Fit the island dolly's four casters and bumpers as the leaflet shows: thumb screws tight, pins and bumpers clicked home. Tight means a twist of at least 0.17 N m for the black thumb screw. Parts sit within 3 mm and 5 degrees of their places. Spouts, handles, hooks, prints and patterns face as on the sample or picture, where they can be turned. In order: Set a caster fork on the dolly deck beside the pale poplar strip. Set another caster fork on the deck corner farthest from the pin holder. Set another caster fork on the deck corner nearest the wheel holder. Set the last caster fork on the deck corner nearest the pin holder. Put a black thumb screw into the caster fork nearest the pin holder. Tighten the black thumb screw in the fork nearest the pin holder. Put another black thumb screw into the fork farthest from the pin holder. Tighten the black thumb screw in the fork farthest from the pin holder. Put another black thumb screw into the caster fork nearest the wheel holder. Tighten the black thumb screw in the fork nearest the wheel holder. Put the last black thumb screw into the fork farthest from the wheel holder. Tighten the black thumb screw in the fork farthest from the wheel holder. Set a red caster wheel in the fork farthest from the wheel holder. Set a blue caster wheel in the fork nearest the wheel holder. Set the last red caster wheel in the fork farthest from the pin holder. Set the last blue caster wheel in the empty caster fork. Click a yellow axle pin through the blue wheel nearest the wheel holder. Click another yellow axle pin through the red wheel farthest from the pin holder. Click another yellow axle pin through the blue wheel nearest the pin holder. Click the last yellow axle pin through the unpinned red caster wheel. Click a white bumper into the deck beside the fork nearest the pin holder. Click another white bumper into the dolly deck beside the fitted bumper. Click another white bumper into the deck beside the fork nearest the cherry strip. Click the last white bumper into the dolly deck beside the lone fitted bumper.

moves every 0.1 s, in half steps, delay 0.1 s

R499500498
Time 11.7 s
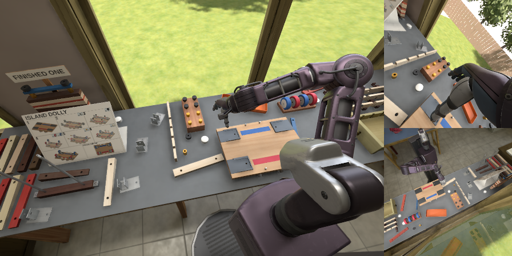C553 R524636365500600500460500592080t513490603i518589604m503590605r489590602l476588586e600575348

hold
Ri501500500r500491501l500498501
Rm501500500r500464495l502480506
Ri502500500m502500500r502447472l505455497
Rr502458456l506449473
Rr502482464l503469461
Rl502491469
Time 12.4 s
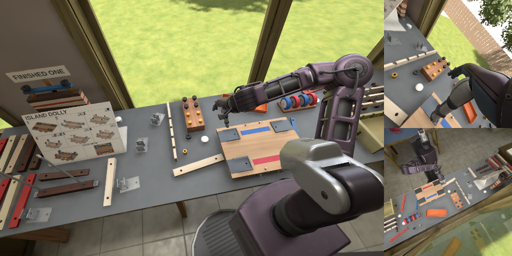C553 R525636365500600500460500592080t513490603i520589604m505590605r491536576l481541582e600575348

Rl500500489
Rr500500496l501500496
Rr500500498 B500502501
Rr500500498 B501509503
Rr500500499 B503518506
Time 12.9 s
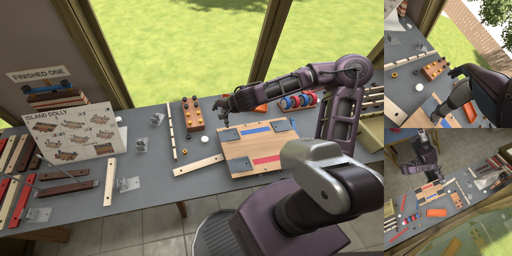C553 R524636365500600500460500592080t513489603i520589604m505590605r492533557l482532551e600575348

Rl500501499 B504526509
B505534512
B506542514
B507548516
B507554518
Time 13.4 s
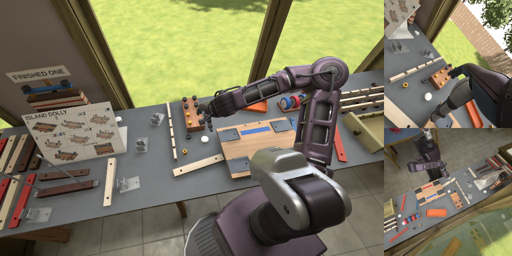C553 R505636360500600500456500590080t513489603i520589604m505590605r492533556l482533550e581575345

B508559520
B509564522
B509565522
B509567523
R501498497 B509568523
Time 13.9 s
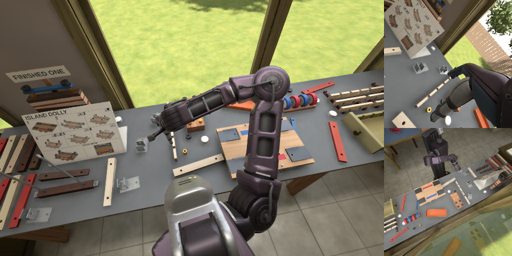C553 R469636347500600500450500587080t513489603i520589604m505590605r492533556l482533550e542575337

B509568523
B508566522
B508564522
B508559521
B508554519
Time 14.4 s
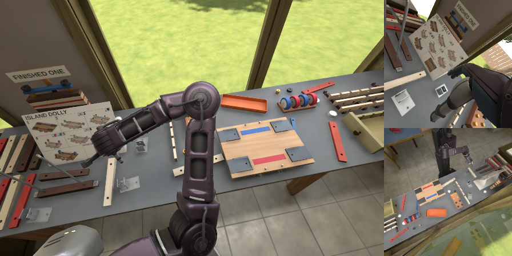C553 R421636326500600500442500581080t513489603i520589604m505590605r492533556l482533550e499575325

B507550517
B506544514
B505536512
B504528510
B503519507
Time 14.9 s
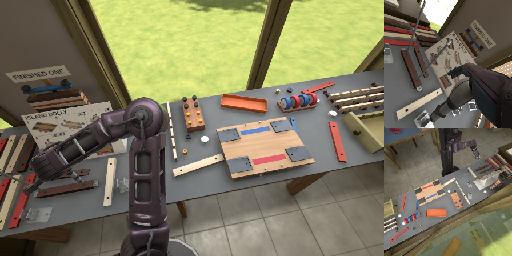C553 R392636310500600500437500578080t513489603i520589604m505590605r492533556l482533550e470575314

B502511504
hold
hold
hold
hold
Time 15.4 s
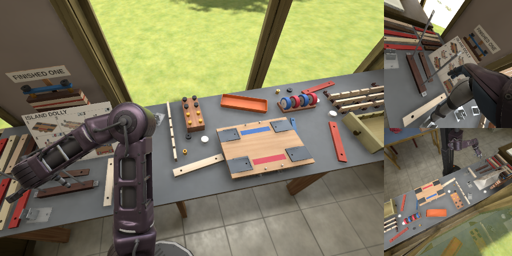C553 R386636307500600500436500577080t513489603i520589604m505590605r492533556l482533550e464575311

hold
R486500494500498500500t500503501i500496501m500496500
R471500490500494500500t500512501i500485501m500488500
R443500483500486500500m500488500
R419498475500480500500t500512500i500489500m500488500
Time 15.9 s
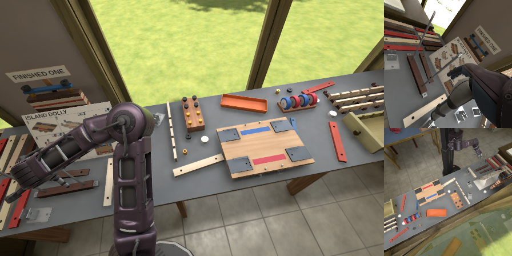C553 R384636306500600500435500576077t513494604i520582606m505584605r492533556l482533550e461575311

R399500471500476500500t500510500i500496500
R389500470500474500500t500506500i500496500m500495500e408504485
R386500467501474502500i500500499m500499500e405508480
R386498467501472502500t500510499i500495499m500495499r500500498e408514476
R386500467501472502500t500501500i500499500m500499500r500500499
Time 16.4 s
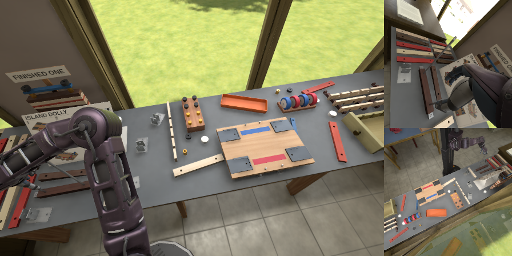C553 R359636300501600500421501561051t513508605i520571605m505572605r492533556l482533550e440576308

R384500468501472502500t500510499i500494500m500494499r500500499l500500499
R384500468501474502500t500496500i500501500m500500501r500500501l500500501
R386502467501472502500t500496500
R394516470501470502500m500502500
R409536473501470502500
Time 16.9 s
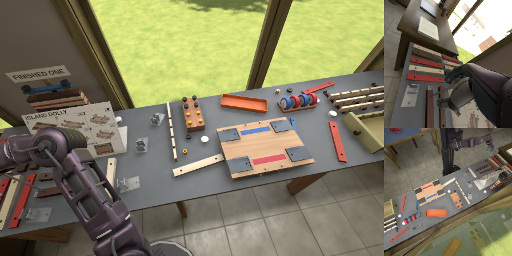C553 R330636292501600500409501541045t513511604i520568605m505569606r492533556l482533550e417585301

R441562484501472502500
R471582492501474502500
R493594499501476502500
R500596500501478502500
R502598499501478502500
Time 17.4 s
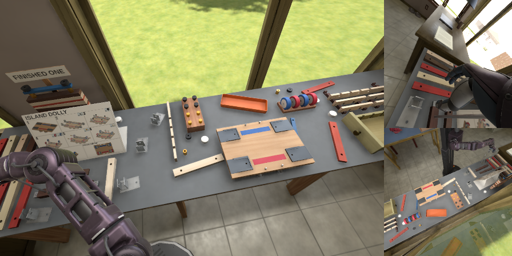C553 R317650289501600500402501520048t513509604i520569605m505570605r492533556l482533550e406601298

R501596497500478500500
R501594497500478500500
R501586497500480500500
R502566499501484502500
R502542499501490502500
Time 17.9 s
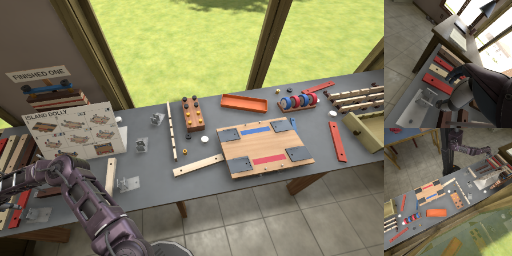C553 R317674289501600500400501501048t513509604i520569605m505570605r492533556l482533550e405618300

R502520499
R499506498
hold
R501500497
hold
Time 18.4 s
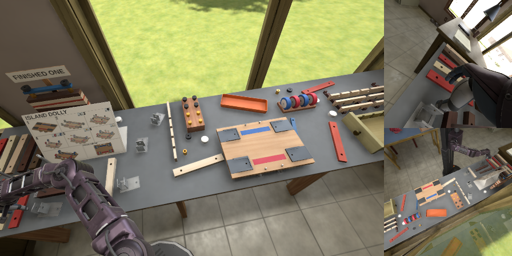C553 R317682289500600500400500495048t513509604i520569605m505570605r492533556l482533550e405622300

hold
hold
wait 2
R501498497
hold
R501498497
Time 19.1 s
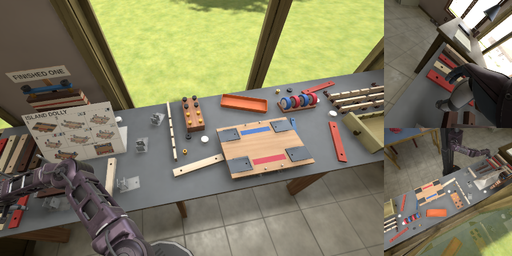C553 R317682289500600500400500495048t513509604i520569605m505570605r492533556l482533550e405622300

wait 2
R501486497
R501474497
R501468497
R499470498e501476502
R499480498
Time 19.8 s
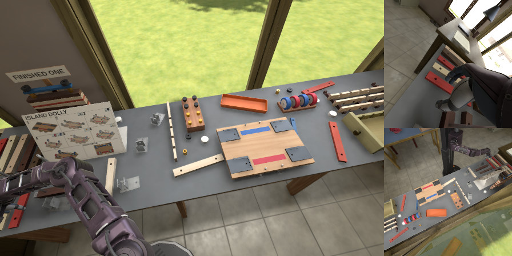C553 R317678289500600500400500495048t513509604i520569605m505570605r492533556l482533550e405620300

hold
hold
hold
B499500500
B491504500
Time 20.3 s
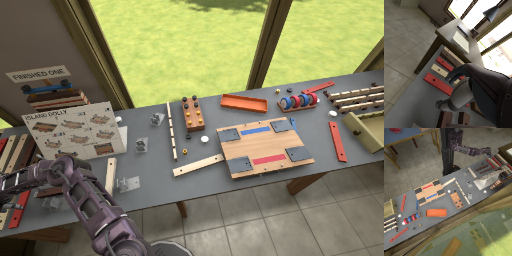C553 R317676289500600500400500495048t513509604i520569605m505570605r492533556l482533550e405618300

B477509500
B466514499
B464515499
B472512500
B487505500
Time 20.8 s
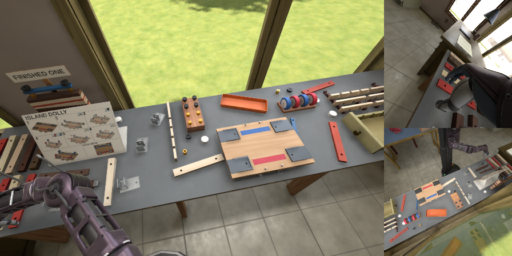C553 R322675273500600501400500495048t513509604i520569605m505570605r492533556l482533550e410617287

hold
hold
hold
R502496495
hold
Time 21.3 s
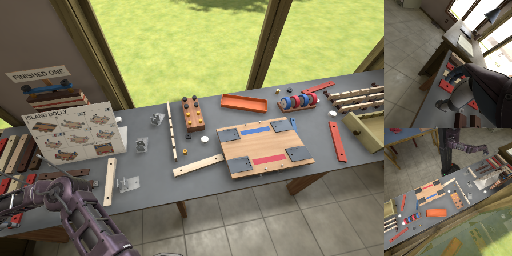C553 R323676273500600500400500495048t513509604i520569605m505570605r492533556l482533550e411618284

hold
hold
R504500507
R511498519
R521498543
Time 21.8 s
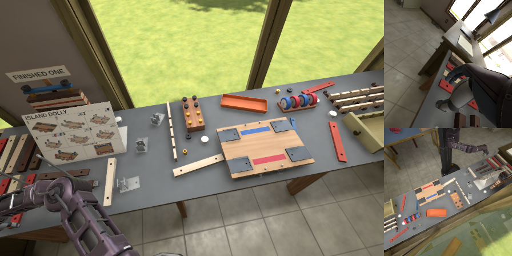C553 R323676274500600500400500495048t513509604i520569605m505570605r492533556l482533550e411618284

R529500564500498500500
R539500584
R542502591500498500500
R539514584500498500500
R531524567
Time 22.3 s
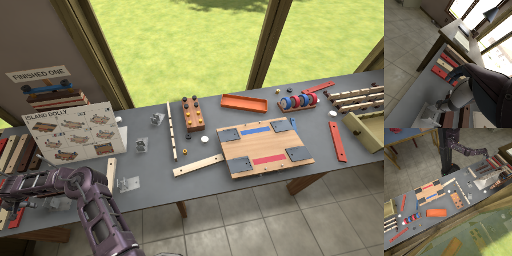C553 R331676292500600500400500494048t513509604i520569605m505570605r492533556l482533550e419621292

R519530540
R508526516e503512501
R500516500
hold
hold
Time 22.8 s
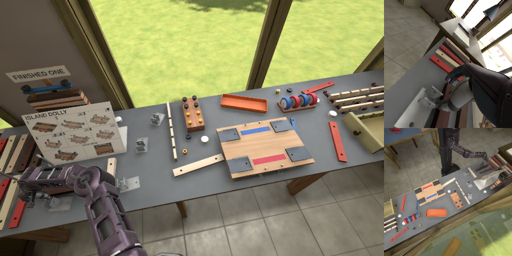C553 R335682300500600500400500493048t513509604i520569605m505570605r492533556l482533550e423625294

R501498497500498500500
hold
hold
R499500498
hold
hold
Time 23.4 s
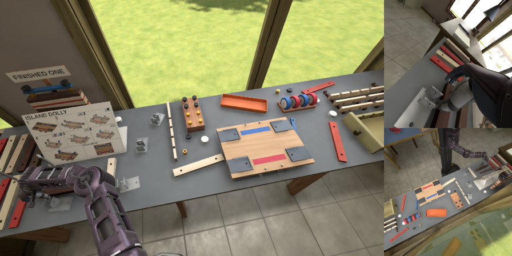C553 R335682300500600500400500492048t513509604i520569605m505570605r492533556l482533550e422625294

R505504496504500500500
R507510492509500500500
R513520489516500501500
R515528486521500501500t500502500
R513536489516500501500t500509500i500496501m500497500r500500499l500500499
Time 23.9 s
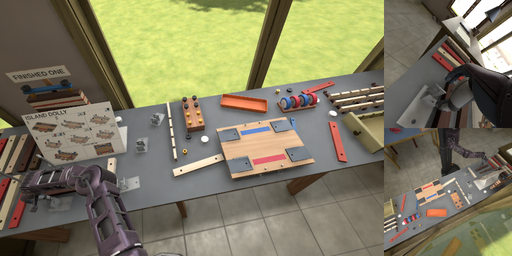C553 R336685299500600508400500492048t513509604i520569605m505570605r492533556l482533550e424625295

R508542494510500502500t500503500i500497500
R504540498504500500500t500510499i500495500m500495500
R500532500t500498500i500499500m500499500
R501516502i500501500
Rt500495500
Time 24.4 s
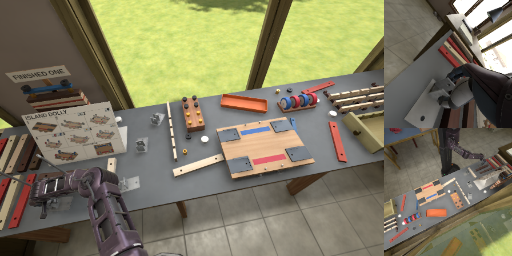C553 R338694299499599514400500492037t513516604i520565605m505566605r492533555l482533550e424627294

hold
Rt500506500i500494500m500494500
Rt500503500i500498500m500498500
Rt501511499i500495500m500496499r500501499
Rt500504500i500495500m500496500r500500501
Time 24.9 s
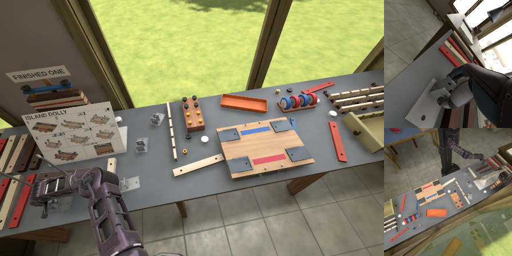C553 R338694299499599514400500492034t513516604i520563605m505563605r492533555l482533550e424628294

Rr500500501
Rt500503500i500498500m500499500
Rt501515497i499495499m500496499r500500498l500500499
Rt502525492i499490497m500491496l501500498
Rt502526491i499488497m500489496r500500497
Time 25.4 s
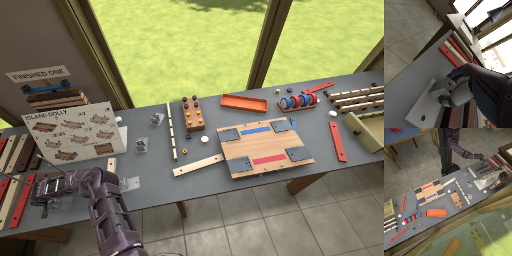C553 R338694299499599514400500492028t513520604i520561605m505561605r492534555l482533549e424628294

Rt503526491i499485496m500487496l501500498
Rm499487496r500500498l500500498
Rr500500498l500500498
Rr500500498l500500498
hold
R498492496r500500498l500501498
R500480496
R499458494e503468505
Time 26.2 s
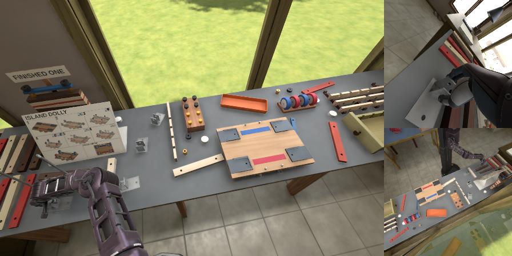C553 R338694299499599514400500492027t513521604i520560605m505560605r492533550l482533545e424628294

R501432493r500501499l500501499e509452509
R505410491e512442512
R513398491e525436515
R538412497500496500500
R577446502500492500500m500488496r500501499
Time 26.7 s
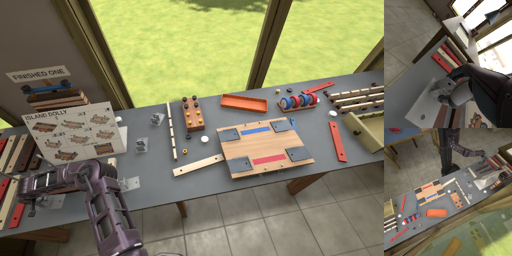C553 R339677298499599514400500492027t513520604i520560605m505560605r492534548l482535543e427616297

R605474506500490500500
R618490509500490500500
R618496509498490501500e617490530
R618500509500488500500r499501499e617492521
R618500509499488498500
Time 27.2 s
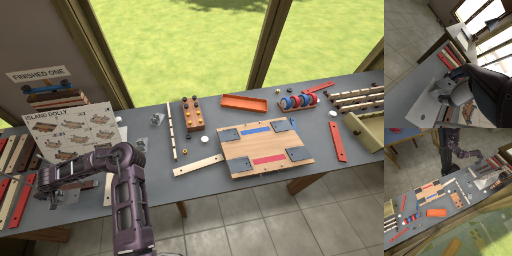C553 R360670299497599514401499486027t513520604i521560605m506560605r492535547l482535543e451610306

R618500509499488498500
R618500509499490498500
R616500510500490500500
R616500510500488500500
R618500509500488500500
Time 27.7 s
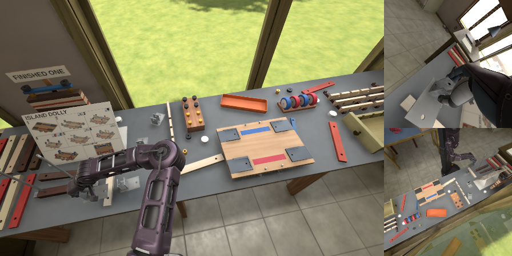C553 R392670303495599514403499476027t513520604i521560605m506560605r491536547l482535543e481611306

R619500511499488498500
R619500511499490498500
R616500510500490500500
R616500510500488500500
R614500511499488498500
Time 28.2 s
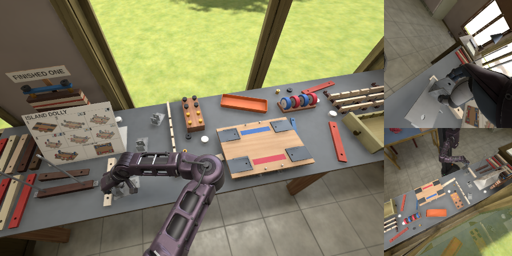C553 R421670305493599513406498467027t513520604i521560605m506560605r491536547l482535543e509616295

R605500511499490498500
R586500507499492498500
R560500504499494498500
R533500504
R512500503
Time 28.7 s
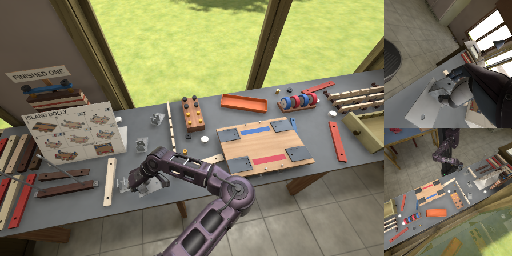C553 R444670307492599512409497459027t513520604i521560605m506560605r491536547l482535543e525620281

R503500501500500500500
R499498498
hold
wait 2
R496498500
hold
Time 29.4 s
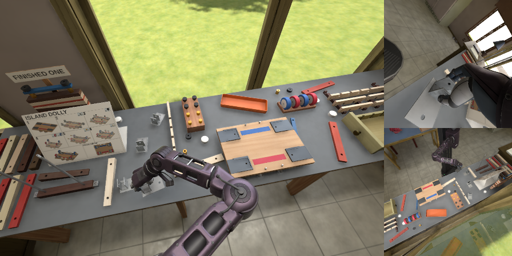C553 R447670308492599512409497459027t513520604i521560605m506560605r491536547l482535543e526620280

hold
hold
hold
B500494496
B499484489
R503500501 B498473481
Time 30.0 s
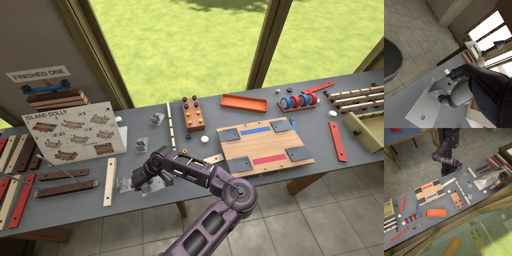C553 R447670308492599512409498459027t513520604i521560605m506560605r491536547l482535543e527620281

B498463475
B497455470
B496450466
B495447463
B495446463
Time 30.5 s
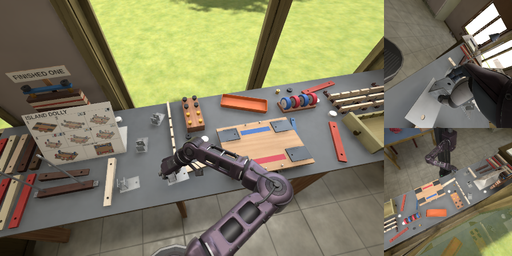C553 R476670320493599512405497468027t513520604i521560605m506560605r491536547l482535543e552620284

B496450465
B497454468
B497461473
B498469479
B499479486
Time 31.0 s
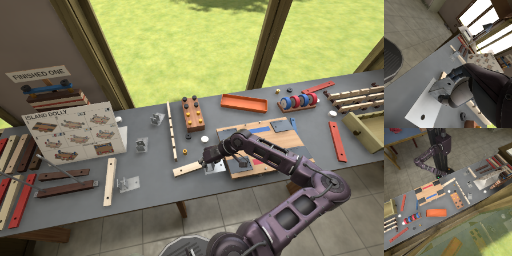C553 R515670330494599513402497481027t513520604i521560605m506560605r491536547l482535543e586620285

B499491493
hold
hold
hold
hold
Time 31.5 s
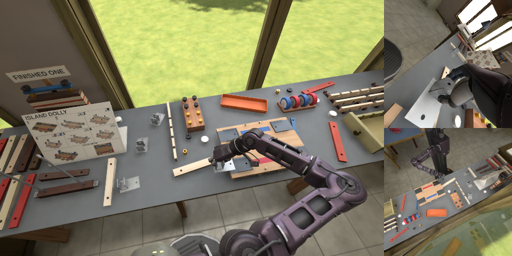C553 R522670331495599514401497483027t513520604i521560605m506560605r491536547l482535543e593620284

hold
hold
hold
R497504499
R500512500
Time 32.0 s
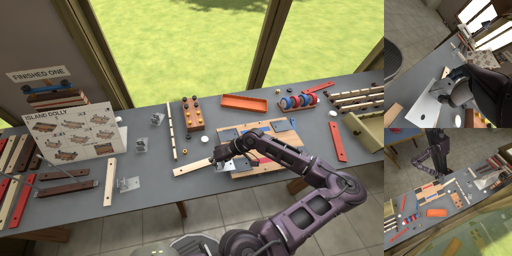C553 R523670331495599513401497484027t513520604i521560605m506560605r491536547l482535543e593620284

R501524502
R503532501500498500500t503527490i498487497
R501530502
R500520500
hold
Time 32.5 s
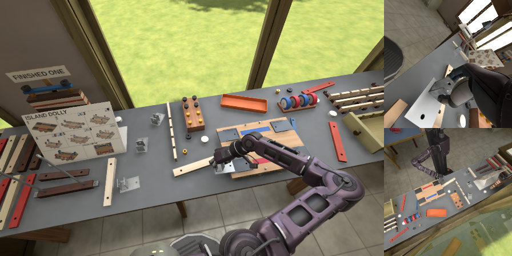C553 R524677331495599513402497483027t514521604i520560605m506560605r491536547l482535543e592620285

R499502498
hold
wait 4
R500500500501498497500
R503504501
R505508502501496497500
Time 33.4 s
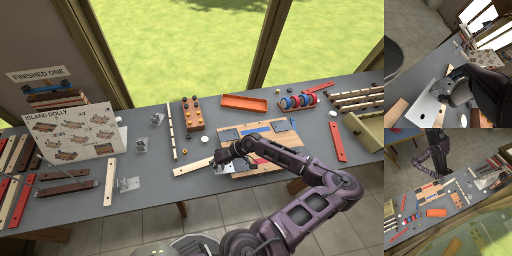C553 R524678331495599513402497482027t514521604i520561605m505560605r491536547l482535543e592620285

R507508501
R509504500501498497500
R512500501
R514498502
R514498502499500498500
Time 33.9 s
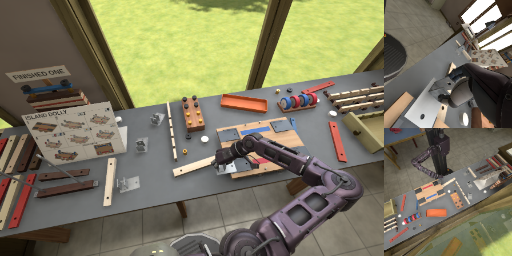C553 R526679332496599514402499480027t514521604i520561605m505560605r491536547l482535543e592620285

R509498500
Rt501526490
hold
hold
R507498501
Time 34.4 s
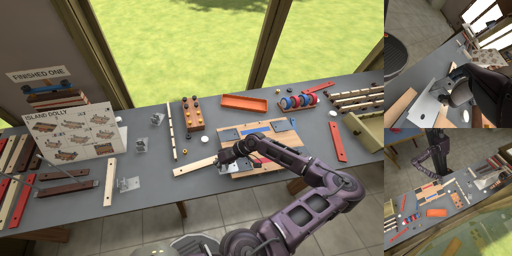C553 R528679332497599513402500480027t514521604i520561605m505560605r491536547l482535543e592620284

R517498503501500497500
R529498504
R536498505501500497500
R541498507501500497500
R542498508
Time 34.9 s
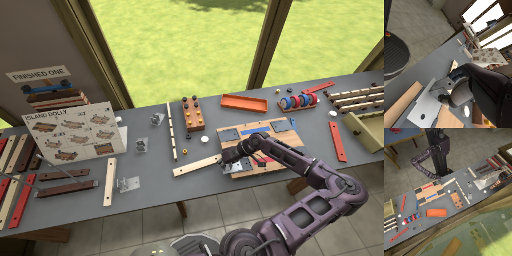C553 R534679333498599514402501480027t514521604i520561605m505561605r491536547l482535543e593620282

R536498505
R529498504
R519498502
R514498502
R507498501
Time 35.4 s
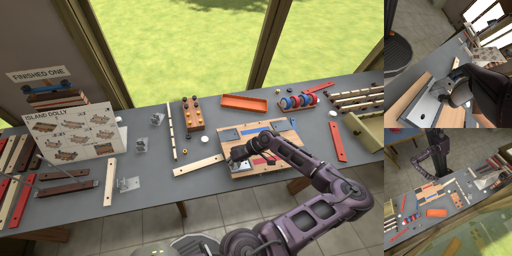C553 R542679335499599514402501480027t514521604i520561605m505561605r491536547l482535543e595620279

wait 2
R502500499t500519494i499489498m500490497
Rt500507498i500496499m500497499
Rt500499500i500501500m500501500
Rt500497500i500503500m500503500
Rt500495500i500504500m500504500
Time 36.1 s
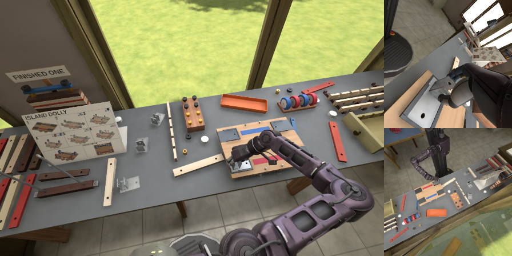C553 R543679335498599514402501480029t514521604i520563606m506562605r491536547l482535543e595620279

Rt499491500i500505500m500506500r500500503l501498502
Rt499493500i500504499r500499503l500499502
Ri500500499m500501500r500498506l500499505
Ri500498500m500498500r500500503l500499504
Rr500500503l500500502
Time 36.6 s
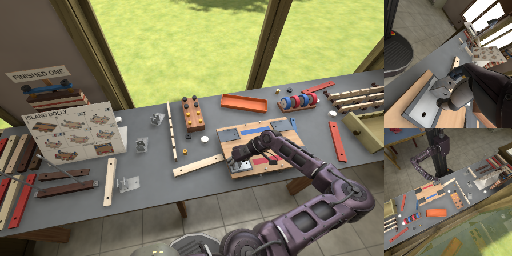C553 R544679335499599514402502480044t513512604i520568605m506569605r491534551l482534546e595620279

Rl500500501
Rr500500502l501500501
hold
Rl501500501
R497494499l500500501
R497482499r500499501
R497460499
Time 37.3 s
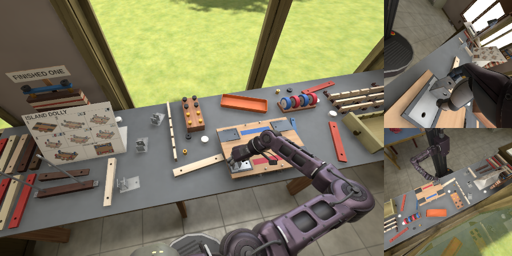C553 R544679335499599514402502480042t513512604i520567605m506567605r491535554l482533549e595620279

R497434499
R476430505500508500500t500497500i500503500m500502500
R439452516497522499500
R409480527496534500500m500502500
R395496531496540502500
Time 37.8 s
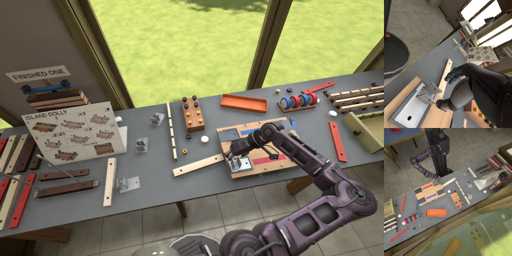C553 R539667336500599514401502487046t513510604i520569606m506568605r491534555l482533550e594619280

R392504530496540502500
R394506530498540501500
R394508530498540501500
R394508530499540503500
R394508530497540504500
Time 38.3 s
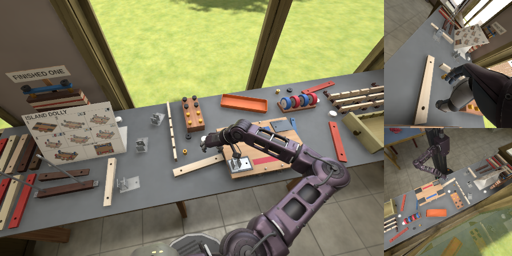C553 R513667344504599510402502521048t513509604i520569605m506569605r491534555l482533550e586618296

R394508530497540504500
R394508530499540503500
R394508530499540503500
R394508530499540503500
R395508531499540503500
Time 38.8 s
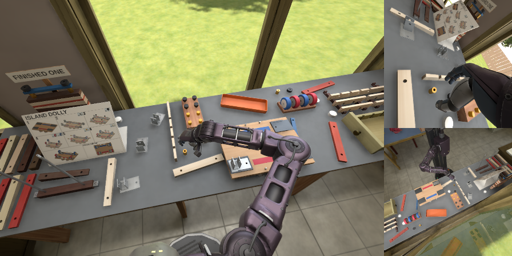C553 R490669351505600506413501550048t513509604i520569605m506569605r491534555l482533550e567618314

R397510530499540503500
R396508529499542503500
R396508529499542503500
R394508530499540503500
R397510530499540503500e373474518
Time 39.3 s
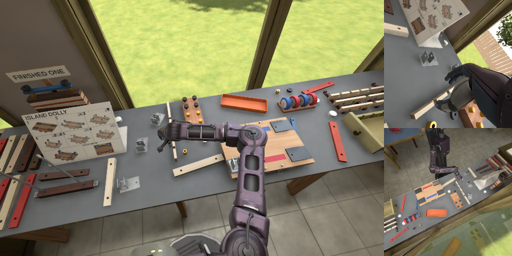C553 R464671359504600502435501576048t513509604i520569605m506569605r491534555l482533550e540621326

R397510530501540502500e368472507
R401508530503540501500
R406514526501540502500
R418522523502540504500
R435532518502536504500
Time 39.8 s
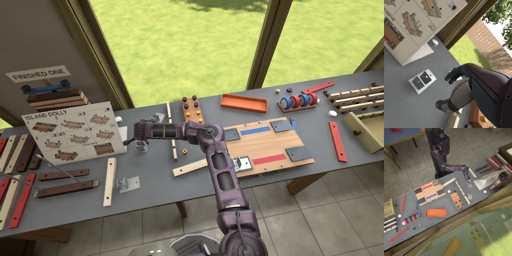C553 R436674367502600500468501595048t513509604i520569605m506569605r491534555l482533550e508619327

R461534510501528502500
R482532504501520502500
R496522500
R500510500502504499500
hold
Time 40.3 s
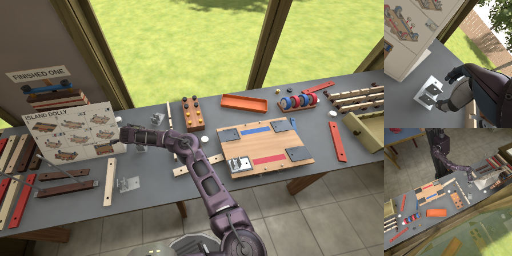C553 R427681370500600499489501599048t513509604i520569605m506569605r491534555l482533550e493625321

hold
hold
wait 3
R501498497
hold
hold
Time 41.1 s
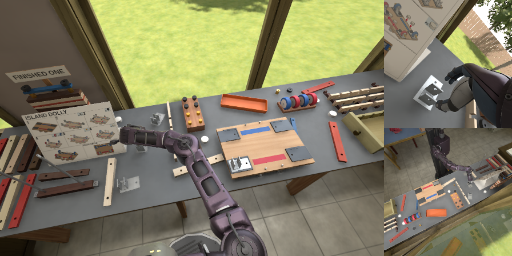C553 R427682370500600500490500599048t513509604i520569605m506569605r491534555l482533550e492626321

hold
R497508495
R495516494t500502500
R491530491t500509500i499496500m500496500
R490538494501498502500t500503500i500497500m500497500
R493540495t500510499i500495499m500495499r500500499
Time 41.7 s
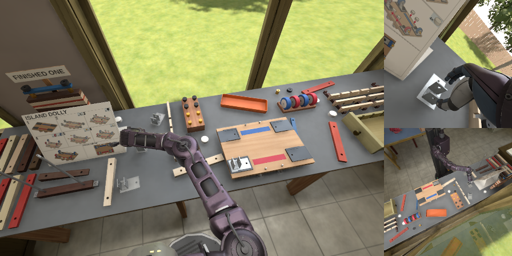C553 R426686369500600500490500599041t513514604i520567606m506567605r491534555l482533550e491628321

R497538495t500498500i500499500m499500500r501500500
R499532498i500501500m500501500
R499524498r500500501
R499512498
hold
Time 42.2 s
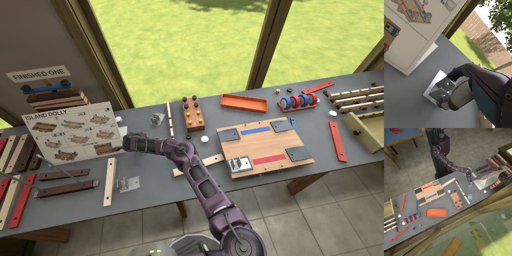C553 R425694369500600500489500599041t513513604i520566605m505567605r492534556l482533550e489633319

hold
Rt500506500i500494500m500494500
Rt500503500i500498500m500498500
Rt501511498i500495499m500495499r500500498l500500499
Rt500504500i500495500m500495500r500500499l500499500
Rt500498500
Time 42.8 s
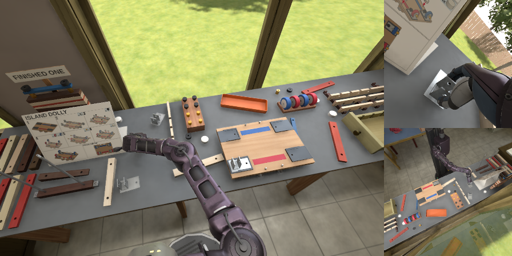C553 R425694368500600500489500599035t513516604i520563605m506563605r492534556l482533550e489634319

Rt500502500i500499500m500499500l500500501
Rt501514497i499496499m499496498r500500499l501501499
Rt502525493i499491498m499492497r500500497l501500498
Rt502525492i499489497m499490496l501500498
Rt502525492i499487497m500487496l500500498
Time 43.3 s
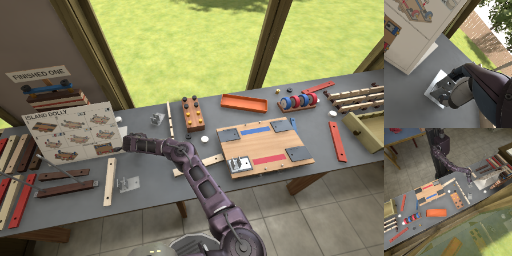C553 R425694368500600500489500599028t513520604i520561605m505561605r492534553l482533548e489634319

Rr500500498l500500498
Rr500500498
Rr500500498l501501498
hold
R501494497r500501498l500500498
R501482497
R499462498e502472508
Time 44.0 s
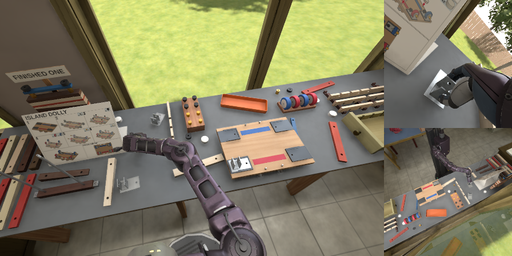C553 R425694368500600500489500599027t513520604i520560605m506560605r492534549l482533544e489633319

R499436498
R501414497t503525491r500501499l500501499
R505400497500498500500
R526410494499488498500
R555440484499476498500
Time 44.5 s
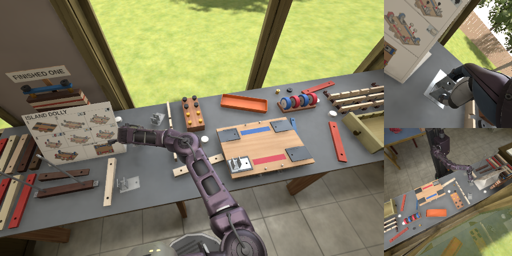C553 R426676368500600500488500599027t513521604i520560605m506560605r492535548l482534543e493624322

R579468479500466500500i498487496r499501499l500501500e617472534
R591486478500462500500e627484527
R591496476500462500500e625490514
R588498475500462500500e618494505
R588498475497462499500
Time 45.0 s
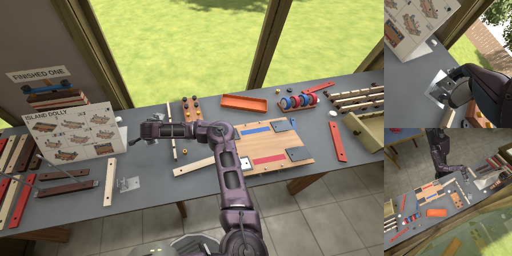C553 R444671364500600500463500593027t513521604i520560605m506560605r491536547l482535543e519618328

R588498475497460499500
R591498476500460500500
R589498477500462500500
R584498477500464500500
R574498479499466498500
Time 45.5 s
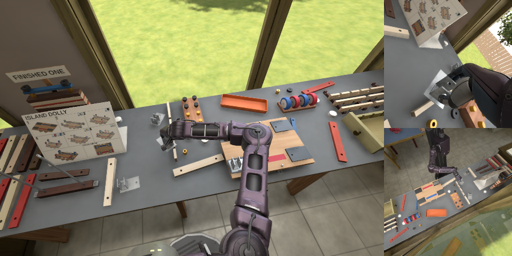C553 R468671358500600500432501573027t513521604i520560605m505560605r491536547l482535543e546617324

R561498484499472498500
R541496489500482500500
R521496492500490500500
hold
R501498497
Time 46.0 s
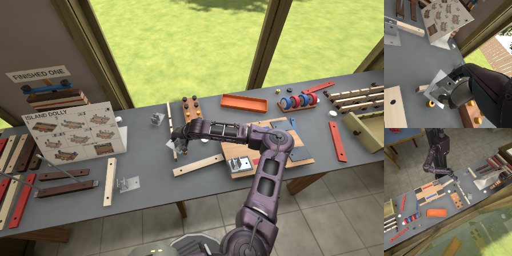C553 R480671356501600500420501560027t513521604i520560605m505560605r491536547l482535543e560617318

hold
hold
R498496496
B499496500
B496489500
B493481500
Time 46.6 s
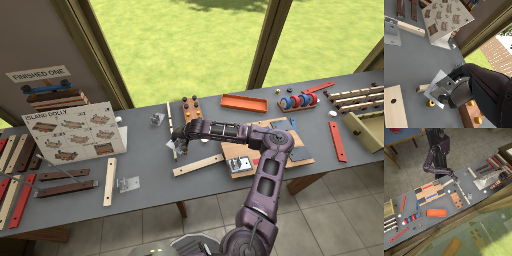C553 R480671356501600499420502560027t513521604i520560605m505560605r491536547l482535543e561617318

Rt501525492i499487497 B490474501
B488467501
B485460501
B484455500
B482450500
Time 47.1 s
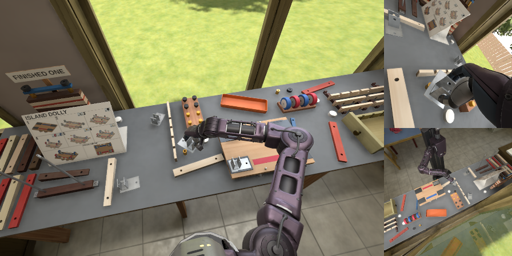C553 R496671357501600499420501560027t512521604i520560605m506560605r491536547l482535543e577617320

B480446501
B479442501
B479440501
B478439501
B478440501
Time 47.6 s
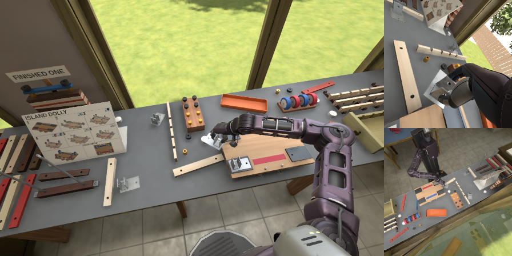C553 R529671360501600499420501560027t512521604i520560605m506560605r491536547l482535543e609617323

B478440501
B479442501
B480444501
Rt503525491 B481448500
B482453500
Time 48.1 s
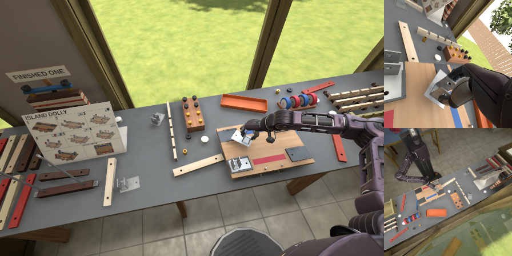C553 R563671363501600499420501559027t512521604i520560605m506560605r491536547l482535543e643617327

R496496497 B484458501
B487463501
B490471500
B492478500
B495485500
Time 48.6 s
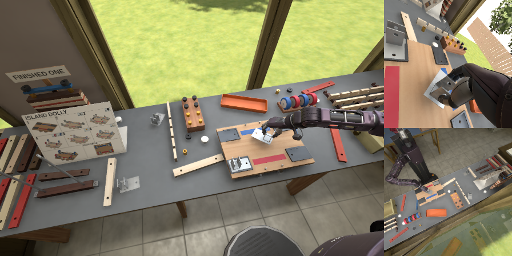C553 R586671365501600499419501559027t513521604i520560605m506561605r491536547l482535543e666617329

B498493500
hold
hold
hold
hold
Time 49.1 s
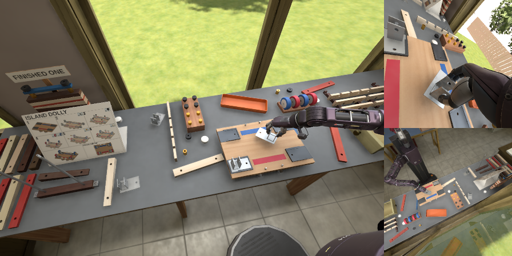C553 R589671366501600499419501559027t513521604i520560605m506561605r491536547l482535543e670617330

hold
hold
hold
R511496495500496500500
R524496490500490500500
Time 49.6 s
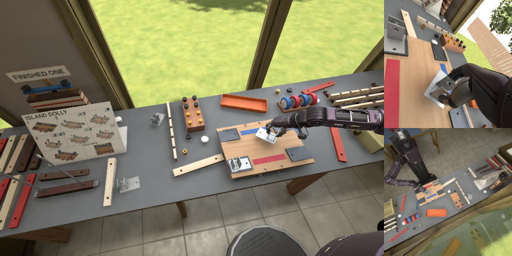C553 R590671366501600499419501559027t513521604i520560605m506561605r491536547l482535543e671617329

R550496484500482500500
R571494481500474500500
R591494476500466500500
R599494474500462500500
R602496472502460499500
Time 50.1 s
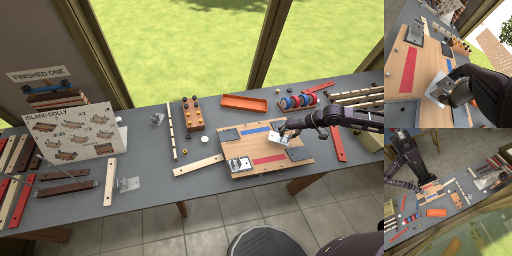C553 R606671362501600499409502541027t513521604i520560605m506561605r491536547l482535543e682618322

R604496471502460499500
R604496471499460498500
R602496472499462498500
R599500474499462498500
R589506477499462498500
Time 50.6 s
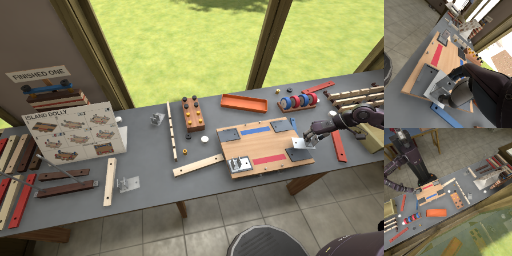C553 R632670355502600501400502509027t513521604i520560605m506561605r491536547l482535543e696618307

R565516482499466498500
R541526489499472498500
R520530495499480498500
R505526497499488498500t504525491m499486495
R499516498499494498500
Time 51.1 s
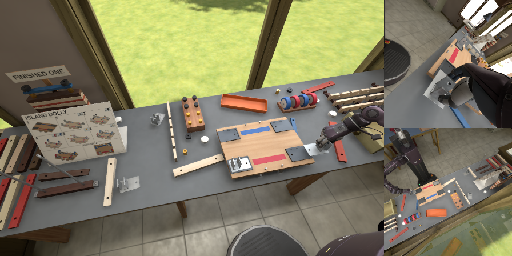C553 R645676353502600501401502484027t513521604i520560605m506561605r491536547l482535543e699619303

hold
hold
hold
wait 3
Rt501525491m500487495
hold
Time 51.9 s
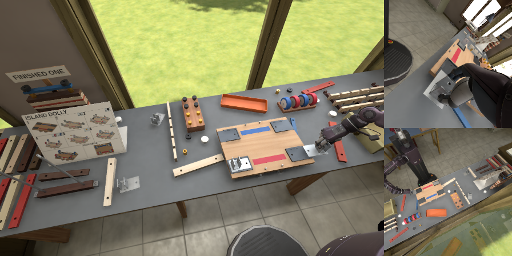C553 R645677353503600501402503483027t514521604i520561605m505560605r491536547l482535543e699619304

R495500498500496500500
R493506499499494503500
R491510500499494503500
R491510500499494503500
R488504499
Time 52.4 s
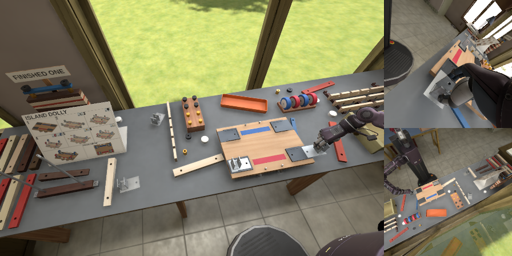C553 R644679353502600500402502480027t514521604i520561605m506560605r491536547l482535543e698619305

R483500497
R480498496
R482498495
R488498495
R494498496
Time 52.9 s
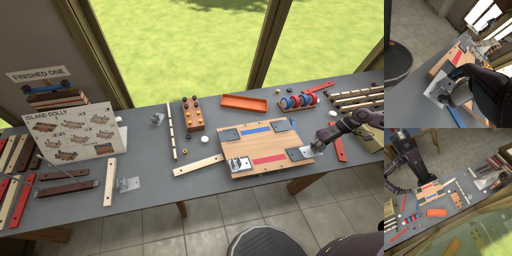C553 R640680352501600500402501478027t514520604i520560605m506560605r491536547l482535543e697620306

hold
Rt500525491
hold
R495498498
R487498495499500503500
R474498493
R462498490499498503500
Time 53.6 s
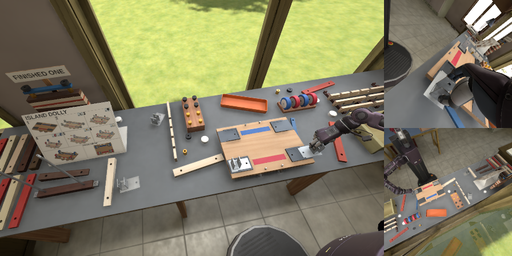C553 R639680352500600500402500478027t513520604i520560605m505559605r491536547l482535543e697620307

R453498490
R449498487t502528490i499490497m500490496
R454498487t502527491
R462498490
R470498493t502528490e493494512
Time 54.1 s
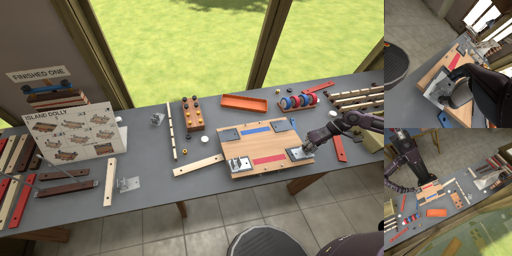C553 R629680350500600500402499478027t513518604i520558605m506558605r491536547l482535543e694621310

R476498492
R481498494
hold
hold
R495498498501500502500
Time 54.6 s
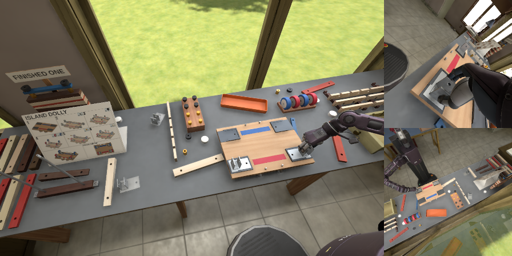C553 R625680349499600499402499478027t514519604i520559605m506559605r491536547l482535543e692620312

hold
hold
R497498499500500500500
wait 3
Rt500523493i499491498m499491497
Rt500510498i500496499m500496499
Rt500499500i500501500m500501500
Rt500497500i500503500m500503500
R497500499t500496500i500505500m500505500
Rt499494500i500506500m500506500r500499503l500499502
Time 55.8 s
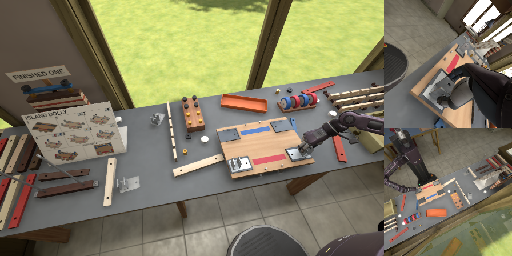C553 R625680350499600500402499478033t514516604i520562605m506561605r491536547l482535543e692620312

Ri500504500
Rt499498500r501498504l501498505
R499498498r500499504l500500503
R499490498r500500503l500500503
R496476497r500501503
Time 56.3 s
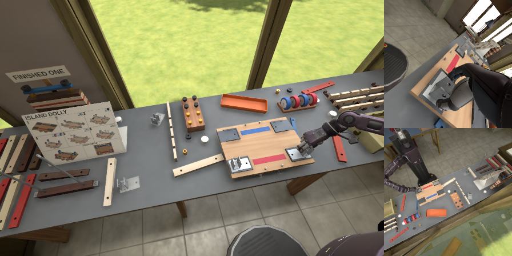C553 R625680350499600500402499478042t513511604i520566605m506566605r492534552l482534548e692620312

R495450498r500500502
R496428500t500497500i500503500m500503500l501500501
R490436512500512500500
R480462523500528500500t500498500r500500501
R474486533500538500500l500499501
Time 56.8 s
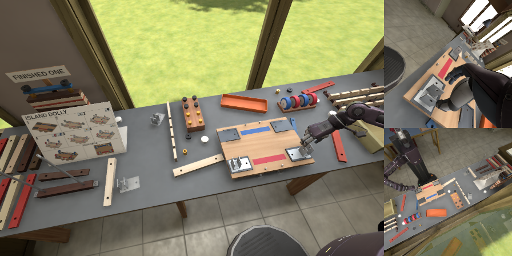C553 R624667351499600500401499483047t513509604i520569605m506569605r492534555l482534549e693618311

R471496536500540500500
R470502535500540500500
R470504535500540500500
R472506534500540500500
R472504534500540500500
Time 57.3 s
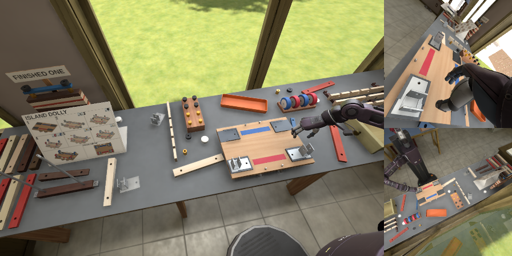C553 R617667360499600500402499518047t513509604i520569605m506569605r492534555l482533550e690617314

R472504534500540500500
R472504534503540501500
R473504536503542501500
R472504534500542500500
R472506534500540500500
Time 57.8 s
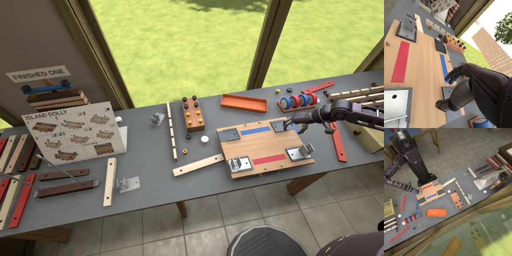C553 R611668368499600500412499548047t513509604i520569605m506569605r492534555l482533550e685617319

R472506534500540500500
R472506534500540500500
R472504534500540500500
R472504534500540500500
R472504534500540500500
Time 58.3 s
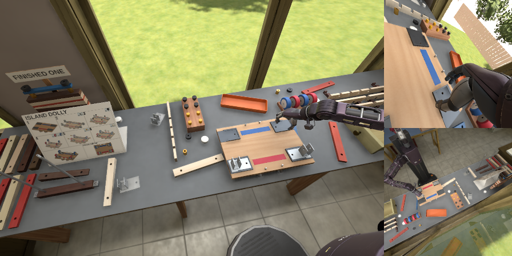C553 R604670378499600500436500577047t513509604i520569605m506569605r492534555l482533550e677618326

R472506534500540500500
R472506534502542499500
R472504534502542499500
R472504534500540500500
R472504534500540500500e441482525
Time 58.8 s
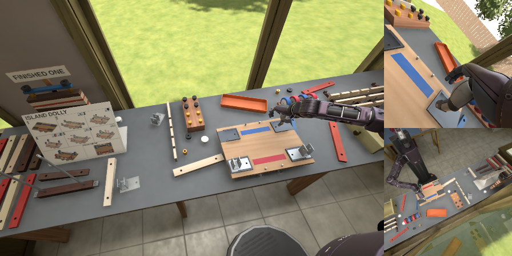C553 R597671387500600500467500594047t513509604i520569605m506569605r492534555l482533550e665619332

R472504534500540500500e435480521
R473502536502540499500
R472504534502540499500
R472504534500540500500
R472504534500540500500
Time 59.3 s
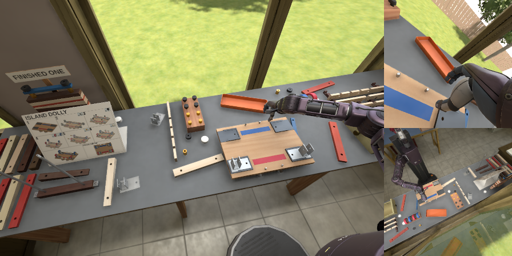C553 R590673397500600500502500600047t513509604i520569605m506569605r492534555l482533550e649617337

R475504530500538500500
R476504528502534499500
R481502520502526499500
R488500512502516499500
R495500504500508500500
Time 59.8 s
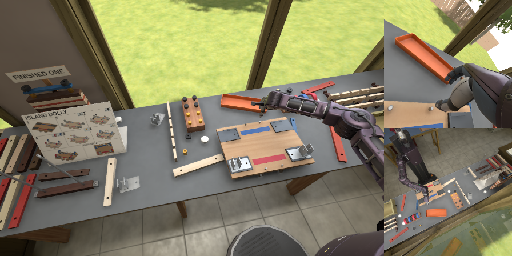C553 R585674404500600500530500595047t513509604i520569605m506569605r492534555l482533550e632620339

hold
R499498498
R499498498502500499500
hold
hold
B501501500
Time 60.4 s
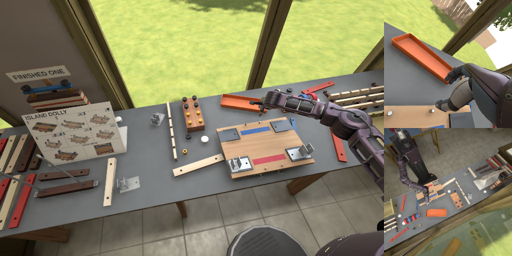C553 R584674405500600500532500595047t513509604i520569605m506569605r492534555l482533550e629620339

B503505500
B506511500
B510518500
R494498496 B514524500
B517531500
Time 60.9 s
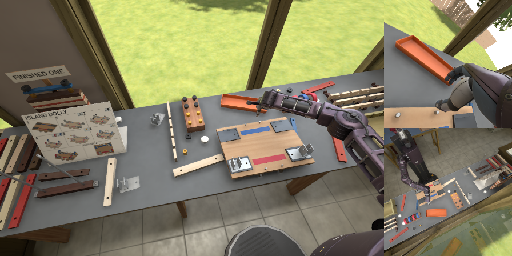C553 R580674405500600500532500595047t513509604i520569605m506569605r492534555l482533550e624620339

B520536500
B523541500
B526546501
B528550501
B530553500
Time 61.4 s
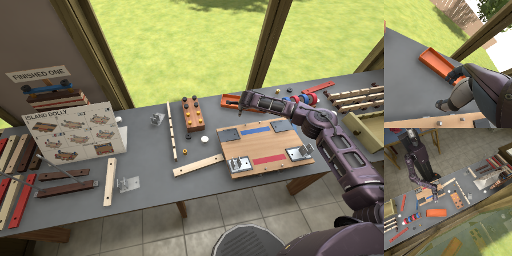C553 R555674406500600500532500595047t513509604i520569605m506569605r492534555l482533550e600620341

B532557500
B533559500
B533560500
B534561500
B535562501
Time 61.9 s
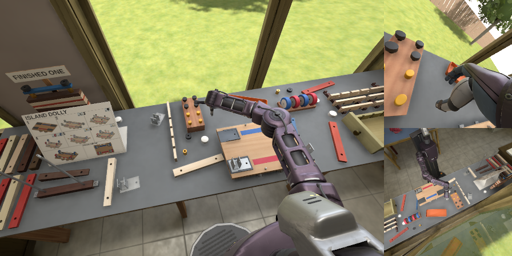C553 R519674409500600500532500595047t513509604i520569605m506569605r492534555l482533550e564620343

B534560501
B533559500
B532557500
B531554500
B529551500
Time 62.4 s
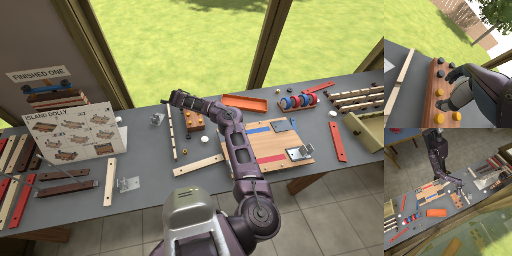C553 R480674411500600500532500595047t513509604i520569605m506569605r492534555l482533550e526620345

B527548501
B524543501
B521537500
B518532500
B515527500
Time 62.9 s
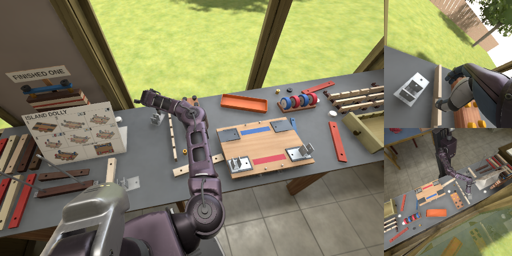C553 R451674413500600500532500595047t513509604i520569605m506569605r492534555l482533550e497620347

B511520500
B507513500
B504507500
hold
hold
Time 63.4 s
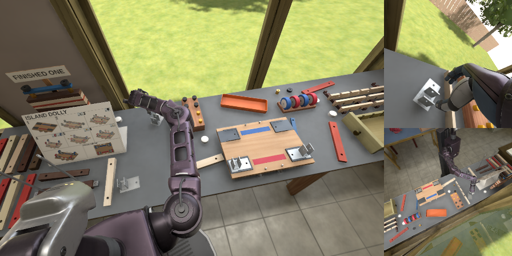C553 R440674413500600500532500595047t513509604i520569605m506569605r492534555l482533550e485620348

hold
hold
hold
R497504499
R498512501
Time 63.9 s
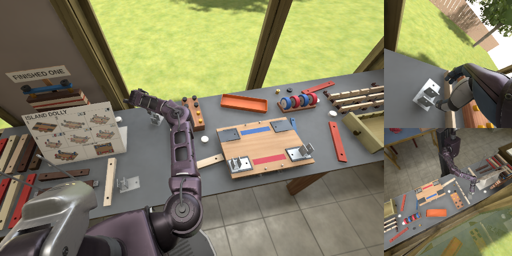C553 R440674414500600500532500595047t513509604i520569605m506569605r492534555l482533550e485620348

R497526504
R495534504
R495530504
R499520503500502500500
R497508499
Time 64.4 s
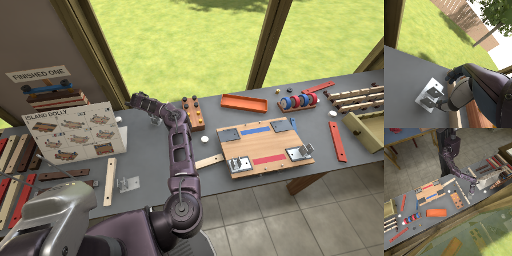C553 R439681415500600500532500595047t513509604i520569605m506569605r492534555l482533550e482624347

R499502498
hold
hold
hold
R499506494
R500516491t500501500
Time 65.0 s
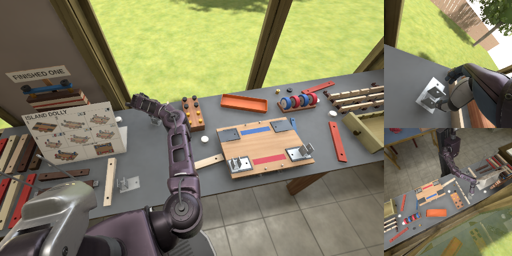C553 R439682415500600500532500595047t513509604i520569605m506569605r492534555l482533550e482625347

R500528491t500508500i500496500m499497500r500500499l500500499
R500536491502502499500t500503500i500497500r500499500l501500500
R499540494t501510499i500495500m500495500r500500499l501500499
R499538494t500498500i500500501m500500501r500500501l501500500
R498530496t500497500i500501500m500501500
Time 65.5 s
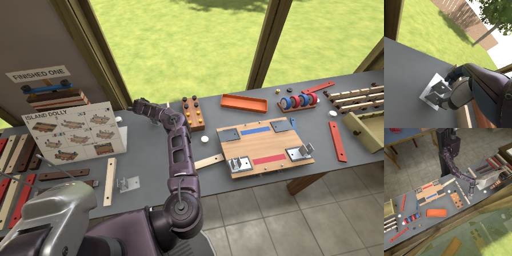C553 R439688414500600500533500594040t513514604i520566605m505566605r492534555l482533550e481629347

R501522497l500500501
R499512498
hold
hold
Rt500506500i500494500m500495500
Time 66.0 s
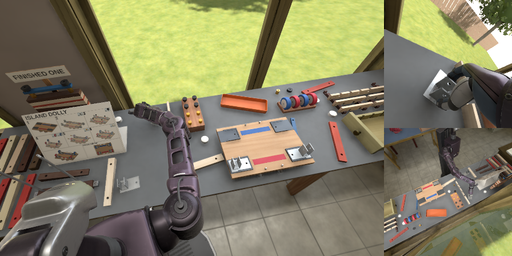C553 R439695414500600500533499594042t513512604i520567605m505567605r492534556l482533550e480632346

Rt500503500i500498500m500498500
Rt501511499i499495500m500496500r500500498l500500499
Rt500504500i500496500m500496500r500500499
Rt500499500i500496500m500496500
Ri500501500m500496500r500500501
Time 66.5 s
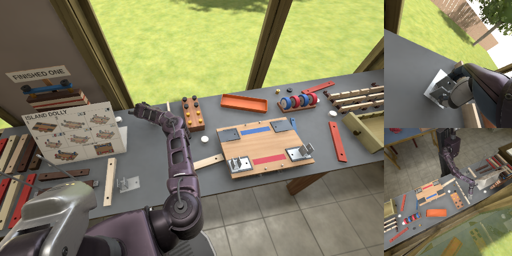C553 R439695414500600500533499594031t513517604i520561605m505561605r492534555l482533550e480632346

Rt500509498i500497499m500497499r500500499
Rt501520495i499492498m500493497r500500498l500501498
Rt502527492i499487497m500489496l501500498
Rm500488496r500500498l501500498
Ri499487497m499487496r500500498l501500498
Rr500500498
Rr500500498l500500498
hold
R499490498r500500498l500500498
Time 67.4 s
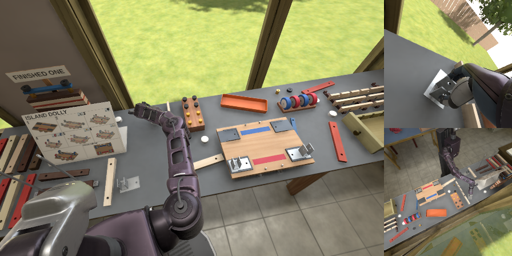C553 R439695414500600500533499594027t513520604i520559605m505560605r492534551l483533546e480632346

R499478498
R499454498
R498428496r500501498l500501499e515456508
R504406494500498500500e525446510
R508396489500492500500e541438507
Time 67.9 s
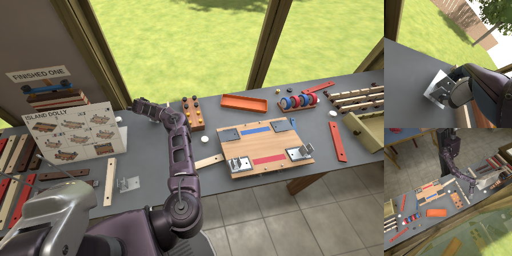C553 R439687414500600500533500594027t513520604i520559605m505559605r492534549l482533544e482627347

R515412481500480500500e556440506
R524444472500468500500
R531474467498462501500t503525491r499501499l500501499
R532490466498460501500e579488493
R532494466500458500500e576490487
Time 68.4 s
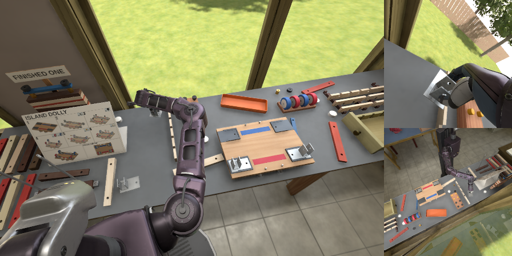C553 R445670408500600500511500599027t513520604i520560605m505560605r492535547l482535543e497616348

R532496464500458500500e573502486
R533496464500460500500e572508483
R534494465500460500500
R534498465500458500500
R532496466500458500500
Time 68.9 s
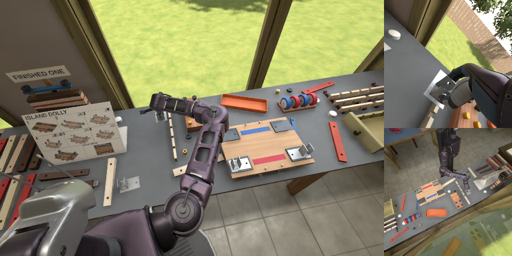C553 R453670400500600500475500597027t513520604i520560605m505560605r491535547l482535542e516615344

R532496466500458500500
R532496466500460500500
R534496465500460500500
R534496465500458500500
R532496466499458498500
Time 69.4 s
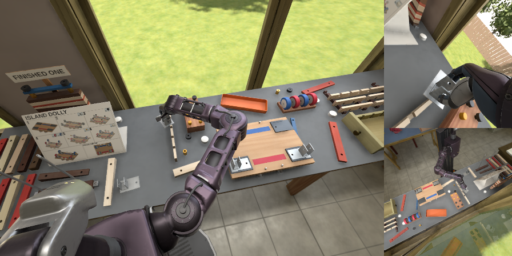C553 R461670393501600500446501584027t514520604i520560605m505560605r491535547l482535542e530616337

R532496466499458498500t501525492i498486496r500501500
R532496464500460500500
R532496464500460500500
R532496466500458500500
R532496466499458498500
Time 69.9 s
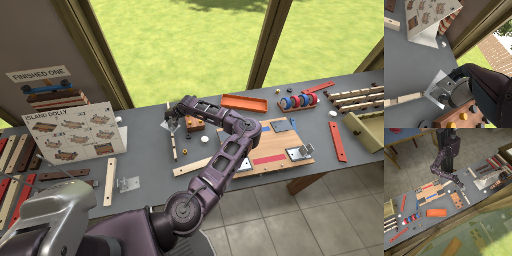C553 R470670384501600499417501556027t513520604i519560605m504560605r491536547l482535542e539617330

R534496465499458498500
R534498465499458498500
R532498466500458500500
R532496466500458500500
R532496466500458500500
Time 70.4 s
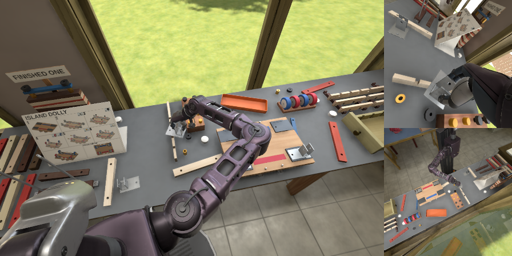C553 R479670376502600500403502523027t513520604i519560605m504560605r491536547l482535542e545618325

R532496466500458500500
R532498466501460497500
R529498468501462497500
R523498473500468500500
R516496483500478500500
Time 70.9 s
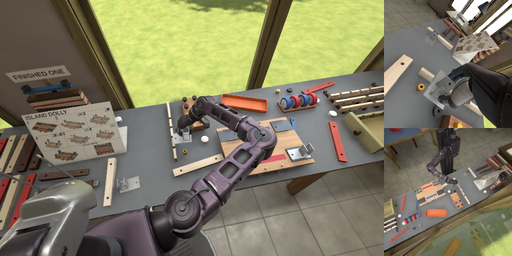C553 R487670368503600501401503489027t513520604i519560605m504560605r491536547l482535542e549618321

R508496489500488500500
hold
hold
hold
B500499500
B499495500
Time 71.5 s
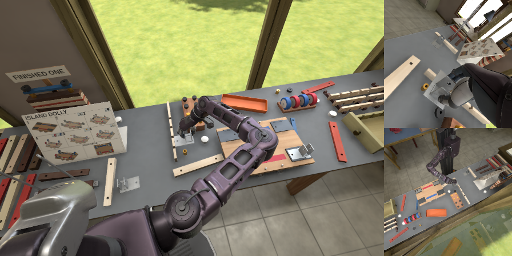C553 R489670367502600501402502481027t513520604i519560605m504560605r491536547l482535542e549618321

B497489500
R502498499 B496483500
B494477500
B493472499
B492467499
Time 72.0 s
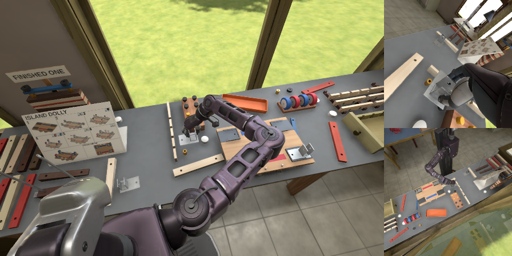C553 R496670368502600501402502482027t513520604i519560605m504560605r491536547l482535542e556618322

B491463500
B490459500
B489455499
B488450499
B487447500
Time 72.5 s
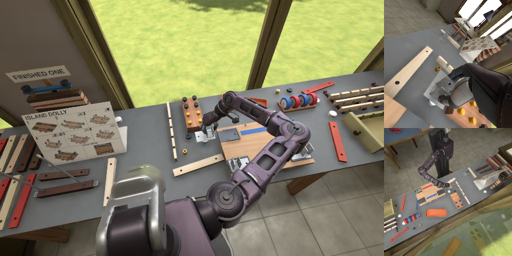C553 R518670373502600501402502482027t513520604i519560605m504560605r491536547l482535542e578618327

B486445500
B485443499
B485440499
B485439499
B485438499
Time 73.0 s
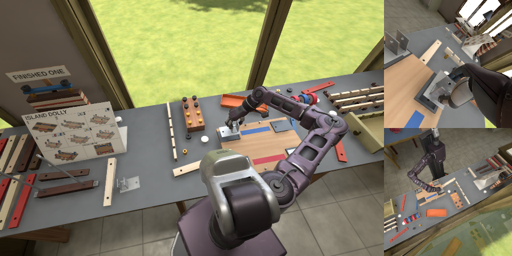C553 R549670379502600501402502482027t513520604i519560605m504560605r491536547l482535542e609618333

B485439499
B485439499
B485439500
B486441500
B486442499
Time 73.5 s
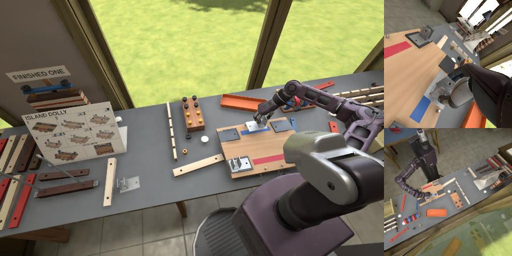C553 R584670386502600501402502482027t513520604i519560605m504560605r491536547l482535542e644618340

B486446499
B487448499
B488452499
B489455500
B490459500
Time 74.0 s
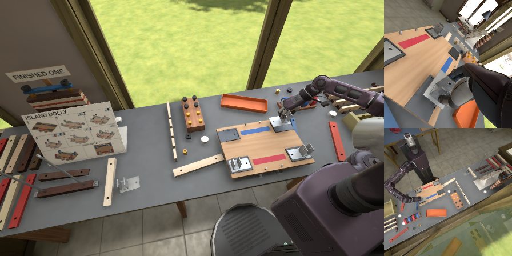C553 R615670392502600501402502483027t513520604i519560605m504560605r491536547l482535542e674618346

B491464500
B492469499
B494474500
B495479500
B496485500
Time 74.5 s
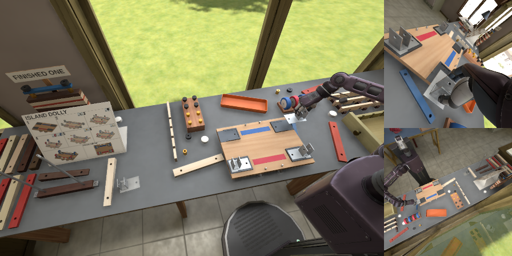C553 R634670396502600501402502483027t513520604i519560605m504560605r491536547l482535542e694618349

B498490500
hold
hold
hold
hold
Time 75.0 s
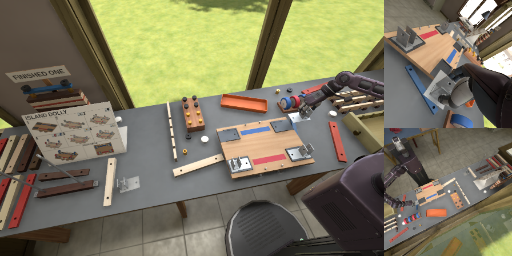C553 R638670397502600501402502483027t513520604i519560605m504560605r491536547l482535542e698618351

hold
R496504497e500512500
R491510495
R485522492
R482528491
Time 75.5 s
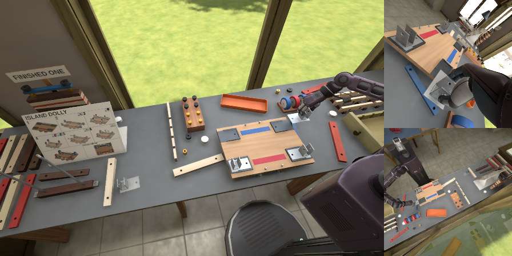C553 R638671397502600501402502483027t513520604i519560605m504560605r491536547l482535542e698620351

R482528491
R488518495
R494510496
hold
R499496498500500500500
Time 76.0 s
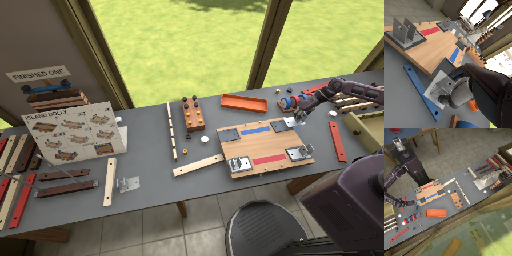C553 R635678396502600501402502483027t513520604i519560605m504560605r491536547l482535542e697621352

hold
hold
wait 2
R500500496
R503504492498498501500
R505508488
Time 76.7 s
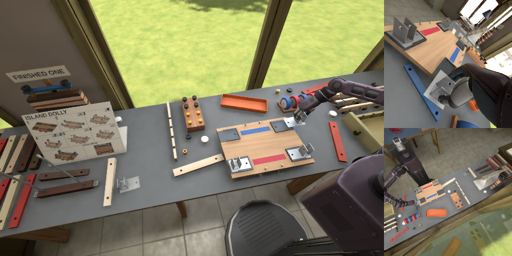C553 R635678396502600500402502483027t513520604i519560605m504560605r491536547l482535542e697621352

R504506489498498501500
R496502491
R488500495499500503500t501525491m501488495
R482498495
R482498495
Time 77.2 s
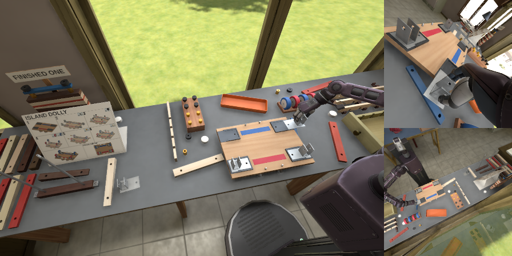C553 R634680394501600499402501482027t512520604i519559605m506560605r491536547l482535542e697622351

hold
hold
hold
hold
R488496495
R479496493499500503500
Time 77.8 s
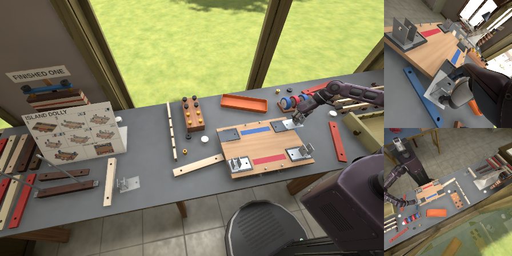C553 R633680394501600499402501482027t511519604i519559605m506559605r491536547l482535542e697622352

R467498492t504526491i499488497m499489496
R459498489
R454498489
R453498490501500502500
R460498491
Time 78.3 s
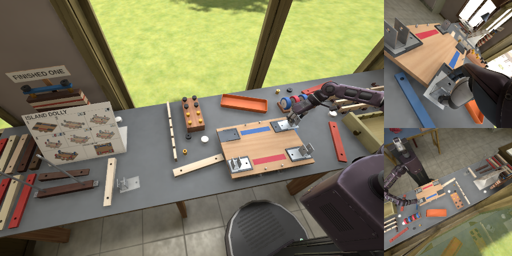C553 R625680392500600499402500482027t513519604i519559605m506559605r491536547l482535542e694623355

R470496493
R479496494
R484496494
R489498496
hold
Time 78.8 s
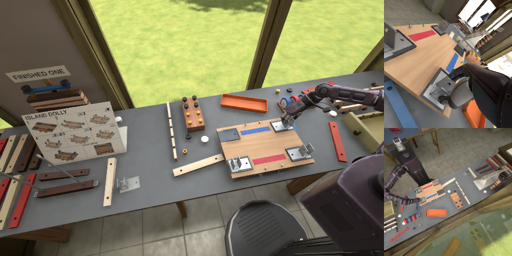C553 R618680391499600499402499482027t513519604i520559605m506559605r491536547l482535542e691623358

hold
R499496498
hold
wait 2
R498500496t502516496i499492498m500493498
Rt500503500i500499500m500499500
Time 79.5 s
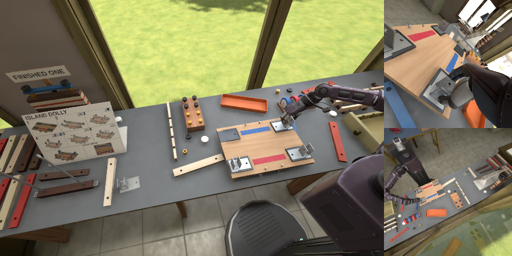C553 R618680391499600499402499482027t513519604i520559605m506559605r491536547l482535542e691623358

Rt500498500i500502500m500502500
Rt500497500i500504500m500504500
R499498498t500493500i500508500m500508500r500499501l500500501
Ri500505500m500505500l501498502
Rt500497500r500499505l500499503
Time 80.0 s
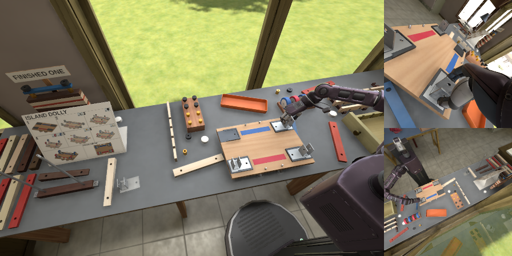C553 R618680391499600499402499482037t512514604i520563605m506564605r491536547l482535543e691623358

Rr500499504l501498503
R497496499t500501500l500499504
R497486499r500500502
R496468497l500500503
R496444497r500500502
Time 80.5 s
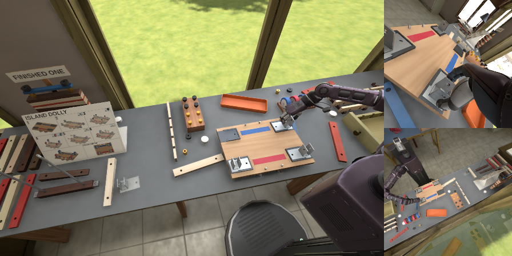C553 R618679391499600499402499482042t512512605i520566605m506566605r492534552l482533548e691623358

R485434496t500497500i500504500m500504500
R453446490500502500500r500500502
R421468483500504500500
R399490480500506500500
R391504478500506500500e436494547
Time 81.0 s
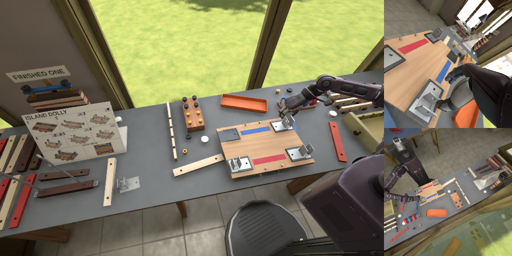C553 R610667389499600499401499483048t512509605i520569605m506570605r492534555l482533550e688620361

R390510476500506500500e429494546
R396510478500506500500r500499500
R404510480500506500500
R421508483
R445506487
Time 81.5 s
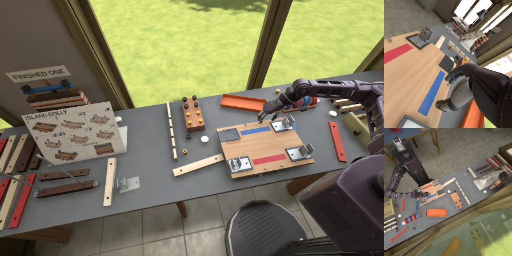C553 R586668385500600499401500488048t512509605i520570605m506570605r492534555l482533550e670620372

R466504490503502501500
hold
hold
hold
B500501500
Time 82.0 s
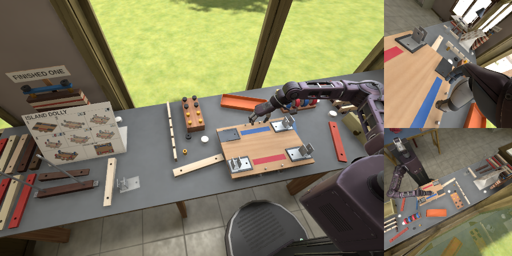C553 R576670383500600500401500490048t512509605i520570605m506570605r492533555l482533550e663620374

B502507502
B504516506
B507525510
B509534513
B511542515
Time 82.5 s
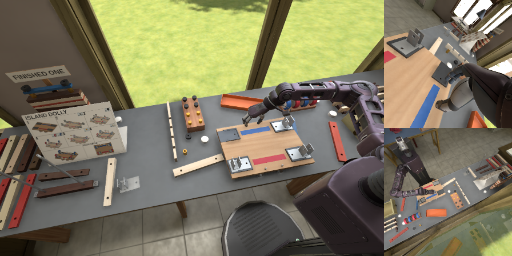C553 R565670380499600500401499488048t512509605i520570605m506570605r492533555l482533550e655620374

B512549518
B514555520
B515559522
B516562523
B516565525
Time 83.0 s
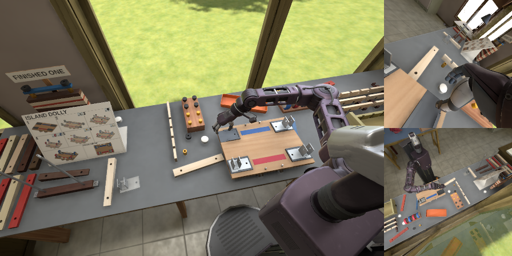C553 R527670371500600500402500480048t512509605i520570605m506570605r492533555l482533550e619620371

B516566525
B516565524
B516563523
B515560523
B514556521
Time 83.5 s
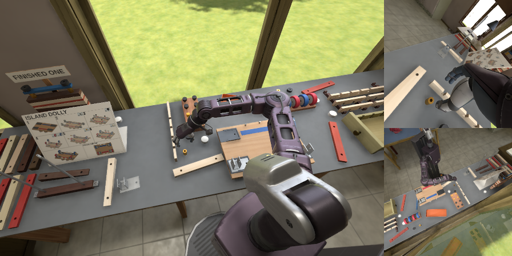C553 R481670354500600500404500471048t512509605i520570605m506570605r492533555l482533550e574620364

B513549519
B512543516
B509535513
B507527510
B505518507
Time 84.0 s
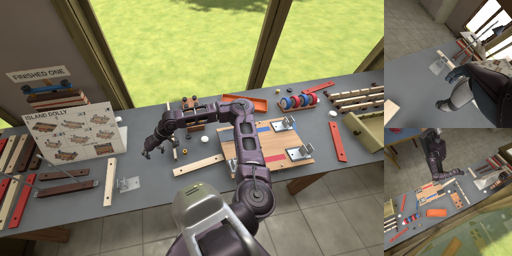C553 R451670341500600500406500465048t512509605i520570605m506570605r492533555l482533550e541620355

B503510504
hold
hold
hold
hold
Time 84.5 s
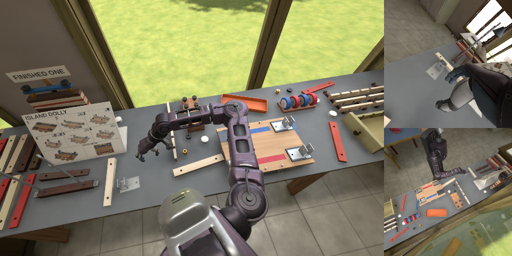C553 R448670339500600500407499464048t512509605i520570605m506570605r492533555l482533550e534620354

hold
hold
hold
R498498496
R488500493
R473500486500502500500
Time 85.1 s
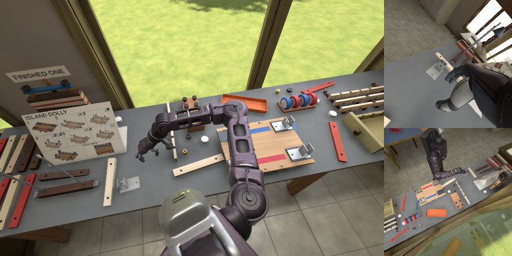C553 R447670339500600500407500464048t512509605i520570605m506570605r492533555l482533550e534620354

R446500475
R422498464500504500500
R403498456500506500500
R394498452500506500500e396494484
R392502453503506501500e395494476
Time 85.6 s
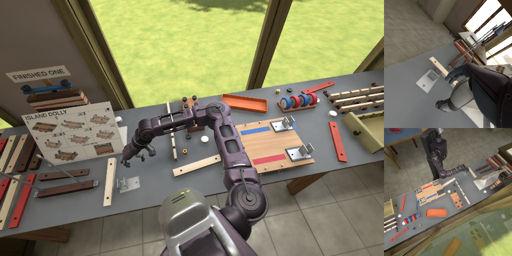C553 R430670332500600499405500467048t512509605i520570605m506570605r492533555l482533550e519621353

R395510454503506501500e397504468
R417534463500508500500e418518469
R445556474
R473558486501506502500
R491540495
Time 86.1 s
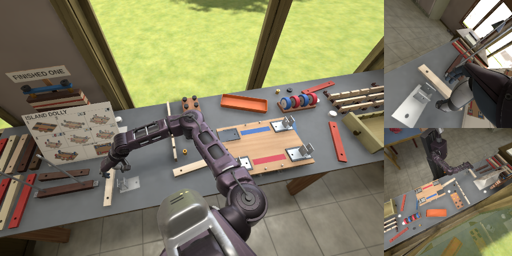C553 R410678323501600499404500472048t512509605i520570605m506570605r492533555l482533550e496623346

R499520498
hold
R501502497
hold
hold
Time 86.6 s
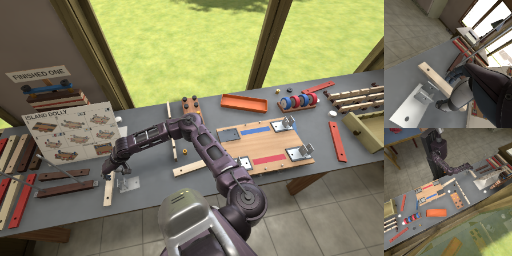C553 R409682323500600500404500473048t512509605i520570605m506570605r492533555l482533550e495626345

hold
R507502488
R514506480m499500500
R517518476t501508500i500496500m499497500
R514532478t500503500i500497500
R508542485t501510499i500495500m500495500
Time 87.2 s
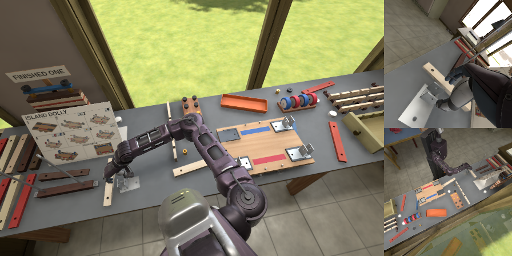C553 R412684320500600500404500473043t513512605i520568605m505568605r492533555l482533550e496627346

R503544492500498500500t500499500i500499500m500499500
R501540497
R501532497e496512495
R499518498502500499500
hold
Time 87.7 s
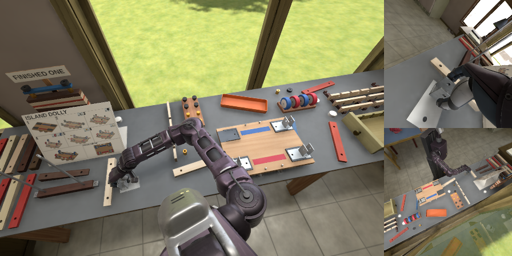C553 R412694319500600500404500473041t513513605i520566605m505567605r492533555l482533550e496633345

hold
Rt500506500i500494500m500495500
Rt500502500i500498500m500498500
Rt500511498i500495499m500495499r500501499l500500499
Rt500504500i500495500m500496500r500500501l500500501
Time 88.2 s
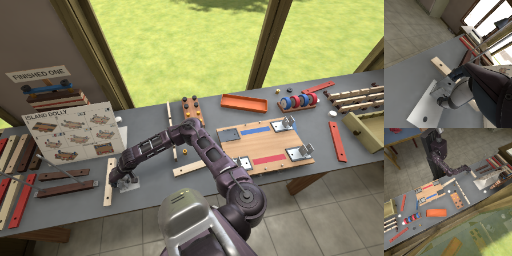C553 R412694319500600500404500473035t513515605i520563605m505564605r492533555l482533550e496633345

Rt500503500i500496500r500500501
Rt500501500i500500501m500500501
R501500497t501513497i500496499m500496499r500500498l501500499
Rt502523494i499491498m500492497l501500498
Rt503526492i499488497m500489496r500500497
Rt502524492l501500498
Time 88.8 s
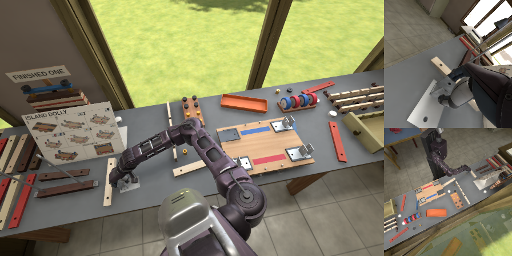C553 R412694319500600500404500473029t513520604i520561605m505561605r492534555l482533550e496633345

Rt502526491i499485496m500487496r500500498l501500498
Rr500500498
Rr500500498l500500498
hold
R499492498t503526490i498486496r500500498l500500498
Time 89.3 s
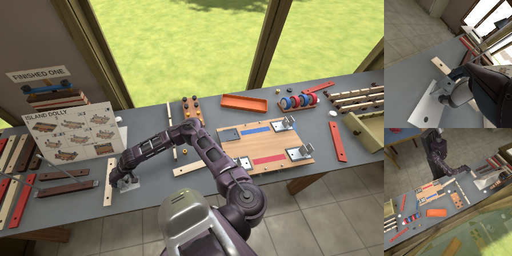C553 R412694319500600500404500473027t512520604i521560605m506561605r492533551l483533546e496633345

R499480498
R499458498
R501432497t504526491r500501498l500501499
R507412501
R521404507
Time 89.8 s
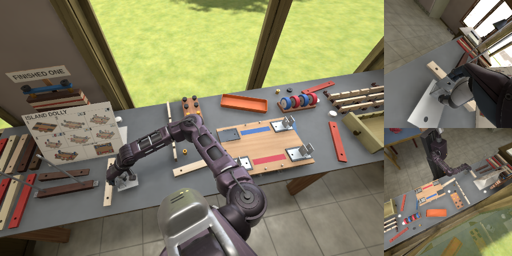C553 R413685319500600500404500473027t513520604i521560605m506561605r492534549l482533544e497629346

R546420522500502500500
R576452536e579466530
R595476549498504501500e602478530
R604490554
R604496554500502500500
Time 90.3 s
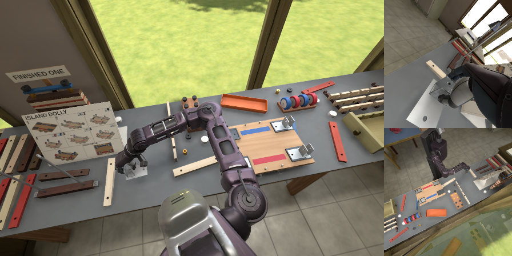C553 R429671327499600500403499475027t514520604i521560605m506560605r492534548l482534544e512619352

R603498552500502500500
R603498552499504498500
R604498554499504498500
R604498554e612496483
R604496554502502499500e604496476
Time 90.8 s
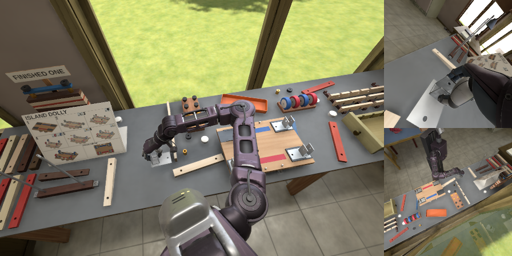C553 R455671341499600499403499477027t514520604i521560605m506560605r492534548l482534544e540620353

R603496552502504499500e599498470
R603496552500504500500e596500464
R603496552e587500460
R602496555500502500500e578500460
R602496555499504498500e570498457
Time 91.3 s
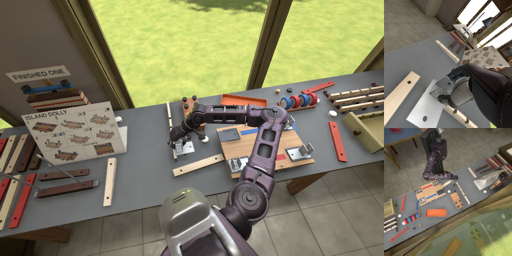C553 R481670355498600500402498479027t514520604i521560605m506560605r492534548l482534544e565620345

R602496555
R602498553502504499500
R601502551
R590508547500504500500
R575520539
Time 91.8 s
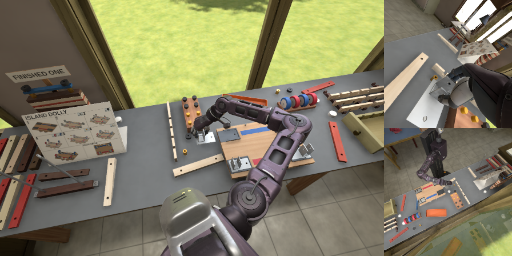C553 R507671368497600500402497482027t514520604i521560605m506560605r492534548l482534544e580619335

R550528525
R524530513
R506522504502502499500
R500512500
hold
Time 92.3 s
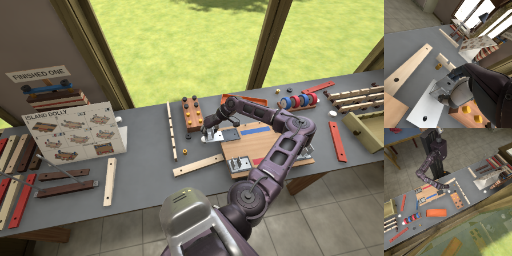C553 R516677373497600500401497484027t514520604i521560605m506560605r492534548l482534544e583620332

hold
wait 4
R501502497
R505506497501498497500
R508508498
R508506498501500497500
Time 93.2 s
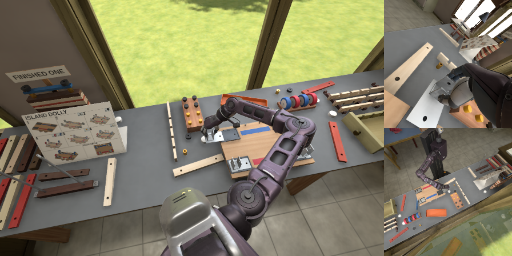C553 R516678373498600500401498484027t514520604i521560605m506560605r492534548l482534544e583620332

R509504500
R513500500501500497500
R516498501
R514498502
R509498500
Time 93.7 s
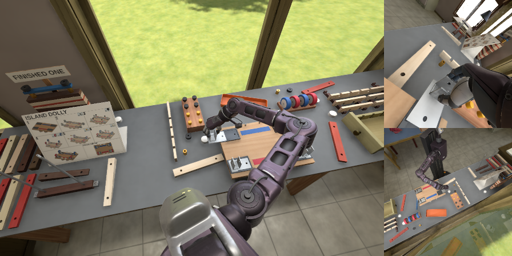C553 R519680373499600500401500483027t514520604i521560605m506560605r492534548l482534544e584620331

hold
hold
hold
R507498501502500499500
R517498503501500497500
R530498503
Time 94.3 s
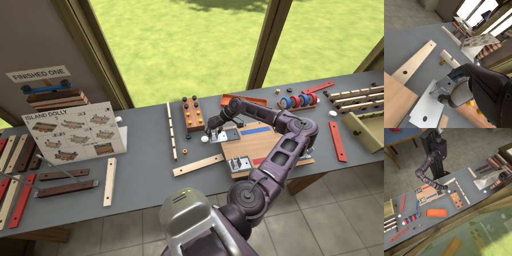C553 R521680374500600501401500483027t514520604i521560605m506560605r492534548l482534544e585620331

R538498504501500497500
R543498506
R543498506
R536498505
R526498503
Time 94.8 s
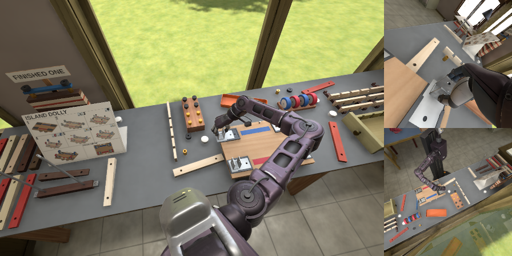C553 R531680376501600501401501483027t514520604i521560605m506560605r492534548l482534544e587619328

R519498502
R516498501
R509498500
hold
hold
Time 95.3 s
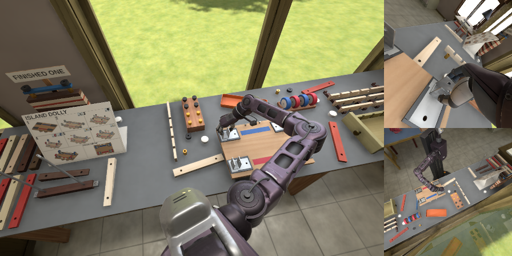C553 R535680376501600501401501483027t514521604i521560605m506560605r492534548l482534544e588619327

R502500499t502514497i499493499m499493498
Rt499500500i500499500m500499500
Rt500498500i500502500m500502500
Rt500496500i500503500m500503500
Rt500491500i500507500m500507500r500500502l500500501
R499500498t499492500i499506500m500507500r500498502l500500503
Rt499496500i499503500m500503500r500500504l500499502
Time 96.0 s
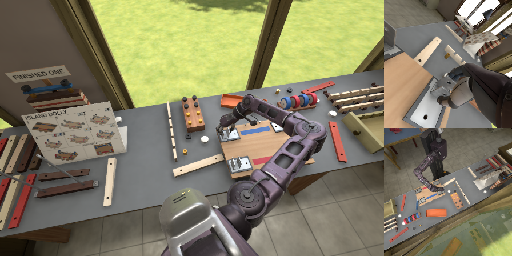C553 R536680377501600501401501483037t514516605i521565606m506566606r492534548l482534544e588619327

Ri499499500m500498500r500500503l500500501
Ri500498500l501499502
Rr500500502
Rl500499502
Rr500500502
Rl500500501
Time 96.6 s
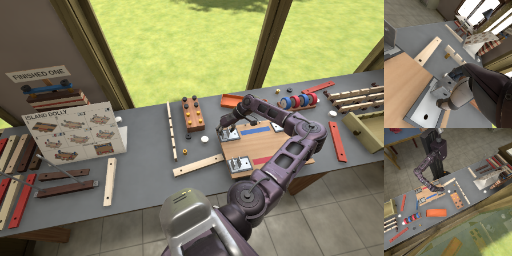C553 R536680376501600501401501483042t513512605i520567606m506567606r492533554l482532548e589619327

Rl500500501
Rr500500501
R499492498
R499480498l500501501
R497460499
R497438499
R499434498
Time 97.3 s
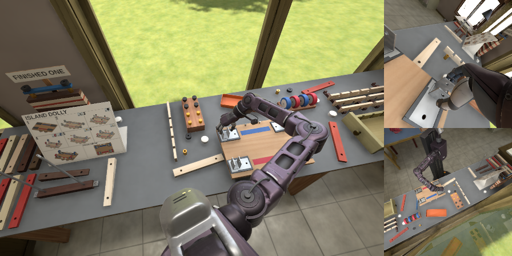C553 R536677376501600501401501484042t513512605i520567606m506567606r492533555l482533550e589618326

R499446498
R499468498
R497486499
hold
hold
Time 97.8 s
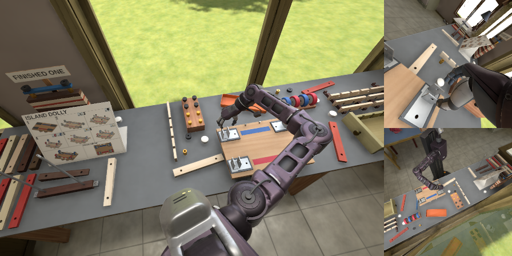C553 R536665376501600501401502483042t513512605i520567606m506567606r492533555l482533550e590617325

hold
hold
hold
R497500499
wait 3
Ri500501500m499499499
Rt500495501i498506501m499491496
Rt500487500i496514500m499478483
Rt500481499i495518498m500473468
Rt500483498i494515497m500482465
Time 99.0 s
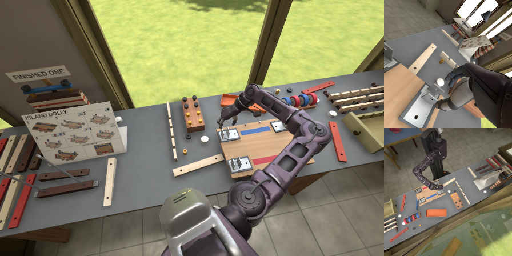C553 R536665376501600501401501483045t513506605i518574607m505555599r492533555l482533550e590617325

Rm501493476
Ri498503499m501498492
Rm500499496
Rm500500498
hold
hold
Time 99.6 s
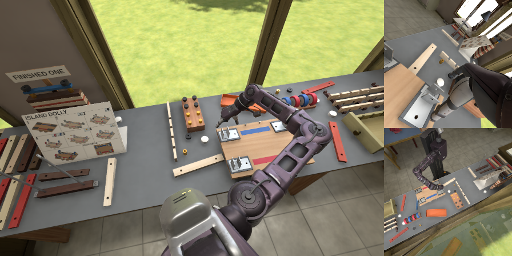C553 R536665376501600501401501483060t512490603i513589604m505536563r492533555l482533550e590617325

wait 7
R495498507500504500500t500509501i500485502
R488500517500510500500t500511501i500482502
R478502533500520500500t500514501i500485501
R469502546500528500500t500512500i500490500
R459502558500536500500t500512500i500496500
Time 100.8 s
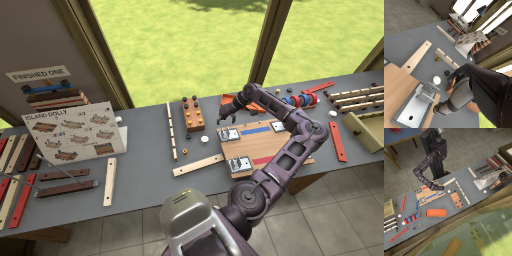C553 R533666381501600501400501493038t513503605i513571606m505537562r492533555l482533550e588618327

R457502563500540500500t500505500i500497500
R457502566500540500500t500503500
R457502566501542502500t500502500i500496500
R457502566503542501500t501511499i501487498m500500498r500501498l500500498
R457502566502542499500t500504499i500496499m500500499r499500500l501500500
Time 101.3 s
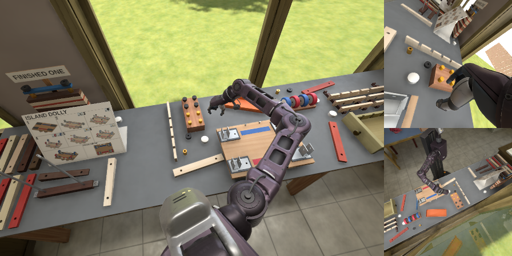C553 R523666397501600500404501527026t513512605i513565606m505537562r492533555l482533550e579619336

R457502566502540499500t500499500i500504500m500500501r500500501
R457502566503540501500m500500501r500500501l500500501
R457502566503542501500
R457502566501542502500t500498500e439486534
R458504565500542500500t500499500
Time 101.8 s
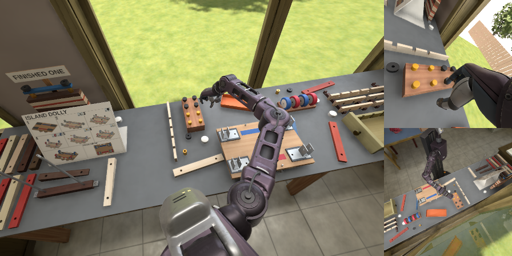C553 R512667414500600499419501559025t513513604i513566605m505537562r492534555l482533550e567621344

R459504562502540499500
R463510556502540499500
R468516549502540499500
R476522538502536499500
R482528527502532499500
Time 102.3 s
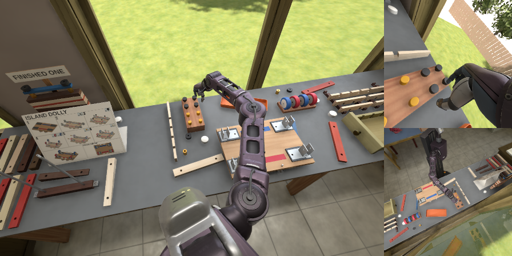C553 R504670428500600499441501581026t513512604i513566605m505537562r492534555l482533550e549620351

R491526513503524501500
R497522504503516501500
hold
R500504496
hold
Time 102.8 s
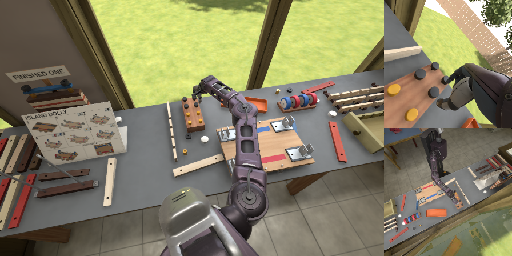C553 R501676432500600500457500590026t513512604i513566605m505537562r492534555l482533550e543622352

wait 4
R500496496
hold
R501496497
hold
hold
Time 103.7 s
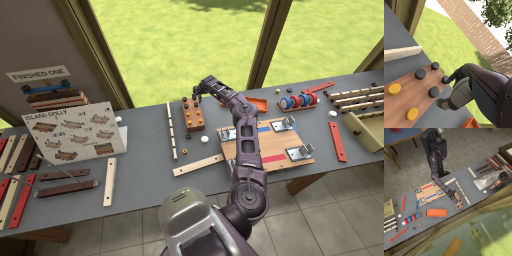C553 R502676432500600500457500590026t513512604i513566605m505537562r492534555l482533550e544622352

hold
R497508495
R493518495t500501500
R490532494t500506500i500495500
R490540494500502500500t500503500i500497500
R495538494t500506499i500495499
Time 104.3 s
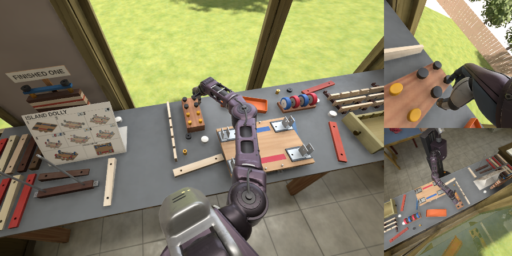C553 R501679431500600500457500590024t513514605i513565605m505537562r492534555l482533550e543624352

R498528496t500499500i500501500
R498514496t500499500i500501500
hold
hold
Rt500506500i500495500
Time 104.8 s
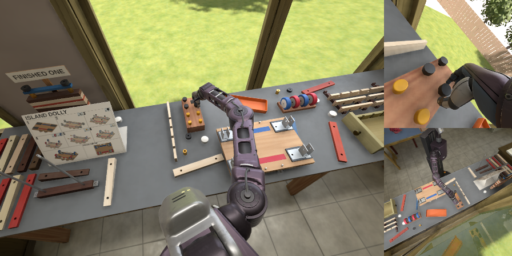C553 R500686431500600500458500591021t513516604i513563605m505537562r492534555l482533550e541627352

Rt500502500i500496500
Rt500506499i500494499m500500499r500500499l500500499
Rt500504500i500496500m500500501r499500500l501500500
Rm500500501
Rt500502500i500498500
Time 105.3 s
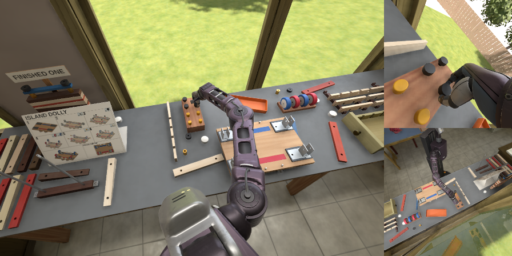C553 R500685431500600500458500591014t513521604i513558605m505536562r491534555l482533550e541627352

R501498497t501508498i501492498m500500498r500500498l500500498
Rt501513496i502487496m500500497
Rr501500497
Rt501514496i502486496m500500497l501500498
Rr500500498
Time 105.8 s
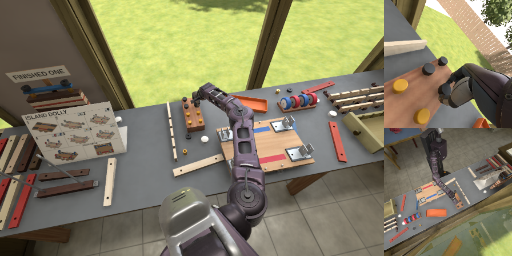C553 R500686431500600500458500591012t513522604i513557605m505536560r491534553l482533548e541627352

Rm500500497r500500498l501500498
Rr500500498l500500498
hold
R498490496m500500497r500500498l500500498
R498478496
R500458496e510474502
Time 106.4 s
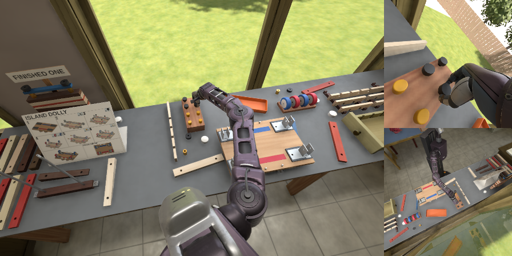C553 R500685431500600500458500591012t513522604i514557605m505537556r492533550l482533545e541626352

R504434494500498500500m500501498r500501499l500501499
R522424476500496500500
R546438449500490500500
R570460424500486500500
R578478413500482500500r499501499l500501499
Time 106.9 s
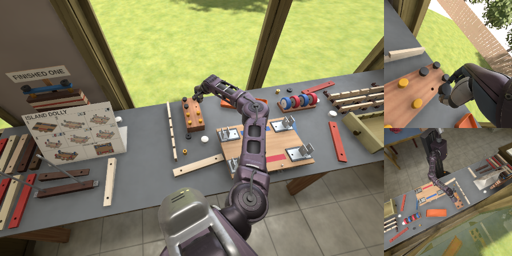C553 R504672427500600500455500589012t513522604i514557605m505538553r492534548l482534543e552619350

R579486410499482498500
R577490411499482498500
R578490413498482501500
R578490413498482501500
R579492412498482501500
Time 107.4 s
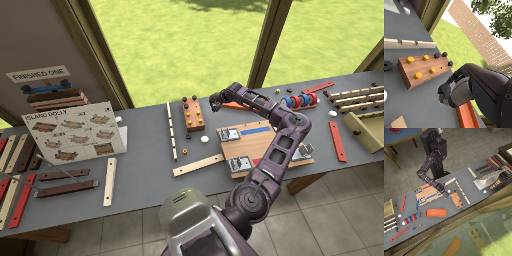C553 R525667404500600501441500581012t513522604i514557605m505538553r491535547l482535542e580618335

R578492413499482498500e571514414
R575498417499482498500t503514496r500501500e562518414
R571506423498482501500e553518414
R560520435498482501500e540514427
R543538452498484501500
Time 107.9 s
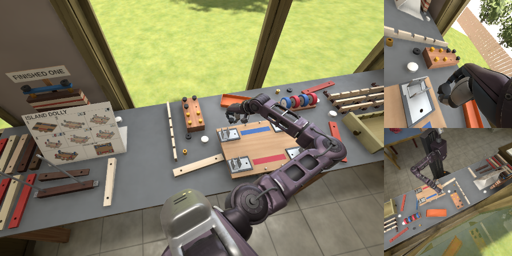C553 R544667383500600501430500571012t514522604i514557605m505538553r491536547l482535542e597622314

R523546471497486499500
R510542488
R503528496499496498500
hold
R497502499
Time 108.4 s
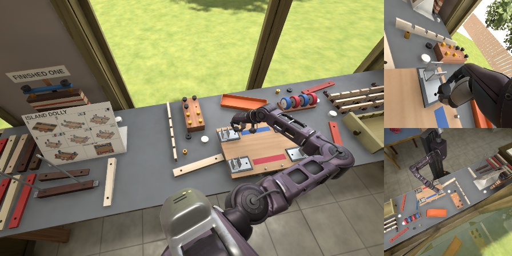C553 R549676378500600500424500565012t514522604i514557605m505538553r491536547l482535542e600623307

hold
Rt500514497i501486496
hold
hold
hold
hold
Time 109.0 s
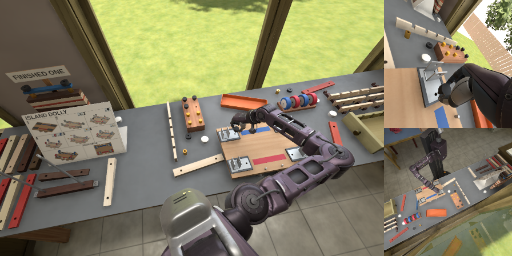C553 R549676378501600500424501565012t513522604i513557605m505538553r491536547l482535542e600623308

hold
hold
R496500500
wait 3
R498502501
R498506501500498500500
R498510501
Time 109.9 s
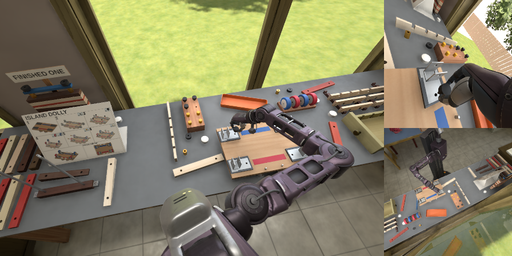C553 R549677378501600500424501565012t513522604i513557605m505538553r491536547l482535542e600623308

R498510501
R498510501
R497510499
R497512499
R497512499
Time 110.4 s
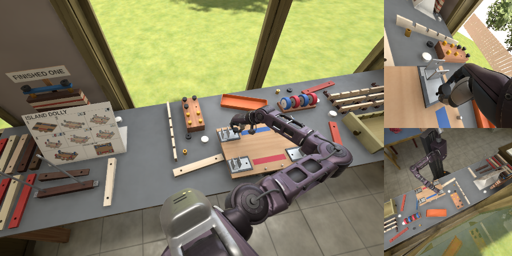C553 R549679379500600500423501564012t513522604i513557605m505538553r491536547l482535542e600623309

R499512498
R497498499
R498498501500500500500
hold
hold
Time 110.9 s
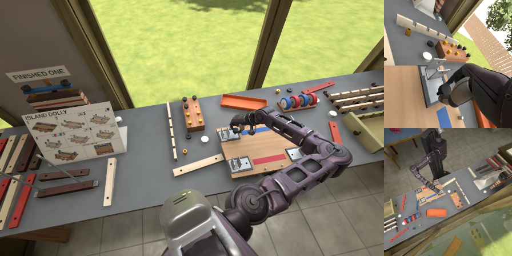C553 R549680379500600500423500564013t513522604i513557605m505538553r491536547l482535542e600623309

hold
hold
R499494498
R499490498
R499488498
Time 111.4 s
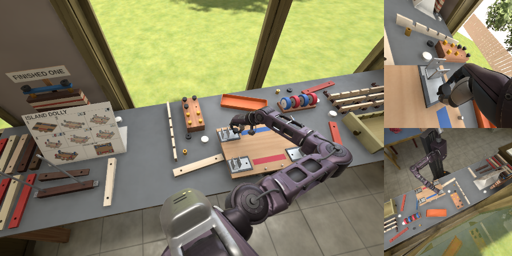C553 R549680379500600500423500564013t513522604i513557605m505538553r491536547l482535542e600623309

R497488499
hold
hold
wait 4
R499500498501502502500
R499502498
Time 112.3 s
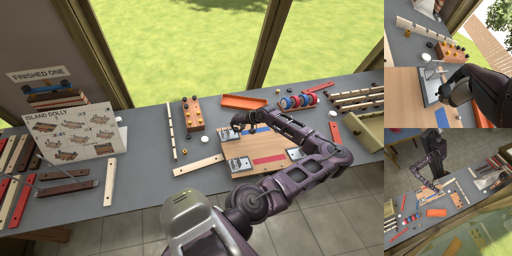C553 R549678379500600500423500564013t513522604i513557605m505538553r491536547l482535542e600623308

R501506497
R499510498498500501500
R499512498
R497512499
R497512499
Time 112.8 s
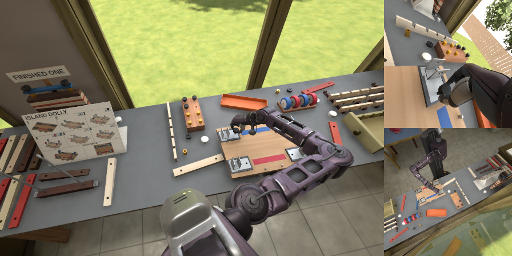C553 R549680379499600500424499565013t513522604i513557605m505538553r491536547l482535542e600623308

R497510499
R497506499
hold
hold
R497502499500512500500t501518494i503482494l500500501
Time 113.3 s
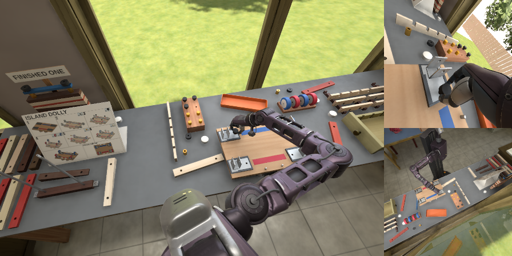C553 R549682379499600500424499565012t512522604i512557605m505538553r491536547l482535542e600623309

R497502499500526500500t503531487i506470487m500500501r500500501
R497502499500534500500t505539479i507463479
R498502501500534500500r500500499
R498502501500534500500t507540478i508462478r500500499
R497502499499538498500m500500499e502508495
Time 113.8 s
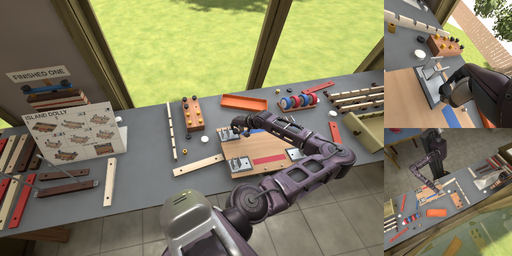C553 R549682379499600500440499580011t510524604i514556605m505538553r491536547l481535543e600621307

R497504499499560498500l500500499e499520498
R497504499497584499500
R498504501500598500500
R499502503500596500500t507530487i505468486
R499502503502564499500t502511497i501488497e483504533
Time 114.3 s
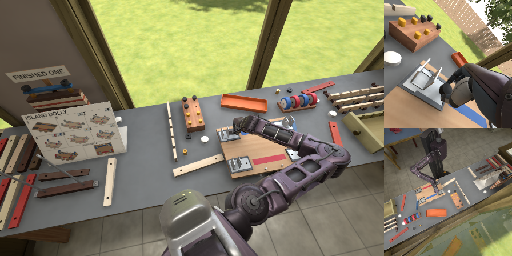C553 R549682378499600500498500600010t509524604i513557605m505538552r492536547l481535542e599624309

Rt500499500i500501500
R500502500t500498500i500504500
Rt500497499i500506500
R500500500500502500500t502487500i500513500m500499504r500500503l501499503
Rt504486500i500508500m500500505r500499503
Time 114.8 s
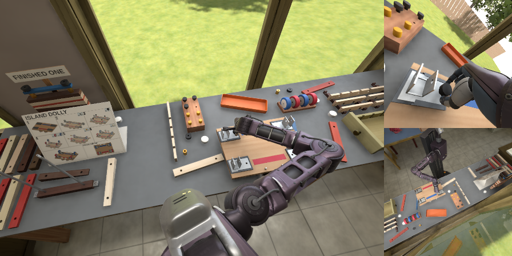C553 R549682379500600500518500598017t509519604i513562605m505537553r492536547l481535543e597625313

Rt503493500i500503500m500501506r500498506l501499505
R496498497t502499500m500500505l500499503
R494496487t500502500m500499504r500500503
R496492478m500499503r500500502l500500501
R508494471r500500502l500500501
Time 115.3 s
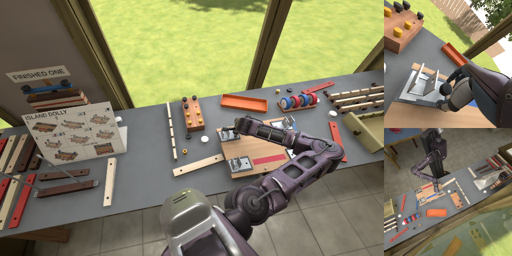C553 R549682378499600501518500598029t512510604i513567605m505537560r492534553l482533548e598625313

R518498469l500500501
R514500464l500500501
R499498461i499495500
R480498468i500493501l501500501e500490500
R463500478i502491501
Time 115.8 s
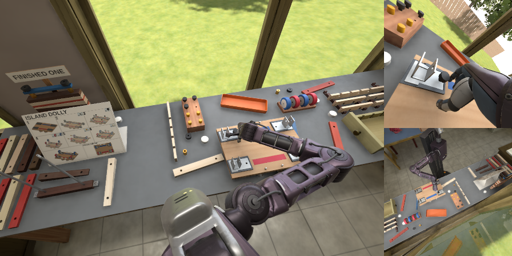C553 R551681370500600501519499598031t512511604i511572605m505536562r492534555l482533549e601625306

R455500500
R457502521
R477502536i501502500
R499502538i500504500
R519500531t501500501i500505500
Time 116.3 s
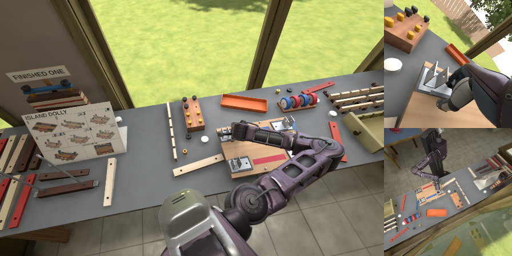C553 R544681372500600501518500598025t512511604i514562605m505536562r492534555l482533550e597623313

R533498517i499506500
R538500497i498506499
R534500479
R518498464
R500498460i499496500e511510472
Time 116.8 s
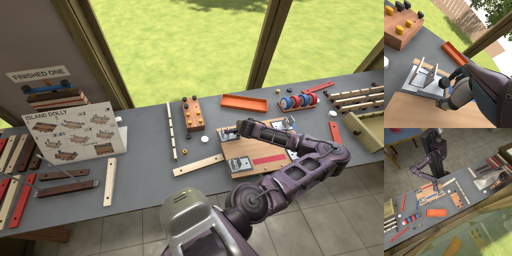C553 R551681373499600501518500598031t513511605i513573605m505536562r492534555l482533550e599623309

R480500468i500494501e500508496
R463500480i501493501
R457500499i502493501
R452500519i503493500
R471502536i502500500
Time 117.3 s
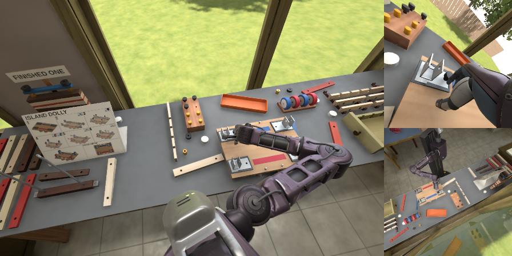C553 R546681368499600501519499598026t513511605i512562605m505536562r492534555l482533550e600624309

R497502539i501504501
R519500531i500504501
R533500517i499506500
R538500497i499506500
R534500479i498502499
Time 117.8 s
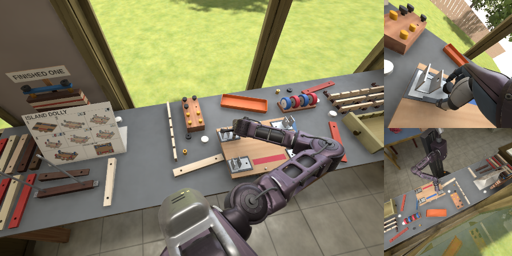C553 R547681376499600500518500598029t513511605i514569606m505536562r492534555l482533550e597623313

R518500464i498498500
R500500460e513508471
R479500466i500493500
R463498480i501491500
R455498500i502492500
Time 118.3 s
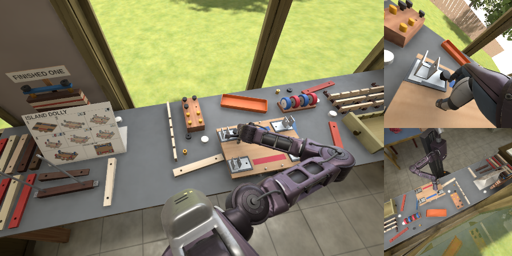C553 R550681368500600501519499598030t513511605i511570605m505536562r492534555l482533550e601624306

R456500519
R476502534i502502500
R497502539i501504500
R518500531i500506501
R532500520i499507501
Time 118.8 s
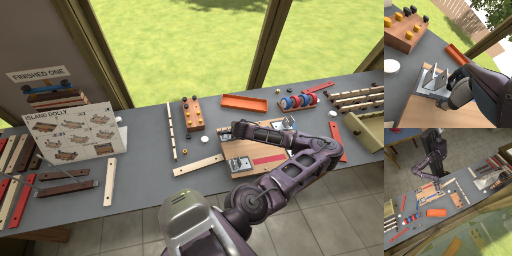C553 R544681374499600500518500598025t513511605i514561605m505536562r492534555l482533550e597623314

R539500499i498507501
R534500479i498503500
R518500464
R499500461i499496499e510508475
R480500468i500494500e500508496
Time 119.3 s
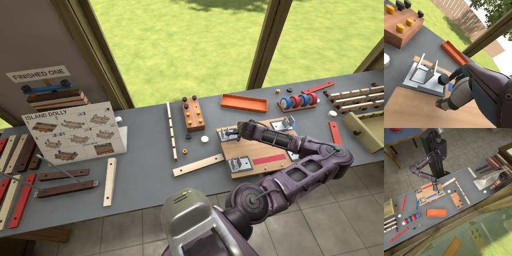C553 R551682371499600501518499598032t513511605i512575605m505536562r492534555l482533550e600623308

R463498480i501492500
R455498500i502492500
R454500520i502496500
R476500536i502501500
R497500539i501504501
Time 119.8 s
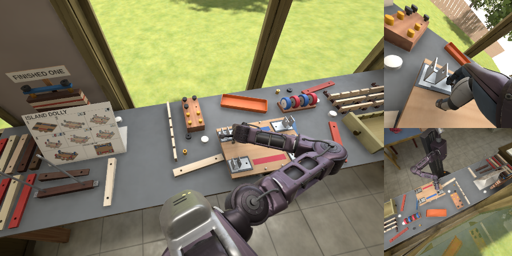C553 R544682370500600501519500598026t513511605i513562605m505536562r492534555l482533550e598624312

R518500531i500506501
R532500520i499506501
R539500499i499506500
R535500481i498502500
R518500464e516510463
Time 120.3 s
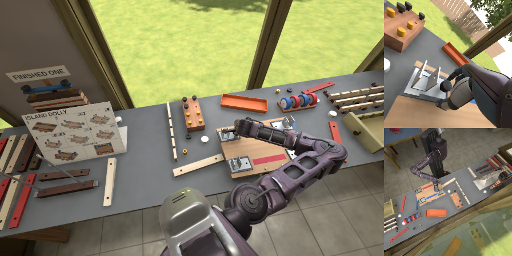C553 R550682375499600501518500598030t513511605i514572606m505536562r492534555l482533550e598623311

R501498462i498496500
R495484471i500493500
R494472492i501492500e501488497
R488474535i502493499e488480530
R482490567499492498500i501498500
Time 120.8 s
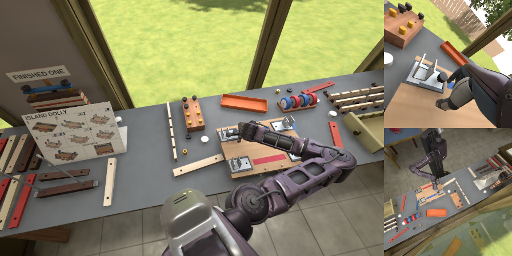C553 R551678370499600501519499598028t513511605i512567605m505536562r492534555l482533550e601624305

R485500556499454498500i500501500
R492500524500414500500
R501498502501400502500
R501496497503406501500i500501500
R500498500503414501500
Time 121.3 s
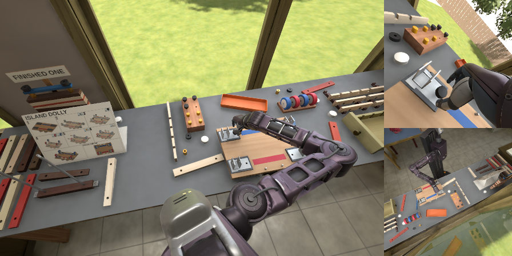C553 R549678378500600499465501594028t513511605i512567605m505536562r492534555l482533550e600620308

R499498503502418499500
R499498503502418499500e491500522
R497506499503430501500t500503499i501497500
R496524497501458502500t500515497i501485498m500500499r500500499l500500499
R496532497t500505500i501494500m499500500r500499500l500499500
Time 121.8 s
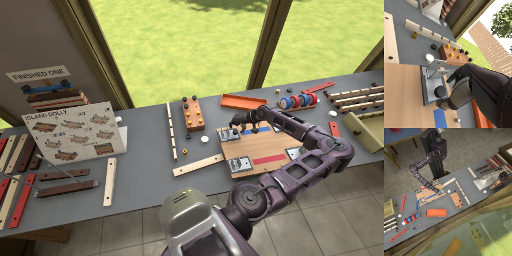C553 R549679379500600500415500553025t513513604i513565605m505536562r492534555l482533550e599618310

R497520499t500498500i500503500m500500501r500500501l500500501
Ri499507501m500500501r500500501l500500501
hold
Rt500511500i500489500
hold
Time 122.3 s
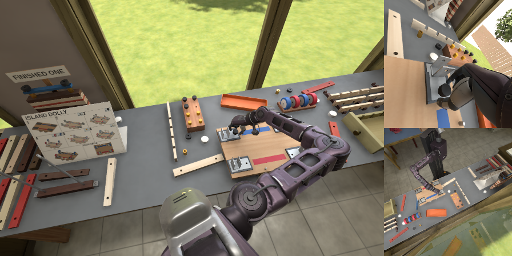C553 R549682379500600500414500550023t513515604i512565605m505536562r492534556l482533550e598619312

Rt499506500i500493500
Rt500510497i501490497m500500499r500500499l500500499
Rt502525490i504475489m500500497r500500497l500500498
Rt505538480i507463479l501500498
Rt505538480i507463479m500500497r500500497l501500498
Rt505539479i507462478m500500497l501501498
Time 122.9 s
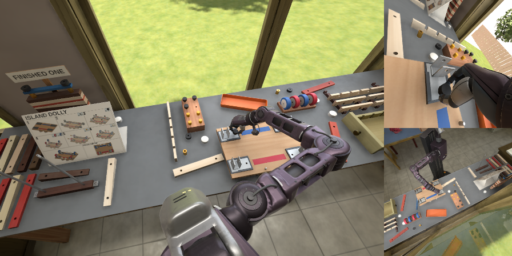C553 R549683379500600500414500550011t513523604i513556605m505536560r492534553l482533548e598619312

Rr500500498
Rm500500497r500500498l500500498
Rr500500498l500500498
R497498499502504499500
R497498499500524500500m500500498r500500498l500500498
R497500499500550500500
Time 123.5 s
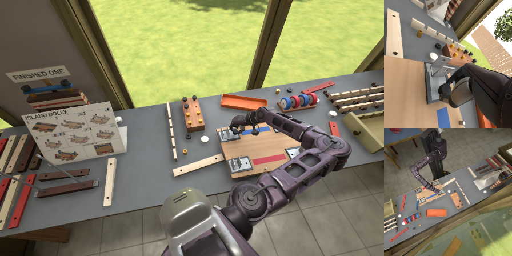C553 R549682379500600500415500553010t512523604i513556605m505537555r492534550l482534545e598619312

R497500499500566500500
R497498499500570500500t506539479m500501499r500501499l500501499
R497498499498570501500
R497500499498570501500e502514499
R497498499500572500500
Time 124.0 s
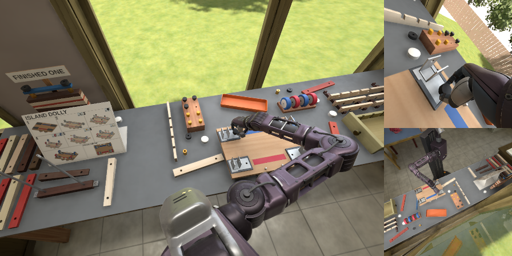C553 R549683378500600499455501590011t512524604i513557605m505537553r492534548l482534543e599614310

R497498499500572500500t507538479i508461477m500500499r499501499l500501500
R497498499500572500500
R498498501500568500500
R498498501502548499500
hold
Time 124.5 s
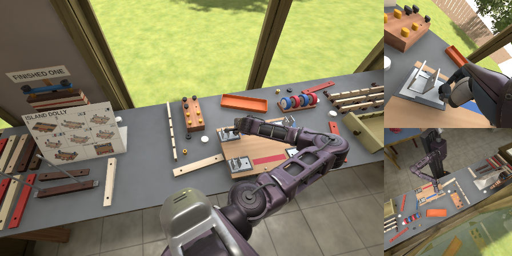C553 R549683379500600500513500599011t513524604i513556605m505537552r491535547l482535543e597618313

R497498499500506500500
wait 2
Rt503523491i504476491
Rt500502500i500498500
Rt500498500i500502500
Rt500497500i500504500
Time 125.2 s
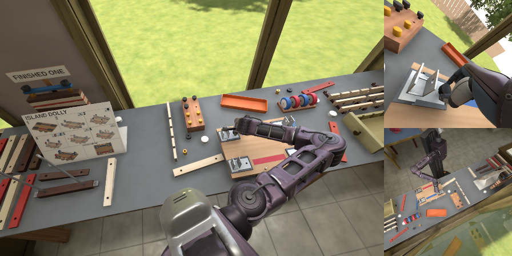C553 R549682379500600500518500598012t513523604i512557605m505537552r491535547l482535543e597618315

Rt500490500i500509500m500500502r500500501l500500501
Rt501488500i501511500m500500505r500500503l500498502
Rt500492500i500506500r500499503l501498505
Ri500501500m500500505r500499505l500499503
Rm500500505l500500501
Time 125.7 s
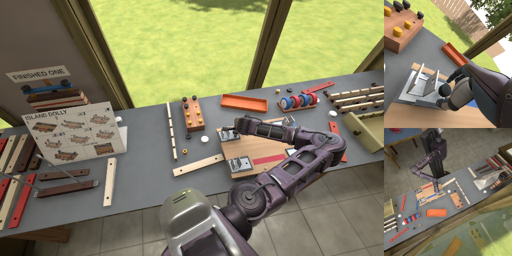C553 R549682379500600500518500598029t513511604i513569605m505537556r491535550l482534545e597618315

Rm500499504r500499504l500500501
R497498495t500501500r500500502
R495496485m500500501r500500502
R501496475m500500501l501500501
R513498471l501500501
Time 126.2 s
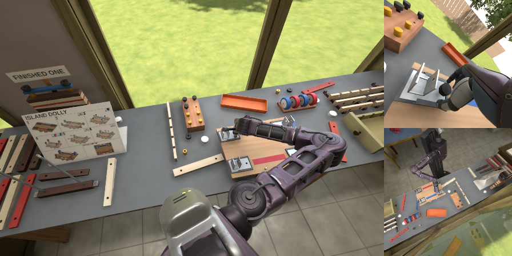C553 R549682377499600500518500598028t513511604i512567605m505536562r491534555l481533548e597618315

R518500469l500500501
R511500463l500500501
R492500461i501494500
R472500469i501492500
R460500486i503491500
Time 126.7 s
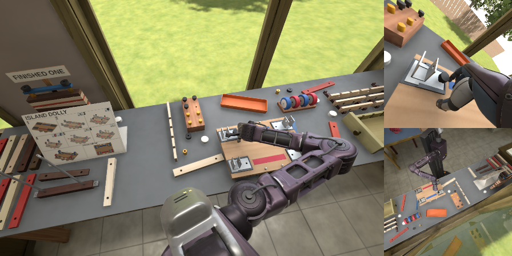C553 R551682370500600501519499598031t513511604i511573605m505536562r491534556l482533549e600617309

R452500506i503489500
R450492516i504488500
R449476514i504487500e489510519
R461468526i505488500
R482468554i505489499
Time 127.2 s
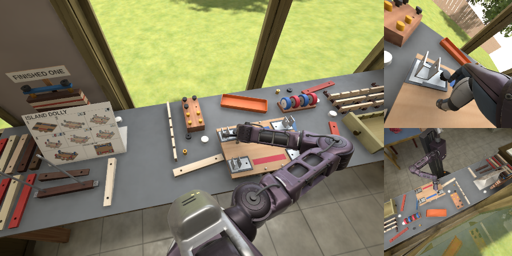C553 R550681369501600499525501597029t513511604i510570605m505536562r491534556l482533549e598618313

R492474566504464505500
R498494546500426500500i502504501
R512502514500402500500i499507501
R511498499504404503500i498508501
R504496498504416503500e502462490
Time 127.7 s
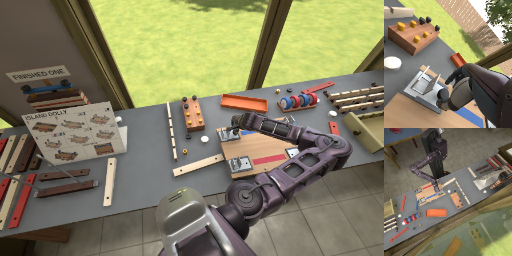C553 R547678379500600498483502599025t513511604i515562605m505536562r491534556l482533549e599616310

R499498503503422501500
R498498505502424499500
R497500504502424499500
R497504499503432501500t500503500i500498500l501499501
R496520497503458501500t500510499i500491499m500500499r500500499l501500500
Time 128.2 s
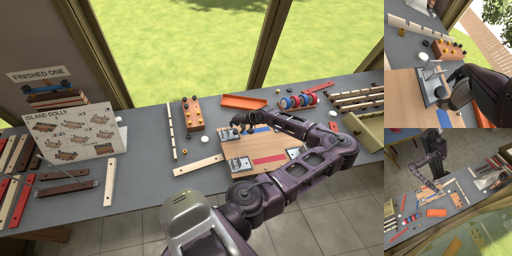C553 R549678379500600499425501566028t513512604i513567605m505536562r491534556l482533549e599613310

R496530497t500503500i500497500m499500500r501500500l500500501
R496524497t500499500i500501500m499500500
Rm500500501
R497500499500500500500r499500500
Rt500508500i499492500r499500500
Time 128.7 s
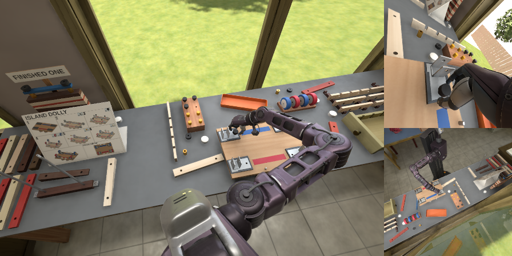C553 R549682379500600500414500551022t513515604i513564605m505536562r492534556l482533550e598615313

Rt500512500i500489500
Rt500511500i500489500
Rt501506499i501493498m500500499r500500499l501500499
Rt503522492i504478491m500500497r500500498l500500498
Rt505536482i507465481r500500497l501500498
Rt505538479i506463478m500500497l501500498
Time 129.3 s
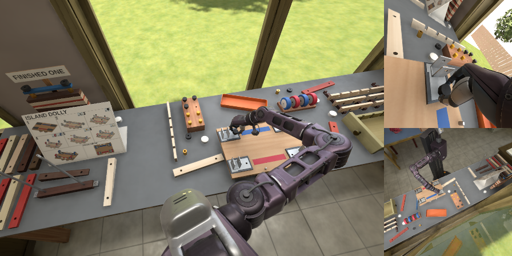C553 R549682379500600500414500551011t513522604i514556605m505536561r491534554l482533549e598615313

Rt505540479i506462478m500500497r500500498l501500498
Rt506539479r500500498
Rm500500497r500500498l500500498
Rr500500498l500500498
hold
R497500499500520500500m500500498r500501498l500500498
R497500499500546500500
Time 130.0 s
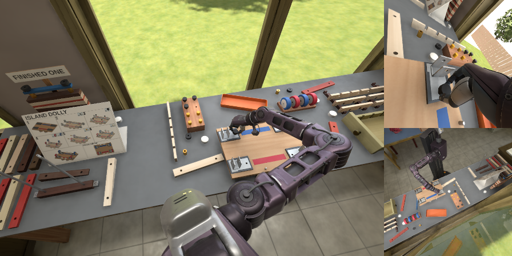C553 R549682379500600500414500551010t512523604i513556605m505537556r492533550l482533545e598615313

R497500499500562500500
R497500499498566501500t509539479m500501498r500501498l500501499e500476496
R497500499498568501500
R498500501500570500500t513538479
R500498500500572500500
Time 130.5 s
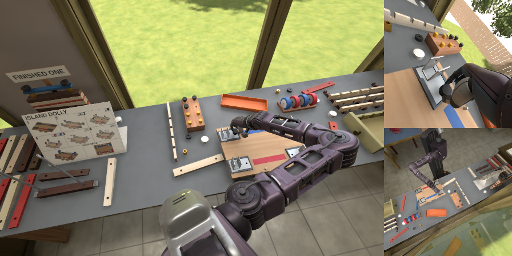C553 R549683378500600499447500585009t505524603i515556605m505537553r492535548l482534543e598610311

R499500498500498500500t517538479r500501499l500501499
hold
Rt519538479i506462478
R497500499
hold
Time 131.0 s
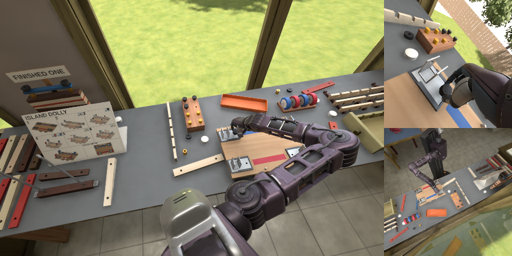C553 R549683378500600500456500590010t506524603i515556605m505538553r492536547l481535542e598610311

Rt517539478i507463480
R499500498500510500500
R499500498499524498500t518538478i507464480
R499500498499536498500
R499500498500538500500t518537479i507465481e501520502
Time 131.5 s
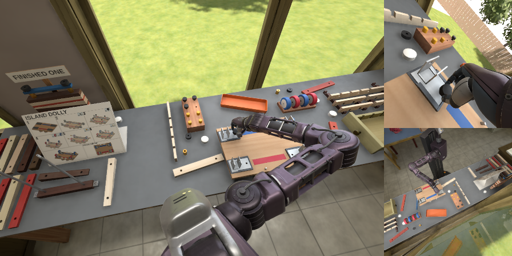C553 R549683378500600500459500591010t507524603i514556605m505538553r492536546l481535542e598610311

R499500498500540500500
R499500498500540500500
R499500498502530499500
hold
hold
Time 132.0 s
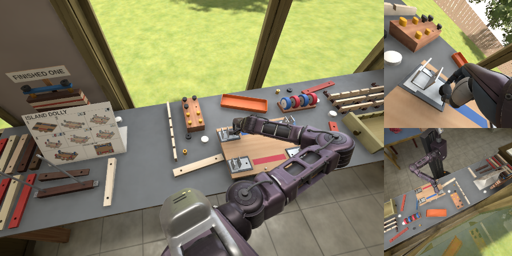C553 R549683378500600500490500600010t507524603i514556605m505538553r492536546l481535542e598614312

hold
Rt514526489i503475490
Rt503506499i500494499
Rt500498500i499501500
Rt500496500i498503500
R497500499t502491500i499506500m500500501r500500501l500500501
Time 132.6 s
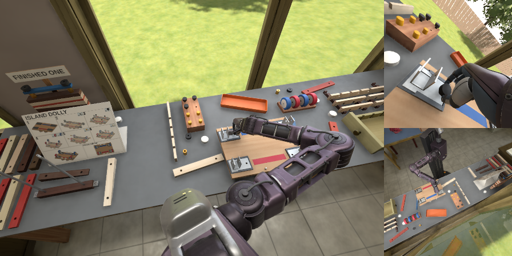C553 R549682378500600501492499600011t507524604i516558605m505538553r492536546l481535542e598614312

Rt504491501i498508500m500499505r500498503l500499503
Rt504495501i498506500m500500505r500499504l501497503
Ri499500500m500500505r500498504l501499503
R497496499t502501500m500500505r500499505l501498503
R499484498
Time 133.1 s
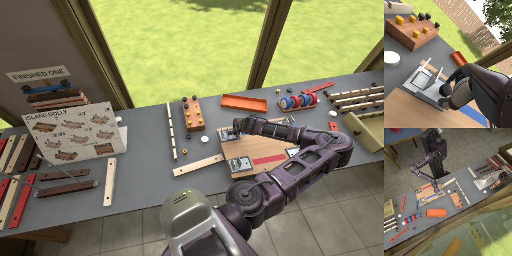C553 R549683378500600500493500600025t511514604i513566605m505537557r492534550l482533545e598614313

R499466498t501501500m500500503r500501503l500499502
R497438499r500500501
R488424508t501497500i500502500r500500501
R459438531499494498500l500501501
R430462557499488498500i500502500
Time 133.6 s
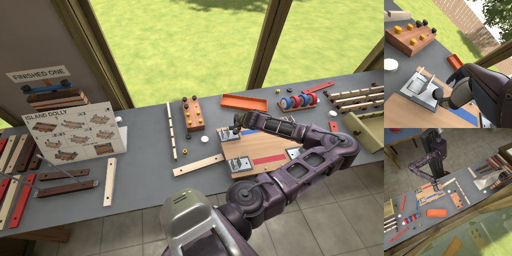C553 R548672379500600500493500600023t512515604i513564606m505537562r492534555l482532548e599612310

R411484573498486501500
R406496577500486500500l500500501
R405500575500486500500
R405502575502486499500
R405502575503486501500
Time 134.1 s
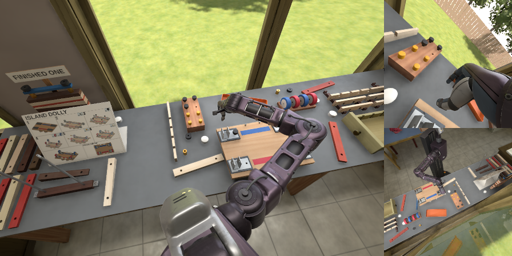C553 R530667393500600499483501599026t513512604i513566606m505537562r492534555l482533550e585618330

R406502577503486501500e407520570
R406502577502486499500
R408500576502486499500
R407504574503486501500
R411508573503486501500
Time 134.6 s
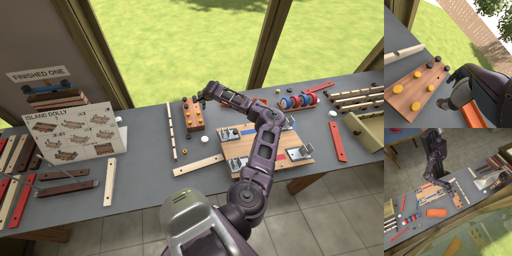C553 R505668415500600498469502595026t513512604i513566606m505537562r492534555l482533550e562623347

R419522566502484499500
R435532554504486498500
R464536531504490500500
R487530511
R501516502503498501500
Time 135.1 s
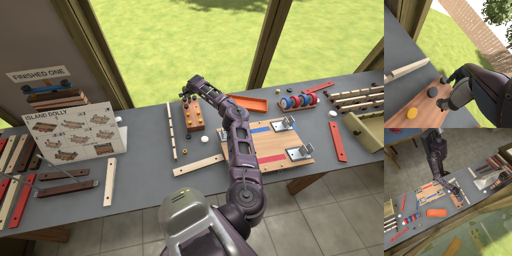C553 R487674429500600499458501591026t513512604i513566606m505537562r492534555l482533550e535627353

hold
hold
hold
hold
hold
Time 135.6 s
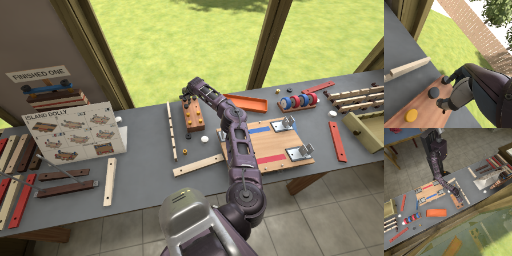C553 R487676430500600500457500590026t513512604i513566606m505537562r492534555l482533550e534629353

hold
hold
R502496495
hold
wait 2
R497508495
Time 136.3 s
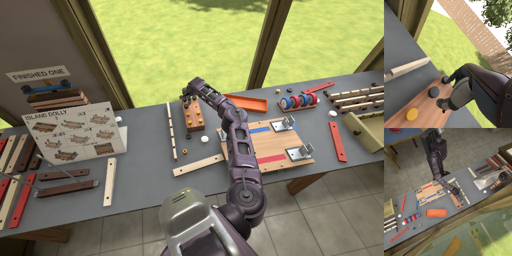C553 R487676429500600500457500590026t513512604i513566606m505537562r492534555l482533550e535629353

R494518492t500501500i500499500
R491530491t500506500i500495500m500500499
R491538491t500503500i500497500m500499500
R495536494t500506499i500494499
R498526496t500499500i500501500m500500501
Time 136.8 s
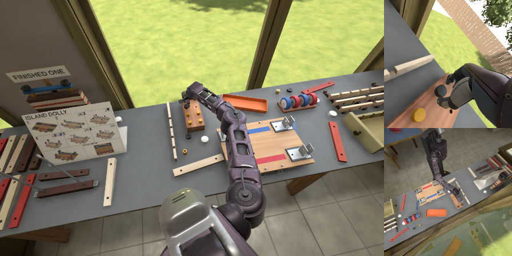C553 R486682428500600500457500590021t513516604i513563606m505537562r492534555l482533550e534631353

R501512497t500499500
R500504496i500502500
hold
Rt500505500i500494500
Rt500502500i500496500
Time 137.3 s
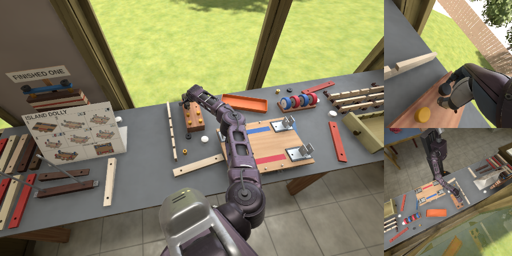C553 R485686428500600500457500590021t513516604i513563605m505537563r492534555l482533550e534633352

Rt500507499i500494499m500500499r500500499l501500499
Rt500504500i500495500r500500501l501500500
Rr500500501
Rt500502500i500496499
R499498498t500508498i501491497m500500498r500500498l500500498
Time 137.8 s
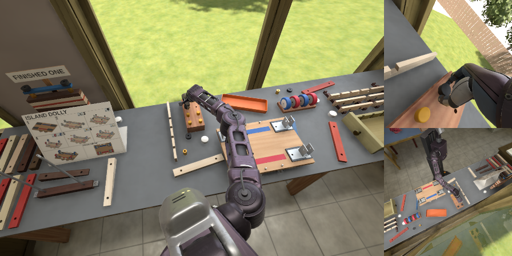C553 R485686428500600500457500590014t513520604i513557606m505537562r492533556l483533550e534633352

Rt501514496i502487496m500500497
Rr500500497
Rt501515496i502487496m500500497l501500498
Ri502486496r500500498
Rm500500497r500500498l501500498
Rr500500498l500500498
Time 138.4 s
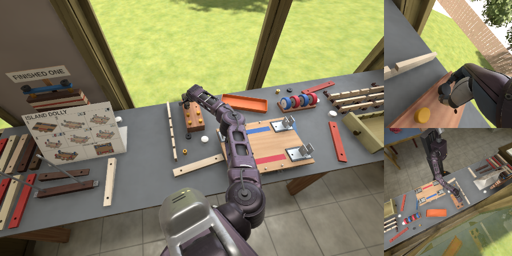C553 R485686428500600500457500590012t513521604i513556605m505537558r492533552l483533547e534633352

hold
R501492497m500500498r499500498l500500498
R501482497
R501462497
R498440496t502514496m500501498r500501499l500501499e509468505
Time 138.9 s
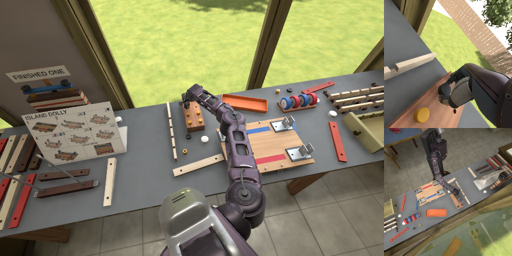C553 R485684428500600500457500590012t512521604i513556605m506537554r492533549l483533544e534633352

R507426488502494499500
R524426472502484499500
R545444456500476500500
R555468444498468501500r500501499l500501500
R561488439497464499500
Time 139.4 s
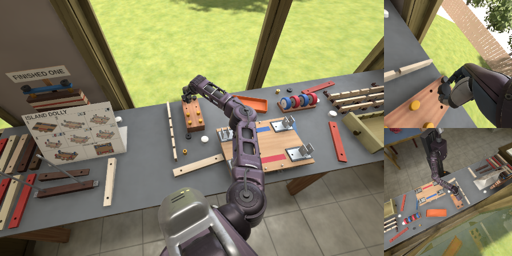C553 R490669424500600501449499586013t513522604i513556605m506538553r492534548l482534543e545626352

R561496439499462498500
R558500441500464500500
R551500446498468501500
R541500457498474501500
R528498471500482500500
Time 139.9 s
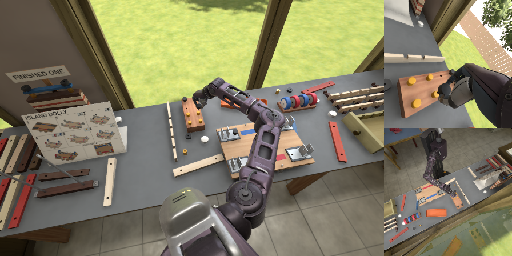C553 R503668411500600501428500569013t513522604i513556605m506538553r492535548l482535543e566624345

R514500484500490500500
R505500491
hold
hold
hold
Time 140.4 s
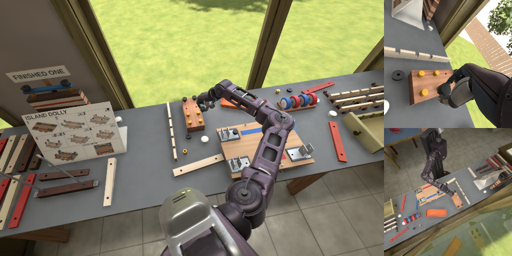C553 R508668406500600500421500561013t513522604i513556605m506538553r492535548l482535543e570624342

hold
hold
R497500499
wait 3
B500500497
B498499487
B496498473
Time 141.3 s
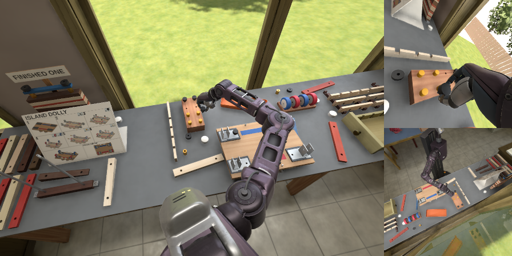C553 R508668406500600500421500561013t513522604i513556605m506538553r492535548l482535543e570624342

B495497459
B493496447
B492496438
B491495432
B490495429
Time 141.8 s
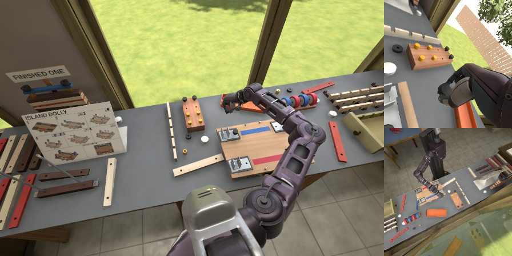C553 R540668403500600500432500573013t513522604i513556605m506538553r492535548l482535543e590624329

B490495430
R499498498 B491496431
B492496437
B493496447
B495497459
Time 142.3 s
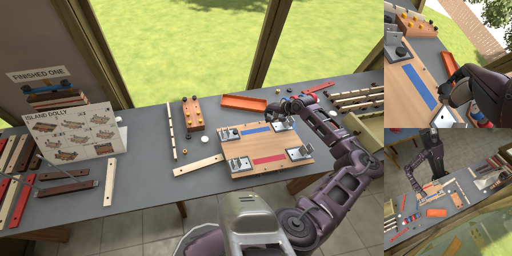C553 R591668384500600500456500590013t513522604i513556605m506538553r492535548l482535543e617624302

B496498471
B498499485
hold
hold
hold
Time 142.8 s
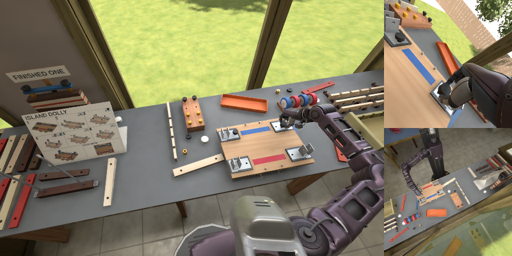C553 R603668378500600500462500593013t513522604i513556605m506538553r492535548l482535543e624624291

hold
hold
R500498487500496500500
R505496473500492500500
R512494447500482500500
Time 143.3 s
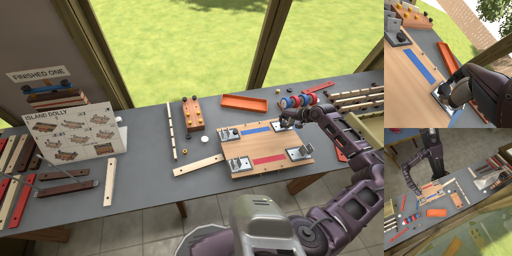C553 R604668376500600500461500592013t513522604i513556605m506538553r492535548l482535543e625624291

R517492425500474500500
R521490407500468500500
R524492399500464500500
R520502410500466500500
R516516428498468501500
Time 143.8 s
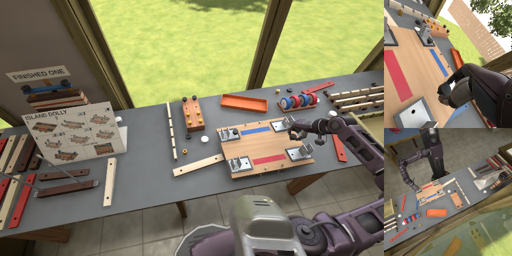C553 R609667356500600501440500580013t513522604i513556605m506538553r492535548l482535543e631618275

R511534454498470501500
R507544474498474501500
R501542488500482500500
R498532496500488500500
R497518499
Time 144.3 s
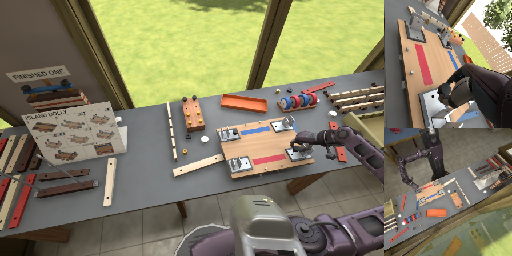C553 R611674348500600501425499566013t513522604i513556605m506538553r492535548l482535543e632616269

hold
R497500499499500498500
hold
hold
hold
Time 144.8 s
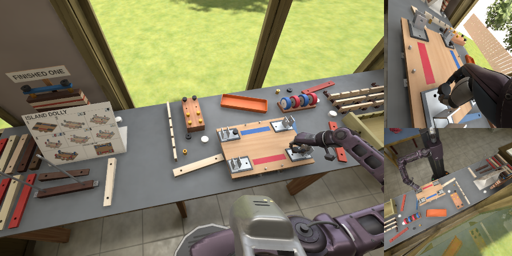C553 R611677348500600500423500564013t513522604i513556605m506538553r492535548l482535543e632617270

hold
R500500500
R502504499
R504508498500498500500
R504508498
R502508499
R500510500
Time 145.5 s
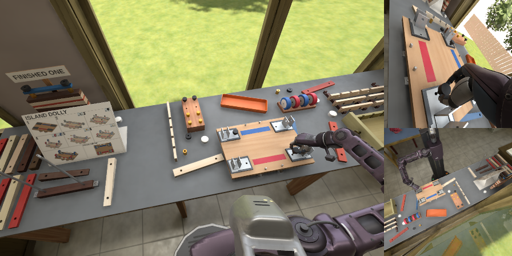C553 R612678347500600500423500563013t513522604i513556605m506538553r492535548l482535543e632617271

R497512499
R497512499
R497512499
R498510501
R500508500
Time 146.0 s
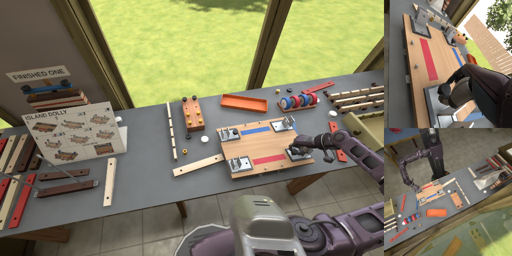C553 R612682347500600500423500563013t513522604i513556605m506538553r492535548l482535543e632618271

hold
hold
R497502499500536500500
R499502498500572500500t502524492i503476491m500500501r500501500
R499502498500584500500t504536483i506465481
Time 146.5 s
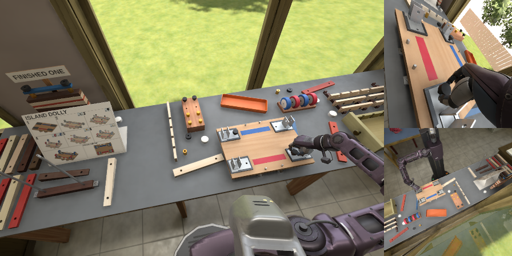C553 R612682347500600500433500574013t513522604i513556605m506538553r492535548l482535543e632617270

R497502499501578502500t505539480i507463478
R496502500501574502500i508462478
R496502500501574502500t505539479m500500499r499501499e502502495
R494502501500576500500l500501499
R495502503500582500500i508461477
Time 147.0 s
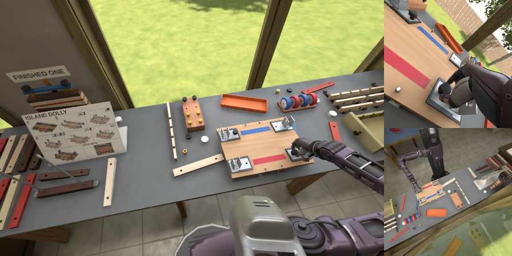C553 R612682347500600499493501600011t512523604i513556605m506538553r491536547l482535543e633613265

R496502502500580500500t505529488i505471487
R497500504503554501500t502509498i501491498l500499501
R497500504502524499500t501499500i500501500
Rt501497500i500504500
Rt501495500i500506500m500500501r500499501
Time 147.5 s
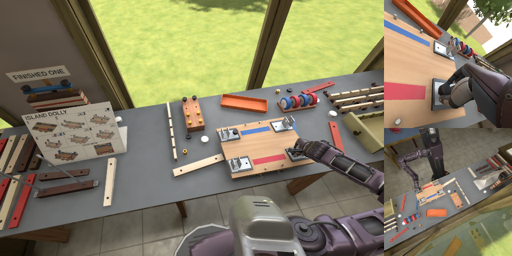C553 R612682347500600500537500593015t511520604i513557605m506538552r491536547l481535543e632616267

Rt502489500i500512500m500499505r501498503l500500501
Rt502490500i500508500m500498506r501497504l501499505
Rt501495500m500499506r500499505l501499504
Rm500500505l500500502
Rt500501500r500501503l500500501
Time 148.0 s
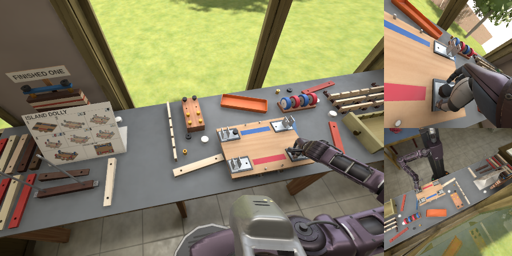C553 R612682347500600500537500593029t513510604i513568605m506536558r492534551l482533547e632616268

R496498497499500498500r500500502l500500501
R492496488496500491500r500500502
R489492478494500483500m500500501r500500502l500500501
R499494471491500478500
R508498467491500478500
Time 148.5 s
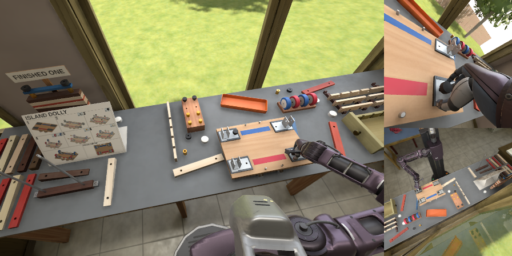C553 R611681345506600498537500593029t513511604i513568605m506536562r492534555l482534549e632616268

R504500462l501499501
R489500463497500495500i500495500
R472500474
R461500488i501494501
R456500510i502495501
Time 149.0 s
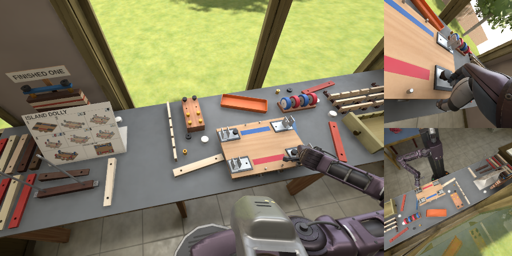C553 R611681337517598494538499593029t513511604i511568605m505536562r492534556l482533550e633614266

R464502531i502499501
R486502540
R508502539i501504500
R527500527i500507500
R537500511i499509500
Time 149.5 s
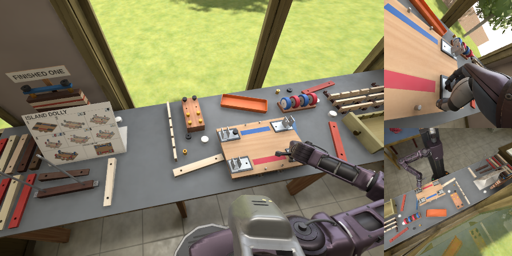C553 R606681344516599494536500593025t513511604i515560605m506536562r492534556l482533550e631618272

R539500490i497508500
R528500471i498503500
R508498463i498500500
R489498463i499498500
R472500474i500495500
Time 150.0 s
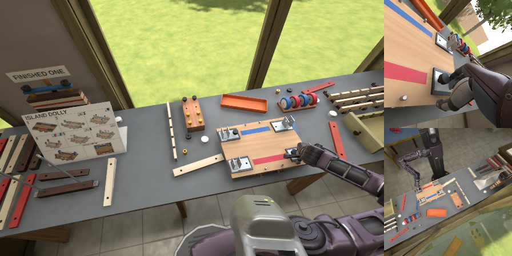C553 R613681339516598494537500593032t513511604i512574605m506536562r492534556l482533550e633615267

R461500488i501493500
R456500510i502492500
R459500531i502496500
R483502542
R507502541i501504501
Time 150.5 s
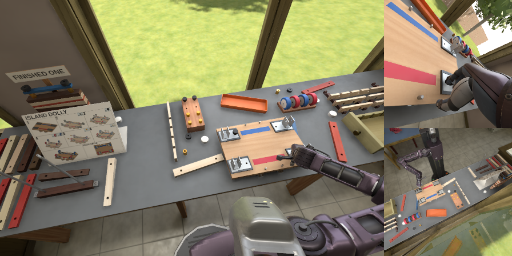C553 R605681340516598494537500593025t513511604i513561605m506536562r492534556l482533550e632617270

R527500527i500507501
R538498510i499508501
R541500489i499508500
R530500474i498502500
R509500464
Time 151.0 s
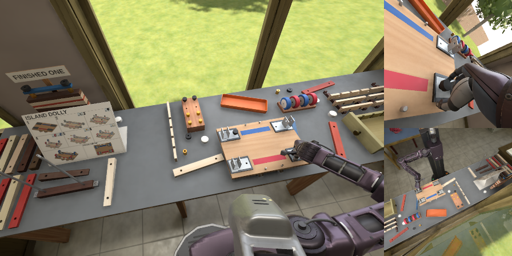C553 R612681343516599494537500593030t513511604i514572605m506536562r492534556l482533550e632617270

R489500463i498497500
R472500474i499494500
R459500489i501493500
R454500511i502492500
R462500532i502498500
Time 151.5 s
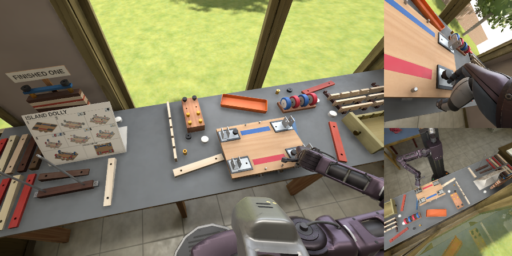C553 R609681336516599494538500593027t513511604i511565605m506536562r492534556l482533550e633614266

R487500542
R509500540i501504501
R527500527i500507501
R538500510i499508501
R539502490i499507500
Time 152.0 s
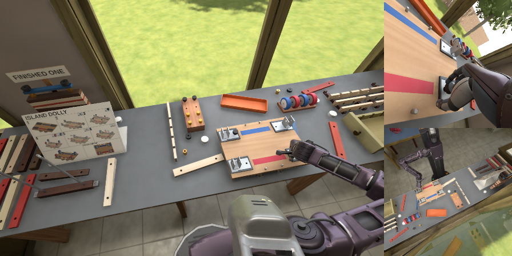C553 R608681345516599494536500593028t513511604i515566606m506536562r492534556l482533550e631618273

R529500473i498502499
R508500463
R489498463i498497500
R472498474i500494500
R459498489i501492501
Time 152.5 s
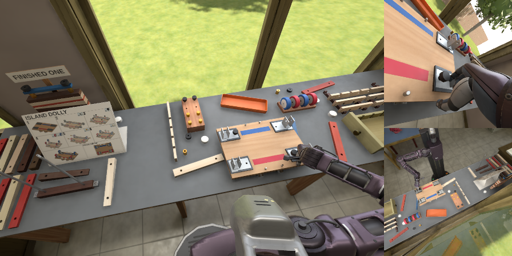C553 R612682338516598494537500593032t513511604i510575605m506536562r492534556l482533550e633614266

R454500511i502491501
R462500532i502497500
R487502542i502501500
R508502539i501504500
R526500525i500507501
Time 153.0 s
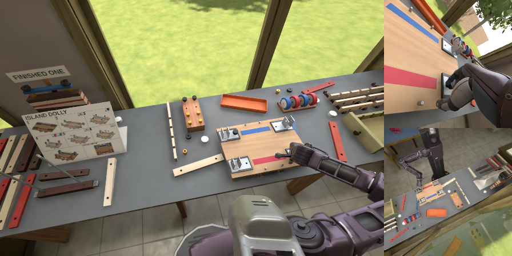C553 R605682342516599494537500593025t513511604i514560605m506536562r492534556l482533550e632618272

R537498511i499509501
R539500490i499508500
R531500472i498503500
R508500463i498500500
R489500463i498497500e505494478
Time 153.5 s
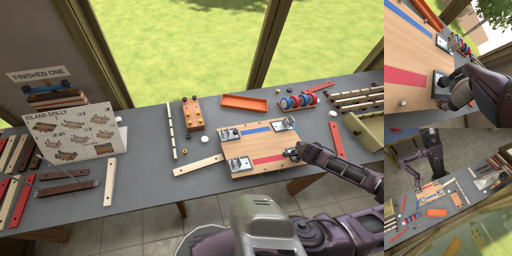C553 R613682341516599494537500593031t513511604i513573605m506536562r492534556l482533550e632616269

R472500476i499496500
R462498490i500494500
R459498511i502493500
R457498530i502494500
R473500544i502499500
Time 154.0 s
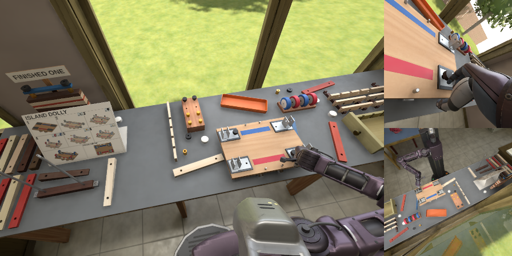C553 R608682337516599494538500592026t513511604i512563605m506536562r492534556l482533550e633616267

R503502543i501504501
R527502527i501506501
R536496514501500502500i500507500
R531480505504502509500i499510500
R524470504508502516500i497510500
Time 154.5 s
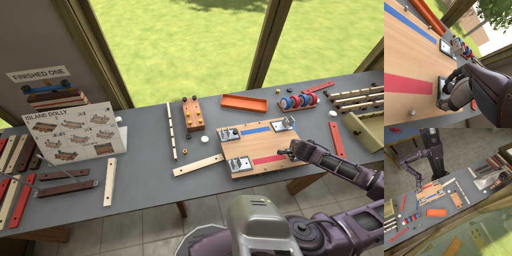C553 R608681345514599494536500593026t513511604i516564605m506536562r492534556l482533550e631618272

R515474508511502522500i497505500
R509488513508492521500i498500500
R503498512503456514500i499497500
R500502504501422506500
R500498500501412502500
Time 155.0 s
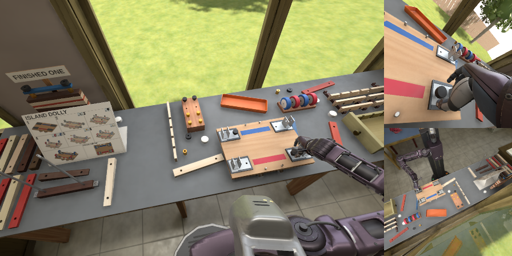C553 R612678347500600499519501598029t513511604i512569605m506536562r492534556l482533550e633614265

R500496500502416499500
R499496503504436498500
R496498502502466499500
hold
R497500499500498500500
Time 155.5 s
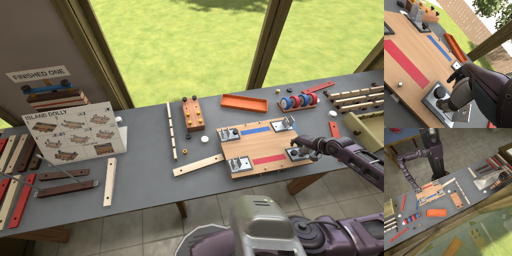C553 R612678347500600500467500594029t513511604i512568605m506536562r492534556l482533550e633612264

hold
hold
R499500498499468498500
R499500498499438498500
R498500501500416500500
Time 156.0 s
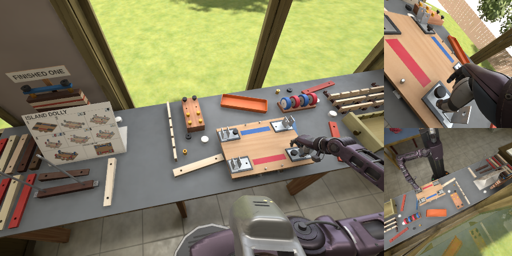C553 R612678347500600500455501589029t513511604i512568605m506536562r492534556l482533550e633613264

R496500502500404500500
R495508503500418500500t500504500i500496500
R496524500503454501500t501516498i502484498m500500498r500500498l500500499
R497530499t500507500i501493500m500500499r500500499l500501500
R499518498t500498500i500503500m500500501l500500501
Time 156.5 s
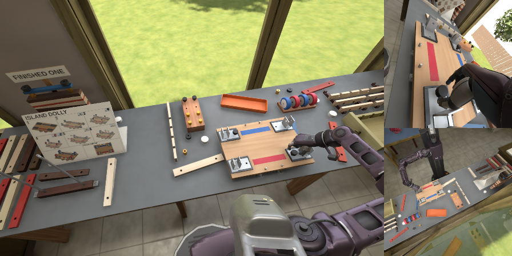C553 R612681347499600500413499550015t513519604i513558605m506536561r492534555l482533549e631619274

R499506498499500498500t499493501i499508501m500500501r500500501l500500501
hold
Rt500511500i500489500
Ri500488500
Rt500507500i500493500
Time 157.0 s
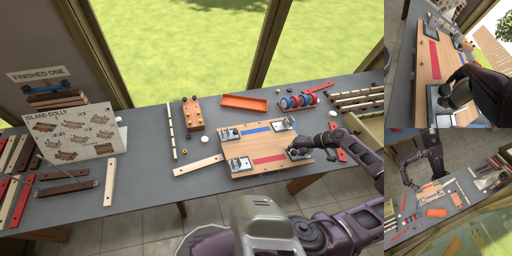C553 R612683347500600500413500550015t512520605i513559606m506536562r492534556l482533550e631620275

Rt501512497i502488496m500500499r500500499l500500499
Rt503527489i505473488m500500498r500500497l500500498
Rt505540479i507462478m500500497l501500498
Ri508463478r500500498l501500498
Rt505540478i508462477m500500497r500500498l501500498
Ri508461477r500500498
Rm500500497r500500498l500500498
hold
R496498500500504500500t505538479i508462478m500500497r500500498l500500498
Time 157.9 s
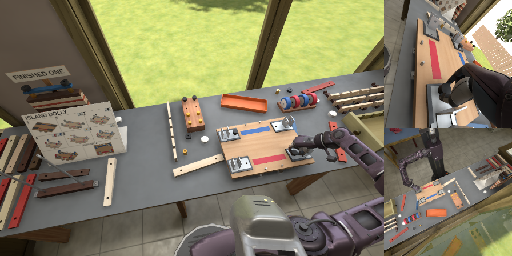C553 R612683347500600500413500550010t513524604i513557605m506536557r492534551l482533546e631620274

R496498500500526500500t505537480i508463479r500500498
R496498500500550500500i507464480m500500498r500500498l500501498
R497498499500566500500t505536481i507464481m500501498r500501498
R498498501500566500500t507536482
R499498503500552500500t510536482i506465481l500501499
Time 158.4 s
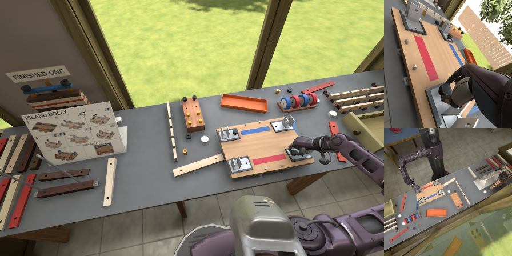C553 R612683347500600500435500576010t507524604i514556605m506537553r492534548l482534544e632617270

R499498503501536502500r499501499
R499498503502526499500t513535482i505466482
R499498503502524499500
R498500501500494500500
Rt515536482i505468483r500501500
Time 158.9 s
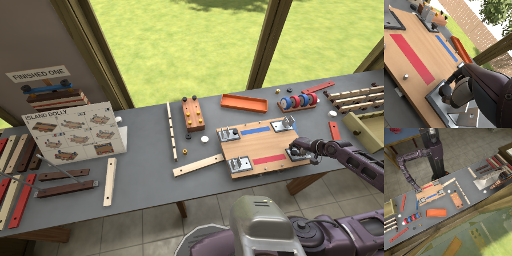C553 R612683347500600500458500591010t506523604i515555605m506537553r491535547l482535543e633614266

hold
hold
hold
R498500501500510500500t515536482i506469484
R498500501500518500500
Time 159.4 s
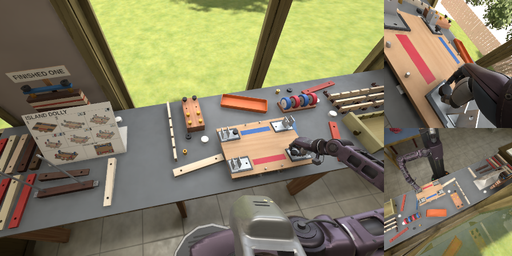C553 R612683347500600500451500587011t507523604i513555605m506537553r491536547l482535543e633614267

R497500499499522498500
R497500499499524498500i506470485
R497500499500530500500t515535483
R497500499500538500500i506470486
R497500499500544500500
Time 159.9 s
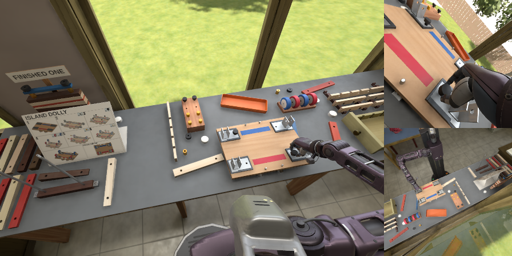C553 R612683347500600500471500596011t508523604i513555605m506537553r491536547l482535543e633613265

R496500497500542500500
R496500500500530500500
R497500499
Rt517534484i505471487
hold
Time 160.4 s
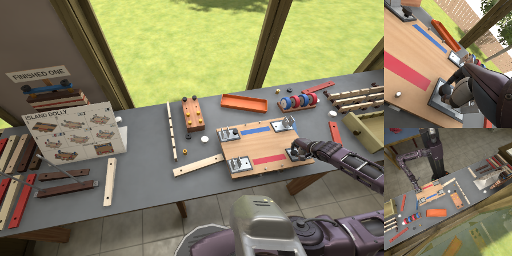C553 R612683347500600500494500600011t507523604i513555605m506537553r491536547l482535543e633612265

hold
Rt510518495i501485495
Rt499500500i499500500
Rt500498500i499502500
R497500499t501496500i500504500
Rt504491500i500508500m500499502r500500501l500500501
Rt505492500i499508500m500500505r500500503l501498502
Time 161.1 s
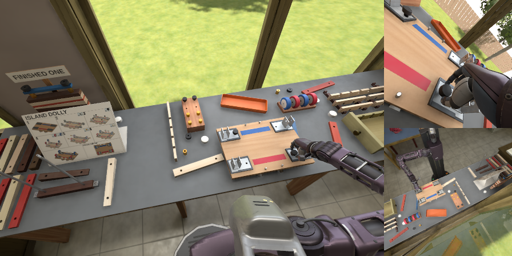C553 R612683347500600500494500600016t507520604i514559605m506537553r491536547l482535543e633612265

Rt504496500i499502500m500500506r500499503l500498504
Rt503500501m500500505r500498505l500499503
Rm500500505r500499503
Rt501502500r500501503l500501503
Rr500500502
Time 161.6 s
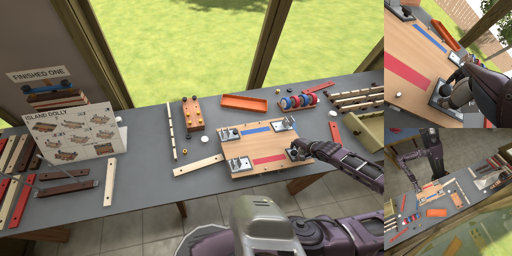C553 R612683347500600500495500600023t512514605i513563605m506537561r492534552l482533547e633612265

Rl500500501
Rl501500501
R497498499r500499501
R497486499
R497470499l500499501
R498446501
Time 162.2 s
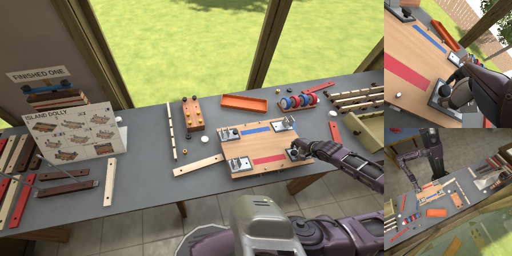C553 R612682347500600500495500600021t512516604i513563605m506537562r492534555l482534549e633612265

R493428504t501496500i500503500
R467432523500498500500
R439452543t500497500
R416476561500496500500
R406494568500496500500
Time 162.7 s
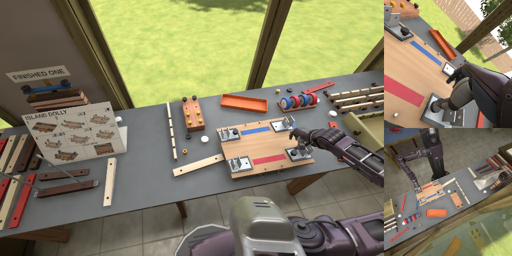C553 R604667353500600500494500600026t513512604i513566605m506537562r492534555l482533550e632612267

R403500570500496500500
R403500570500496500500
R405502569e453548594
R405502569502496499500
R405500569502496499500
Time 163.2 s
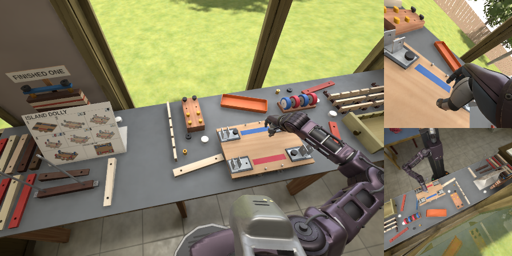C553 R581667370500600499490501600026t513512604i513566605m506537562r492534555l482533550e624628290

R404500567
R402502568501496502500
R403502570
R406502568502496499500
R406500566502496499500
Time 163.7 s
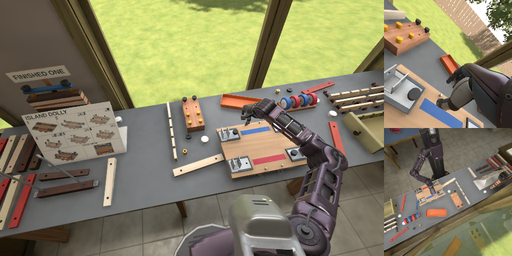C553 R557668388500600499487501599026t513512604i513566605m506537562r492534555l482533550e605635312

R406500566502496499500
R406500566502496499500
R413500563
R421500557503496501500
R442500542
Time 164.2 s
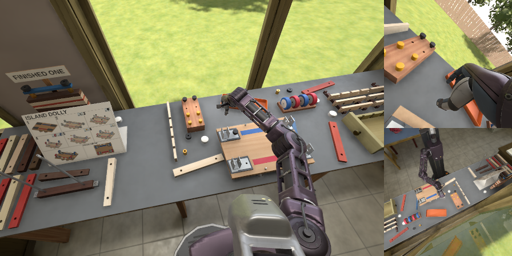C553 R536668403501600498484502599026t513512604i513566605m506537562r492534555l482533550e579634327

R465500524
R486498512
R495498503
hold
hold
R499500498 B503498503
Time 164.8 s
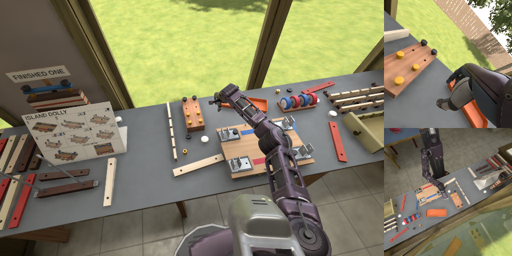C553 R527668409500600499483501599026t513512604i513566605m506537562r492534555l482533550e568632330

B511490513
B522480527
B532472539
B540466547
B543463550
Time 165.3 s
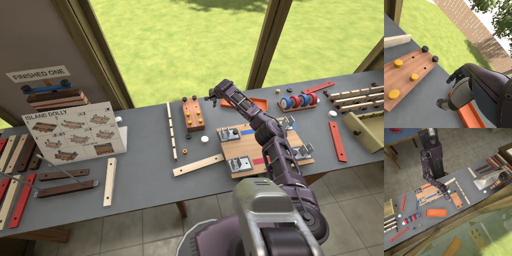C553 R520668419500600500475500597026t513512604i513566605m506537562r492534555l482533550e566633343

B542464550
B537468545
B530474537
B520482524
B509492510
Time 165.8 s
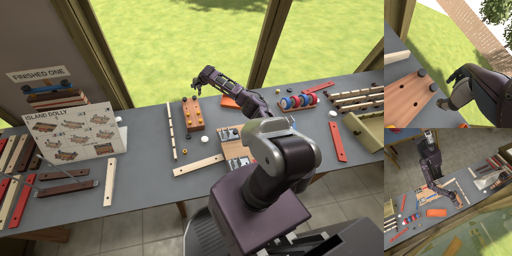C553 R500669442500600499459501591026t513512604i513566605m506537562r492534555l482533550e559633375

hold
hold
hold
hold
hold
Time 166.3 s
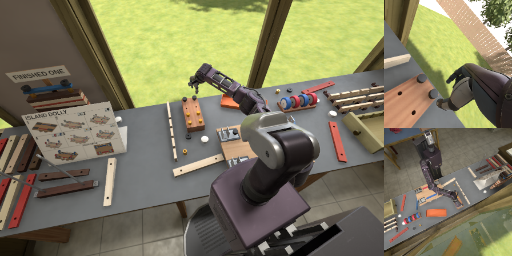C553 R498668443500600500457500590026t513512604i513566605m506537562r492534555l482533550e558633378

hold
hold
R501510497
R504524498
R506532499
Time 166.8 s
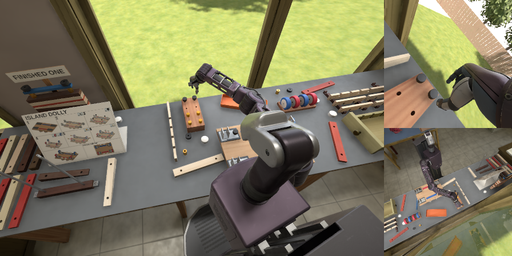C553 R498669444500600500457500590026t513512604i513566605m506537562r492534555l482533550e558633378

R506530499
R504520498
hold
hold
hold
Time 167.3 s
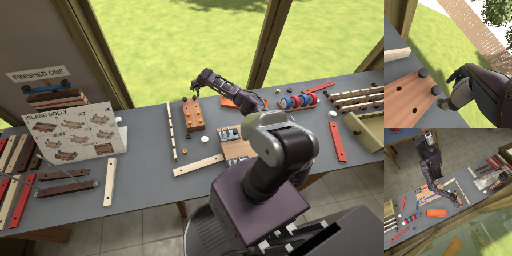C553 R499676444500600500457500590026t513512604i513566605m506537562r492534555l482533550e559636377

hold
hold
hold
R500496496
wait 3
R496508500502500499500
R493520504t500501500
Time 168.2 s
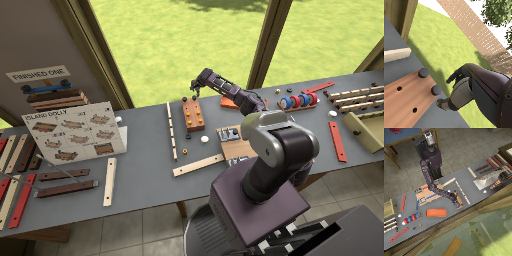C553 R499675444500600500457500590026t513512604i513566605m506537562r492534555l482533550e559636377

R489534505t500506500i500495500l500500499
R490542507t500503500i500497500l501500500
R493540504t500506499i500495499
R496530500t500499500i500501500
R499516498t500499500i500501500
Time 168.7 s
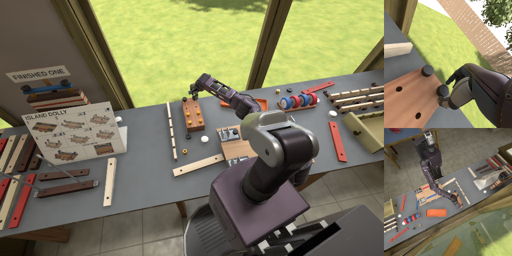C553 R497684445500600500457500590019t513517604i513561605m506537562r492534555l483533550e555639376

hold
hold
Rt500505500i500495500
Rt500502500i500496500
Rt500506499i500494499m500500499r500500499l500500499
Rt500503500i500495500m499500500r500500501l499500500
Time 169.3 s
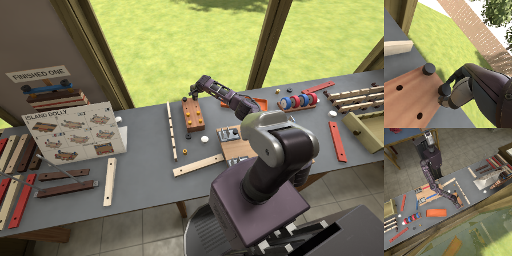C553 R497686446500600500457500590017t513518604i513560605m506537562r492534555l483533550e554640375

hold
Ri500498500r500501500
Rt501508499i501493498m500500498r500500498l501501498
Rt501514497i502487496m500500497
Rr500500497
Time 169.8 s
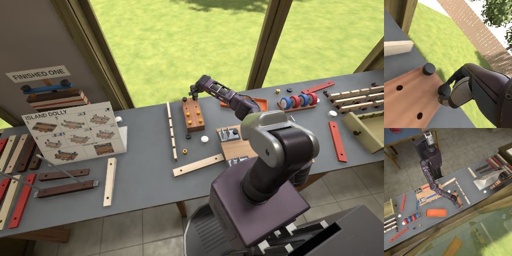C553 R497686445500600500457500590014t513520604i513557605m505537561r492534555l482533549e554640375

Rt501515496i502486496m500500497l501500498
Rr500500498
Rm500500497r500500498l500500498
Rr500500498l500500498
hold
R499490498m500500498r500500498l500500498
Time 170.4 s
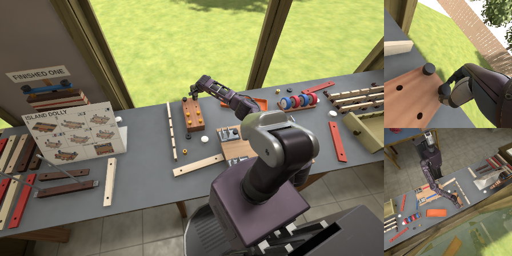C553 R497686446500600500457500590012t513521604i513556605m505537556r492534551l482533546e554640375

R499478498
R501454497
R503424496m500501498r500501499l500501499
R525416492501498502500
R563434487500494500500
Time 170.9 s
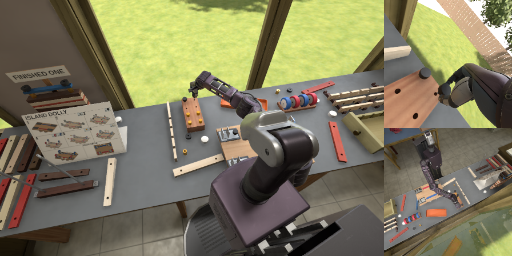C553 R497680445500600500457500590012t513521604i513556605m505537554r492534549l482533544e556637377

R597460484500490500500e609494504
R615482479500488500500t502514496r499501499l500501499e623498496
R620494477500488500500e622504485
R618500478499488498500
R618500478499488498500
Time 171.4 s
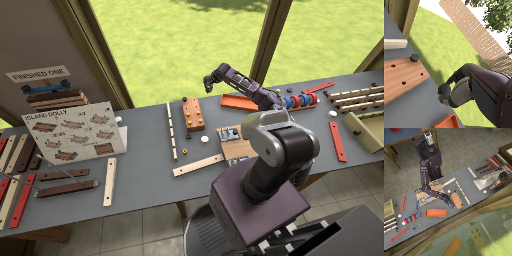C553 R520668442500600501451499587013t513522604i513556605m505538552r491535547l482535543e581635376

R618500478498486501500
R615500479498488501500
R607500481500488500500
R586498485499490498500
R561498488
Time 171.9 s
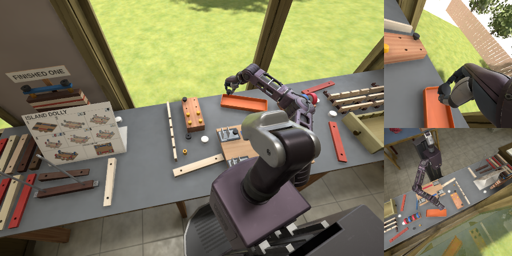C553 R549668437500600501442499581013t513522604i513556605m505538552r491535547l482535542e605634367

R532498493500498500500
hold
R501500497
hold
hold
hold
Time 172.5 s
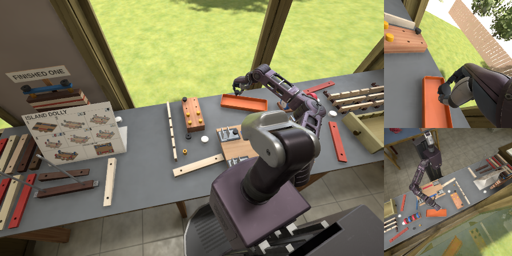C553 R557668436500600501439499580013t513522604i513556605m505538552r491535547l482535542e611633364

R499498498 B499501500
B494506500
B484515500
B473526500
B464534500
B460538500
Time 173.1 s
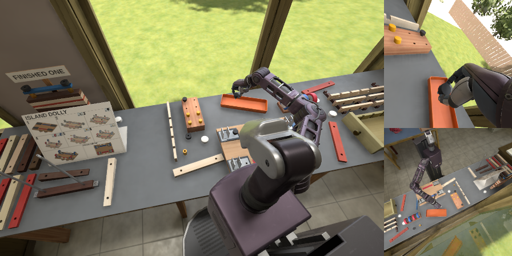C553 R555669428499600500439500580013t513522604i513556605m505538552r491535547l482535542e608633355

B460538501
B464534501
B470527500
B480518500
B492508500
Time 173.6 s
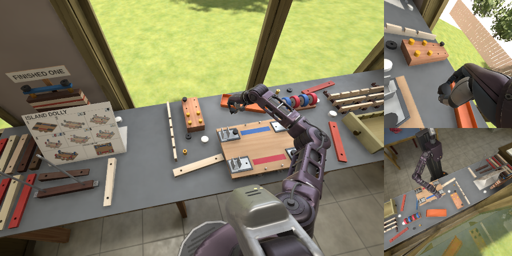C553 R546668400500600501439499579013t513522604i513556605m505538552r491535547l482535542e599633329

hold
hold
hold
hold
hold
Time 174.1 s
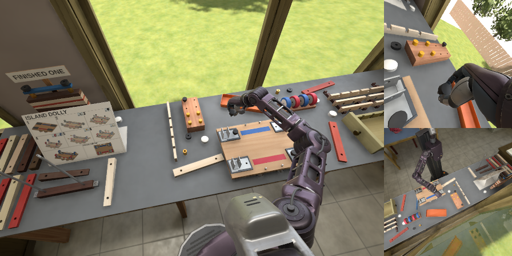C553 R545669399500600500439499580013t513522604i513556605m505538552r491535547l482535542e599633326

hold
hold
R501488497
R503476496
R505454497
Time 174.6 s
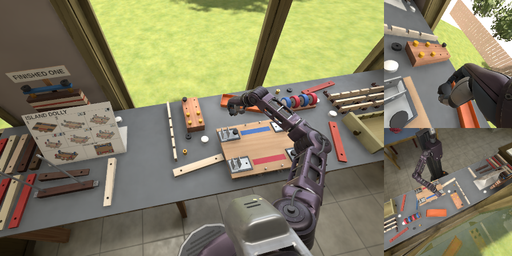C553 R545667398500600501439499579013t513522604i513556605m505538552r491535547l482535542e599633326

R507436496
R512424497500498500500
R511424495
R507442496
R503462496e501482502
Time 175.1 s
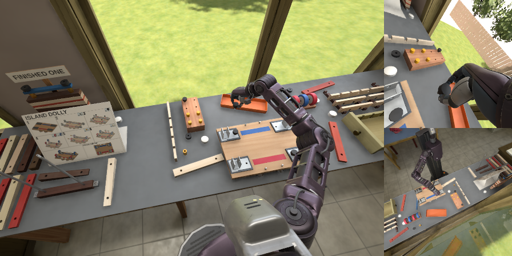C553 R548651397499600501439499579013t513522604i513556605m505538552r491535547l482535542e599628327

R501482497e501486502
hold
R499498498
hold
hold
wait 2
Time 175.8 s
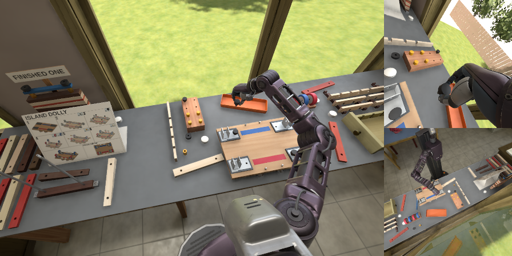C553 R548648397500600500439499579013t513522604i513556605m505538552r491535547l482535542e599626327

hold
R497500499
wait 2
R499498498
hold
R501498497
R507498496500498500500
R521500497500494500500e517484489
R537502498500488500500e525476483
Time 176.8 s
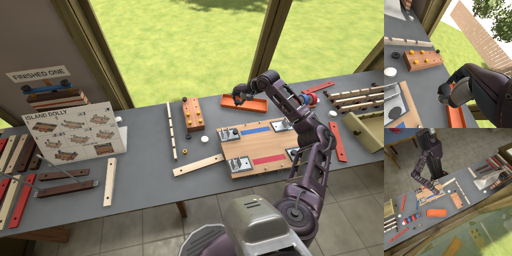C553 R549648397499600500438499578013t513522604i513556605m505538552r491535547l482535542e599626327

R556504497500486500500e531474478
R571506494500486500500e536474473
R585506492500486500500e539472470
R597506488500486500500
R607508486499488498500
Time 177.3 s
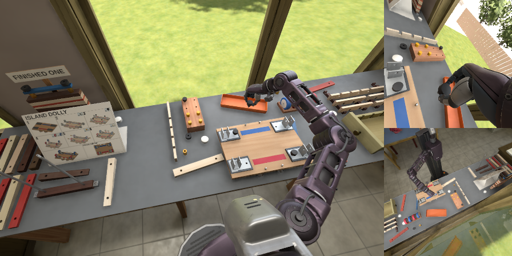C553 R563650397499600500430500571013t513522604i513556605m505538552r491535547l482535542e606619322

R609512482499490498500
R608514479
R601514475500494500500
R591518473
R577518476
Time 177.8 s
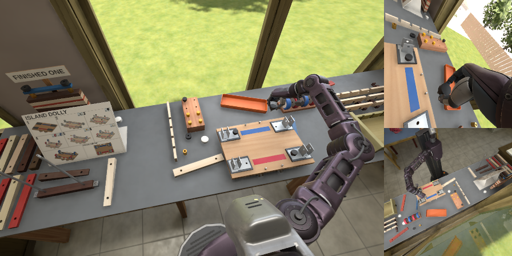C553 R593653392499600500424499565013t513522604i513556605m505538552r491535547l482535542e614618314

R562516481
R544514485
R524508490
R508504494
R501500497
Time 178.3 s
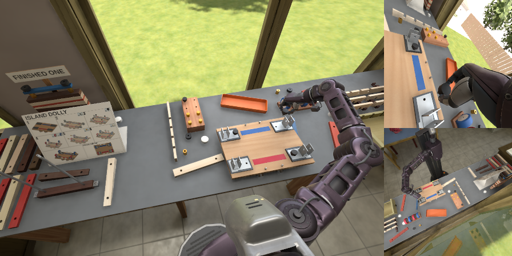C553 R605657388499600500424500565013t513522604i513556605m505538552r491535547l482535542e617618310

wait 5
R497498499
hold
hold
R499508498
R499520498
R499542498
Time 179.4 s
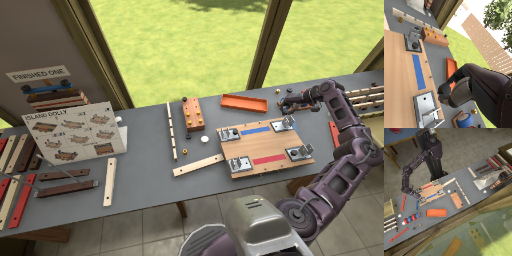C553 R605658388499600500424500565013t513522604i513556605m505538552r491535547l482535542e617618309

R497560499
R499572498501498497500
R499570498
R499554498
R497532499
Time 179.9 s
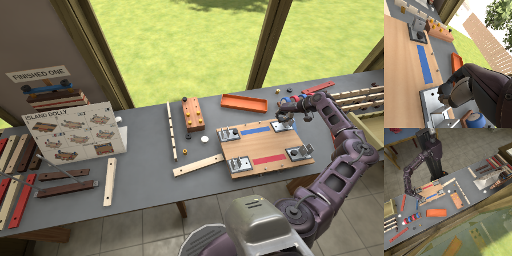C553 R605674388500600500423500564013t513522604i513556605m505538552r491535547l482535542e617621310

R497514499
hold
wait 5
R497500499
R497504499
R496508500
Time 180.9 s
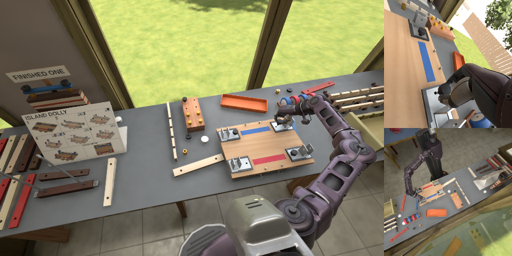C553 R605677388500600500423500564013t513522604i513556605m505538552r491535547l482535542e616622310

R496510500
R496510500
R497510499
R497510499t502514496r500501499
R497510499
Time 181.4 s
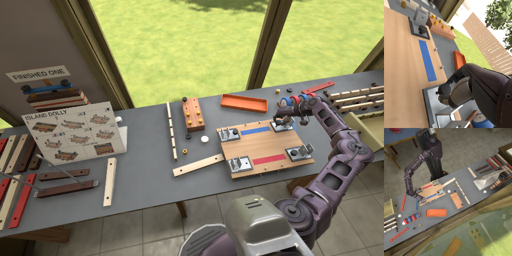C553 R605679389500600500423500564013t513522604i513556605m505538552r491535547l482535542e616623311

R497510499
R497510499
R499508498
hold
hold
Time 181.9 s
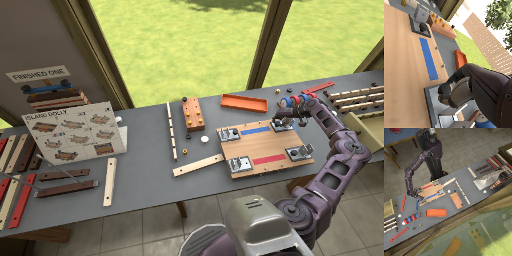C553 R605682389500600500423500564013t514522604i513556605m505538552r491536547l482535542e615624311

R499502498500536500500
R499502498498570501500t503524492i504476491m500500501r500500501l500499501
R498502496500584500500t504537482i506465481
R496502495501582502500t507539479i502462476
R493500495501580502500t510538479i497463476
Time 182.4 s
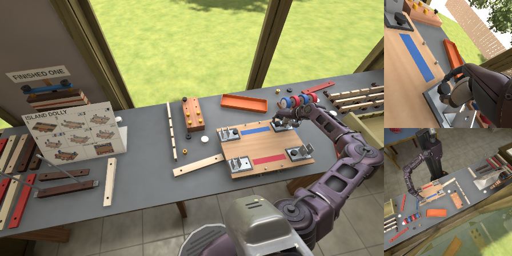C553 R605682389501600499452501588010t510524604i523554605m505538553r491536547l481535543e620621306

R497502499501578502500t513538479i504462477r500500499l501501500
R498502501500580500500m500500499
R498500501500586500500i507462478
R496500502502574499500t504523491i504476491
R496500502502542499500t496502500i501497500m500500501r500500501
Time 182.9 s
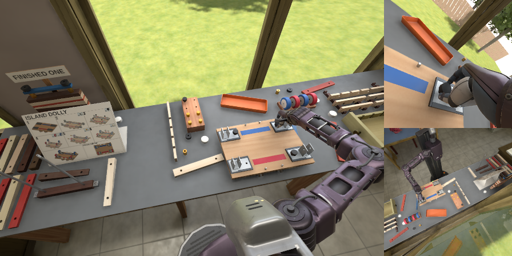C553 R605682388500600499512501599011t515524604i512557605m505538553r491536547l482535543e621619304

R496500502502516499500t495498500i501502500m500500501l500499500
Rt497497500i501504500
Rt498490499i500509500m500499502r500499501l500499501
Rt500488499i500511500m500499505r500499504l501498502
Rt500491500i499506500m500499506l500499504
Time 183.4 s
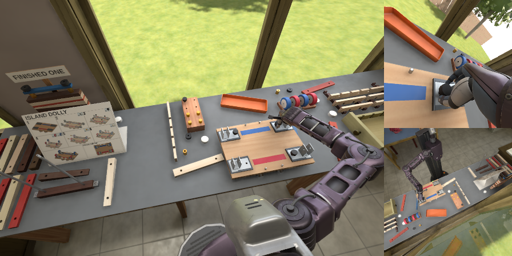C553 R605682389500600501538499592017t512519604i514560605m505538553r491536548l482534543e620620305

R497498499t501497501m500500505
R495496494498500496500t501501501m500500504r500500502l500500502
R488494486494500487500l501500501
R491492478492498479500r500500502l501500501
R504494471491500478500m500500501l500500501
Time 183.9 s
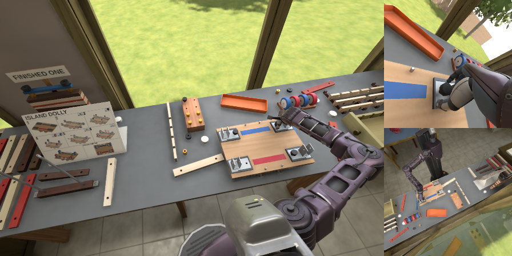C553 R604682387503600499538500593029t513511605i513568605m505537561r492535553l482533547e620620305

R510498466493500481500l500500501
R501500462495500489500i500496500r500500501l500500501
R484498463l500500501
R468498476i501494500r500499501l500500501
R458500496i502494500
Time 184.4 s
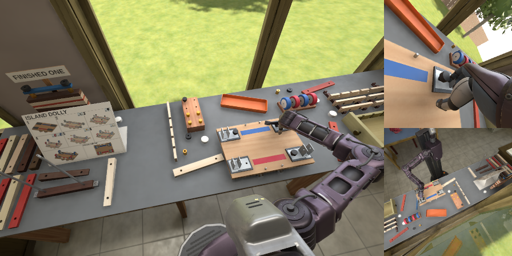C553 R605681379516598494538500593030t513511605i511571605m505537562r492535554l482533549e621619303

R458500518i502496500l501500501
R472500534i502500501
R493500539i501503501
R514500533i500505501
R530500521i499507500
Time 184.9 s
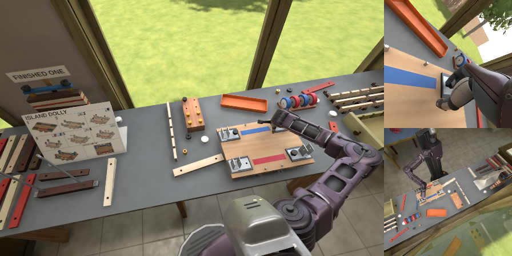C553 R598681382516598493537500593025t513511605i514561605m505537562r492534555l482533550e618622308

R539500503i499508500
R538500482i498505500
R524500466
R502498459i498499500
R482498464i499497500
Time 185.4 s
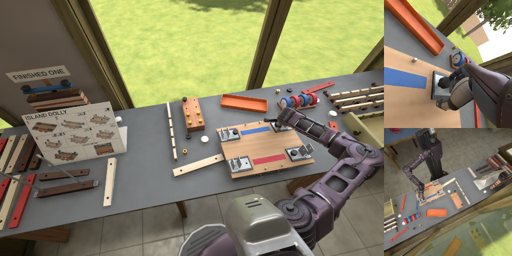C553 R605681383516598494537500593030t513511605i513572606m505537562r492534555l482533550e620620305

R467498478i500495500
R458498496i501494500
R455500518i502495500
R468500534i502500500
R492502542i501503500
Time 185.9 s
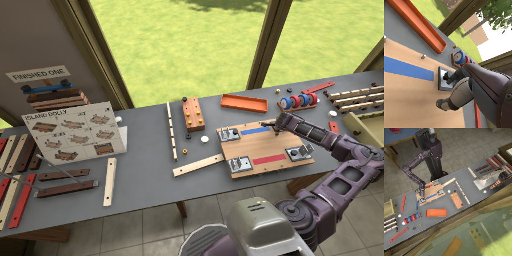C553 R600681379516598494538500592026t513511605i512563605m505536562r492534555l482533550e620620305

R515500535i501505500
R530500521i500507500
R539498503
R537498484i498505500
R524498468
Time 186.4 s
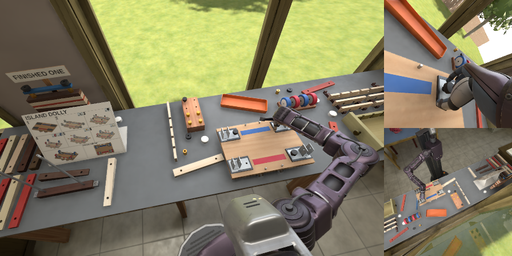C553 R602682386516599493537500593029t513511605i515569605m505537562r492534555l482533550e618622308

R503498461i498499500
R482498464i499496501
R466500476i500493501
R459500493i501492501
R455500518i502492500
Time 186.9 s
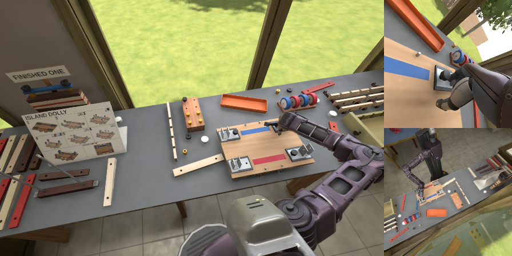C553 R604681378516598494538500592031t513511605i510573605m505537562r492534555l482533550e621619303

R466502535i502498500
R492502542i501502500
R515500535i501505500
R530498521i500506500
R539498503i499508501
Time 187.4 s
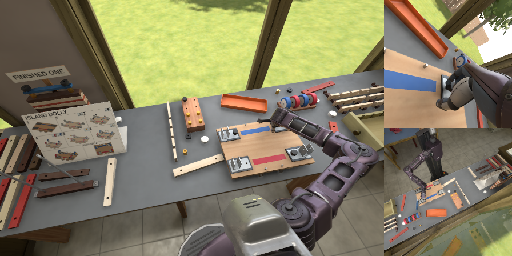C553 R598682384516599493537500593025t513511605i514561605m505537562r492534555l482533550e618623308

R538498482i498506500
R524498466
R503498461i498499500
R483500466i499496500
R466500476i500493500
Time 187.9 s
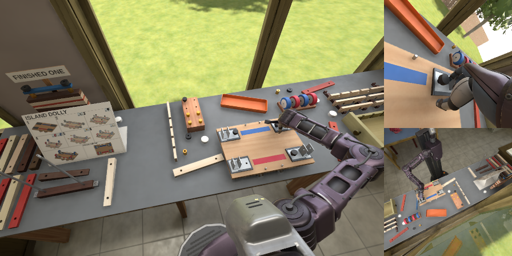C553 R605682381516599494538500593031t513511605i512574605m505537562r492534555l482533550e621620304

R457500494i502491500
R454500516i502492500
R467500536
R492500542i501502501
R515500535i501505501
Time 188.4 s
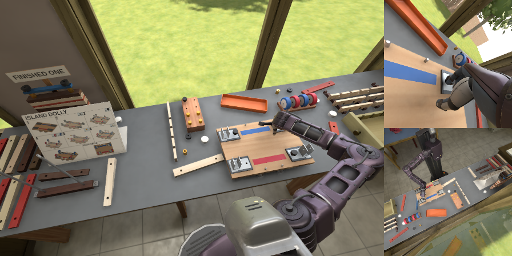C553 R599681380516598494538500593026t513511605i512562605m505537562r492534555l482533550e619622307

R532500520i500506501
R538500501i499507501
R536500482i498505500
R524500466
R503500461
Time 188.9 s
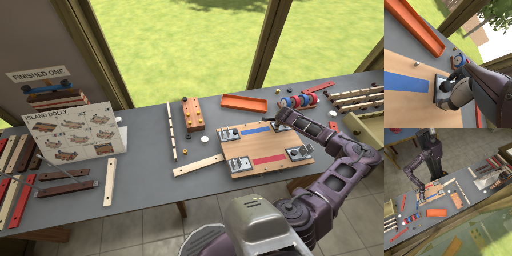C553 R604682385516599494537500593030t513511605i513571606m505537562r492534555l482533550e619622307

R484498463i499496500
R466498476i500493500
R457498494i502491500
R454500516i503492500
R468500534
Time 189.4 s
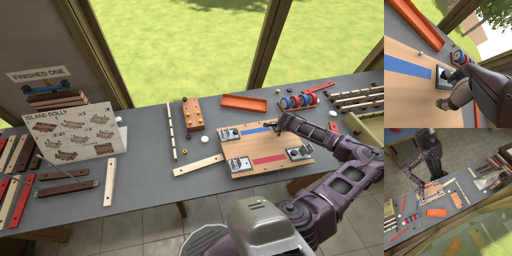C553 R602682378516598493539500592027t513511605i511565605m505537562r492534555l482533550e621619304

R492500542i501502500
R514500533i500505500e489504519
R530500521
R533492508502500504500i499508501
R525476501505502511500i498505501
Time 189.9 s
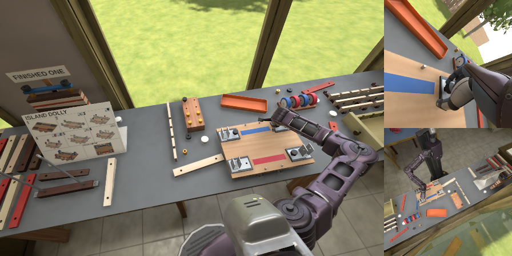C553 R600682386516599493537500593026t513511605i515564605m505537562r492534555l482533550e617622309

R514468502509502518500
R509478509511500523500i499500500
R506492513508482521500i500498500
R504500509503444512500
R501500502499416503500
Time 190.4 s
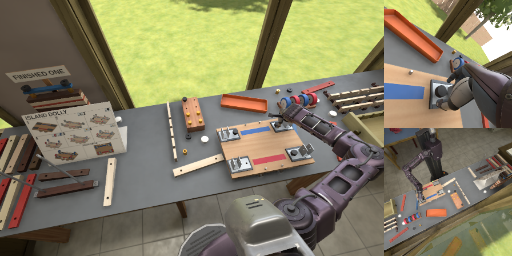C553 R604678388501600499534500594029t513511605i513569606m505537562r492534555l482533550e621619304

R499498498500410500500
R500496500502418499500
R498496501502446499500
R496498500502476499500
hold
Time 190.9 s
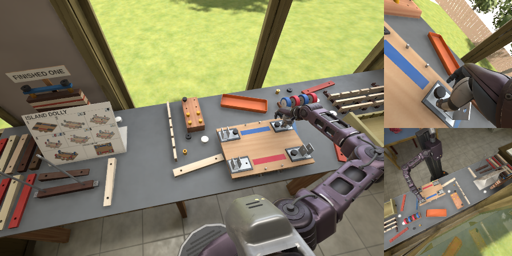C553 R605678389500600500470500595028t513511605i513568606m505537562r492534555l482533550e621618303

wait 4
R499500498
hold
hold
R497500499
hold
hold
R499500498500466500500
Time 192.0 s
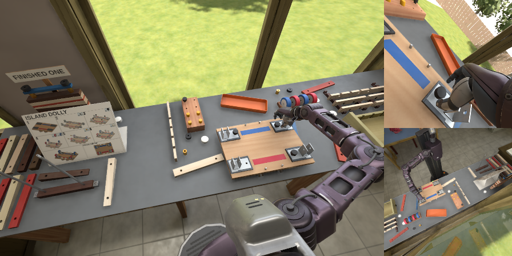C553 R604678389500600500468500595028t513511605i513568606m505537562r492534555l482533550e621618303

R499500498500434500500
R498498501500412500500
R496498502500402500500t500501500i500498500
R496510500500422500500t500504499i500495499
R495528498502458499500t501515498i501485498m500500498r500500498l500500498
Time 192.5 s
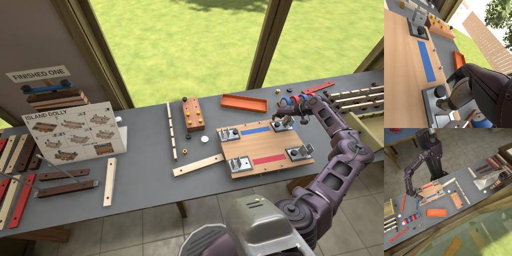C553 R604678389500600500419500559027t513512605i513566606m505537562r492534555l482533550e616623311

R498530496t500506499i500494499m500500499r500499500l500500499
Rt500497501i500504501m500500501r500500501l500500501
R499504498t499493501i499508501
Rt500498501i500503501m500500501l500500501
Rt500512500i500488500
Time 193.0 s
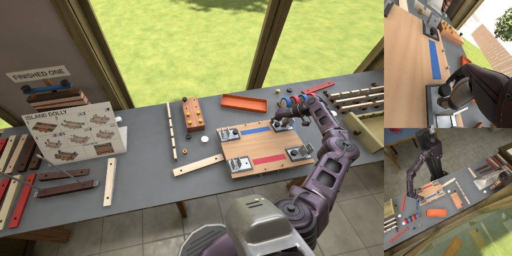C553 R604683389500600500413500550023t513514605i513564606m505537563r492534556l482533550e611627316

Rt501513498i501487498m500500499r500500499l500500499
Rt500506499i500494499m501500500r500500499l501500500
Rt501511497i502488496
Rt502526491i504473489m500500498r500500498l500500498
Rt505539480i508461478l500500498
Rt505541478i507460476m499500497r500500497l500500498
Ri507461476m500500497l501500498
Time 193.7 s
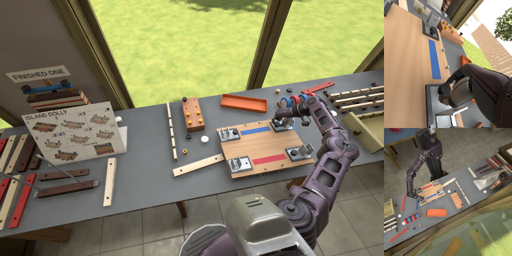C553 R604683389500600500414500550011t513522604i514555605m506537561r492534554l482533548e611627316

Rt506540478r500500498
Rm500500497r500500498l501500498
Rt506539479r500500498l500500498
R496498497500506500500t506538480i508462478m500500497r500500498
R496498497500528500500
R496496497500552500500t506537482i508463480m500500498r500501498l500501498
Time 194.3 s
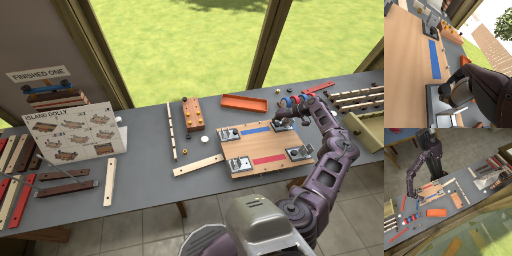C553 R604683389500600500414500551011t512523604i513556605m505537556r492534550l482533545e612627315

R497496499501566502500t507536482i507464480m500501498
R497498499500498500500t510535483i507465481
Rt509535483r500501499l500501499
hold
hold
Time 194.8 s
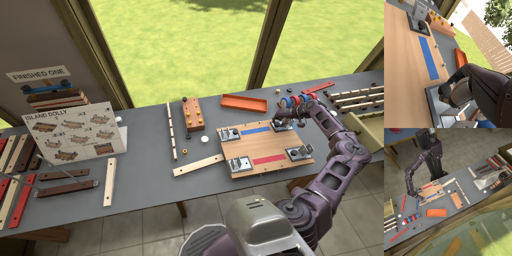C553 R605683389501600500424501565011t513522604i513555605m505538553r492535548l482534543e615625311

hold
R496498497500508500500t505535483i507466482r499501499
R496498497500516500500t505534484i507467483
R496498497501520502500t505533485i507467484
R496498497501524502500i507468484
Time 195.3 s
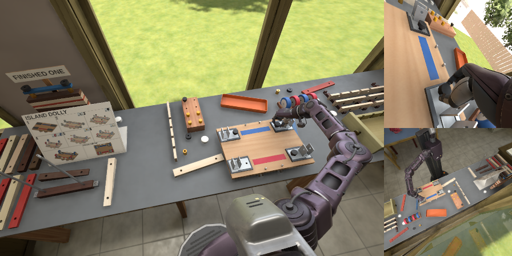C553 R605683389501600500426501568011t512522604i513555605m505538553r491536547l482535543e616625310

R496498497500530500500
R496498497500538500500t506531486i506469485
R496498497500542500500
R496498497500544500500t507531487i506470486
R496498497500544500500t508532486i506468485
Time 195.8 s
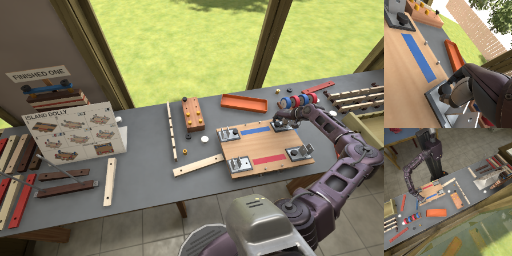C553 R604683389500600500445500583012t511522604i513555605m505538553r491536547l482535543e619621306

R496498497500546500500t508533485i506467484
R496498497500544500500t509533485
R497498499502542499500
R497498499502528499500t510532486i506468485
hold
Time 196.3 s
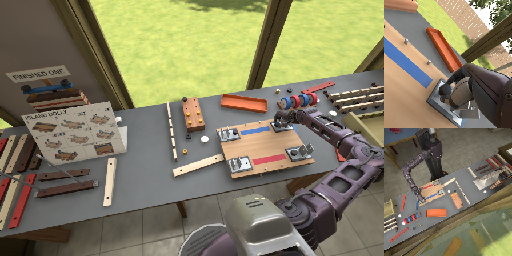C553 R604683389500600500482500598011t509522604i513555605m505538553r491536547l482535543e621619303

R497498499500504500500t511531486i505470485
hold
Rt511530488i505471487
hold
R497498499500510500500t511531486i505470486
R497498499500526500500
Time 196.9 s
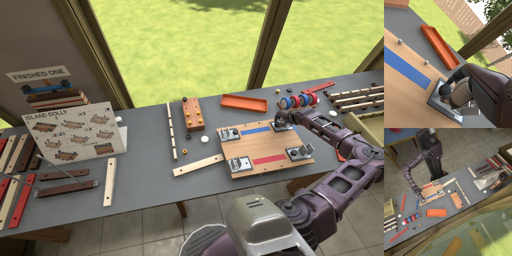C553 R604683389500600500488500599012t509522604i513555605m505538553r491536547l482535543e621618303

R496498497500540500500t512531487i505471487
R496498497500546500500
R497498499500538500500
hold
hold
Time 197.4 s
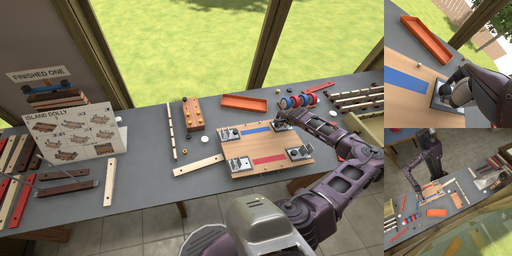C553 R604683389500600500516500599012t509522604i513555605m505538553r491536547l482535543e621619304

hold
Rt511524492i503478492
Rt504508498i501492498
Rt500499500i500501500
Rt500497500i500503500
Rt501495500i500505500
Rt504491500i500509500m500499504r500499503l500500502
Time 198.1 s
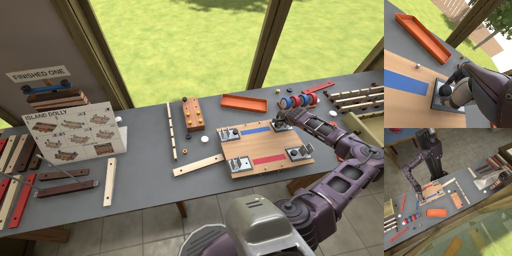C553 R604683389500600500518500598014t507520604i513557606m505538553r491536547l482535543e621619304

Rt504494500i500507499m500498506l500499503
Rt503497500i499503499m500499506r500499506l501498505
R499498498500496500500i499500500m500500505r500499503l500499502
R498500496498468501500t501501500l500500501
R498500496497438499500m500501502r500500502l500500501
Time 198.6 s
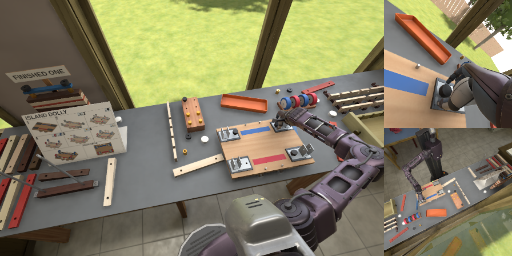C553 R604683389500600500518500598025t512513604i513565605m505536560r491534552l482533547e621619304

R502500499499422498500
R503500501502422499500m500500501l501500502
R501498502502418499500r500500502l501500503
R496498502500414500500
R496498500501410502500l500500502
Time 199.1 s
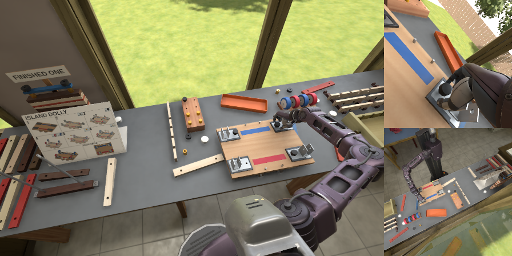C553 R605683388501600499459501591024t512514604i512565606m505537562r491534554l482533549e620620305

R496498500501410502500
R495498498500430500500
R494496496500464500500l500500499
hold
hold
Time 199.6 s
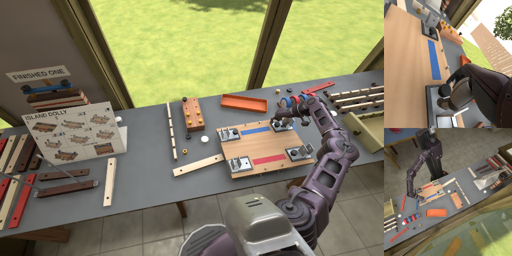C553 R604683389500600500414500551024t512514604i512565606m505536562r491534555l482533551e611628316

Ri500498500
Rt500511501i500487500
hold
Rt500511500i500493500
Rt501508498i502489497
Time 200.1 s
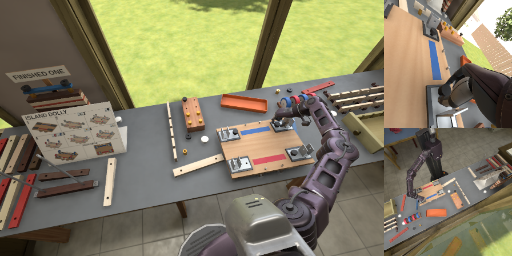C553 R604683388500600500413500550014t512520605i512557606m505536562r491534555l482533550e611628316

Rt502524491i505474489m500500498r500500498l501500498
Rt504535483i508463480m500500497
Rr500500498l501500498
Rt504538480i508462477m500500497r500500498l500500498
Rt504537481r500500498
Rt504536482i508463479m500500497r500500498l500500498
Rt503534484i507465481r500500498
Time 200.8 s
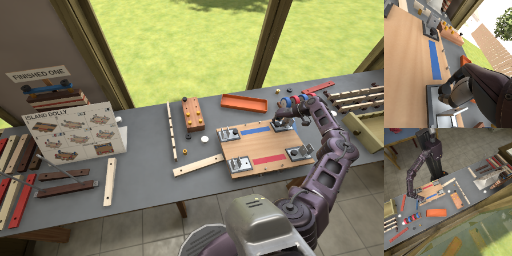C553 R604683388500600500414500550011t513522604i513555606m506537558r492534552l482533547e611628316

Rt503532486i507467483m500500497r500500498l501501498
Rt502530487i506469484r500500498
Rt502528489i506470486m500500498r500501498l500501498
R498496496t502527490i506471487m500501498r500501498
Ri505472487
Rt502526490r500501499l500501499
Ri505473488
Rt502527489i504472487
R498498496500504500500t501520494i503479492m500500499r500501499
R498496496500518500500t501514496i502484495
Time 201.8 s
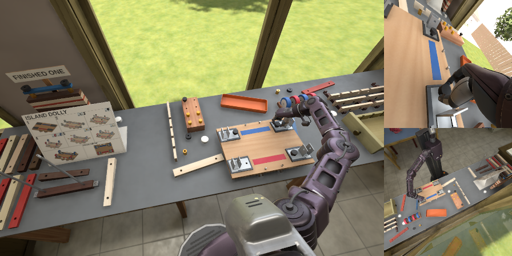C553 R604683388500600500414500550012t513521604i513555606m506538553r492535547l482535543e611628315

R498496496502532499500t501516495i502481493
R497498495502540499500t502521493i502478491
R497496495500544500500t504526490i503473488m500500501
R498496496500544500500t507531487i505468484
R498496496500544500500t509535484i505465480
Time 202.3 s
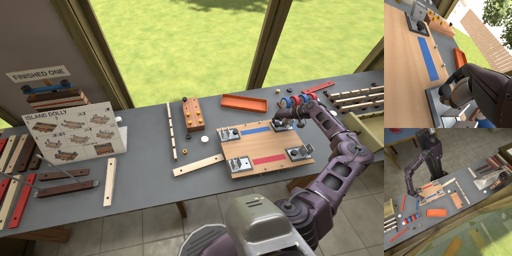C553 R604683388500600500429500571012t509522604i515555606m506538552r492536547l482535543e617624309

R499496498500544500500t512538480i507462476
R501496497500542500500t514538481i507463478
R501494497503526501500t516537482i506465480
R502494499502512499500t517535483i506466481
Rt518533485i505468483
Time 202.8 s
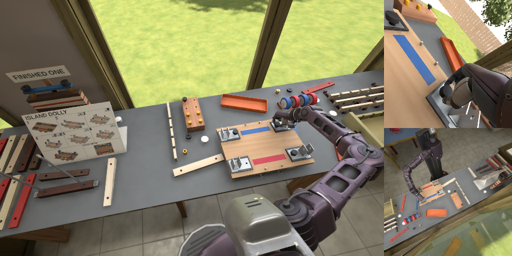C553 R603683388500600500455500589010t503523603i514554605m506538553r492536547l482535543e620620305

Rt519531486i505471485
Rt518529489i504473487
Rt509515497i501486496
Rt499500500i501500500
R503496496t499498500i501502500
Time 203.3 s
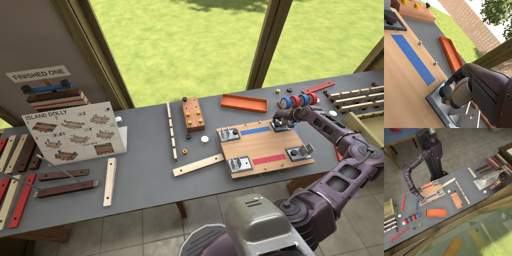C553 R604683388500600500456500590012t505522604i514554605m506538553r492536547l482535543e620620305

Rt499496499i500504499
Rt502492500i499508500m500499503r500499502l500499502
Rt505494501i498508500m500499506r500499503l500499503
Rt507497501i498505500m500499506r500497504l500498505
Rt506500501i499500500m500500505r500499505l500499503
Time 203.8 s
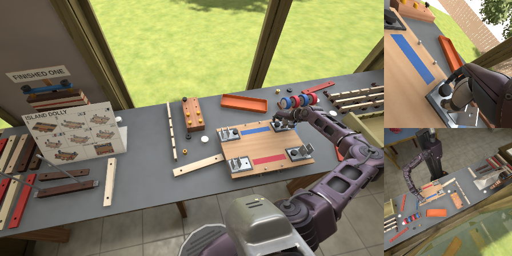C553 R604682388500600500457500590023t506515604i514563606m506537556r492535549l482534544e621620304

R497490499t504501500m500500504l500500502
R497478499t502501500r500501503l500500501
R497454499t501501500r500500503l501499503
R497428499t501499500i500501500
R473426504t501497500i500503500
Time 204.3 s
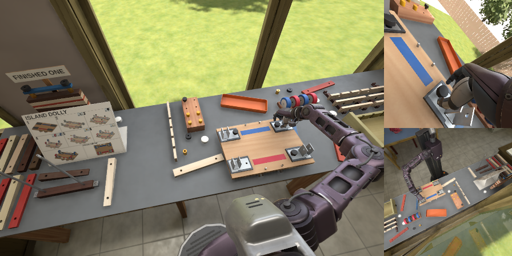C553 R604678388500600500457500590022t512515604i513563606m506536562r492534554l482533549e621618303

R435444514
R401470524
R388488530e469528546
R382498531e463526552
R381502529
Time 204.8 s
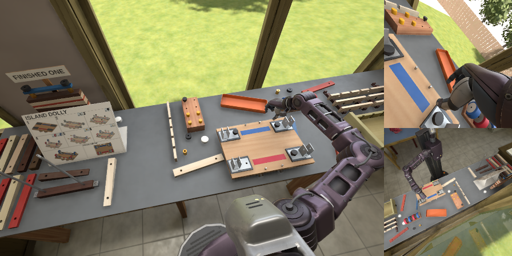C553 R588667392500600500457500590026t513512604i513566606m506536562r492534556l482532550e618620308

R381500529
R383500529
R384500528
R383502529
R383502529
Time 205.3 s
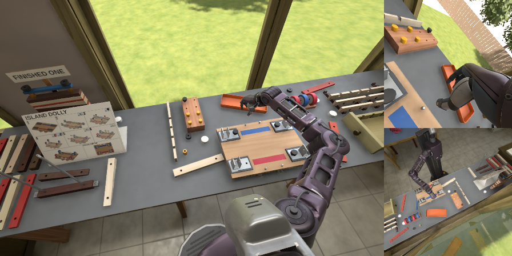C553 R559667400501600500457501590026t513512604i513566606m506536562r492534556l482532550e604627323

R383502529
R383500529
R384500528
R388500526
R396500524
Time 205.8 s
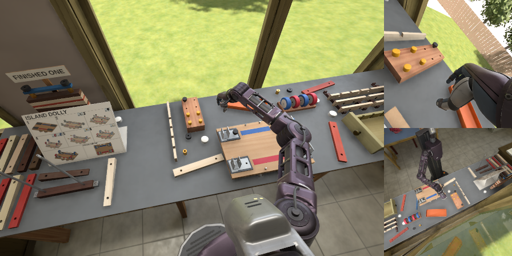C553 R532668407501600499457501590026t513512604i513566606m506536562r492534556l482532550e582631335

R418500518
R444498512
R470498506
hold
hold
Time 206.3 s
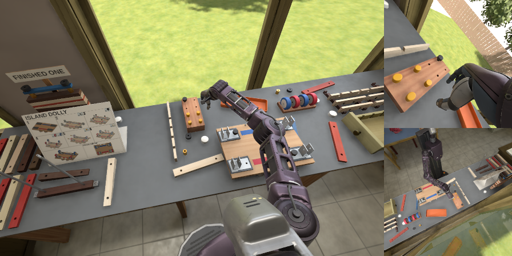C553 R511668413501600500457501590026t513512604i513566606m506536562r492534556l482532550e564630340

hold
hold
hold
R501498497
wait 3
B501499501
B506492508
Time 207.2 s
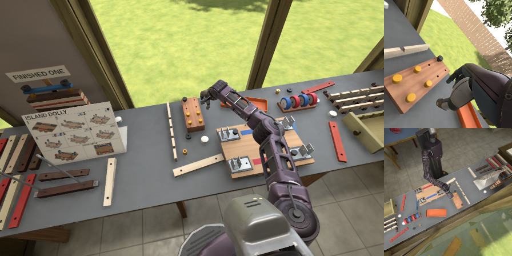C553 R511668413501600500457500590026t513512604i513566606m506536562r492534556l482532550e564631340

B514481521
B523470534
B530461544
R500504504 B534456549
B534456549
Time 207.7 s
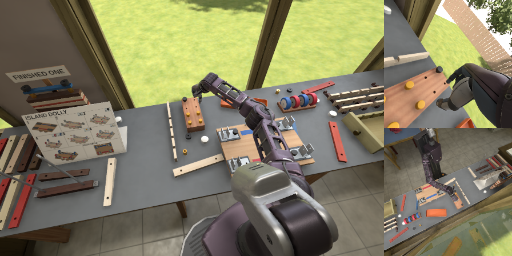C553 R499668426501600500447500585026t513512604i513566606m506536562r492534556l482532550e560631357

B532460546
B526467538
B518476527
B509488513
hold
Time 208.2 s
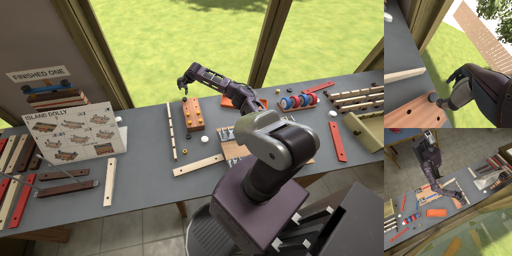C553 R481669443501600500435501576026t513512604i513566606m506536562r492534556l482532550e551630384

hold
hold
hold
hold
hold
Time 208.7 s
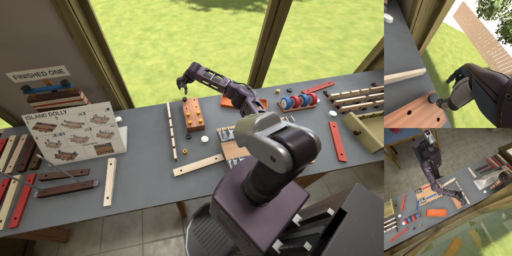C553 R481668442501600500435500576026t513512604i513566606m506536562r492534556l482532550e550631385

hold
hold
hold
R502504499
R505512502
R511524504
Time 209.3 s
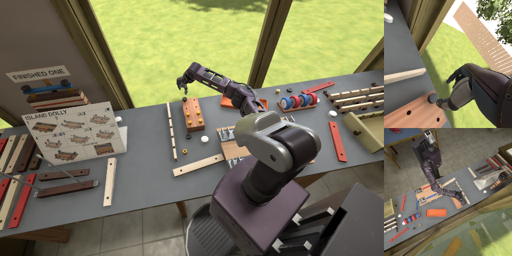C553 R481668442501600500435500576026t513512604i513566606m506536562r492534556l482532550e550631385

R513532505
R512530505
R508520503501502502500
hold
R501502497500500500500
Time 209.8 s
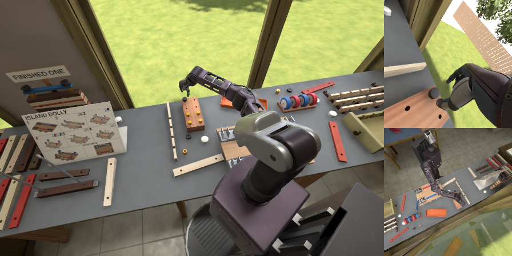C553 R484675444500600500436500577026t513512604i513566606m506536562r492534556l482532550e552634384

hold
hold
hold
R498508496
R496520493t500501500i500499500
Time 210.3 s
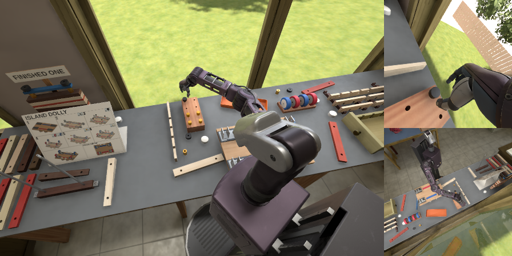C553 R484676444500600500436500577026t513512604i513566606m506536562r492534556l482532550e552634384

R494534492t500506499i500495499r500500499l500500499
R495538494t500503500i500497500r499500500l500501500
R497536495t500506500i500495500r500500499
R498528496t500500501i500501500r500500501
R498514496i500501500r500499500
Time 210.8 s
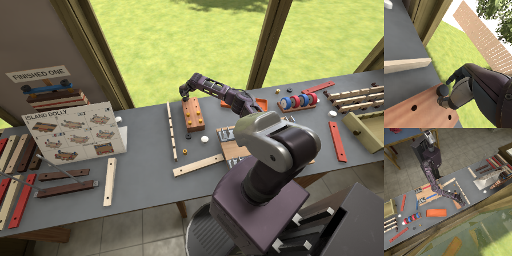C553 R483684443500600500436500577019t513517604i513561605m506536562r492534555l482533550e550638383

Rr499500500
Rr500500499l500499500
R501498497t500506500i500494500r500501500
Ri500489500
Rt500506500i500492500
Rt500501500i500499500
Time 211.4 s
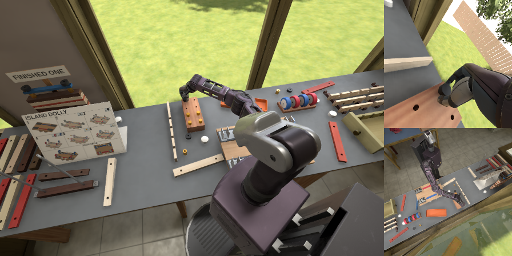C553 R483686443500600500436500577015t513520605i513558606m506536562r492534555l482532550e550639383

Rt500508498i501495498r500500499l500500499
Rt501514496i502489496m500500498r500500497l501500498
Rt501517495i502485495m500500497
Rt501515496r500500498l501500498
Ri502485496m500500497r500500498l501500498
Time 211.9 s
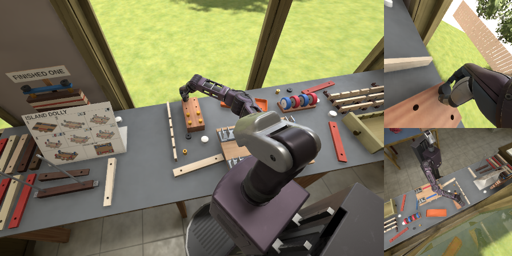C553 R483686443500600500436500577012t513522604i513557605m506536561r492534554l482532549e550639383

Rr500500498
Rm500500497r500500498l500500498
hold
R499492498m500500497r500500498l500500498
R499478498
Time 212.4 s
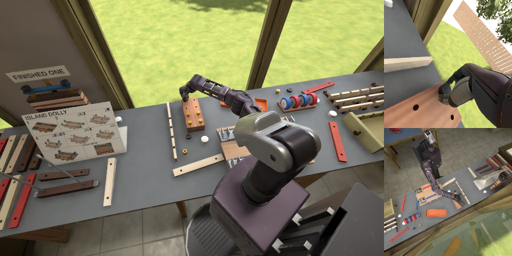C553 R483686443500600500436500577012t513522605i513556605m506537557r492534551l483533546e550639383

R499452498
R501424497m500501498r500501498l500501499
R520412495
R553420490500498500500
R586444485500496500500e597476506
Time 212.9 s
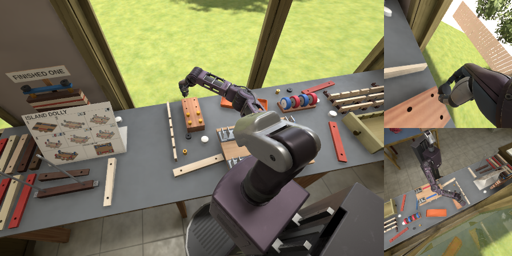C553 R484673443500600500436500577012t513522605i513556605m506537553r492535548l482533544e553633384

R609472482500494500500
R620492481500492500500
R622498480500492500500
R620500481497494499500
R620500481497494499500
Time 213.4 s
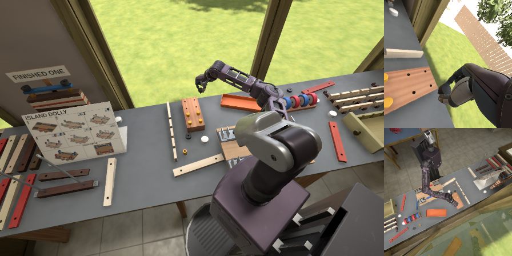C553 R509665439500600501432499573012t513522605i513556605m506538553r492535548l482534544e580630383

R622500480499492498500
R622498480500492500500
R620498481500494500500
R621498483500494500500
R621498483500494500500
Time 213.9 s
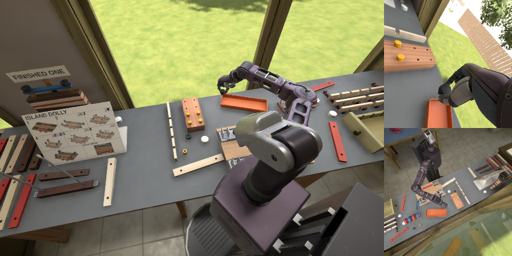C553 R540666435500600501428499569012t513522605i513556605m506538553r492535548l482534544e604624372

R618500482499494498500
R614500482499494498500
R608500485500494500500
R588498488500496500500
R560498491
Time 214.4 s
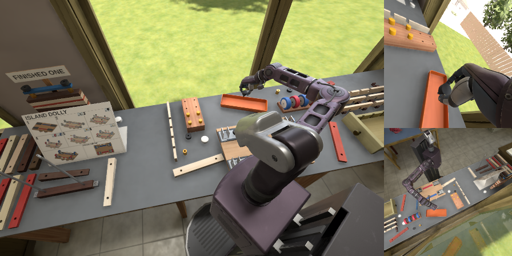C553 R569666431500600501424499565012t513522605i513556605m506538553r492535548l482534544e619612359

R532500493497498499500
hold
hold
R497500499t503515496r500501499l500501499
hold
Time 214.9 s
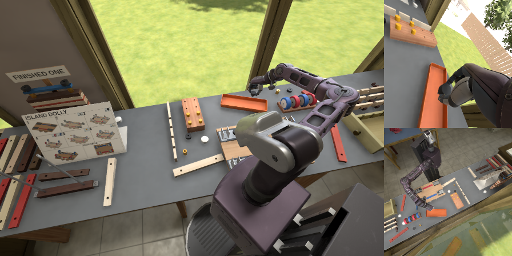C553 R578666430500600500423500564012t513522605i513556605m506538553r492535548l482534544e621610356

hold
B497504500
R497498499 B492512500
B485521499
Rt500515496l500501500 B480528499
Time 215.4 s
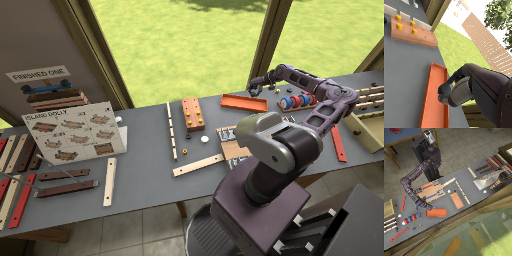C553 R578666428500600499423500564013t514522605i513556605m506538553r492536547l482534543e621610353

B475535499
B471541498
B467546498
B465550498
B463553498
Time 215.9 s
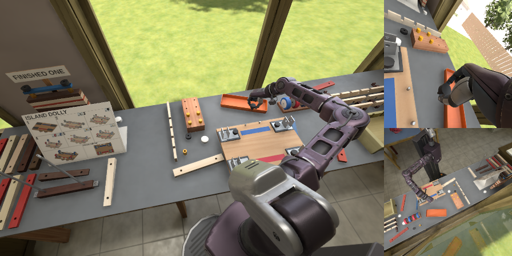C553 R572666403500600500424500565012t513522605i513556605m506538553r492536547l482535543e615610329

B462554498
B461555499
B462553498
B464551498
B467547498
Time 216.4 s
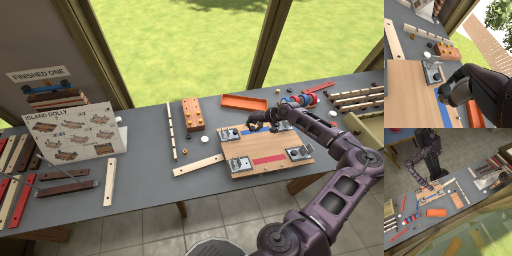C553 R564665367500600500424500565012t513522605i513556605m506538553r492536547l482535543e606610293

B470542499
B474536499
B480529499
B485522499
B490514500
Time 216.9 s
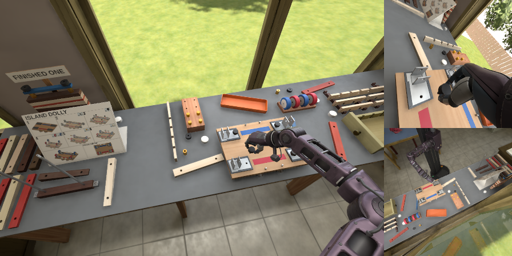C553 R558665341500600500425500566012t513522605i513556605m506538553r492536547l482535543e599610267

B495506500
hold
hold
hold
hold
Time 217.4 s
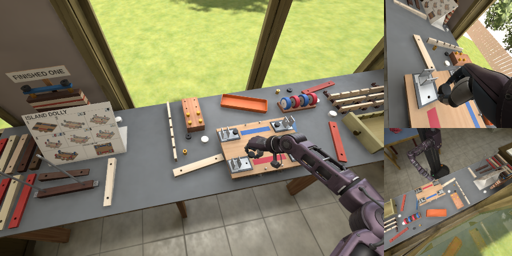C553 R557666337500600500425500566012t513522605i513556605m506538553r492536547l482535543e598610262

hold
hold
hold
R497510499
R497522499
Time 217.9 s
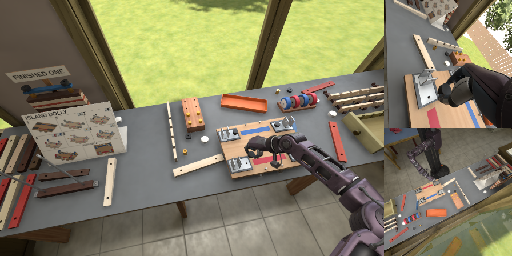C553 R556666337500600500425500566012t513522605i513556605m506538553r492536547l482535543e598610262

R496538500500498500500
R495548503
R495546503502498499500
R496534500
hold
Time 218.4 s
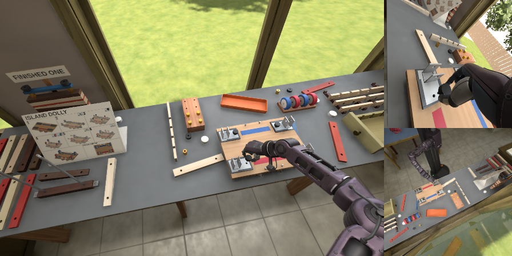C553 R556676337500600500424500565012t513522605i513556605m506538553r492536547l482535543e597612264

R498504496
hold
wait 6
R496498502
hold
hold
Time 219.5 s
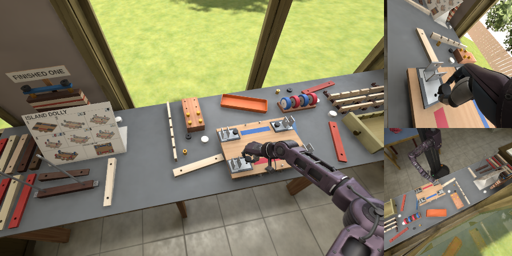C553 R556677337500600500424500565012t513522605i513556605m506538553r492536547l482535543e597613265

hold
hold
R499504498
R499506498
R501508497
R501508497
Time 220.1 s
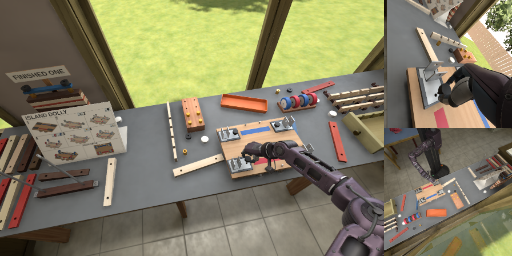C553 R556678338500600500424500565012t513522605i513556605m506538553r492536547l482535543e597613265

R500510500
R497510499
R497512499
R499512498
R499512498
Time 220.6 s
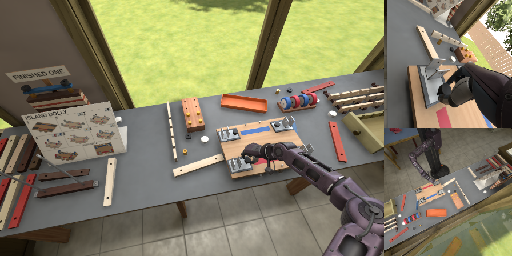C553 R556681337500600500424500565013t513522605i513556605m506538553r492536547l482535543e596614265

R499510498
hold
R497498499
hold
hold
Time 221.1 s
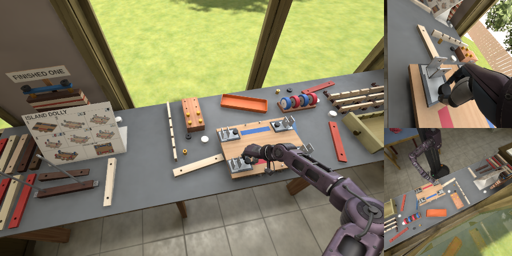C553 R556682337500600500424500565013t513521605i513556605m506538553r492536547l482535543e596614265

hold
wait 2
R498500501498510501500t502520494i503482494
R498500501498522501500t503533486i505471486m500500501r499500501l500499501
R496500500500530500500t505541478i507463478
R497500499499530498500
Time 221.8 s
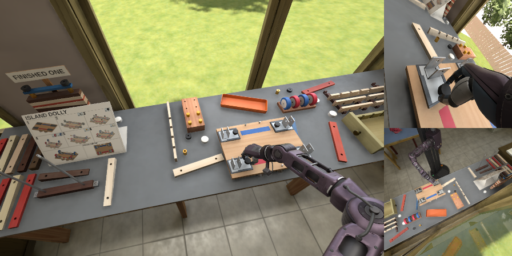C553 R556682337500600500430500572012t513521605i514555605m506538553r491536548l481535543e596613265

R496498500500530500500t506542477i507463478m500500499r500501499l500500499
R496500500500532500500
R497500499499544498500t506540478
R496500500497556499500t506539480i507464480
R496500500500568500500t505536482i506466482
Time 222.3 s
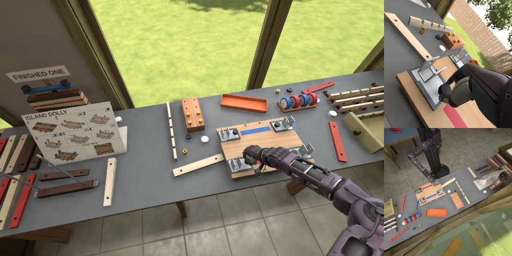C553 R556682337500600499452501588011t513523604i513555605m506538553r491536547l481535543e597611264

R496500500500580500500t505536483i506467483
R496500500500588500500t505535484i506468484
R496500500500590500500t506534484
R496500500502580499500t503522493i503480493
R496500500502548499500t501504499i501496499
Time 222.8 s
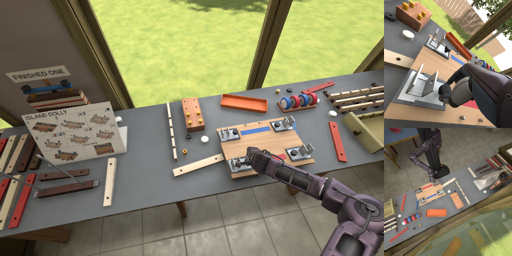C553 R556682337500600499524501597012t512522605i513555605m506537553r491536547l481535542e595614267

Rt500499500i500502500
Rt501497500i500504500
Rt502492499i501508500m500500502r500499501l500500501
Rt502487499i500513500m500499505r500500503l501498502
Rt501492500i500507500r500499504l500499503
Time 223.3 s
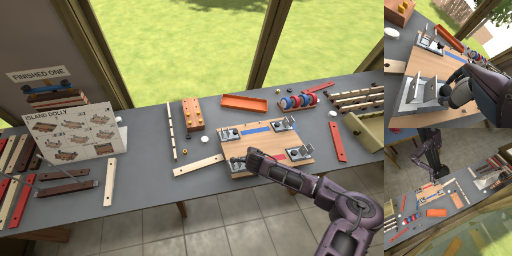C553 R556682338500600500537500593022t512515604i513562605m506537554r491536548l481534543e593617269

Rt501497500m499500505r500497504l501498504
R497498495m499500505r500498504l501500505
R493496486t500501500r500499504
R495496476t500501500
R507498470m500500501l500500501
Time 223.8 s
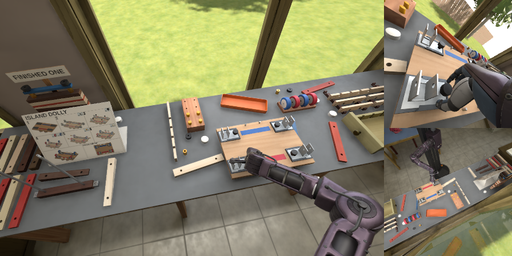C553 R555681336500600500537500593029t513510604i513567605m505536561r491534554l482533549e593617269

R515498466r500500501
R505500460
R486500462i500495500
R467498474i501492500
R456498492i502491500
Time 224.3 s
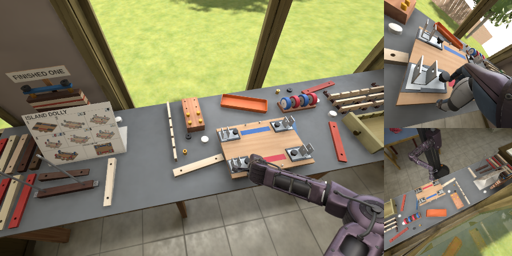C553 R557681329500600500538500592032t513511604i511573605m505536562r491534555l482533550e596612265

R451500513i503491500
R461502535i502498501
R489504541i501502501
R512500534i500504501
R528498520i500504500
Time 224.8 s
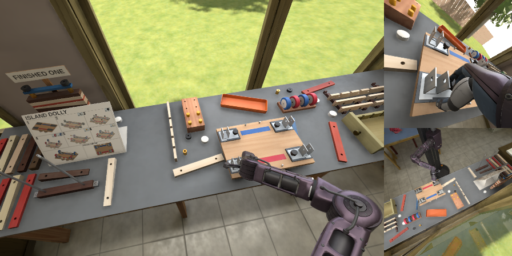C553 R550682333500600499538501593026t513511604i513563605m505536562r491534555l482533550e592618270

R535498503i499505500
R535498485
R524498468i498501499
R507498459
R486498462i499496500
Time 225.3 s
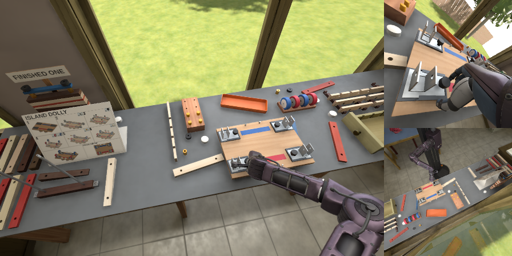C553 R557682331500600500537500593031t513511604i512573605m505536562r491534555l482533550e595613267

R468500476i501493500
R458500492i502491500
R452500512i503489500
R455500531i503491501
R477502545i502501501
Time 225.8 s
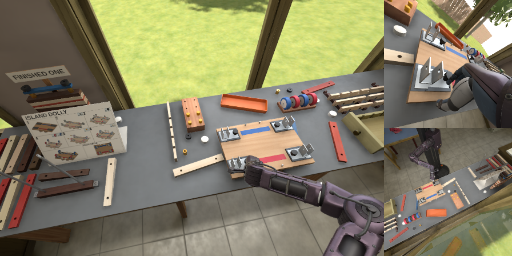C553 R551681328500600500539500592025t513511604i512561604m505536562r491534555l482533550e595615267

R510502538i501504501
R530498521i500504500
R535496503i499504500
R532498484i498504500
R523498469
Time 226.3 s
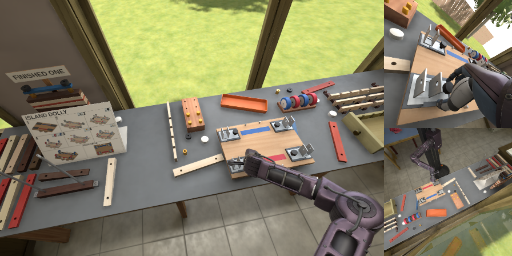C553 R555682335500600500537500593029t513511604i514569605m505536562r491534555l482533550e593616269

R507500459
R486500462i499495500
R467498474
R457498490i502491500
R452500512i503490500
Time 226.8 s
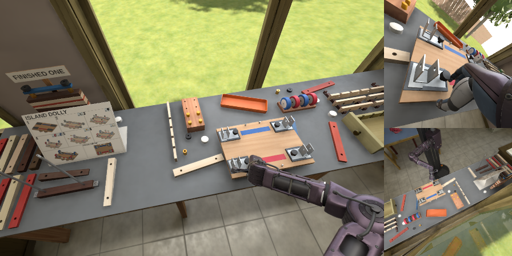C553 R556682327501600500539500592032t513511604i510574605m505536562r491534555l482533550e596612266

R456500533
R484504544
R511502537i500504501
R528498520i500504500
R534496501i500504500
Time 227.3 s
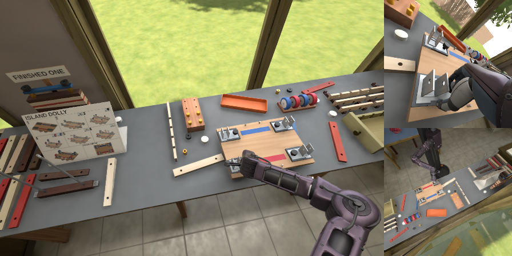C553 R551682334500600499537501593026t513511604i513563605m505536562r491534555l482533550e592618270

R534498483i499504500
R525498470i498501500
R507498459i498498500
R486500462i499496500
R467500474i501493500
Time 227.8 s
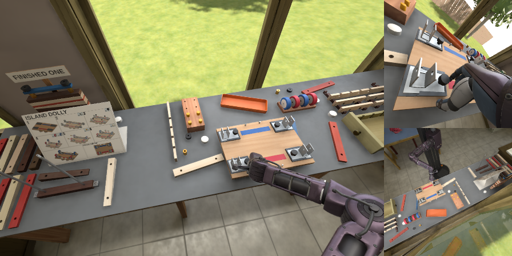C553 R557682330500600500538500593032t513511604i511574605m505536562r491534555l482533550e596612266

R458500492i502492500
R452500512i503491500
R456500533i503496500
R484502544
R511502537i500503501
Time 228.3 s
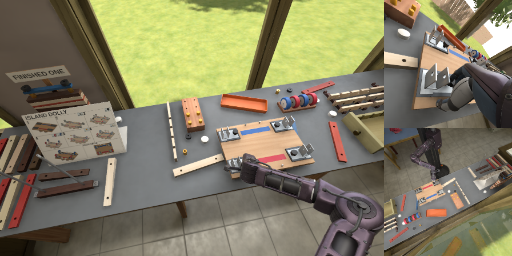C553 R550682330500600500538500593026t513511604i513562605m505536562r491534555l482533550e593617269

R529498519i499504500
R534496501
R534498483i499504500
R523498469
R505498460i499498500
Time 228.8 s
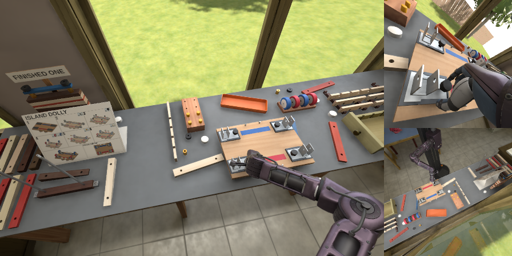C553 R556682333500600500537500593030t513511604i513571605m505536562r491534555l482533550e594615268

R486498462i499495500
R469500473i500492500
R458500492i502490500
R452500512i503489500
R456500533
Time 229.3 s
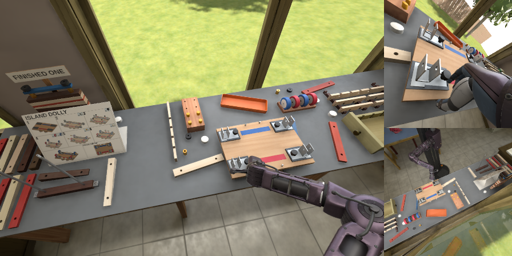C553 R554682327500600500539500592027t513511604i511564605m505536562r491534555l482533550e595613266

R483504542i501502501
R510502535i501503501
R528498520i500504500
R531490509i499504500
R523476502i498505500
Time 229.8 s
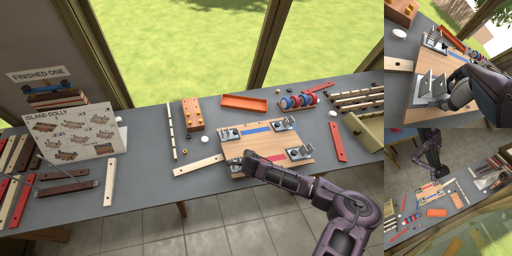C553 R553682335500600499537501593027t513511604i514566605m505536562r491534555l482533550e592618270

R511470504
R505478511
R503492514i500499500
R503498510i500499500
hold
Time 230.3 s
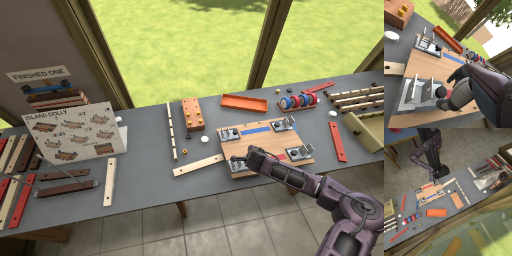C553 R556678337500600499537500593029t513511604i512568605m505536562r491534555l482533550e594615268

hold
hold
R497500499500460500500
R497500499500422500500e523472473
R501498497500406500500
R501498497500406500500
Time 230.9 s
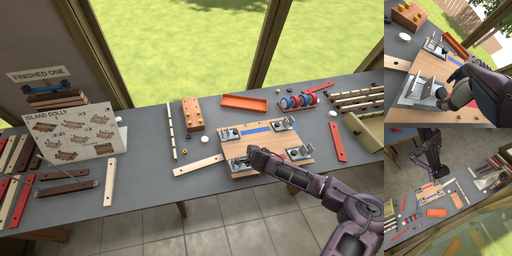C553 R556678338500600499521501598029t513511604i512568605m505536562r491534555l482533550e596612266

R499498498500412500500
R498498501501420502500
R501498502501424502500
R500498500500422500500
R497498499500416500500
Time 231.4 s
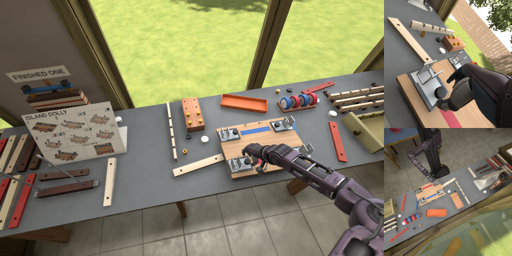C553 R556678337500600498444501583029t513511604i512568605m505536562r491534555l482533550e597610264

R495508498503430501500t500504500i501496500
R495526498501460502500t501515498i502485498m500500499r500500498l500500499
R496530497t500506500i500494500m501500500r500501500l501500500
R498518496t499498500i499503500m500500501r500500501l500500501
R497506499t499494501m500500501r500500501
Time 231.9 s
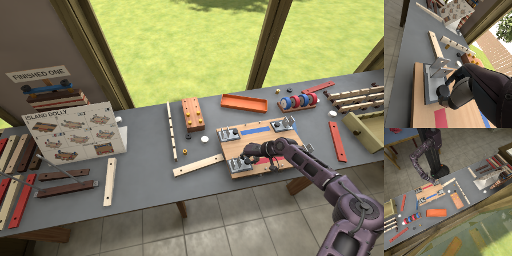C553 R556682338500600499413501550015t513519604i514558605m505536561r492534554l482533549e594616268

R497500499
Rt500512500i500489500
Rt500513500
Rt500506500i500493500
Rt501511497i501492497m500500499r500500499l501500499
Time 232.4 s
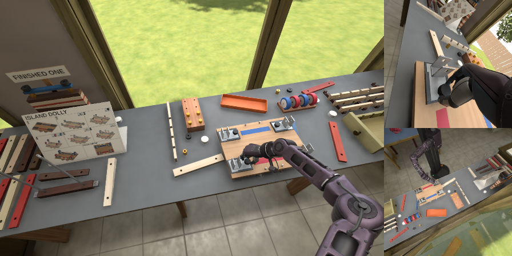C553 R556683337500600499413501550014t512520605i512557606m505536562r492534556l482533550e594617268

Rt503527489i504476489m500500497r500500497l501500498
Rt505539479i507465479
Rt505539479i507466480m500500497l501500498
Rt506541478i508464479m500500497r500500498l501500498
Rr500500498
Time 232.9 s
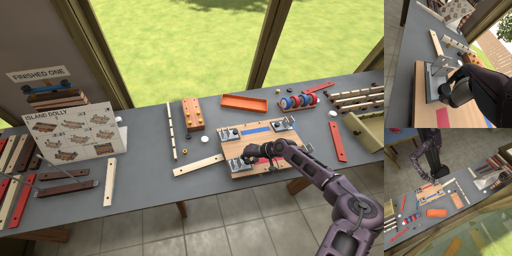C553 R556683338500600499413501550011t512522604i513555604m505537559r492534553l483533548e594617268

Rm500500497r500500498l500500498
hold
R497498499502504499500m500500498r500500498l500500498
R497498499502526499500m500500498r500500498
R497498499500552500500
R497498499500566500500t506538481i507466482m500501498r500501498l500501499
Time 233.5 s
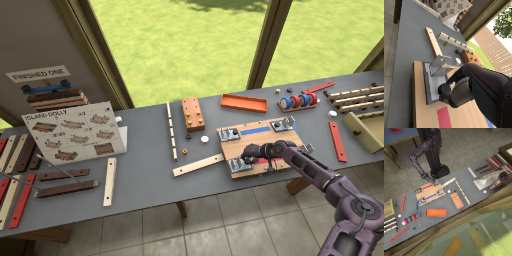C553 R556683338501600499417501555011t512522604i513555604m505537555r492533550l482533545e595616267

R495498498500568500500t505534484i506469485l500501499
R495498498500568500500t506536483i506468484l500501499
R495498498501568502500t507539480i507465481r500501499l500501499
R495498498501568502500t508540478i507464479
R495498498500570500500t509540478
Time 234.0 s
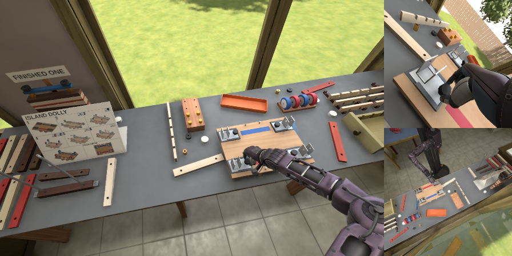C553 R556683337500600499466501594011t510523604i513555605m505538553r492535547l482535543e597610264

R496498500500572500500r499501500
R496498500502570499500
R496496500502570499500
R496498500500566500500
R496498502500544500500t513539479
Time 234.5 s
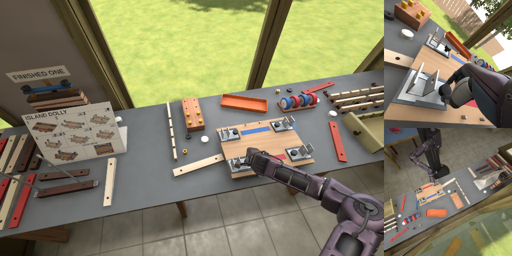C553 R556683337500600500524500597011t508523604i513555605m505538553r491536547l482535543e595614267

hold
hold
Ri507465480
hold
R497500499500500500500
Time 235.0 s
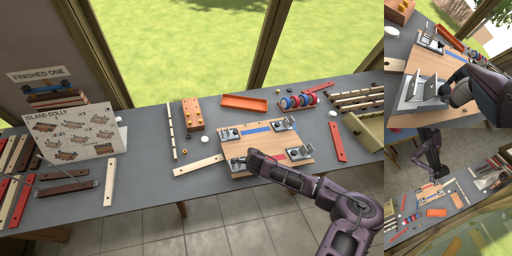C553 R556683337500600500537500593011t508523604i513555605m505538553r491536547l482535543e593617269

Rt513539479i507466481
hold
hold
Rt508526490i504478491
Rt500505499i500496499
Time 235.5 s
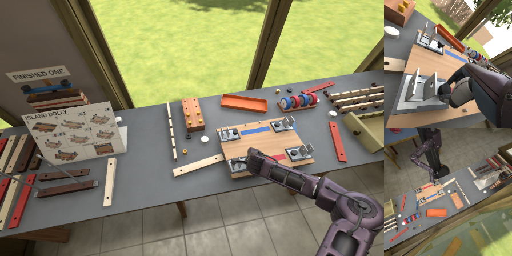C553 R557683337500600501537500593011t511523604i513555605m505538553r491536547l482535543e593617269

Rt499498500i499502500
Rt499496500i499503500
Rt501491499i500507500m500500501r500500501l500500501
Rt503491500i500509500m500499505r500499504l500499503
Rt503495500i500505500m500500505r500499503
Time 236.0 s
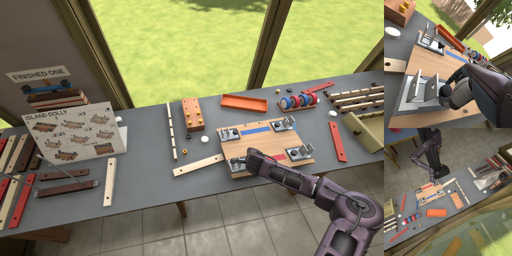C553 R556683337500600500537500593021t510516604i513562605m505537553r491535548l482535544e593617269

Ri500501500m500500505r500499505l501499504
R499498498499486498500t501501500m500500505r500499504l501499503
R497498499497450499500r500499504l501499503
R497498499498420501500m500500503r500500502
R497498499500410500500l500500501
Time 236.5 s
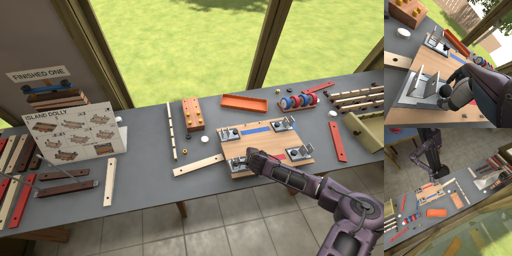C553 R556683337500600499524501597025t512513604i512565605m505537561r491534554l482533549e594615268

R499496498500414500500l500500501
R499498498501422502500
R501496502501428502500
R499498503502432499500
R498500501502430499500
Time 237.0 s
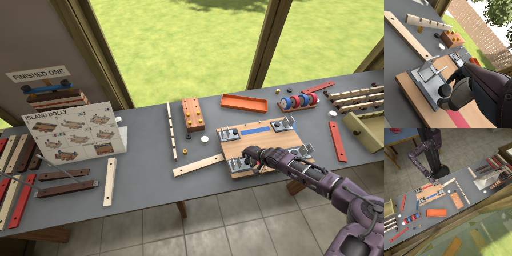C553 R556683337500600498455502589025t512513604i512565605m505537562r491534555l482533550e596610265

R497500499500424500500
R495496498501426502500
R494496496502452504500
R496498497501480502500
hold
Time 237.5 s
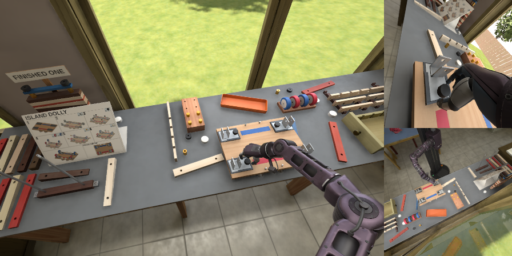C553 R556683338499600500414500551025t512513604i512565605m505537562r491534555l482533550e594616268

Rt500507500i500494500
Rt500512500i500489500
Ri500489500
Rt501502500i501498500
Rt502516495i503486495m500500498r500500499l500500499
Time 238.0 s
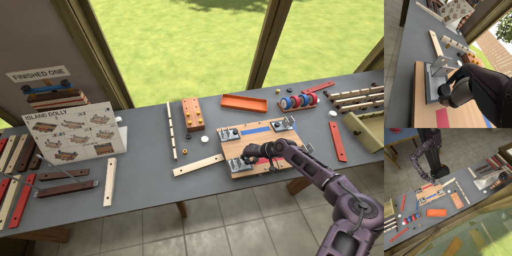C553 R556683338500600499413500550014t512520604i513557605m505537562r491534555l482533550e594616268

Rt504531487i505472486m500500497r500500497l501500498
Rt505538481i506466480
Rm500500497l501500498
Rt505540479i506464479r500500498l501500498
Rt506539479m500500497r500500498
Rr500500498l500500498
hold
R496500500500510500500m500500498r500500498l500500498
R496498500500528500500
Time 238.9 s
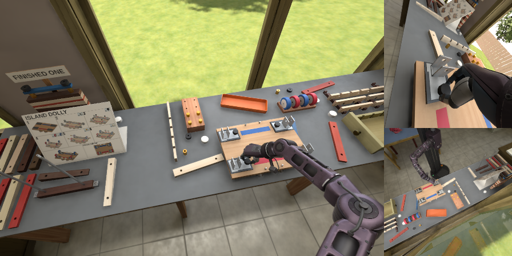C553 R556683337500600499413500550011t512522604i513555604m506537556r492534550l482533546e594616268

R496498500500542500500
R497500499500546500500m500500498r500501498l500501499
R497500499500546500500
R496498500500548500500
R496498500500546500500
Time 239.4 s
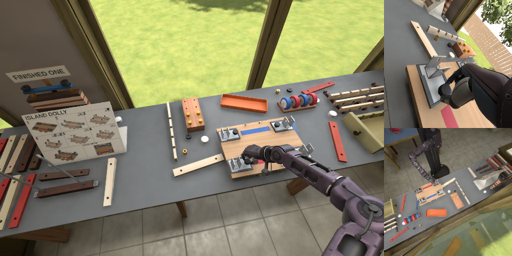C553 R556683337500600499433501575011t508523604i514555605m506537553r492534548l482534544e596612265

R496498500500546500500t512538480i506464479m500501499r500501499l500501499
R496498500500546500500
R496498500500548500500t515538479
R496498500500548500500
R496498500502548499500
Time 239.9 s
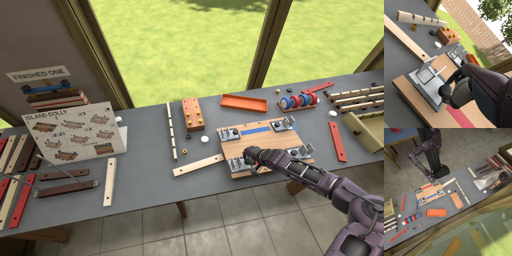C553 R556683337500600499467501595011t506523603i514555604m506538552r492535547l482535543e596609265

R496498502502536499500
Rt516539479r500501500
R496498500500506500500
Rt517539478i506465480
hold
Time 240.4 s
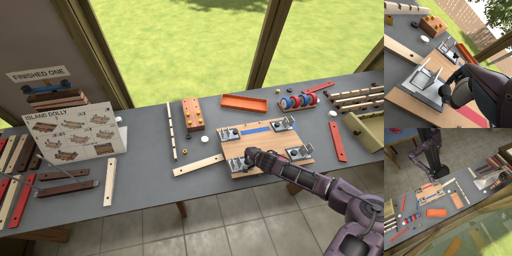C553 R556683337500600500491500600011t506523603i514554604m506538552r492536547l482535543e596610265

R496498500500506500500t518539479i506466481
R496498500499520498500
R496498500497536499500
R496498500498544501500
R496498500500544500500t518538479i506467482
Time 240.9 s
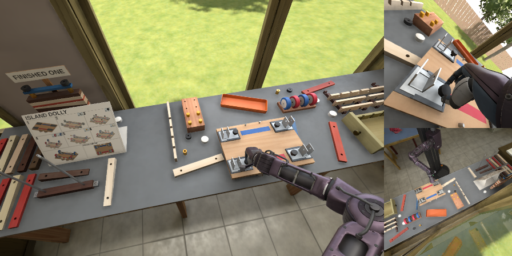C553 R556683337500600499503501600011t507523603i514554604m506538552r492536547l482535543e595611266

R496498500500528500500
R496498500500512500500
hold
hold
R497500499500500500500
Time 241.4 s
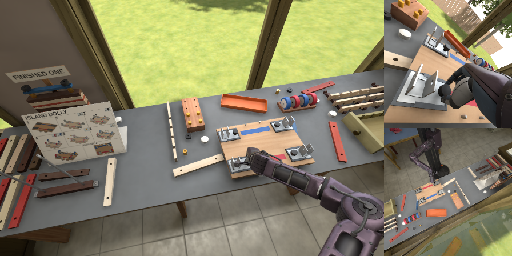C553 R556683337500600500522500598011t507523603i514554604m506538552r492536547l482535543e594614268

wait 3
Rt515533485i504472486
Rt507513497i501489497
Rt500499500i500501500
Rt500497500i499503500
Rt501496500i499504500
Rt505492500i499508500m500499504r500500501l501498502
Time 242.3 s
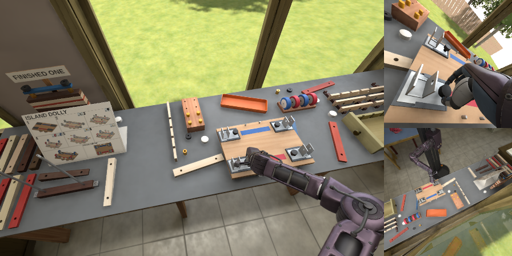C553 R556683338500600500521500598014t505520604i514557605m506538552r492536547l482535543e594614268

Rt506494501m500499505r500498505l500499504
Rt505497501i500503501m500500505r500499504
Rt503501501i500500501m500500505r500497504l500500502
Rm500500505r500498503l500500503
Rm500499504
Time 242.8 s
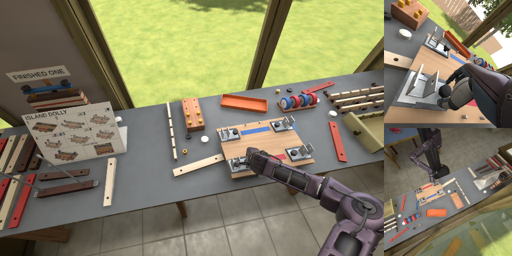C553 R556683338500600500522500598024t512514605i513564606m506537558r492534551l482533546e594614268

Ri499500500r500501503l501500503
hold
hold
R497490499
R497480499500502500500
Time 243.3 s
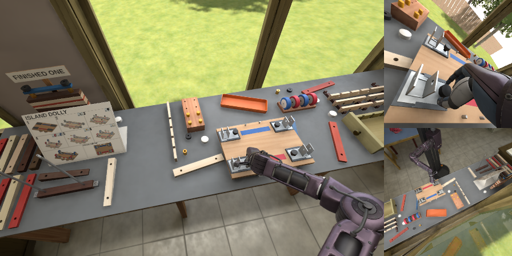C553 R556683337500600500522500598022t512515605i512563606m506536562r492534555l483533550e594614268

R497462499
R497450499
R499440498
R499442498
R497454499
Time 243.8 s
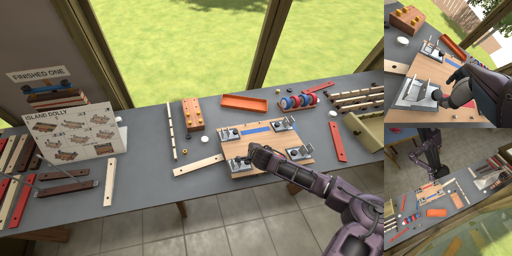C553 R556673338500600500523500597022t512515605i512563606m506536562r492534555l483533550e595611266

R497470499
hold
hold
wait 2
Rt500497500i501504500m499500503
R499498498t500490501i503512501m499503518
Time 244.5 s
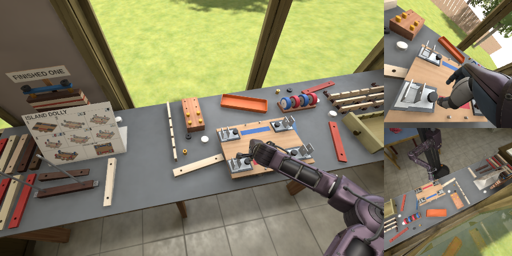C553 R556667338500600500522500597022t512515605i512563606m506536562r492534555l483533550e596609265

Rt500481500i504519500m499521536
Rt500479498i505518499m500541536
Rt500484497i505514497m501548522
Rm501531506
Rm501516500
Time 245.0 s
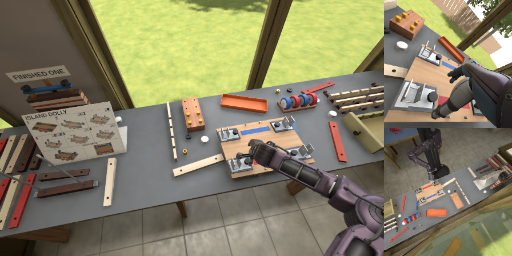C553 R556667338500600500522500597074t512493604i518587605m505573605r492534555l483533550e596609265

hold
hold
hold
Ri500503499
hold
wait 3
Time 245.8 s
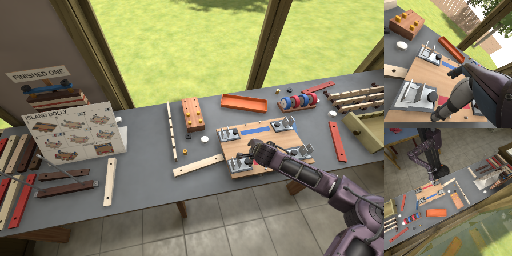C553 R556667338500600500522500597080t512489603i520588605m506589605r492534555l483533550e596609265

hold
Rt500502501i500499500m500498500
R497490499t500518502i500488501m500487501
R497482499i500488500m500487500
R498476501m500488500
R500478500t500509499i501492499m500488500
R499486498t500503500i500498500m500497500
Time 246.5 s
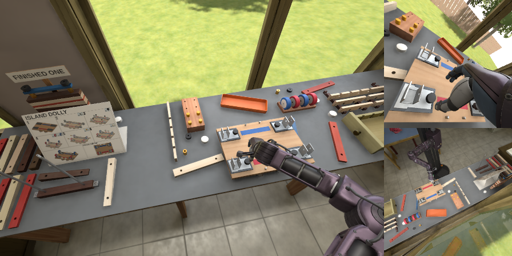C553 R556663338500600500522500597055t512507605i519575605m505574605r492534555l483533550e596608265

Rt501519498i500489500m500491499r500500498l500500499
Rt500504500i500495500m500495500r499500500l500499500
Ri500495500
Rr500500501
Rt500497500 B500499500
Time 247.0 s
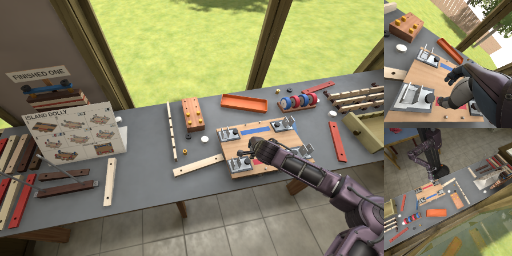C553 R556662338500600500522500597037t512515604i520566605m505565605r491534555l482532550e596608265

B499496501
B497492502
B496487503
B495482503
B494478504
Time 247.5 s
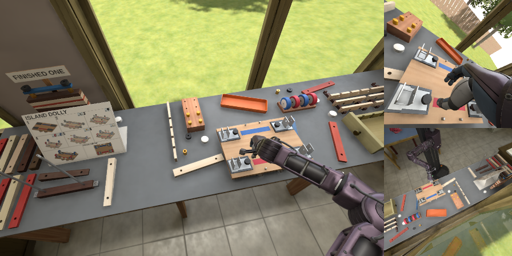C553 R559662339500600500522500598039t512513604i520565605m505565605r492534555l482532550e599608266

B493474506
B492470507
B491466507
B489462508
B488458509
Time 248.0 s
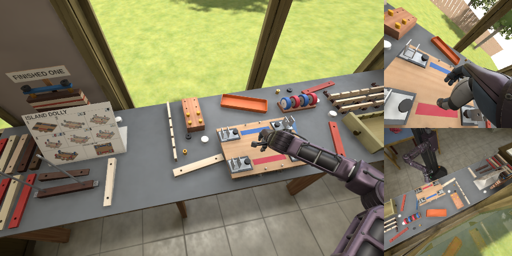C553 R569662346500600500520500598039t512513604i520565605m505565605r492534555l482532550e611608275

B488455509
B488453510
B486450511
B485447511
B485445511
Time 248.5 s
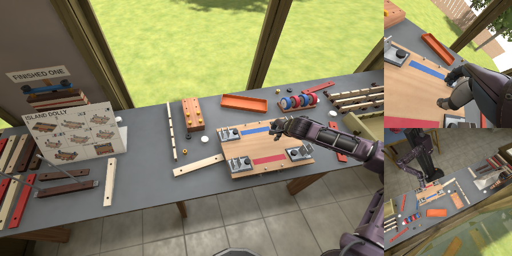C553 R588662361500600500516500599039t512513604i520565605m505565605r492534555l482532550e631608289

B485444512
B484441513
B484440513
B484439512
B483439512
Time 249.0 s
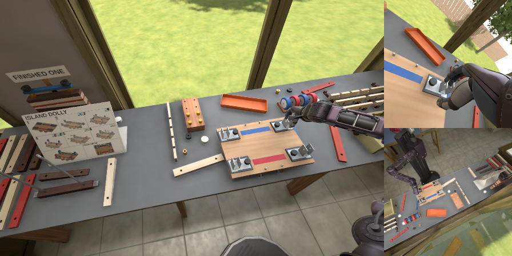C553 R608662376500600500511500599039t512513604i520565605m505565605r492534555l482532550e656608308

B483437513
B483437514
B484439513
B484439513
B483439513
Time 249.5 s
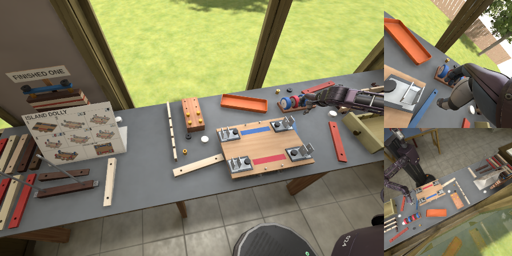C553 R630662396500600499506501600039t512513604i520565605m505565605r492534555l482532550e682608330

B483441513
B484442512
B485444511
B486447511
B486449511
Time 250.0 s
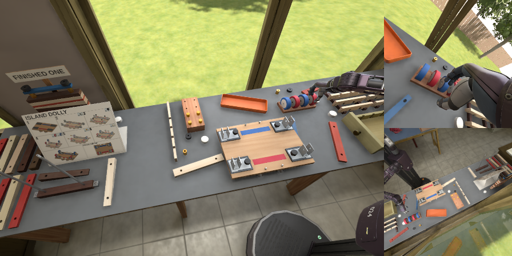C553 R652662417500600499501501600039t512513604i520565605m505565605r492534555l482532550e705608352

B487452510
B488455510
B489457509
B489460508
B490465507
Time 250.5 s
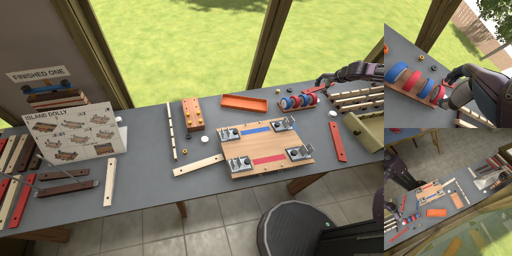C553 R667662432500600500497500600039t512513604i520565605m505565605r492534555l482532550e723608370

R499498498 B491469507
B492473506
B494477505
B495481504
B496485503
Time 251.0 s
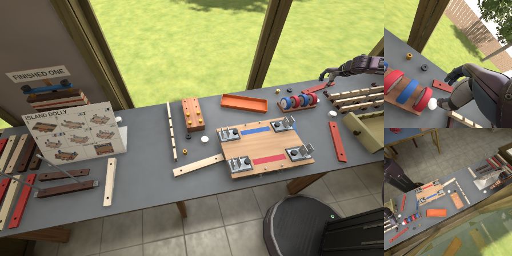C553 R676662442500600500495500600039t512513604i520565605m505565605r492534555l482532550e734608382

B497490502
B498494501
hold
hold
hold
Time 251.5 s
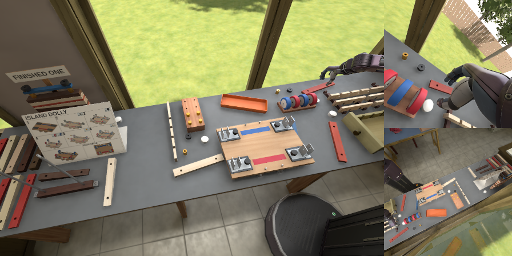C553 R678662445500600500495500600039t512513604i520565605m505565605r492534555l482532550e737608386

hold
hold
R499500498500496500500
R499502498500490500500
R498504496500482500500
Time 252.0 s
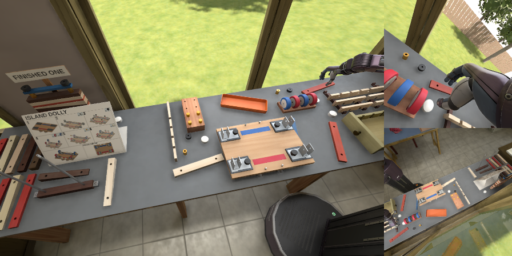C553 R678662445500600499493501600039t512513604i520565605m505565605r492534555l482532550e737608386

R500506496500474500500
R500508496500468500500
R501508497502468499500
R501508497502468499500
R498508496500466500500
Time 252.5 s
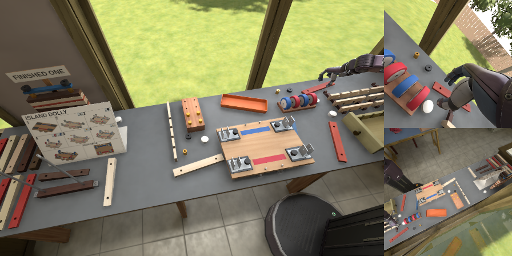C553 R678664444500600500470500595039t512513604i520565605m505565605r492534555l482532550e739605384

R500508496500466500500
R500508496500466500500
R500508496500468500500
R498508496500468500500
R498508496500468500500
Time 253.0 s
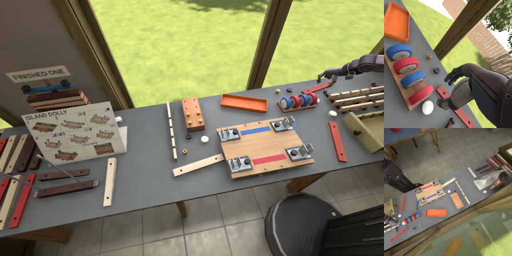C553 R679667444500600500443500582039t512513604i520565605m505565605r492534555l482532550e740603382

R499508498500466500500
R498508496500466500500
R500510496500466500500
R500510496500466500500
R500508496502468499500
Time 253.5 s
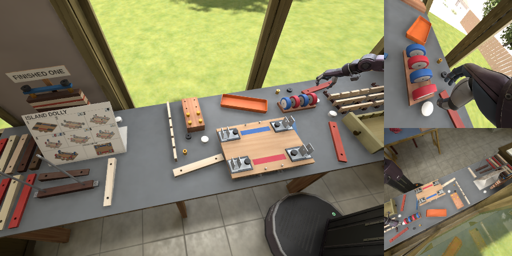C553 R679669443500600499422500563039t512513604i520565605m505565605r492534555l482532550e740605383

R498508496502468499500
R498510496500466500500
R498508496500466500500
R501508497502466499500
R500508496502466499500
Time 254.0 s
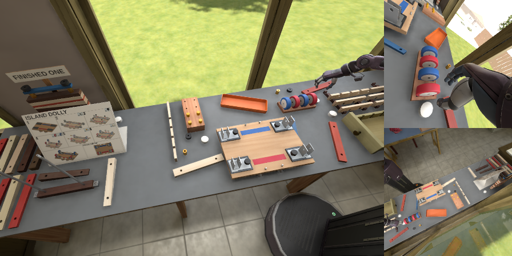C553 R679671443500600500408500538039t512513604i520565605m505565605r492534555l482532550e739609384

R500508496500466500500
R498508496500466500500
R499510498500466500500
R501510497500468500500
R500508496499468498500
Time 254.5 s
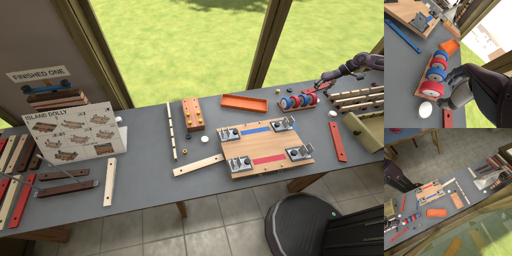C553 R679674442499600500400499510039t512513604i520565605m505565605r492534555l482532550e736614387

R500508496501468497500
R498508496502470499500
R499506498500476500500
R499504498500484500500
hold
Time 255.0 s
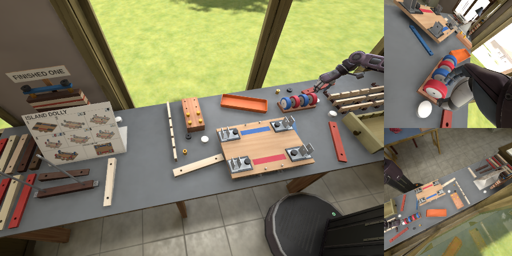C553 R679676442500600500401500485039t512513604i520565605m505565605r492534555l482532550e731618390

hold
hold
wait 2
R491502495
R482504495
R471514496t501506500i500497500m500497500r500500499
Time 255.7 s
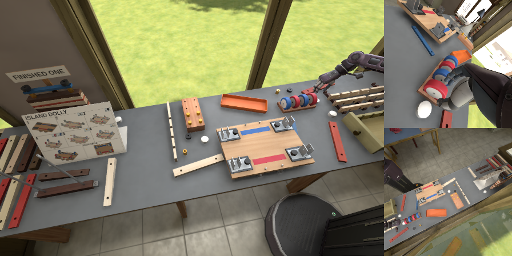C553 R678676442500600500401500483039t512513604i520565605m505565605r492534555l482532550e730619391

R469522495t500503500r499500500
R478532495500498500500t501508499i500496500m500496499r500500499l500501499
R489536496t500499500i500499500m500499500r500500501l500501500
R497534499t500499500
R499526498
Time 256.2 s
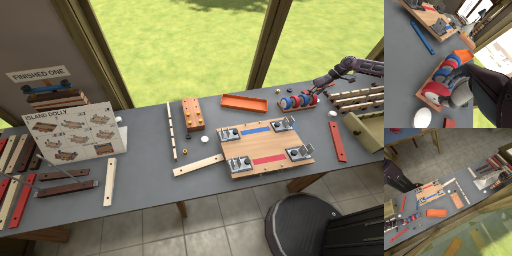C553 R673683441500600500402500482031t513518604i520562605m505562605r492534555l482533550e727622392

R501514497
hold
hold
Rt500505500i500494500m500494500
Rt500503500i500497500m500498500
Rt500508499i500496499m500496499r500500498l500500499
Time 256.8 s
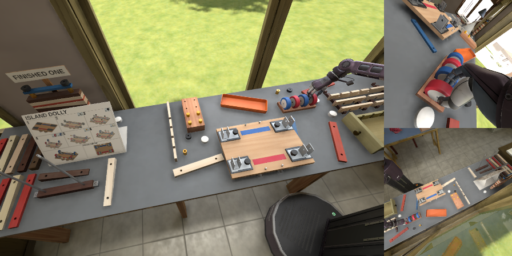C553 R674686441500600500402500482030t513518604i520561605m505561605r492534556l482533550e726623392

Rt500504500i500495500m500495500r500500499l500499500
Ri500496500
Rt500499500i500501500m499500500r500500501
Rt501508498i500498499m500498498r500501500l500500499
Rt501516495i499494498m500494497r500500498l501500498
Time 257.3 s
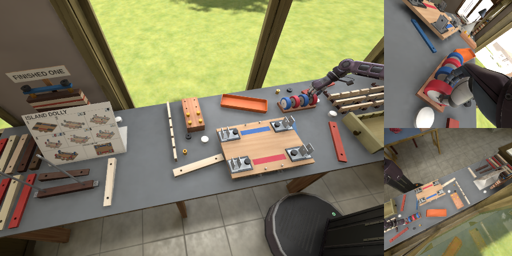C553 R673686441500600500402500482022t513521604i520556605m505556606r492533555l482532550e726623392

Rt502520494i499491498m500491497
Rr500500498l501501498
Ri499490497m499490496r500500498l501500498
Rr500500498l500500498
Rr500500498l500500498
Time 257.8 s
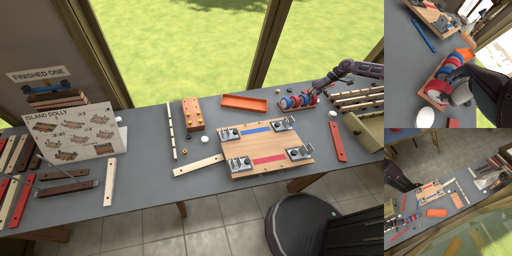C553 R674686441500600500402500482019t513524604i520555605m505555605r492534552l483533547e727623392

Rt502519494m500491497r500500498l500500498
R497492499
R497480499r500500498l500501498
R499456498
R498430496
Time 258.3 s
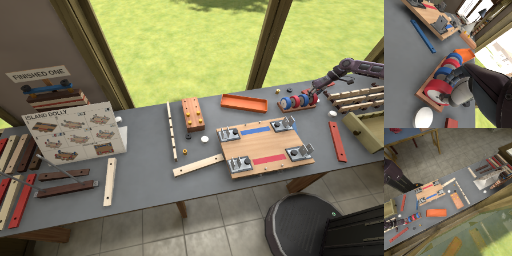C553 R673684441500600500402500482019t513524604i520555605m505555605r492534549l482533544e727623392

R498410496r500501499l500501499
R496396495
R480406481
R450428458
R424454437r499501499
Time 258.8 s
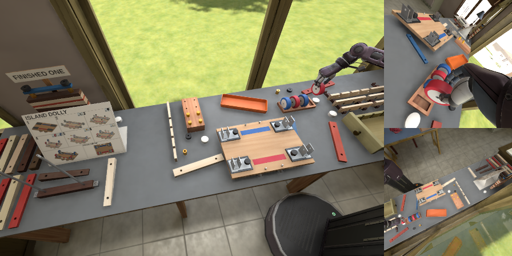C553 R671663439500600500402500482019t513524604i520555605m505555605r492534548l482535543e730618391

R410474426
R407484423
R407488423
R407490423
R407490423
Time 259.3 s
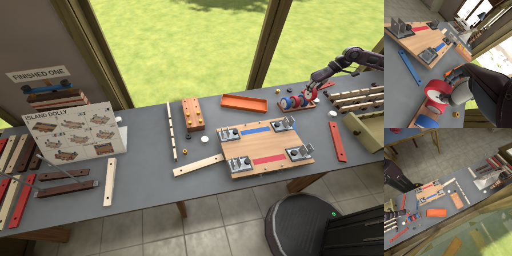C553 R651657423500600500402501482019t513524604i520555605m505555605r491535547l482535543e727619392

R409490424e450518520
R409488424e445516520
R409488422
R407488423
R407490423
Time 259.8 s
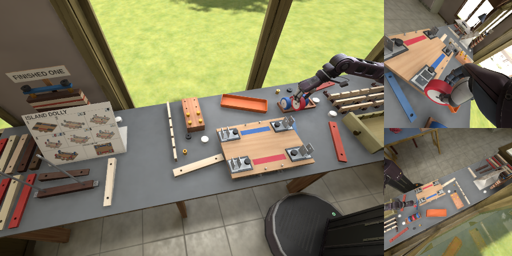C553 R626655403500600500402500483019t513524604i520555605m505555605r491535547l482535543e714624397

R409490422498502501500
R411490423
R409488424
R409488424e403494497
R409488422e403480492
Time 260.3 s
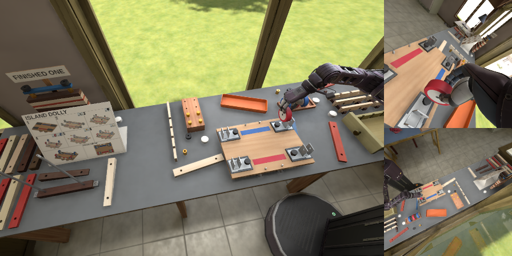C553 R603653385501600500401500483019t513524604i520555605m505555605r491535547l482535543e691628400

R409488424e404480485
R410488421e403474479
R410488421e401474471
R409488424
R409488424
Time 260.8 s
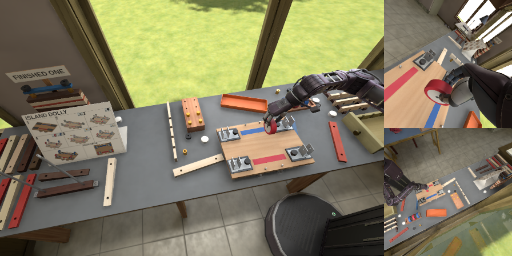C553 R579651366501600500401501483019t513524604i520555605m505555605r491535547l482535543e665622395

R409488424
R411488423
R411490423
R412492425
R413498427
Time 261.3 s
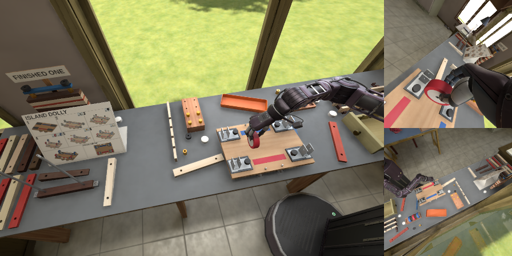C553 R556649347501600500401501483019t513524604i520555605m505555605r491535547l482535543e641620381

R424510437
R440524449e455500435
R462534467
R483534484
R496526497
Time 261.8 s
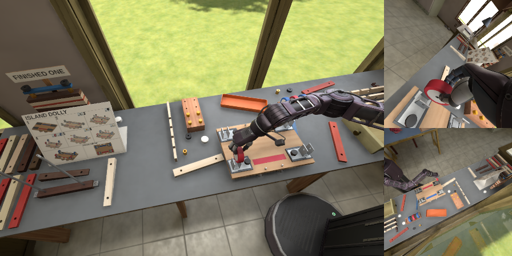C553 R541654334501600500401501483019t513524604i520555605m505555605r491535547l482535543e626619363

R501512502
hold
hold
hold
hold
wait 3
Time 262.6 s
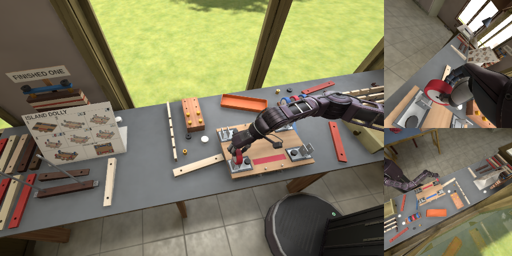C553 R541657335500600500401500483019t513524604i520555605m505555605r491535547l482535543e626621363

R503498496
R505498496
hold
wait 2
R506498499
R508498498500498500500
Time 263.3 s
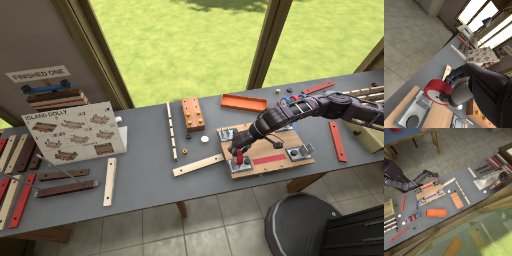C553 R541657334500600500401500484019t513524604i520555605m505555605r491535547l482535543e626622363

R511500499501498502500
R511500499501498502500
hold
hold
R503502496
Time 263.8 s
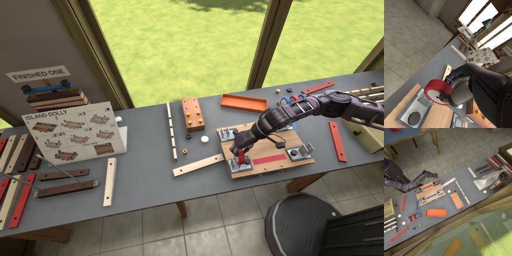C553 R543657335499600500402499482019t513524604i520555605m505555605r491535547l482535543e628622365

R501508497
R501512497
R501510497
R501506497
hold
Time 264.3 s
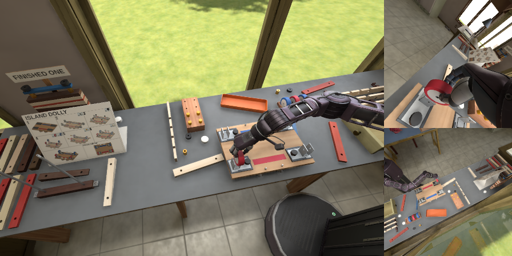C553 R543660335500600500402500482019t513524604i520555605m505555605r491535547l482535543e628624365

hold
hold
R503508496
R503520496
R502534499
R502542499
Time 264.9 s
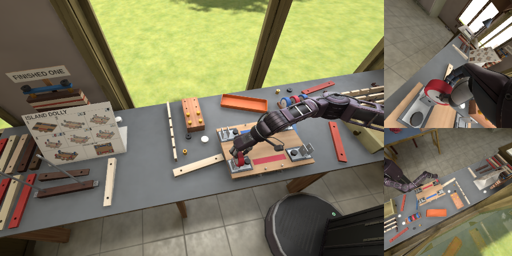C553 R543661335500600500402500482019t513524604i520555605m505555605r491535547l482535543e628625365

R502538499
R501528497
R501518497
R501514497
R502508499
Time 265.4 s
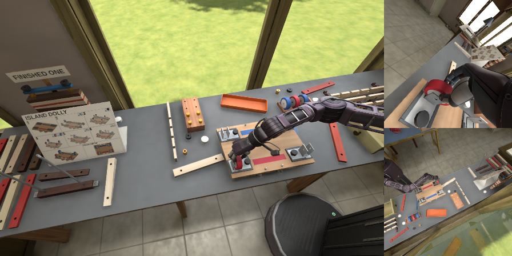C553 R543671335500600500402500482019t513524604i520555605m505555605r491535547l482535543e628630365

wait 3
R501500497t500510497i499496499m500495498
Rt500499500i500499500m500499500
Rt500498500i500502500m500502500
Rt500496500i500504500m500504500
Rt500494500i500506500m500506500r500500501l500500501
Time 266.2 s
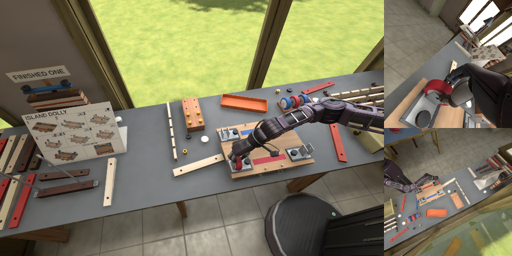C553 R543672335499600500402499482022t513522604i520557605m506557605r491535547l482535543e629631364

Rl500499504
Rt500497500i500502500m500502500r500499505
Rr500499503l500499502
R502492499l501499503
R501480497r500500502
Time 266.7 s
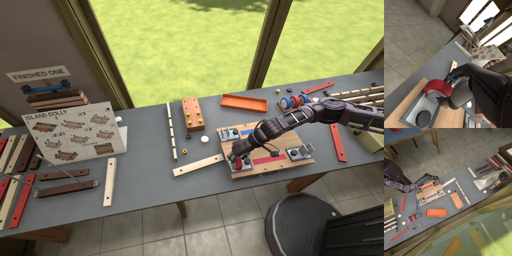C553 R543672335500600500402500482033t512517604i520562605m506562605r491534551l482534546e629631364

R502458499l501499502
R502434499l500500502
R518430518t500497500i500503500m500503500r500500502e513460527
R545446547e536472556
R567474574e563490578
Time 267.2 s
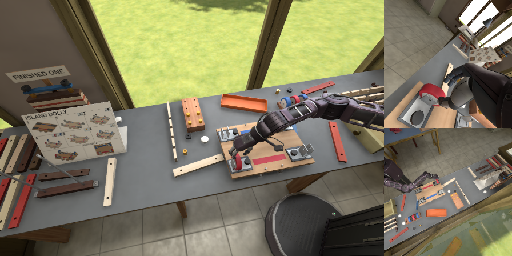C553 R544662335499600500402499482033t512517604i520562605m506562605r491534553l482532549e629625367

R576494583r500500501
R578506587
R577508585
R576510583
R576510583
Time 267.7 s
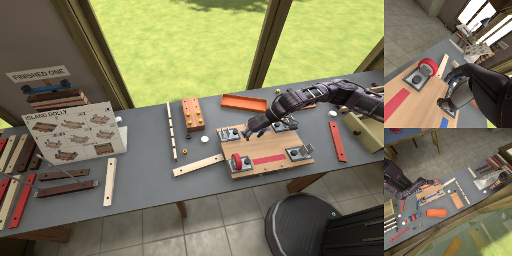C553 R562659356499600500402499482038t512514604i520565605m506565605r491534555l482533550e647625385

R576510583
R577510585e586498540
R576510583
R576510583
R576510583
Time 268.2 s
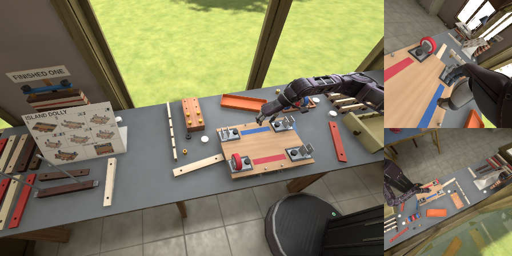C553 R581661378499600500402499482038t512514604i520565605m506565605r491534555l482533550e669627396

R574508584
R576510583
R576510583
R576510583
R574508584
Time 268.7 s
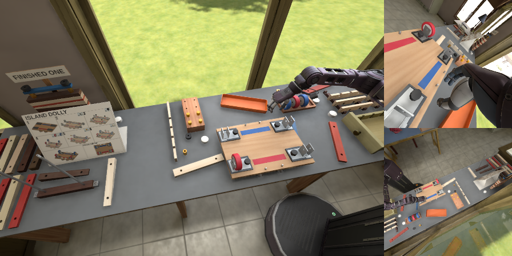C553 R601664399499600500402499482038t512514604i520565605m506565605r491534555l482533550e689628400

R574510584
R574510584e546492498
R574510584e537492498
R576512583e530492498
R571522577501500497500
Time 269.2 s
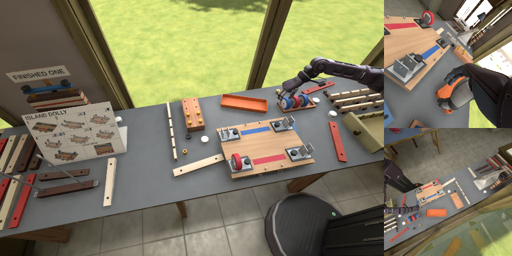C553 R619667421499600499402499482038t512514604i520565605m506565605r491534555l482533550e702627399

R559532567
R543538546
R522534523
R507524505
R499512498
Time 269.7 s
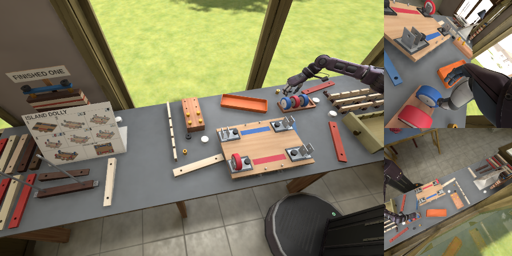C553 R632674435500600499402500482038t512514604i520565605m506565605r491534555l482533550e705628399

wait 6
R498498496
hold
hold
R499498498
hold
hold
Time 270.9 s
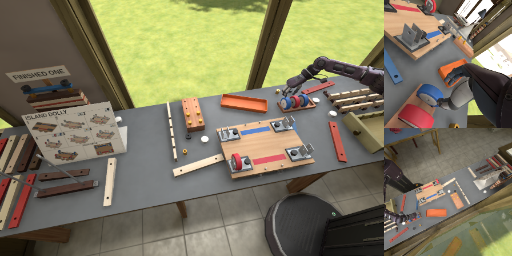C553 R632676435500600500402500482038t512514604i520565605m506565605r491534555l482533550e704629399

R500508496
R501518493500502500500
R503532492t501506500i500497500m500497499
R505540493t500503500m500497500
R502538495t501507499i499496500m500496499
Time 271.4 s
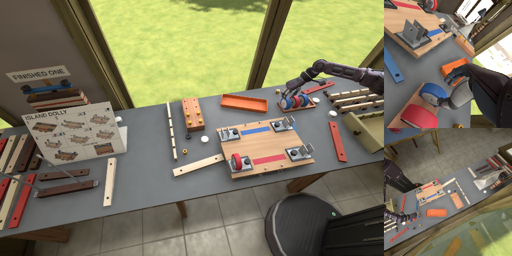C553 R633681435500600500401500483034t513516604i520563605m506563605r491534555l482533550e705630398

R501528497t500499500i499500500m500501500
R499514498i500500501m500500501
Ri501501500m500500501
R501500497
Rt500505501i500493500m500494500
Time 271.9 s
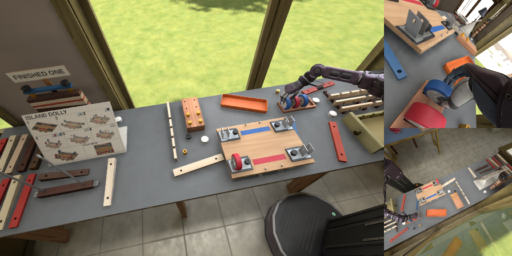C553 R633686434500600499401500483033t513517604i520562606m506562606r491534555l482533550e705632398

Rt500503500i500496500m500497499
Rt500509498i499495499m500495498r500500499l501500499
Rt500505500i500494500m500495500r500500501l501500500
Rt500500501i500496500r500500501
Rt500501500i500500499m500501500
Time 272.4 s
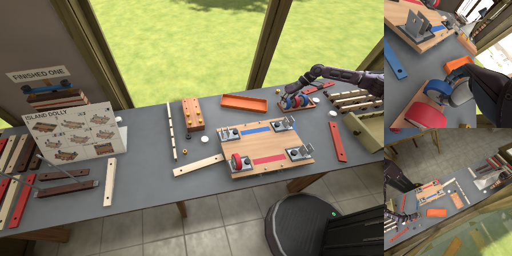C553 R633686434500600500401500483021t513522604i520556605m506556605r492534555l482533550e705632398

Rt501510497i499498498m499498498r500500498l500500499
Rt502519494i499494498m499495497l500500498
Rt502519494i499491498m499492497r500500497
Ri499489498m500490497l501500498
Ri499489497r500500498l501500498
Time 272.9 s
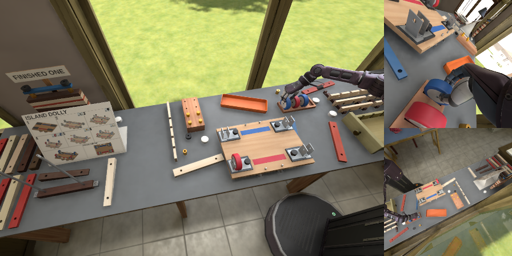C553 R633686434500600500401500483019t513524604i520556605m505556604r492534553l482533548e705632398

Rt501518494r500500498
Rr500500498l500500498
hold
R498490496r500500498l500500498
R498478496
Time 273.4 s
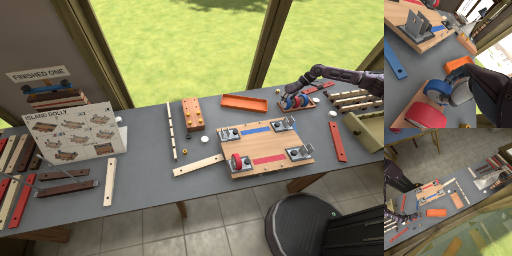C553 R633686434500600500401500483019t513524604i520555605m505555605r492534550l482533545e705632398

R499454498
R501428497r500501498l500501499
R500406496
R497396490
R491402469
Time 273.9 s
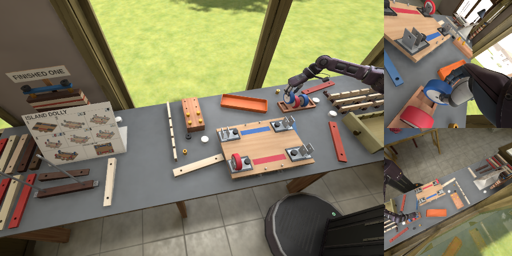C553 R633671434500600500401500483019t513524604i520555605m505555605r492535548l482534544e706628399

R478424433e520470499
R468448402
R462464387
R461474383
R460478386
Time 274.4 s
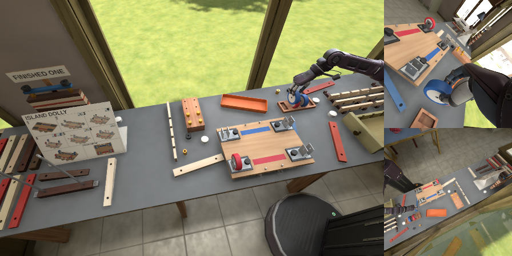C553 R626656415500600500401500483019t513524604i520555605m505555605r492535548l482534544e710622398

R462484391
R465492401
R474502424
R484514454
R494516478
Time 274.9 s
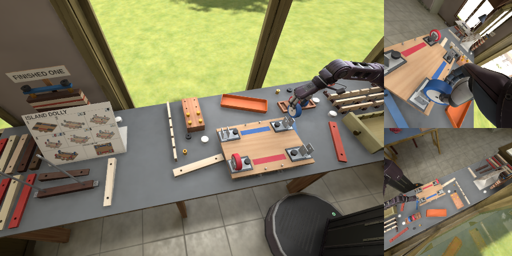C553 R618654392500600500401500483019t513524604i520555605m505555605r492535548l482534544e706623399

hold
R500500496
hold
hold
hold
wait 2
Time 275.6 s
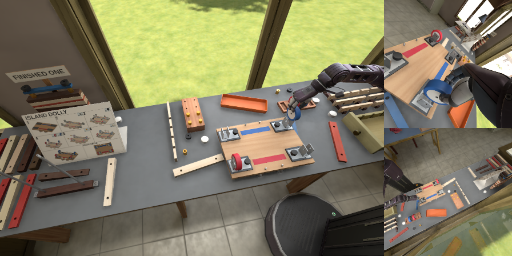C553 R618657391500600500401500483019t513524604i520555605m505555605r492535548l482534544e705623399

R502500499501502502500t503519493m499491496r500501499l500501499
R504502500502502504500
R504506500
R502510499
R501512497
R501510497
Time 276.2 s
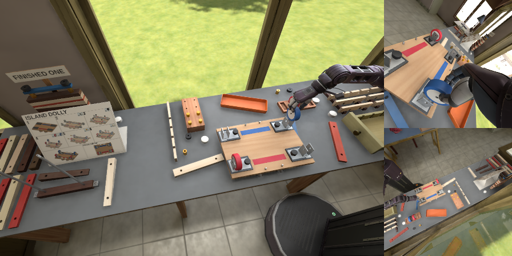C553 R618658391499600500401499484018t513524604i520555605m505555605r492535547l482535543e707624399

R501504497
R499500498
hold
hold
hold
R501508497
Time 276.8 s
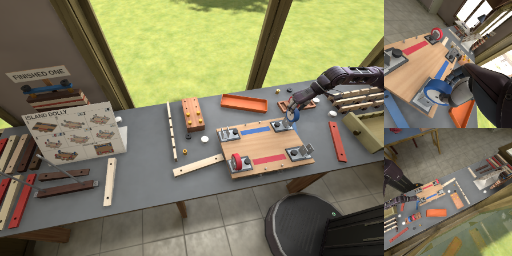C553 R618660391499600500401499484018t513524604i520555605m505555605r492535547l482535543e707624399

R501520497t501519494m500491496r499501500
R501534497
R499542498
R499538498
R501528497
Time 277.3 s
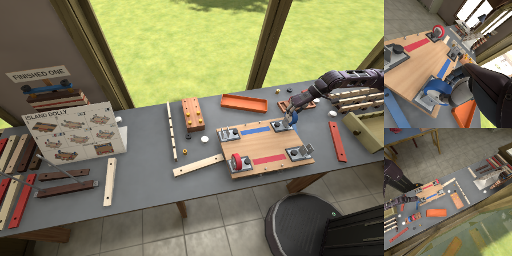C553 R618665391499600500401499484019t513524604i520555605m505555605r491536547l482535543e708626399

R500518496
R500514496
R499508498
hold
hold
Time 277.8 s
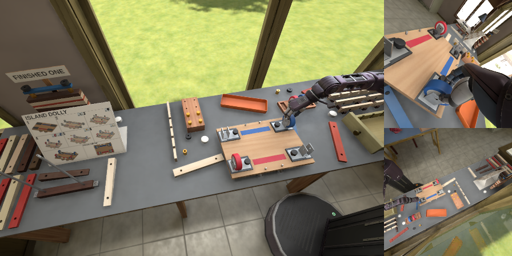C553 R618672391499600500401499484019t513524604i520555605m505555605r491536547l482535543e708628398

R501500497t501515495i499493498m500493497
Rt500505499i499498499m500498499
Rt500499500i500501500m500501500
Rt500497500i500503500m500503500
R499500498t500495500i500505500m500504500
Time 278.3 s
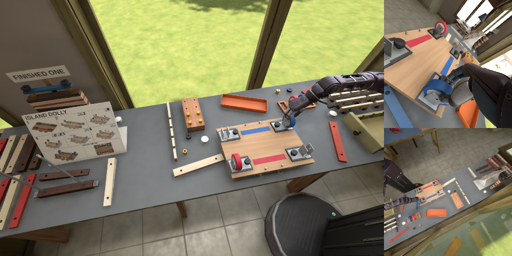C553 R618672391499600500401499484020t513523604i520556605m506556605r491536547l482535543e708628398

Rt500494500i500506500m500506500r500498502l500500502
Ri500503500m500503500r500499503l500499502
Rt500498500r500498506l501498505
Rl500499503
R501488497r500500502
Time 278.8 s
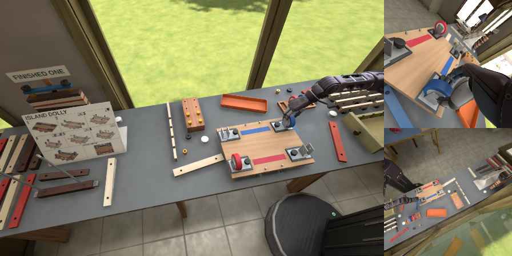C553 R618672391499600500401499484033t513517604i520562605m506562605r491534550l482534545e708628398

R502474499r500500502l500500501
R506454508l501500501
R512444521t500497500i500503500m500503500l501500501e515476499
R529460550r500500501l500500501e525472497
R545486578r500500501l500500501e539480492
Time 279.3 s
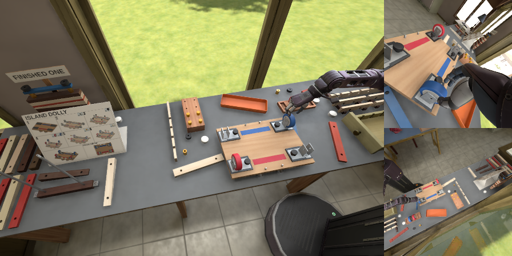C553 R620664393499600500401499484034t513516604i520562605m506562605r491534554l482533548e709625398

R556506595l500500501
R556512597
R556514595l501500501
R556516595501500497500
R554518596
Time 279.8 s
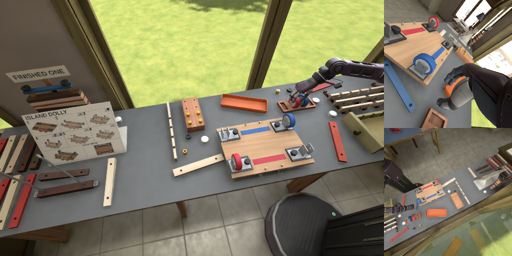C553 R632664415498600500401498484038t513514604i520565605m506565605r491534555l482533549e717623396

R552522593
R546532580502498499500
R538540564
R523540538
R509532513
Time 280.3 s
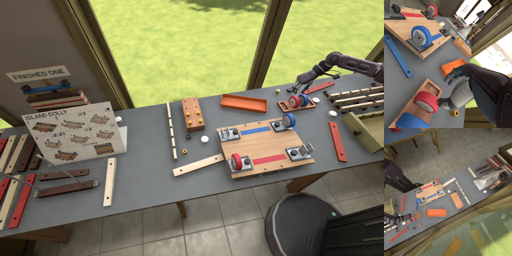C553 R645671437499600500401499483038t513514604i520565605m506565605r491534555l482533550e714625397

R500518500
hold
hold
hold
hold
R502508495
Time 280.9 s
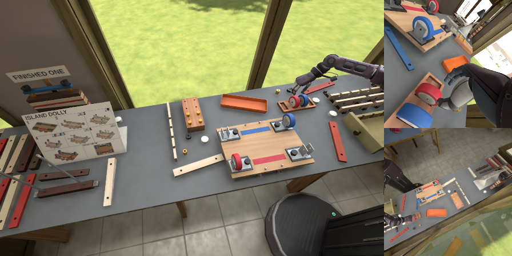C553 R646676439499600500401499483038t513514604i520565605m506565605r491534555l482533550e713627397

R504518489
R505532487t500506500i500498500m500498500
R503540488t500503500i500497500
R500538491t500507499i500496500m500497500r500500499
R500530496499500498500t500499500i500500501m500500501r501500500
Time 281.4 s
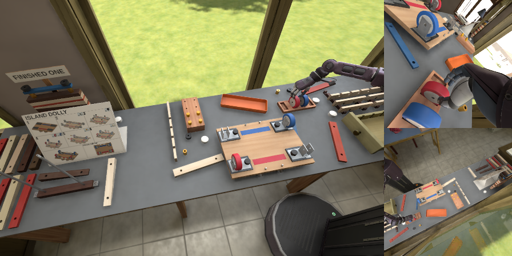C553 R647683437500600500401500483033t513517604i520562605m506563605r491534555l482533550e715628396

R501516497t500499500i500500501m500500501
Ri500501500
Ri500500499
Rt500505500i500493499m500493499r499500500
Rt500509501i500490500m500490500
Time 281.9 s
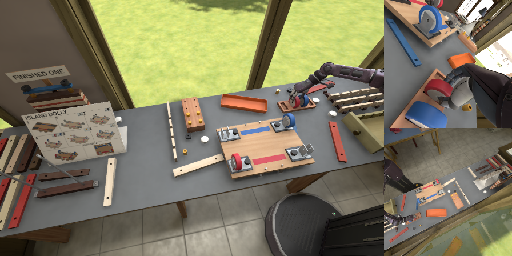C553 R647686437500600500401500483033t513517604i520562605m506563606r492534555l483533550e714629396

Rt500505500i500497500m500497499
Rt501511497i499496499m499496498r500500498l500500498
Rt502518494i499493497m499493496
Rt502517494i499491497m499491496r500500497
Rt501517494i499489497m500489496l501500498
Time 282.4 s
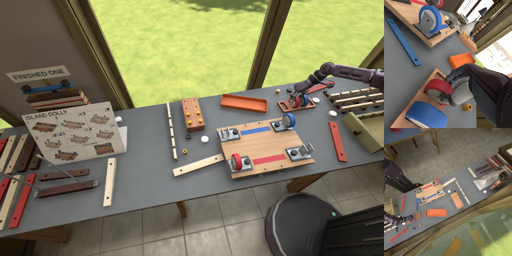C553 R647686437500600500401500483019t513525604i520556605m505556604r492534554l482533548e714629396

Rm500490497r500500498
Rr500500498l500500498
Rt501518494r500500498l500500498
hold
Rr500500498l500500498
R499492498
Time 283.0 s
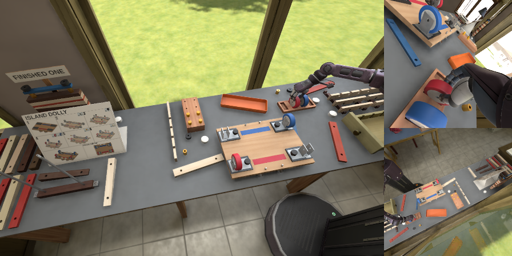C553 R647686437500600500401500483019t512524604i520555605m505555605r492533550l482533545e714629396

R499484498
R499468498
R500448496t502519494r500501499l500501499
R500430496
R498420496
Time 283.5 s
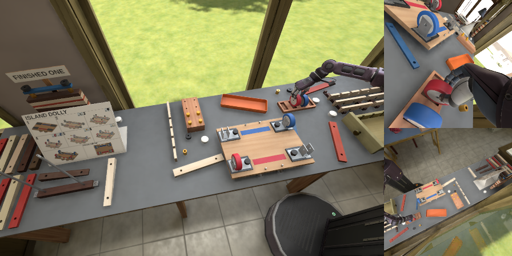C553 R647681437500600500401500483019t512524604i520555605m505555605r492534548l482534544e715628396

R499420498
R501424497r500501499l500501500e504474500
R501436497
R498454496
R498474496
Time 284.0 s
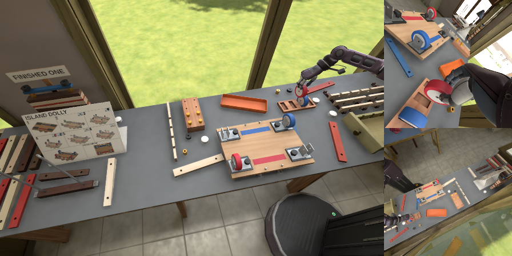C553 R647662437500600500401500483019t512524604i520555605m505555605r492535547l482535543e716622397

hold
hold
hold
B496498500
B485494500
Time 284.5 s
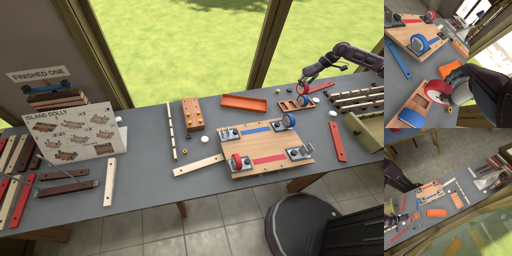C553 R647660437500600500401500483019t512524604i520555605m505555605r492535547l482535543e716621397

B470488500
B459484501
B455483501
B460484500
R492500497502500499500 B470488500
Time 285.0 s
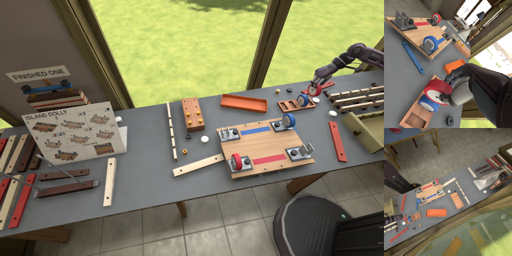C553 R665659432500600500401500483019t512524604i520555605m505555605r492535547l482535543e733621393

R491500500 B486495500
hold
hold
hold
hold
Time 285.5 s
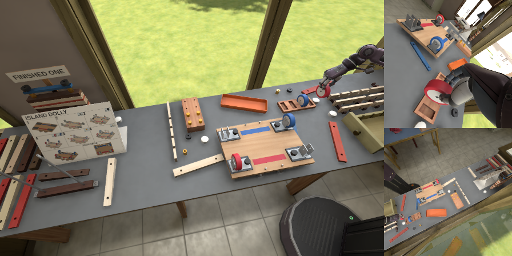C553 R672660430500600501401500483019t512524604i520555605m505555605r492535547l482535543e741621391

hold
hold
hold
R493496486
R486494471
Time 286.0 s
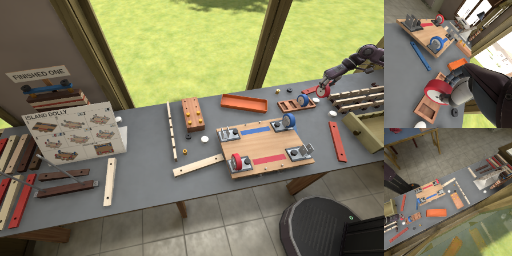C553 R672660430500600501401500483019t512524604i520555605m505555605r492535547l482535543e741621391

R472492447
R459490426
R449488409
R444488398
R441488393
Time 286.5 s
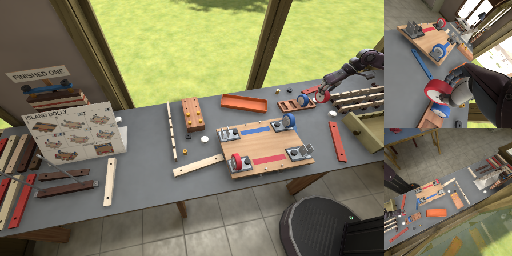C553 R664658417501600501401501483019t512524604i520555605m505555605r492535547l482535543e743621390

R442488395
R442486395498500501500
R442486395
R442488395e448500512
R441488393
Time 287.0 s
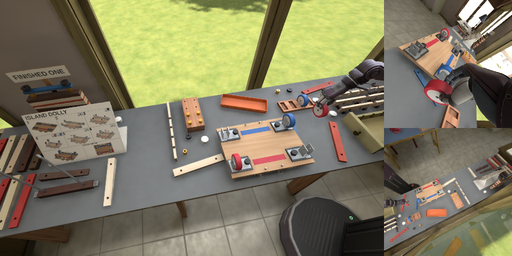C553 R651656394501600501401501483019t512524604i520555605m505555605r492535547l482535543e737622392

R442488395498498501500
R442488395
R443488397
R443488397
R446496404e407498492
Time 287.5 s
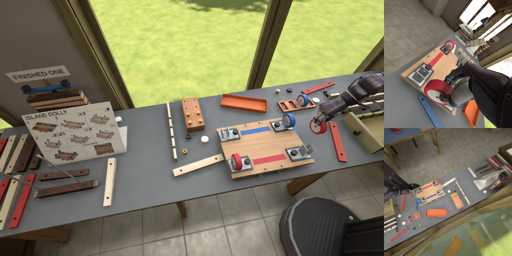C553 R635653365500600500402501482019t512524604i520555605m505555605r492535547l482535543e718624394

R454504416e425488492
R471514445e454494493
R487520473e480504496
R497514490498500501500
hold
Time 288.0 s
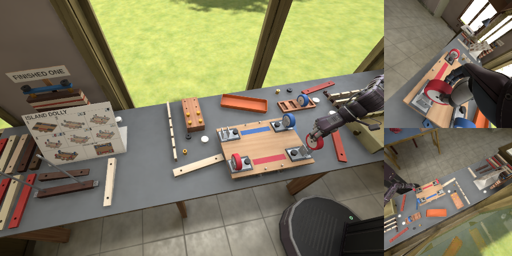C553 R625656349501600500402501482019t512524604i520555605m505555605r492535547l482535543e701623392

R501498497
hold
R501498497
hold
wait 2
R503500501503502501500
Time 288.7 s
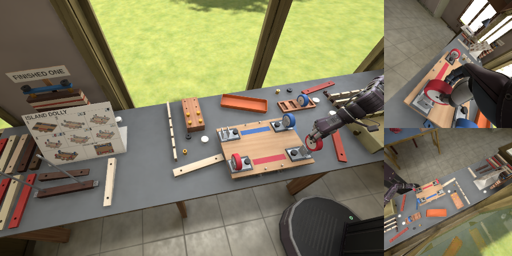C553 R625657348500600499402500482019t512524604i520555605m505555605r492535547l482535543e701624392

R506502504
R506506504500502500500
R503510501
R499512498
R499510498
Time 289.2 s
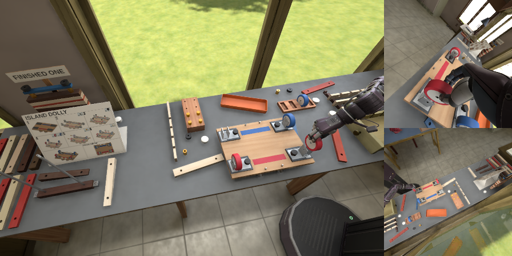C553 R626659350500600500401500484019t512524604i520555605m505555605r492535547l482535543e703625393

hold
R501500497
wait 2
R500508496
R501520497
R501536497
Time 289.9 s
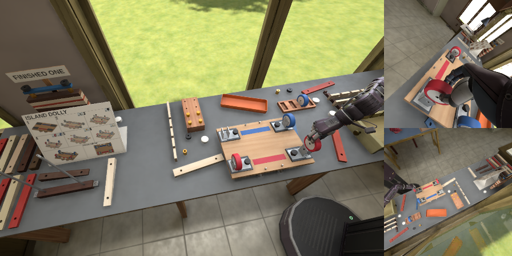C553 R626660350500600500401500484019t512524604i520555605m505555605r492535547l482535543e703626392

R501542497t503519494i498490497m500491497r499501500
R501538497
R501528497
R501520497
R499514498
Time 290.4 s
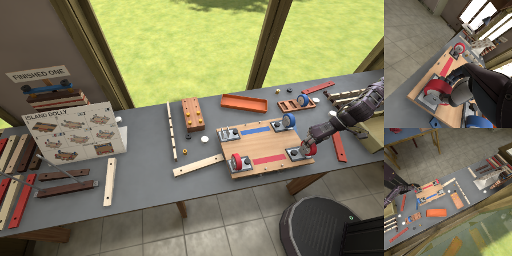C553 R626669349500600500401500484019t513524604i520555605m506555605r491536547l481535543e704631392

R499506498
hold
R501500497
hold
hold
Rt501510498i499495499m500496499
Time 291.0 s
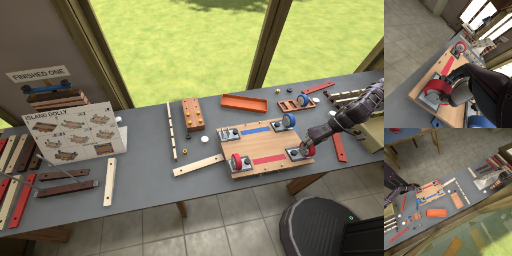C553 R626672350500600500401500484019t513523604i519556605m506556605r491536547l481535543e704632392

Rt501500500i500499500m500499500
Rt500498500i500502500m500502500
Rt500496500i500504500m500504500
Rt500494500i500506500m500506500r500500501l500500501
Rr500499504l501498503
Rt500497500i500502500r500499503l500499503
Rr500499505l501499504
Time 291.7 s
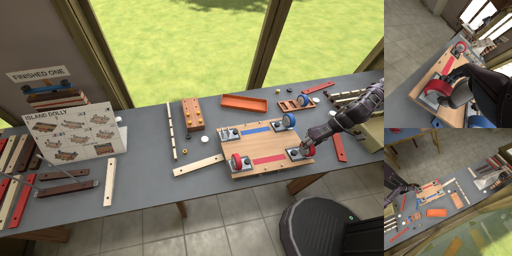C553 R626672349500600500401500484032t513517605i520562605m506562606r491535550l482534545e704632392

R499494498l501499503
R501482497m499500500r500499504
R501464502t500497500i500503500m499503500r500500502l500500501
R504442509l500500501
R514444533r500500501l500500501
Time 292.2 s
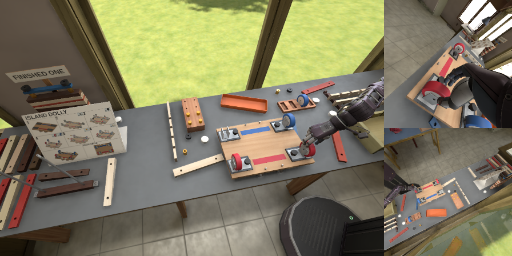C553 R626669350500600500401500484034t513516604i520562605m505563606r491534555l482533549e704630392

R526468567
R535494594e580482510
R539506603e578486504
R539508603e576490501
R539508601502500499500
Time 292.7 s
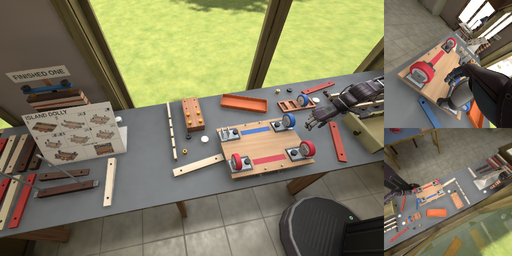C553 R632662367500600500401500484038t513514604i520565605m505565606r491534555l482533550e718625394

R538508604
R538508604
R539508603
R539508603
R539508603
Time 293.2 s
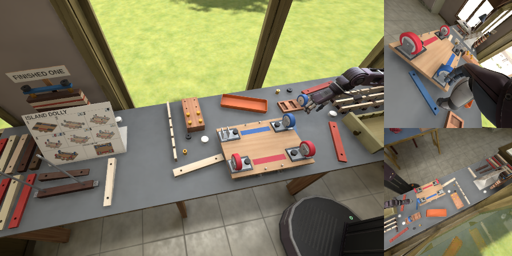C553 R643664396500600500401500483039t513514604i520565605m505565606r491534555l482533550e731624393

R538508604
R538506604
R539508603
R539508603
R538508604e461498506
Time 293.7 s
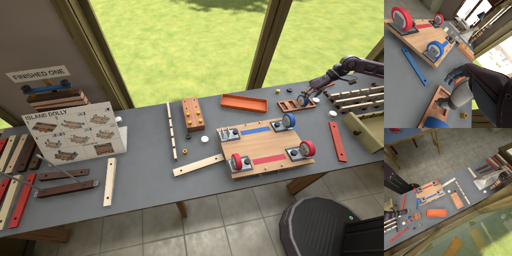C553 R653667423500600499401500483039t513514604i520565605m505565606r491534555l482533550e732625393

R535516594
R529530577504500498500
R520540550
R510538524
R503526505
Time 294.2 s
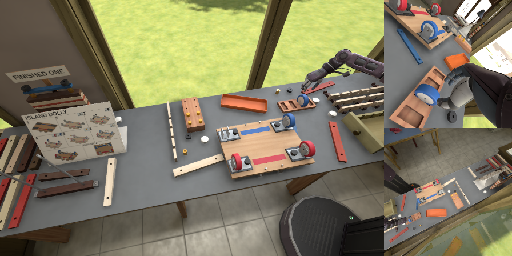C553 R660673442500600500401500483039t513514604i520565605m505565606r491534555l482533550e720626394

hold
hold
R501498497
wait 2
R500508491
R499518485t500501500m500499500
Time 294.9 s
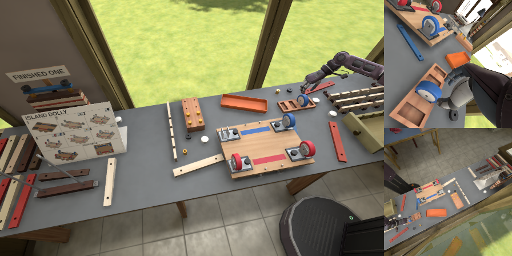C553 R660676442500600500401500483039t513514604i520565605m505565606r491534555l482533550e719628394

R499532480t500507499i500497500m500497499r500500499
R497540481498498501500t500503500m500497500r501500500
R497540486t500507499i500496499m500496499r500500499
R498530492500500500500t500499500i501500500m501500500r500500501
R500516496m501500500
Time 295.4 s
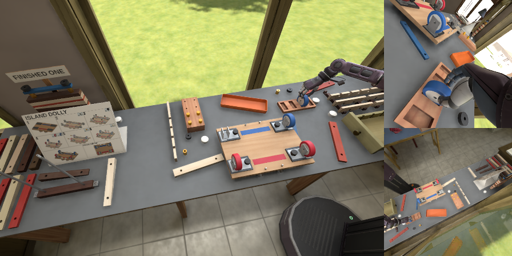C553 R660685439500600500402500482029t513520604i520561605m505561605r492534555l482533550e721631393

Ri500501501
hold
Rt500505500i500494500m499494500
Rt500503500i500496499m499497500
Rt500508499i499495499m500496499r500500498l500500499
Rt500503500i500495500m500495500r500500499l500500501
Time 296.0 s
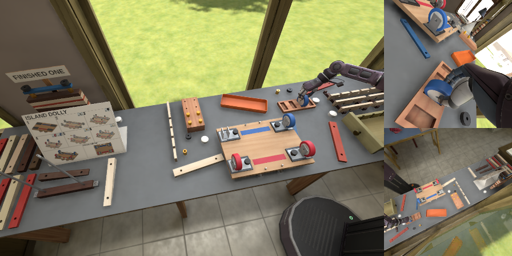C553 R660686439500600500402500483025t513520604i520558605m505558605r492534556l482533550e721632393

Ri500496500l500500501
Rt500498500i500501500m500501500r500500501
Rt501508498i499498499m500498498r500500499l501500499
Rt501516495i499494498m500495497r500500497l501500498
Rt502520494i499491497m500491497
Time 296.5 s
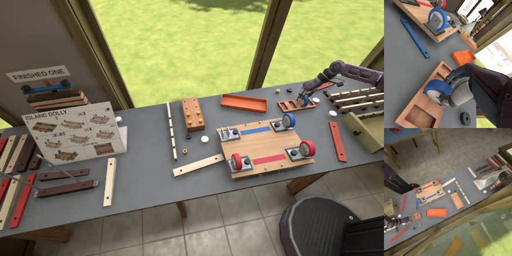C553 R660686439500600500402500483021t513523604i519556605m505556604r492534555l482533550e721632393

Rt501517495i499490497l501500498
Rt501517495m499491497r500500498l501500498
Rr500500498
Rr500500498l500500498
Rt502518494r500500498l500500498
R501492497
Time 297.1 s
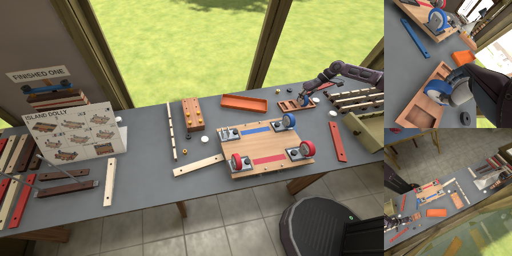C553 R660686439500600500402500483019t513524604i520555605m505555604r492534551l483533546e721632393

R501484497r500501498l500500498
R499468498
R499448498
R500430496
R500418496r500501499l500501499
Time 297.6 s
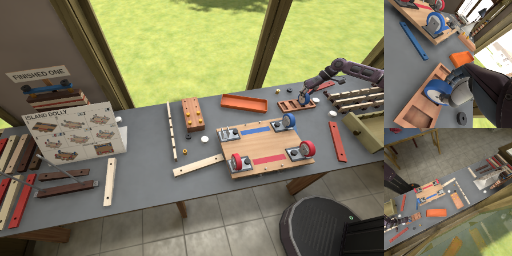C553 R660681439500600500402500483019t513524604i520555605m505555604r492534548l482533544e722630393

R503418496
R501422497
R501436497
R500456496
R500474496e499482503
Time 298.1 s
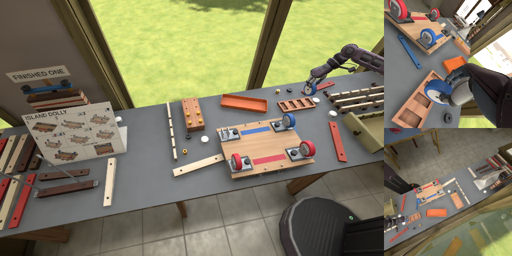C553 R660663439500600500402500483019t513524604i520555605m505555604r492535547l482534543e723623394

Re500490500
hold
hold
hold
hold
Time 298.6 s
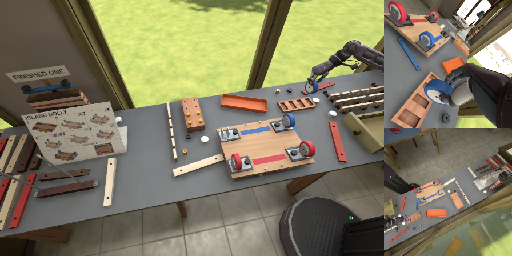C553 R660660439500600500402500483019t513524604i520555605m505555604r492535547l482534543e723622394

R501496497 B502503497
B506509491
B511516485
B515521480
B519527474
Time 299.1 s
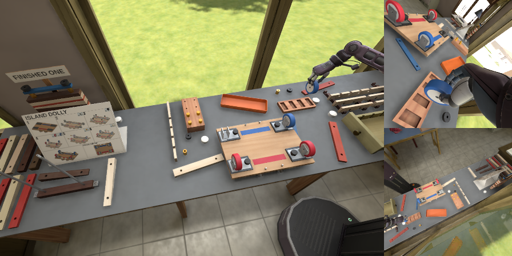C553 R661660439500600500401500485019t513524604i520555605m505555604r492535547l482534543e722622392

B523532468
B527537463
B530541459
B533545456
B536549452
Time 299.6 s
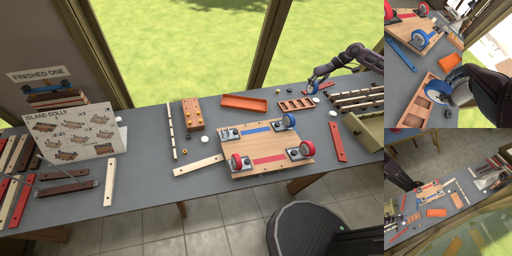C553 R660660436500600500400500500019t513524604i520555605m505555604r492535547l482534543e716622383

B539551449
Rt501518494r499501499l500501500 B541554446
B541555445
B542556443
B542556444
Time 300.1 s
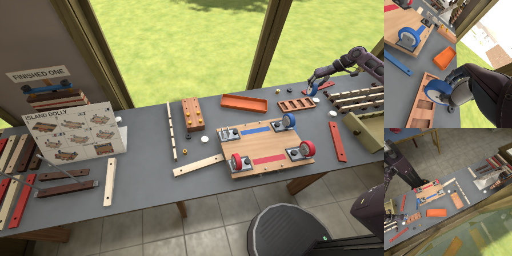C553 R658660433500600500402500520019t512524604i520555605m505555604r491536547l482535543e702622370

B542555444
B541554445
B540553447
B538552449
B536549452
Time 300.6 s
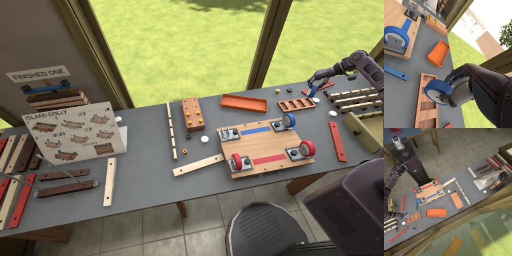C553 R657660431500600500408500540019t512524604i520555605m505555605r491536547l482535543e686622359

B533545455
B530540460
B526536464
B522531469
B518526475
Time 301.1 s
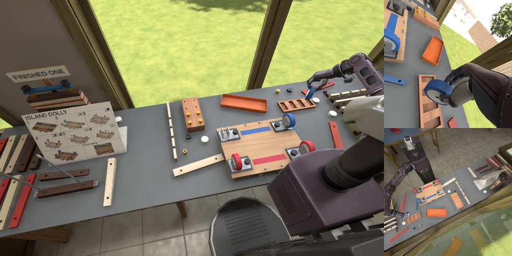C553 R655660429500600500416500554019t512524604i520555605m505555605r491536547l482535543e672622353

B515520480
B510514485
B506508492
hold
hold
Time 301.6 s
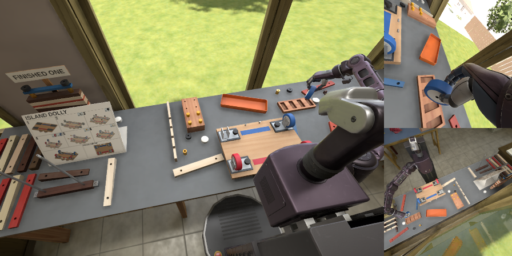C553 R654660428500600500419500559019t512524604i520555605m505555605r491536547l482535543e666622351

hold
hold
hold
R488496493500498500500
R473494486500496500500
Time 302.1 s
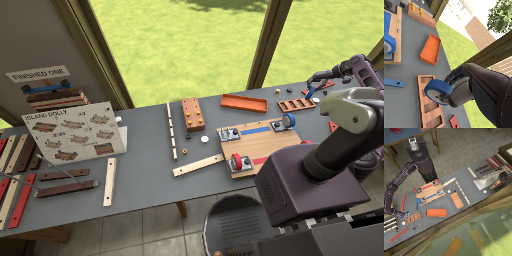C553 R654660428500600500419500559019t512524604i520555605m505555605r491536547l482535543e666622352

R450494475500492500500
R428492466500486500500
R408492458500484500500
R398490454500482500500
R395490454500480500500
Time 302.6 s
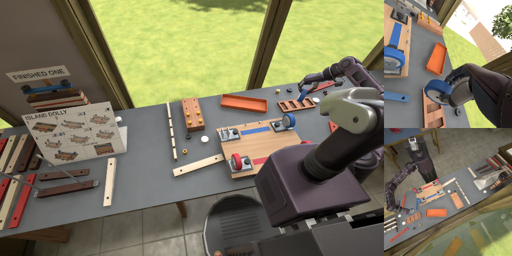C553 R638659422501600500414501550019t512524604i520555605m505555605r491536547l482535543e669622348

R395490454501480502500
R394490452499480503500e496496506
R394490452498480501500
R395490454500480500500
R395492454500482500500
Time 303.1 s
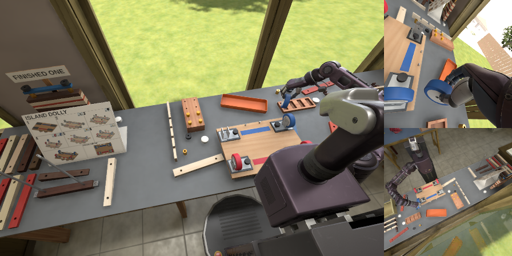C553 R612657410501600500406501535019t512524604i520555605m505555605r491536547l482535543e669622348

R395492454500482500500
R395490454499480503500
R395490454499480503500
R395490454500480500500e457496543
R395490454500480500500
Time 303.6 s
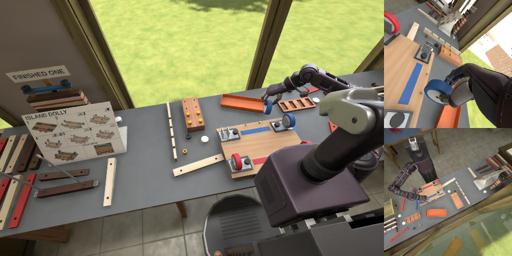C553 R586655399500600500402500519019t512524604i520555605m505555605r491536547l482535543e662624356

R395490454500482500500
R395492454500482500500
R395492454501480502500
R395490454501480502500
R396490451500482500500
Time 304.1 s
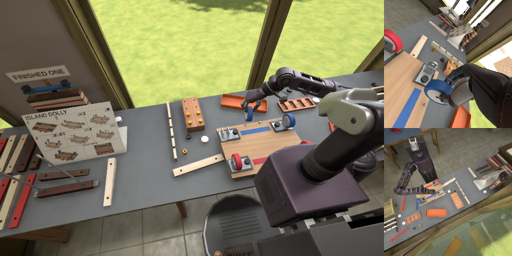C553 R563654389501600500400501504019t512524604i520555605m505555605r491536547l482535543e647623368

R396490451500482500500e416492537
R397494453500480500500e413494531
R406500457499480503500e414498524
R421508465499484503500e426504516
R451516477501488502500
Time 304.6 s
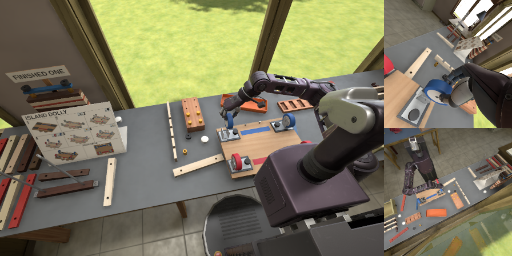C553 R537653378501600500401500487019t512524604i520555605m505555605r491536547l482535543e624622377

R476520487500492500500
R493514495500496500500
hold
hold
hold
hold
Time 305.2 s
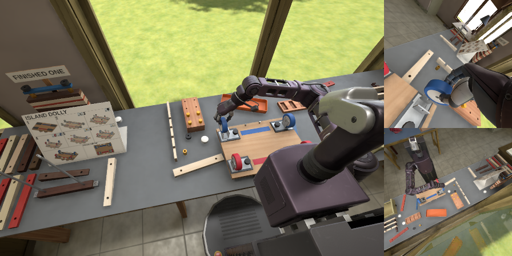C553 R531657375500600500402500481019t512524604i520555605m505555605r491536547l482535543e618625378

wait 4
R498498496
hold
hold
R508498498
R518500500
R523500502500502500500
R523498502
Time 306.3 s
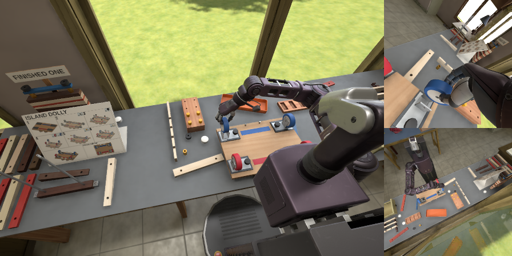C553 R532657375500600500402500481019t512524604i520555605m505555605r491536547l482535543e620625378

hold
R504498498
R499504498
R497508499
R499512498
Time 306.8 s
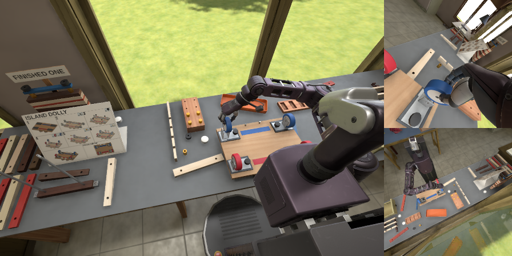C553 R536658376500600500402500482019t512524604i520555605m505555605r491536547l482535543e623625377

R498510496
R498506496
hold
hold
hold
R498508496
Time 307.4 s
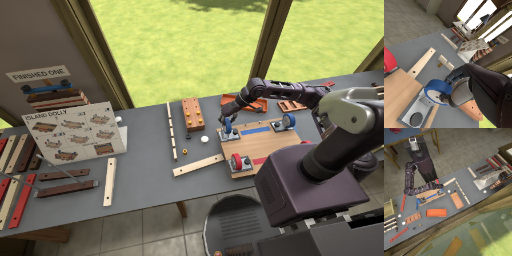C553 R536660376500600499402500482019t512524604i520555605m505555605r491536547l482535543e623627377

R498520496
R499534498
R499542498
R499538498
R497528499
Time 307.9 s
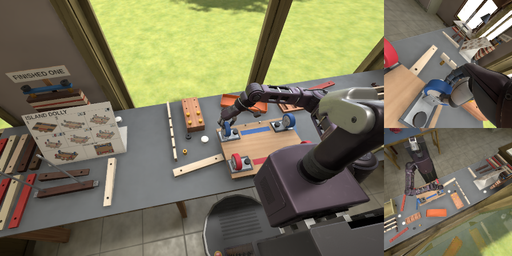C553 R536667376500600500402500482019t512524604i520555605m505555605r491536547l482535543e623631376

R497520499503502501500
R498516496
R498508496500500500500
hold
hold
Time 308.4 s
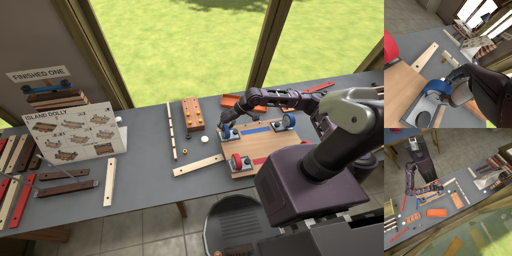C553 R535672376500600500402500482019t512524604i520555605m505555605r491536547l482535543e624634376

R499500498t501514496i499493499m500493498
Rt500505499i500498499m500498499
Rt500499500i500501500m500501500
R498500496t500497500i500503500m500503500
Rt500495500i500505500m500505500
hold
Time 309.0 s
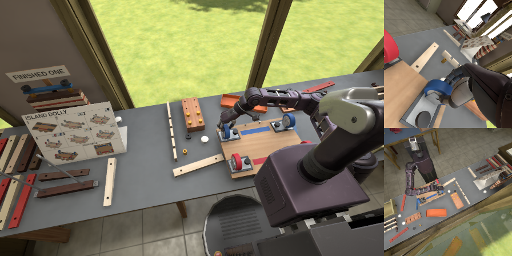C553 R535672376500600500402500482024t512521604i520558605m505558605r491536547l482535543e624634376

Ri500502500r500499502l500500501
Rt501498500i500501500r500499503l500499503
Rr500498506
Ri500501500m500501500l501499504
Rr500500503l500500503
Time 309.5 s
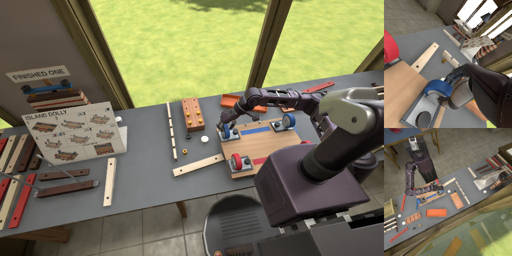C553 R535672376500600500402500482031t513517604i520561605m505561605r491534551l481534546e624634376

Rr500500502
Rr500500502l500500501
Rl501500501
R499492498
R499480498r500500501
R493464504500504500500l500499501
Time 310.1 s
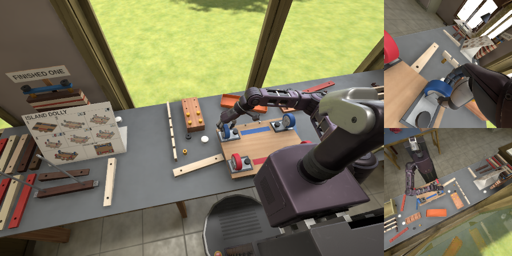C553 R535671376500600500402500482032t513517604i520562605m505562605r491534555l482534549e624634376

R484448512500510500500
R468456527500518500500
R450480544500530500500
R438504555500538500500
R436516560502542499500
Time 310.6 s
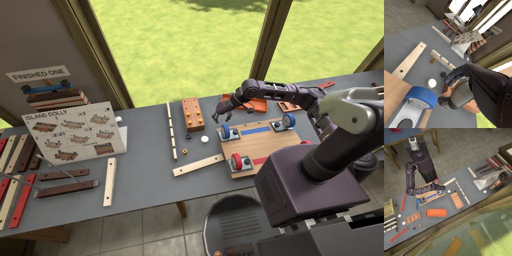C553 R528663383500600500400500498032t513517604i520562605m505562605r491534556l482533550e618629378

R436520560502542499500
R436522560502542499500
R439526557501542502500
R441530553501542502500
R450534544503540501500
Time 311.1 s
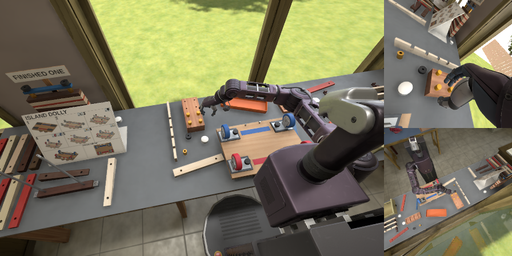C553 R513668398500600499406500533032t513517604i520562605m505562605r491534556l482533550e602629378

R462538532502536499500
R476536519502528499500
R488532508503520501500
R496522502501512502500
hold
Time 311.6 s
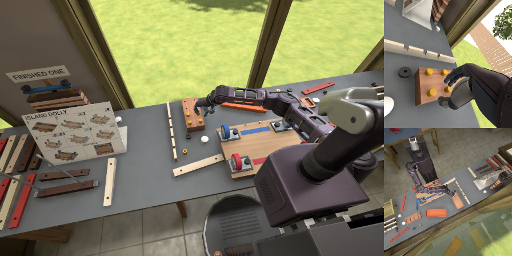C553 R506677404500600500417500555032t513517604i520562605m505562605r491534556l482533550e592633376

R499502498
hold
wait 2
R499508494
R497520488t500502500i500497500m500497500
R492534484502502499500t500504500i500499500m500498500
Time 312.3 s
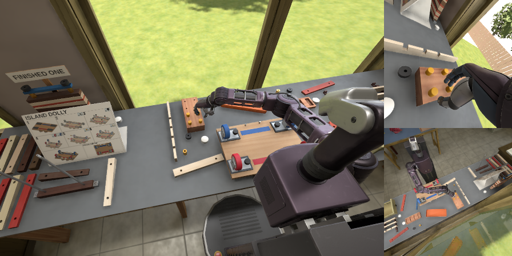C553 R506679404500600500417500556032t513517604i520561605m505562605r491534556l482533550e591634376

R492540484t500502500i500498500m500498500
R494538487t500506500i500498500m500497500r500500499
R496530493t500499500i500501500m500501500r501500500
R499516498t500507499i500497500m500497499r500500499l501500499
Rt500498500i500500501m500500501r500500501l501500500
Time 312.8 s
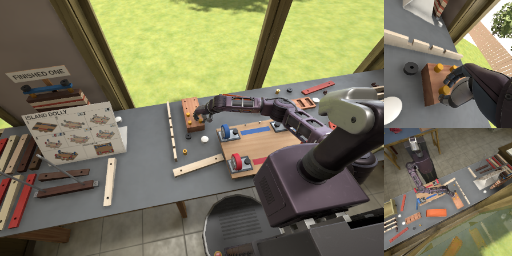C553 R505687401500600501418500557025t513521604i520559605m505559605r492534555l482533550e590640374

Rm500500501
Rt500503501i500495500m500496501l500500501
Rt500502501i500498500m500497500
Rt500508498i500495498m500495498r500500498l500500499
Rt500505500i500494500m500494500r500500499l500501500
Rt500503500i500496500m500495500l500500501
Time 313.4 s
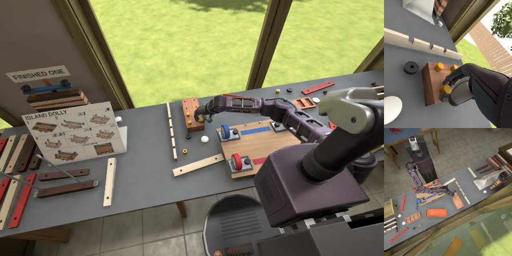C553 R505688402500600501418500557019t513524605i520556606m505556605r492534556l482533550e590640374

Rt500501500i500501500m500500499l500500501
Rt501511496i499498498m500498497r500500499l500500498
Rt502518493i499494497m500494497r500500497
Rt502518493i499492497m500492497l501500498
Ri499490497m500491497r500500498l501500498
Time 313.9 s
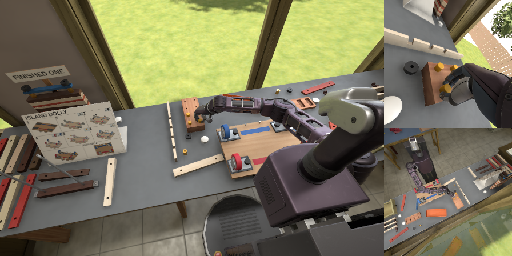C553 R505688402500600501418500557013t513528604i520554605m505553604r492534554l482533549e590640374

Rr500500498
Rr500500498l500500498
Rr500500498l500500498
hold
R498492496t501517493r500500498l500501498
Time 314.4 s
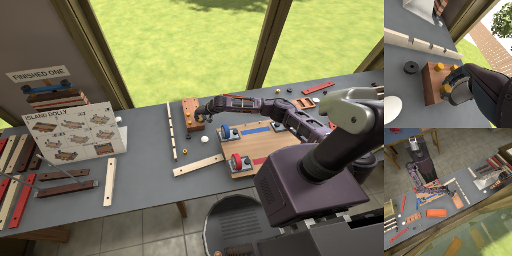C553 R505688402500600501418500557012t513528604i520553605m505553605r492534550l482533546e590640374

R498480496
R499458498
R499434498t502517494r500501499l500501499
R505414497497502499500
R521406497494506496500
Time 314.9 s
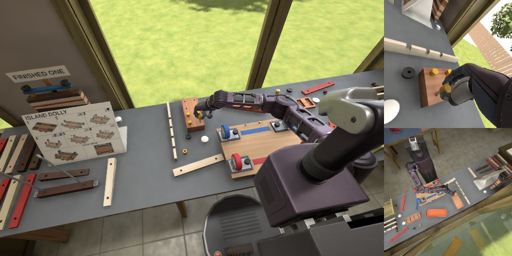C553 R505678401500600500418500557012t513528603i520553605m505553605r492534548l482535544e591636375

R544418499488514495500e531442518
R568442498480524492500r499501499l500500499e549432518
R586464498476530492500e565424515
R592474497474532493500
R594480496474532493500
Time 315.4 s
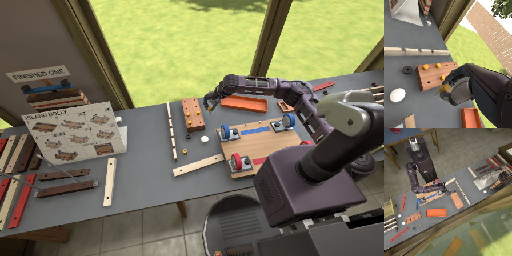C553 R520662401504599486429512569012t513528604i520553605m505553605r491535547l482535543e600621379

R592484497472532494500
R593484499471530496500
R593486499472530498500
R595484498473532500500
R594484496473532500500
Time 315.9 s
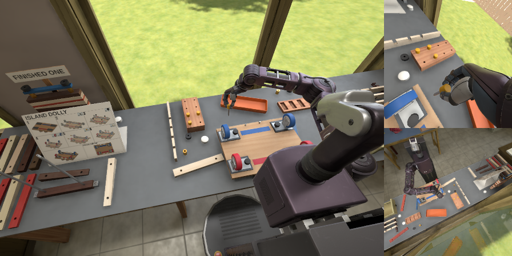C553 R543658400500593463450532581012t513528604i520553605m505553605r491535547l481535543e618618379

R594484496474532502500
R592484497472530502500
R592484497473530504500
R592486497474530506500
R592488497475532508500
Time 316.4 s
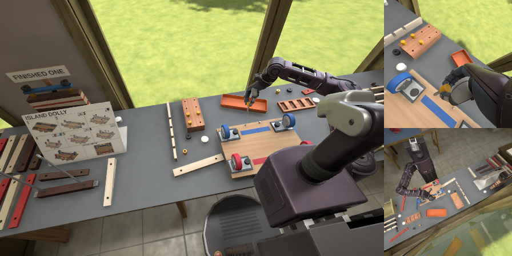C553 R566654399484582445471549582012t513528604i520553605m505553605r491535547l481535543e638617373

R594490496476532510500
R593492495476530510500
R593494495477530511500
R591496495478530513500
R591498495478530513500
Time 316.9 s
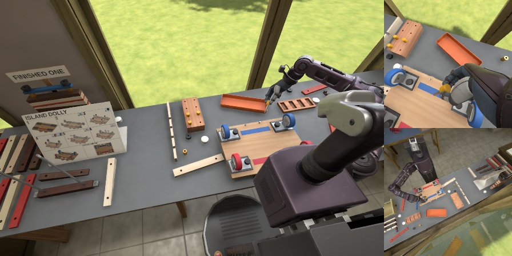C553 R589651398461567437488564576012t513528604i520553605m505553605r491535547l481535543e656616362

R591502495478532515500
R590504494481532516500
R590510494482530518500
R589514494482530518500
R587522495483530520500
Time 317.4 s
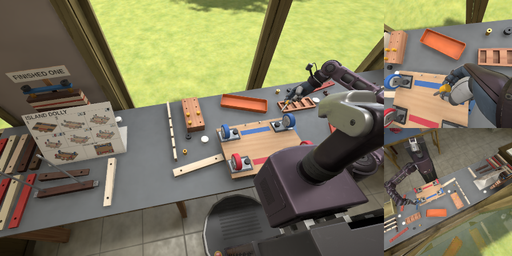C553 R612652397436548441496576565012t513528604i520553605m505553605r491535547l481535543e670618347

R584528494483530520500
R583538493486532520500
R579546493486532522500
R574554493488530521500e517498467
R565556492488530521500
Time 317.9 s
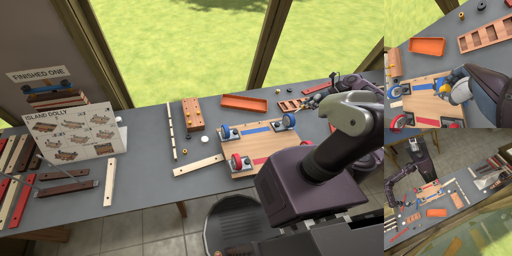C553 R632661396414527456498583555012t513528604i520553605m505553605r491535547l481535543e677622335

R552554492492528520500
R536550491494524519500e506506490
R521544492495522518500e504500498
R505542493496520515500
R496540493497518512500
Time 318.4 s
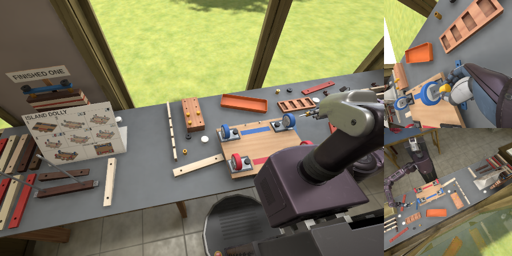C553 R642673395403508475494586551012t513528604i520553605m505553605r491535547l481535543e678622332

R489534492495512509500
R488520495498508505500
R492508497499504503500
hold
hold
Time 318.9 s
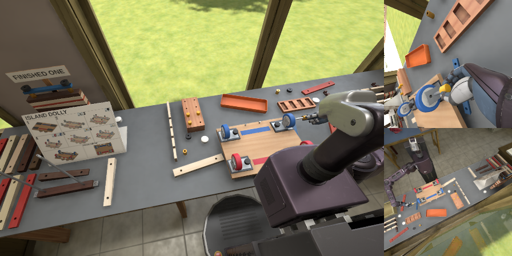C553 R641678395401502484493587550012t513528604i520553605m505553605r491535547l481535543e678624331

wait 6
R496498502
Rt503517493r500501500
hold
R497500499
hold
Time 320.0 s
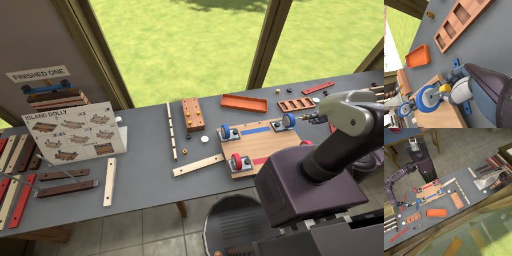C553 R641678395401502483493587550012t514528604i520553605m505553605r491536547l481535543e678624331

hold
R494498496
R488498495
R486498494501500502500
R486500494
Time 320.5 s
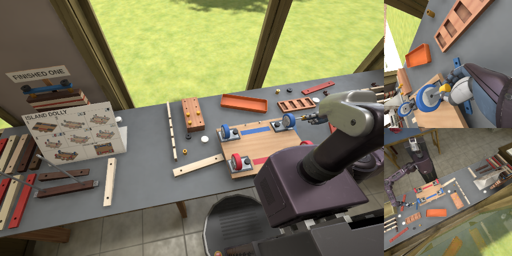C553 R639678394401502483493587550012t514528603i520553605m505553605r491536547l481535543e678624331

R484500494
R481498494
R479498494
R482498495
R488500497
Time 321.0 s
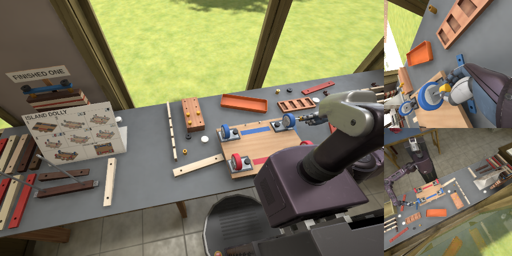C553 R635678393401501483493586550012t514528603i520553605m505553605r491536547l481535542e679624329

hold
Rt501517494
hold
hold
R488498497
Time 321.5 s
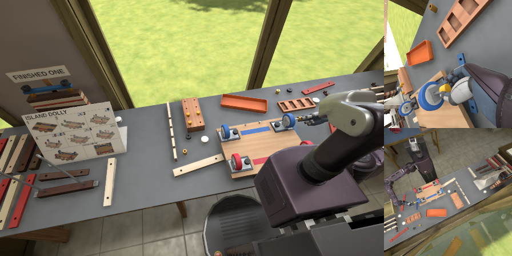C553 R635678393401501484493586550012t514528604i520553605m505553605r491536547l481535543e679624329

R477498494
R468498493
R465498493
R466498494
R470498493
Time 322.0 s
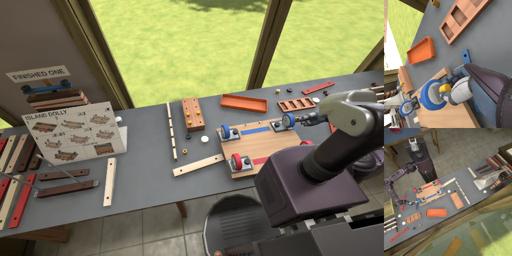C553 R629678392401501484493586550012t514528604i520553605m505553605r491536547l481535543e679623329

R472498494
R475498494
R482498495
hold
hold
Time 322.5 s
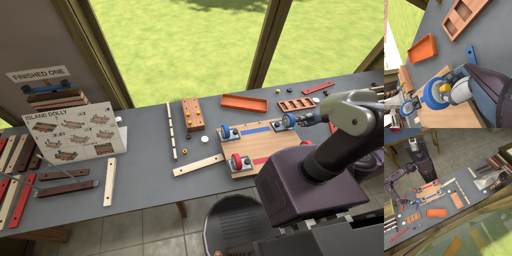C553 R625679391401501484493586550012t514528604i520553605m505552604r491536547l481535543e679623328

R491498495
R494498496t500513496i498493498m500494498
Rt500504498i499498499m500498499
R494498496t500499500i500501500m500501500
Rt500497500i501503500m500503500
Rt500495500i500504500m500505500
Rt500496500
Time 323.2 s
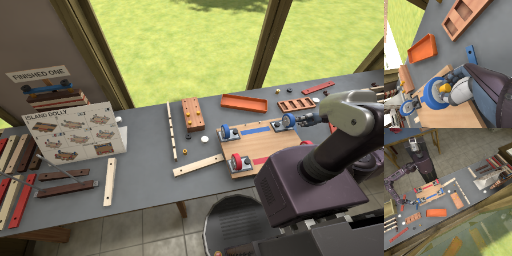C553 R625678391401501484493586550016t514526604i521555605m505554604r491536547l481535543e679623328

Ri500503500m500502500
Rt500497500
R500498500
R510498502
R524494504r500499501l500500501
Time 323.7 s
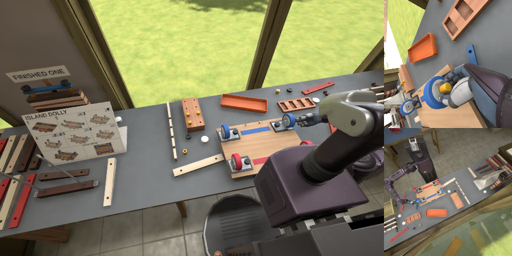C553 R625678391401501483493586550023t514522603i520559605m506558604r491536547l481535542e679623328

R531466505t499498501i500499501m500501501r500500503
R528434506i500500501r500499504l500499503
R507406505500494496500
R480396505502488490500t500496500i499503500m500494498r500500503
R450422507505480482500m500501499r500500502l501498503
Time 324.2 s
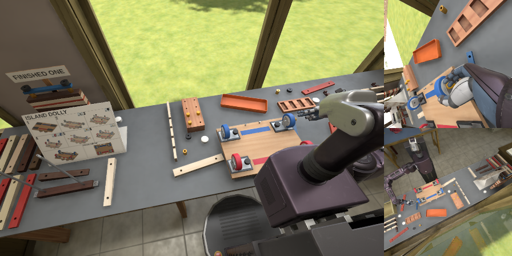C553 R631667393402502482493587550027t513520604i521559606m505561606r491535551l481534545e681621325

R425456510507472479500t500497500l501499503
R410484511508468476500m500502500r500500502
R406498508510468475500
R405502506512468474500l500500502
R405504506513468476500r500499501
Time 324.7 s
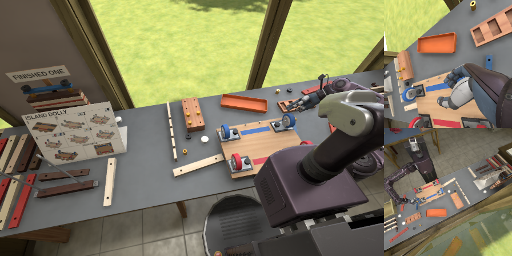C553 R614657394410522461497584554033t513516604i520562606m505562605r491535554l482533548e677619334

R403506507514468478500
R403506507515468477500e447480573
R405506506516468479500r500499501e440474574
R405504506519468480500e438480568
R404504505520468481500e429484568
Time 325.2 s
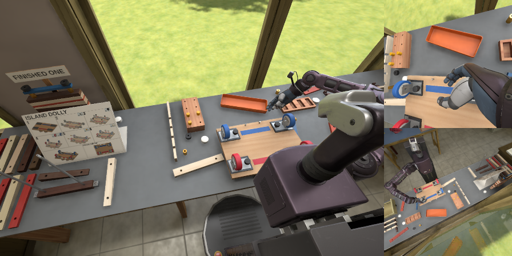C553 R589660396433546441497577564033t513516604i520562606m505562605r491534555l482533550e665615353

R404504505520468481500e424484564
R404506505521470483500e421478557
R403506503523470484500e416478552
R403506503523468484500
R405504502524468486500
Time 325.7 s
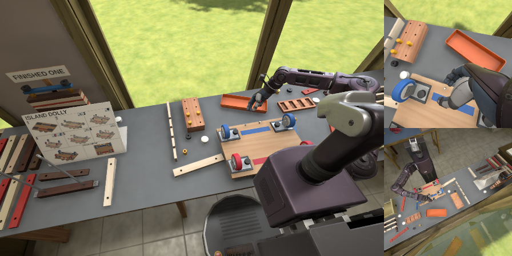C553 R566662397459566437489565575033t513516604i520562606m505562605r491534556l482533550e646610369

R405506502525468488500
R405506502526468489500
R404506500525468492500
R404506500526470494500
R406506499528470493500e407490510
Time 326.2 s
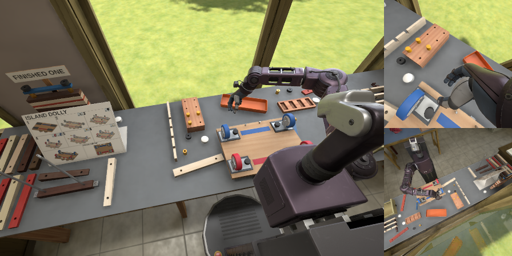C553 R543664398484581444472550582033t513516604i520562606m505562605r491534556l482533550e622608377

R407506501529468495500e411490504
R406506499528468498500e409496500
R406506499526468498500
R409508500529470499500
R409508500530470501500
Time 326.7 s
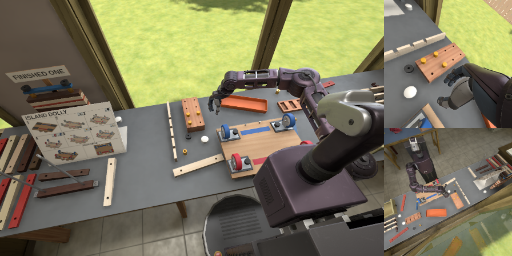C553 R520666400500593462450533580033t513516604i520562606m505562605r491534556l482533550e599607378

R411508499529468504500
R412508498527468505500e432534484
R417514498528468506500e441548484
R426520498526470507500e450554484
R442526500524472508500
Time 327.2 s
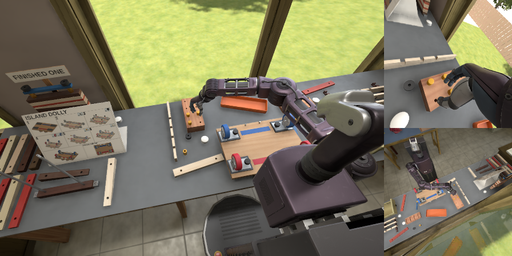C553 R499670401504599486429513569033t513516604i520562606m505562605r491534556l482533550e580614375

R459532498520476510500e480554492
R479530497517482507500e498548496
R492526497512488505500e504536500
R499514498e507520501
R499506498501498502500e504506500
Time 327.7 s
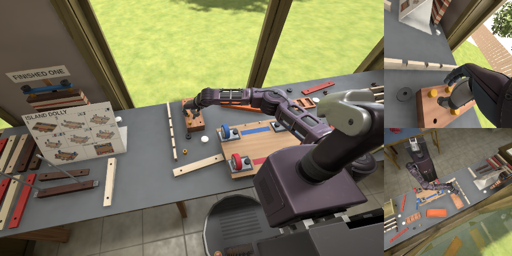C553 R491677401500600500418500557033t513516604i520562606m505562605r491534556l482533550e576625373

hold
hold
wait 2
R502498499
R504498498
hold
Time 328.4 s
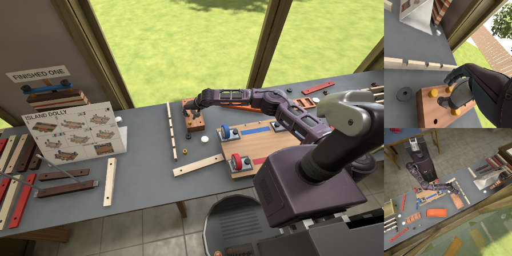C553 R491677401500600500418500557033t513516604i520562606m505562605r491534556l482533550e576626373

hold
hold
R497510495
R497522490i500499500m500499500e498522496
R497536488t500506499i500496499m500498499r500500499e493532495
R497544488t500503500i500497500m500497500r501500500
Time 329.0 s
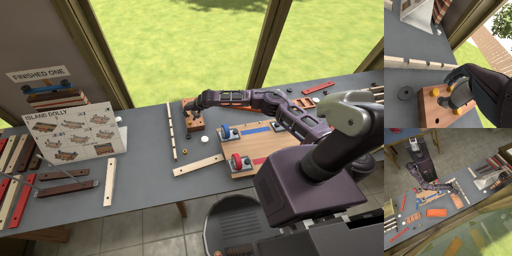C553 R491679400500600500418500557033t513516604i520562606m505562605r491534556l482533550e576628373

R498542492502500499500t500507499i500496499r500500499l501500499
R499532494t500500501i500500501r500500501l501500500
R499516498t500506499i500497499m500497499r500500499l500500499
Rt500498500i500501500m500500501r500500501l500500501
hold
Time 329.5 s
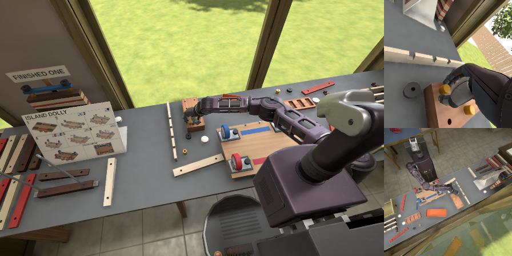C553 R491688399500600500418500557023t513522604i520558605m505559605r492534555l482533550e575633371

Rt500503501i500496501m500495501
Rt500503500i500497500m500497499r500500499
Rt500508499i500496499m500495498l500500499
Rt500504500i500494500m500494500
Rt500500501i500498501m500496501
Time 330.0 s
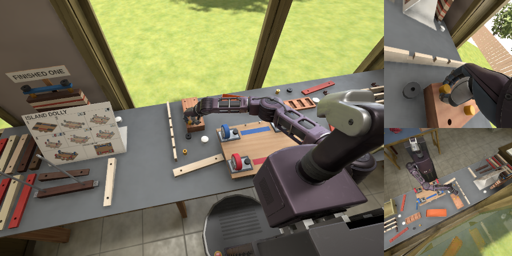C553 R491688399500600500418500557017t513525604i520555605m505555605r492534555l482533550e575633371

Rt500499500i500499500m500501500
Rt501509497i499498498m500499498
Rt502517494i499494497m499494497r500500498l501500498
Rt502520493i499491497m499491497
Ri499490497r500500497l501500498
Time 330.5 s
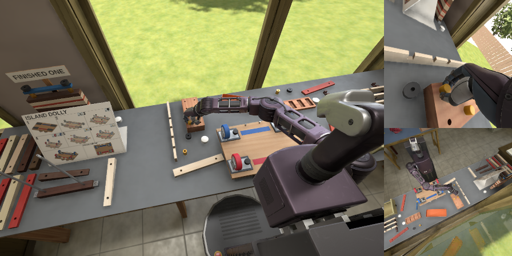C553 R491688399500600500418500557012t513528604i520554605m505552605r492533554l482533549e575633371

Ri498489497l500500498
Rm500492496r500500498l500500498
Rr500500498l500500498
Rr500500498
R501494497r500500498l500501498
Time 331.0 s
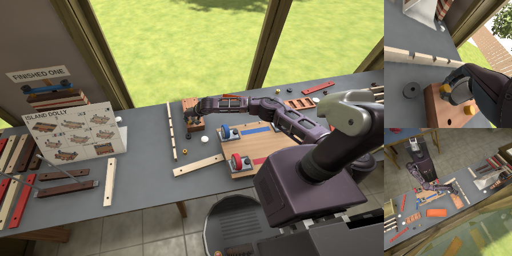C553 R491688399500600500418500557012t513528604i519553605m505551604r492533550l482533546e575633371

R501482497
R499460498
R499436498t501518493r500501499l500501499
R499416498
R499400498
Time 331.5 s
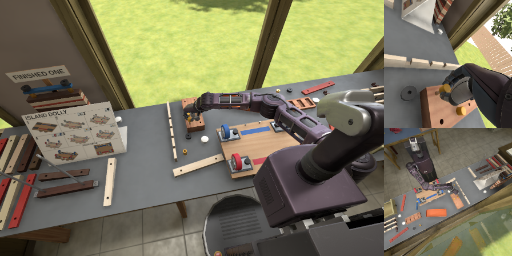C553 R491678399500600501418500557012t513528604i519553605m505551604r492534548l482534544e576630372

R512396497495504498500
R531404496489510496500r499501499l500501499
R555428498482516495500
R572460496476522496500
R583484497471526496500
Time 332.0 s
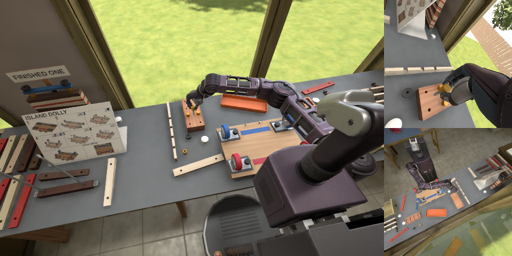C553 R496658399502600494421505561012t512528604i519553605m505551605r491535547l482535543e581618375

R588496497471526496500r500501500
R588502497470526497500
R588502497470526497500
R589502496469528500500
R589502494470528502500
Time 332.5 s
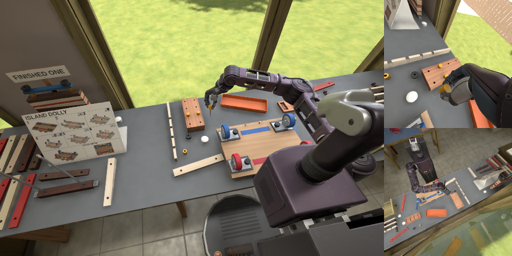C553 R520655398499595467438525575012t512528604i519553605m505551605r491536547l482535543e599618379

R587504495470526503500
R587502495470526503500
R589502496471526505500
R589500496472526507500
R584502494472526507500
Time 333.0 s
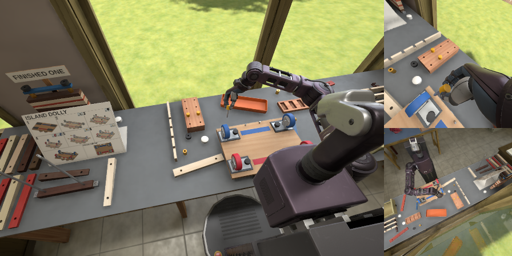C553 R542656396485583447455542579012t512528604i519553605m505551605r491536547l482535543e620623378

R578502495475524508500
R562502494481518507500
R542500495487512504500e555434484
R521498498492506502500
Re518444491
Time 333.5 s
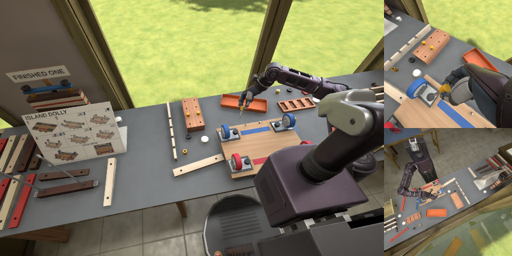C553 R557656395471572437465553577012t512528604i519553605m505552605r491536547l482535543e637622373

R502500499
hold
hold
hold
R496500497
hold
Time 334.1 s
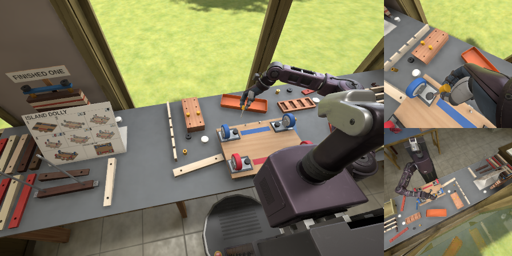C553 R558656395470571436465554577012t512528604i519553605m505552605r491536547l482535543e639617372

R494500496
hold
R496500497
hold
hold
B499500499
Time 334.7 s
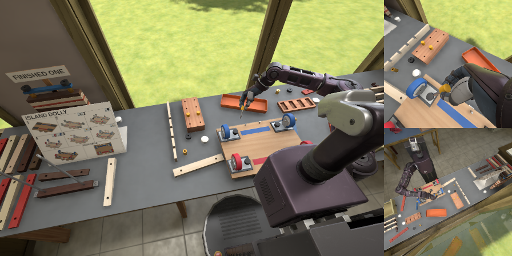C553 R557656395470571436465554577012t512528604i519553605m505552605r491536547l482535543e639617373

B493499489
B483498473
B473497456
R502494490501502502500 B467497446
B465497443
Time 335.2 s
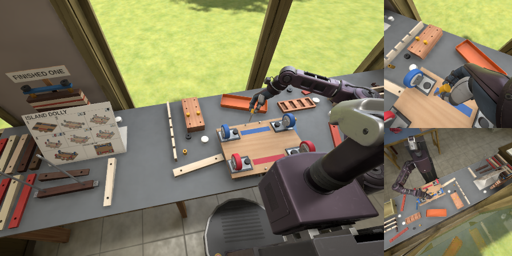C553 R571656387464571440473554580012t512528604i519553605m505552605r491536547l482535543e648617360

B468498449
B477498462
B489499481
hold
hold
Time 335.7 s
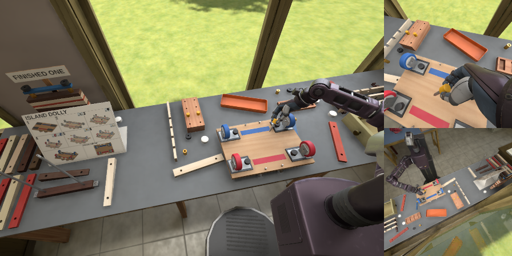C553 R589655373455571446485554583012t512528604i519553605m505552605r491536547l482535543e663617333

hold
R500498496
hold
hold
Re498490501
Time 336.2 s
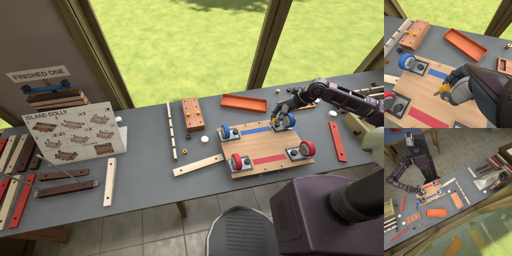C553 R589656374455571446485554583012t512528604i519553605m505552605r491536547l482535543e663617333

Rt501517494i499488496m500493497
hold
hold
R509500496498502501500
R524500490495506504500
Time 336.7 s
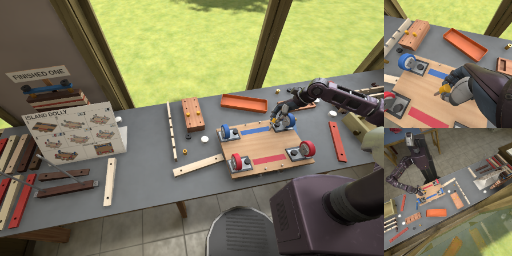C553 R589656374455571445485554583011t511528604i520552605m505552605r491536547l482535543e663616333

R549500483491512509500t504518493i498490496
R573500476486516513500
R592500470483522515500
R601502466482524518500
R608502465481524520500
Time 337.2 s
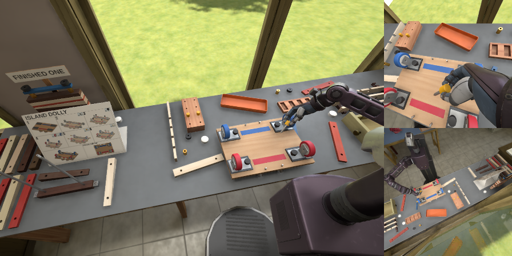C553 R605656369442560446490561578011t511528604i521552605m505552605r491536547l482535543e674619323

R607502463482524522500
R607502463484524521500e548502412
R609502464484526521500
R609502464486526522500
R605504464487524524500
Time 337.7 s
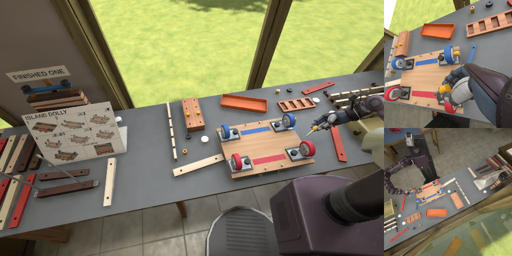C553 R632656361421539454494571571011t511528604i521552605m505552605r491536547l482535543e687621301

R592510466487524524500
R577520471489522523500t505518493i497489496
R551532477492520520500
R526544485493518517500
R505554491494516516500
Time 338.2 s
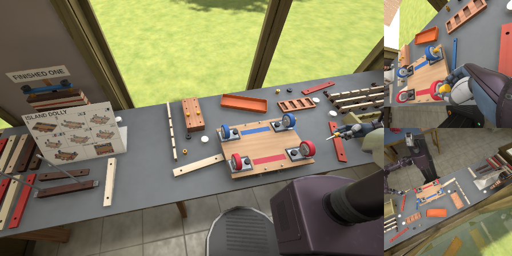C553 R651660354407519468493575566012t513528604i519553605m505552605r491536547l482535543e691623286

R492562493494514516500
R486566494496514515500
R484564494496516515500
R487552495496512511500
R492536497497510508500
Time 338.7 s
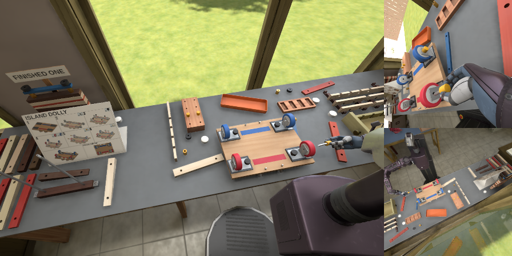C553 R649675353402504480490576564012t513528604i519553605m505551605r491536547l482535543e691627285

R495520498t502518494
hold
hold
hold
hold
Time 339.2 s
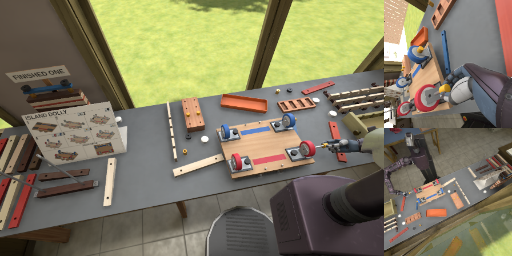C553 R648679353401501483490577563012t513528604i519553605m505551605r491536547l482535543e691629285

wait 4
R498496501t501518493
hold
hold
hold
R493500499
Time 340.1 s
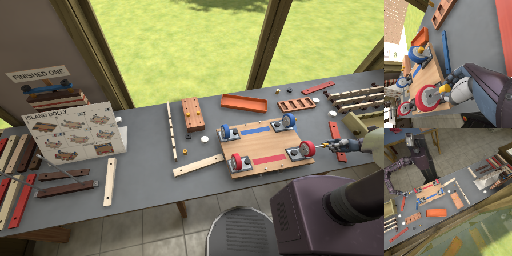C553 R649679353401502483490577563012t512528604i519553605m505552605r491536547l482535543e691629285

R486498498
R481498498501500502500
R482498495
R480500496
R480500496
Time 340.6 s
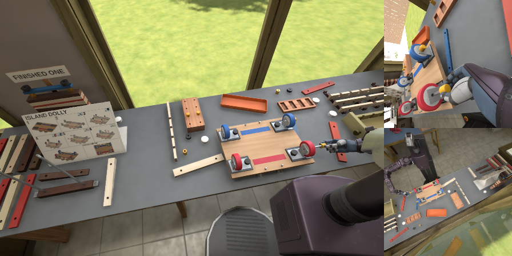C553 R645678352401501483490576564012t512528604i519553605m505552605r491536547l482535543e691629285

R480498496
R480498496
hold
hold
hold
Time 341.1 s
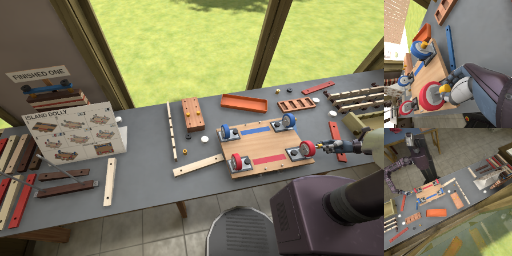C553 R642678352401501483490576564012t512528604i519553605m505552605r491536547l482535543e691629284

R488500497
R478498495
R468498493
R463498493
R465498493500498500500
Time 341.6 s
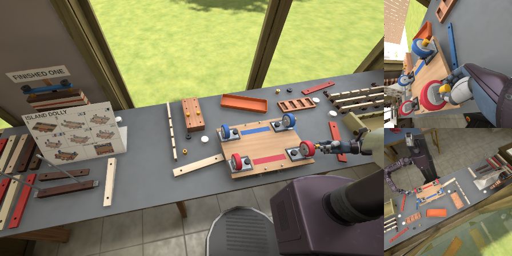C553 R638678351401501483490576564012t512528604i519553605m505552605r491536547l482535543e691629284

R468498493
R471498494
R475498494e500494504
R482498495
hold
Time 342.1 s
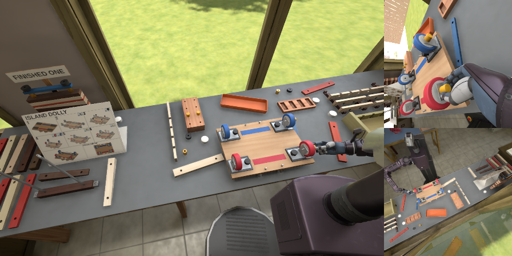C553 R633678350401501483490576564012t512528604i519553605m505552604r491536547l482535543e691628284

hold
R492498497
R495498498t502514495i499491497m500495498
R495498498t501505498i500497499m500498499
Rt500499500i500501500m500501500
Rt500497500i500503500m500503500
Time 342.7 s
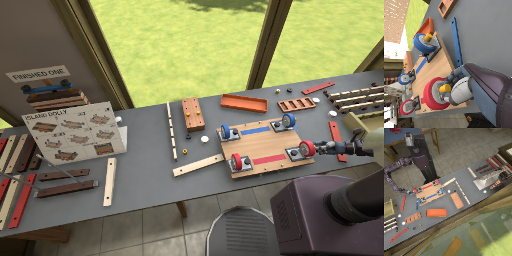C553 R633678350401501483490576564012t512528604i519553605m505552604r491536547l482535543e691628284

Rt500495500i499505500m500505500
Rt501493500i500506500m500506500r500500501l500499503
Rt501493501i501506501m500504501r500498505
Ri501506501r500499504l500499503
R497500499t500499500l501498503
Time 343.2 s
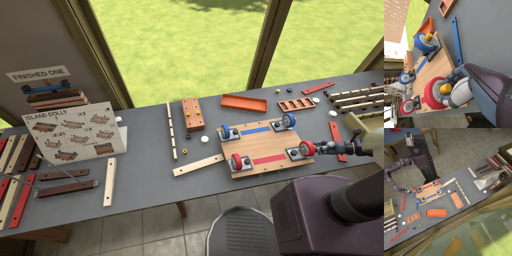C553 R632678350402501483489576564027t512519604i519559605m505559605r492534550l481534545e691628284

Ri501504500m501500500r500500502l501498503
Rt500501500i501503500l501499503
Rr500500502
Rr500500502
Ri500501500l500500501
R504500500i500499500r500500501
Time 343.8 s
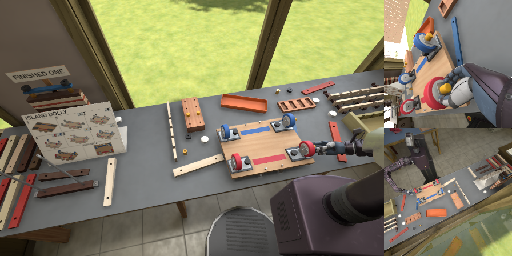C553 R632678350402501483489576564029t512520604i520563605m506559605r492534554l482533549e691628284

R517500503r500500501
R528482506i500497500
R535452507i500497500
R545430505501500493500t500497500i500501500m500503500
R561420501503500483500
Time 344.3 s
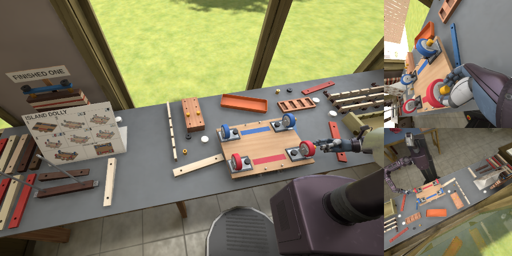C553 R639673351402501482490576564028t512520604i520560605m506561605r492534555l482533550e691627283

R578436500505498473500
R591462500506498466500
R598484499508496463500
R598494496509496460500
R598496496508496458500
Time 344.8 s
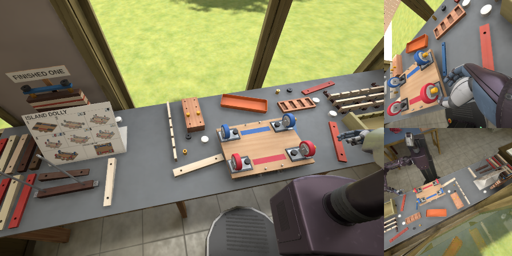C553 R658663351405524482506574567033t512517604i520562605m506562605r492534555l482533550e692621277

R598494496508498458500
R597494497508498458500
R596496495509496460500
R596496495509496460500
R597496497508496458500
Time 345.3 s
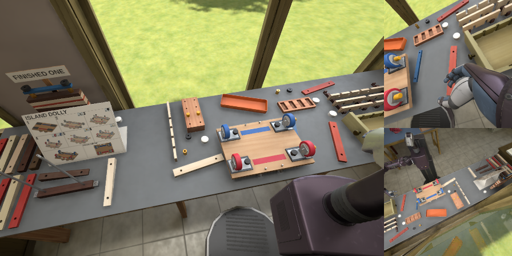C553 R686663350422560483531561573033t512517604i520562605m506562605r492534555l482533550e692619275

R595496498508498458500
R595496498508496458500
R594498496511496459500
R594498496511496459500
R596498495510496457500
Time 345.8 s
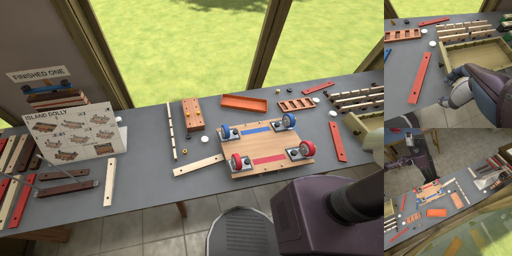C553 R712663349447584487547541578033t512517604i520562605m506562605r492534555l482533550e692618276

R595498498510496457500
R595498498511498459500
R594498496511498459500
R591498495511496459500
R584500499510496462500
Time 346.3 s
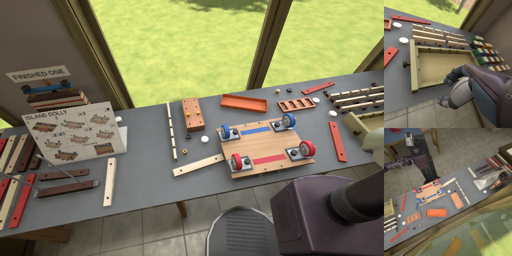C553 R737663348479598494556516581033t512517604i520562605m506562605r492534555l482533550e692619278

R569500500509498469500
R547500501506498477500
R524500499504498485500
R509500500
hold
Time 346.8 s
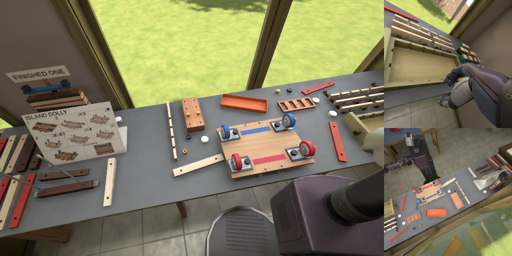C553 R751663348499600500556501583033t512517604i520562605m506562605r492534555l482533550e692620281

hold
hold
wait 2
B500502501
B499508503
B497517506
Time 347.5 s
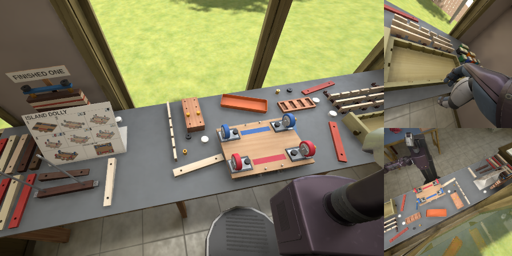C553 R751663348500600500556500583033t512517604i520562605m506562605r492534555l482533550e692620281

R491494500 B495526510
B493534514
B492542516
B491549519
B489554521
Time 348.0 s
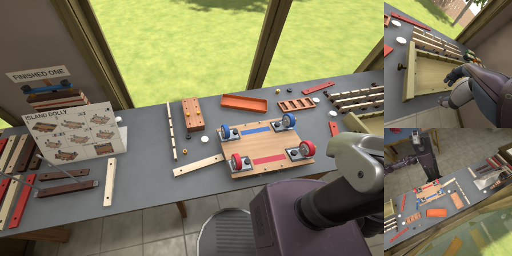C553 R728663354500600500551500586033t512517604i520562605m506562605r492534555l482533550e675620283

B488558523
B488562524
B487565525
B486567526
B486567526
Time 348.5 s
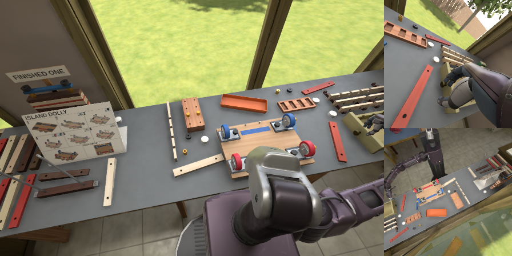C553 R684663363500600500543500590033t512517604i520562605m506562605r492534555l482533550e639620288

B487565526
B488563525
B488560524
B489556522
B490551520
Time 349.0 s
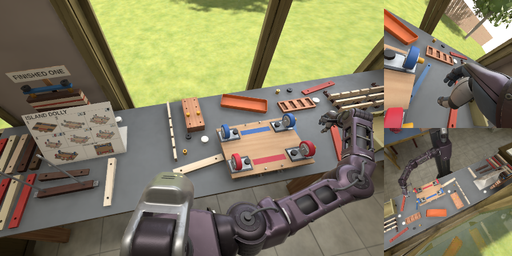C553 R638663368500600500534500594033t512517604i520562605m506562605r492534555l482533550e600620289

B491544517
B493537514
B495529511
B496522508
B497513505
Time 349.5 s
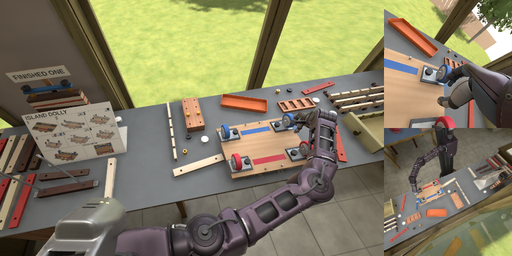C553 R610663368500600500529500596033t512517604i520562605m506562605r492534555l482533550e574620287

B500505503
B505506504
B512514507
B518525512
B525534517
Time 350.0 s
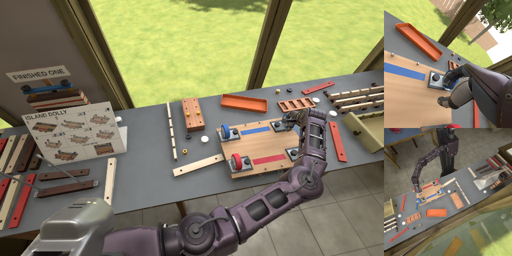C553 R604664371499600500528500596033t512517604i520562605m506562605r492534555l482533550e567620289

B530542521
B533547523
B535550525
B537552526
B538552526
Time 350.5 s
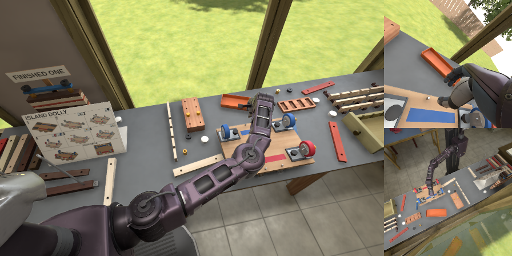C553 R560663395500600500519500598033t512517604i520562605m506562605r492534555l482533550e536620308

B536550525
B533546523
B529541520
B524534517
B519526513
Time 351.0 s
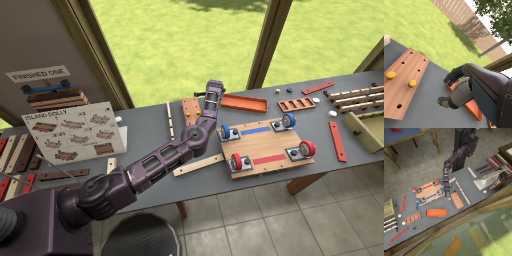C553 R515663414500600500510500600033t512517604i520562605m506562605r492534555l482533550e498620326

B512516508
B505506504
hold
hold
hold
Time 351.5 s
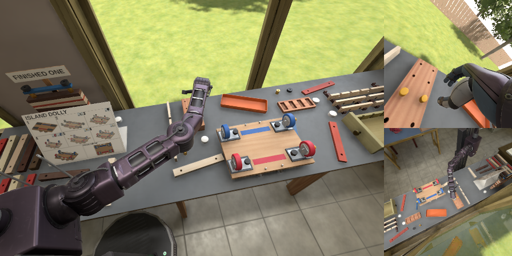C553 R505663418500600500508500600033t512517604i520562605m506562605r492534555l482533550e486620331

hold
hold
hold
hold
R498512496
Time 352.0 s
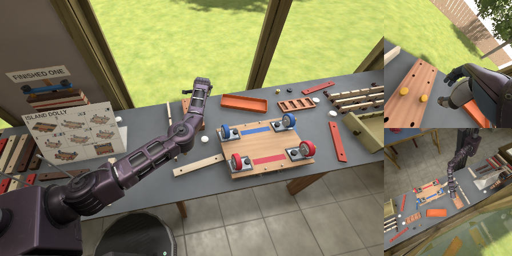C553 R505663418500600500508500600033t512517604i520562605m506562605r492534555l482533550e486620330

R498526496
R497548495
R496564493500502500500
R498558492
R499540494
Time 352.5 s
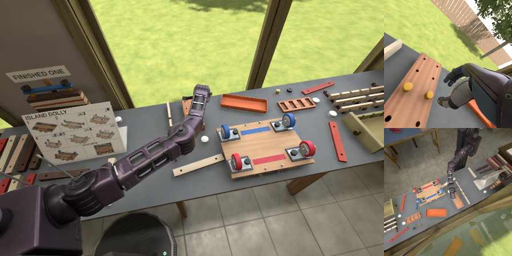C553 R505674417500600500508501600033t512517604i520562605m506562605r492534555l482533550e486621330

R498520496
hold
hold
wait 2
R492508497
R488518497t500501500i499499500
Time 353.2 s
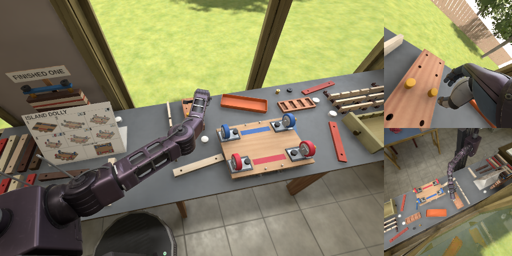C553 R505678417500600500509500600033t512517604i520562605m506562605r492534555l482533550e486623330

R485532496502500499500t501507499i499497499m500497499
R485540496t500503500i500497500m500497500
R489538496t501507499i500497500m500497500r500500499
R494528496t500499501i500499501m500499501r500499500
R496514497t500498500
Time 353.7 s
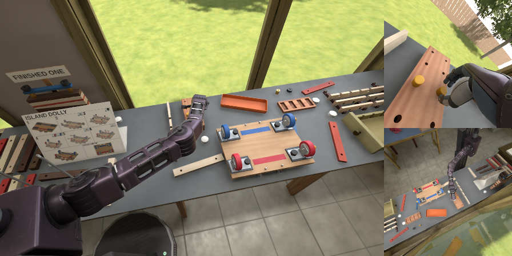C553 R502685416500600500509500600026t513521604i520560605m506560605r492534555l482533550e486624330

Rr500500501
hold
Rt500506500i500493499m500493499
Rt500511500m500489499
Ri500494500m500495500
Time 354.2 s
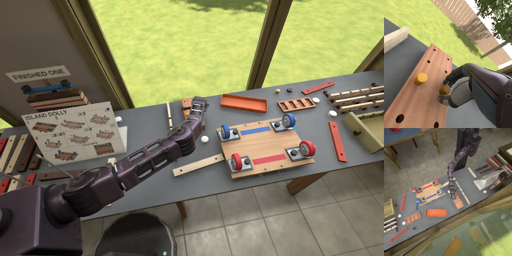C553 R502687416500600500509500600020t513523604i520555605m506555605r492534556l482533550e486625330

Rt500498500i500496500m499500500
Rt500503499i500499500m499497499
Rt501512496i499496498m500492497r500500498l500500499
Rt502517495i499495498m500492497l501500498
Rr500500497
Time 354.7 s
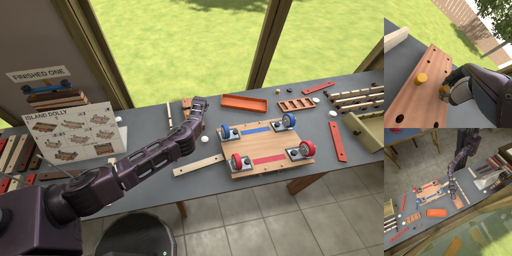C553 R502687416500600500509500600013t513526604i520552605m505551605r492534555l482533549e486625330

Rt501514495i499494498l501500498
Rr500500498l500500498
Rr500500498l500500498
hold
Rr500500498l500500498
hold
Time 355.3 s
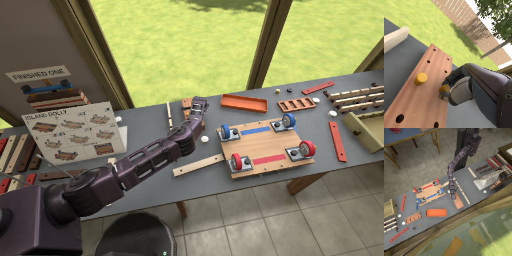C553 R502687416500600500509500600012t514527604i520552605m505552605r492534551l482533546e486625330

R497492499t500513496r500500498l500501498
R497478499
R497454499
R498430496r500501499l500501499
R496418493496498497500
R497418486491494491500
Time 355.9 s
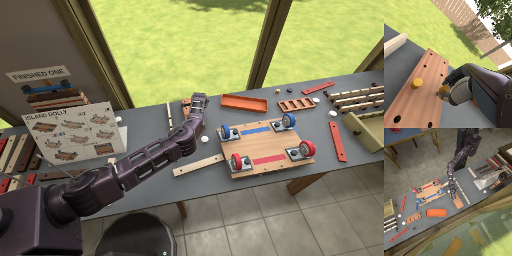C553 R502682416500600500509500600012t513527604i520552605m505552605r492534549l482534544e487622329

R498438479486488485500
R500466469481482478500r500501499l500501500
R500490464479478475500
R499500462478478473500
R499504461479478470500t500516495i499493498m500492497r499501499
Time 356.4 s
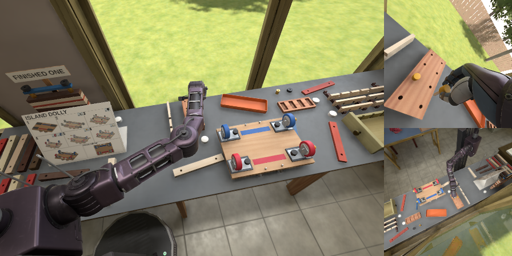C553 R503667410515598489498512599012t513527604i520552605m505552605r492535548l482535543e489619326

R498508459481478469500t500513496i499494498m500493497
R498510459481478469500t500515495i499493498m500492497
R500510460482478469500t501517494i499492497m499490496
R499510461484478468500t501519493i499491497m499489495
R499510458484478468500
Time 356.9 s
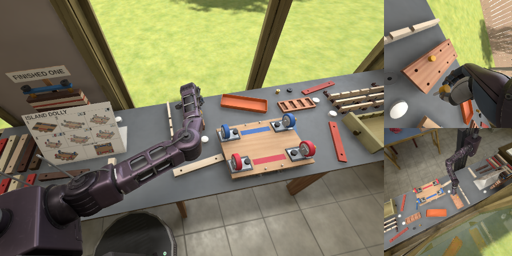C553 R504669401540589479486529595012t513527604i520552605m506552605r491536547l482535543e492617322

R499512458486478467500i498491497
R500512460487480469500
R500512460489480468500
R499512458490478467500
R499512458491478464500e509492478
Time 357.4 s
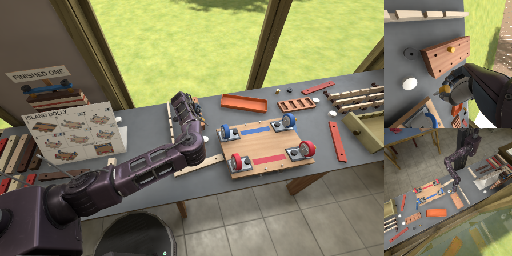C553 R505671391567571479479545587012t513527604i520552605m505551605r491536547l482535543e494614316

R499512458492478466500e509498478
R503512461494480465500e506494481
R503514461494480465500e506490484
R506514462497480466500
R506514466498480468500
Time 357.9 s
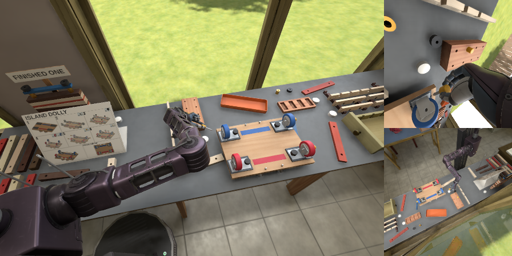C553 R507674380590543491480558579012t513527604i520552605m505551605r491536547l482535543e496612311

R506514471498482470500
R504512476500484473500
R506510479502484477500t501516494i499493497m500491496
R507510483501486479500t501518493i499492497
R511510486501488479500t500513496i499494498m500493497
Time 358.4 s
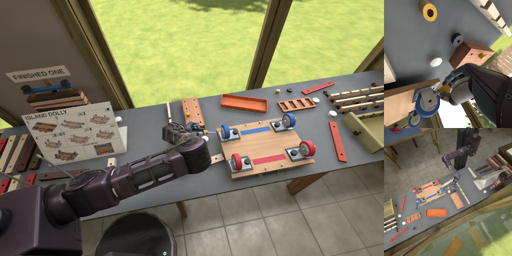C553 R509676374598520506482563576012t513527604i520552605m505551605r491536547l482535543e497610309

R513510489502488477500
R513510494504488480500
R510508497502490486500
R506504499500494491500
hold
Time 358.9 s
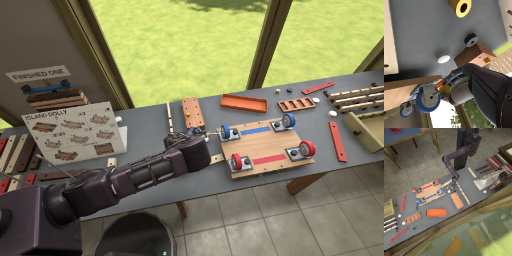C553 R512678372599504516485564575012t513527604i520552605m505551605r491536547l482535543e496611310

hold
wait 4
R498500501502500499500
hold
hold
hold
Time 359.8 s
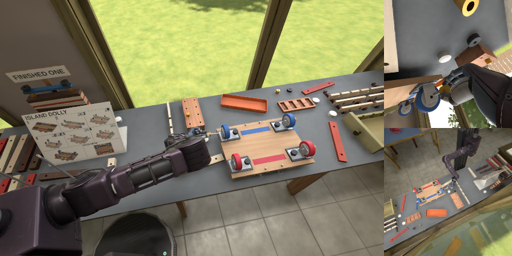C553 R513679372598501518486564576012t513527604i520552605m505551605r491536547l482535543e496611310

R503498501
R510496502499500498500
R513496505
R513496505
R513498505
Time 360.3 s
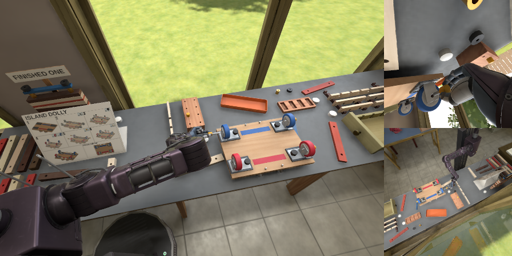C553 R515679373598500518486564575012t513527604i520552605m505551605r491536547l482535543e496611310

R515498504
R517498503
R517498503
hold
hold
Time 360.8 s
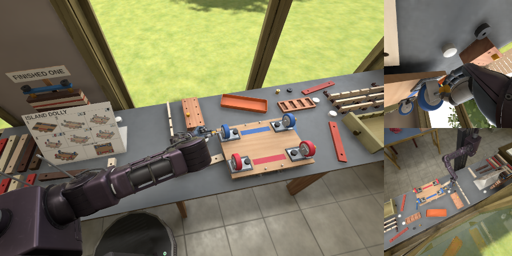C553 R520678373598500518486564575012t513527604i520552605m505551605r491536547l482535543e496611309

hold
hold
hold
hold
R510500502
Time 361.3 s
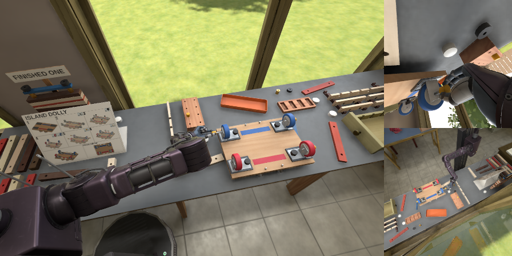C553 R520678373598500518486564575012t513527604i520552605m505551605r491536547l482535543e496610309

R520498504
R529498504
R531498505
R531500505
R529498504t501516495i499493498m499491496
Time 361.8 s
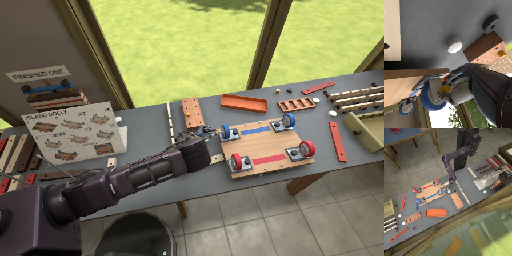C553 R524678374598500518486564575012t513527604i520552605m505551605r491536547l482535543e496610309

R526498503t502518494i498492498m499490496
R522498505t502519493i498491497m500490495
hold
R514498502
Rt500519493
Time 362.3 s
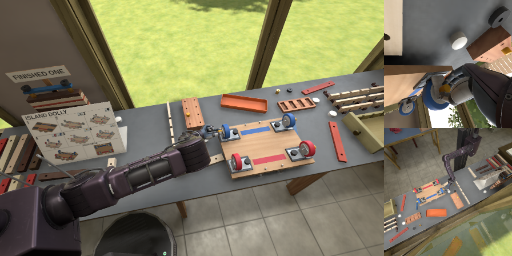C553 R528678375598501518486564575012t514527604i520552605m505551604r491536547l482535543e496610309

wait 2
R509498500
R506498499
R504498498
R502498499t500515495i499494498m499493497
R502498499t500505499i500498500m500497499
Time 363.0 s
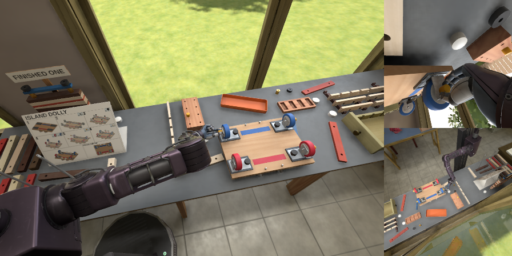C553 R528678375598500518486564575012t514527604i520552605m505551604r491536547l482535543e496610309

Rt500499500i500501500m500501500
Rt500497500i500503500m501503500
Rt500495500i500505500m500505500
Rt500494500i500506500m500507500r500499504l500498502
Rt499494500i500504500r500499503l500499502
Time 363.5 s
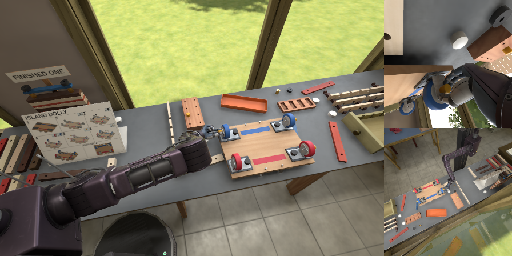C553 R528678375598500518486564575018t514524604i520555605m506554604r491536547l482535543e496610309

Rt499495500r500498506l501498504
R496500500t499496500r500500503
R486500498t499499501m500500501r500500503l500500501
R470498497t500501501l500500501
R454488502499502507500t500502500r500499502l500500501
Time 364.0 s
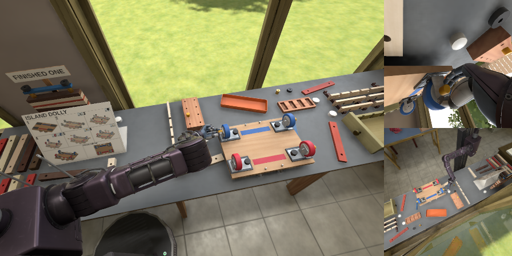C553 R527678375598500518486564575029t513518605i520559605m505559605r491534553l482533547e496610309

R445476511498504514500t500499500i500503501m500503500r500500502
R450476525496508524500l500500501
R459480535494510534500t500498500r500500501l500500501
R466484544495510540500i500501500l500500501
R467486545495510540500l501500501
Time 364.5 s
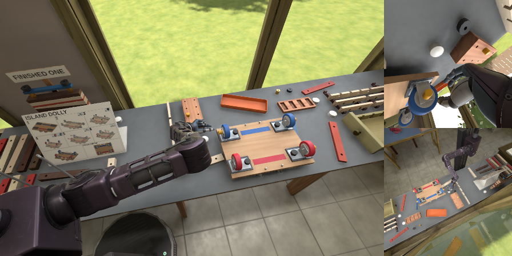C553 R516675380597520512478563574032t513517605i520562606m505562605r491534555l482533549e496609309

R468486544497510539500
R470488544497512539500
R470488544500512540500l500500501
R470490544500510540500
R472490543500510540500
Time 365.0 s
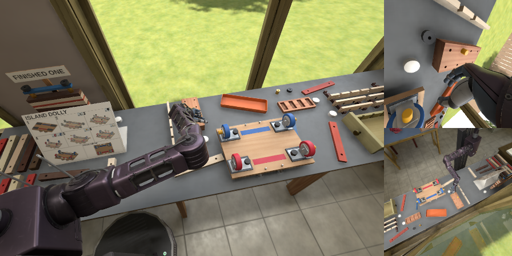C553 R509673390587549503466556576033t513517605i520562606m505562605r491534556l482533550e495611313

R472490543500512540500
R473490544501512539500
R473490544503512538500
R474490542503510538500
R473490540503510538500
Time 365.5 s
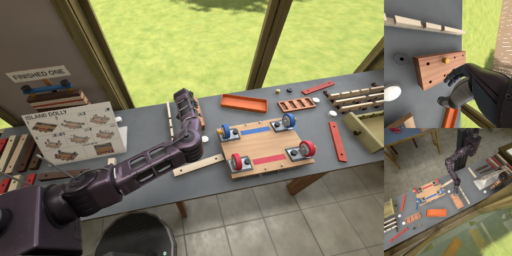C553 R501672402562578495456540580033t513517605i520562606m505562605r491534556l482533550e492616320

R475494539506510539500
R476496538506512539500
R479500535506512539500
R480502532507510537500
R483506528508510534500
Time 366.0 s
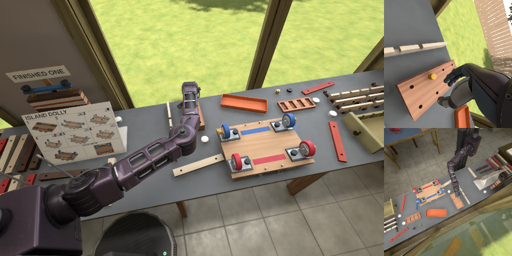C553 R494672411531595494453521586033t513517605i520562606m505562605r491534556l482533550e487620328

R486510522507510532500
R489518514506510530500
R494522510507508528500
R497520504506506522500
R499514498504504513500
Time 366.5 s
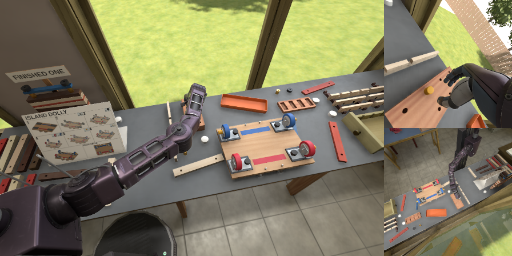C553 R491676416505600498457504590033t513517605i520562606m505562605r491534556l482533550e484624333

R499506498504502507500
hold
hold
hold
hold
R492508493
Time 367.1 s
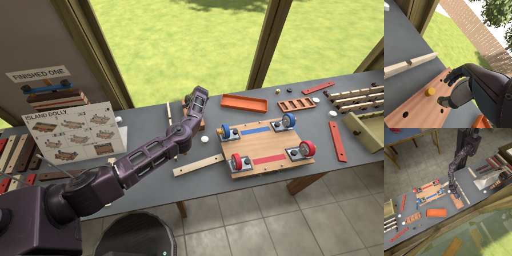C553 R491677416500600500458500591033t513517605i520562606m505562605r491534556l482533550e484625333

R487520486t500501500i500498500m500499500
R480532483t500507499i500496499m500497499r500500499l500500499
R480540483t500503500i500497500m500497500r501500500l501500500
R486538489t500508498i499496499m500496499r500500499l500500499
R493532495t500499500i499500500m500499500r500500501l501500500
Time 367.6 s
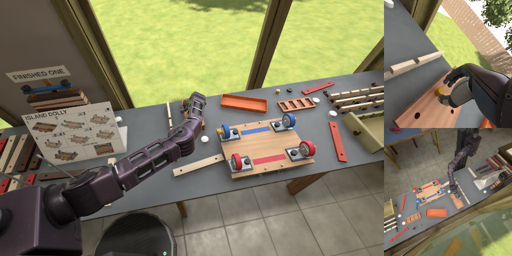C553 R488684414500600500458500591025t513521604i520559605m505559605r492534555l482533550e486625330

Ri500501500
R499506498t500496501l500500501
hold
Rt500510500i500489500m500489500
Rt500505499i500498500m500498500r500500499l500500499
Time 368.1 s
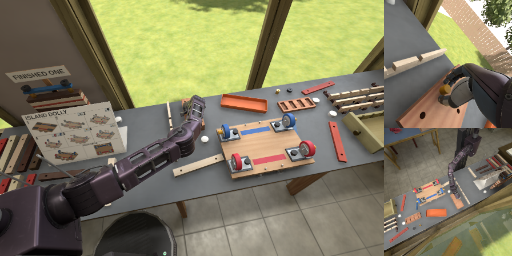C553 R488688413500600500458500591026t513520605i520559605m505558605r492534556l482533550e485627330

Rt500504500i500497500m500497500l500500499
Rt500502500i500498500m500499500
Rt501510497i499493498m500494498r500500499
Rt502517494i499490497m499491497r500500497l501500498
Rt502520492i498489496m499490496
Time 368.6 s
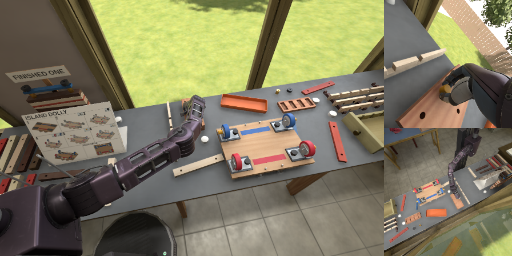C553 R488688413500600500458500591013t513527604i520552605m506553605r492534555l482533549e485627330

Rl501500498
Rr500500498l500500498
Rr500500498
Rt501518493r500500498l500500498
hold
Rr500500498l500501498
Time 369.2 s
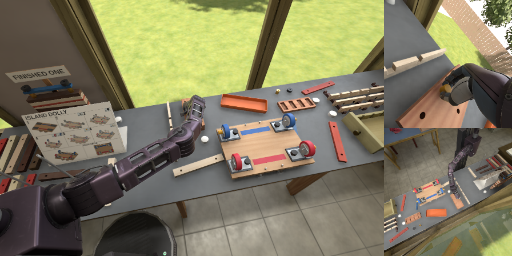C553 R488688413500600500458500591012t513528604i519552605m505552605r492534551l482533546e485627330

R496496497
R497484499
R497470499r500501499l500501499
R497444499
R496424497499500498500
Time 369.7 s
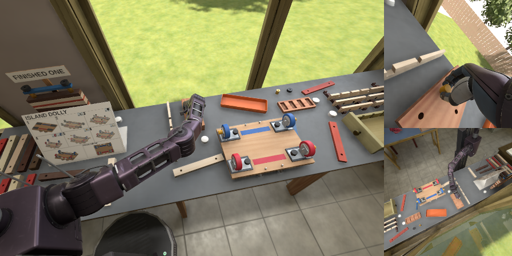C553 R487685413500600500458500591012t512528604i519552605m505552605r492534549l482534544e486626330

R494410496501500493500
R488412495503496488500r500501499
R481436494507492479500
R476464492509490469500
R471482490511490463500
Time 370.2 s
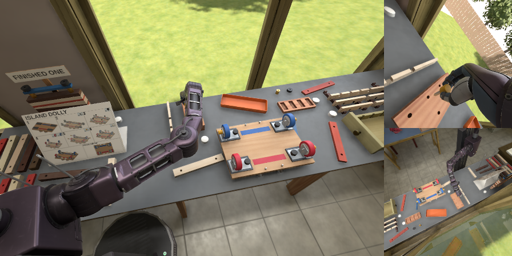C553 R486666413509600502456502590012t512528604i519552605m505552605r492535548l482535543e489619326

R471490490513488463500
R470494488514488464500
R470498488514488464500
R472500489514488464500e507498488
R472502489516488465500e505502493
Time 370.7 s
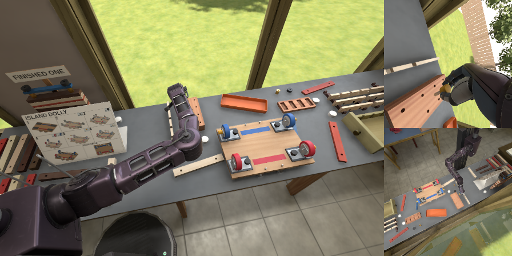C553 R481663411536592514449507586012t512528604i519552605m505552605r492535547l482535543e492615321

R474502488516488465500
R474502488516488465500
R472502489516488465500
R472502489518490464500
R474504488519490466500
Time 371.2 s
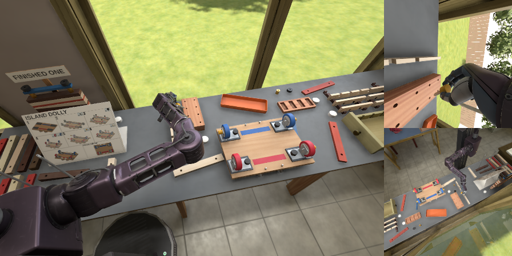C553 R475663409561572532443512581012t512528604i519552605m505552605r492535547l482535543e493615319

R475504490519488466500
R475504490521488465500
R475504490521488465500
R477504489522488467500
R477504489523488469500
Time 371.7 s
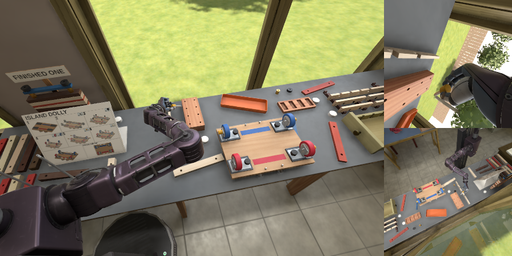C553 R469664407575545549440516578012t512528604i519552605m505552605r492535547l482535543e492617320

R477504489523490469500
R475504490523490469500
R478504491523490471500t501517494m500490496r499501499
R480504492521490474500
R486502494515492481500
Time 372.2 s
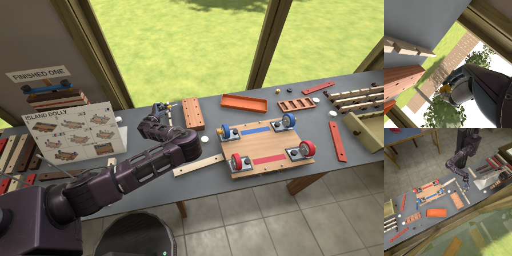C553 R464664405578513562437517576012t512528604i519552605m505552605r492536547l482535543e491621323

R491500495509496487500
R495498498505498493500
R497500499
hold
hold
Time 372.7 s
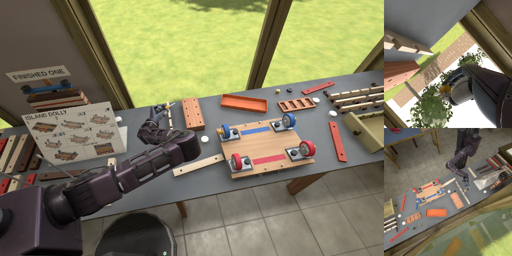C553 R462664404576500565436518574012t512527604i519552605m505552605r491536547l482535543e490624324

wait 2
B500500499
B498502492
B496505480
B493509465
B490512452
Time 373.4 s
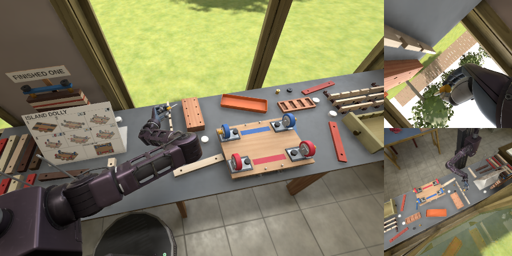C553 R466664402577501563438518576012t512527604i519552605m505552605r491536547l482535543e491624321

B488514443
B487516435
B486518429
B486519428
R497498499 B486519429
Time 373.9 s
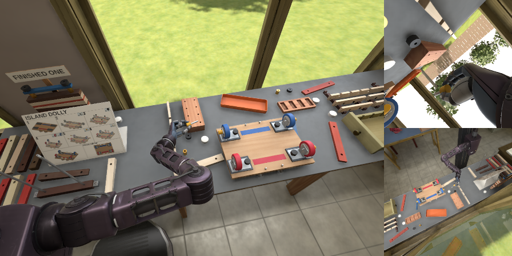C553 R492664372590500544456518588012t512527604i519552605m505552605r491536547l482535543e499624288

B487517434
B489515441
B491512452
B493509464
B495505478
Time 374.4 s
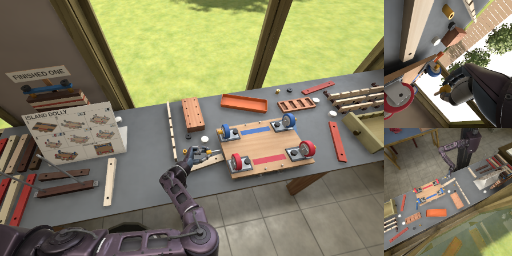C553 R512664336598500522478518596012t512527604i519552605m505552605r491536547l482535543e499623252

hold
hold
hold
hold
hold
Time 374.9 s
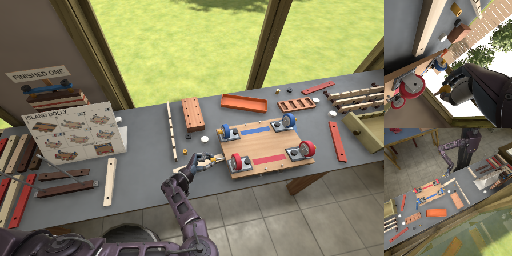C553 R515664330598501518482518597012t512527604i519552605m505552605r491536547l482535543e498623247

hold
hold
R501508502
R502518504
R507532505
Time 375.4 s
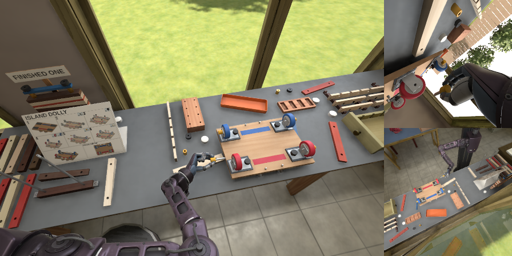C553 R515665330598500518482518597012t512527604i519552605m505552605r491536547l482535543e498624247

R508544507500498500500
R511552508
R511552508500498500500
R508540507
R504528505
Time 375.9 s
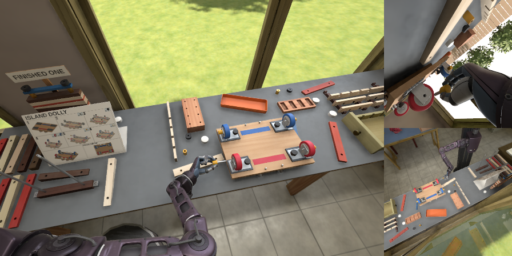C553 R518676332598500519481517597012t512527604i519552605m505552605r491536547l482535543e497629250

hold
R500504500
hold
R498498501
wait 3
R507498496
R517496494
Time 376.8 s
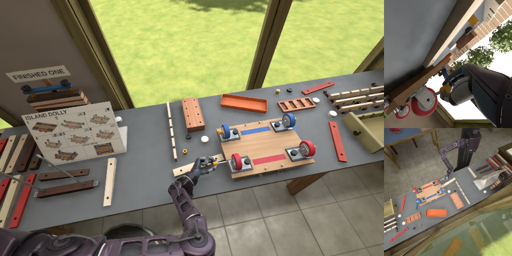C553 R518679332598501519481518597012t512527604i519552605m505552605r491536547l482535543e497631252

R523496493
R522496494
R513498496
R505498497
R507498501
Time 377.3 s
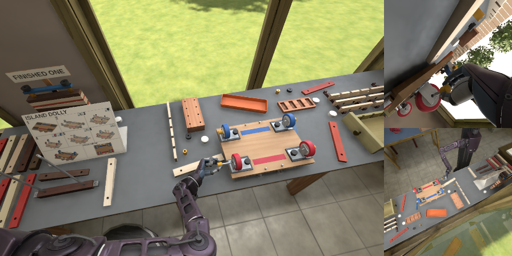C553 R523678331598501519481518597012t512527604i519552605m505552605r491536547l482535543e497630250

R512498503
R515498504
R515498504
R510498502
hold
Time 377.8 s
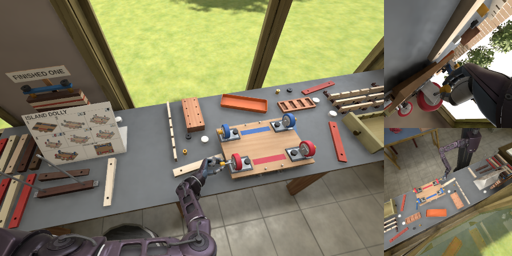C553 R526678331598501519481518597012t512527604i519552605m505552605r491536547l482535543e497629250

hold
hold
R508500503
R518500505
R527498505
R531498505
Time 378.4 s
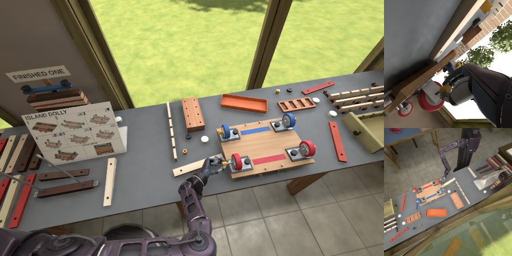C553 R529679332598500519481518597012t512527604i519552605m505552605r491536547l482535543e497629250

R531498505
R529498506
R525498506
R521498503
R514496502
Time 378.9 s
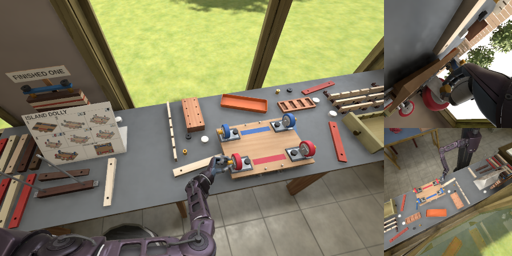C553 R535679333598501519481518597012t512527604i519552605m505552605r491536547l482535543e497630251

R512496501
hold
hold
R504496500
R500496500t500514495i499493498m500493496
Rt500505499i500498500m500497499
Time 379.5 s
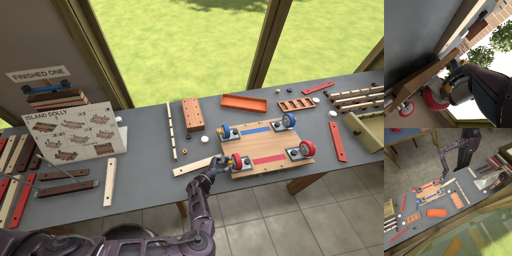C553 R536679333598501520481517597012t512527604i519552605m505551605r491536547l482535543e497630251

Rt500499500i500501500m500501500
Rt500497500i500503500m500503500
Rt500495500i500505500m500505500
Rt500494500i500506500m500506500r500499504l500500501
Rt500493501i500504500r500499503l500498505
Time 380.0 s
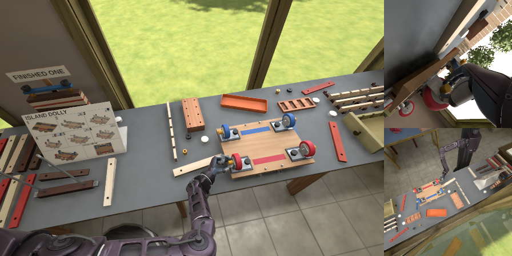C553 R536678333598501519481517597019t512524604i520556605m505556605r491536547l482535543e497630250

Rt500493501r500498506l500499503
Rt500497500r500500503
Rt500501500r500500503l501499502
Rl501499503
Rr500500502
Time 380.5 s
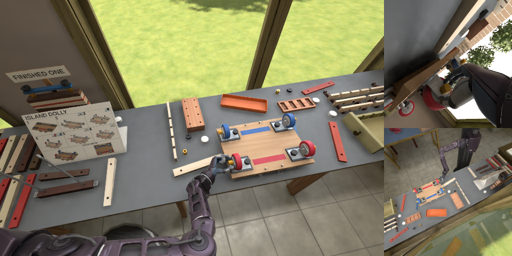C553 R536678333598501519481517597028t512518604i520559605m505559605r491535553l482533548e497630250

hold
hold
R486500498r500499501l500500501
R471498494501498502500
R452490497499496507500
R441480502495494513500t500494500i500506500m500506501
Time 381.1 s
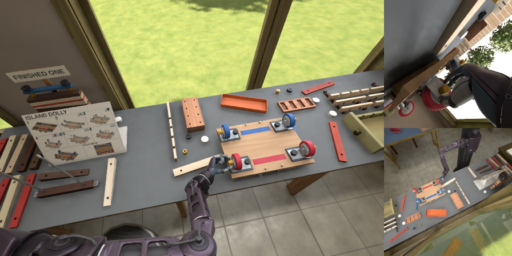C553 R533678333598501520480517597027t512519605i520559605m505559605r491534555l482533550e497629250

R439482512494490523500t500486500i500514500m500514501
R448490521493488532500
R454496525491486536500
R457498526489486537500
R457500526487486537500
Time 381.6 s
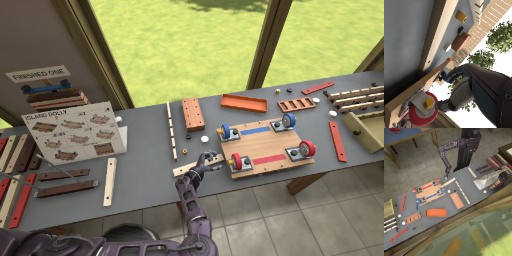C553 R520676336594523527469517594053t512507605i520572605m505572606r491534556l482533550e498625248

R460500526487486537500
R460500528486484536500
R460498528486484536500
R460500526484486537500
R458500527484486535500
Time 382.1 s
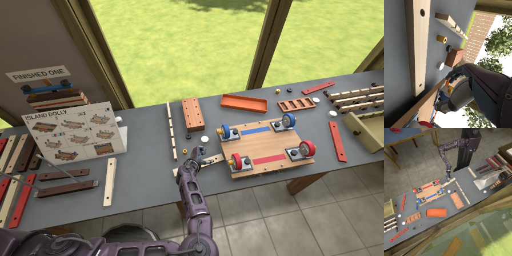C553 R510678343578554533452515587055t512505605i520573605m505573606r491534556l482533550e498623248

R460502526482486536500
R460502528482486536500
R460500528481486534500
R459502529480486532500
R458502527478484533500
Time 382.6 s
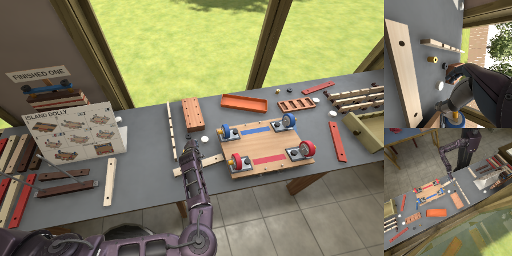C553 R500679350553579531439511578055t512505605i520573605m505573606r491534556l482533550e497626255

R459504529478484533500e488516553
R459502529478486533500e485514561
R459502529477486531500
R459504529475486530500
R459504529475486530500
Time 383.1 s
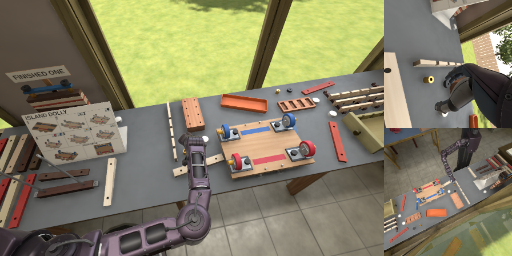C553 R489680357525595520427506568055t512505605i520573605m505573606r491534556l482533550e494630269

R462504527476486528500
R466502526478488524500
R474502519484492517500
R483500511489494510500
R490500503495498504500
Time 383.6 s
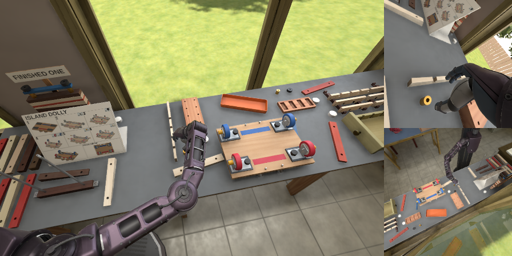C553 R480682364502600502419501558055t512505605i520573605m505573606r491534556l482533550e485634287

hold
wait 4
R499498498
hold
hold
R499498498 B500499503
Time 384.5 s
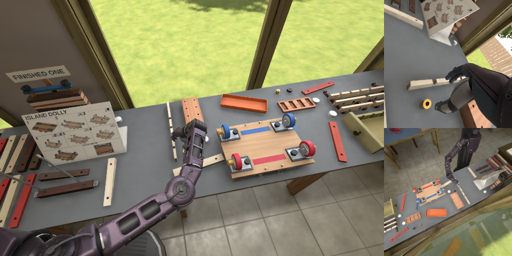C553 R479682364500600500418500558055t512505605i520573605m505573606r491534556l482533550e484634289

B501496510
B502492521
B504488533
B505484544
B506481552
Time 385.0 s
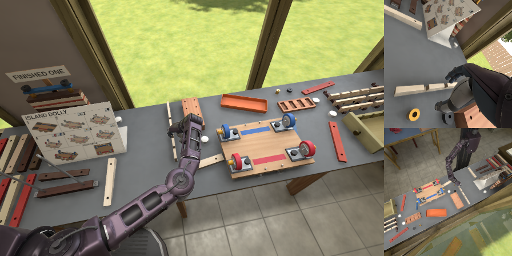C553 R472682372500600500414500551055t512505605i520573605m505573606r491534556l482533550e484634295

B507478560
B508476566
B509475571
B510473576
B510473577
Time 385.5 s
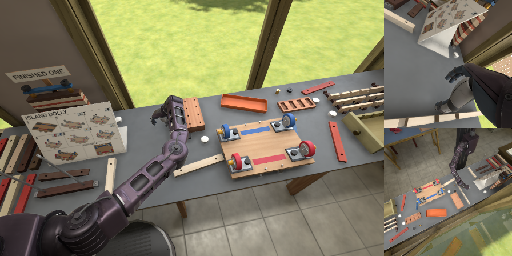C553 R448682395500600500404500528055t512505605i520573605m505573606r491534556l482533550e479634322

B510473576
B509473575
B509474572
B508476566
B507479559
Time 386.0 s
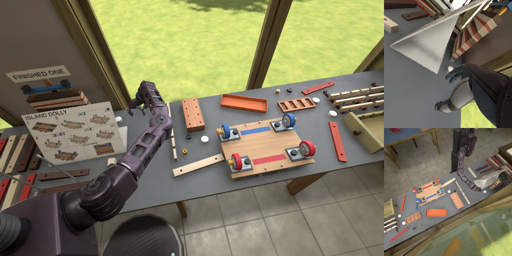C553 R414682413500600500400500500055t512505605i520573605m505573606r491534556l482533550e464634352

B506482551
B505485542
B504488533
B502492522
B501496510
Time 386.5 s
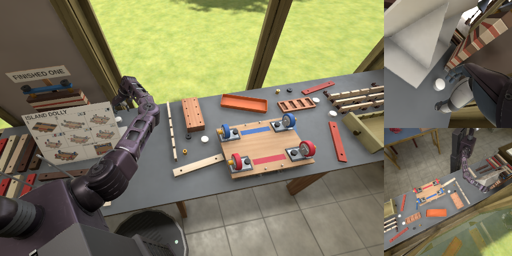C553 R392682419500600500401500483055t512505605i520573605m505573606r491534556l482533550e450634368

hold
hold
hold
hold
R499506498
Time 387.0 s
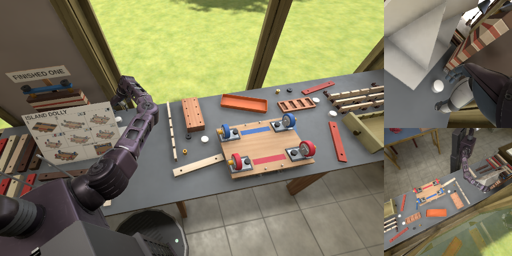C553 R391682419500600500402500483055t512505605i520573605m505573606r491534556l482533550e449634370

R499514498
R497524499
R496532502500502500500
R497530499
R497522499
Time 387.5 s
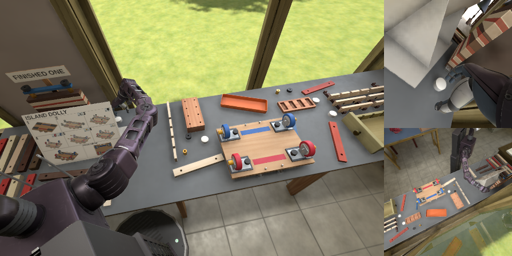C553 R391687419500600500401500483055t512505605i520573605m505573606r491534556l482533550e447636370

hold
R499502498
hold
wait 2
R488500495
R474502493t500501500i500499500
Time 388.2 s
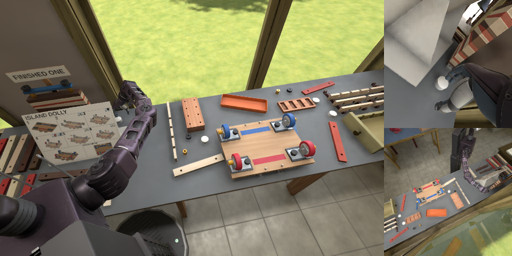C553 R391689420500600500401500483055t512505605i520573605m505573606r491534556l482533550e446638369

R455508491t501509500i500495500m500496499r500500499l501500499
R448516490t500503500i500497500m500497500r501500500l501500500
R461528493t501512499i500494500m500493499r500500499l500500499
R480536496t500498500i500501500m501500500r500500501l500500501
R495536498m500501500
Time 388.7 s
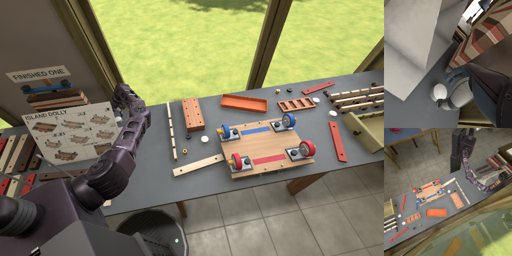C553 R381694418500600500401500483041t513514604i520567605m505568605r492534555l482533550e439640370

R500530496
R501516497m500501500
Rr500500499l500500499
hold
Rt500506500i500494500m500494500
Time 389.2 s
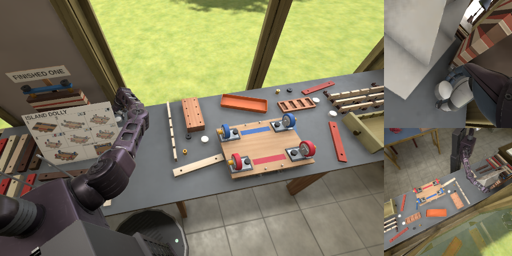C553 R381699418500600500401500483049t513509605i520570605m505570605r492534556l482533550e437643369

Rt500503500i500498500m500498500
Rt501513499i500493500m500494499r500500499l500500499
Rt500504500m500495500r500500501l501500500
Rt500504500i500495500r500500501
Rt500505499m500498500
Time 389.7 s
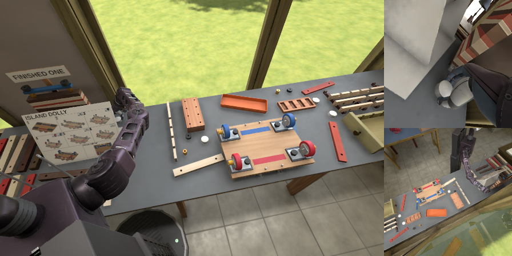C553 R381699418500600500401500483035t513516605i520564605m505564605r492533555l482533550e437643369

Rt501519495i499493499m500494498r500500498l500501499
Rt502530490i499487497m500488496l500500498
Rt503531489i498485496m499486495r500500497
Rt503531489i498482496m499483495l501500498
Rr500500498l501500498
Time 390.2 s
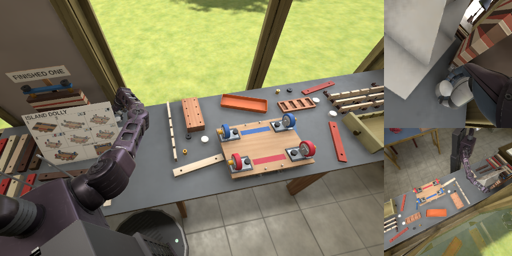C553 R381699418500600500401500483032t513519604i520563605m505564605r492533553l482533548e437643369

Rt503531488r500500498
Ri498484496m500485495r500500498l500500498
Rt503529490i499486496m500486495r500500498
R499492498t503526492i499487497m500488496r500500498l500500498
R498480496t502524492i499488497r500500498l500501498
R500458496t502523493m500489496r500501498
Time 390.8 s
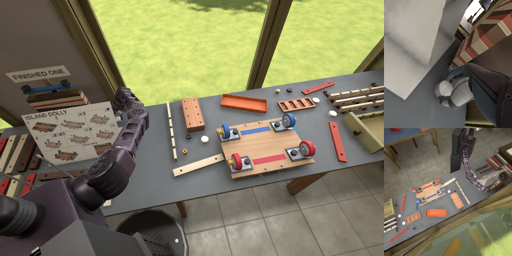C553 R381699418500600500401500483031t513518604i520562605m505563605r492533550l482533544e437643369

R501432497i498489498
R501406497l500501499e525456510
R498390496t502524492i499488497r499501499e522448509
R500384496t502525492i499486497m500488496e516444510
R501382497t502527491m500487495r500501499e511438508
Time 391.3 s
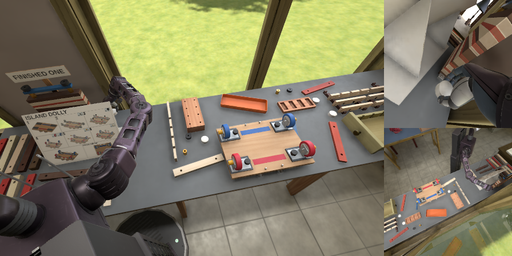C553 R381678418500600500401500483032t513519604i520563605m505563605r492535548l482535543e442635371

R501382497t503528490i498485496m500486495r500501499e507430505
R499382498e503422505
R498388496r500501500e496424500
R498396496t502529490e490428498
R500416496i499484496m500486495e493440495
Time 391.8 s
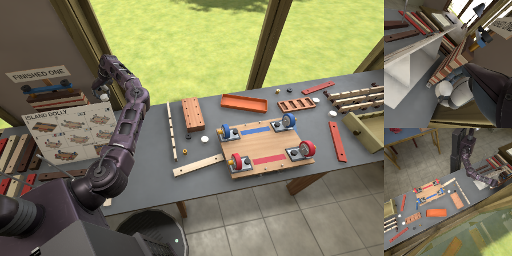C553 R381650418500600500401500483031t513519604i520563605m505563605r492536547l482535543e443617372

R501440497e493456495
R501466497e493476499
R499486498t502528491i498485497m500486496e498488496
hold
Rt502527491i498486497m500487496
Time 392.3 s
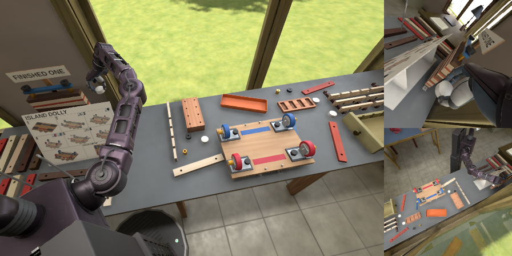C553 R381639418500600500401500483031t513518604i520562605m505563605r492536547l482535543e441607372

hold
Rt502524492i499487497m500488496
Rt502524493 B495497499
B485491497
Rt502523493i498488497 B474484495
B465479494
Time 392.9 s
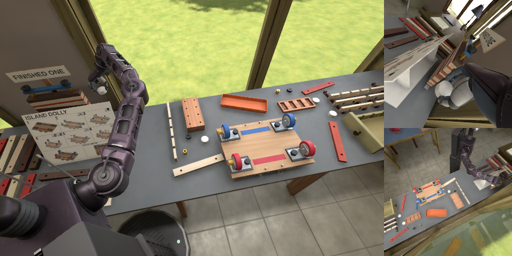C553 R386640417501600500401501484032t513518604i520562605m505563605r492536547l482535543e445607370

B457475492
Rt502526492i498487497 B451471491
Rt503528491i499486497m500487496 B447469490
B445468490
B446469490
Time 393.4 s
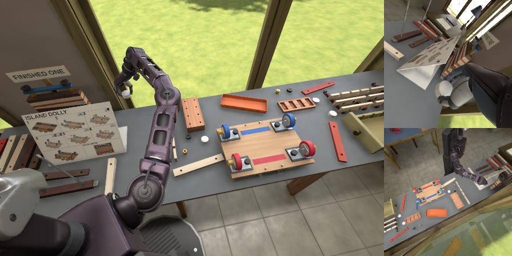C553 R420639407500600500401500487032t513518604i520562605m505563605r492536547l482535543e475607360

B449470491
B455473492
Rt502526491 B461476493
B469482494
B478488496
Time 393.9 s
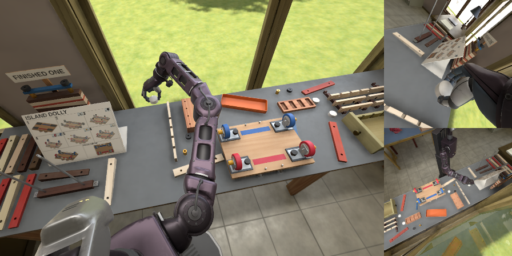C553 R453639397500600500400500490032t513518604i520562605m505563605r492536547l482535543e507607347

B489494498
B497497499
B499495499
B497490498
B495484497
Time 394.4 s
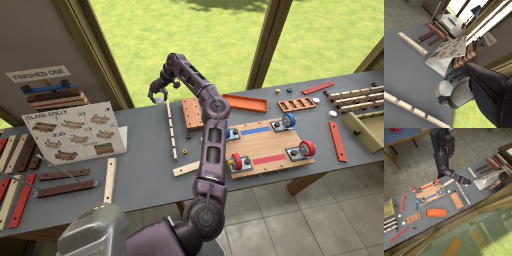C553 R459640396500600500400500491031t513518604i520562605m505563605r492536547l482535543e516607344

B492479496
B490474496
B489470495
B487466494
B485461493
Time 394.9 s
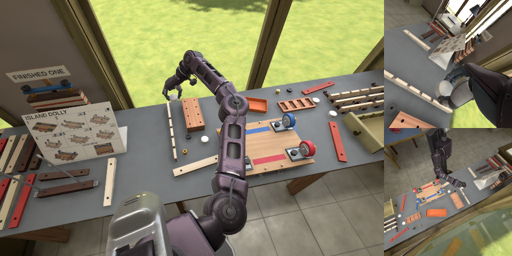C553 R476639400500600500400500493031t513518604i520562605m505563605r492536547l482535543e530607347

B484457492
B483454491
B482451491
B481448491
B479444490
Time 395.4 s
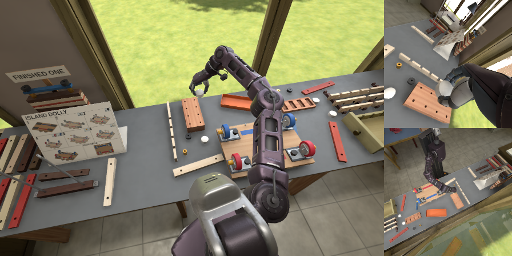C553 R508639407500600500400500496031t513518604i520562605m505563605r492536547l482535543e559607352

Rt503526492i498486497 B478443490
B478440489
B478439489
B477438489
B476438489
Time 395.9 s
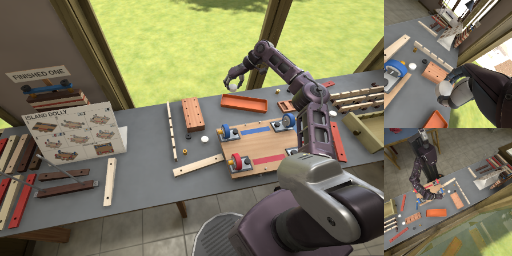C553 R549639414500600500400500500032t514518604i520562605m505563605r492536547l482535543e597607358

B476437488
B477437489
Rt502525492i498487497m500488496 B477438489
B477439489
B478441489
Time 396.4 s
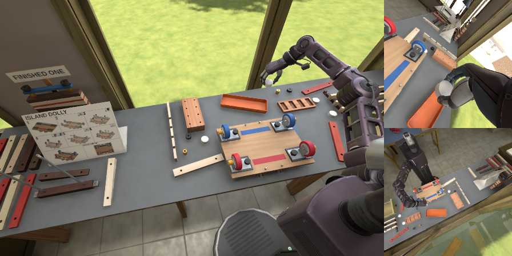C553 R593640420500600500400500505032t514518604i520562605m505563605r492536547l482535543e638607362

B478442490
Rt503526491i498486496m500487496 B479445490
B480448490
B482450491
Rt502528491i499485497 B483454492
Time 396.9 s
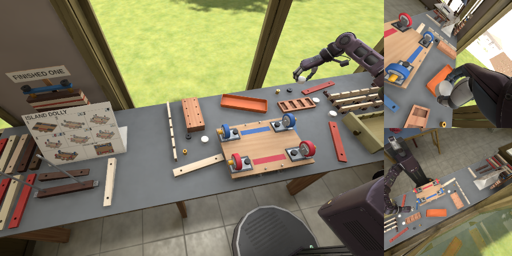C553 R629639423500600500400500508032t514518604i519562605m506563605r492536547l482535543e676607364

Rt502529489i499484496m499486495 B484457492
Rt502530489 B485461493
Rt502529490 B487465494
B489470495
Rt501528490i498485496 B491475495
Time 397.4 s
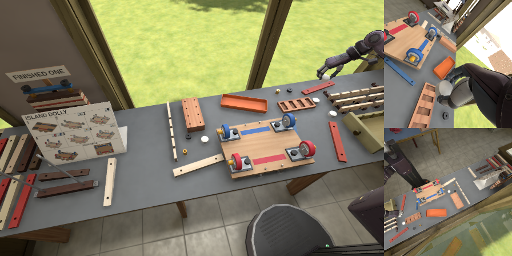C553 R660639425500600500401500511031t514518604i520562605m505563605r492536547l482535543e703607364

B493479496
Rt501527491m500487496 B494484497
B496489498
B498494499
hold
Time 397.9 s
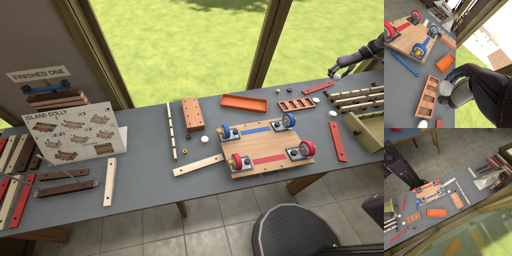C553 R671639426500600500401500512031t514518604i520562605m505563605r492536547l482535543e716607364

hold
hold
hold
R501498497
hold
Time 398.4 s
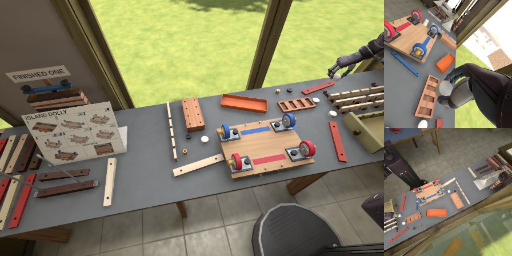C553 R672639426500600500401500512031t514518604i520562605m505563605r492536547l482535543e716607364

hold
R488498493
R471498487e501490497
R445498478500502500500e500486496
R421498470500504500500
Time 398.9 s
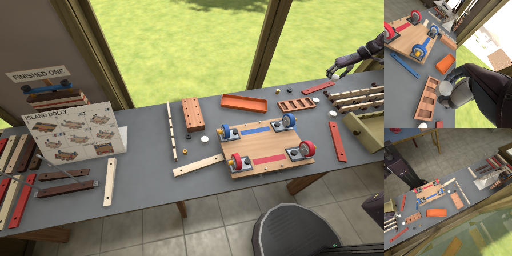C553 R668639425500600500401500513031t514518604i520562605m505563605r492536547l482535543e716606364

R402498463500506500500
R394498461
R390498458501504502500
R388498457501506502500
R386496458
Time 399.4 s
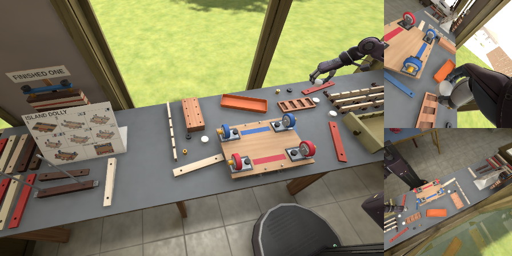C553 R643640416500600500401500517031t513518604i520562605m505563605r492536547l482535543e711604366

R389496459500504500500e441484511
R389498459500504500500e434482510
R389498459501506502500e432482507
R389500459501506502500e426482503
R388498457501506502500
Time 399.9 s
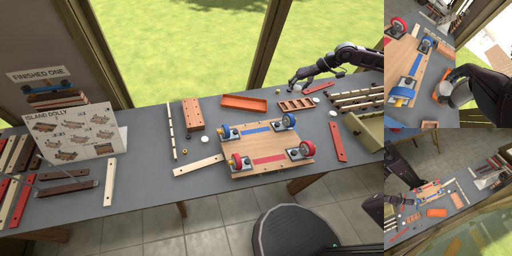C553 R615639407500600500402500521031t513518604i520562605m505563605r492536547l482535543e696600368

R389498459
R389498459500504500500
R389500459500506500500t501526491i498486497e404492485
R389500459501506502500e403492479
R394504461501506502500
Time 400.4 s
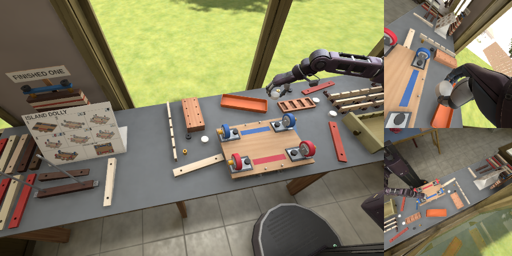C553 R587639397500600500403501526032t513518604i519562605m505563605r492536547l482535543e673597367

R402514463
R426534472500504500500
R453552481502504499500
R480564490501506502500
R494568496501504502500e495528504
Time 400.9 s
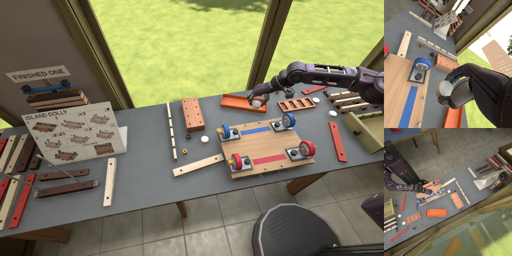C553 R569646390501600500404501529032t513518604i519563605m505563605r492536547l482535543e654601361

R499570498e497526504
R499570498500502500500e497532504
R501570497500504500500e495532504
R501570497
R501570497502504499500
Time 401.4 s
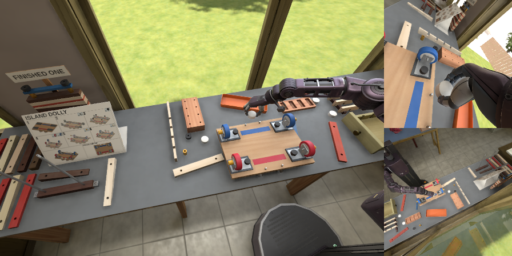C553 R568665390500600500405500532032t513518604i519563605m505563605r492536547l482535543e653609362

R499568498
R499556498500502500500
R499538498
R501518497
R501506497
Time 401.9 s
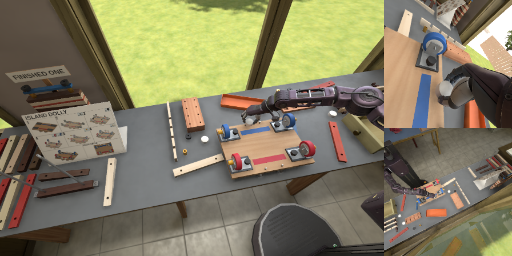C553 R568679390500600500406500534032t513518604i519563605m505563605r492536547l482535543e651617362

hold
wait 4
R494502501
R489504505502502499500
R486506507
R486506507
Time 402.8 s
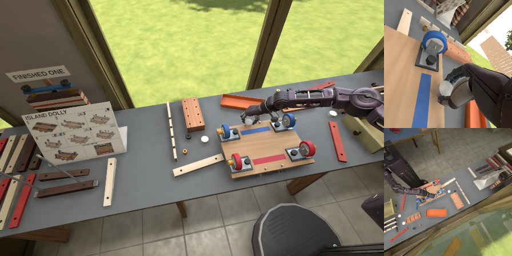C553 R567680391500600500406500534032t513518604i519563605m505563605r492536547l482535543e650619362

hold
R497502499
R499504498501500502500
R499510498e504516500
R499512498e500518500
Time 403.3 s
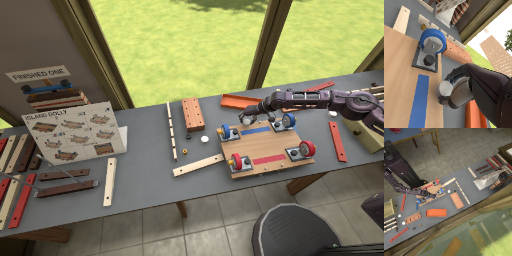C553 R565681392500600500406500535032t513518604i519563605m505563605r492536547l482535543e647621360

R501512497e498516501
Re498510501
hold
hold
hold
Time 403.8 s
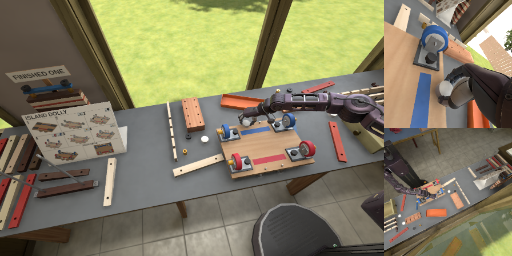C553 R565684392500600500406500535032t513518604i519562605m505563605r492536547l482535543e648624360

R499504498
R499510498
R499516498e498520496
R499516498e498524496
R502518499e501522497
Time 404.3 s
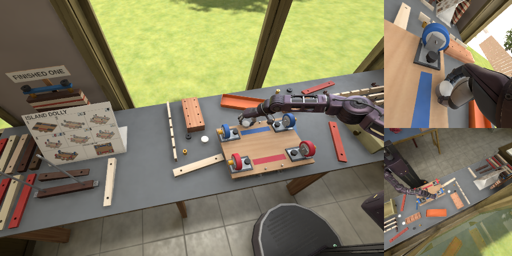C553 R565685392499600501406499535032t513518604i519562605m505563605r492536547l482535543e648626360

R502522499t501528491i499486497e501520497
hold
Rt502530489i499485496m500485495
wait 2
R500514500t502531489i498484496
R500510500
R500508500e502510499
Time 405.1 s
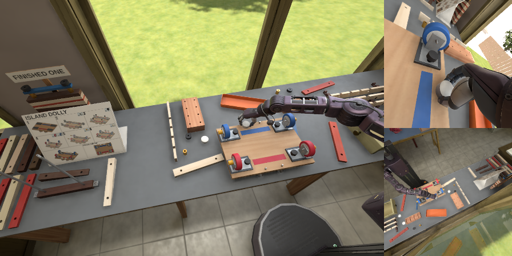C553 R565686392499600501406499535031t513518604i520562605m505562604r492536547l482535543e648629360

R500504500t501524493i499488498m500488497e506512499
Rt500509498i500496499m500496499
Rt500499500i500501500m500501500
Rt500497500i500503500m500503500
Rt500496500i500505500m500505500
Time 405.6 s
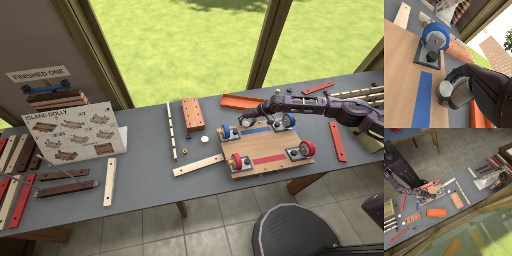C553 R565686392500600501406499535034t513517604i520563605m505563605r492536547l482535543e648630360

Rt500491500i500509500m500509500r500500503l500500502
Rt500493500i500506500m500505500r500499503l500499503
Ri500502500m500501500r500498506l500498505
Rt500499500l500499503
Rr500500503l500500503
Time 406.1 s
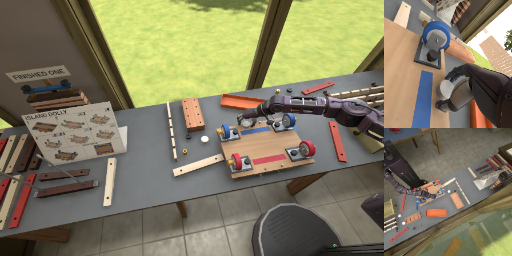C553 R565687392500600500406500535050t513508604i520571605m505571605r492535551l482533546e648630360

Rt500501500r500500502
Rr500500502
Rl500500501
hold
R501492497l501499501
R501480497
R501456497
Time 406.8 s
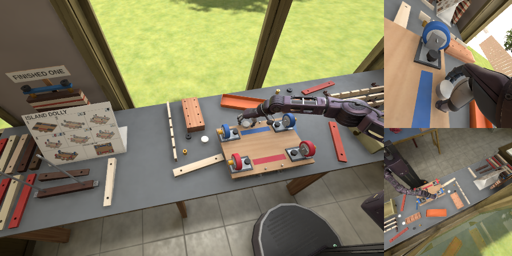C553 R565686392500600500406500535049t513509604i520570605m505570605r492534555l482533550e648630360

R504428498
R524422508500506500500t500497500i500503500m500503500
R561440524500514500500
R593466539500520500500e591464540
R609486545499524498500e599470534
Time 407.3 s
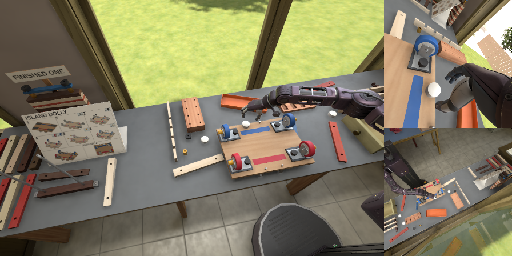C553 R568673393500600501407499537051t513507604i520572605m505571605r492534555l482532550e656621364

R611500544499524498500e595482527
R608504543500524500500e596492520
R609504545500524500500e591492513
R609506545500524500500
R609506545499524498500
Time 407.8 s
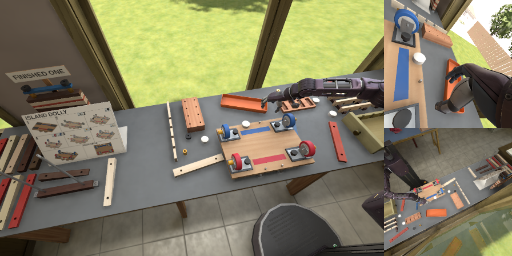C553 R598671406500600501418499557054t513506604i520573605m505572605r492534555l482532550e680616371

R607504546499524498500
R609504545500524500500
R608504543500524500500e573500491
R606504544500524500500e569494486
R606504544499524498500
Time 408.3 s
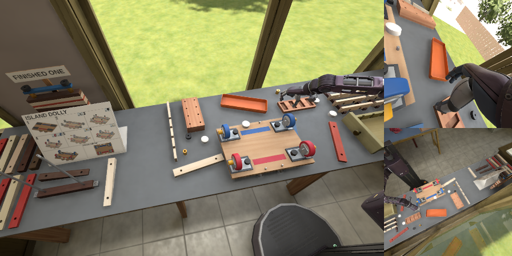C553 R625672418500600501432499573054t513506604i520573605m505572605r492534555l482532550e701617370

R606504544499524498500
R610504547500524500500
R610506547500524500500
R607504546500524500500
R606502544502524499500
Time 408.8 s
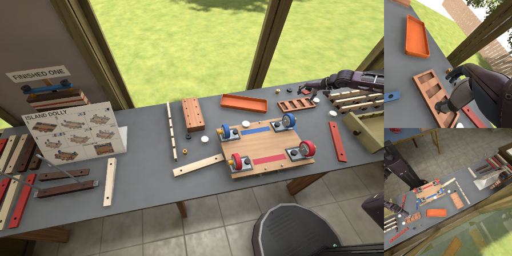C553 R653674430500600500448500586054t513506604i520573605m505572605r492534555l482532550e715618366

R606504544502524499500e531500487
R606512544500524500500e522502491
R602520544500526500500
R586538536502526499500
R562556526501526497500
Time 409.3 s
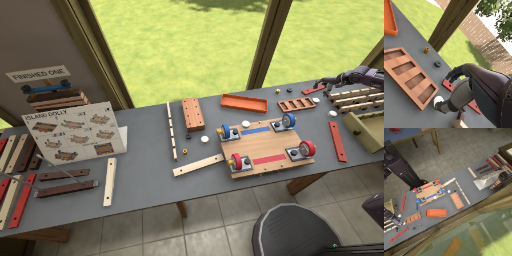C553 R677676440499600500465500594054t513506604i520573605m505572605r492534555l482532550e722619363

R536560514501520497500
R513548505500514500500
R502530499500508500500
hold
R498502496
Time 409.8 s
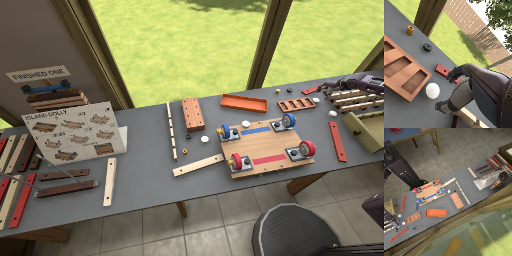C553 R689688445500600500482500598054t513506604i520573605m505573605r492534555l482532550e720625363

hold
hold
hold
R492508497
R488518497t500502500i500499500
R484532499t500508500i500496500m500497500
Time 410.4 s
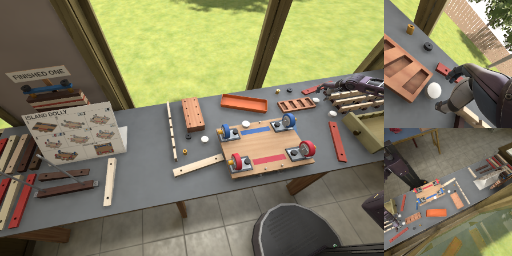C553 R688691445500600500483500598054t513506604i520573605m505573605r492534555l482532550e720626364

R484538499t500503500i500497500
R488538497t500509500i500495500m500495500r500500499l500500499
R496528497t500498500i500499500m500500501r500499500l500501500
R498514496
Rr500500501l500500501
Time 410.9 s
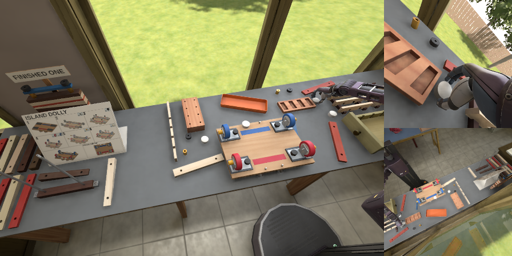C553 R686699445500600500483500598044t513512604i520569605m505569605r492534555l482533550e716630365

Ri500501500
R499498498t500506500i500494500m500494499
Rt500504500i500498500m500498499
Rt501514499i499494500m500494499r500500498l500500499
Rt500504500i500495500m500496500r500500499l500500499
Rt500503500l501500500
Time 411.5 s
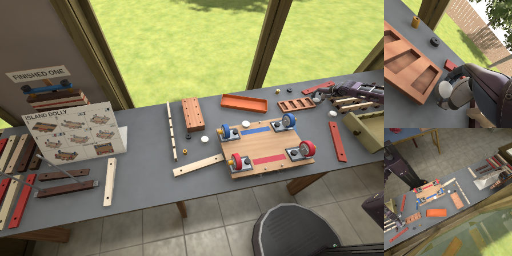C553 R685699445500600500483500598038t513515604i520565605m505566605r492534556l482533550e715631365

Rt500506499i500497500
Rt502520495i499493499m500493498r500501498l500500498
Rt503531489i499487497m500488496r500500497l500500498
Rt503531489i498485496m500486495l500500498
Rt503531489i498482496m499484495r500500498l501500498
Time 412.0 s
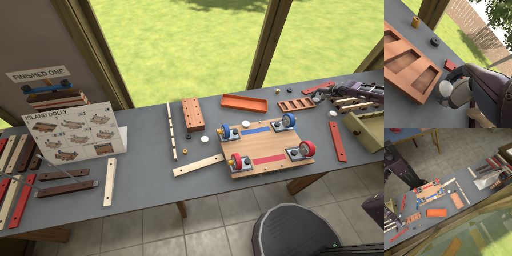C553 R685699445500600500483500598032t513519604i520564605m505564605r492534553l482533548e715631365

Rt503530489r500500498
Ri498483496r500500498l500500498
Rr500500498l500500498
hold
R499492498t503529490i498484496m501486496r500500498l500501498
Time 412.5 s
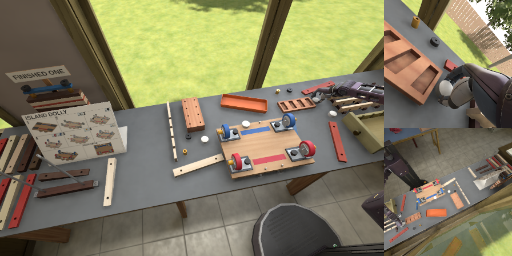C553 R686699445500600500483500599031t513519604i520563605m504563605r492534550l482533545e715631365

R501480497
R501458497t502528490i499485496m501487496r499501498e513472498
R498432496t502527491l500501499
R489412492500498500500t502526491i498486497m500487496
R475404485r500501499
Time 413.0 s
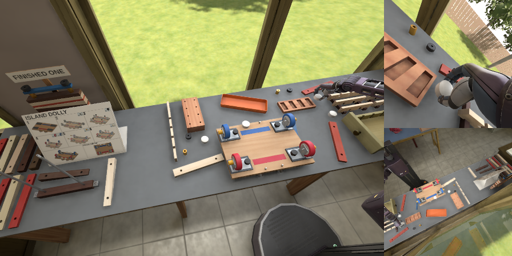C553 R686690445500600500483500598031t513519604i521563605m505563605r491534547l482534543e717626364

R452416475500496500500
R425444461500494500500
R405468451500492500500
R396484446500492500500e476480510
R396492446500494500500
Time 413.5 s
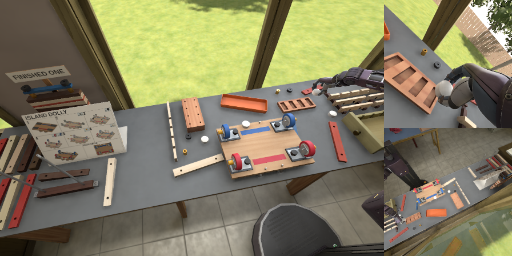C553 R669675437500600500478500598032t513519604i520563605m505563605r492535547l482535543e719618364

R396494446500494500500
R396494446500494500500
R396494446500492500500
R396494446498492501500e445494516
R396494446498492501500e436492516
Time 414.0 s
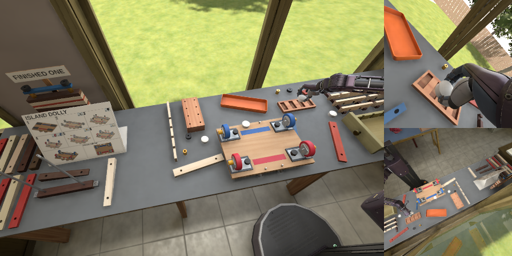C553 R643673424500600501473499596032t513519604i520563605m505563605r492535547l482535543e709616368

R396494446500492500500e433492513
R396496446500492500500e429498510
R398494447500494500500e427496507
R398494445500494500500e419496504
R396492446500492500500
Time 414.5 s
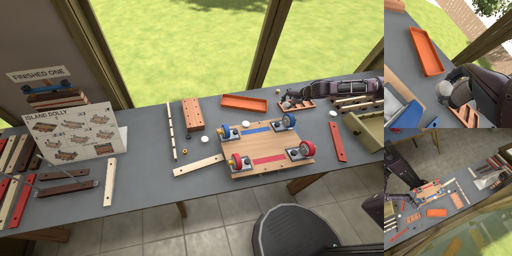C553 R620673413500600500467500595032t513519604i520563605m505563605r492535547l482535543e692614371

R397492448500492500500
R398496447500492500500
R402502450500494500500e412506485
R414514455501494502500e421510483
R433528464501494502500
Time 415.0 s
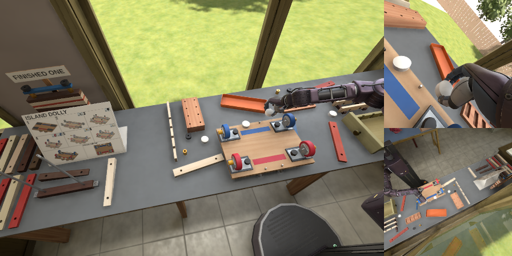C553 R592672399500600500461500592032t513519604i520563605m505563605r492535547l482535543e670615369

R457534476500494500500
R479534488
R496526495502498499500
hold
hold
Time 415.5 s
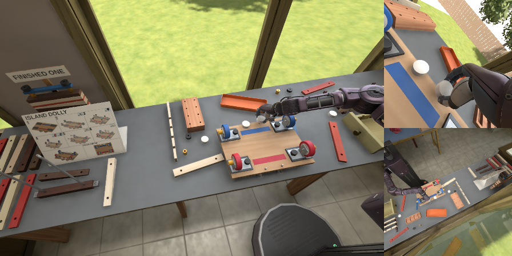C553 R585680395501600500458500591032t513519604i520563605m505563605r492535547l482535543e661620367

hold
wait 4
R498504496
R498508496
R498512496
R499512498
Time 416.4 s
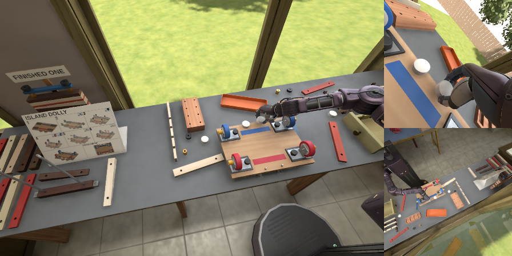C553 R585681395500600500458500591032t513519604i520563605m505563605r492535547l482535543e661620366

R499512498501500502500
R499510498
R499508498
hold
hold
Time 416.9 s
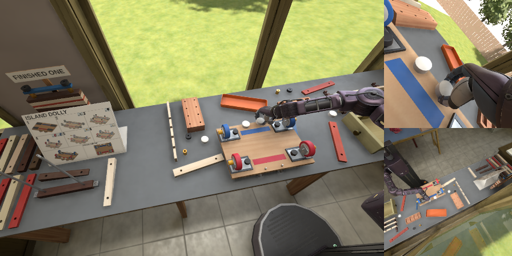C553 R585684395500600501458499591032t513519604i520563605m505563605r492535547l482535543e661622366

hold
R501504497
R501510497
R499516498
R499516498
R499518498
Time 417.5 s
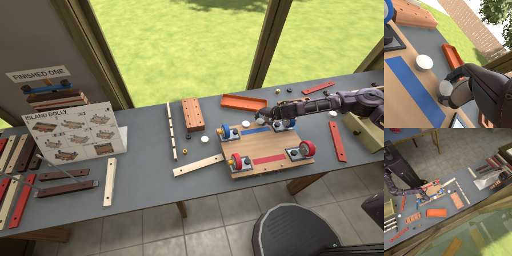C553 R585685395500600501458499591032t513519604i520563605m505563605r492535547l482535543e661624366

R499522498
Rt504528491i498485497r500501500
Rt504529489i498484496m501486495
Rt504530489i498483496m501485495
Rt504531489m500485495
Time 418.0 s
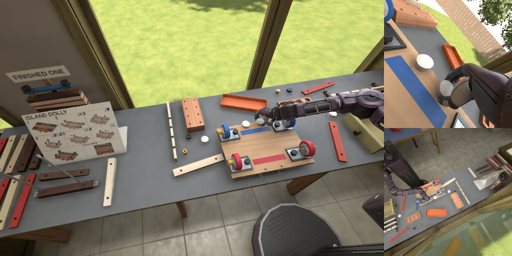C553 R585686395499600502458498591031t513519604i519563605m505563605r492536547l482535543e661625366

hold
R499516498
R499512498t504531488
R499508498
R499504498
R499502498t502516496i499491498m500492498
Rt499500500i500499500m500499500
Rt500498500i500502500m500502500
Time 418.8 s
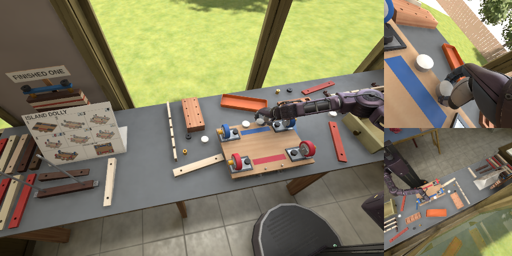C553 R585686395499600501458499591032t513518604i519563605m505563604r492536547l482535543e661624366

Rt500497500i500504500m500504500
Rt500491500i500508500m500508500r500500501l500500501
Ri500507500m500508500r500497503l501498502
Rt500494500i500503500m500502500r500498505l500499504
Rt500499500m500499501r500499503l500499503
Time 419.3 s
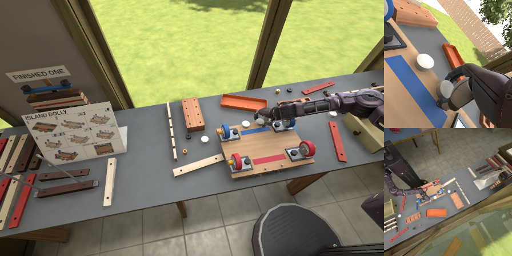C553 R585686395500600501458499591048t512510604i519571605m505571605r492535548l482534544e661624366

R501492497i500499500r500500502
R501482497r500500502l500500501e501484502
R504462503l500500501e502470504
R510442511501500497500r500500502l500500501
R527438529t501497500i500503500m500503500r500500502l500500501
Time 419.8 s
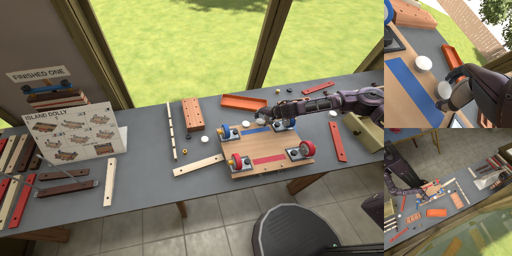C553 R585683396500600501458499591049t512509604i519570605m505570606r492534553l482533547e661621367

R550450551503500496500l500500501
R572466565502500495500r500500502l501500502
R589480563502500495500
R599488547502500495500t500499500e582484513
R605494533504500494500e585482510
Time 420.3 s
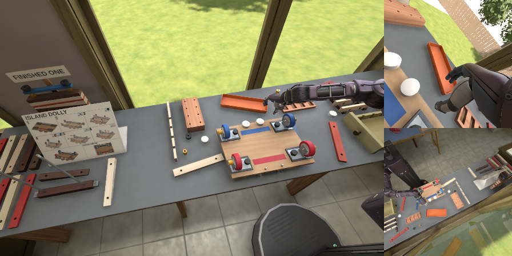C553 R599672408503600502458500591054t513506604i519573605m505573606r492534556l482533549e673615370

R609498522503500492500
R610502515503500492500
R610502511504500494500
R610504506504500494500
R611504504503500492500e591496482
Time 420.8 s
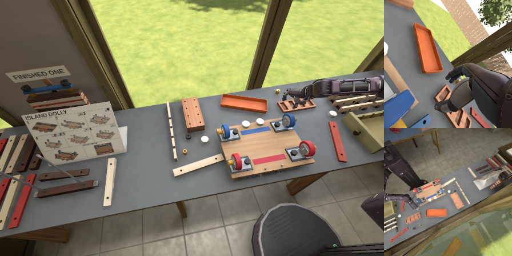C553 R624672414508600504458499591055t513506604i519573605m505573606r492534556l482533550e696613370

R613506503501500493500e589492477
R612506501502500495500
R611506499502500495500
R611508499501500493500
R609508500503500492500
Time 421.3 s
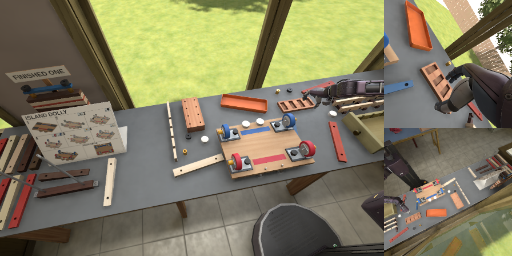C553 R655673416513599507458499591055t513506604i519573605m505573606r492534556l482533550e719613364

R611506499504500494500
R611506499504500494500
R606514499502500495500
R602526499503500492500e551512455
R584542499503500492500e537514466
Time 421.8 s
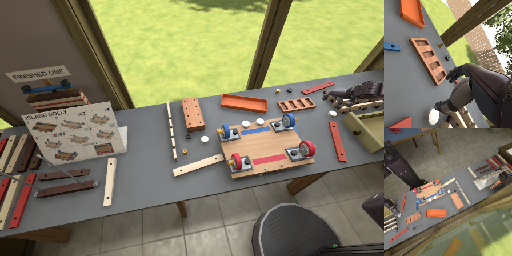C553 R683676416518598509457499590055t513506604i519573605m505573606r492534556l482533550e738616352

R557558499504500494500e518516482
R532562498502500495500
R513548498
R502528499
R497512499
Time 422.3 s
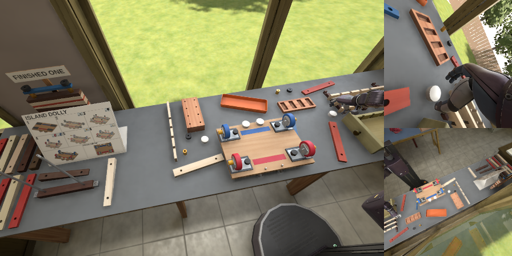C553 R697688416523597511457500590055t513506604i519573605m505573606r492534556l482533550e743619348

hold
hold
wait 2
R500508500
R504520503t500501500
R505532506t500510500i500496500m500496499r500500499
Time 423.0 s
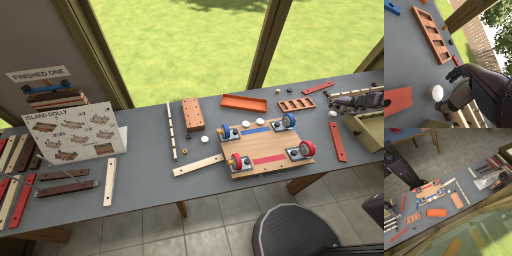C553 R697690416523597511457500590055t513506604i519573605m505573606r492534556l482533550e742620348

R508538507t500503500i500497500m500497500
R507536505500502500500t500512499i500493500m500494499l500500499
R505528502t500498500i500499500m500499500l500500501
R502514499l500500501
Rt500494500r500500501
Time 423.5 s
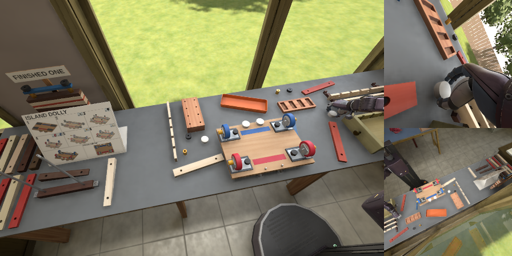C553 R699699418523597511458500591041t513514604i519568605m505568605r492534555l482533550e740623350

Rm500501500
Rt500506500i500494500m500494500
Rt500504500i500498500m500499500
Rt501515498i500494499m500494499r500500498l500500498
Rt500504500i500495500m500495500r500500499l500500499
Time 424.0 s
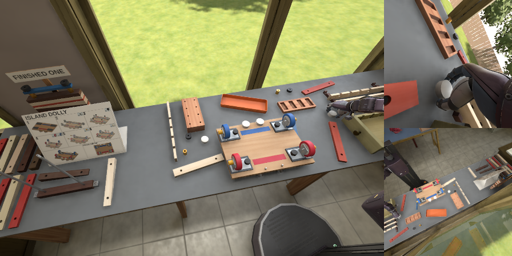C553 R699700418523597511458500591041t513513604i519566605m505566605r492534556l482533551e740623350

Rt500499500i500498500
Rt500507500i500496500m500498500
Rt502522495i499492499m500494498r500501498l500500499
Rt503533489i499486497m500488496r500500497l500500498
Ri499485496m500486495l501500498
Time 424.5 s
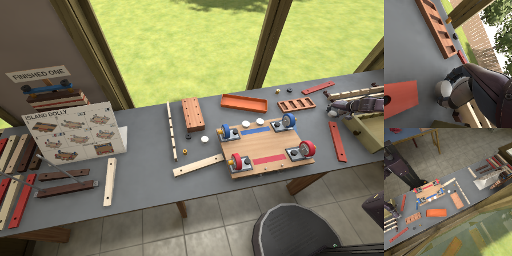C553 R699700418523597511458500591033t513518604i520564605m505564605r492534554l482533549e740623350

Rt503531488i498482495m500483494r500500498l501500498
Rr500500498l501500498
Ri498482496m499484495r500500498
Rr500500498l500500498
hold
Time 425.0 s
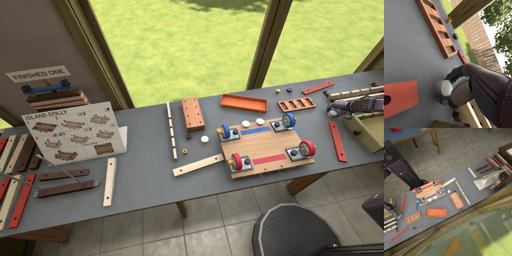C553 R699700418523597511458500591032t513519604i520563605m505563605r492534550l483533546e740623350

R497492499t503529489i498484496m500485495r499501498l500500498
R496480500t502527491i498485497m500486496
R494456496t502525491m500487496l500501499
R490430494t502525492i499486497r500501499
R473416482502494499500t502524492m500488496
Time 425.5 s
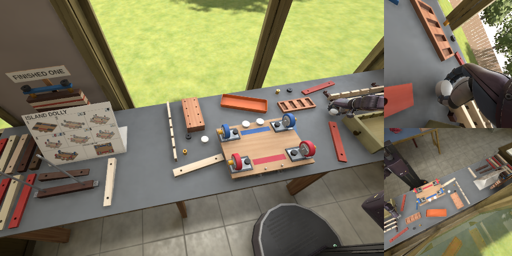C553 R698694417523597511458500591032t513519604i520564605m505563605r491534548l482534544e741622349

R449422460502486499500r500501499l500501499
R428438439500480500500r500501499
R417456430499476498500
R410468426499474498500t502526491i498485497m499487496e487482511
R409472424500472500500e481480516
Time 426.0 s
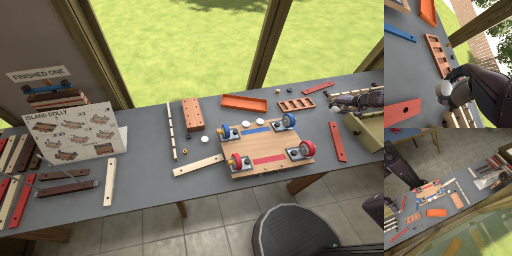C553 R683678405522596515445500584032t513519604i521563605m506563605r492536547l482535543e743618347

R411474423498472501500
R411474423498472501500
R409472424498472501500
R409474424500472500500
R409474424500472500500
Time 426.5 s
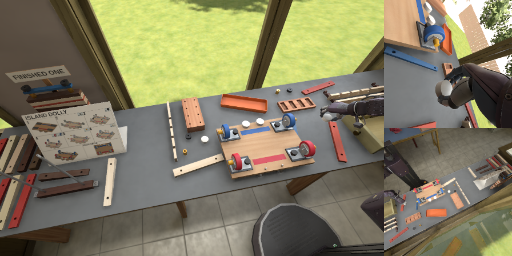C553 R661671387518596519427500568032t513519604i520563605m505563605r492536547l482535543e737614353

R409474424498472501500
R412474425498472501500e428472540
R411474423500472500500
R409474424500472500500
R411476423500474500500
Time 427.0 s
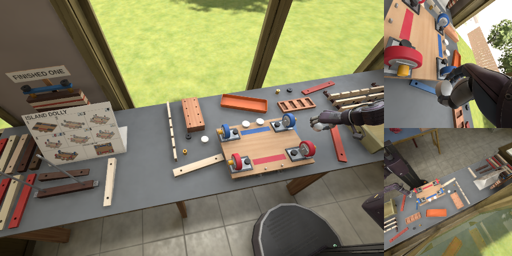C553 R638665368513596523412500548032t513519604i520563605m505563605r492536547l482535543e720608363

R412472425498474501500e402472523
R412472425498472501500e398466514
R410472426500472500500
R411472423500472500500
R414480424500472500500
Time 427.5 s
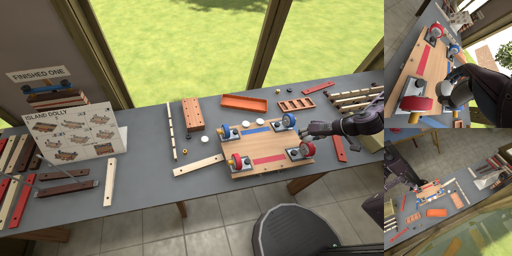C553 R616658350507596525404500527032t513519604i520563605m505563605r492536547l482535543e694601369

R415492426500468500500
R424512437500468500500e418506491
R443534452498470501500e439522494
R464552468499474503500
R482562482501478502500
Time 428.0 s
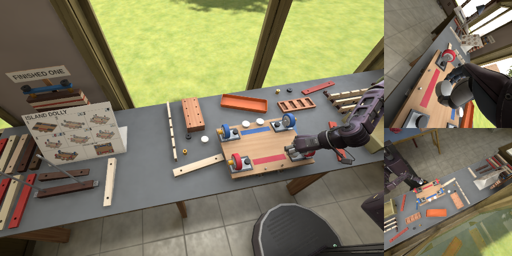C553 R597661335501597526400501501032t513519604i520563605m505563605r492536547l482535543e671600367

R492568493500480500500
R498572496500482500500
R499564498500486500500
R501550497500490500500
R501530497500492500500
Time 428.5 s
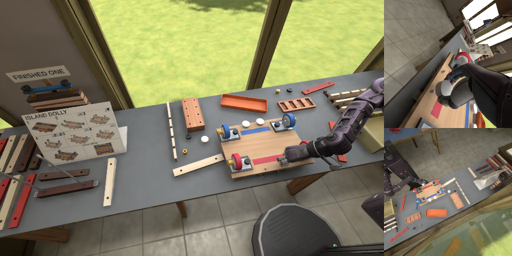C553 R596677333497597526401501485032t513519604i520563605m505563605r492536547l482535543e669614369

R499514498
hold
hold
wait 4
R502500499498500501500
R503502501496500502500
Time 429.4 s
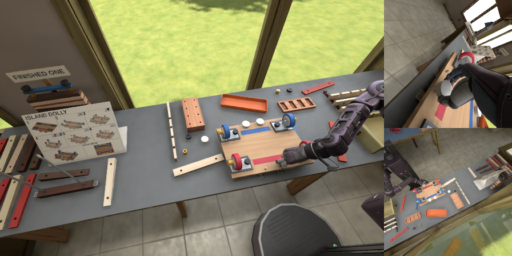C553 R596680333496597526401501483032t513519604i520563605m505563605r492536547l482535543e669617369

R503504501495500503500e510500506
R503506501494500501500
R500508500
R499512498
R499514498
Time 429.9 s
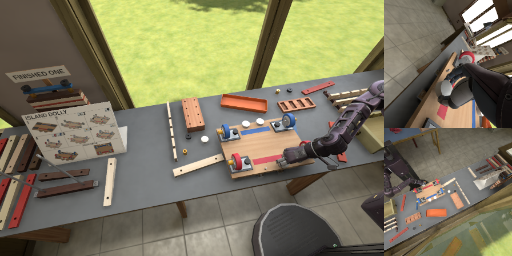C553 R596681334495597522401499483032t513519604i520563605m505563605r492536547l482535543e671617369

R499512498
R499508498
hold
hold
hold
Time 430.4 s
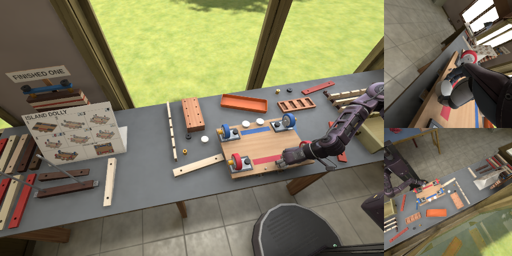C553 R596684334495597522401499483032t513519604i520563605m505563605r492536547l482535543e671620369

R499504498
R499510498
R499516498
R499518498
R499518498
R500520500
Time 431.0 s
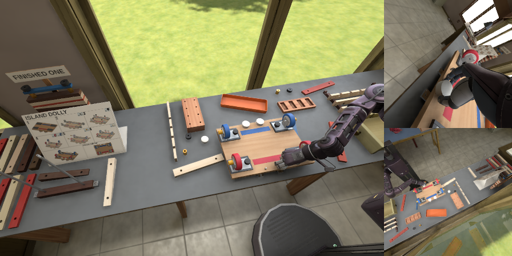C553 R596686334495597522401498483032t513519604i520563605m505563605r492536547l482535543e671622369

R500518500t503528490i498484496m501486496
Rt503530489m500485495
R500518500499500498500t504531488i499483496
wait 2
R501512502
R501506502
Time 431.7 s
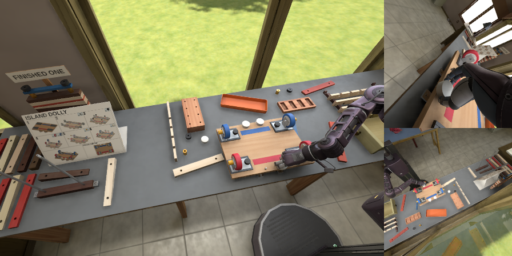C553 R596686333494597522401498483031t512519604i520563605m504563604r492536547l482535543e671623369

R501502502
R500498500t503524493i498487498m500488497
R500498500t500508498i499496499m500496499
Rt499499500i500501500m500501500
Rt499497500i500503500m500503500
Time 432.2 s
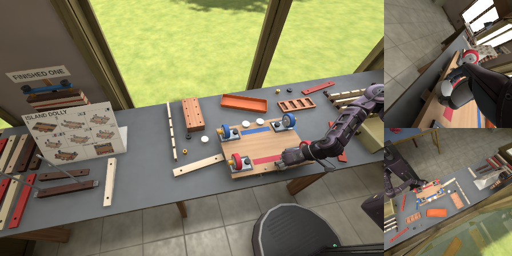C553 R596686333495597522401499483033t512518604i520564606m504564605r492536547l482535543e671622369

Rt500495500i500504500m500504500
Rt500490500i500507500m500508500r500500503l500499503
Rt500492500i500505500m500505500r500499503
Rt500496500i500501500m501501500r500498506l500498505
Rr500499503l500500503
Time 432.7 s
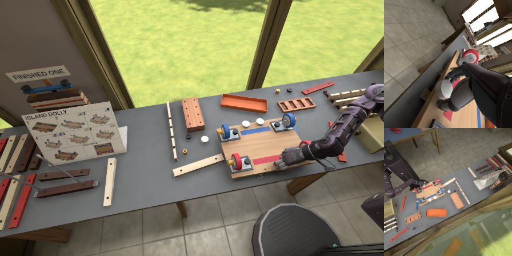C553 R596686334495597522401499483049t512509604i520571606m505572605r492535549l482534545e671622369

Rr500500503l500500502
Rr500500502l501500501
Rr500499502l501500501
Rr500500502l500500501
Rl500500501
R499492498r500500501
R499480498
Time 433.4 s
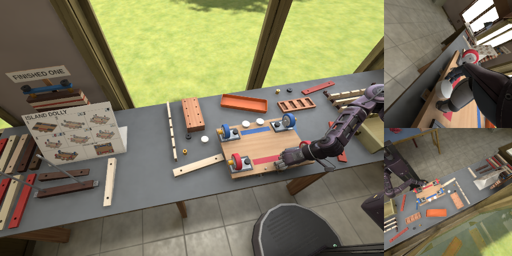C553 R596686334495598522401499483049t512508604i520570605m505570605r492534555l482533549e671622369

R499456498
R501426497
R497406508500504500500t501497500i500503500m500503500l500499501e509416496
R493402526500514500500e511412490
R486420549500524500500
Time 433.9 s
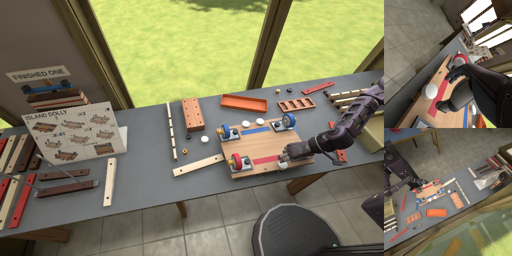C553 R596670335495597522401498485052t512507604i520571606m506572605r492534556l482533550e672610369

R481456570502534499500
R479482584502540499500
R477496589502542499500
R478500587502540499500e490500498
R479500579502538499500
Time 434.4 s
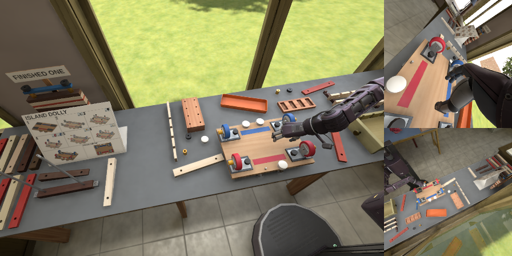C553 R592661354503597523401499516055t513506604i520573605m506573605r492534556l482532550e674602368

R482500564502532499500
R488500544503522501500
R494498523503512501500
R497498508
hold
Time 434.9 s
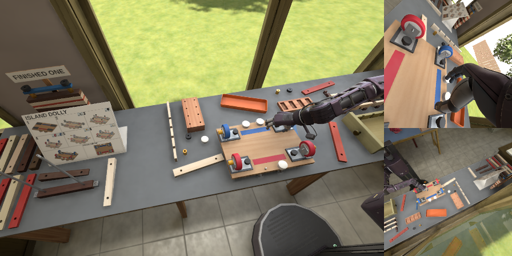C553 R589662367508597522407499536055t513506604i520573605m506573605r492534556l482532550e671603368

R498500496
hold
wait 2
B501503500
B502511501
B504523502
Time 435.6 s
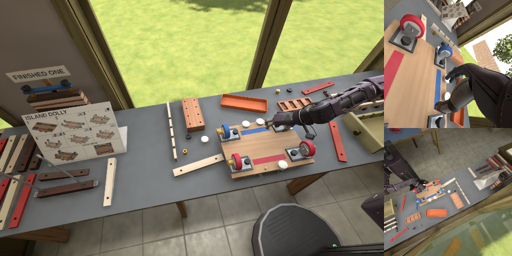C553 R588661367507597523407499536055t513506604i520573605m506573605r492534556l482532550e670603368

B506535502
B507545503
B508553504
B510558504
B510561504
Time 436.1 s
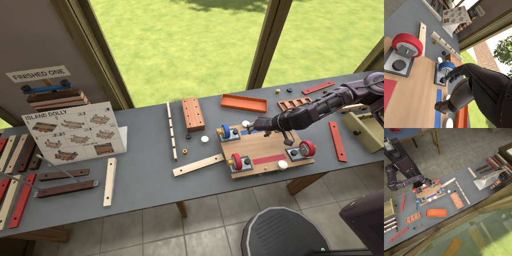C553 R564662360507597523406499534055t513506604i520573605m506573605r492534556l482532550e649603362

B510562504
B510561504
B510556504
B508550503
B507542503
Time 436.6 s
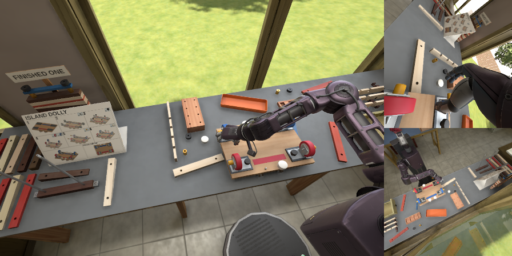C553 R530662350507597523406499533055t513506604i520573605m506573605r492534556l482532550e615603354

B505531502
B504520501
B502509500
hold
hold
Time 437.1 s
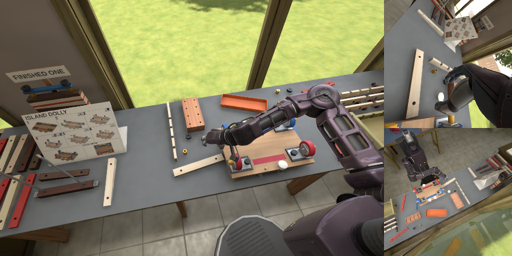C553 R517662347507597523405499533055t513506604i520573605m506573605r492534556l482532550e600603350

hold
hold
hold
hold
hold
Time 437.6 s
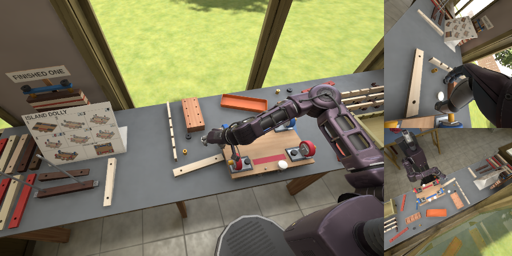C553 R518662347507597523405499533055t513506604i520573605m506573605r492534556l482532550e600603350

R496500511500504500500
R491500527500508500500
R483500553500514500500
R477498576502520499500
R471500596502526499500
R469504604502528499500e462512490
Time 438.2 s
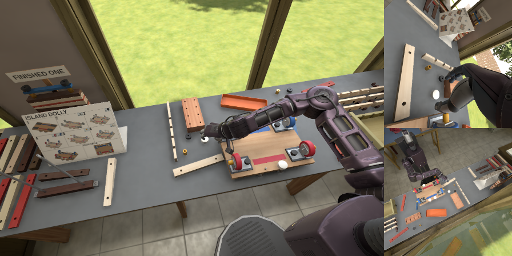C553 R515662357509597522409499541055t513506604i520573605m506573605r492534556l482532550e598604350

R472522598502532499500
R477544580502534499500
R484570550502532499500
R491584522504528498500
R497592504504524498500
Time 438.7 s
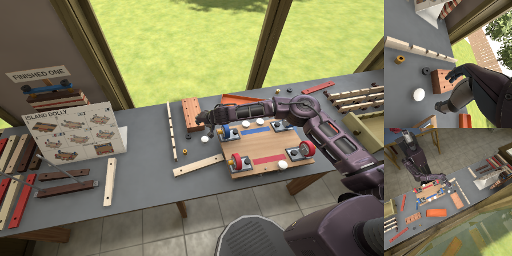C553 R509670378516597519423500564055t513506604i520573605m506573605r492534556l482532550e587612347

R499586498502522499500
R499566498500518500500e475540485
R499544498503512501500e481526489
R499522498503506501500e490510494
hold
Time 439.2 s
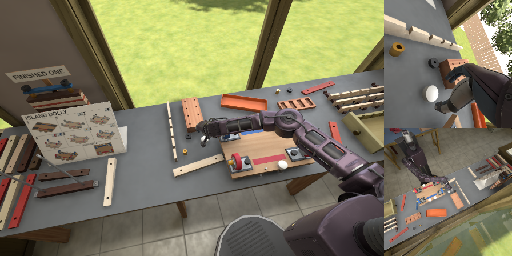C553 R509688379520597517435500576055t513506604i520573605m506573605r492534556l482532550e580624344

hold
hold
hold
R500508496
R502520495t500502500
R503534496t500509500i499497500m500496500r500500499l501501499
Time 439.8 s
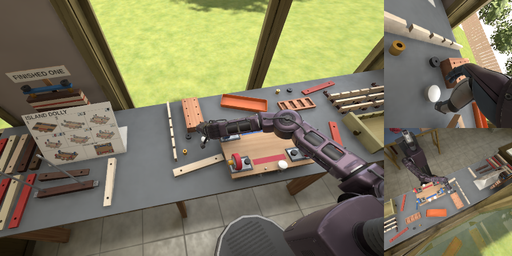C553 R509690379519597517436500576055t513506604i520573605m506573605r492534556l482532550e579624344

R504542498t500503500i500497500m500497500r499500500l501500500
R504540498499498498500t500511500i500495500m500495500r500500499l500500499
R504528500t500498500i500499500m500499500r500500501l500500501
R504516500500500500500
Rm500501500
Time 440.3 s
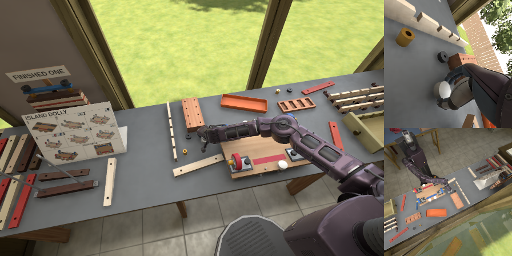C553 R510699379520597516435501576042t513514604i520569606m505569605r492534555l482533550e579630342

hold
R499498498t500505500i500494500m500494500l500500499
Rt500505500i500495500r500500499
Rt500510499m500496499
Rt500504500i500495500m500496500
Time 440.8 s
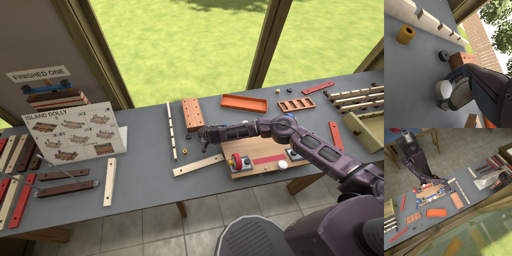C553 R510699379520597517435500576040t513513604i520565606m505565605r492534556l482533550e579631342

Rt500503501i500495500m500496501
Rt500504500i500497499m500498500
Rt501519496i499493498m500494498r500500498l500500499
Rt503530490i499487497m499489496l501500498
Rt503531489i498485497m499487495r500500497
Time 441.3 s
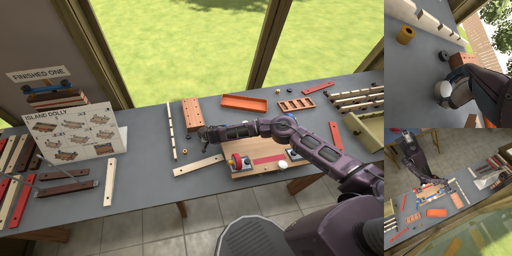C553 R510699379520597517435500576033t512517604i520563605m505562605r492534555l482533549e579631342

Rt504531488i498482495m499484494l501501498
Ri498481495r500500498l501500498
Rr500500498l500500498
Rr500500498l500500498
Rt503529489m500485495r500500498l500500498
R499492498t503528490i498483496m500486495r500500498
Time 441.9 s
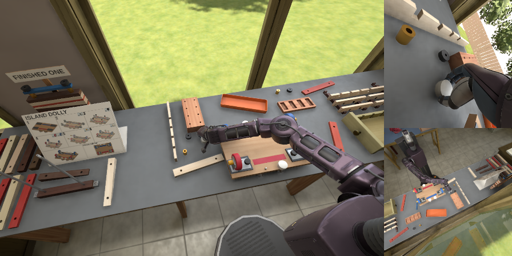C553 R510699379520597517435500576031t513519604i520563605m504562605r492534551l482533546e579631342

R498480496t503527491m500487496r500501498l500501498
R496456495t502526492i499484497
R494430492t502525492
R500410487500496500500m501488496r500501499l500501499e516438514
R511400477500486500500t502524493i498486497
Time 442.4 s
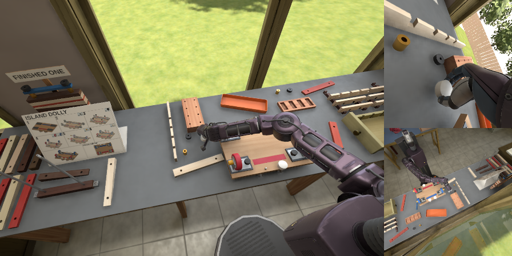C553 R509692378520597517435500576031t512518604i520563605m504561605r492534548l482534543e580626344

R527410469500476500500t502523493i498487497m500490497
R541430460500468500500t502522493r499501499
R551450455499462498500t502522494i499488497e579450526
R555464453499460498500t503523493i499487497e579460521
R555472453499460498500t503526492i499486497m500488496e579468517
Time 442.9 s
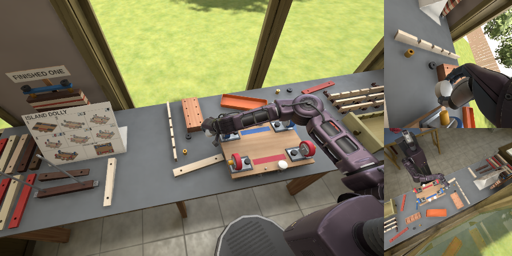C553 R516672371516596521421500561032t512518604i520563605m505561605r491536547l482535542e594611350

R555478453500458500500t503527491i498485497e578480513
R555480453498458501500e578480509
R557482452497458499500
R558486454499458498500
R558490454500460500500
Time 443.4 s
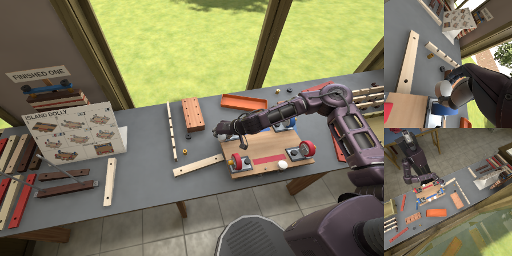C553 R530666360507597525404500529031t512518604i520563606m505561605r491536547l482535542e613604353

R559494456500460500500t503526492
R559496456499458498500
R558498458499458498500
R559502458499460498500
R560506459498460501500t503525493i499486497m499489497e563492483
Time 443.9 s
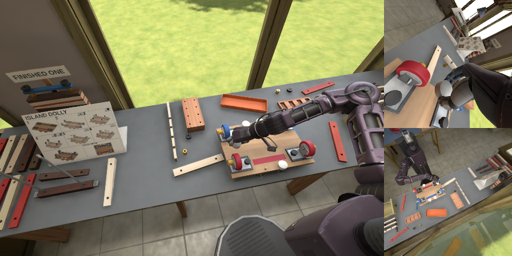C553 R545664350499596527400500494031t512518604i520563606m505561605r491536547l482535542e631603351

R560510459498460501500e562494481
R560510459500460500500e559500480
R561512461499460498500t503523493i498487497
R559514462499458498500m500490496
R558518463499458498500t503522494m500490497
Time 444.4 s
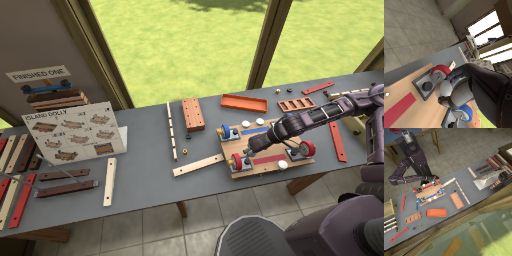C553 R560667340489596524408500460031t512518604i520563606m505561605r491536547l482535542e647602347

R552520466500460500500t503523493
R546522471502464499500t502525492i499486497m500489496
R540522476502466499500
R529522481499470498500
R520524486499474498500
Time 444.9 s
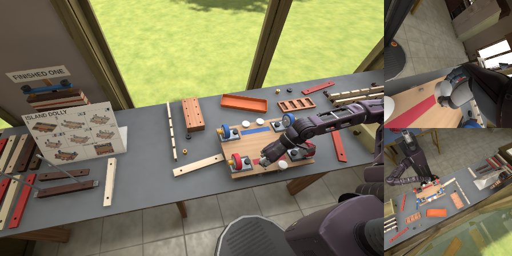C553 R573672332482596520426500433031t513518604i520563606m505561605r491536547l482535542e658608342

R515530490500474500500
R510530493500478500500
R503526496500484500500
R499516498502490499500
R499508498
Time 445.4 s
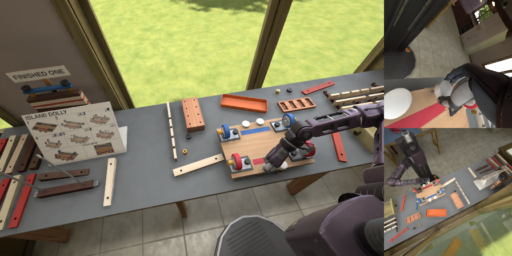C553 R576678330479597515441499419031t513518604i520563606m505561605r491536547l482535542e659613342

hold
hold
hold
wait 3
R498500501499500498500
R498502501497500495500
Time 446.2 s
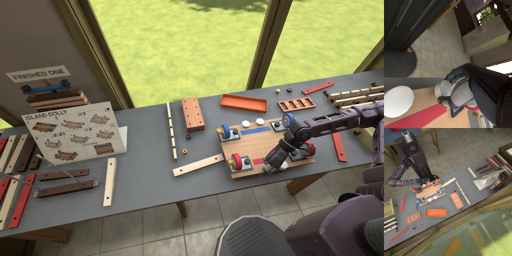C553 R576679330479597515442500418031t513518604i520563606m505561605r491536547l482535542e659614343

R496506502496500493500
R498508501496500493500
R498506501496498493500e486496507
R498504501497498495500e487494506
R498508501498500496500
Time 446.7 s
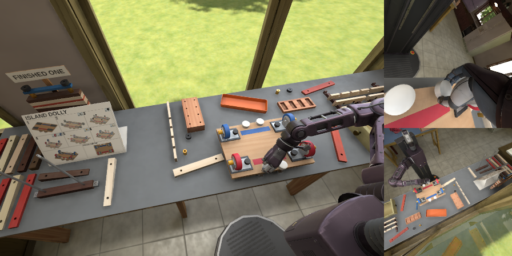C553 R576681330484598512443501418031t513518604i520563606m505561605r491536547l482535542e656614344

R499512498
R499514498
R499512498
hold
hold
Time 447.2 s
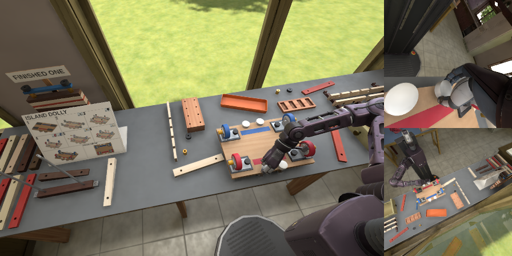C553 R576684330485598511443501418031t513518604i520563606m505561605r491536547l482535542e654614345

hold
R499504498
R499510498
R499516498
R497518499
R499518498
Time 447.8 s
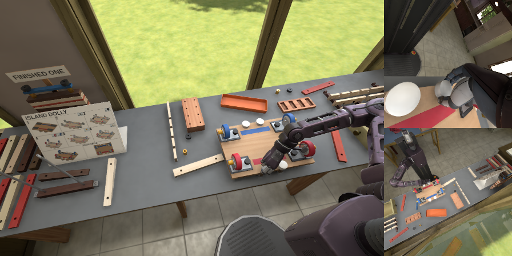C553 R576686330485598511443501418031t513518604i520563606m505561605r491536547l482535542e654615345

R500522500t502526492
Rt503528491i498486497
Ri499485497m500488497
Rt504530490i499484496
Rt504531489m500487496
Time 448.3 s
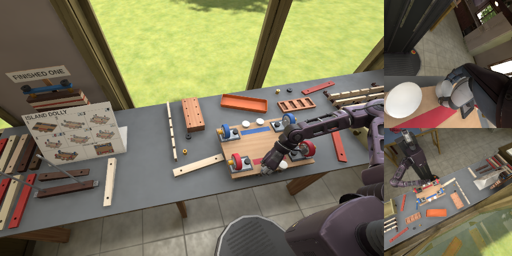C553 R576686330484598512443501418031t511518604i519562605m505561604r491536547l482535542e654616345

Rt504530489
R498514501t504530490
R498508501
R498502501
R498498501
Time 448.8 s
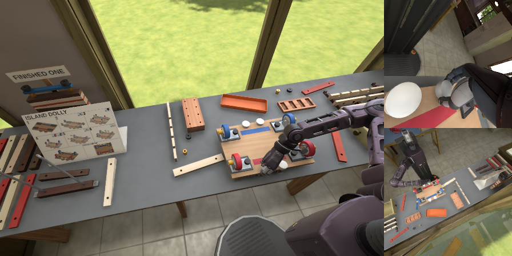C553 R576686330485598512443501418031t511518604i520562605m504561604r491536547l482535542e654616345

R498496501t502516496i499492498m500493498
Rt499500500i500499500m500499500
Rt499498500i500502500m500502500
Rt499496500i500503500m500503500
Rt500491500i500507500m500508500r500500501l500500501
Ri500507500m500508500r500498505l500498504
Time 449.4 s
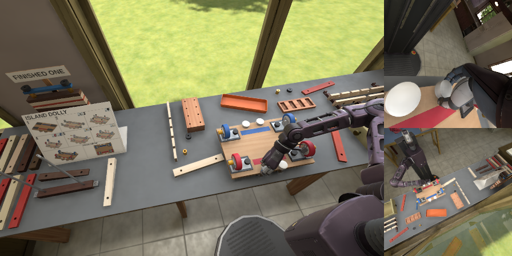C553 R576686330485598511443501418036t512515604i520565605m505564605r491536547l482535542e654616345

Rt501495500i500503500m500504500r500499504l500499503
Rt501499500r500498503l501499505
Rr500500504
Rl501499503
hold
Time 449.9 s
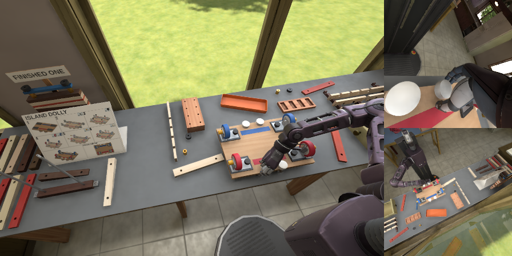C553 R576686330485598511443501418049t512508604i520571605m505570605r491534551l482533547e654616345

Rr500500502l500500501
hold
R499498498
R499488498
R499474498t500495500i500505500m501506500
R499452498e510472493
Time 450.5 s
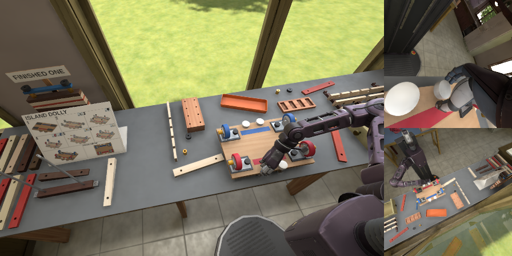C553 R576685330485598511443501418049t512508604i520570605m505570605r491534555l482533550e654615345

R499432498
R499410498
R499400498
R499398498
R497404499e509462487
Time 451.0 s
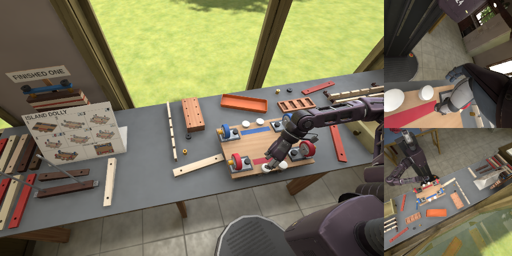C553 R576664330485598512443501418059t512504604i520575605m506576605r491534555l482533550e658607342

R497424499e505466488
R496448497
R499472498
R499488498
hold
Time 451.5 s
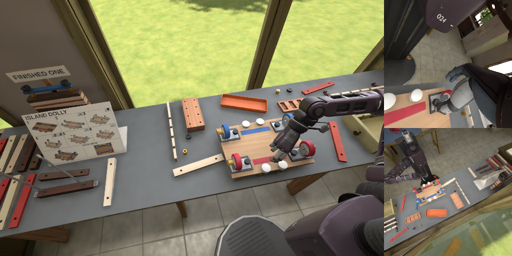C553 R576650330485598511443501418059t512504604i520575605m506576605r491534555l482533550e659601340

hold
R497500499
hold
hold
hold
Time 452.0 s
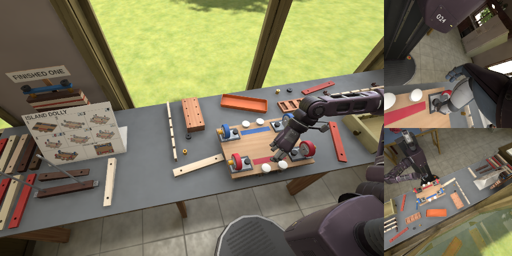C553 R576650330485598511443501418059t512504604i520575605m506576605r491534555l482533550e659601340

hold
hold
hold
hold
hold
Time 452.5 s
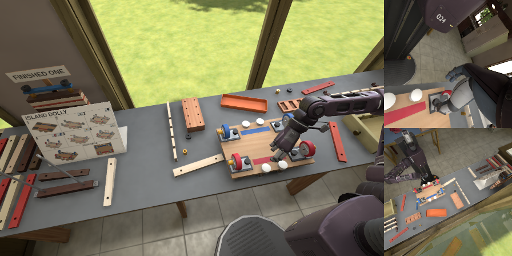C553 R576650330485598511443501418059t512504604i520575605m506576605r491534555l482533550e659601340

done
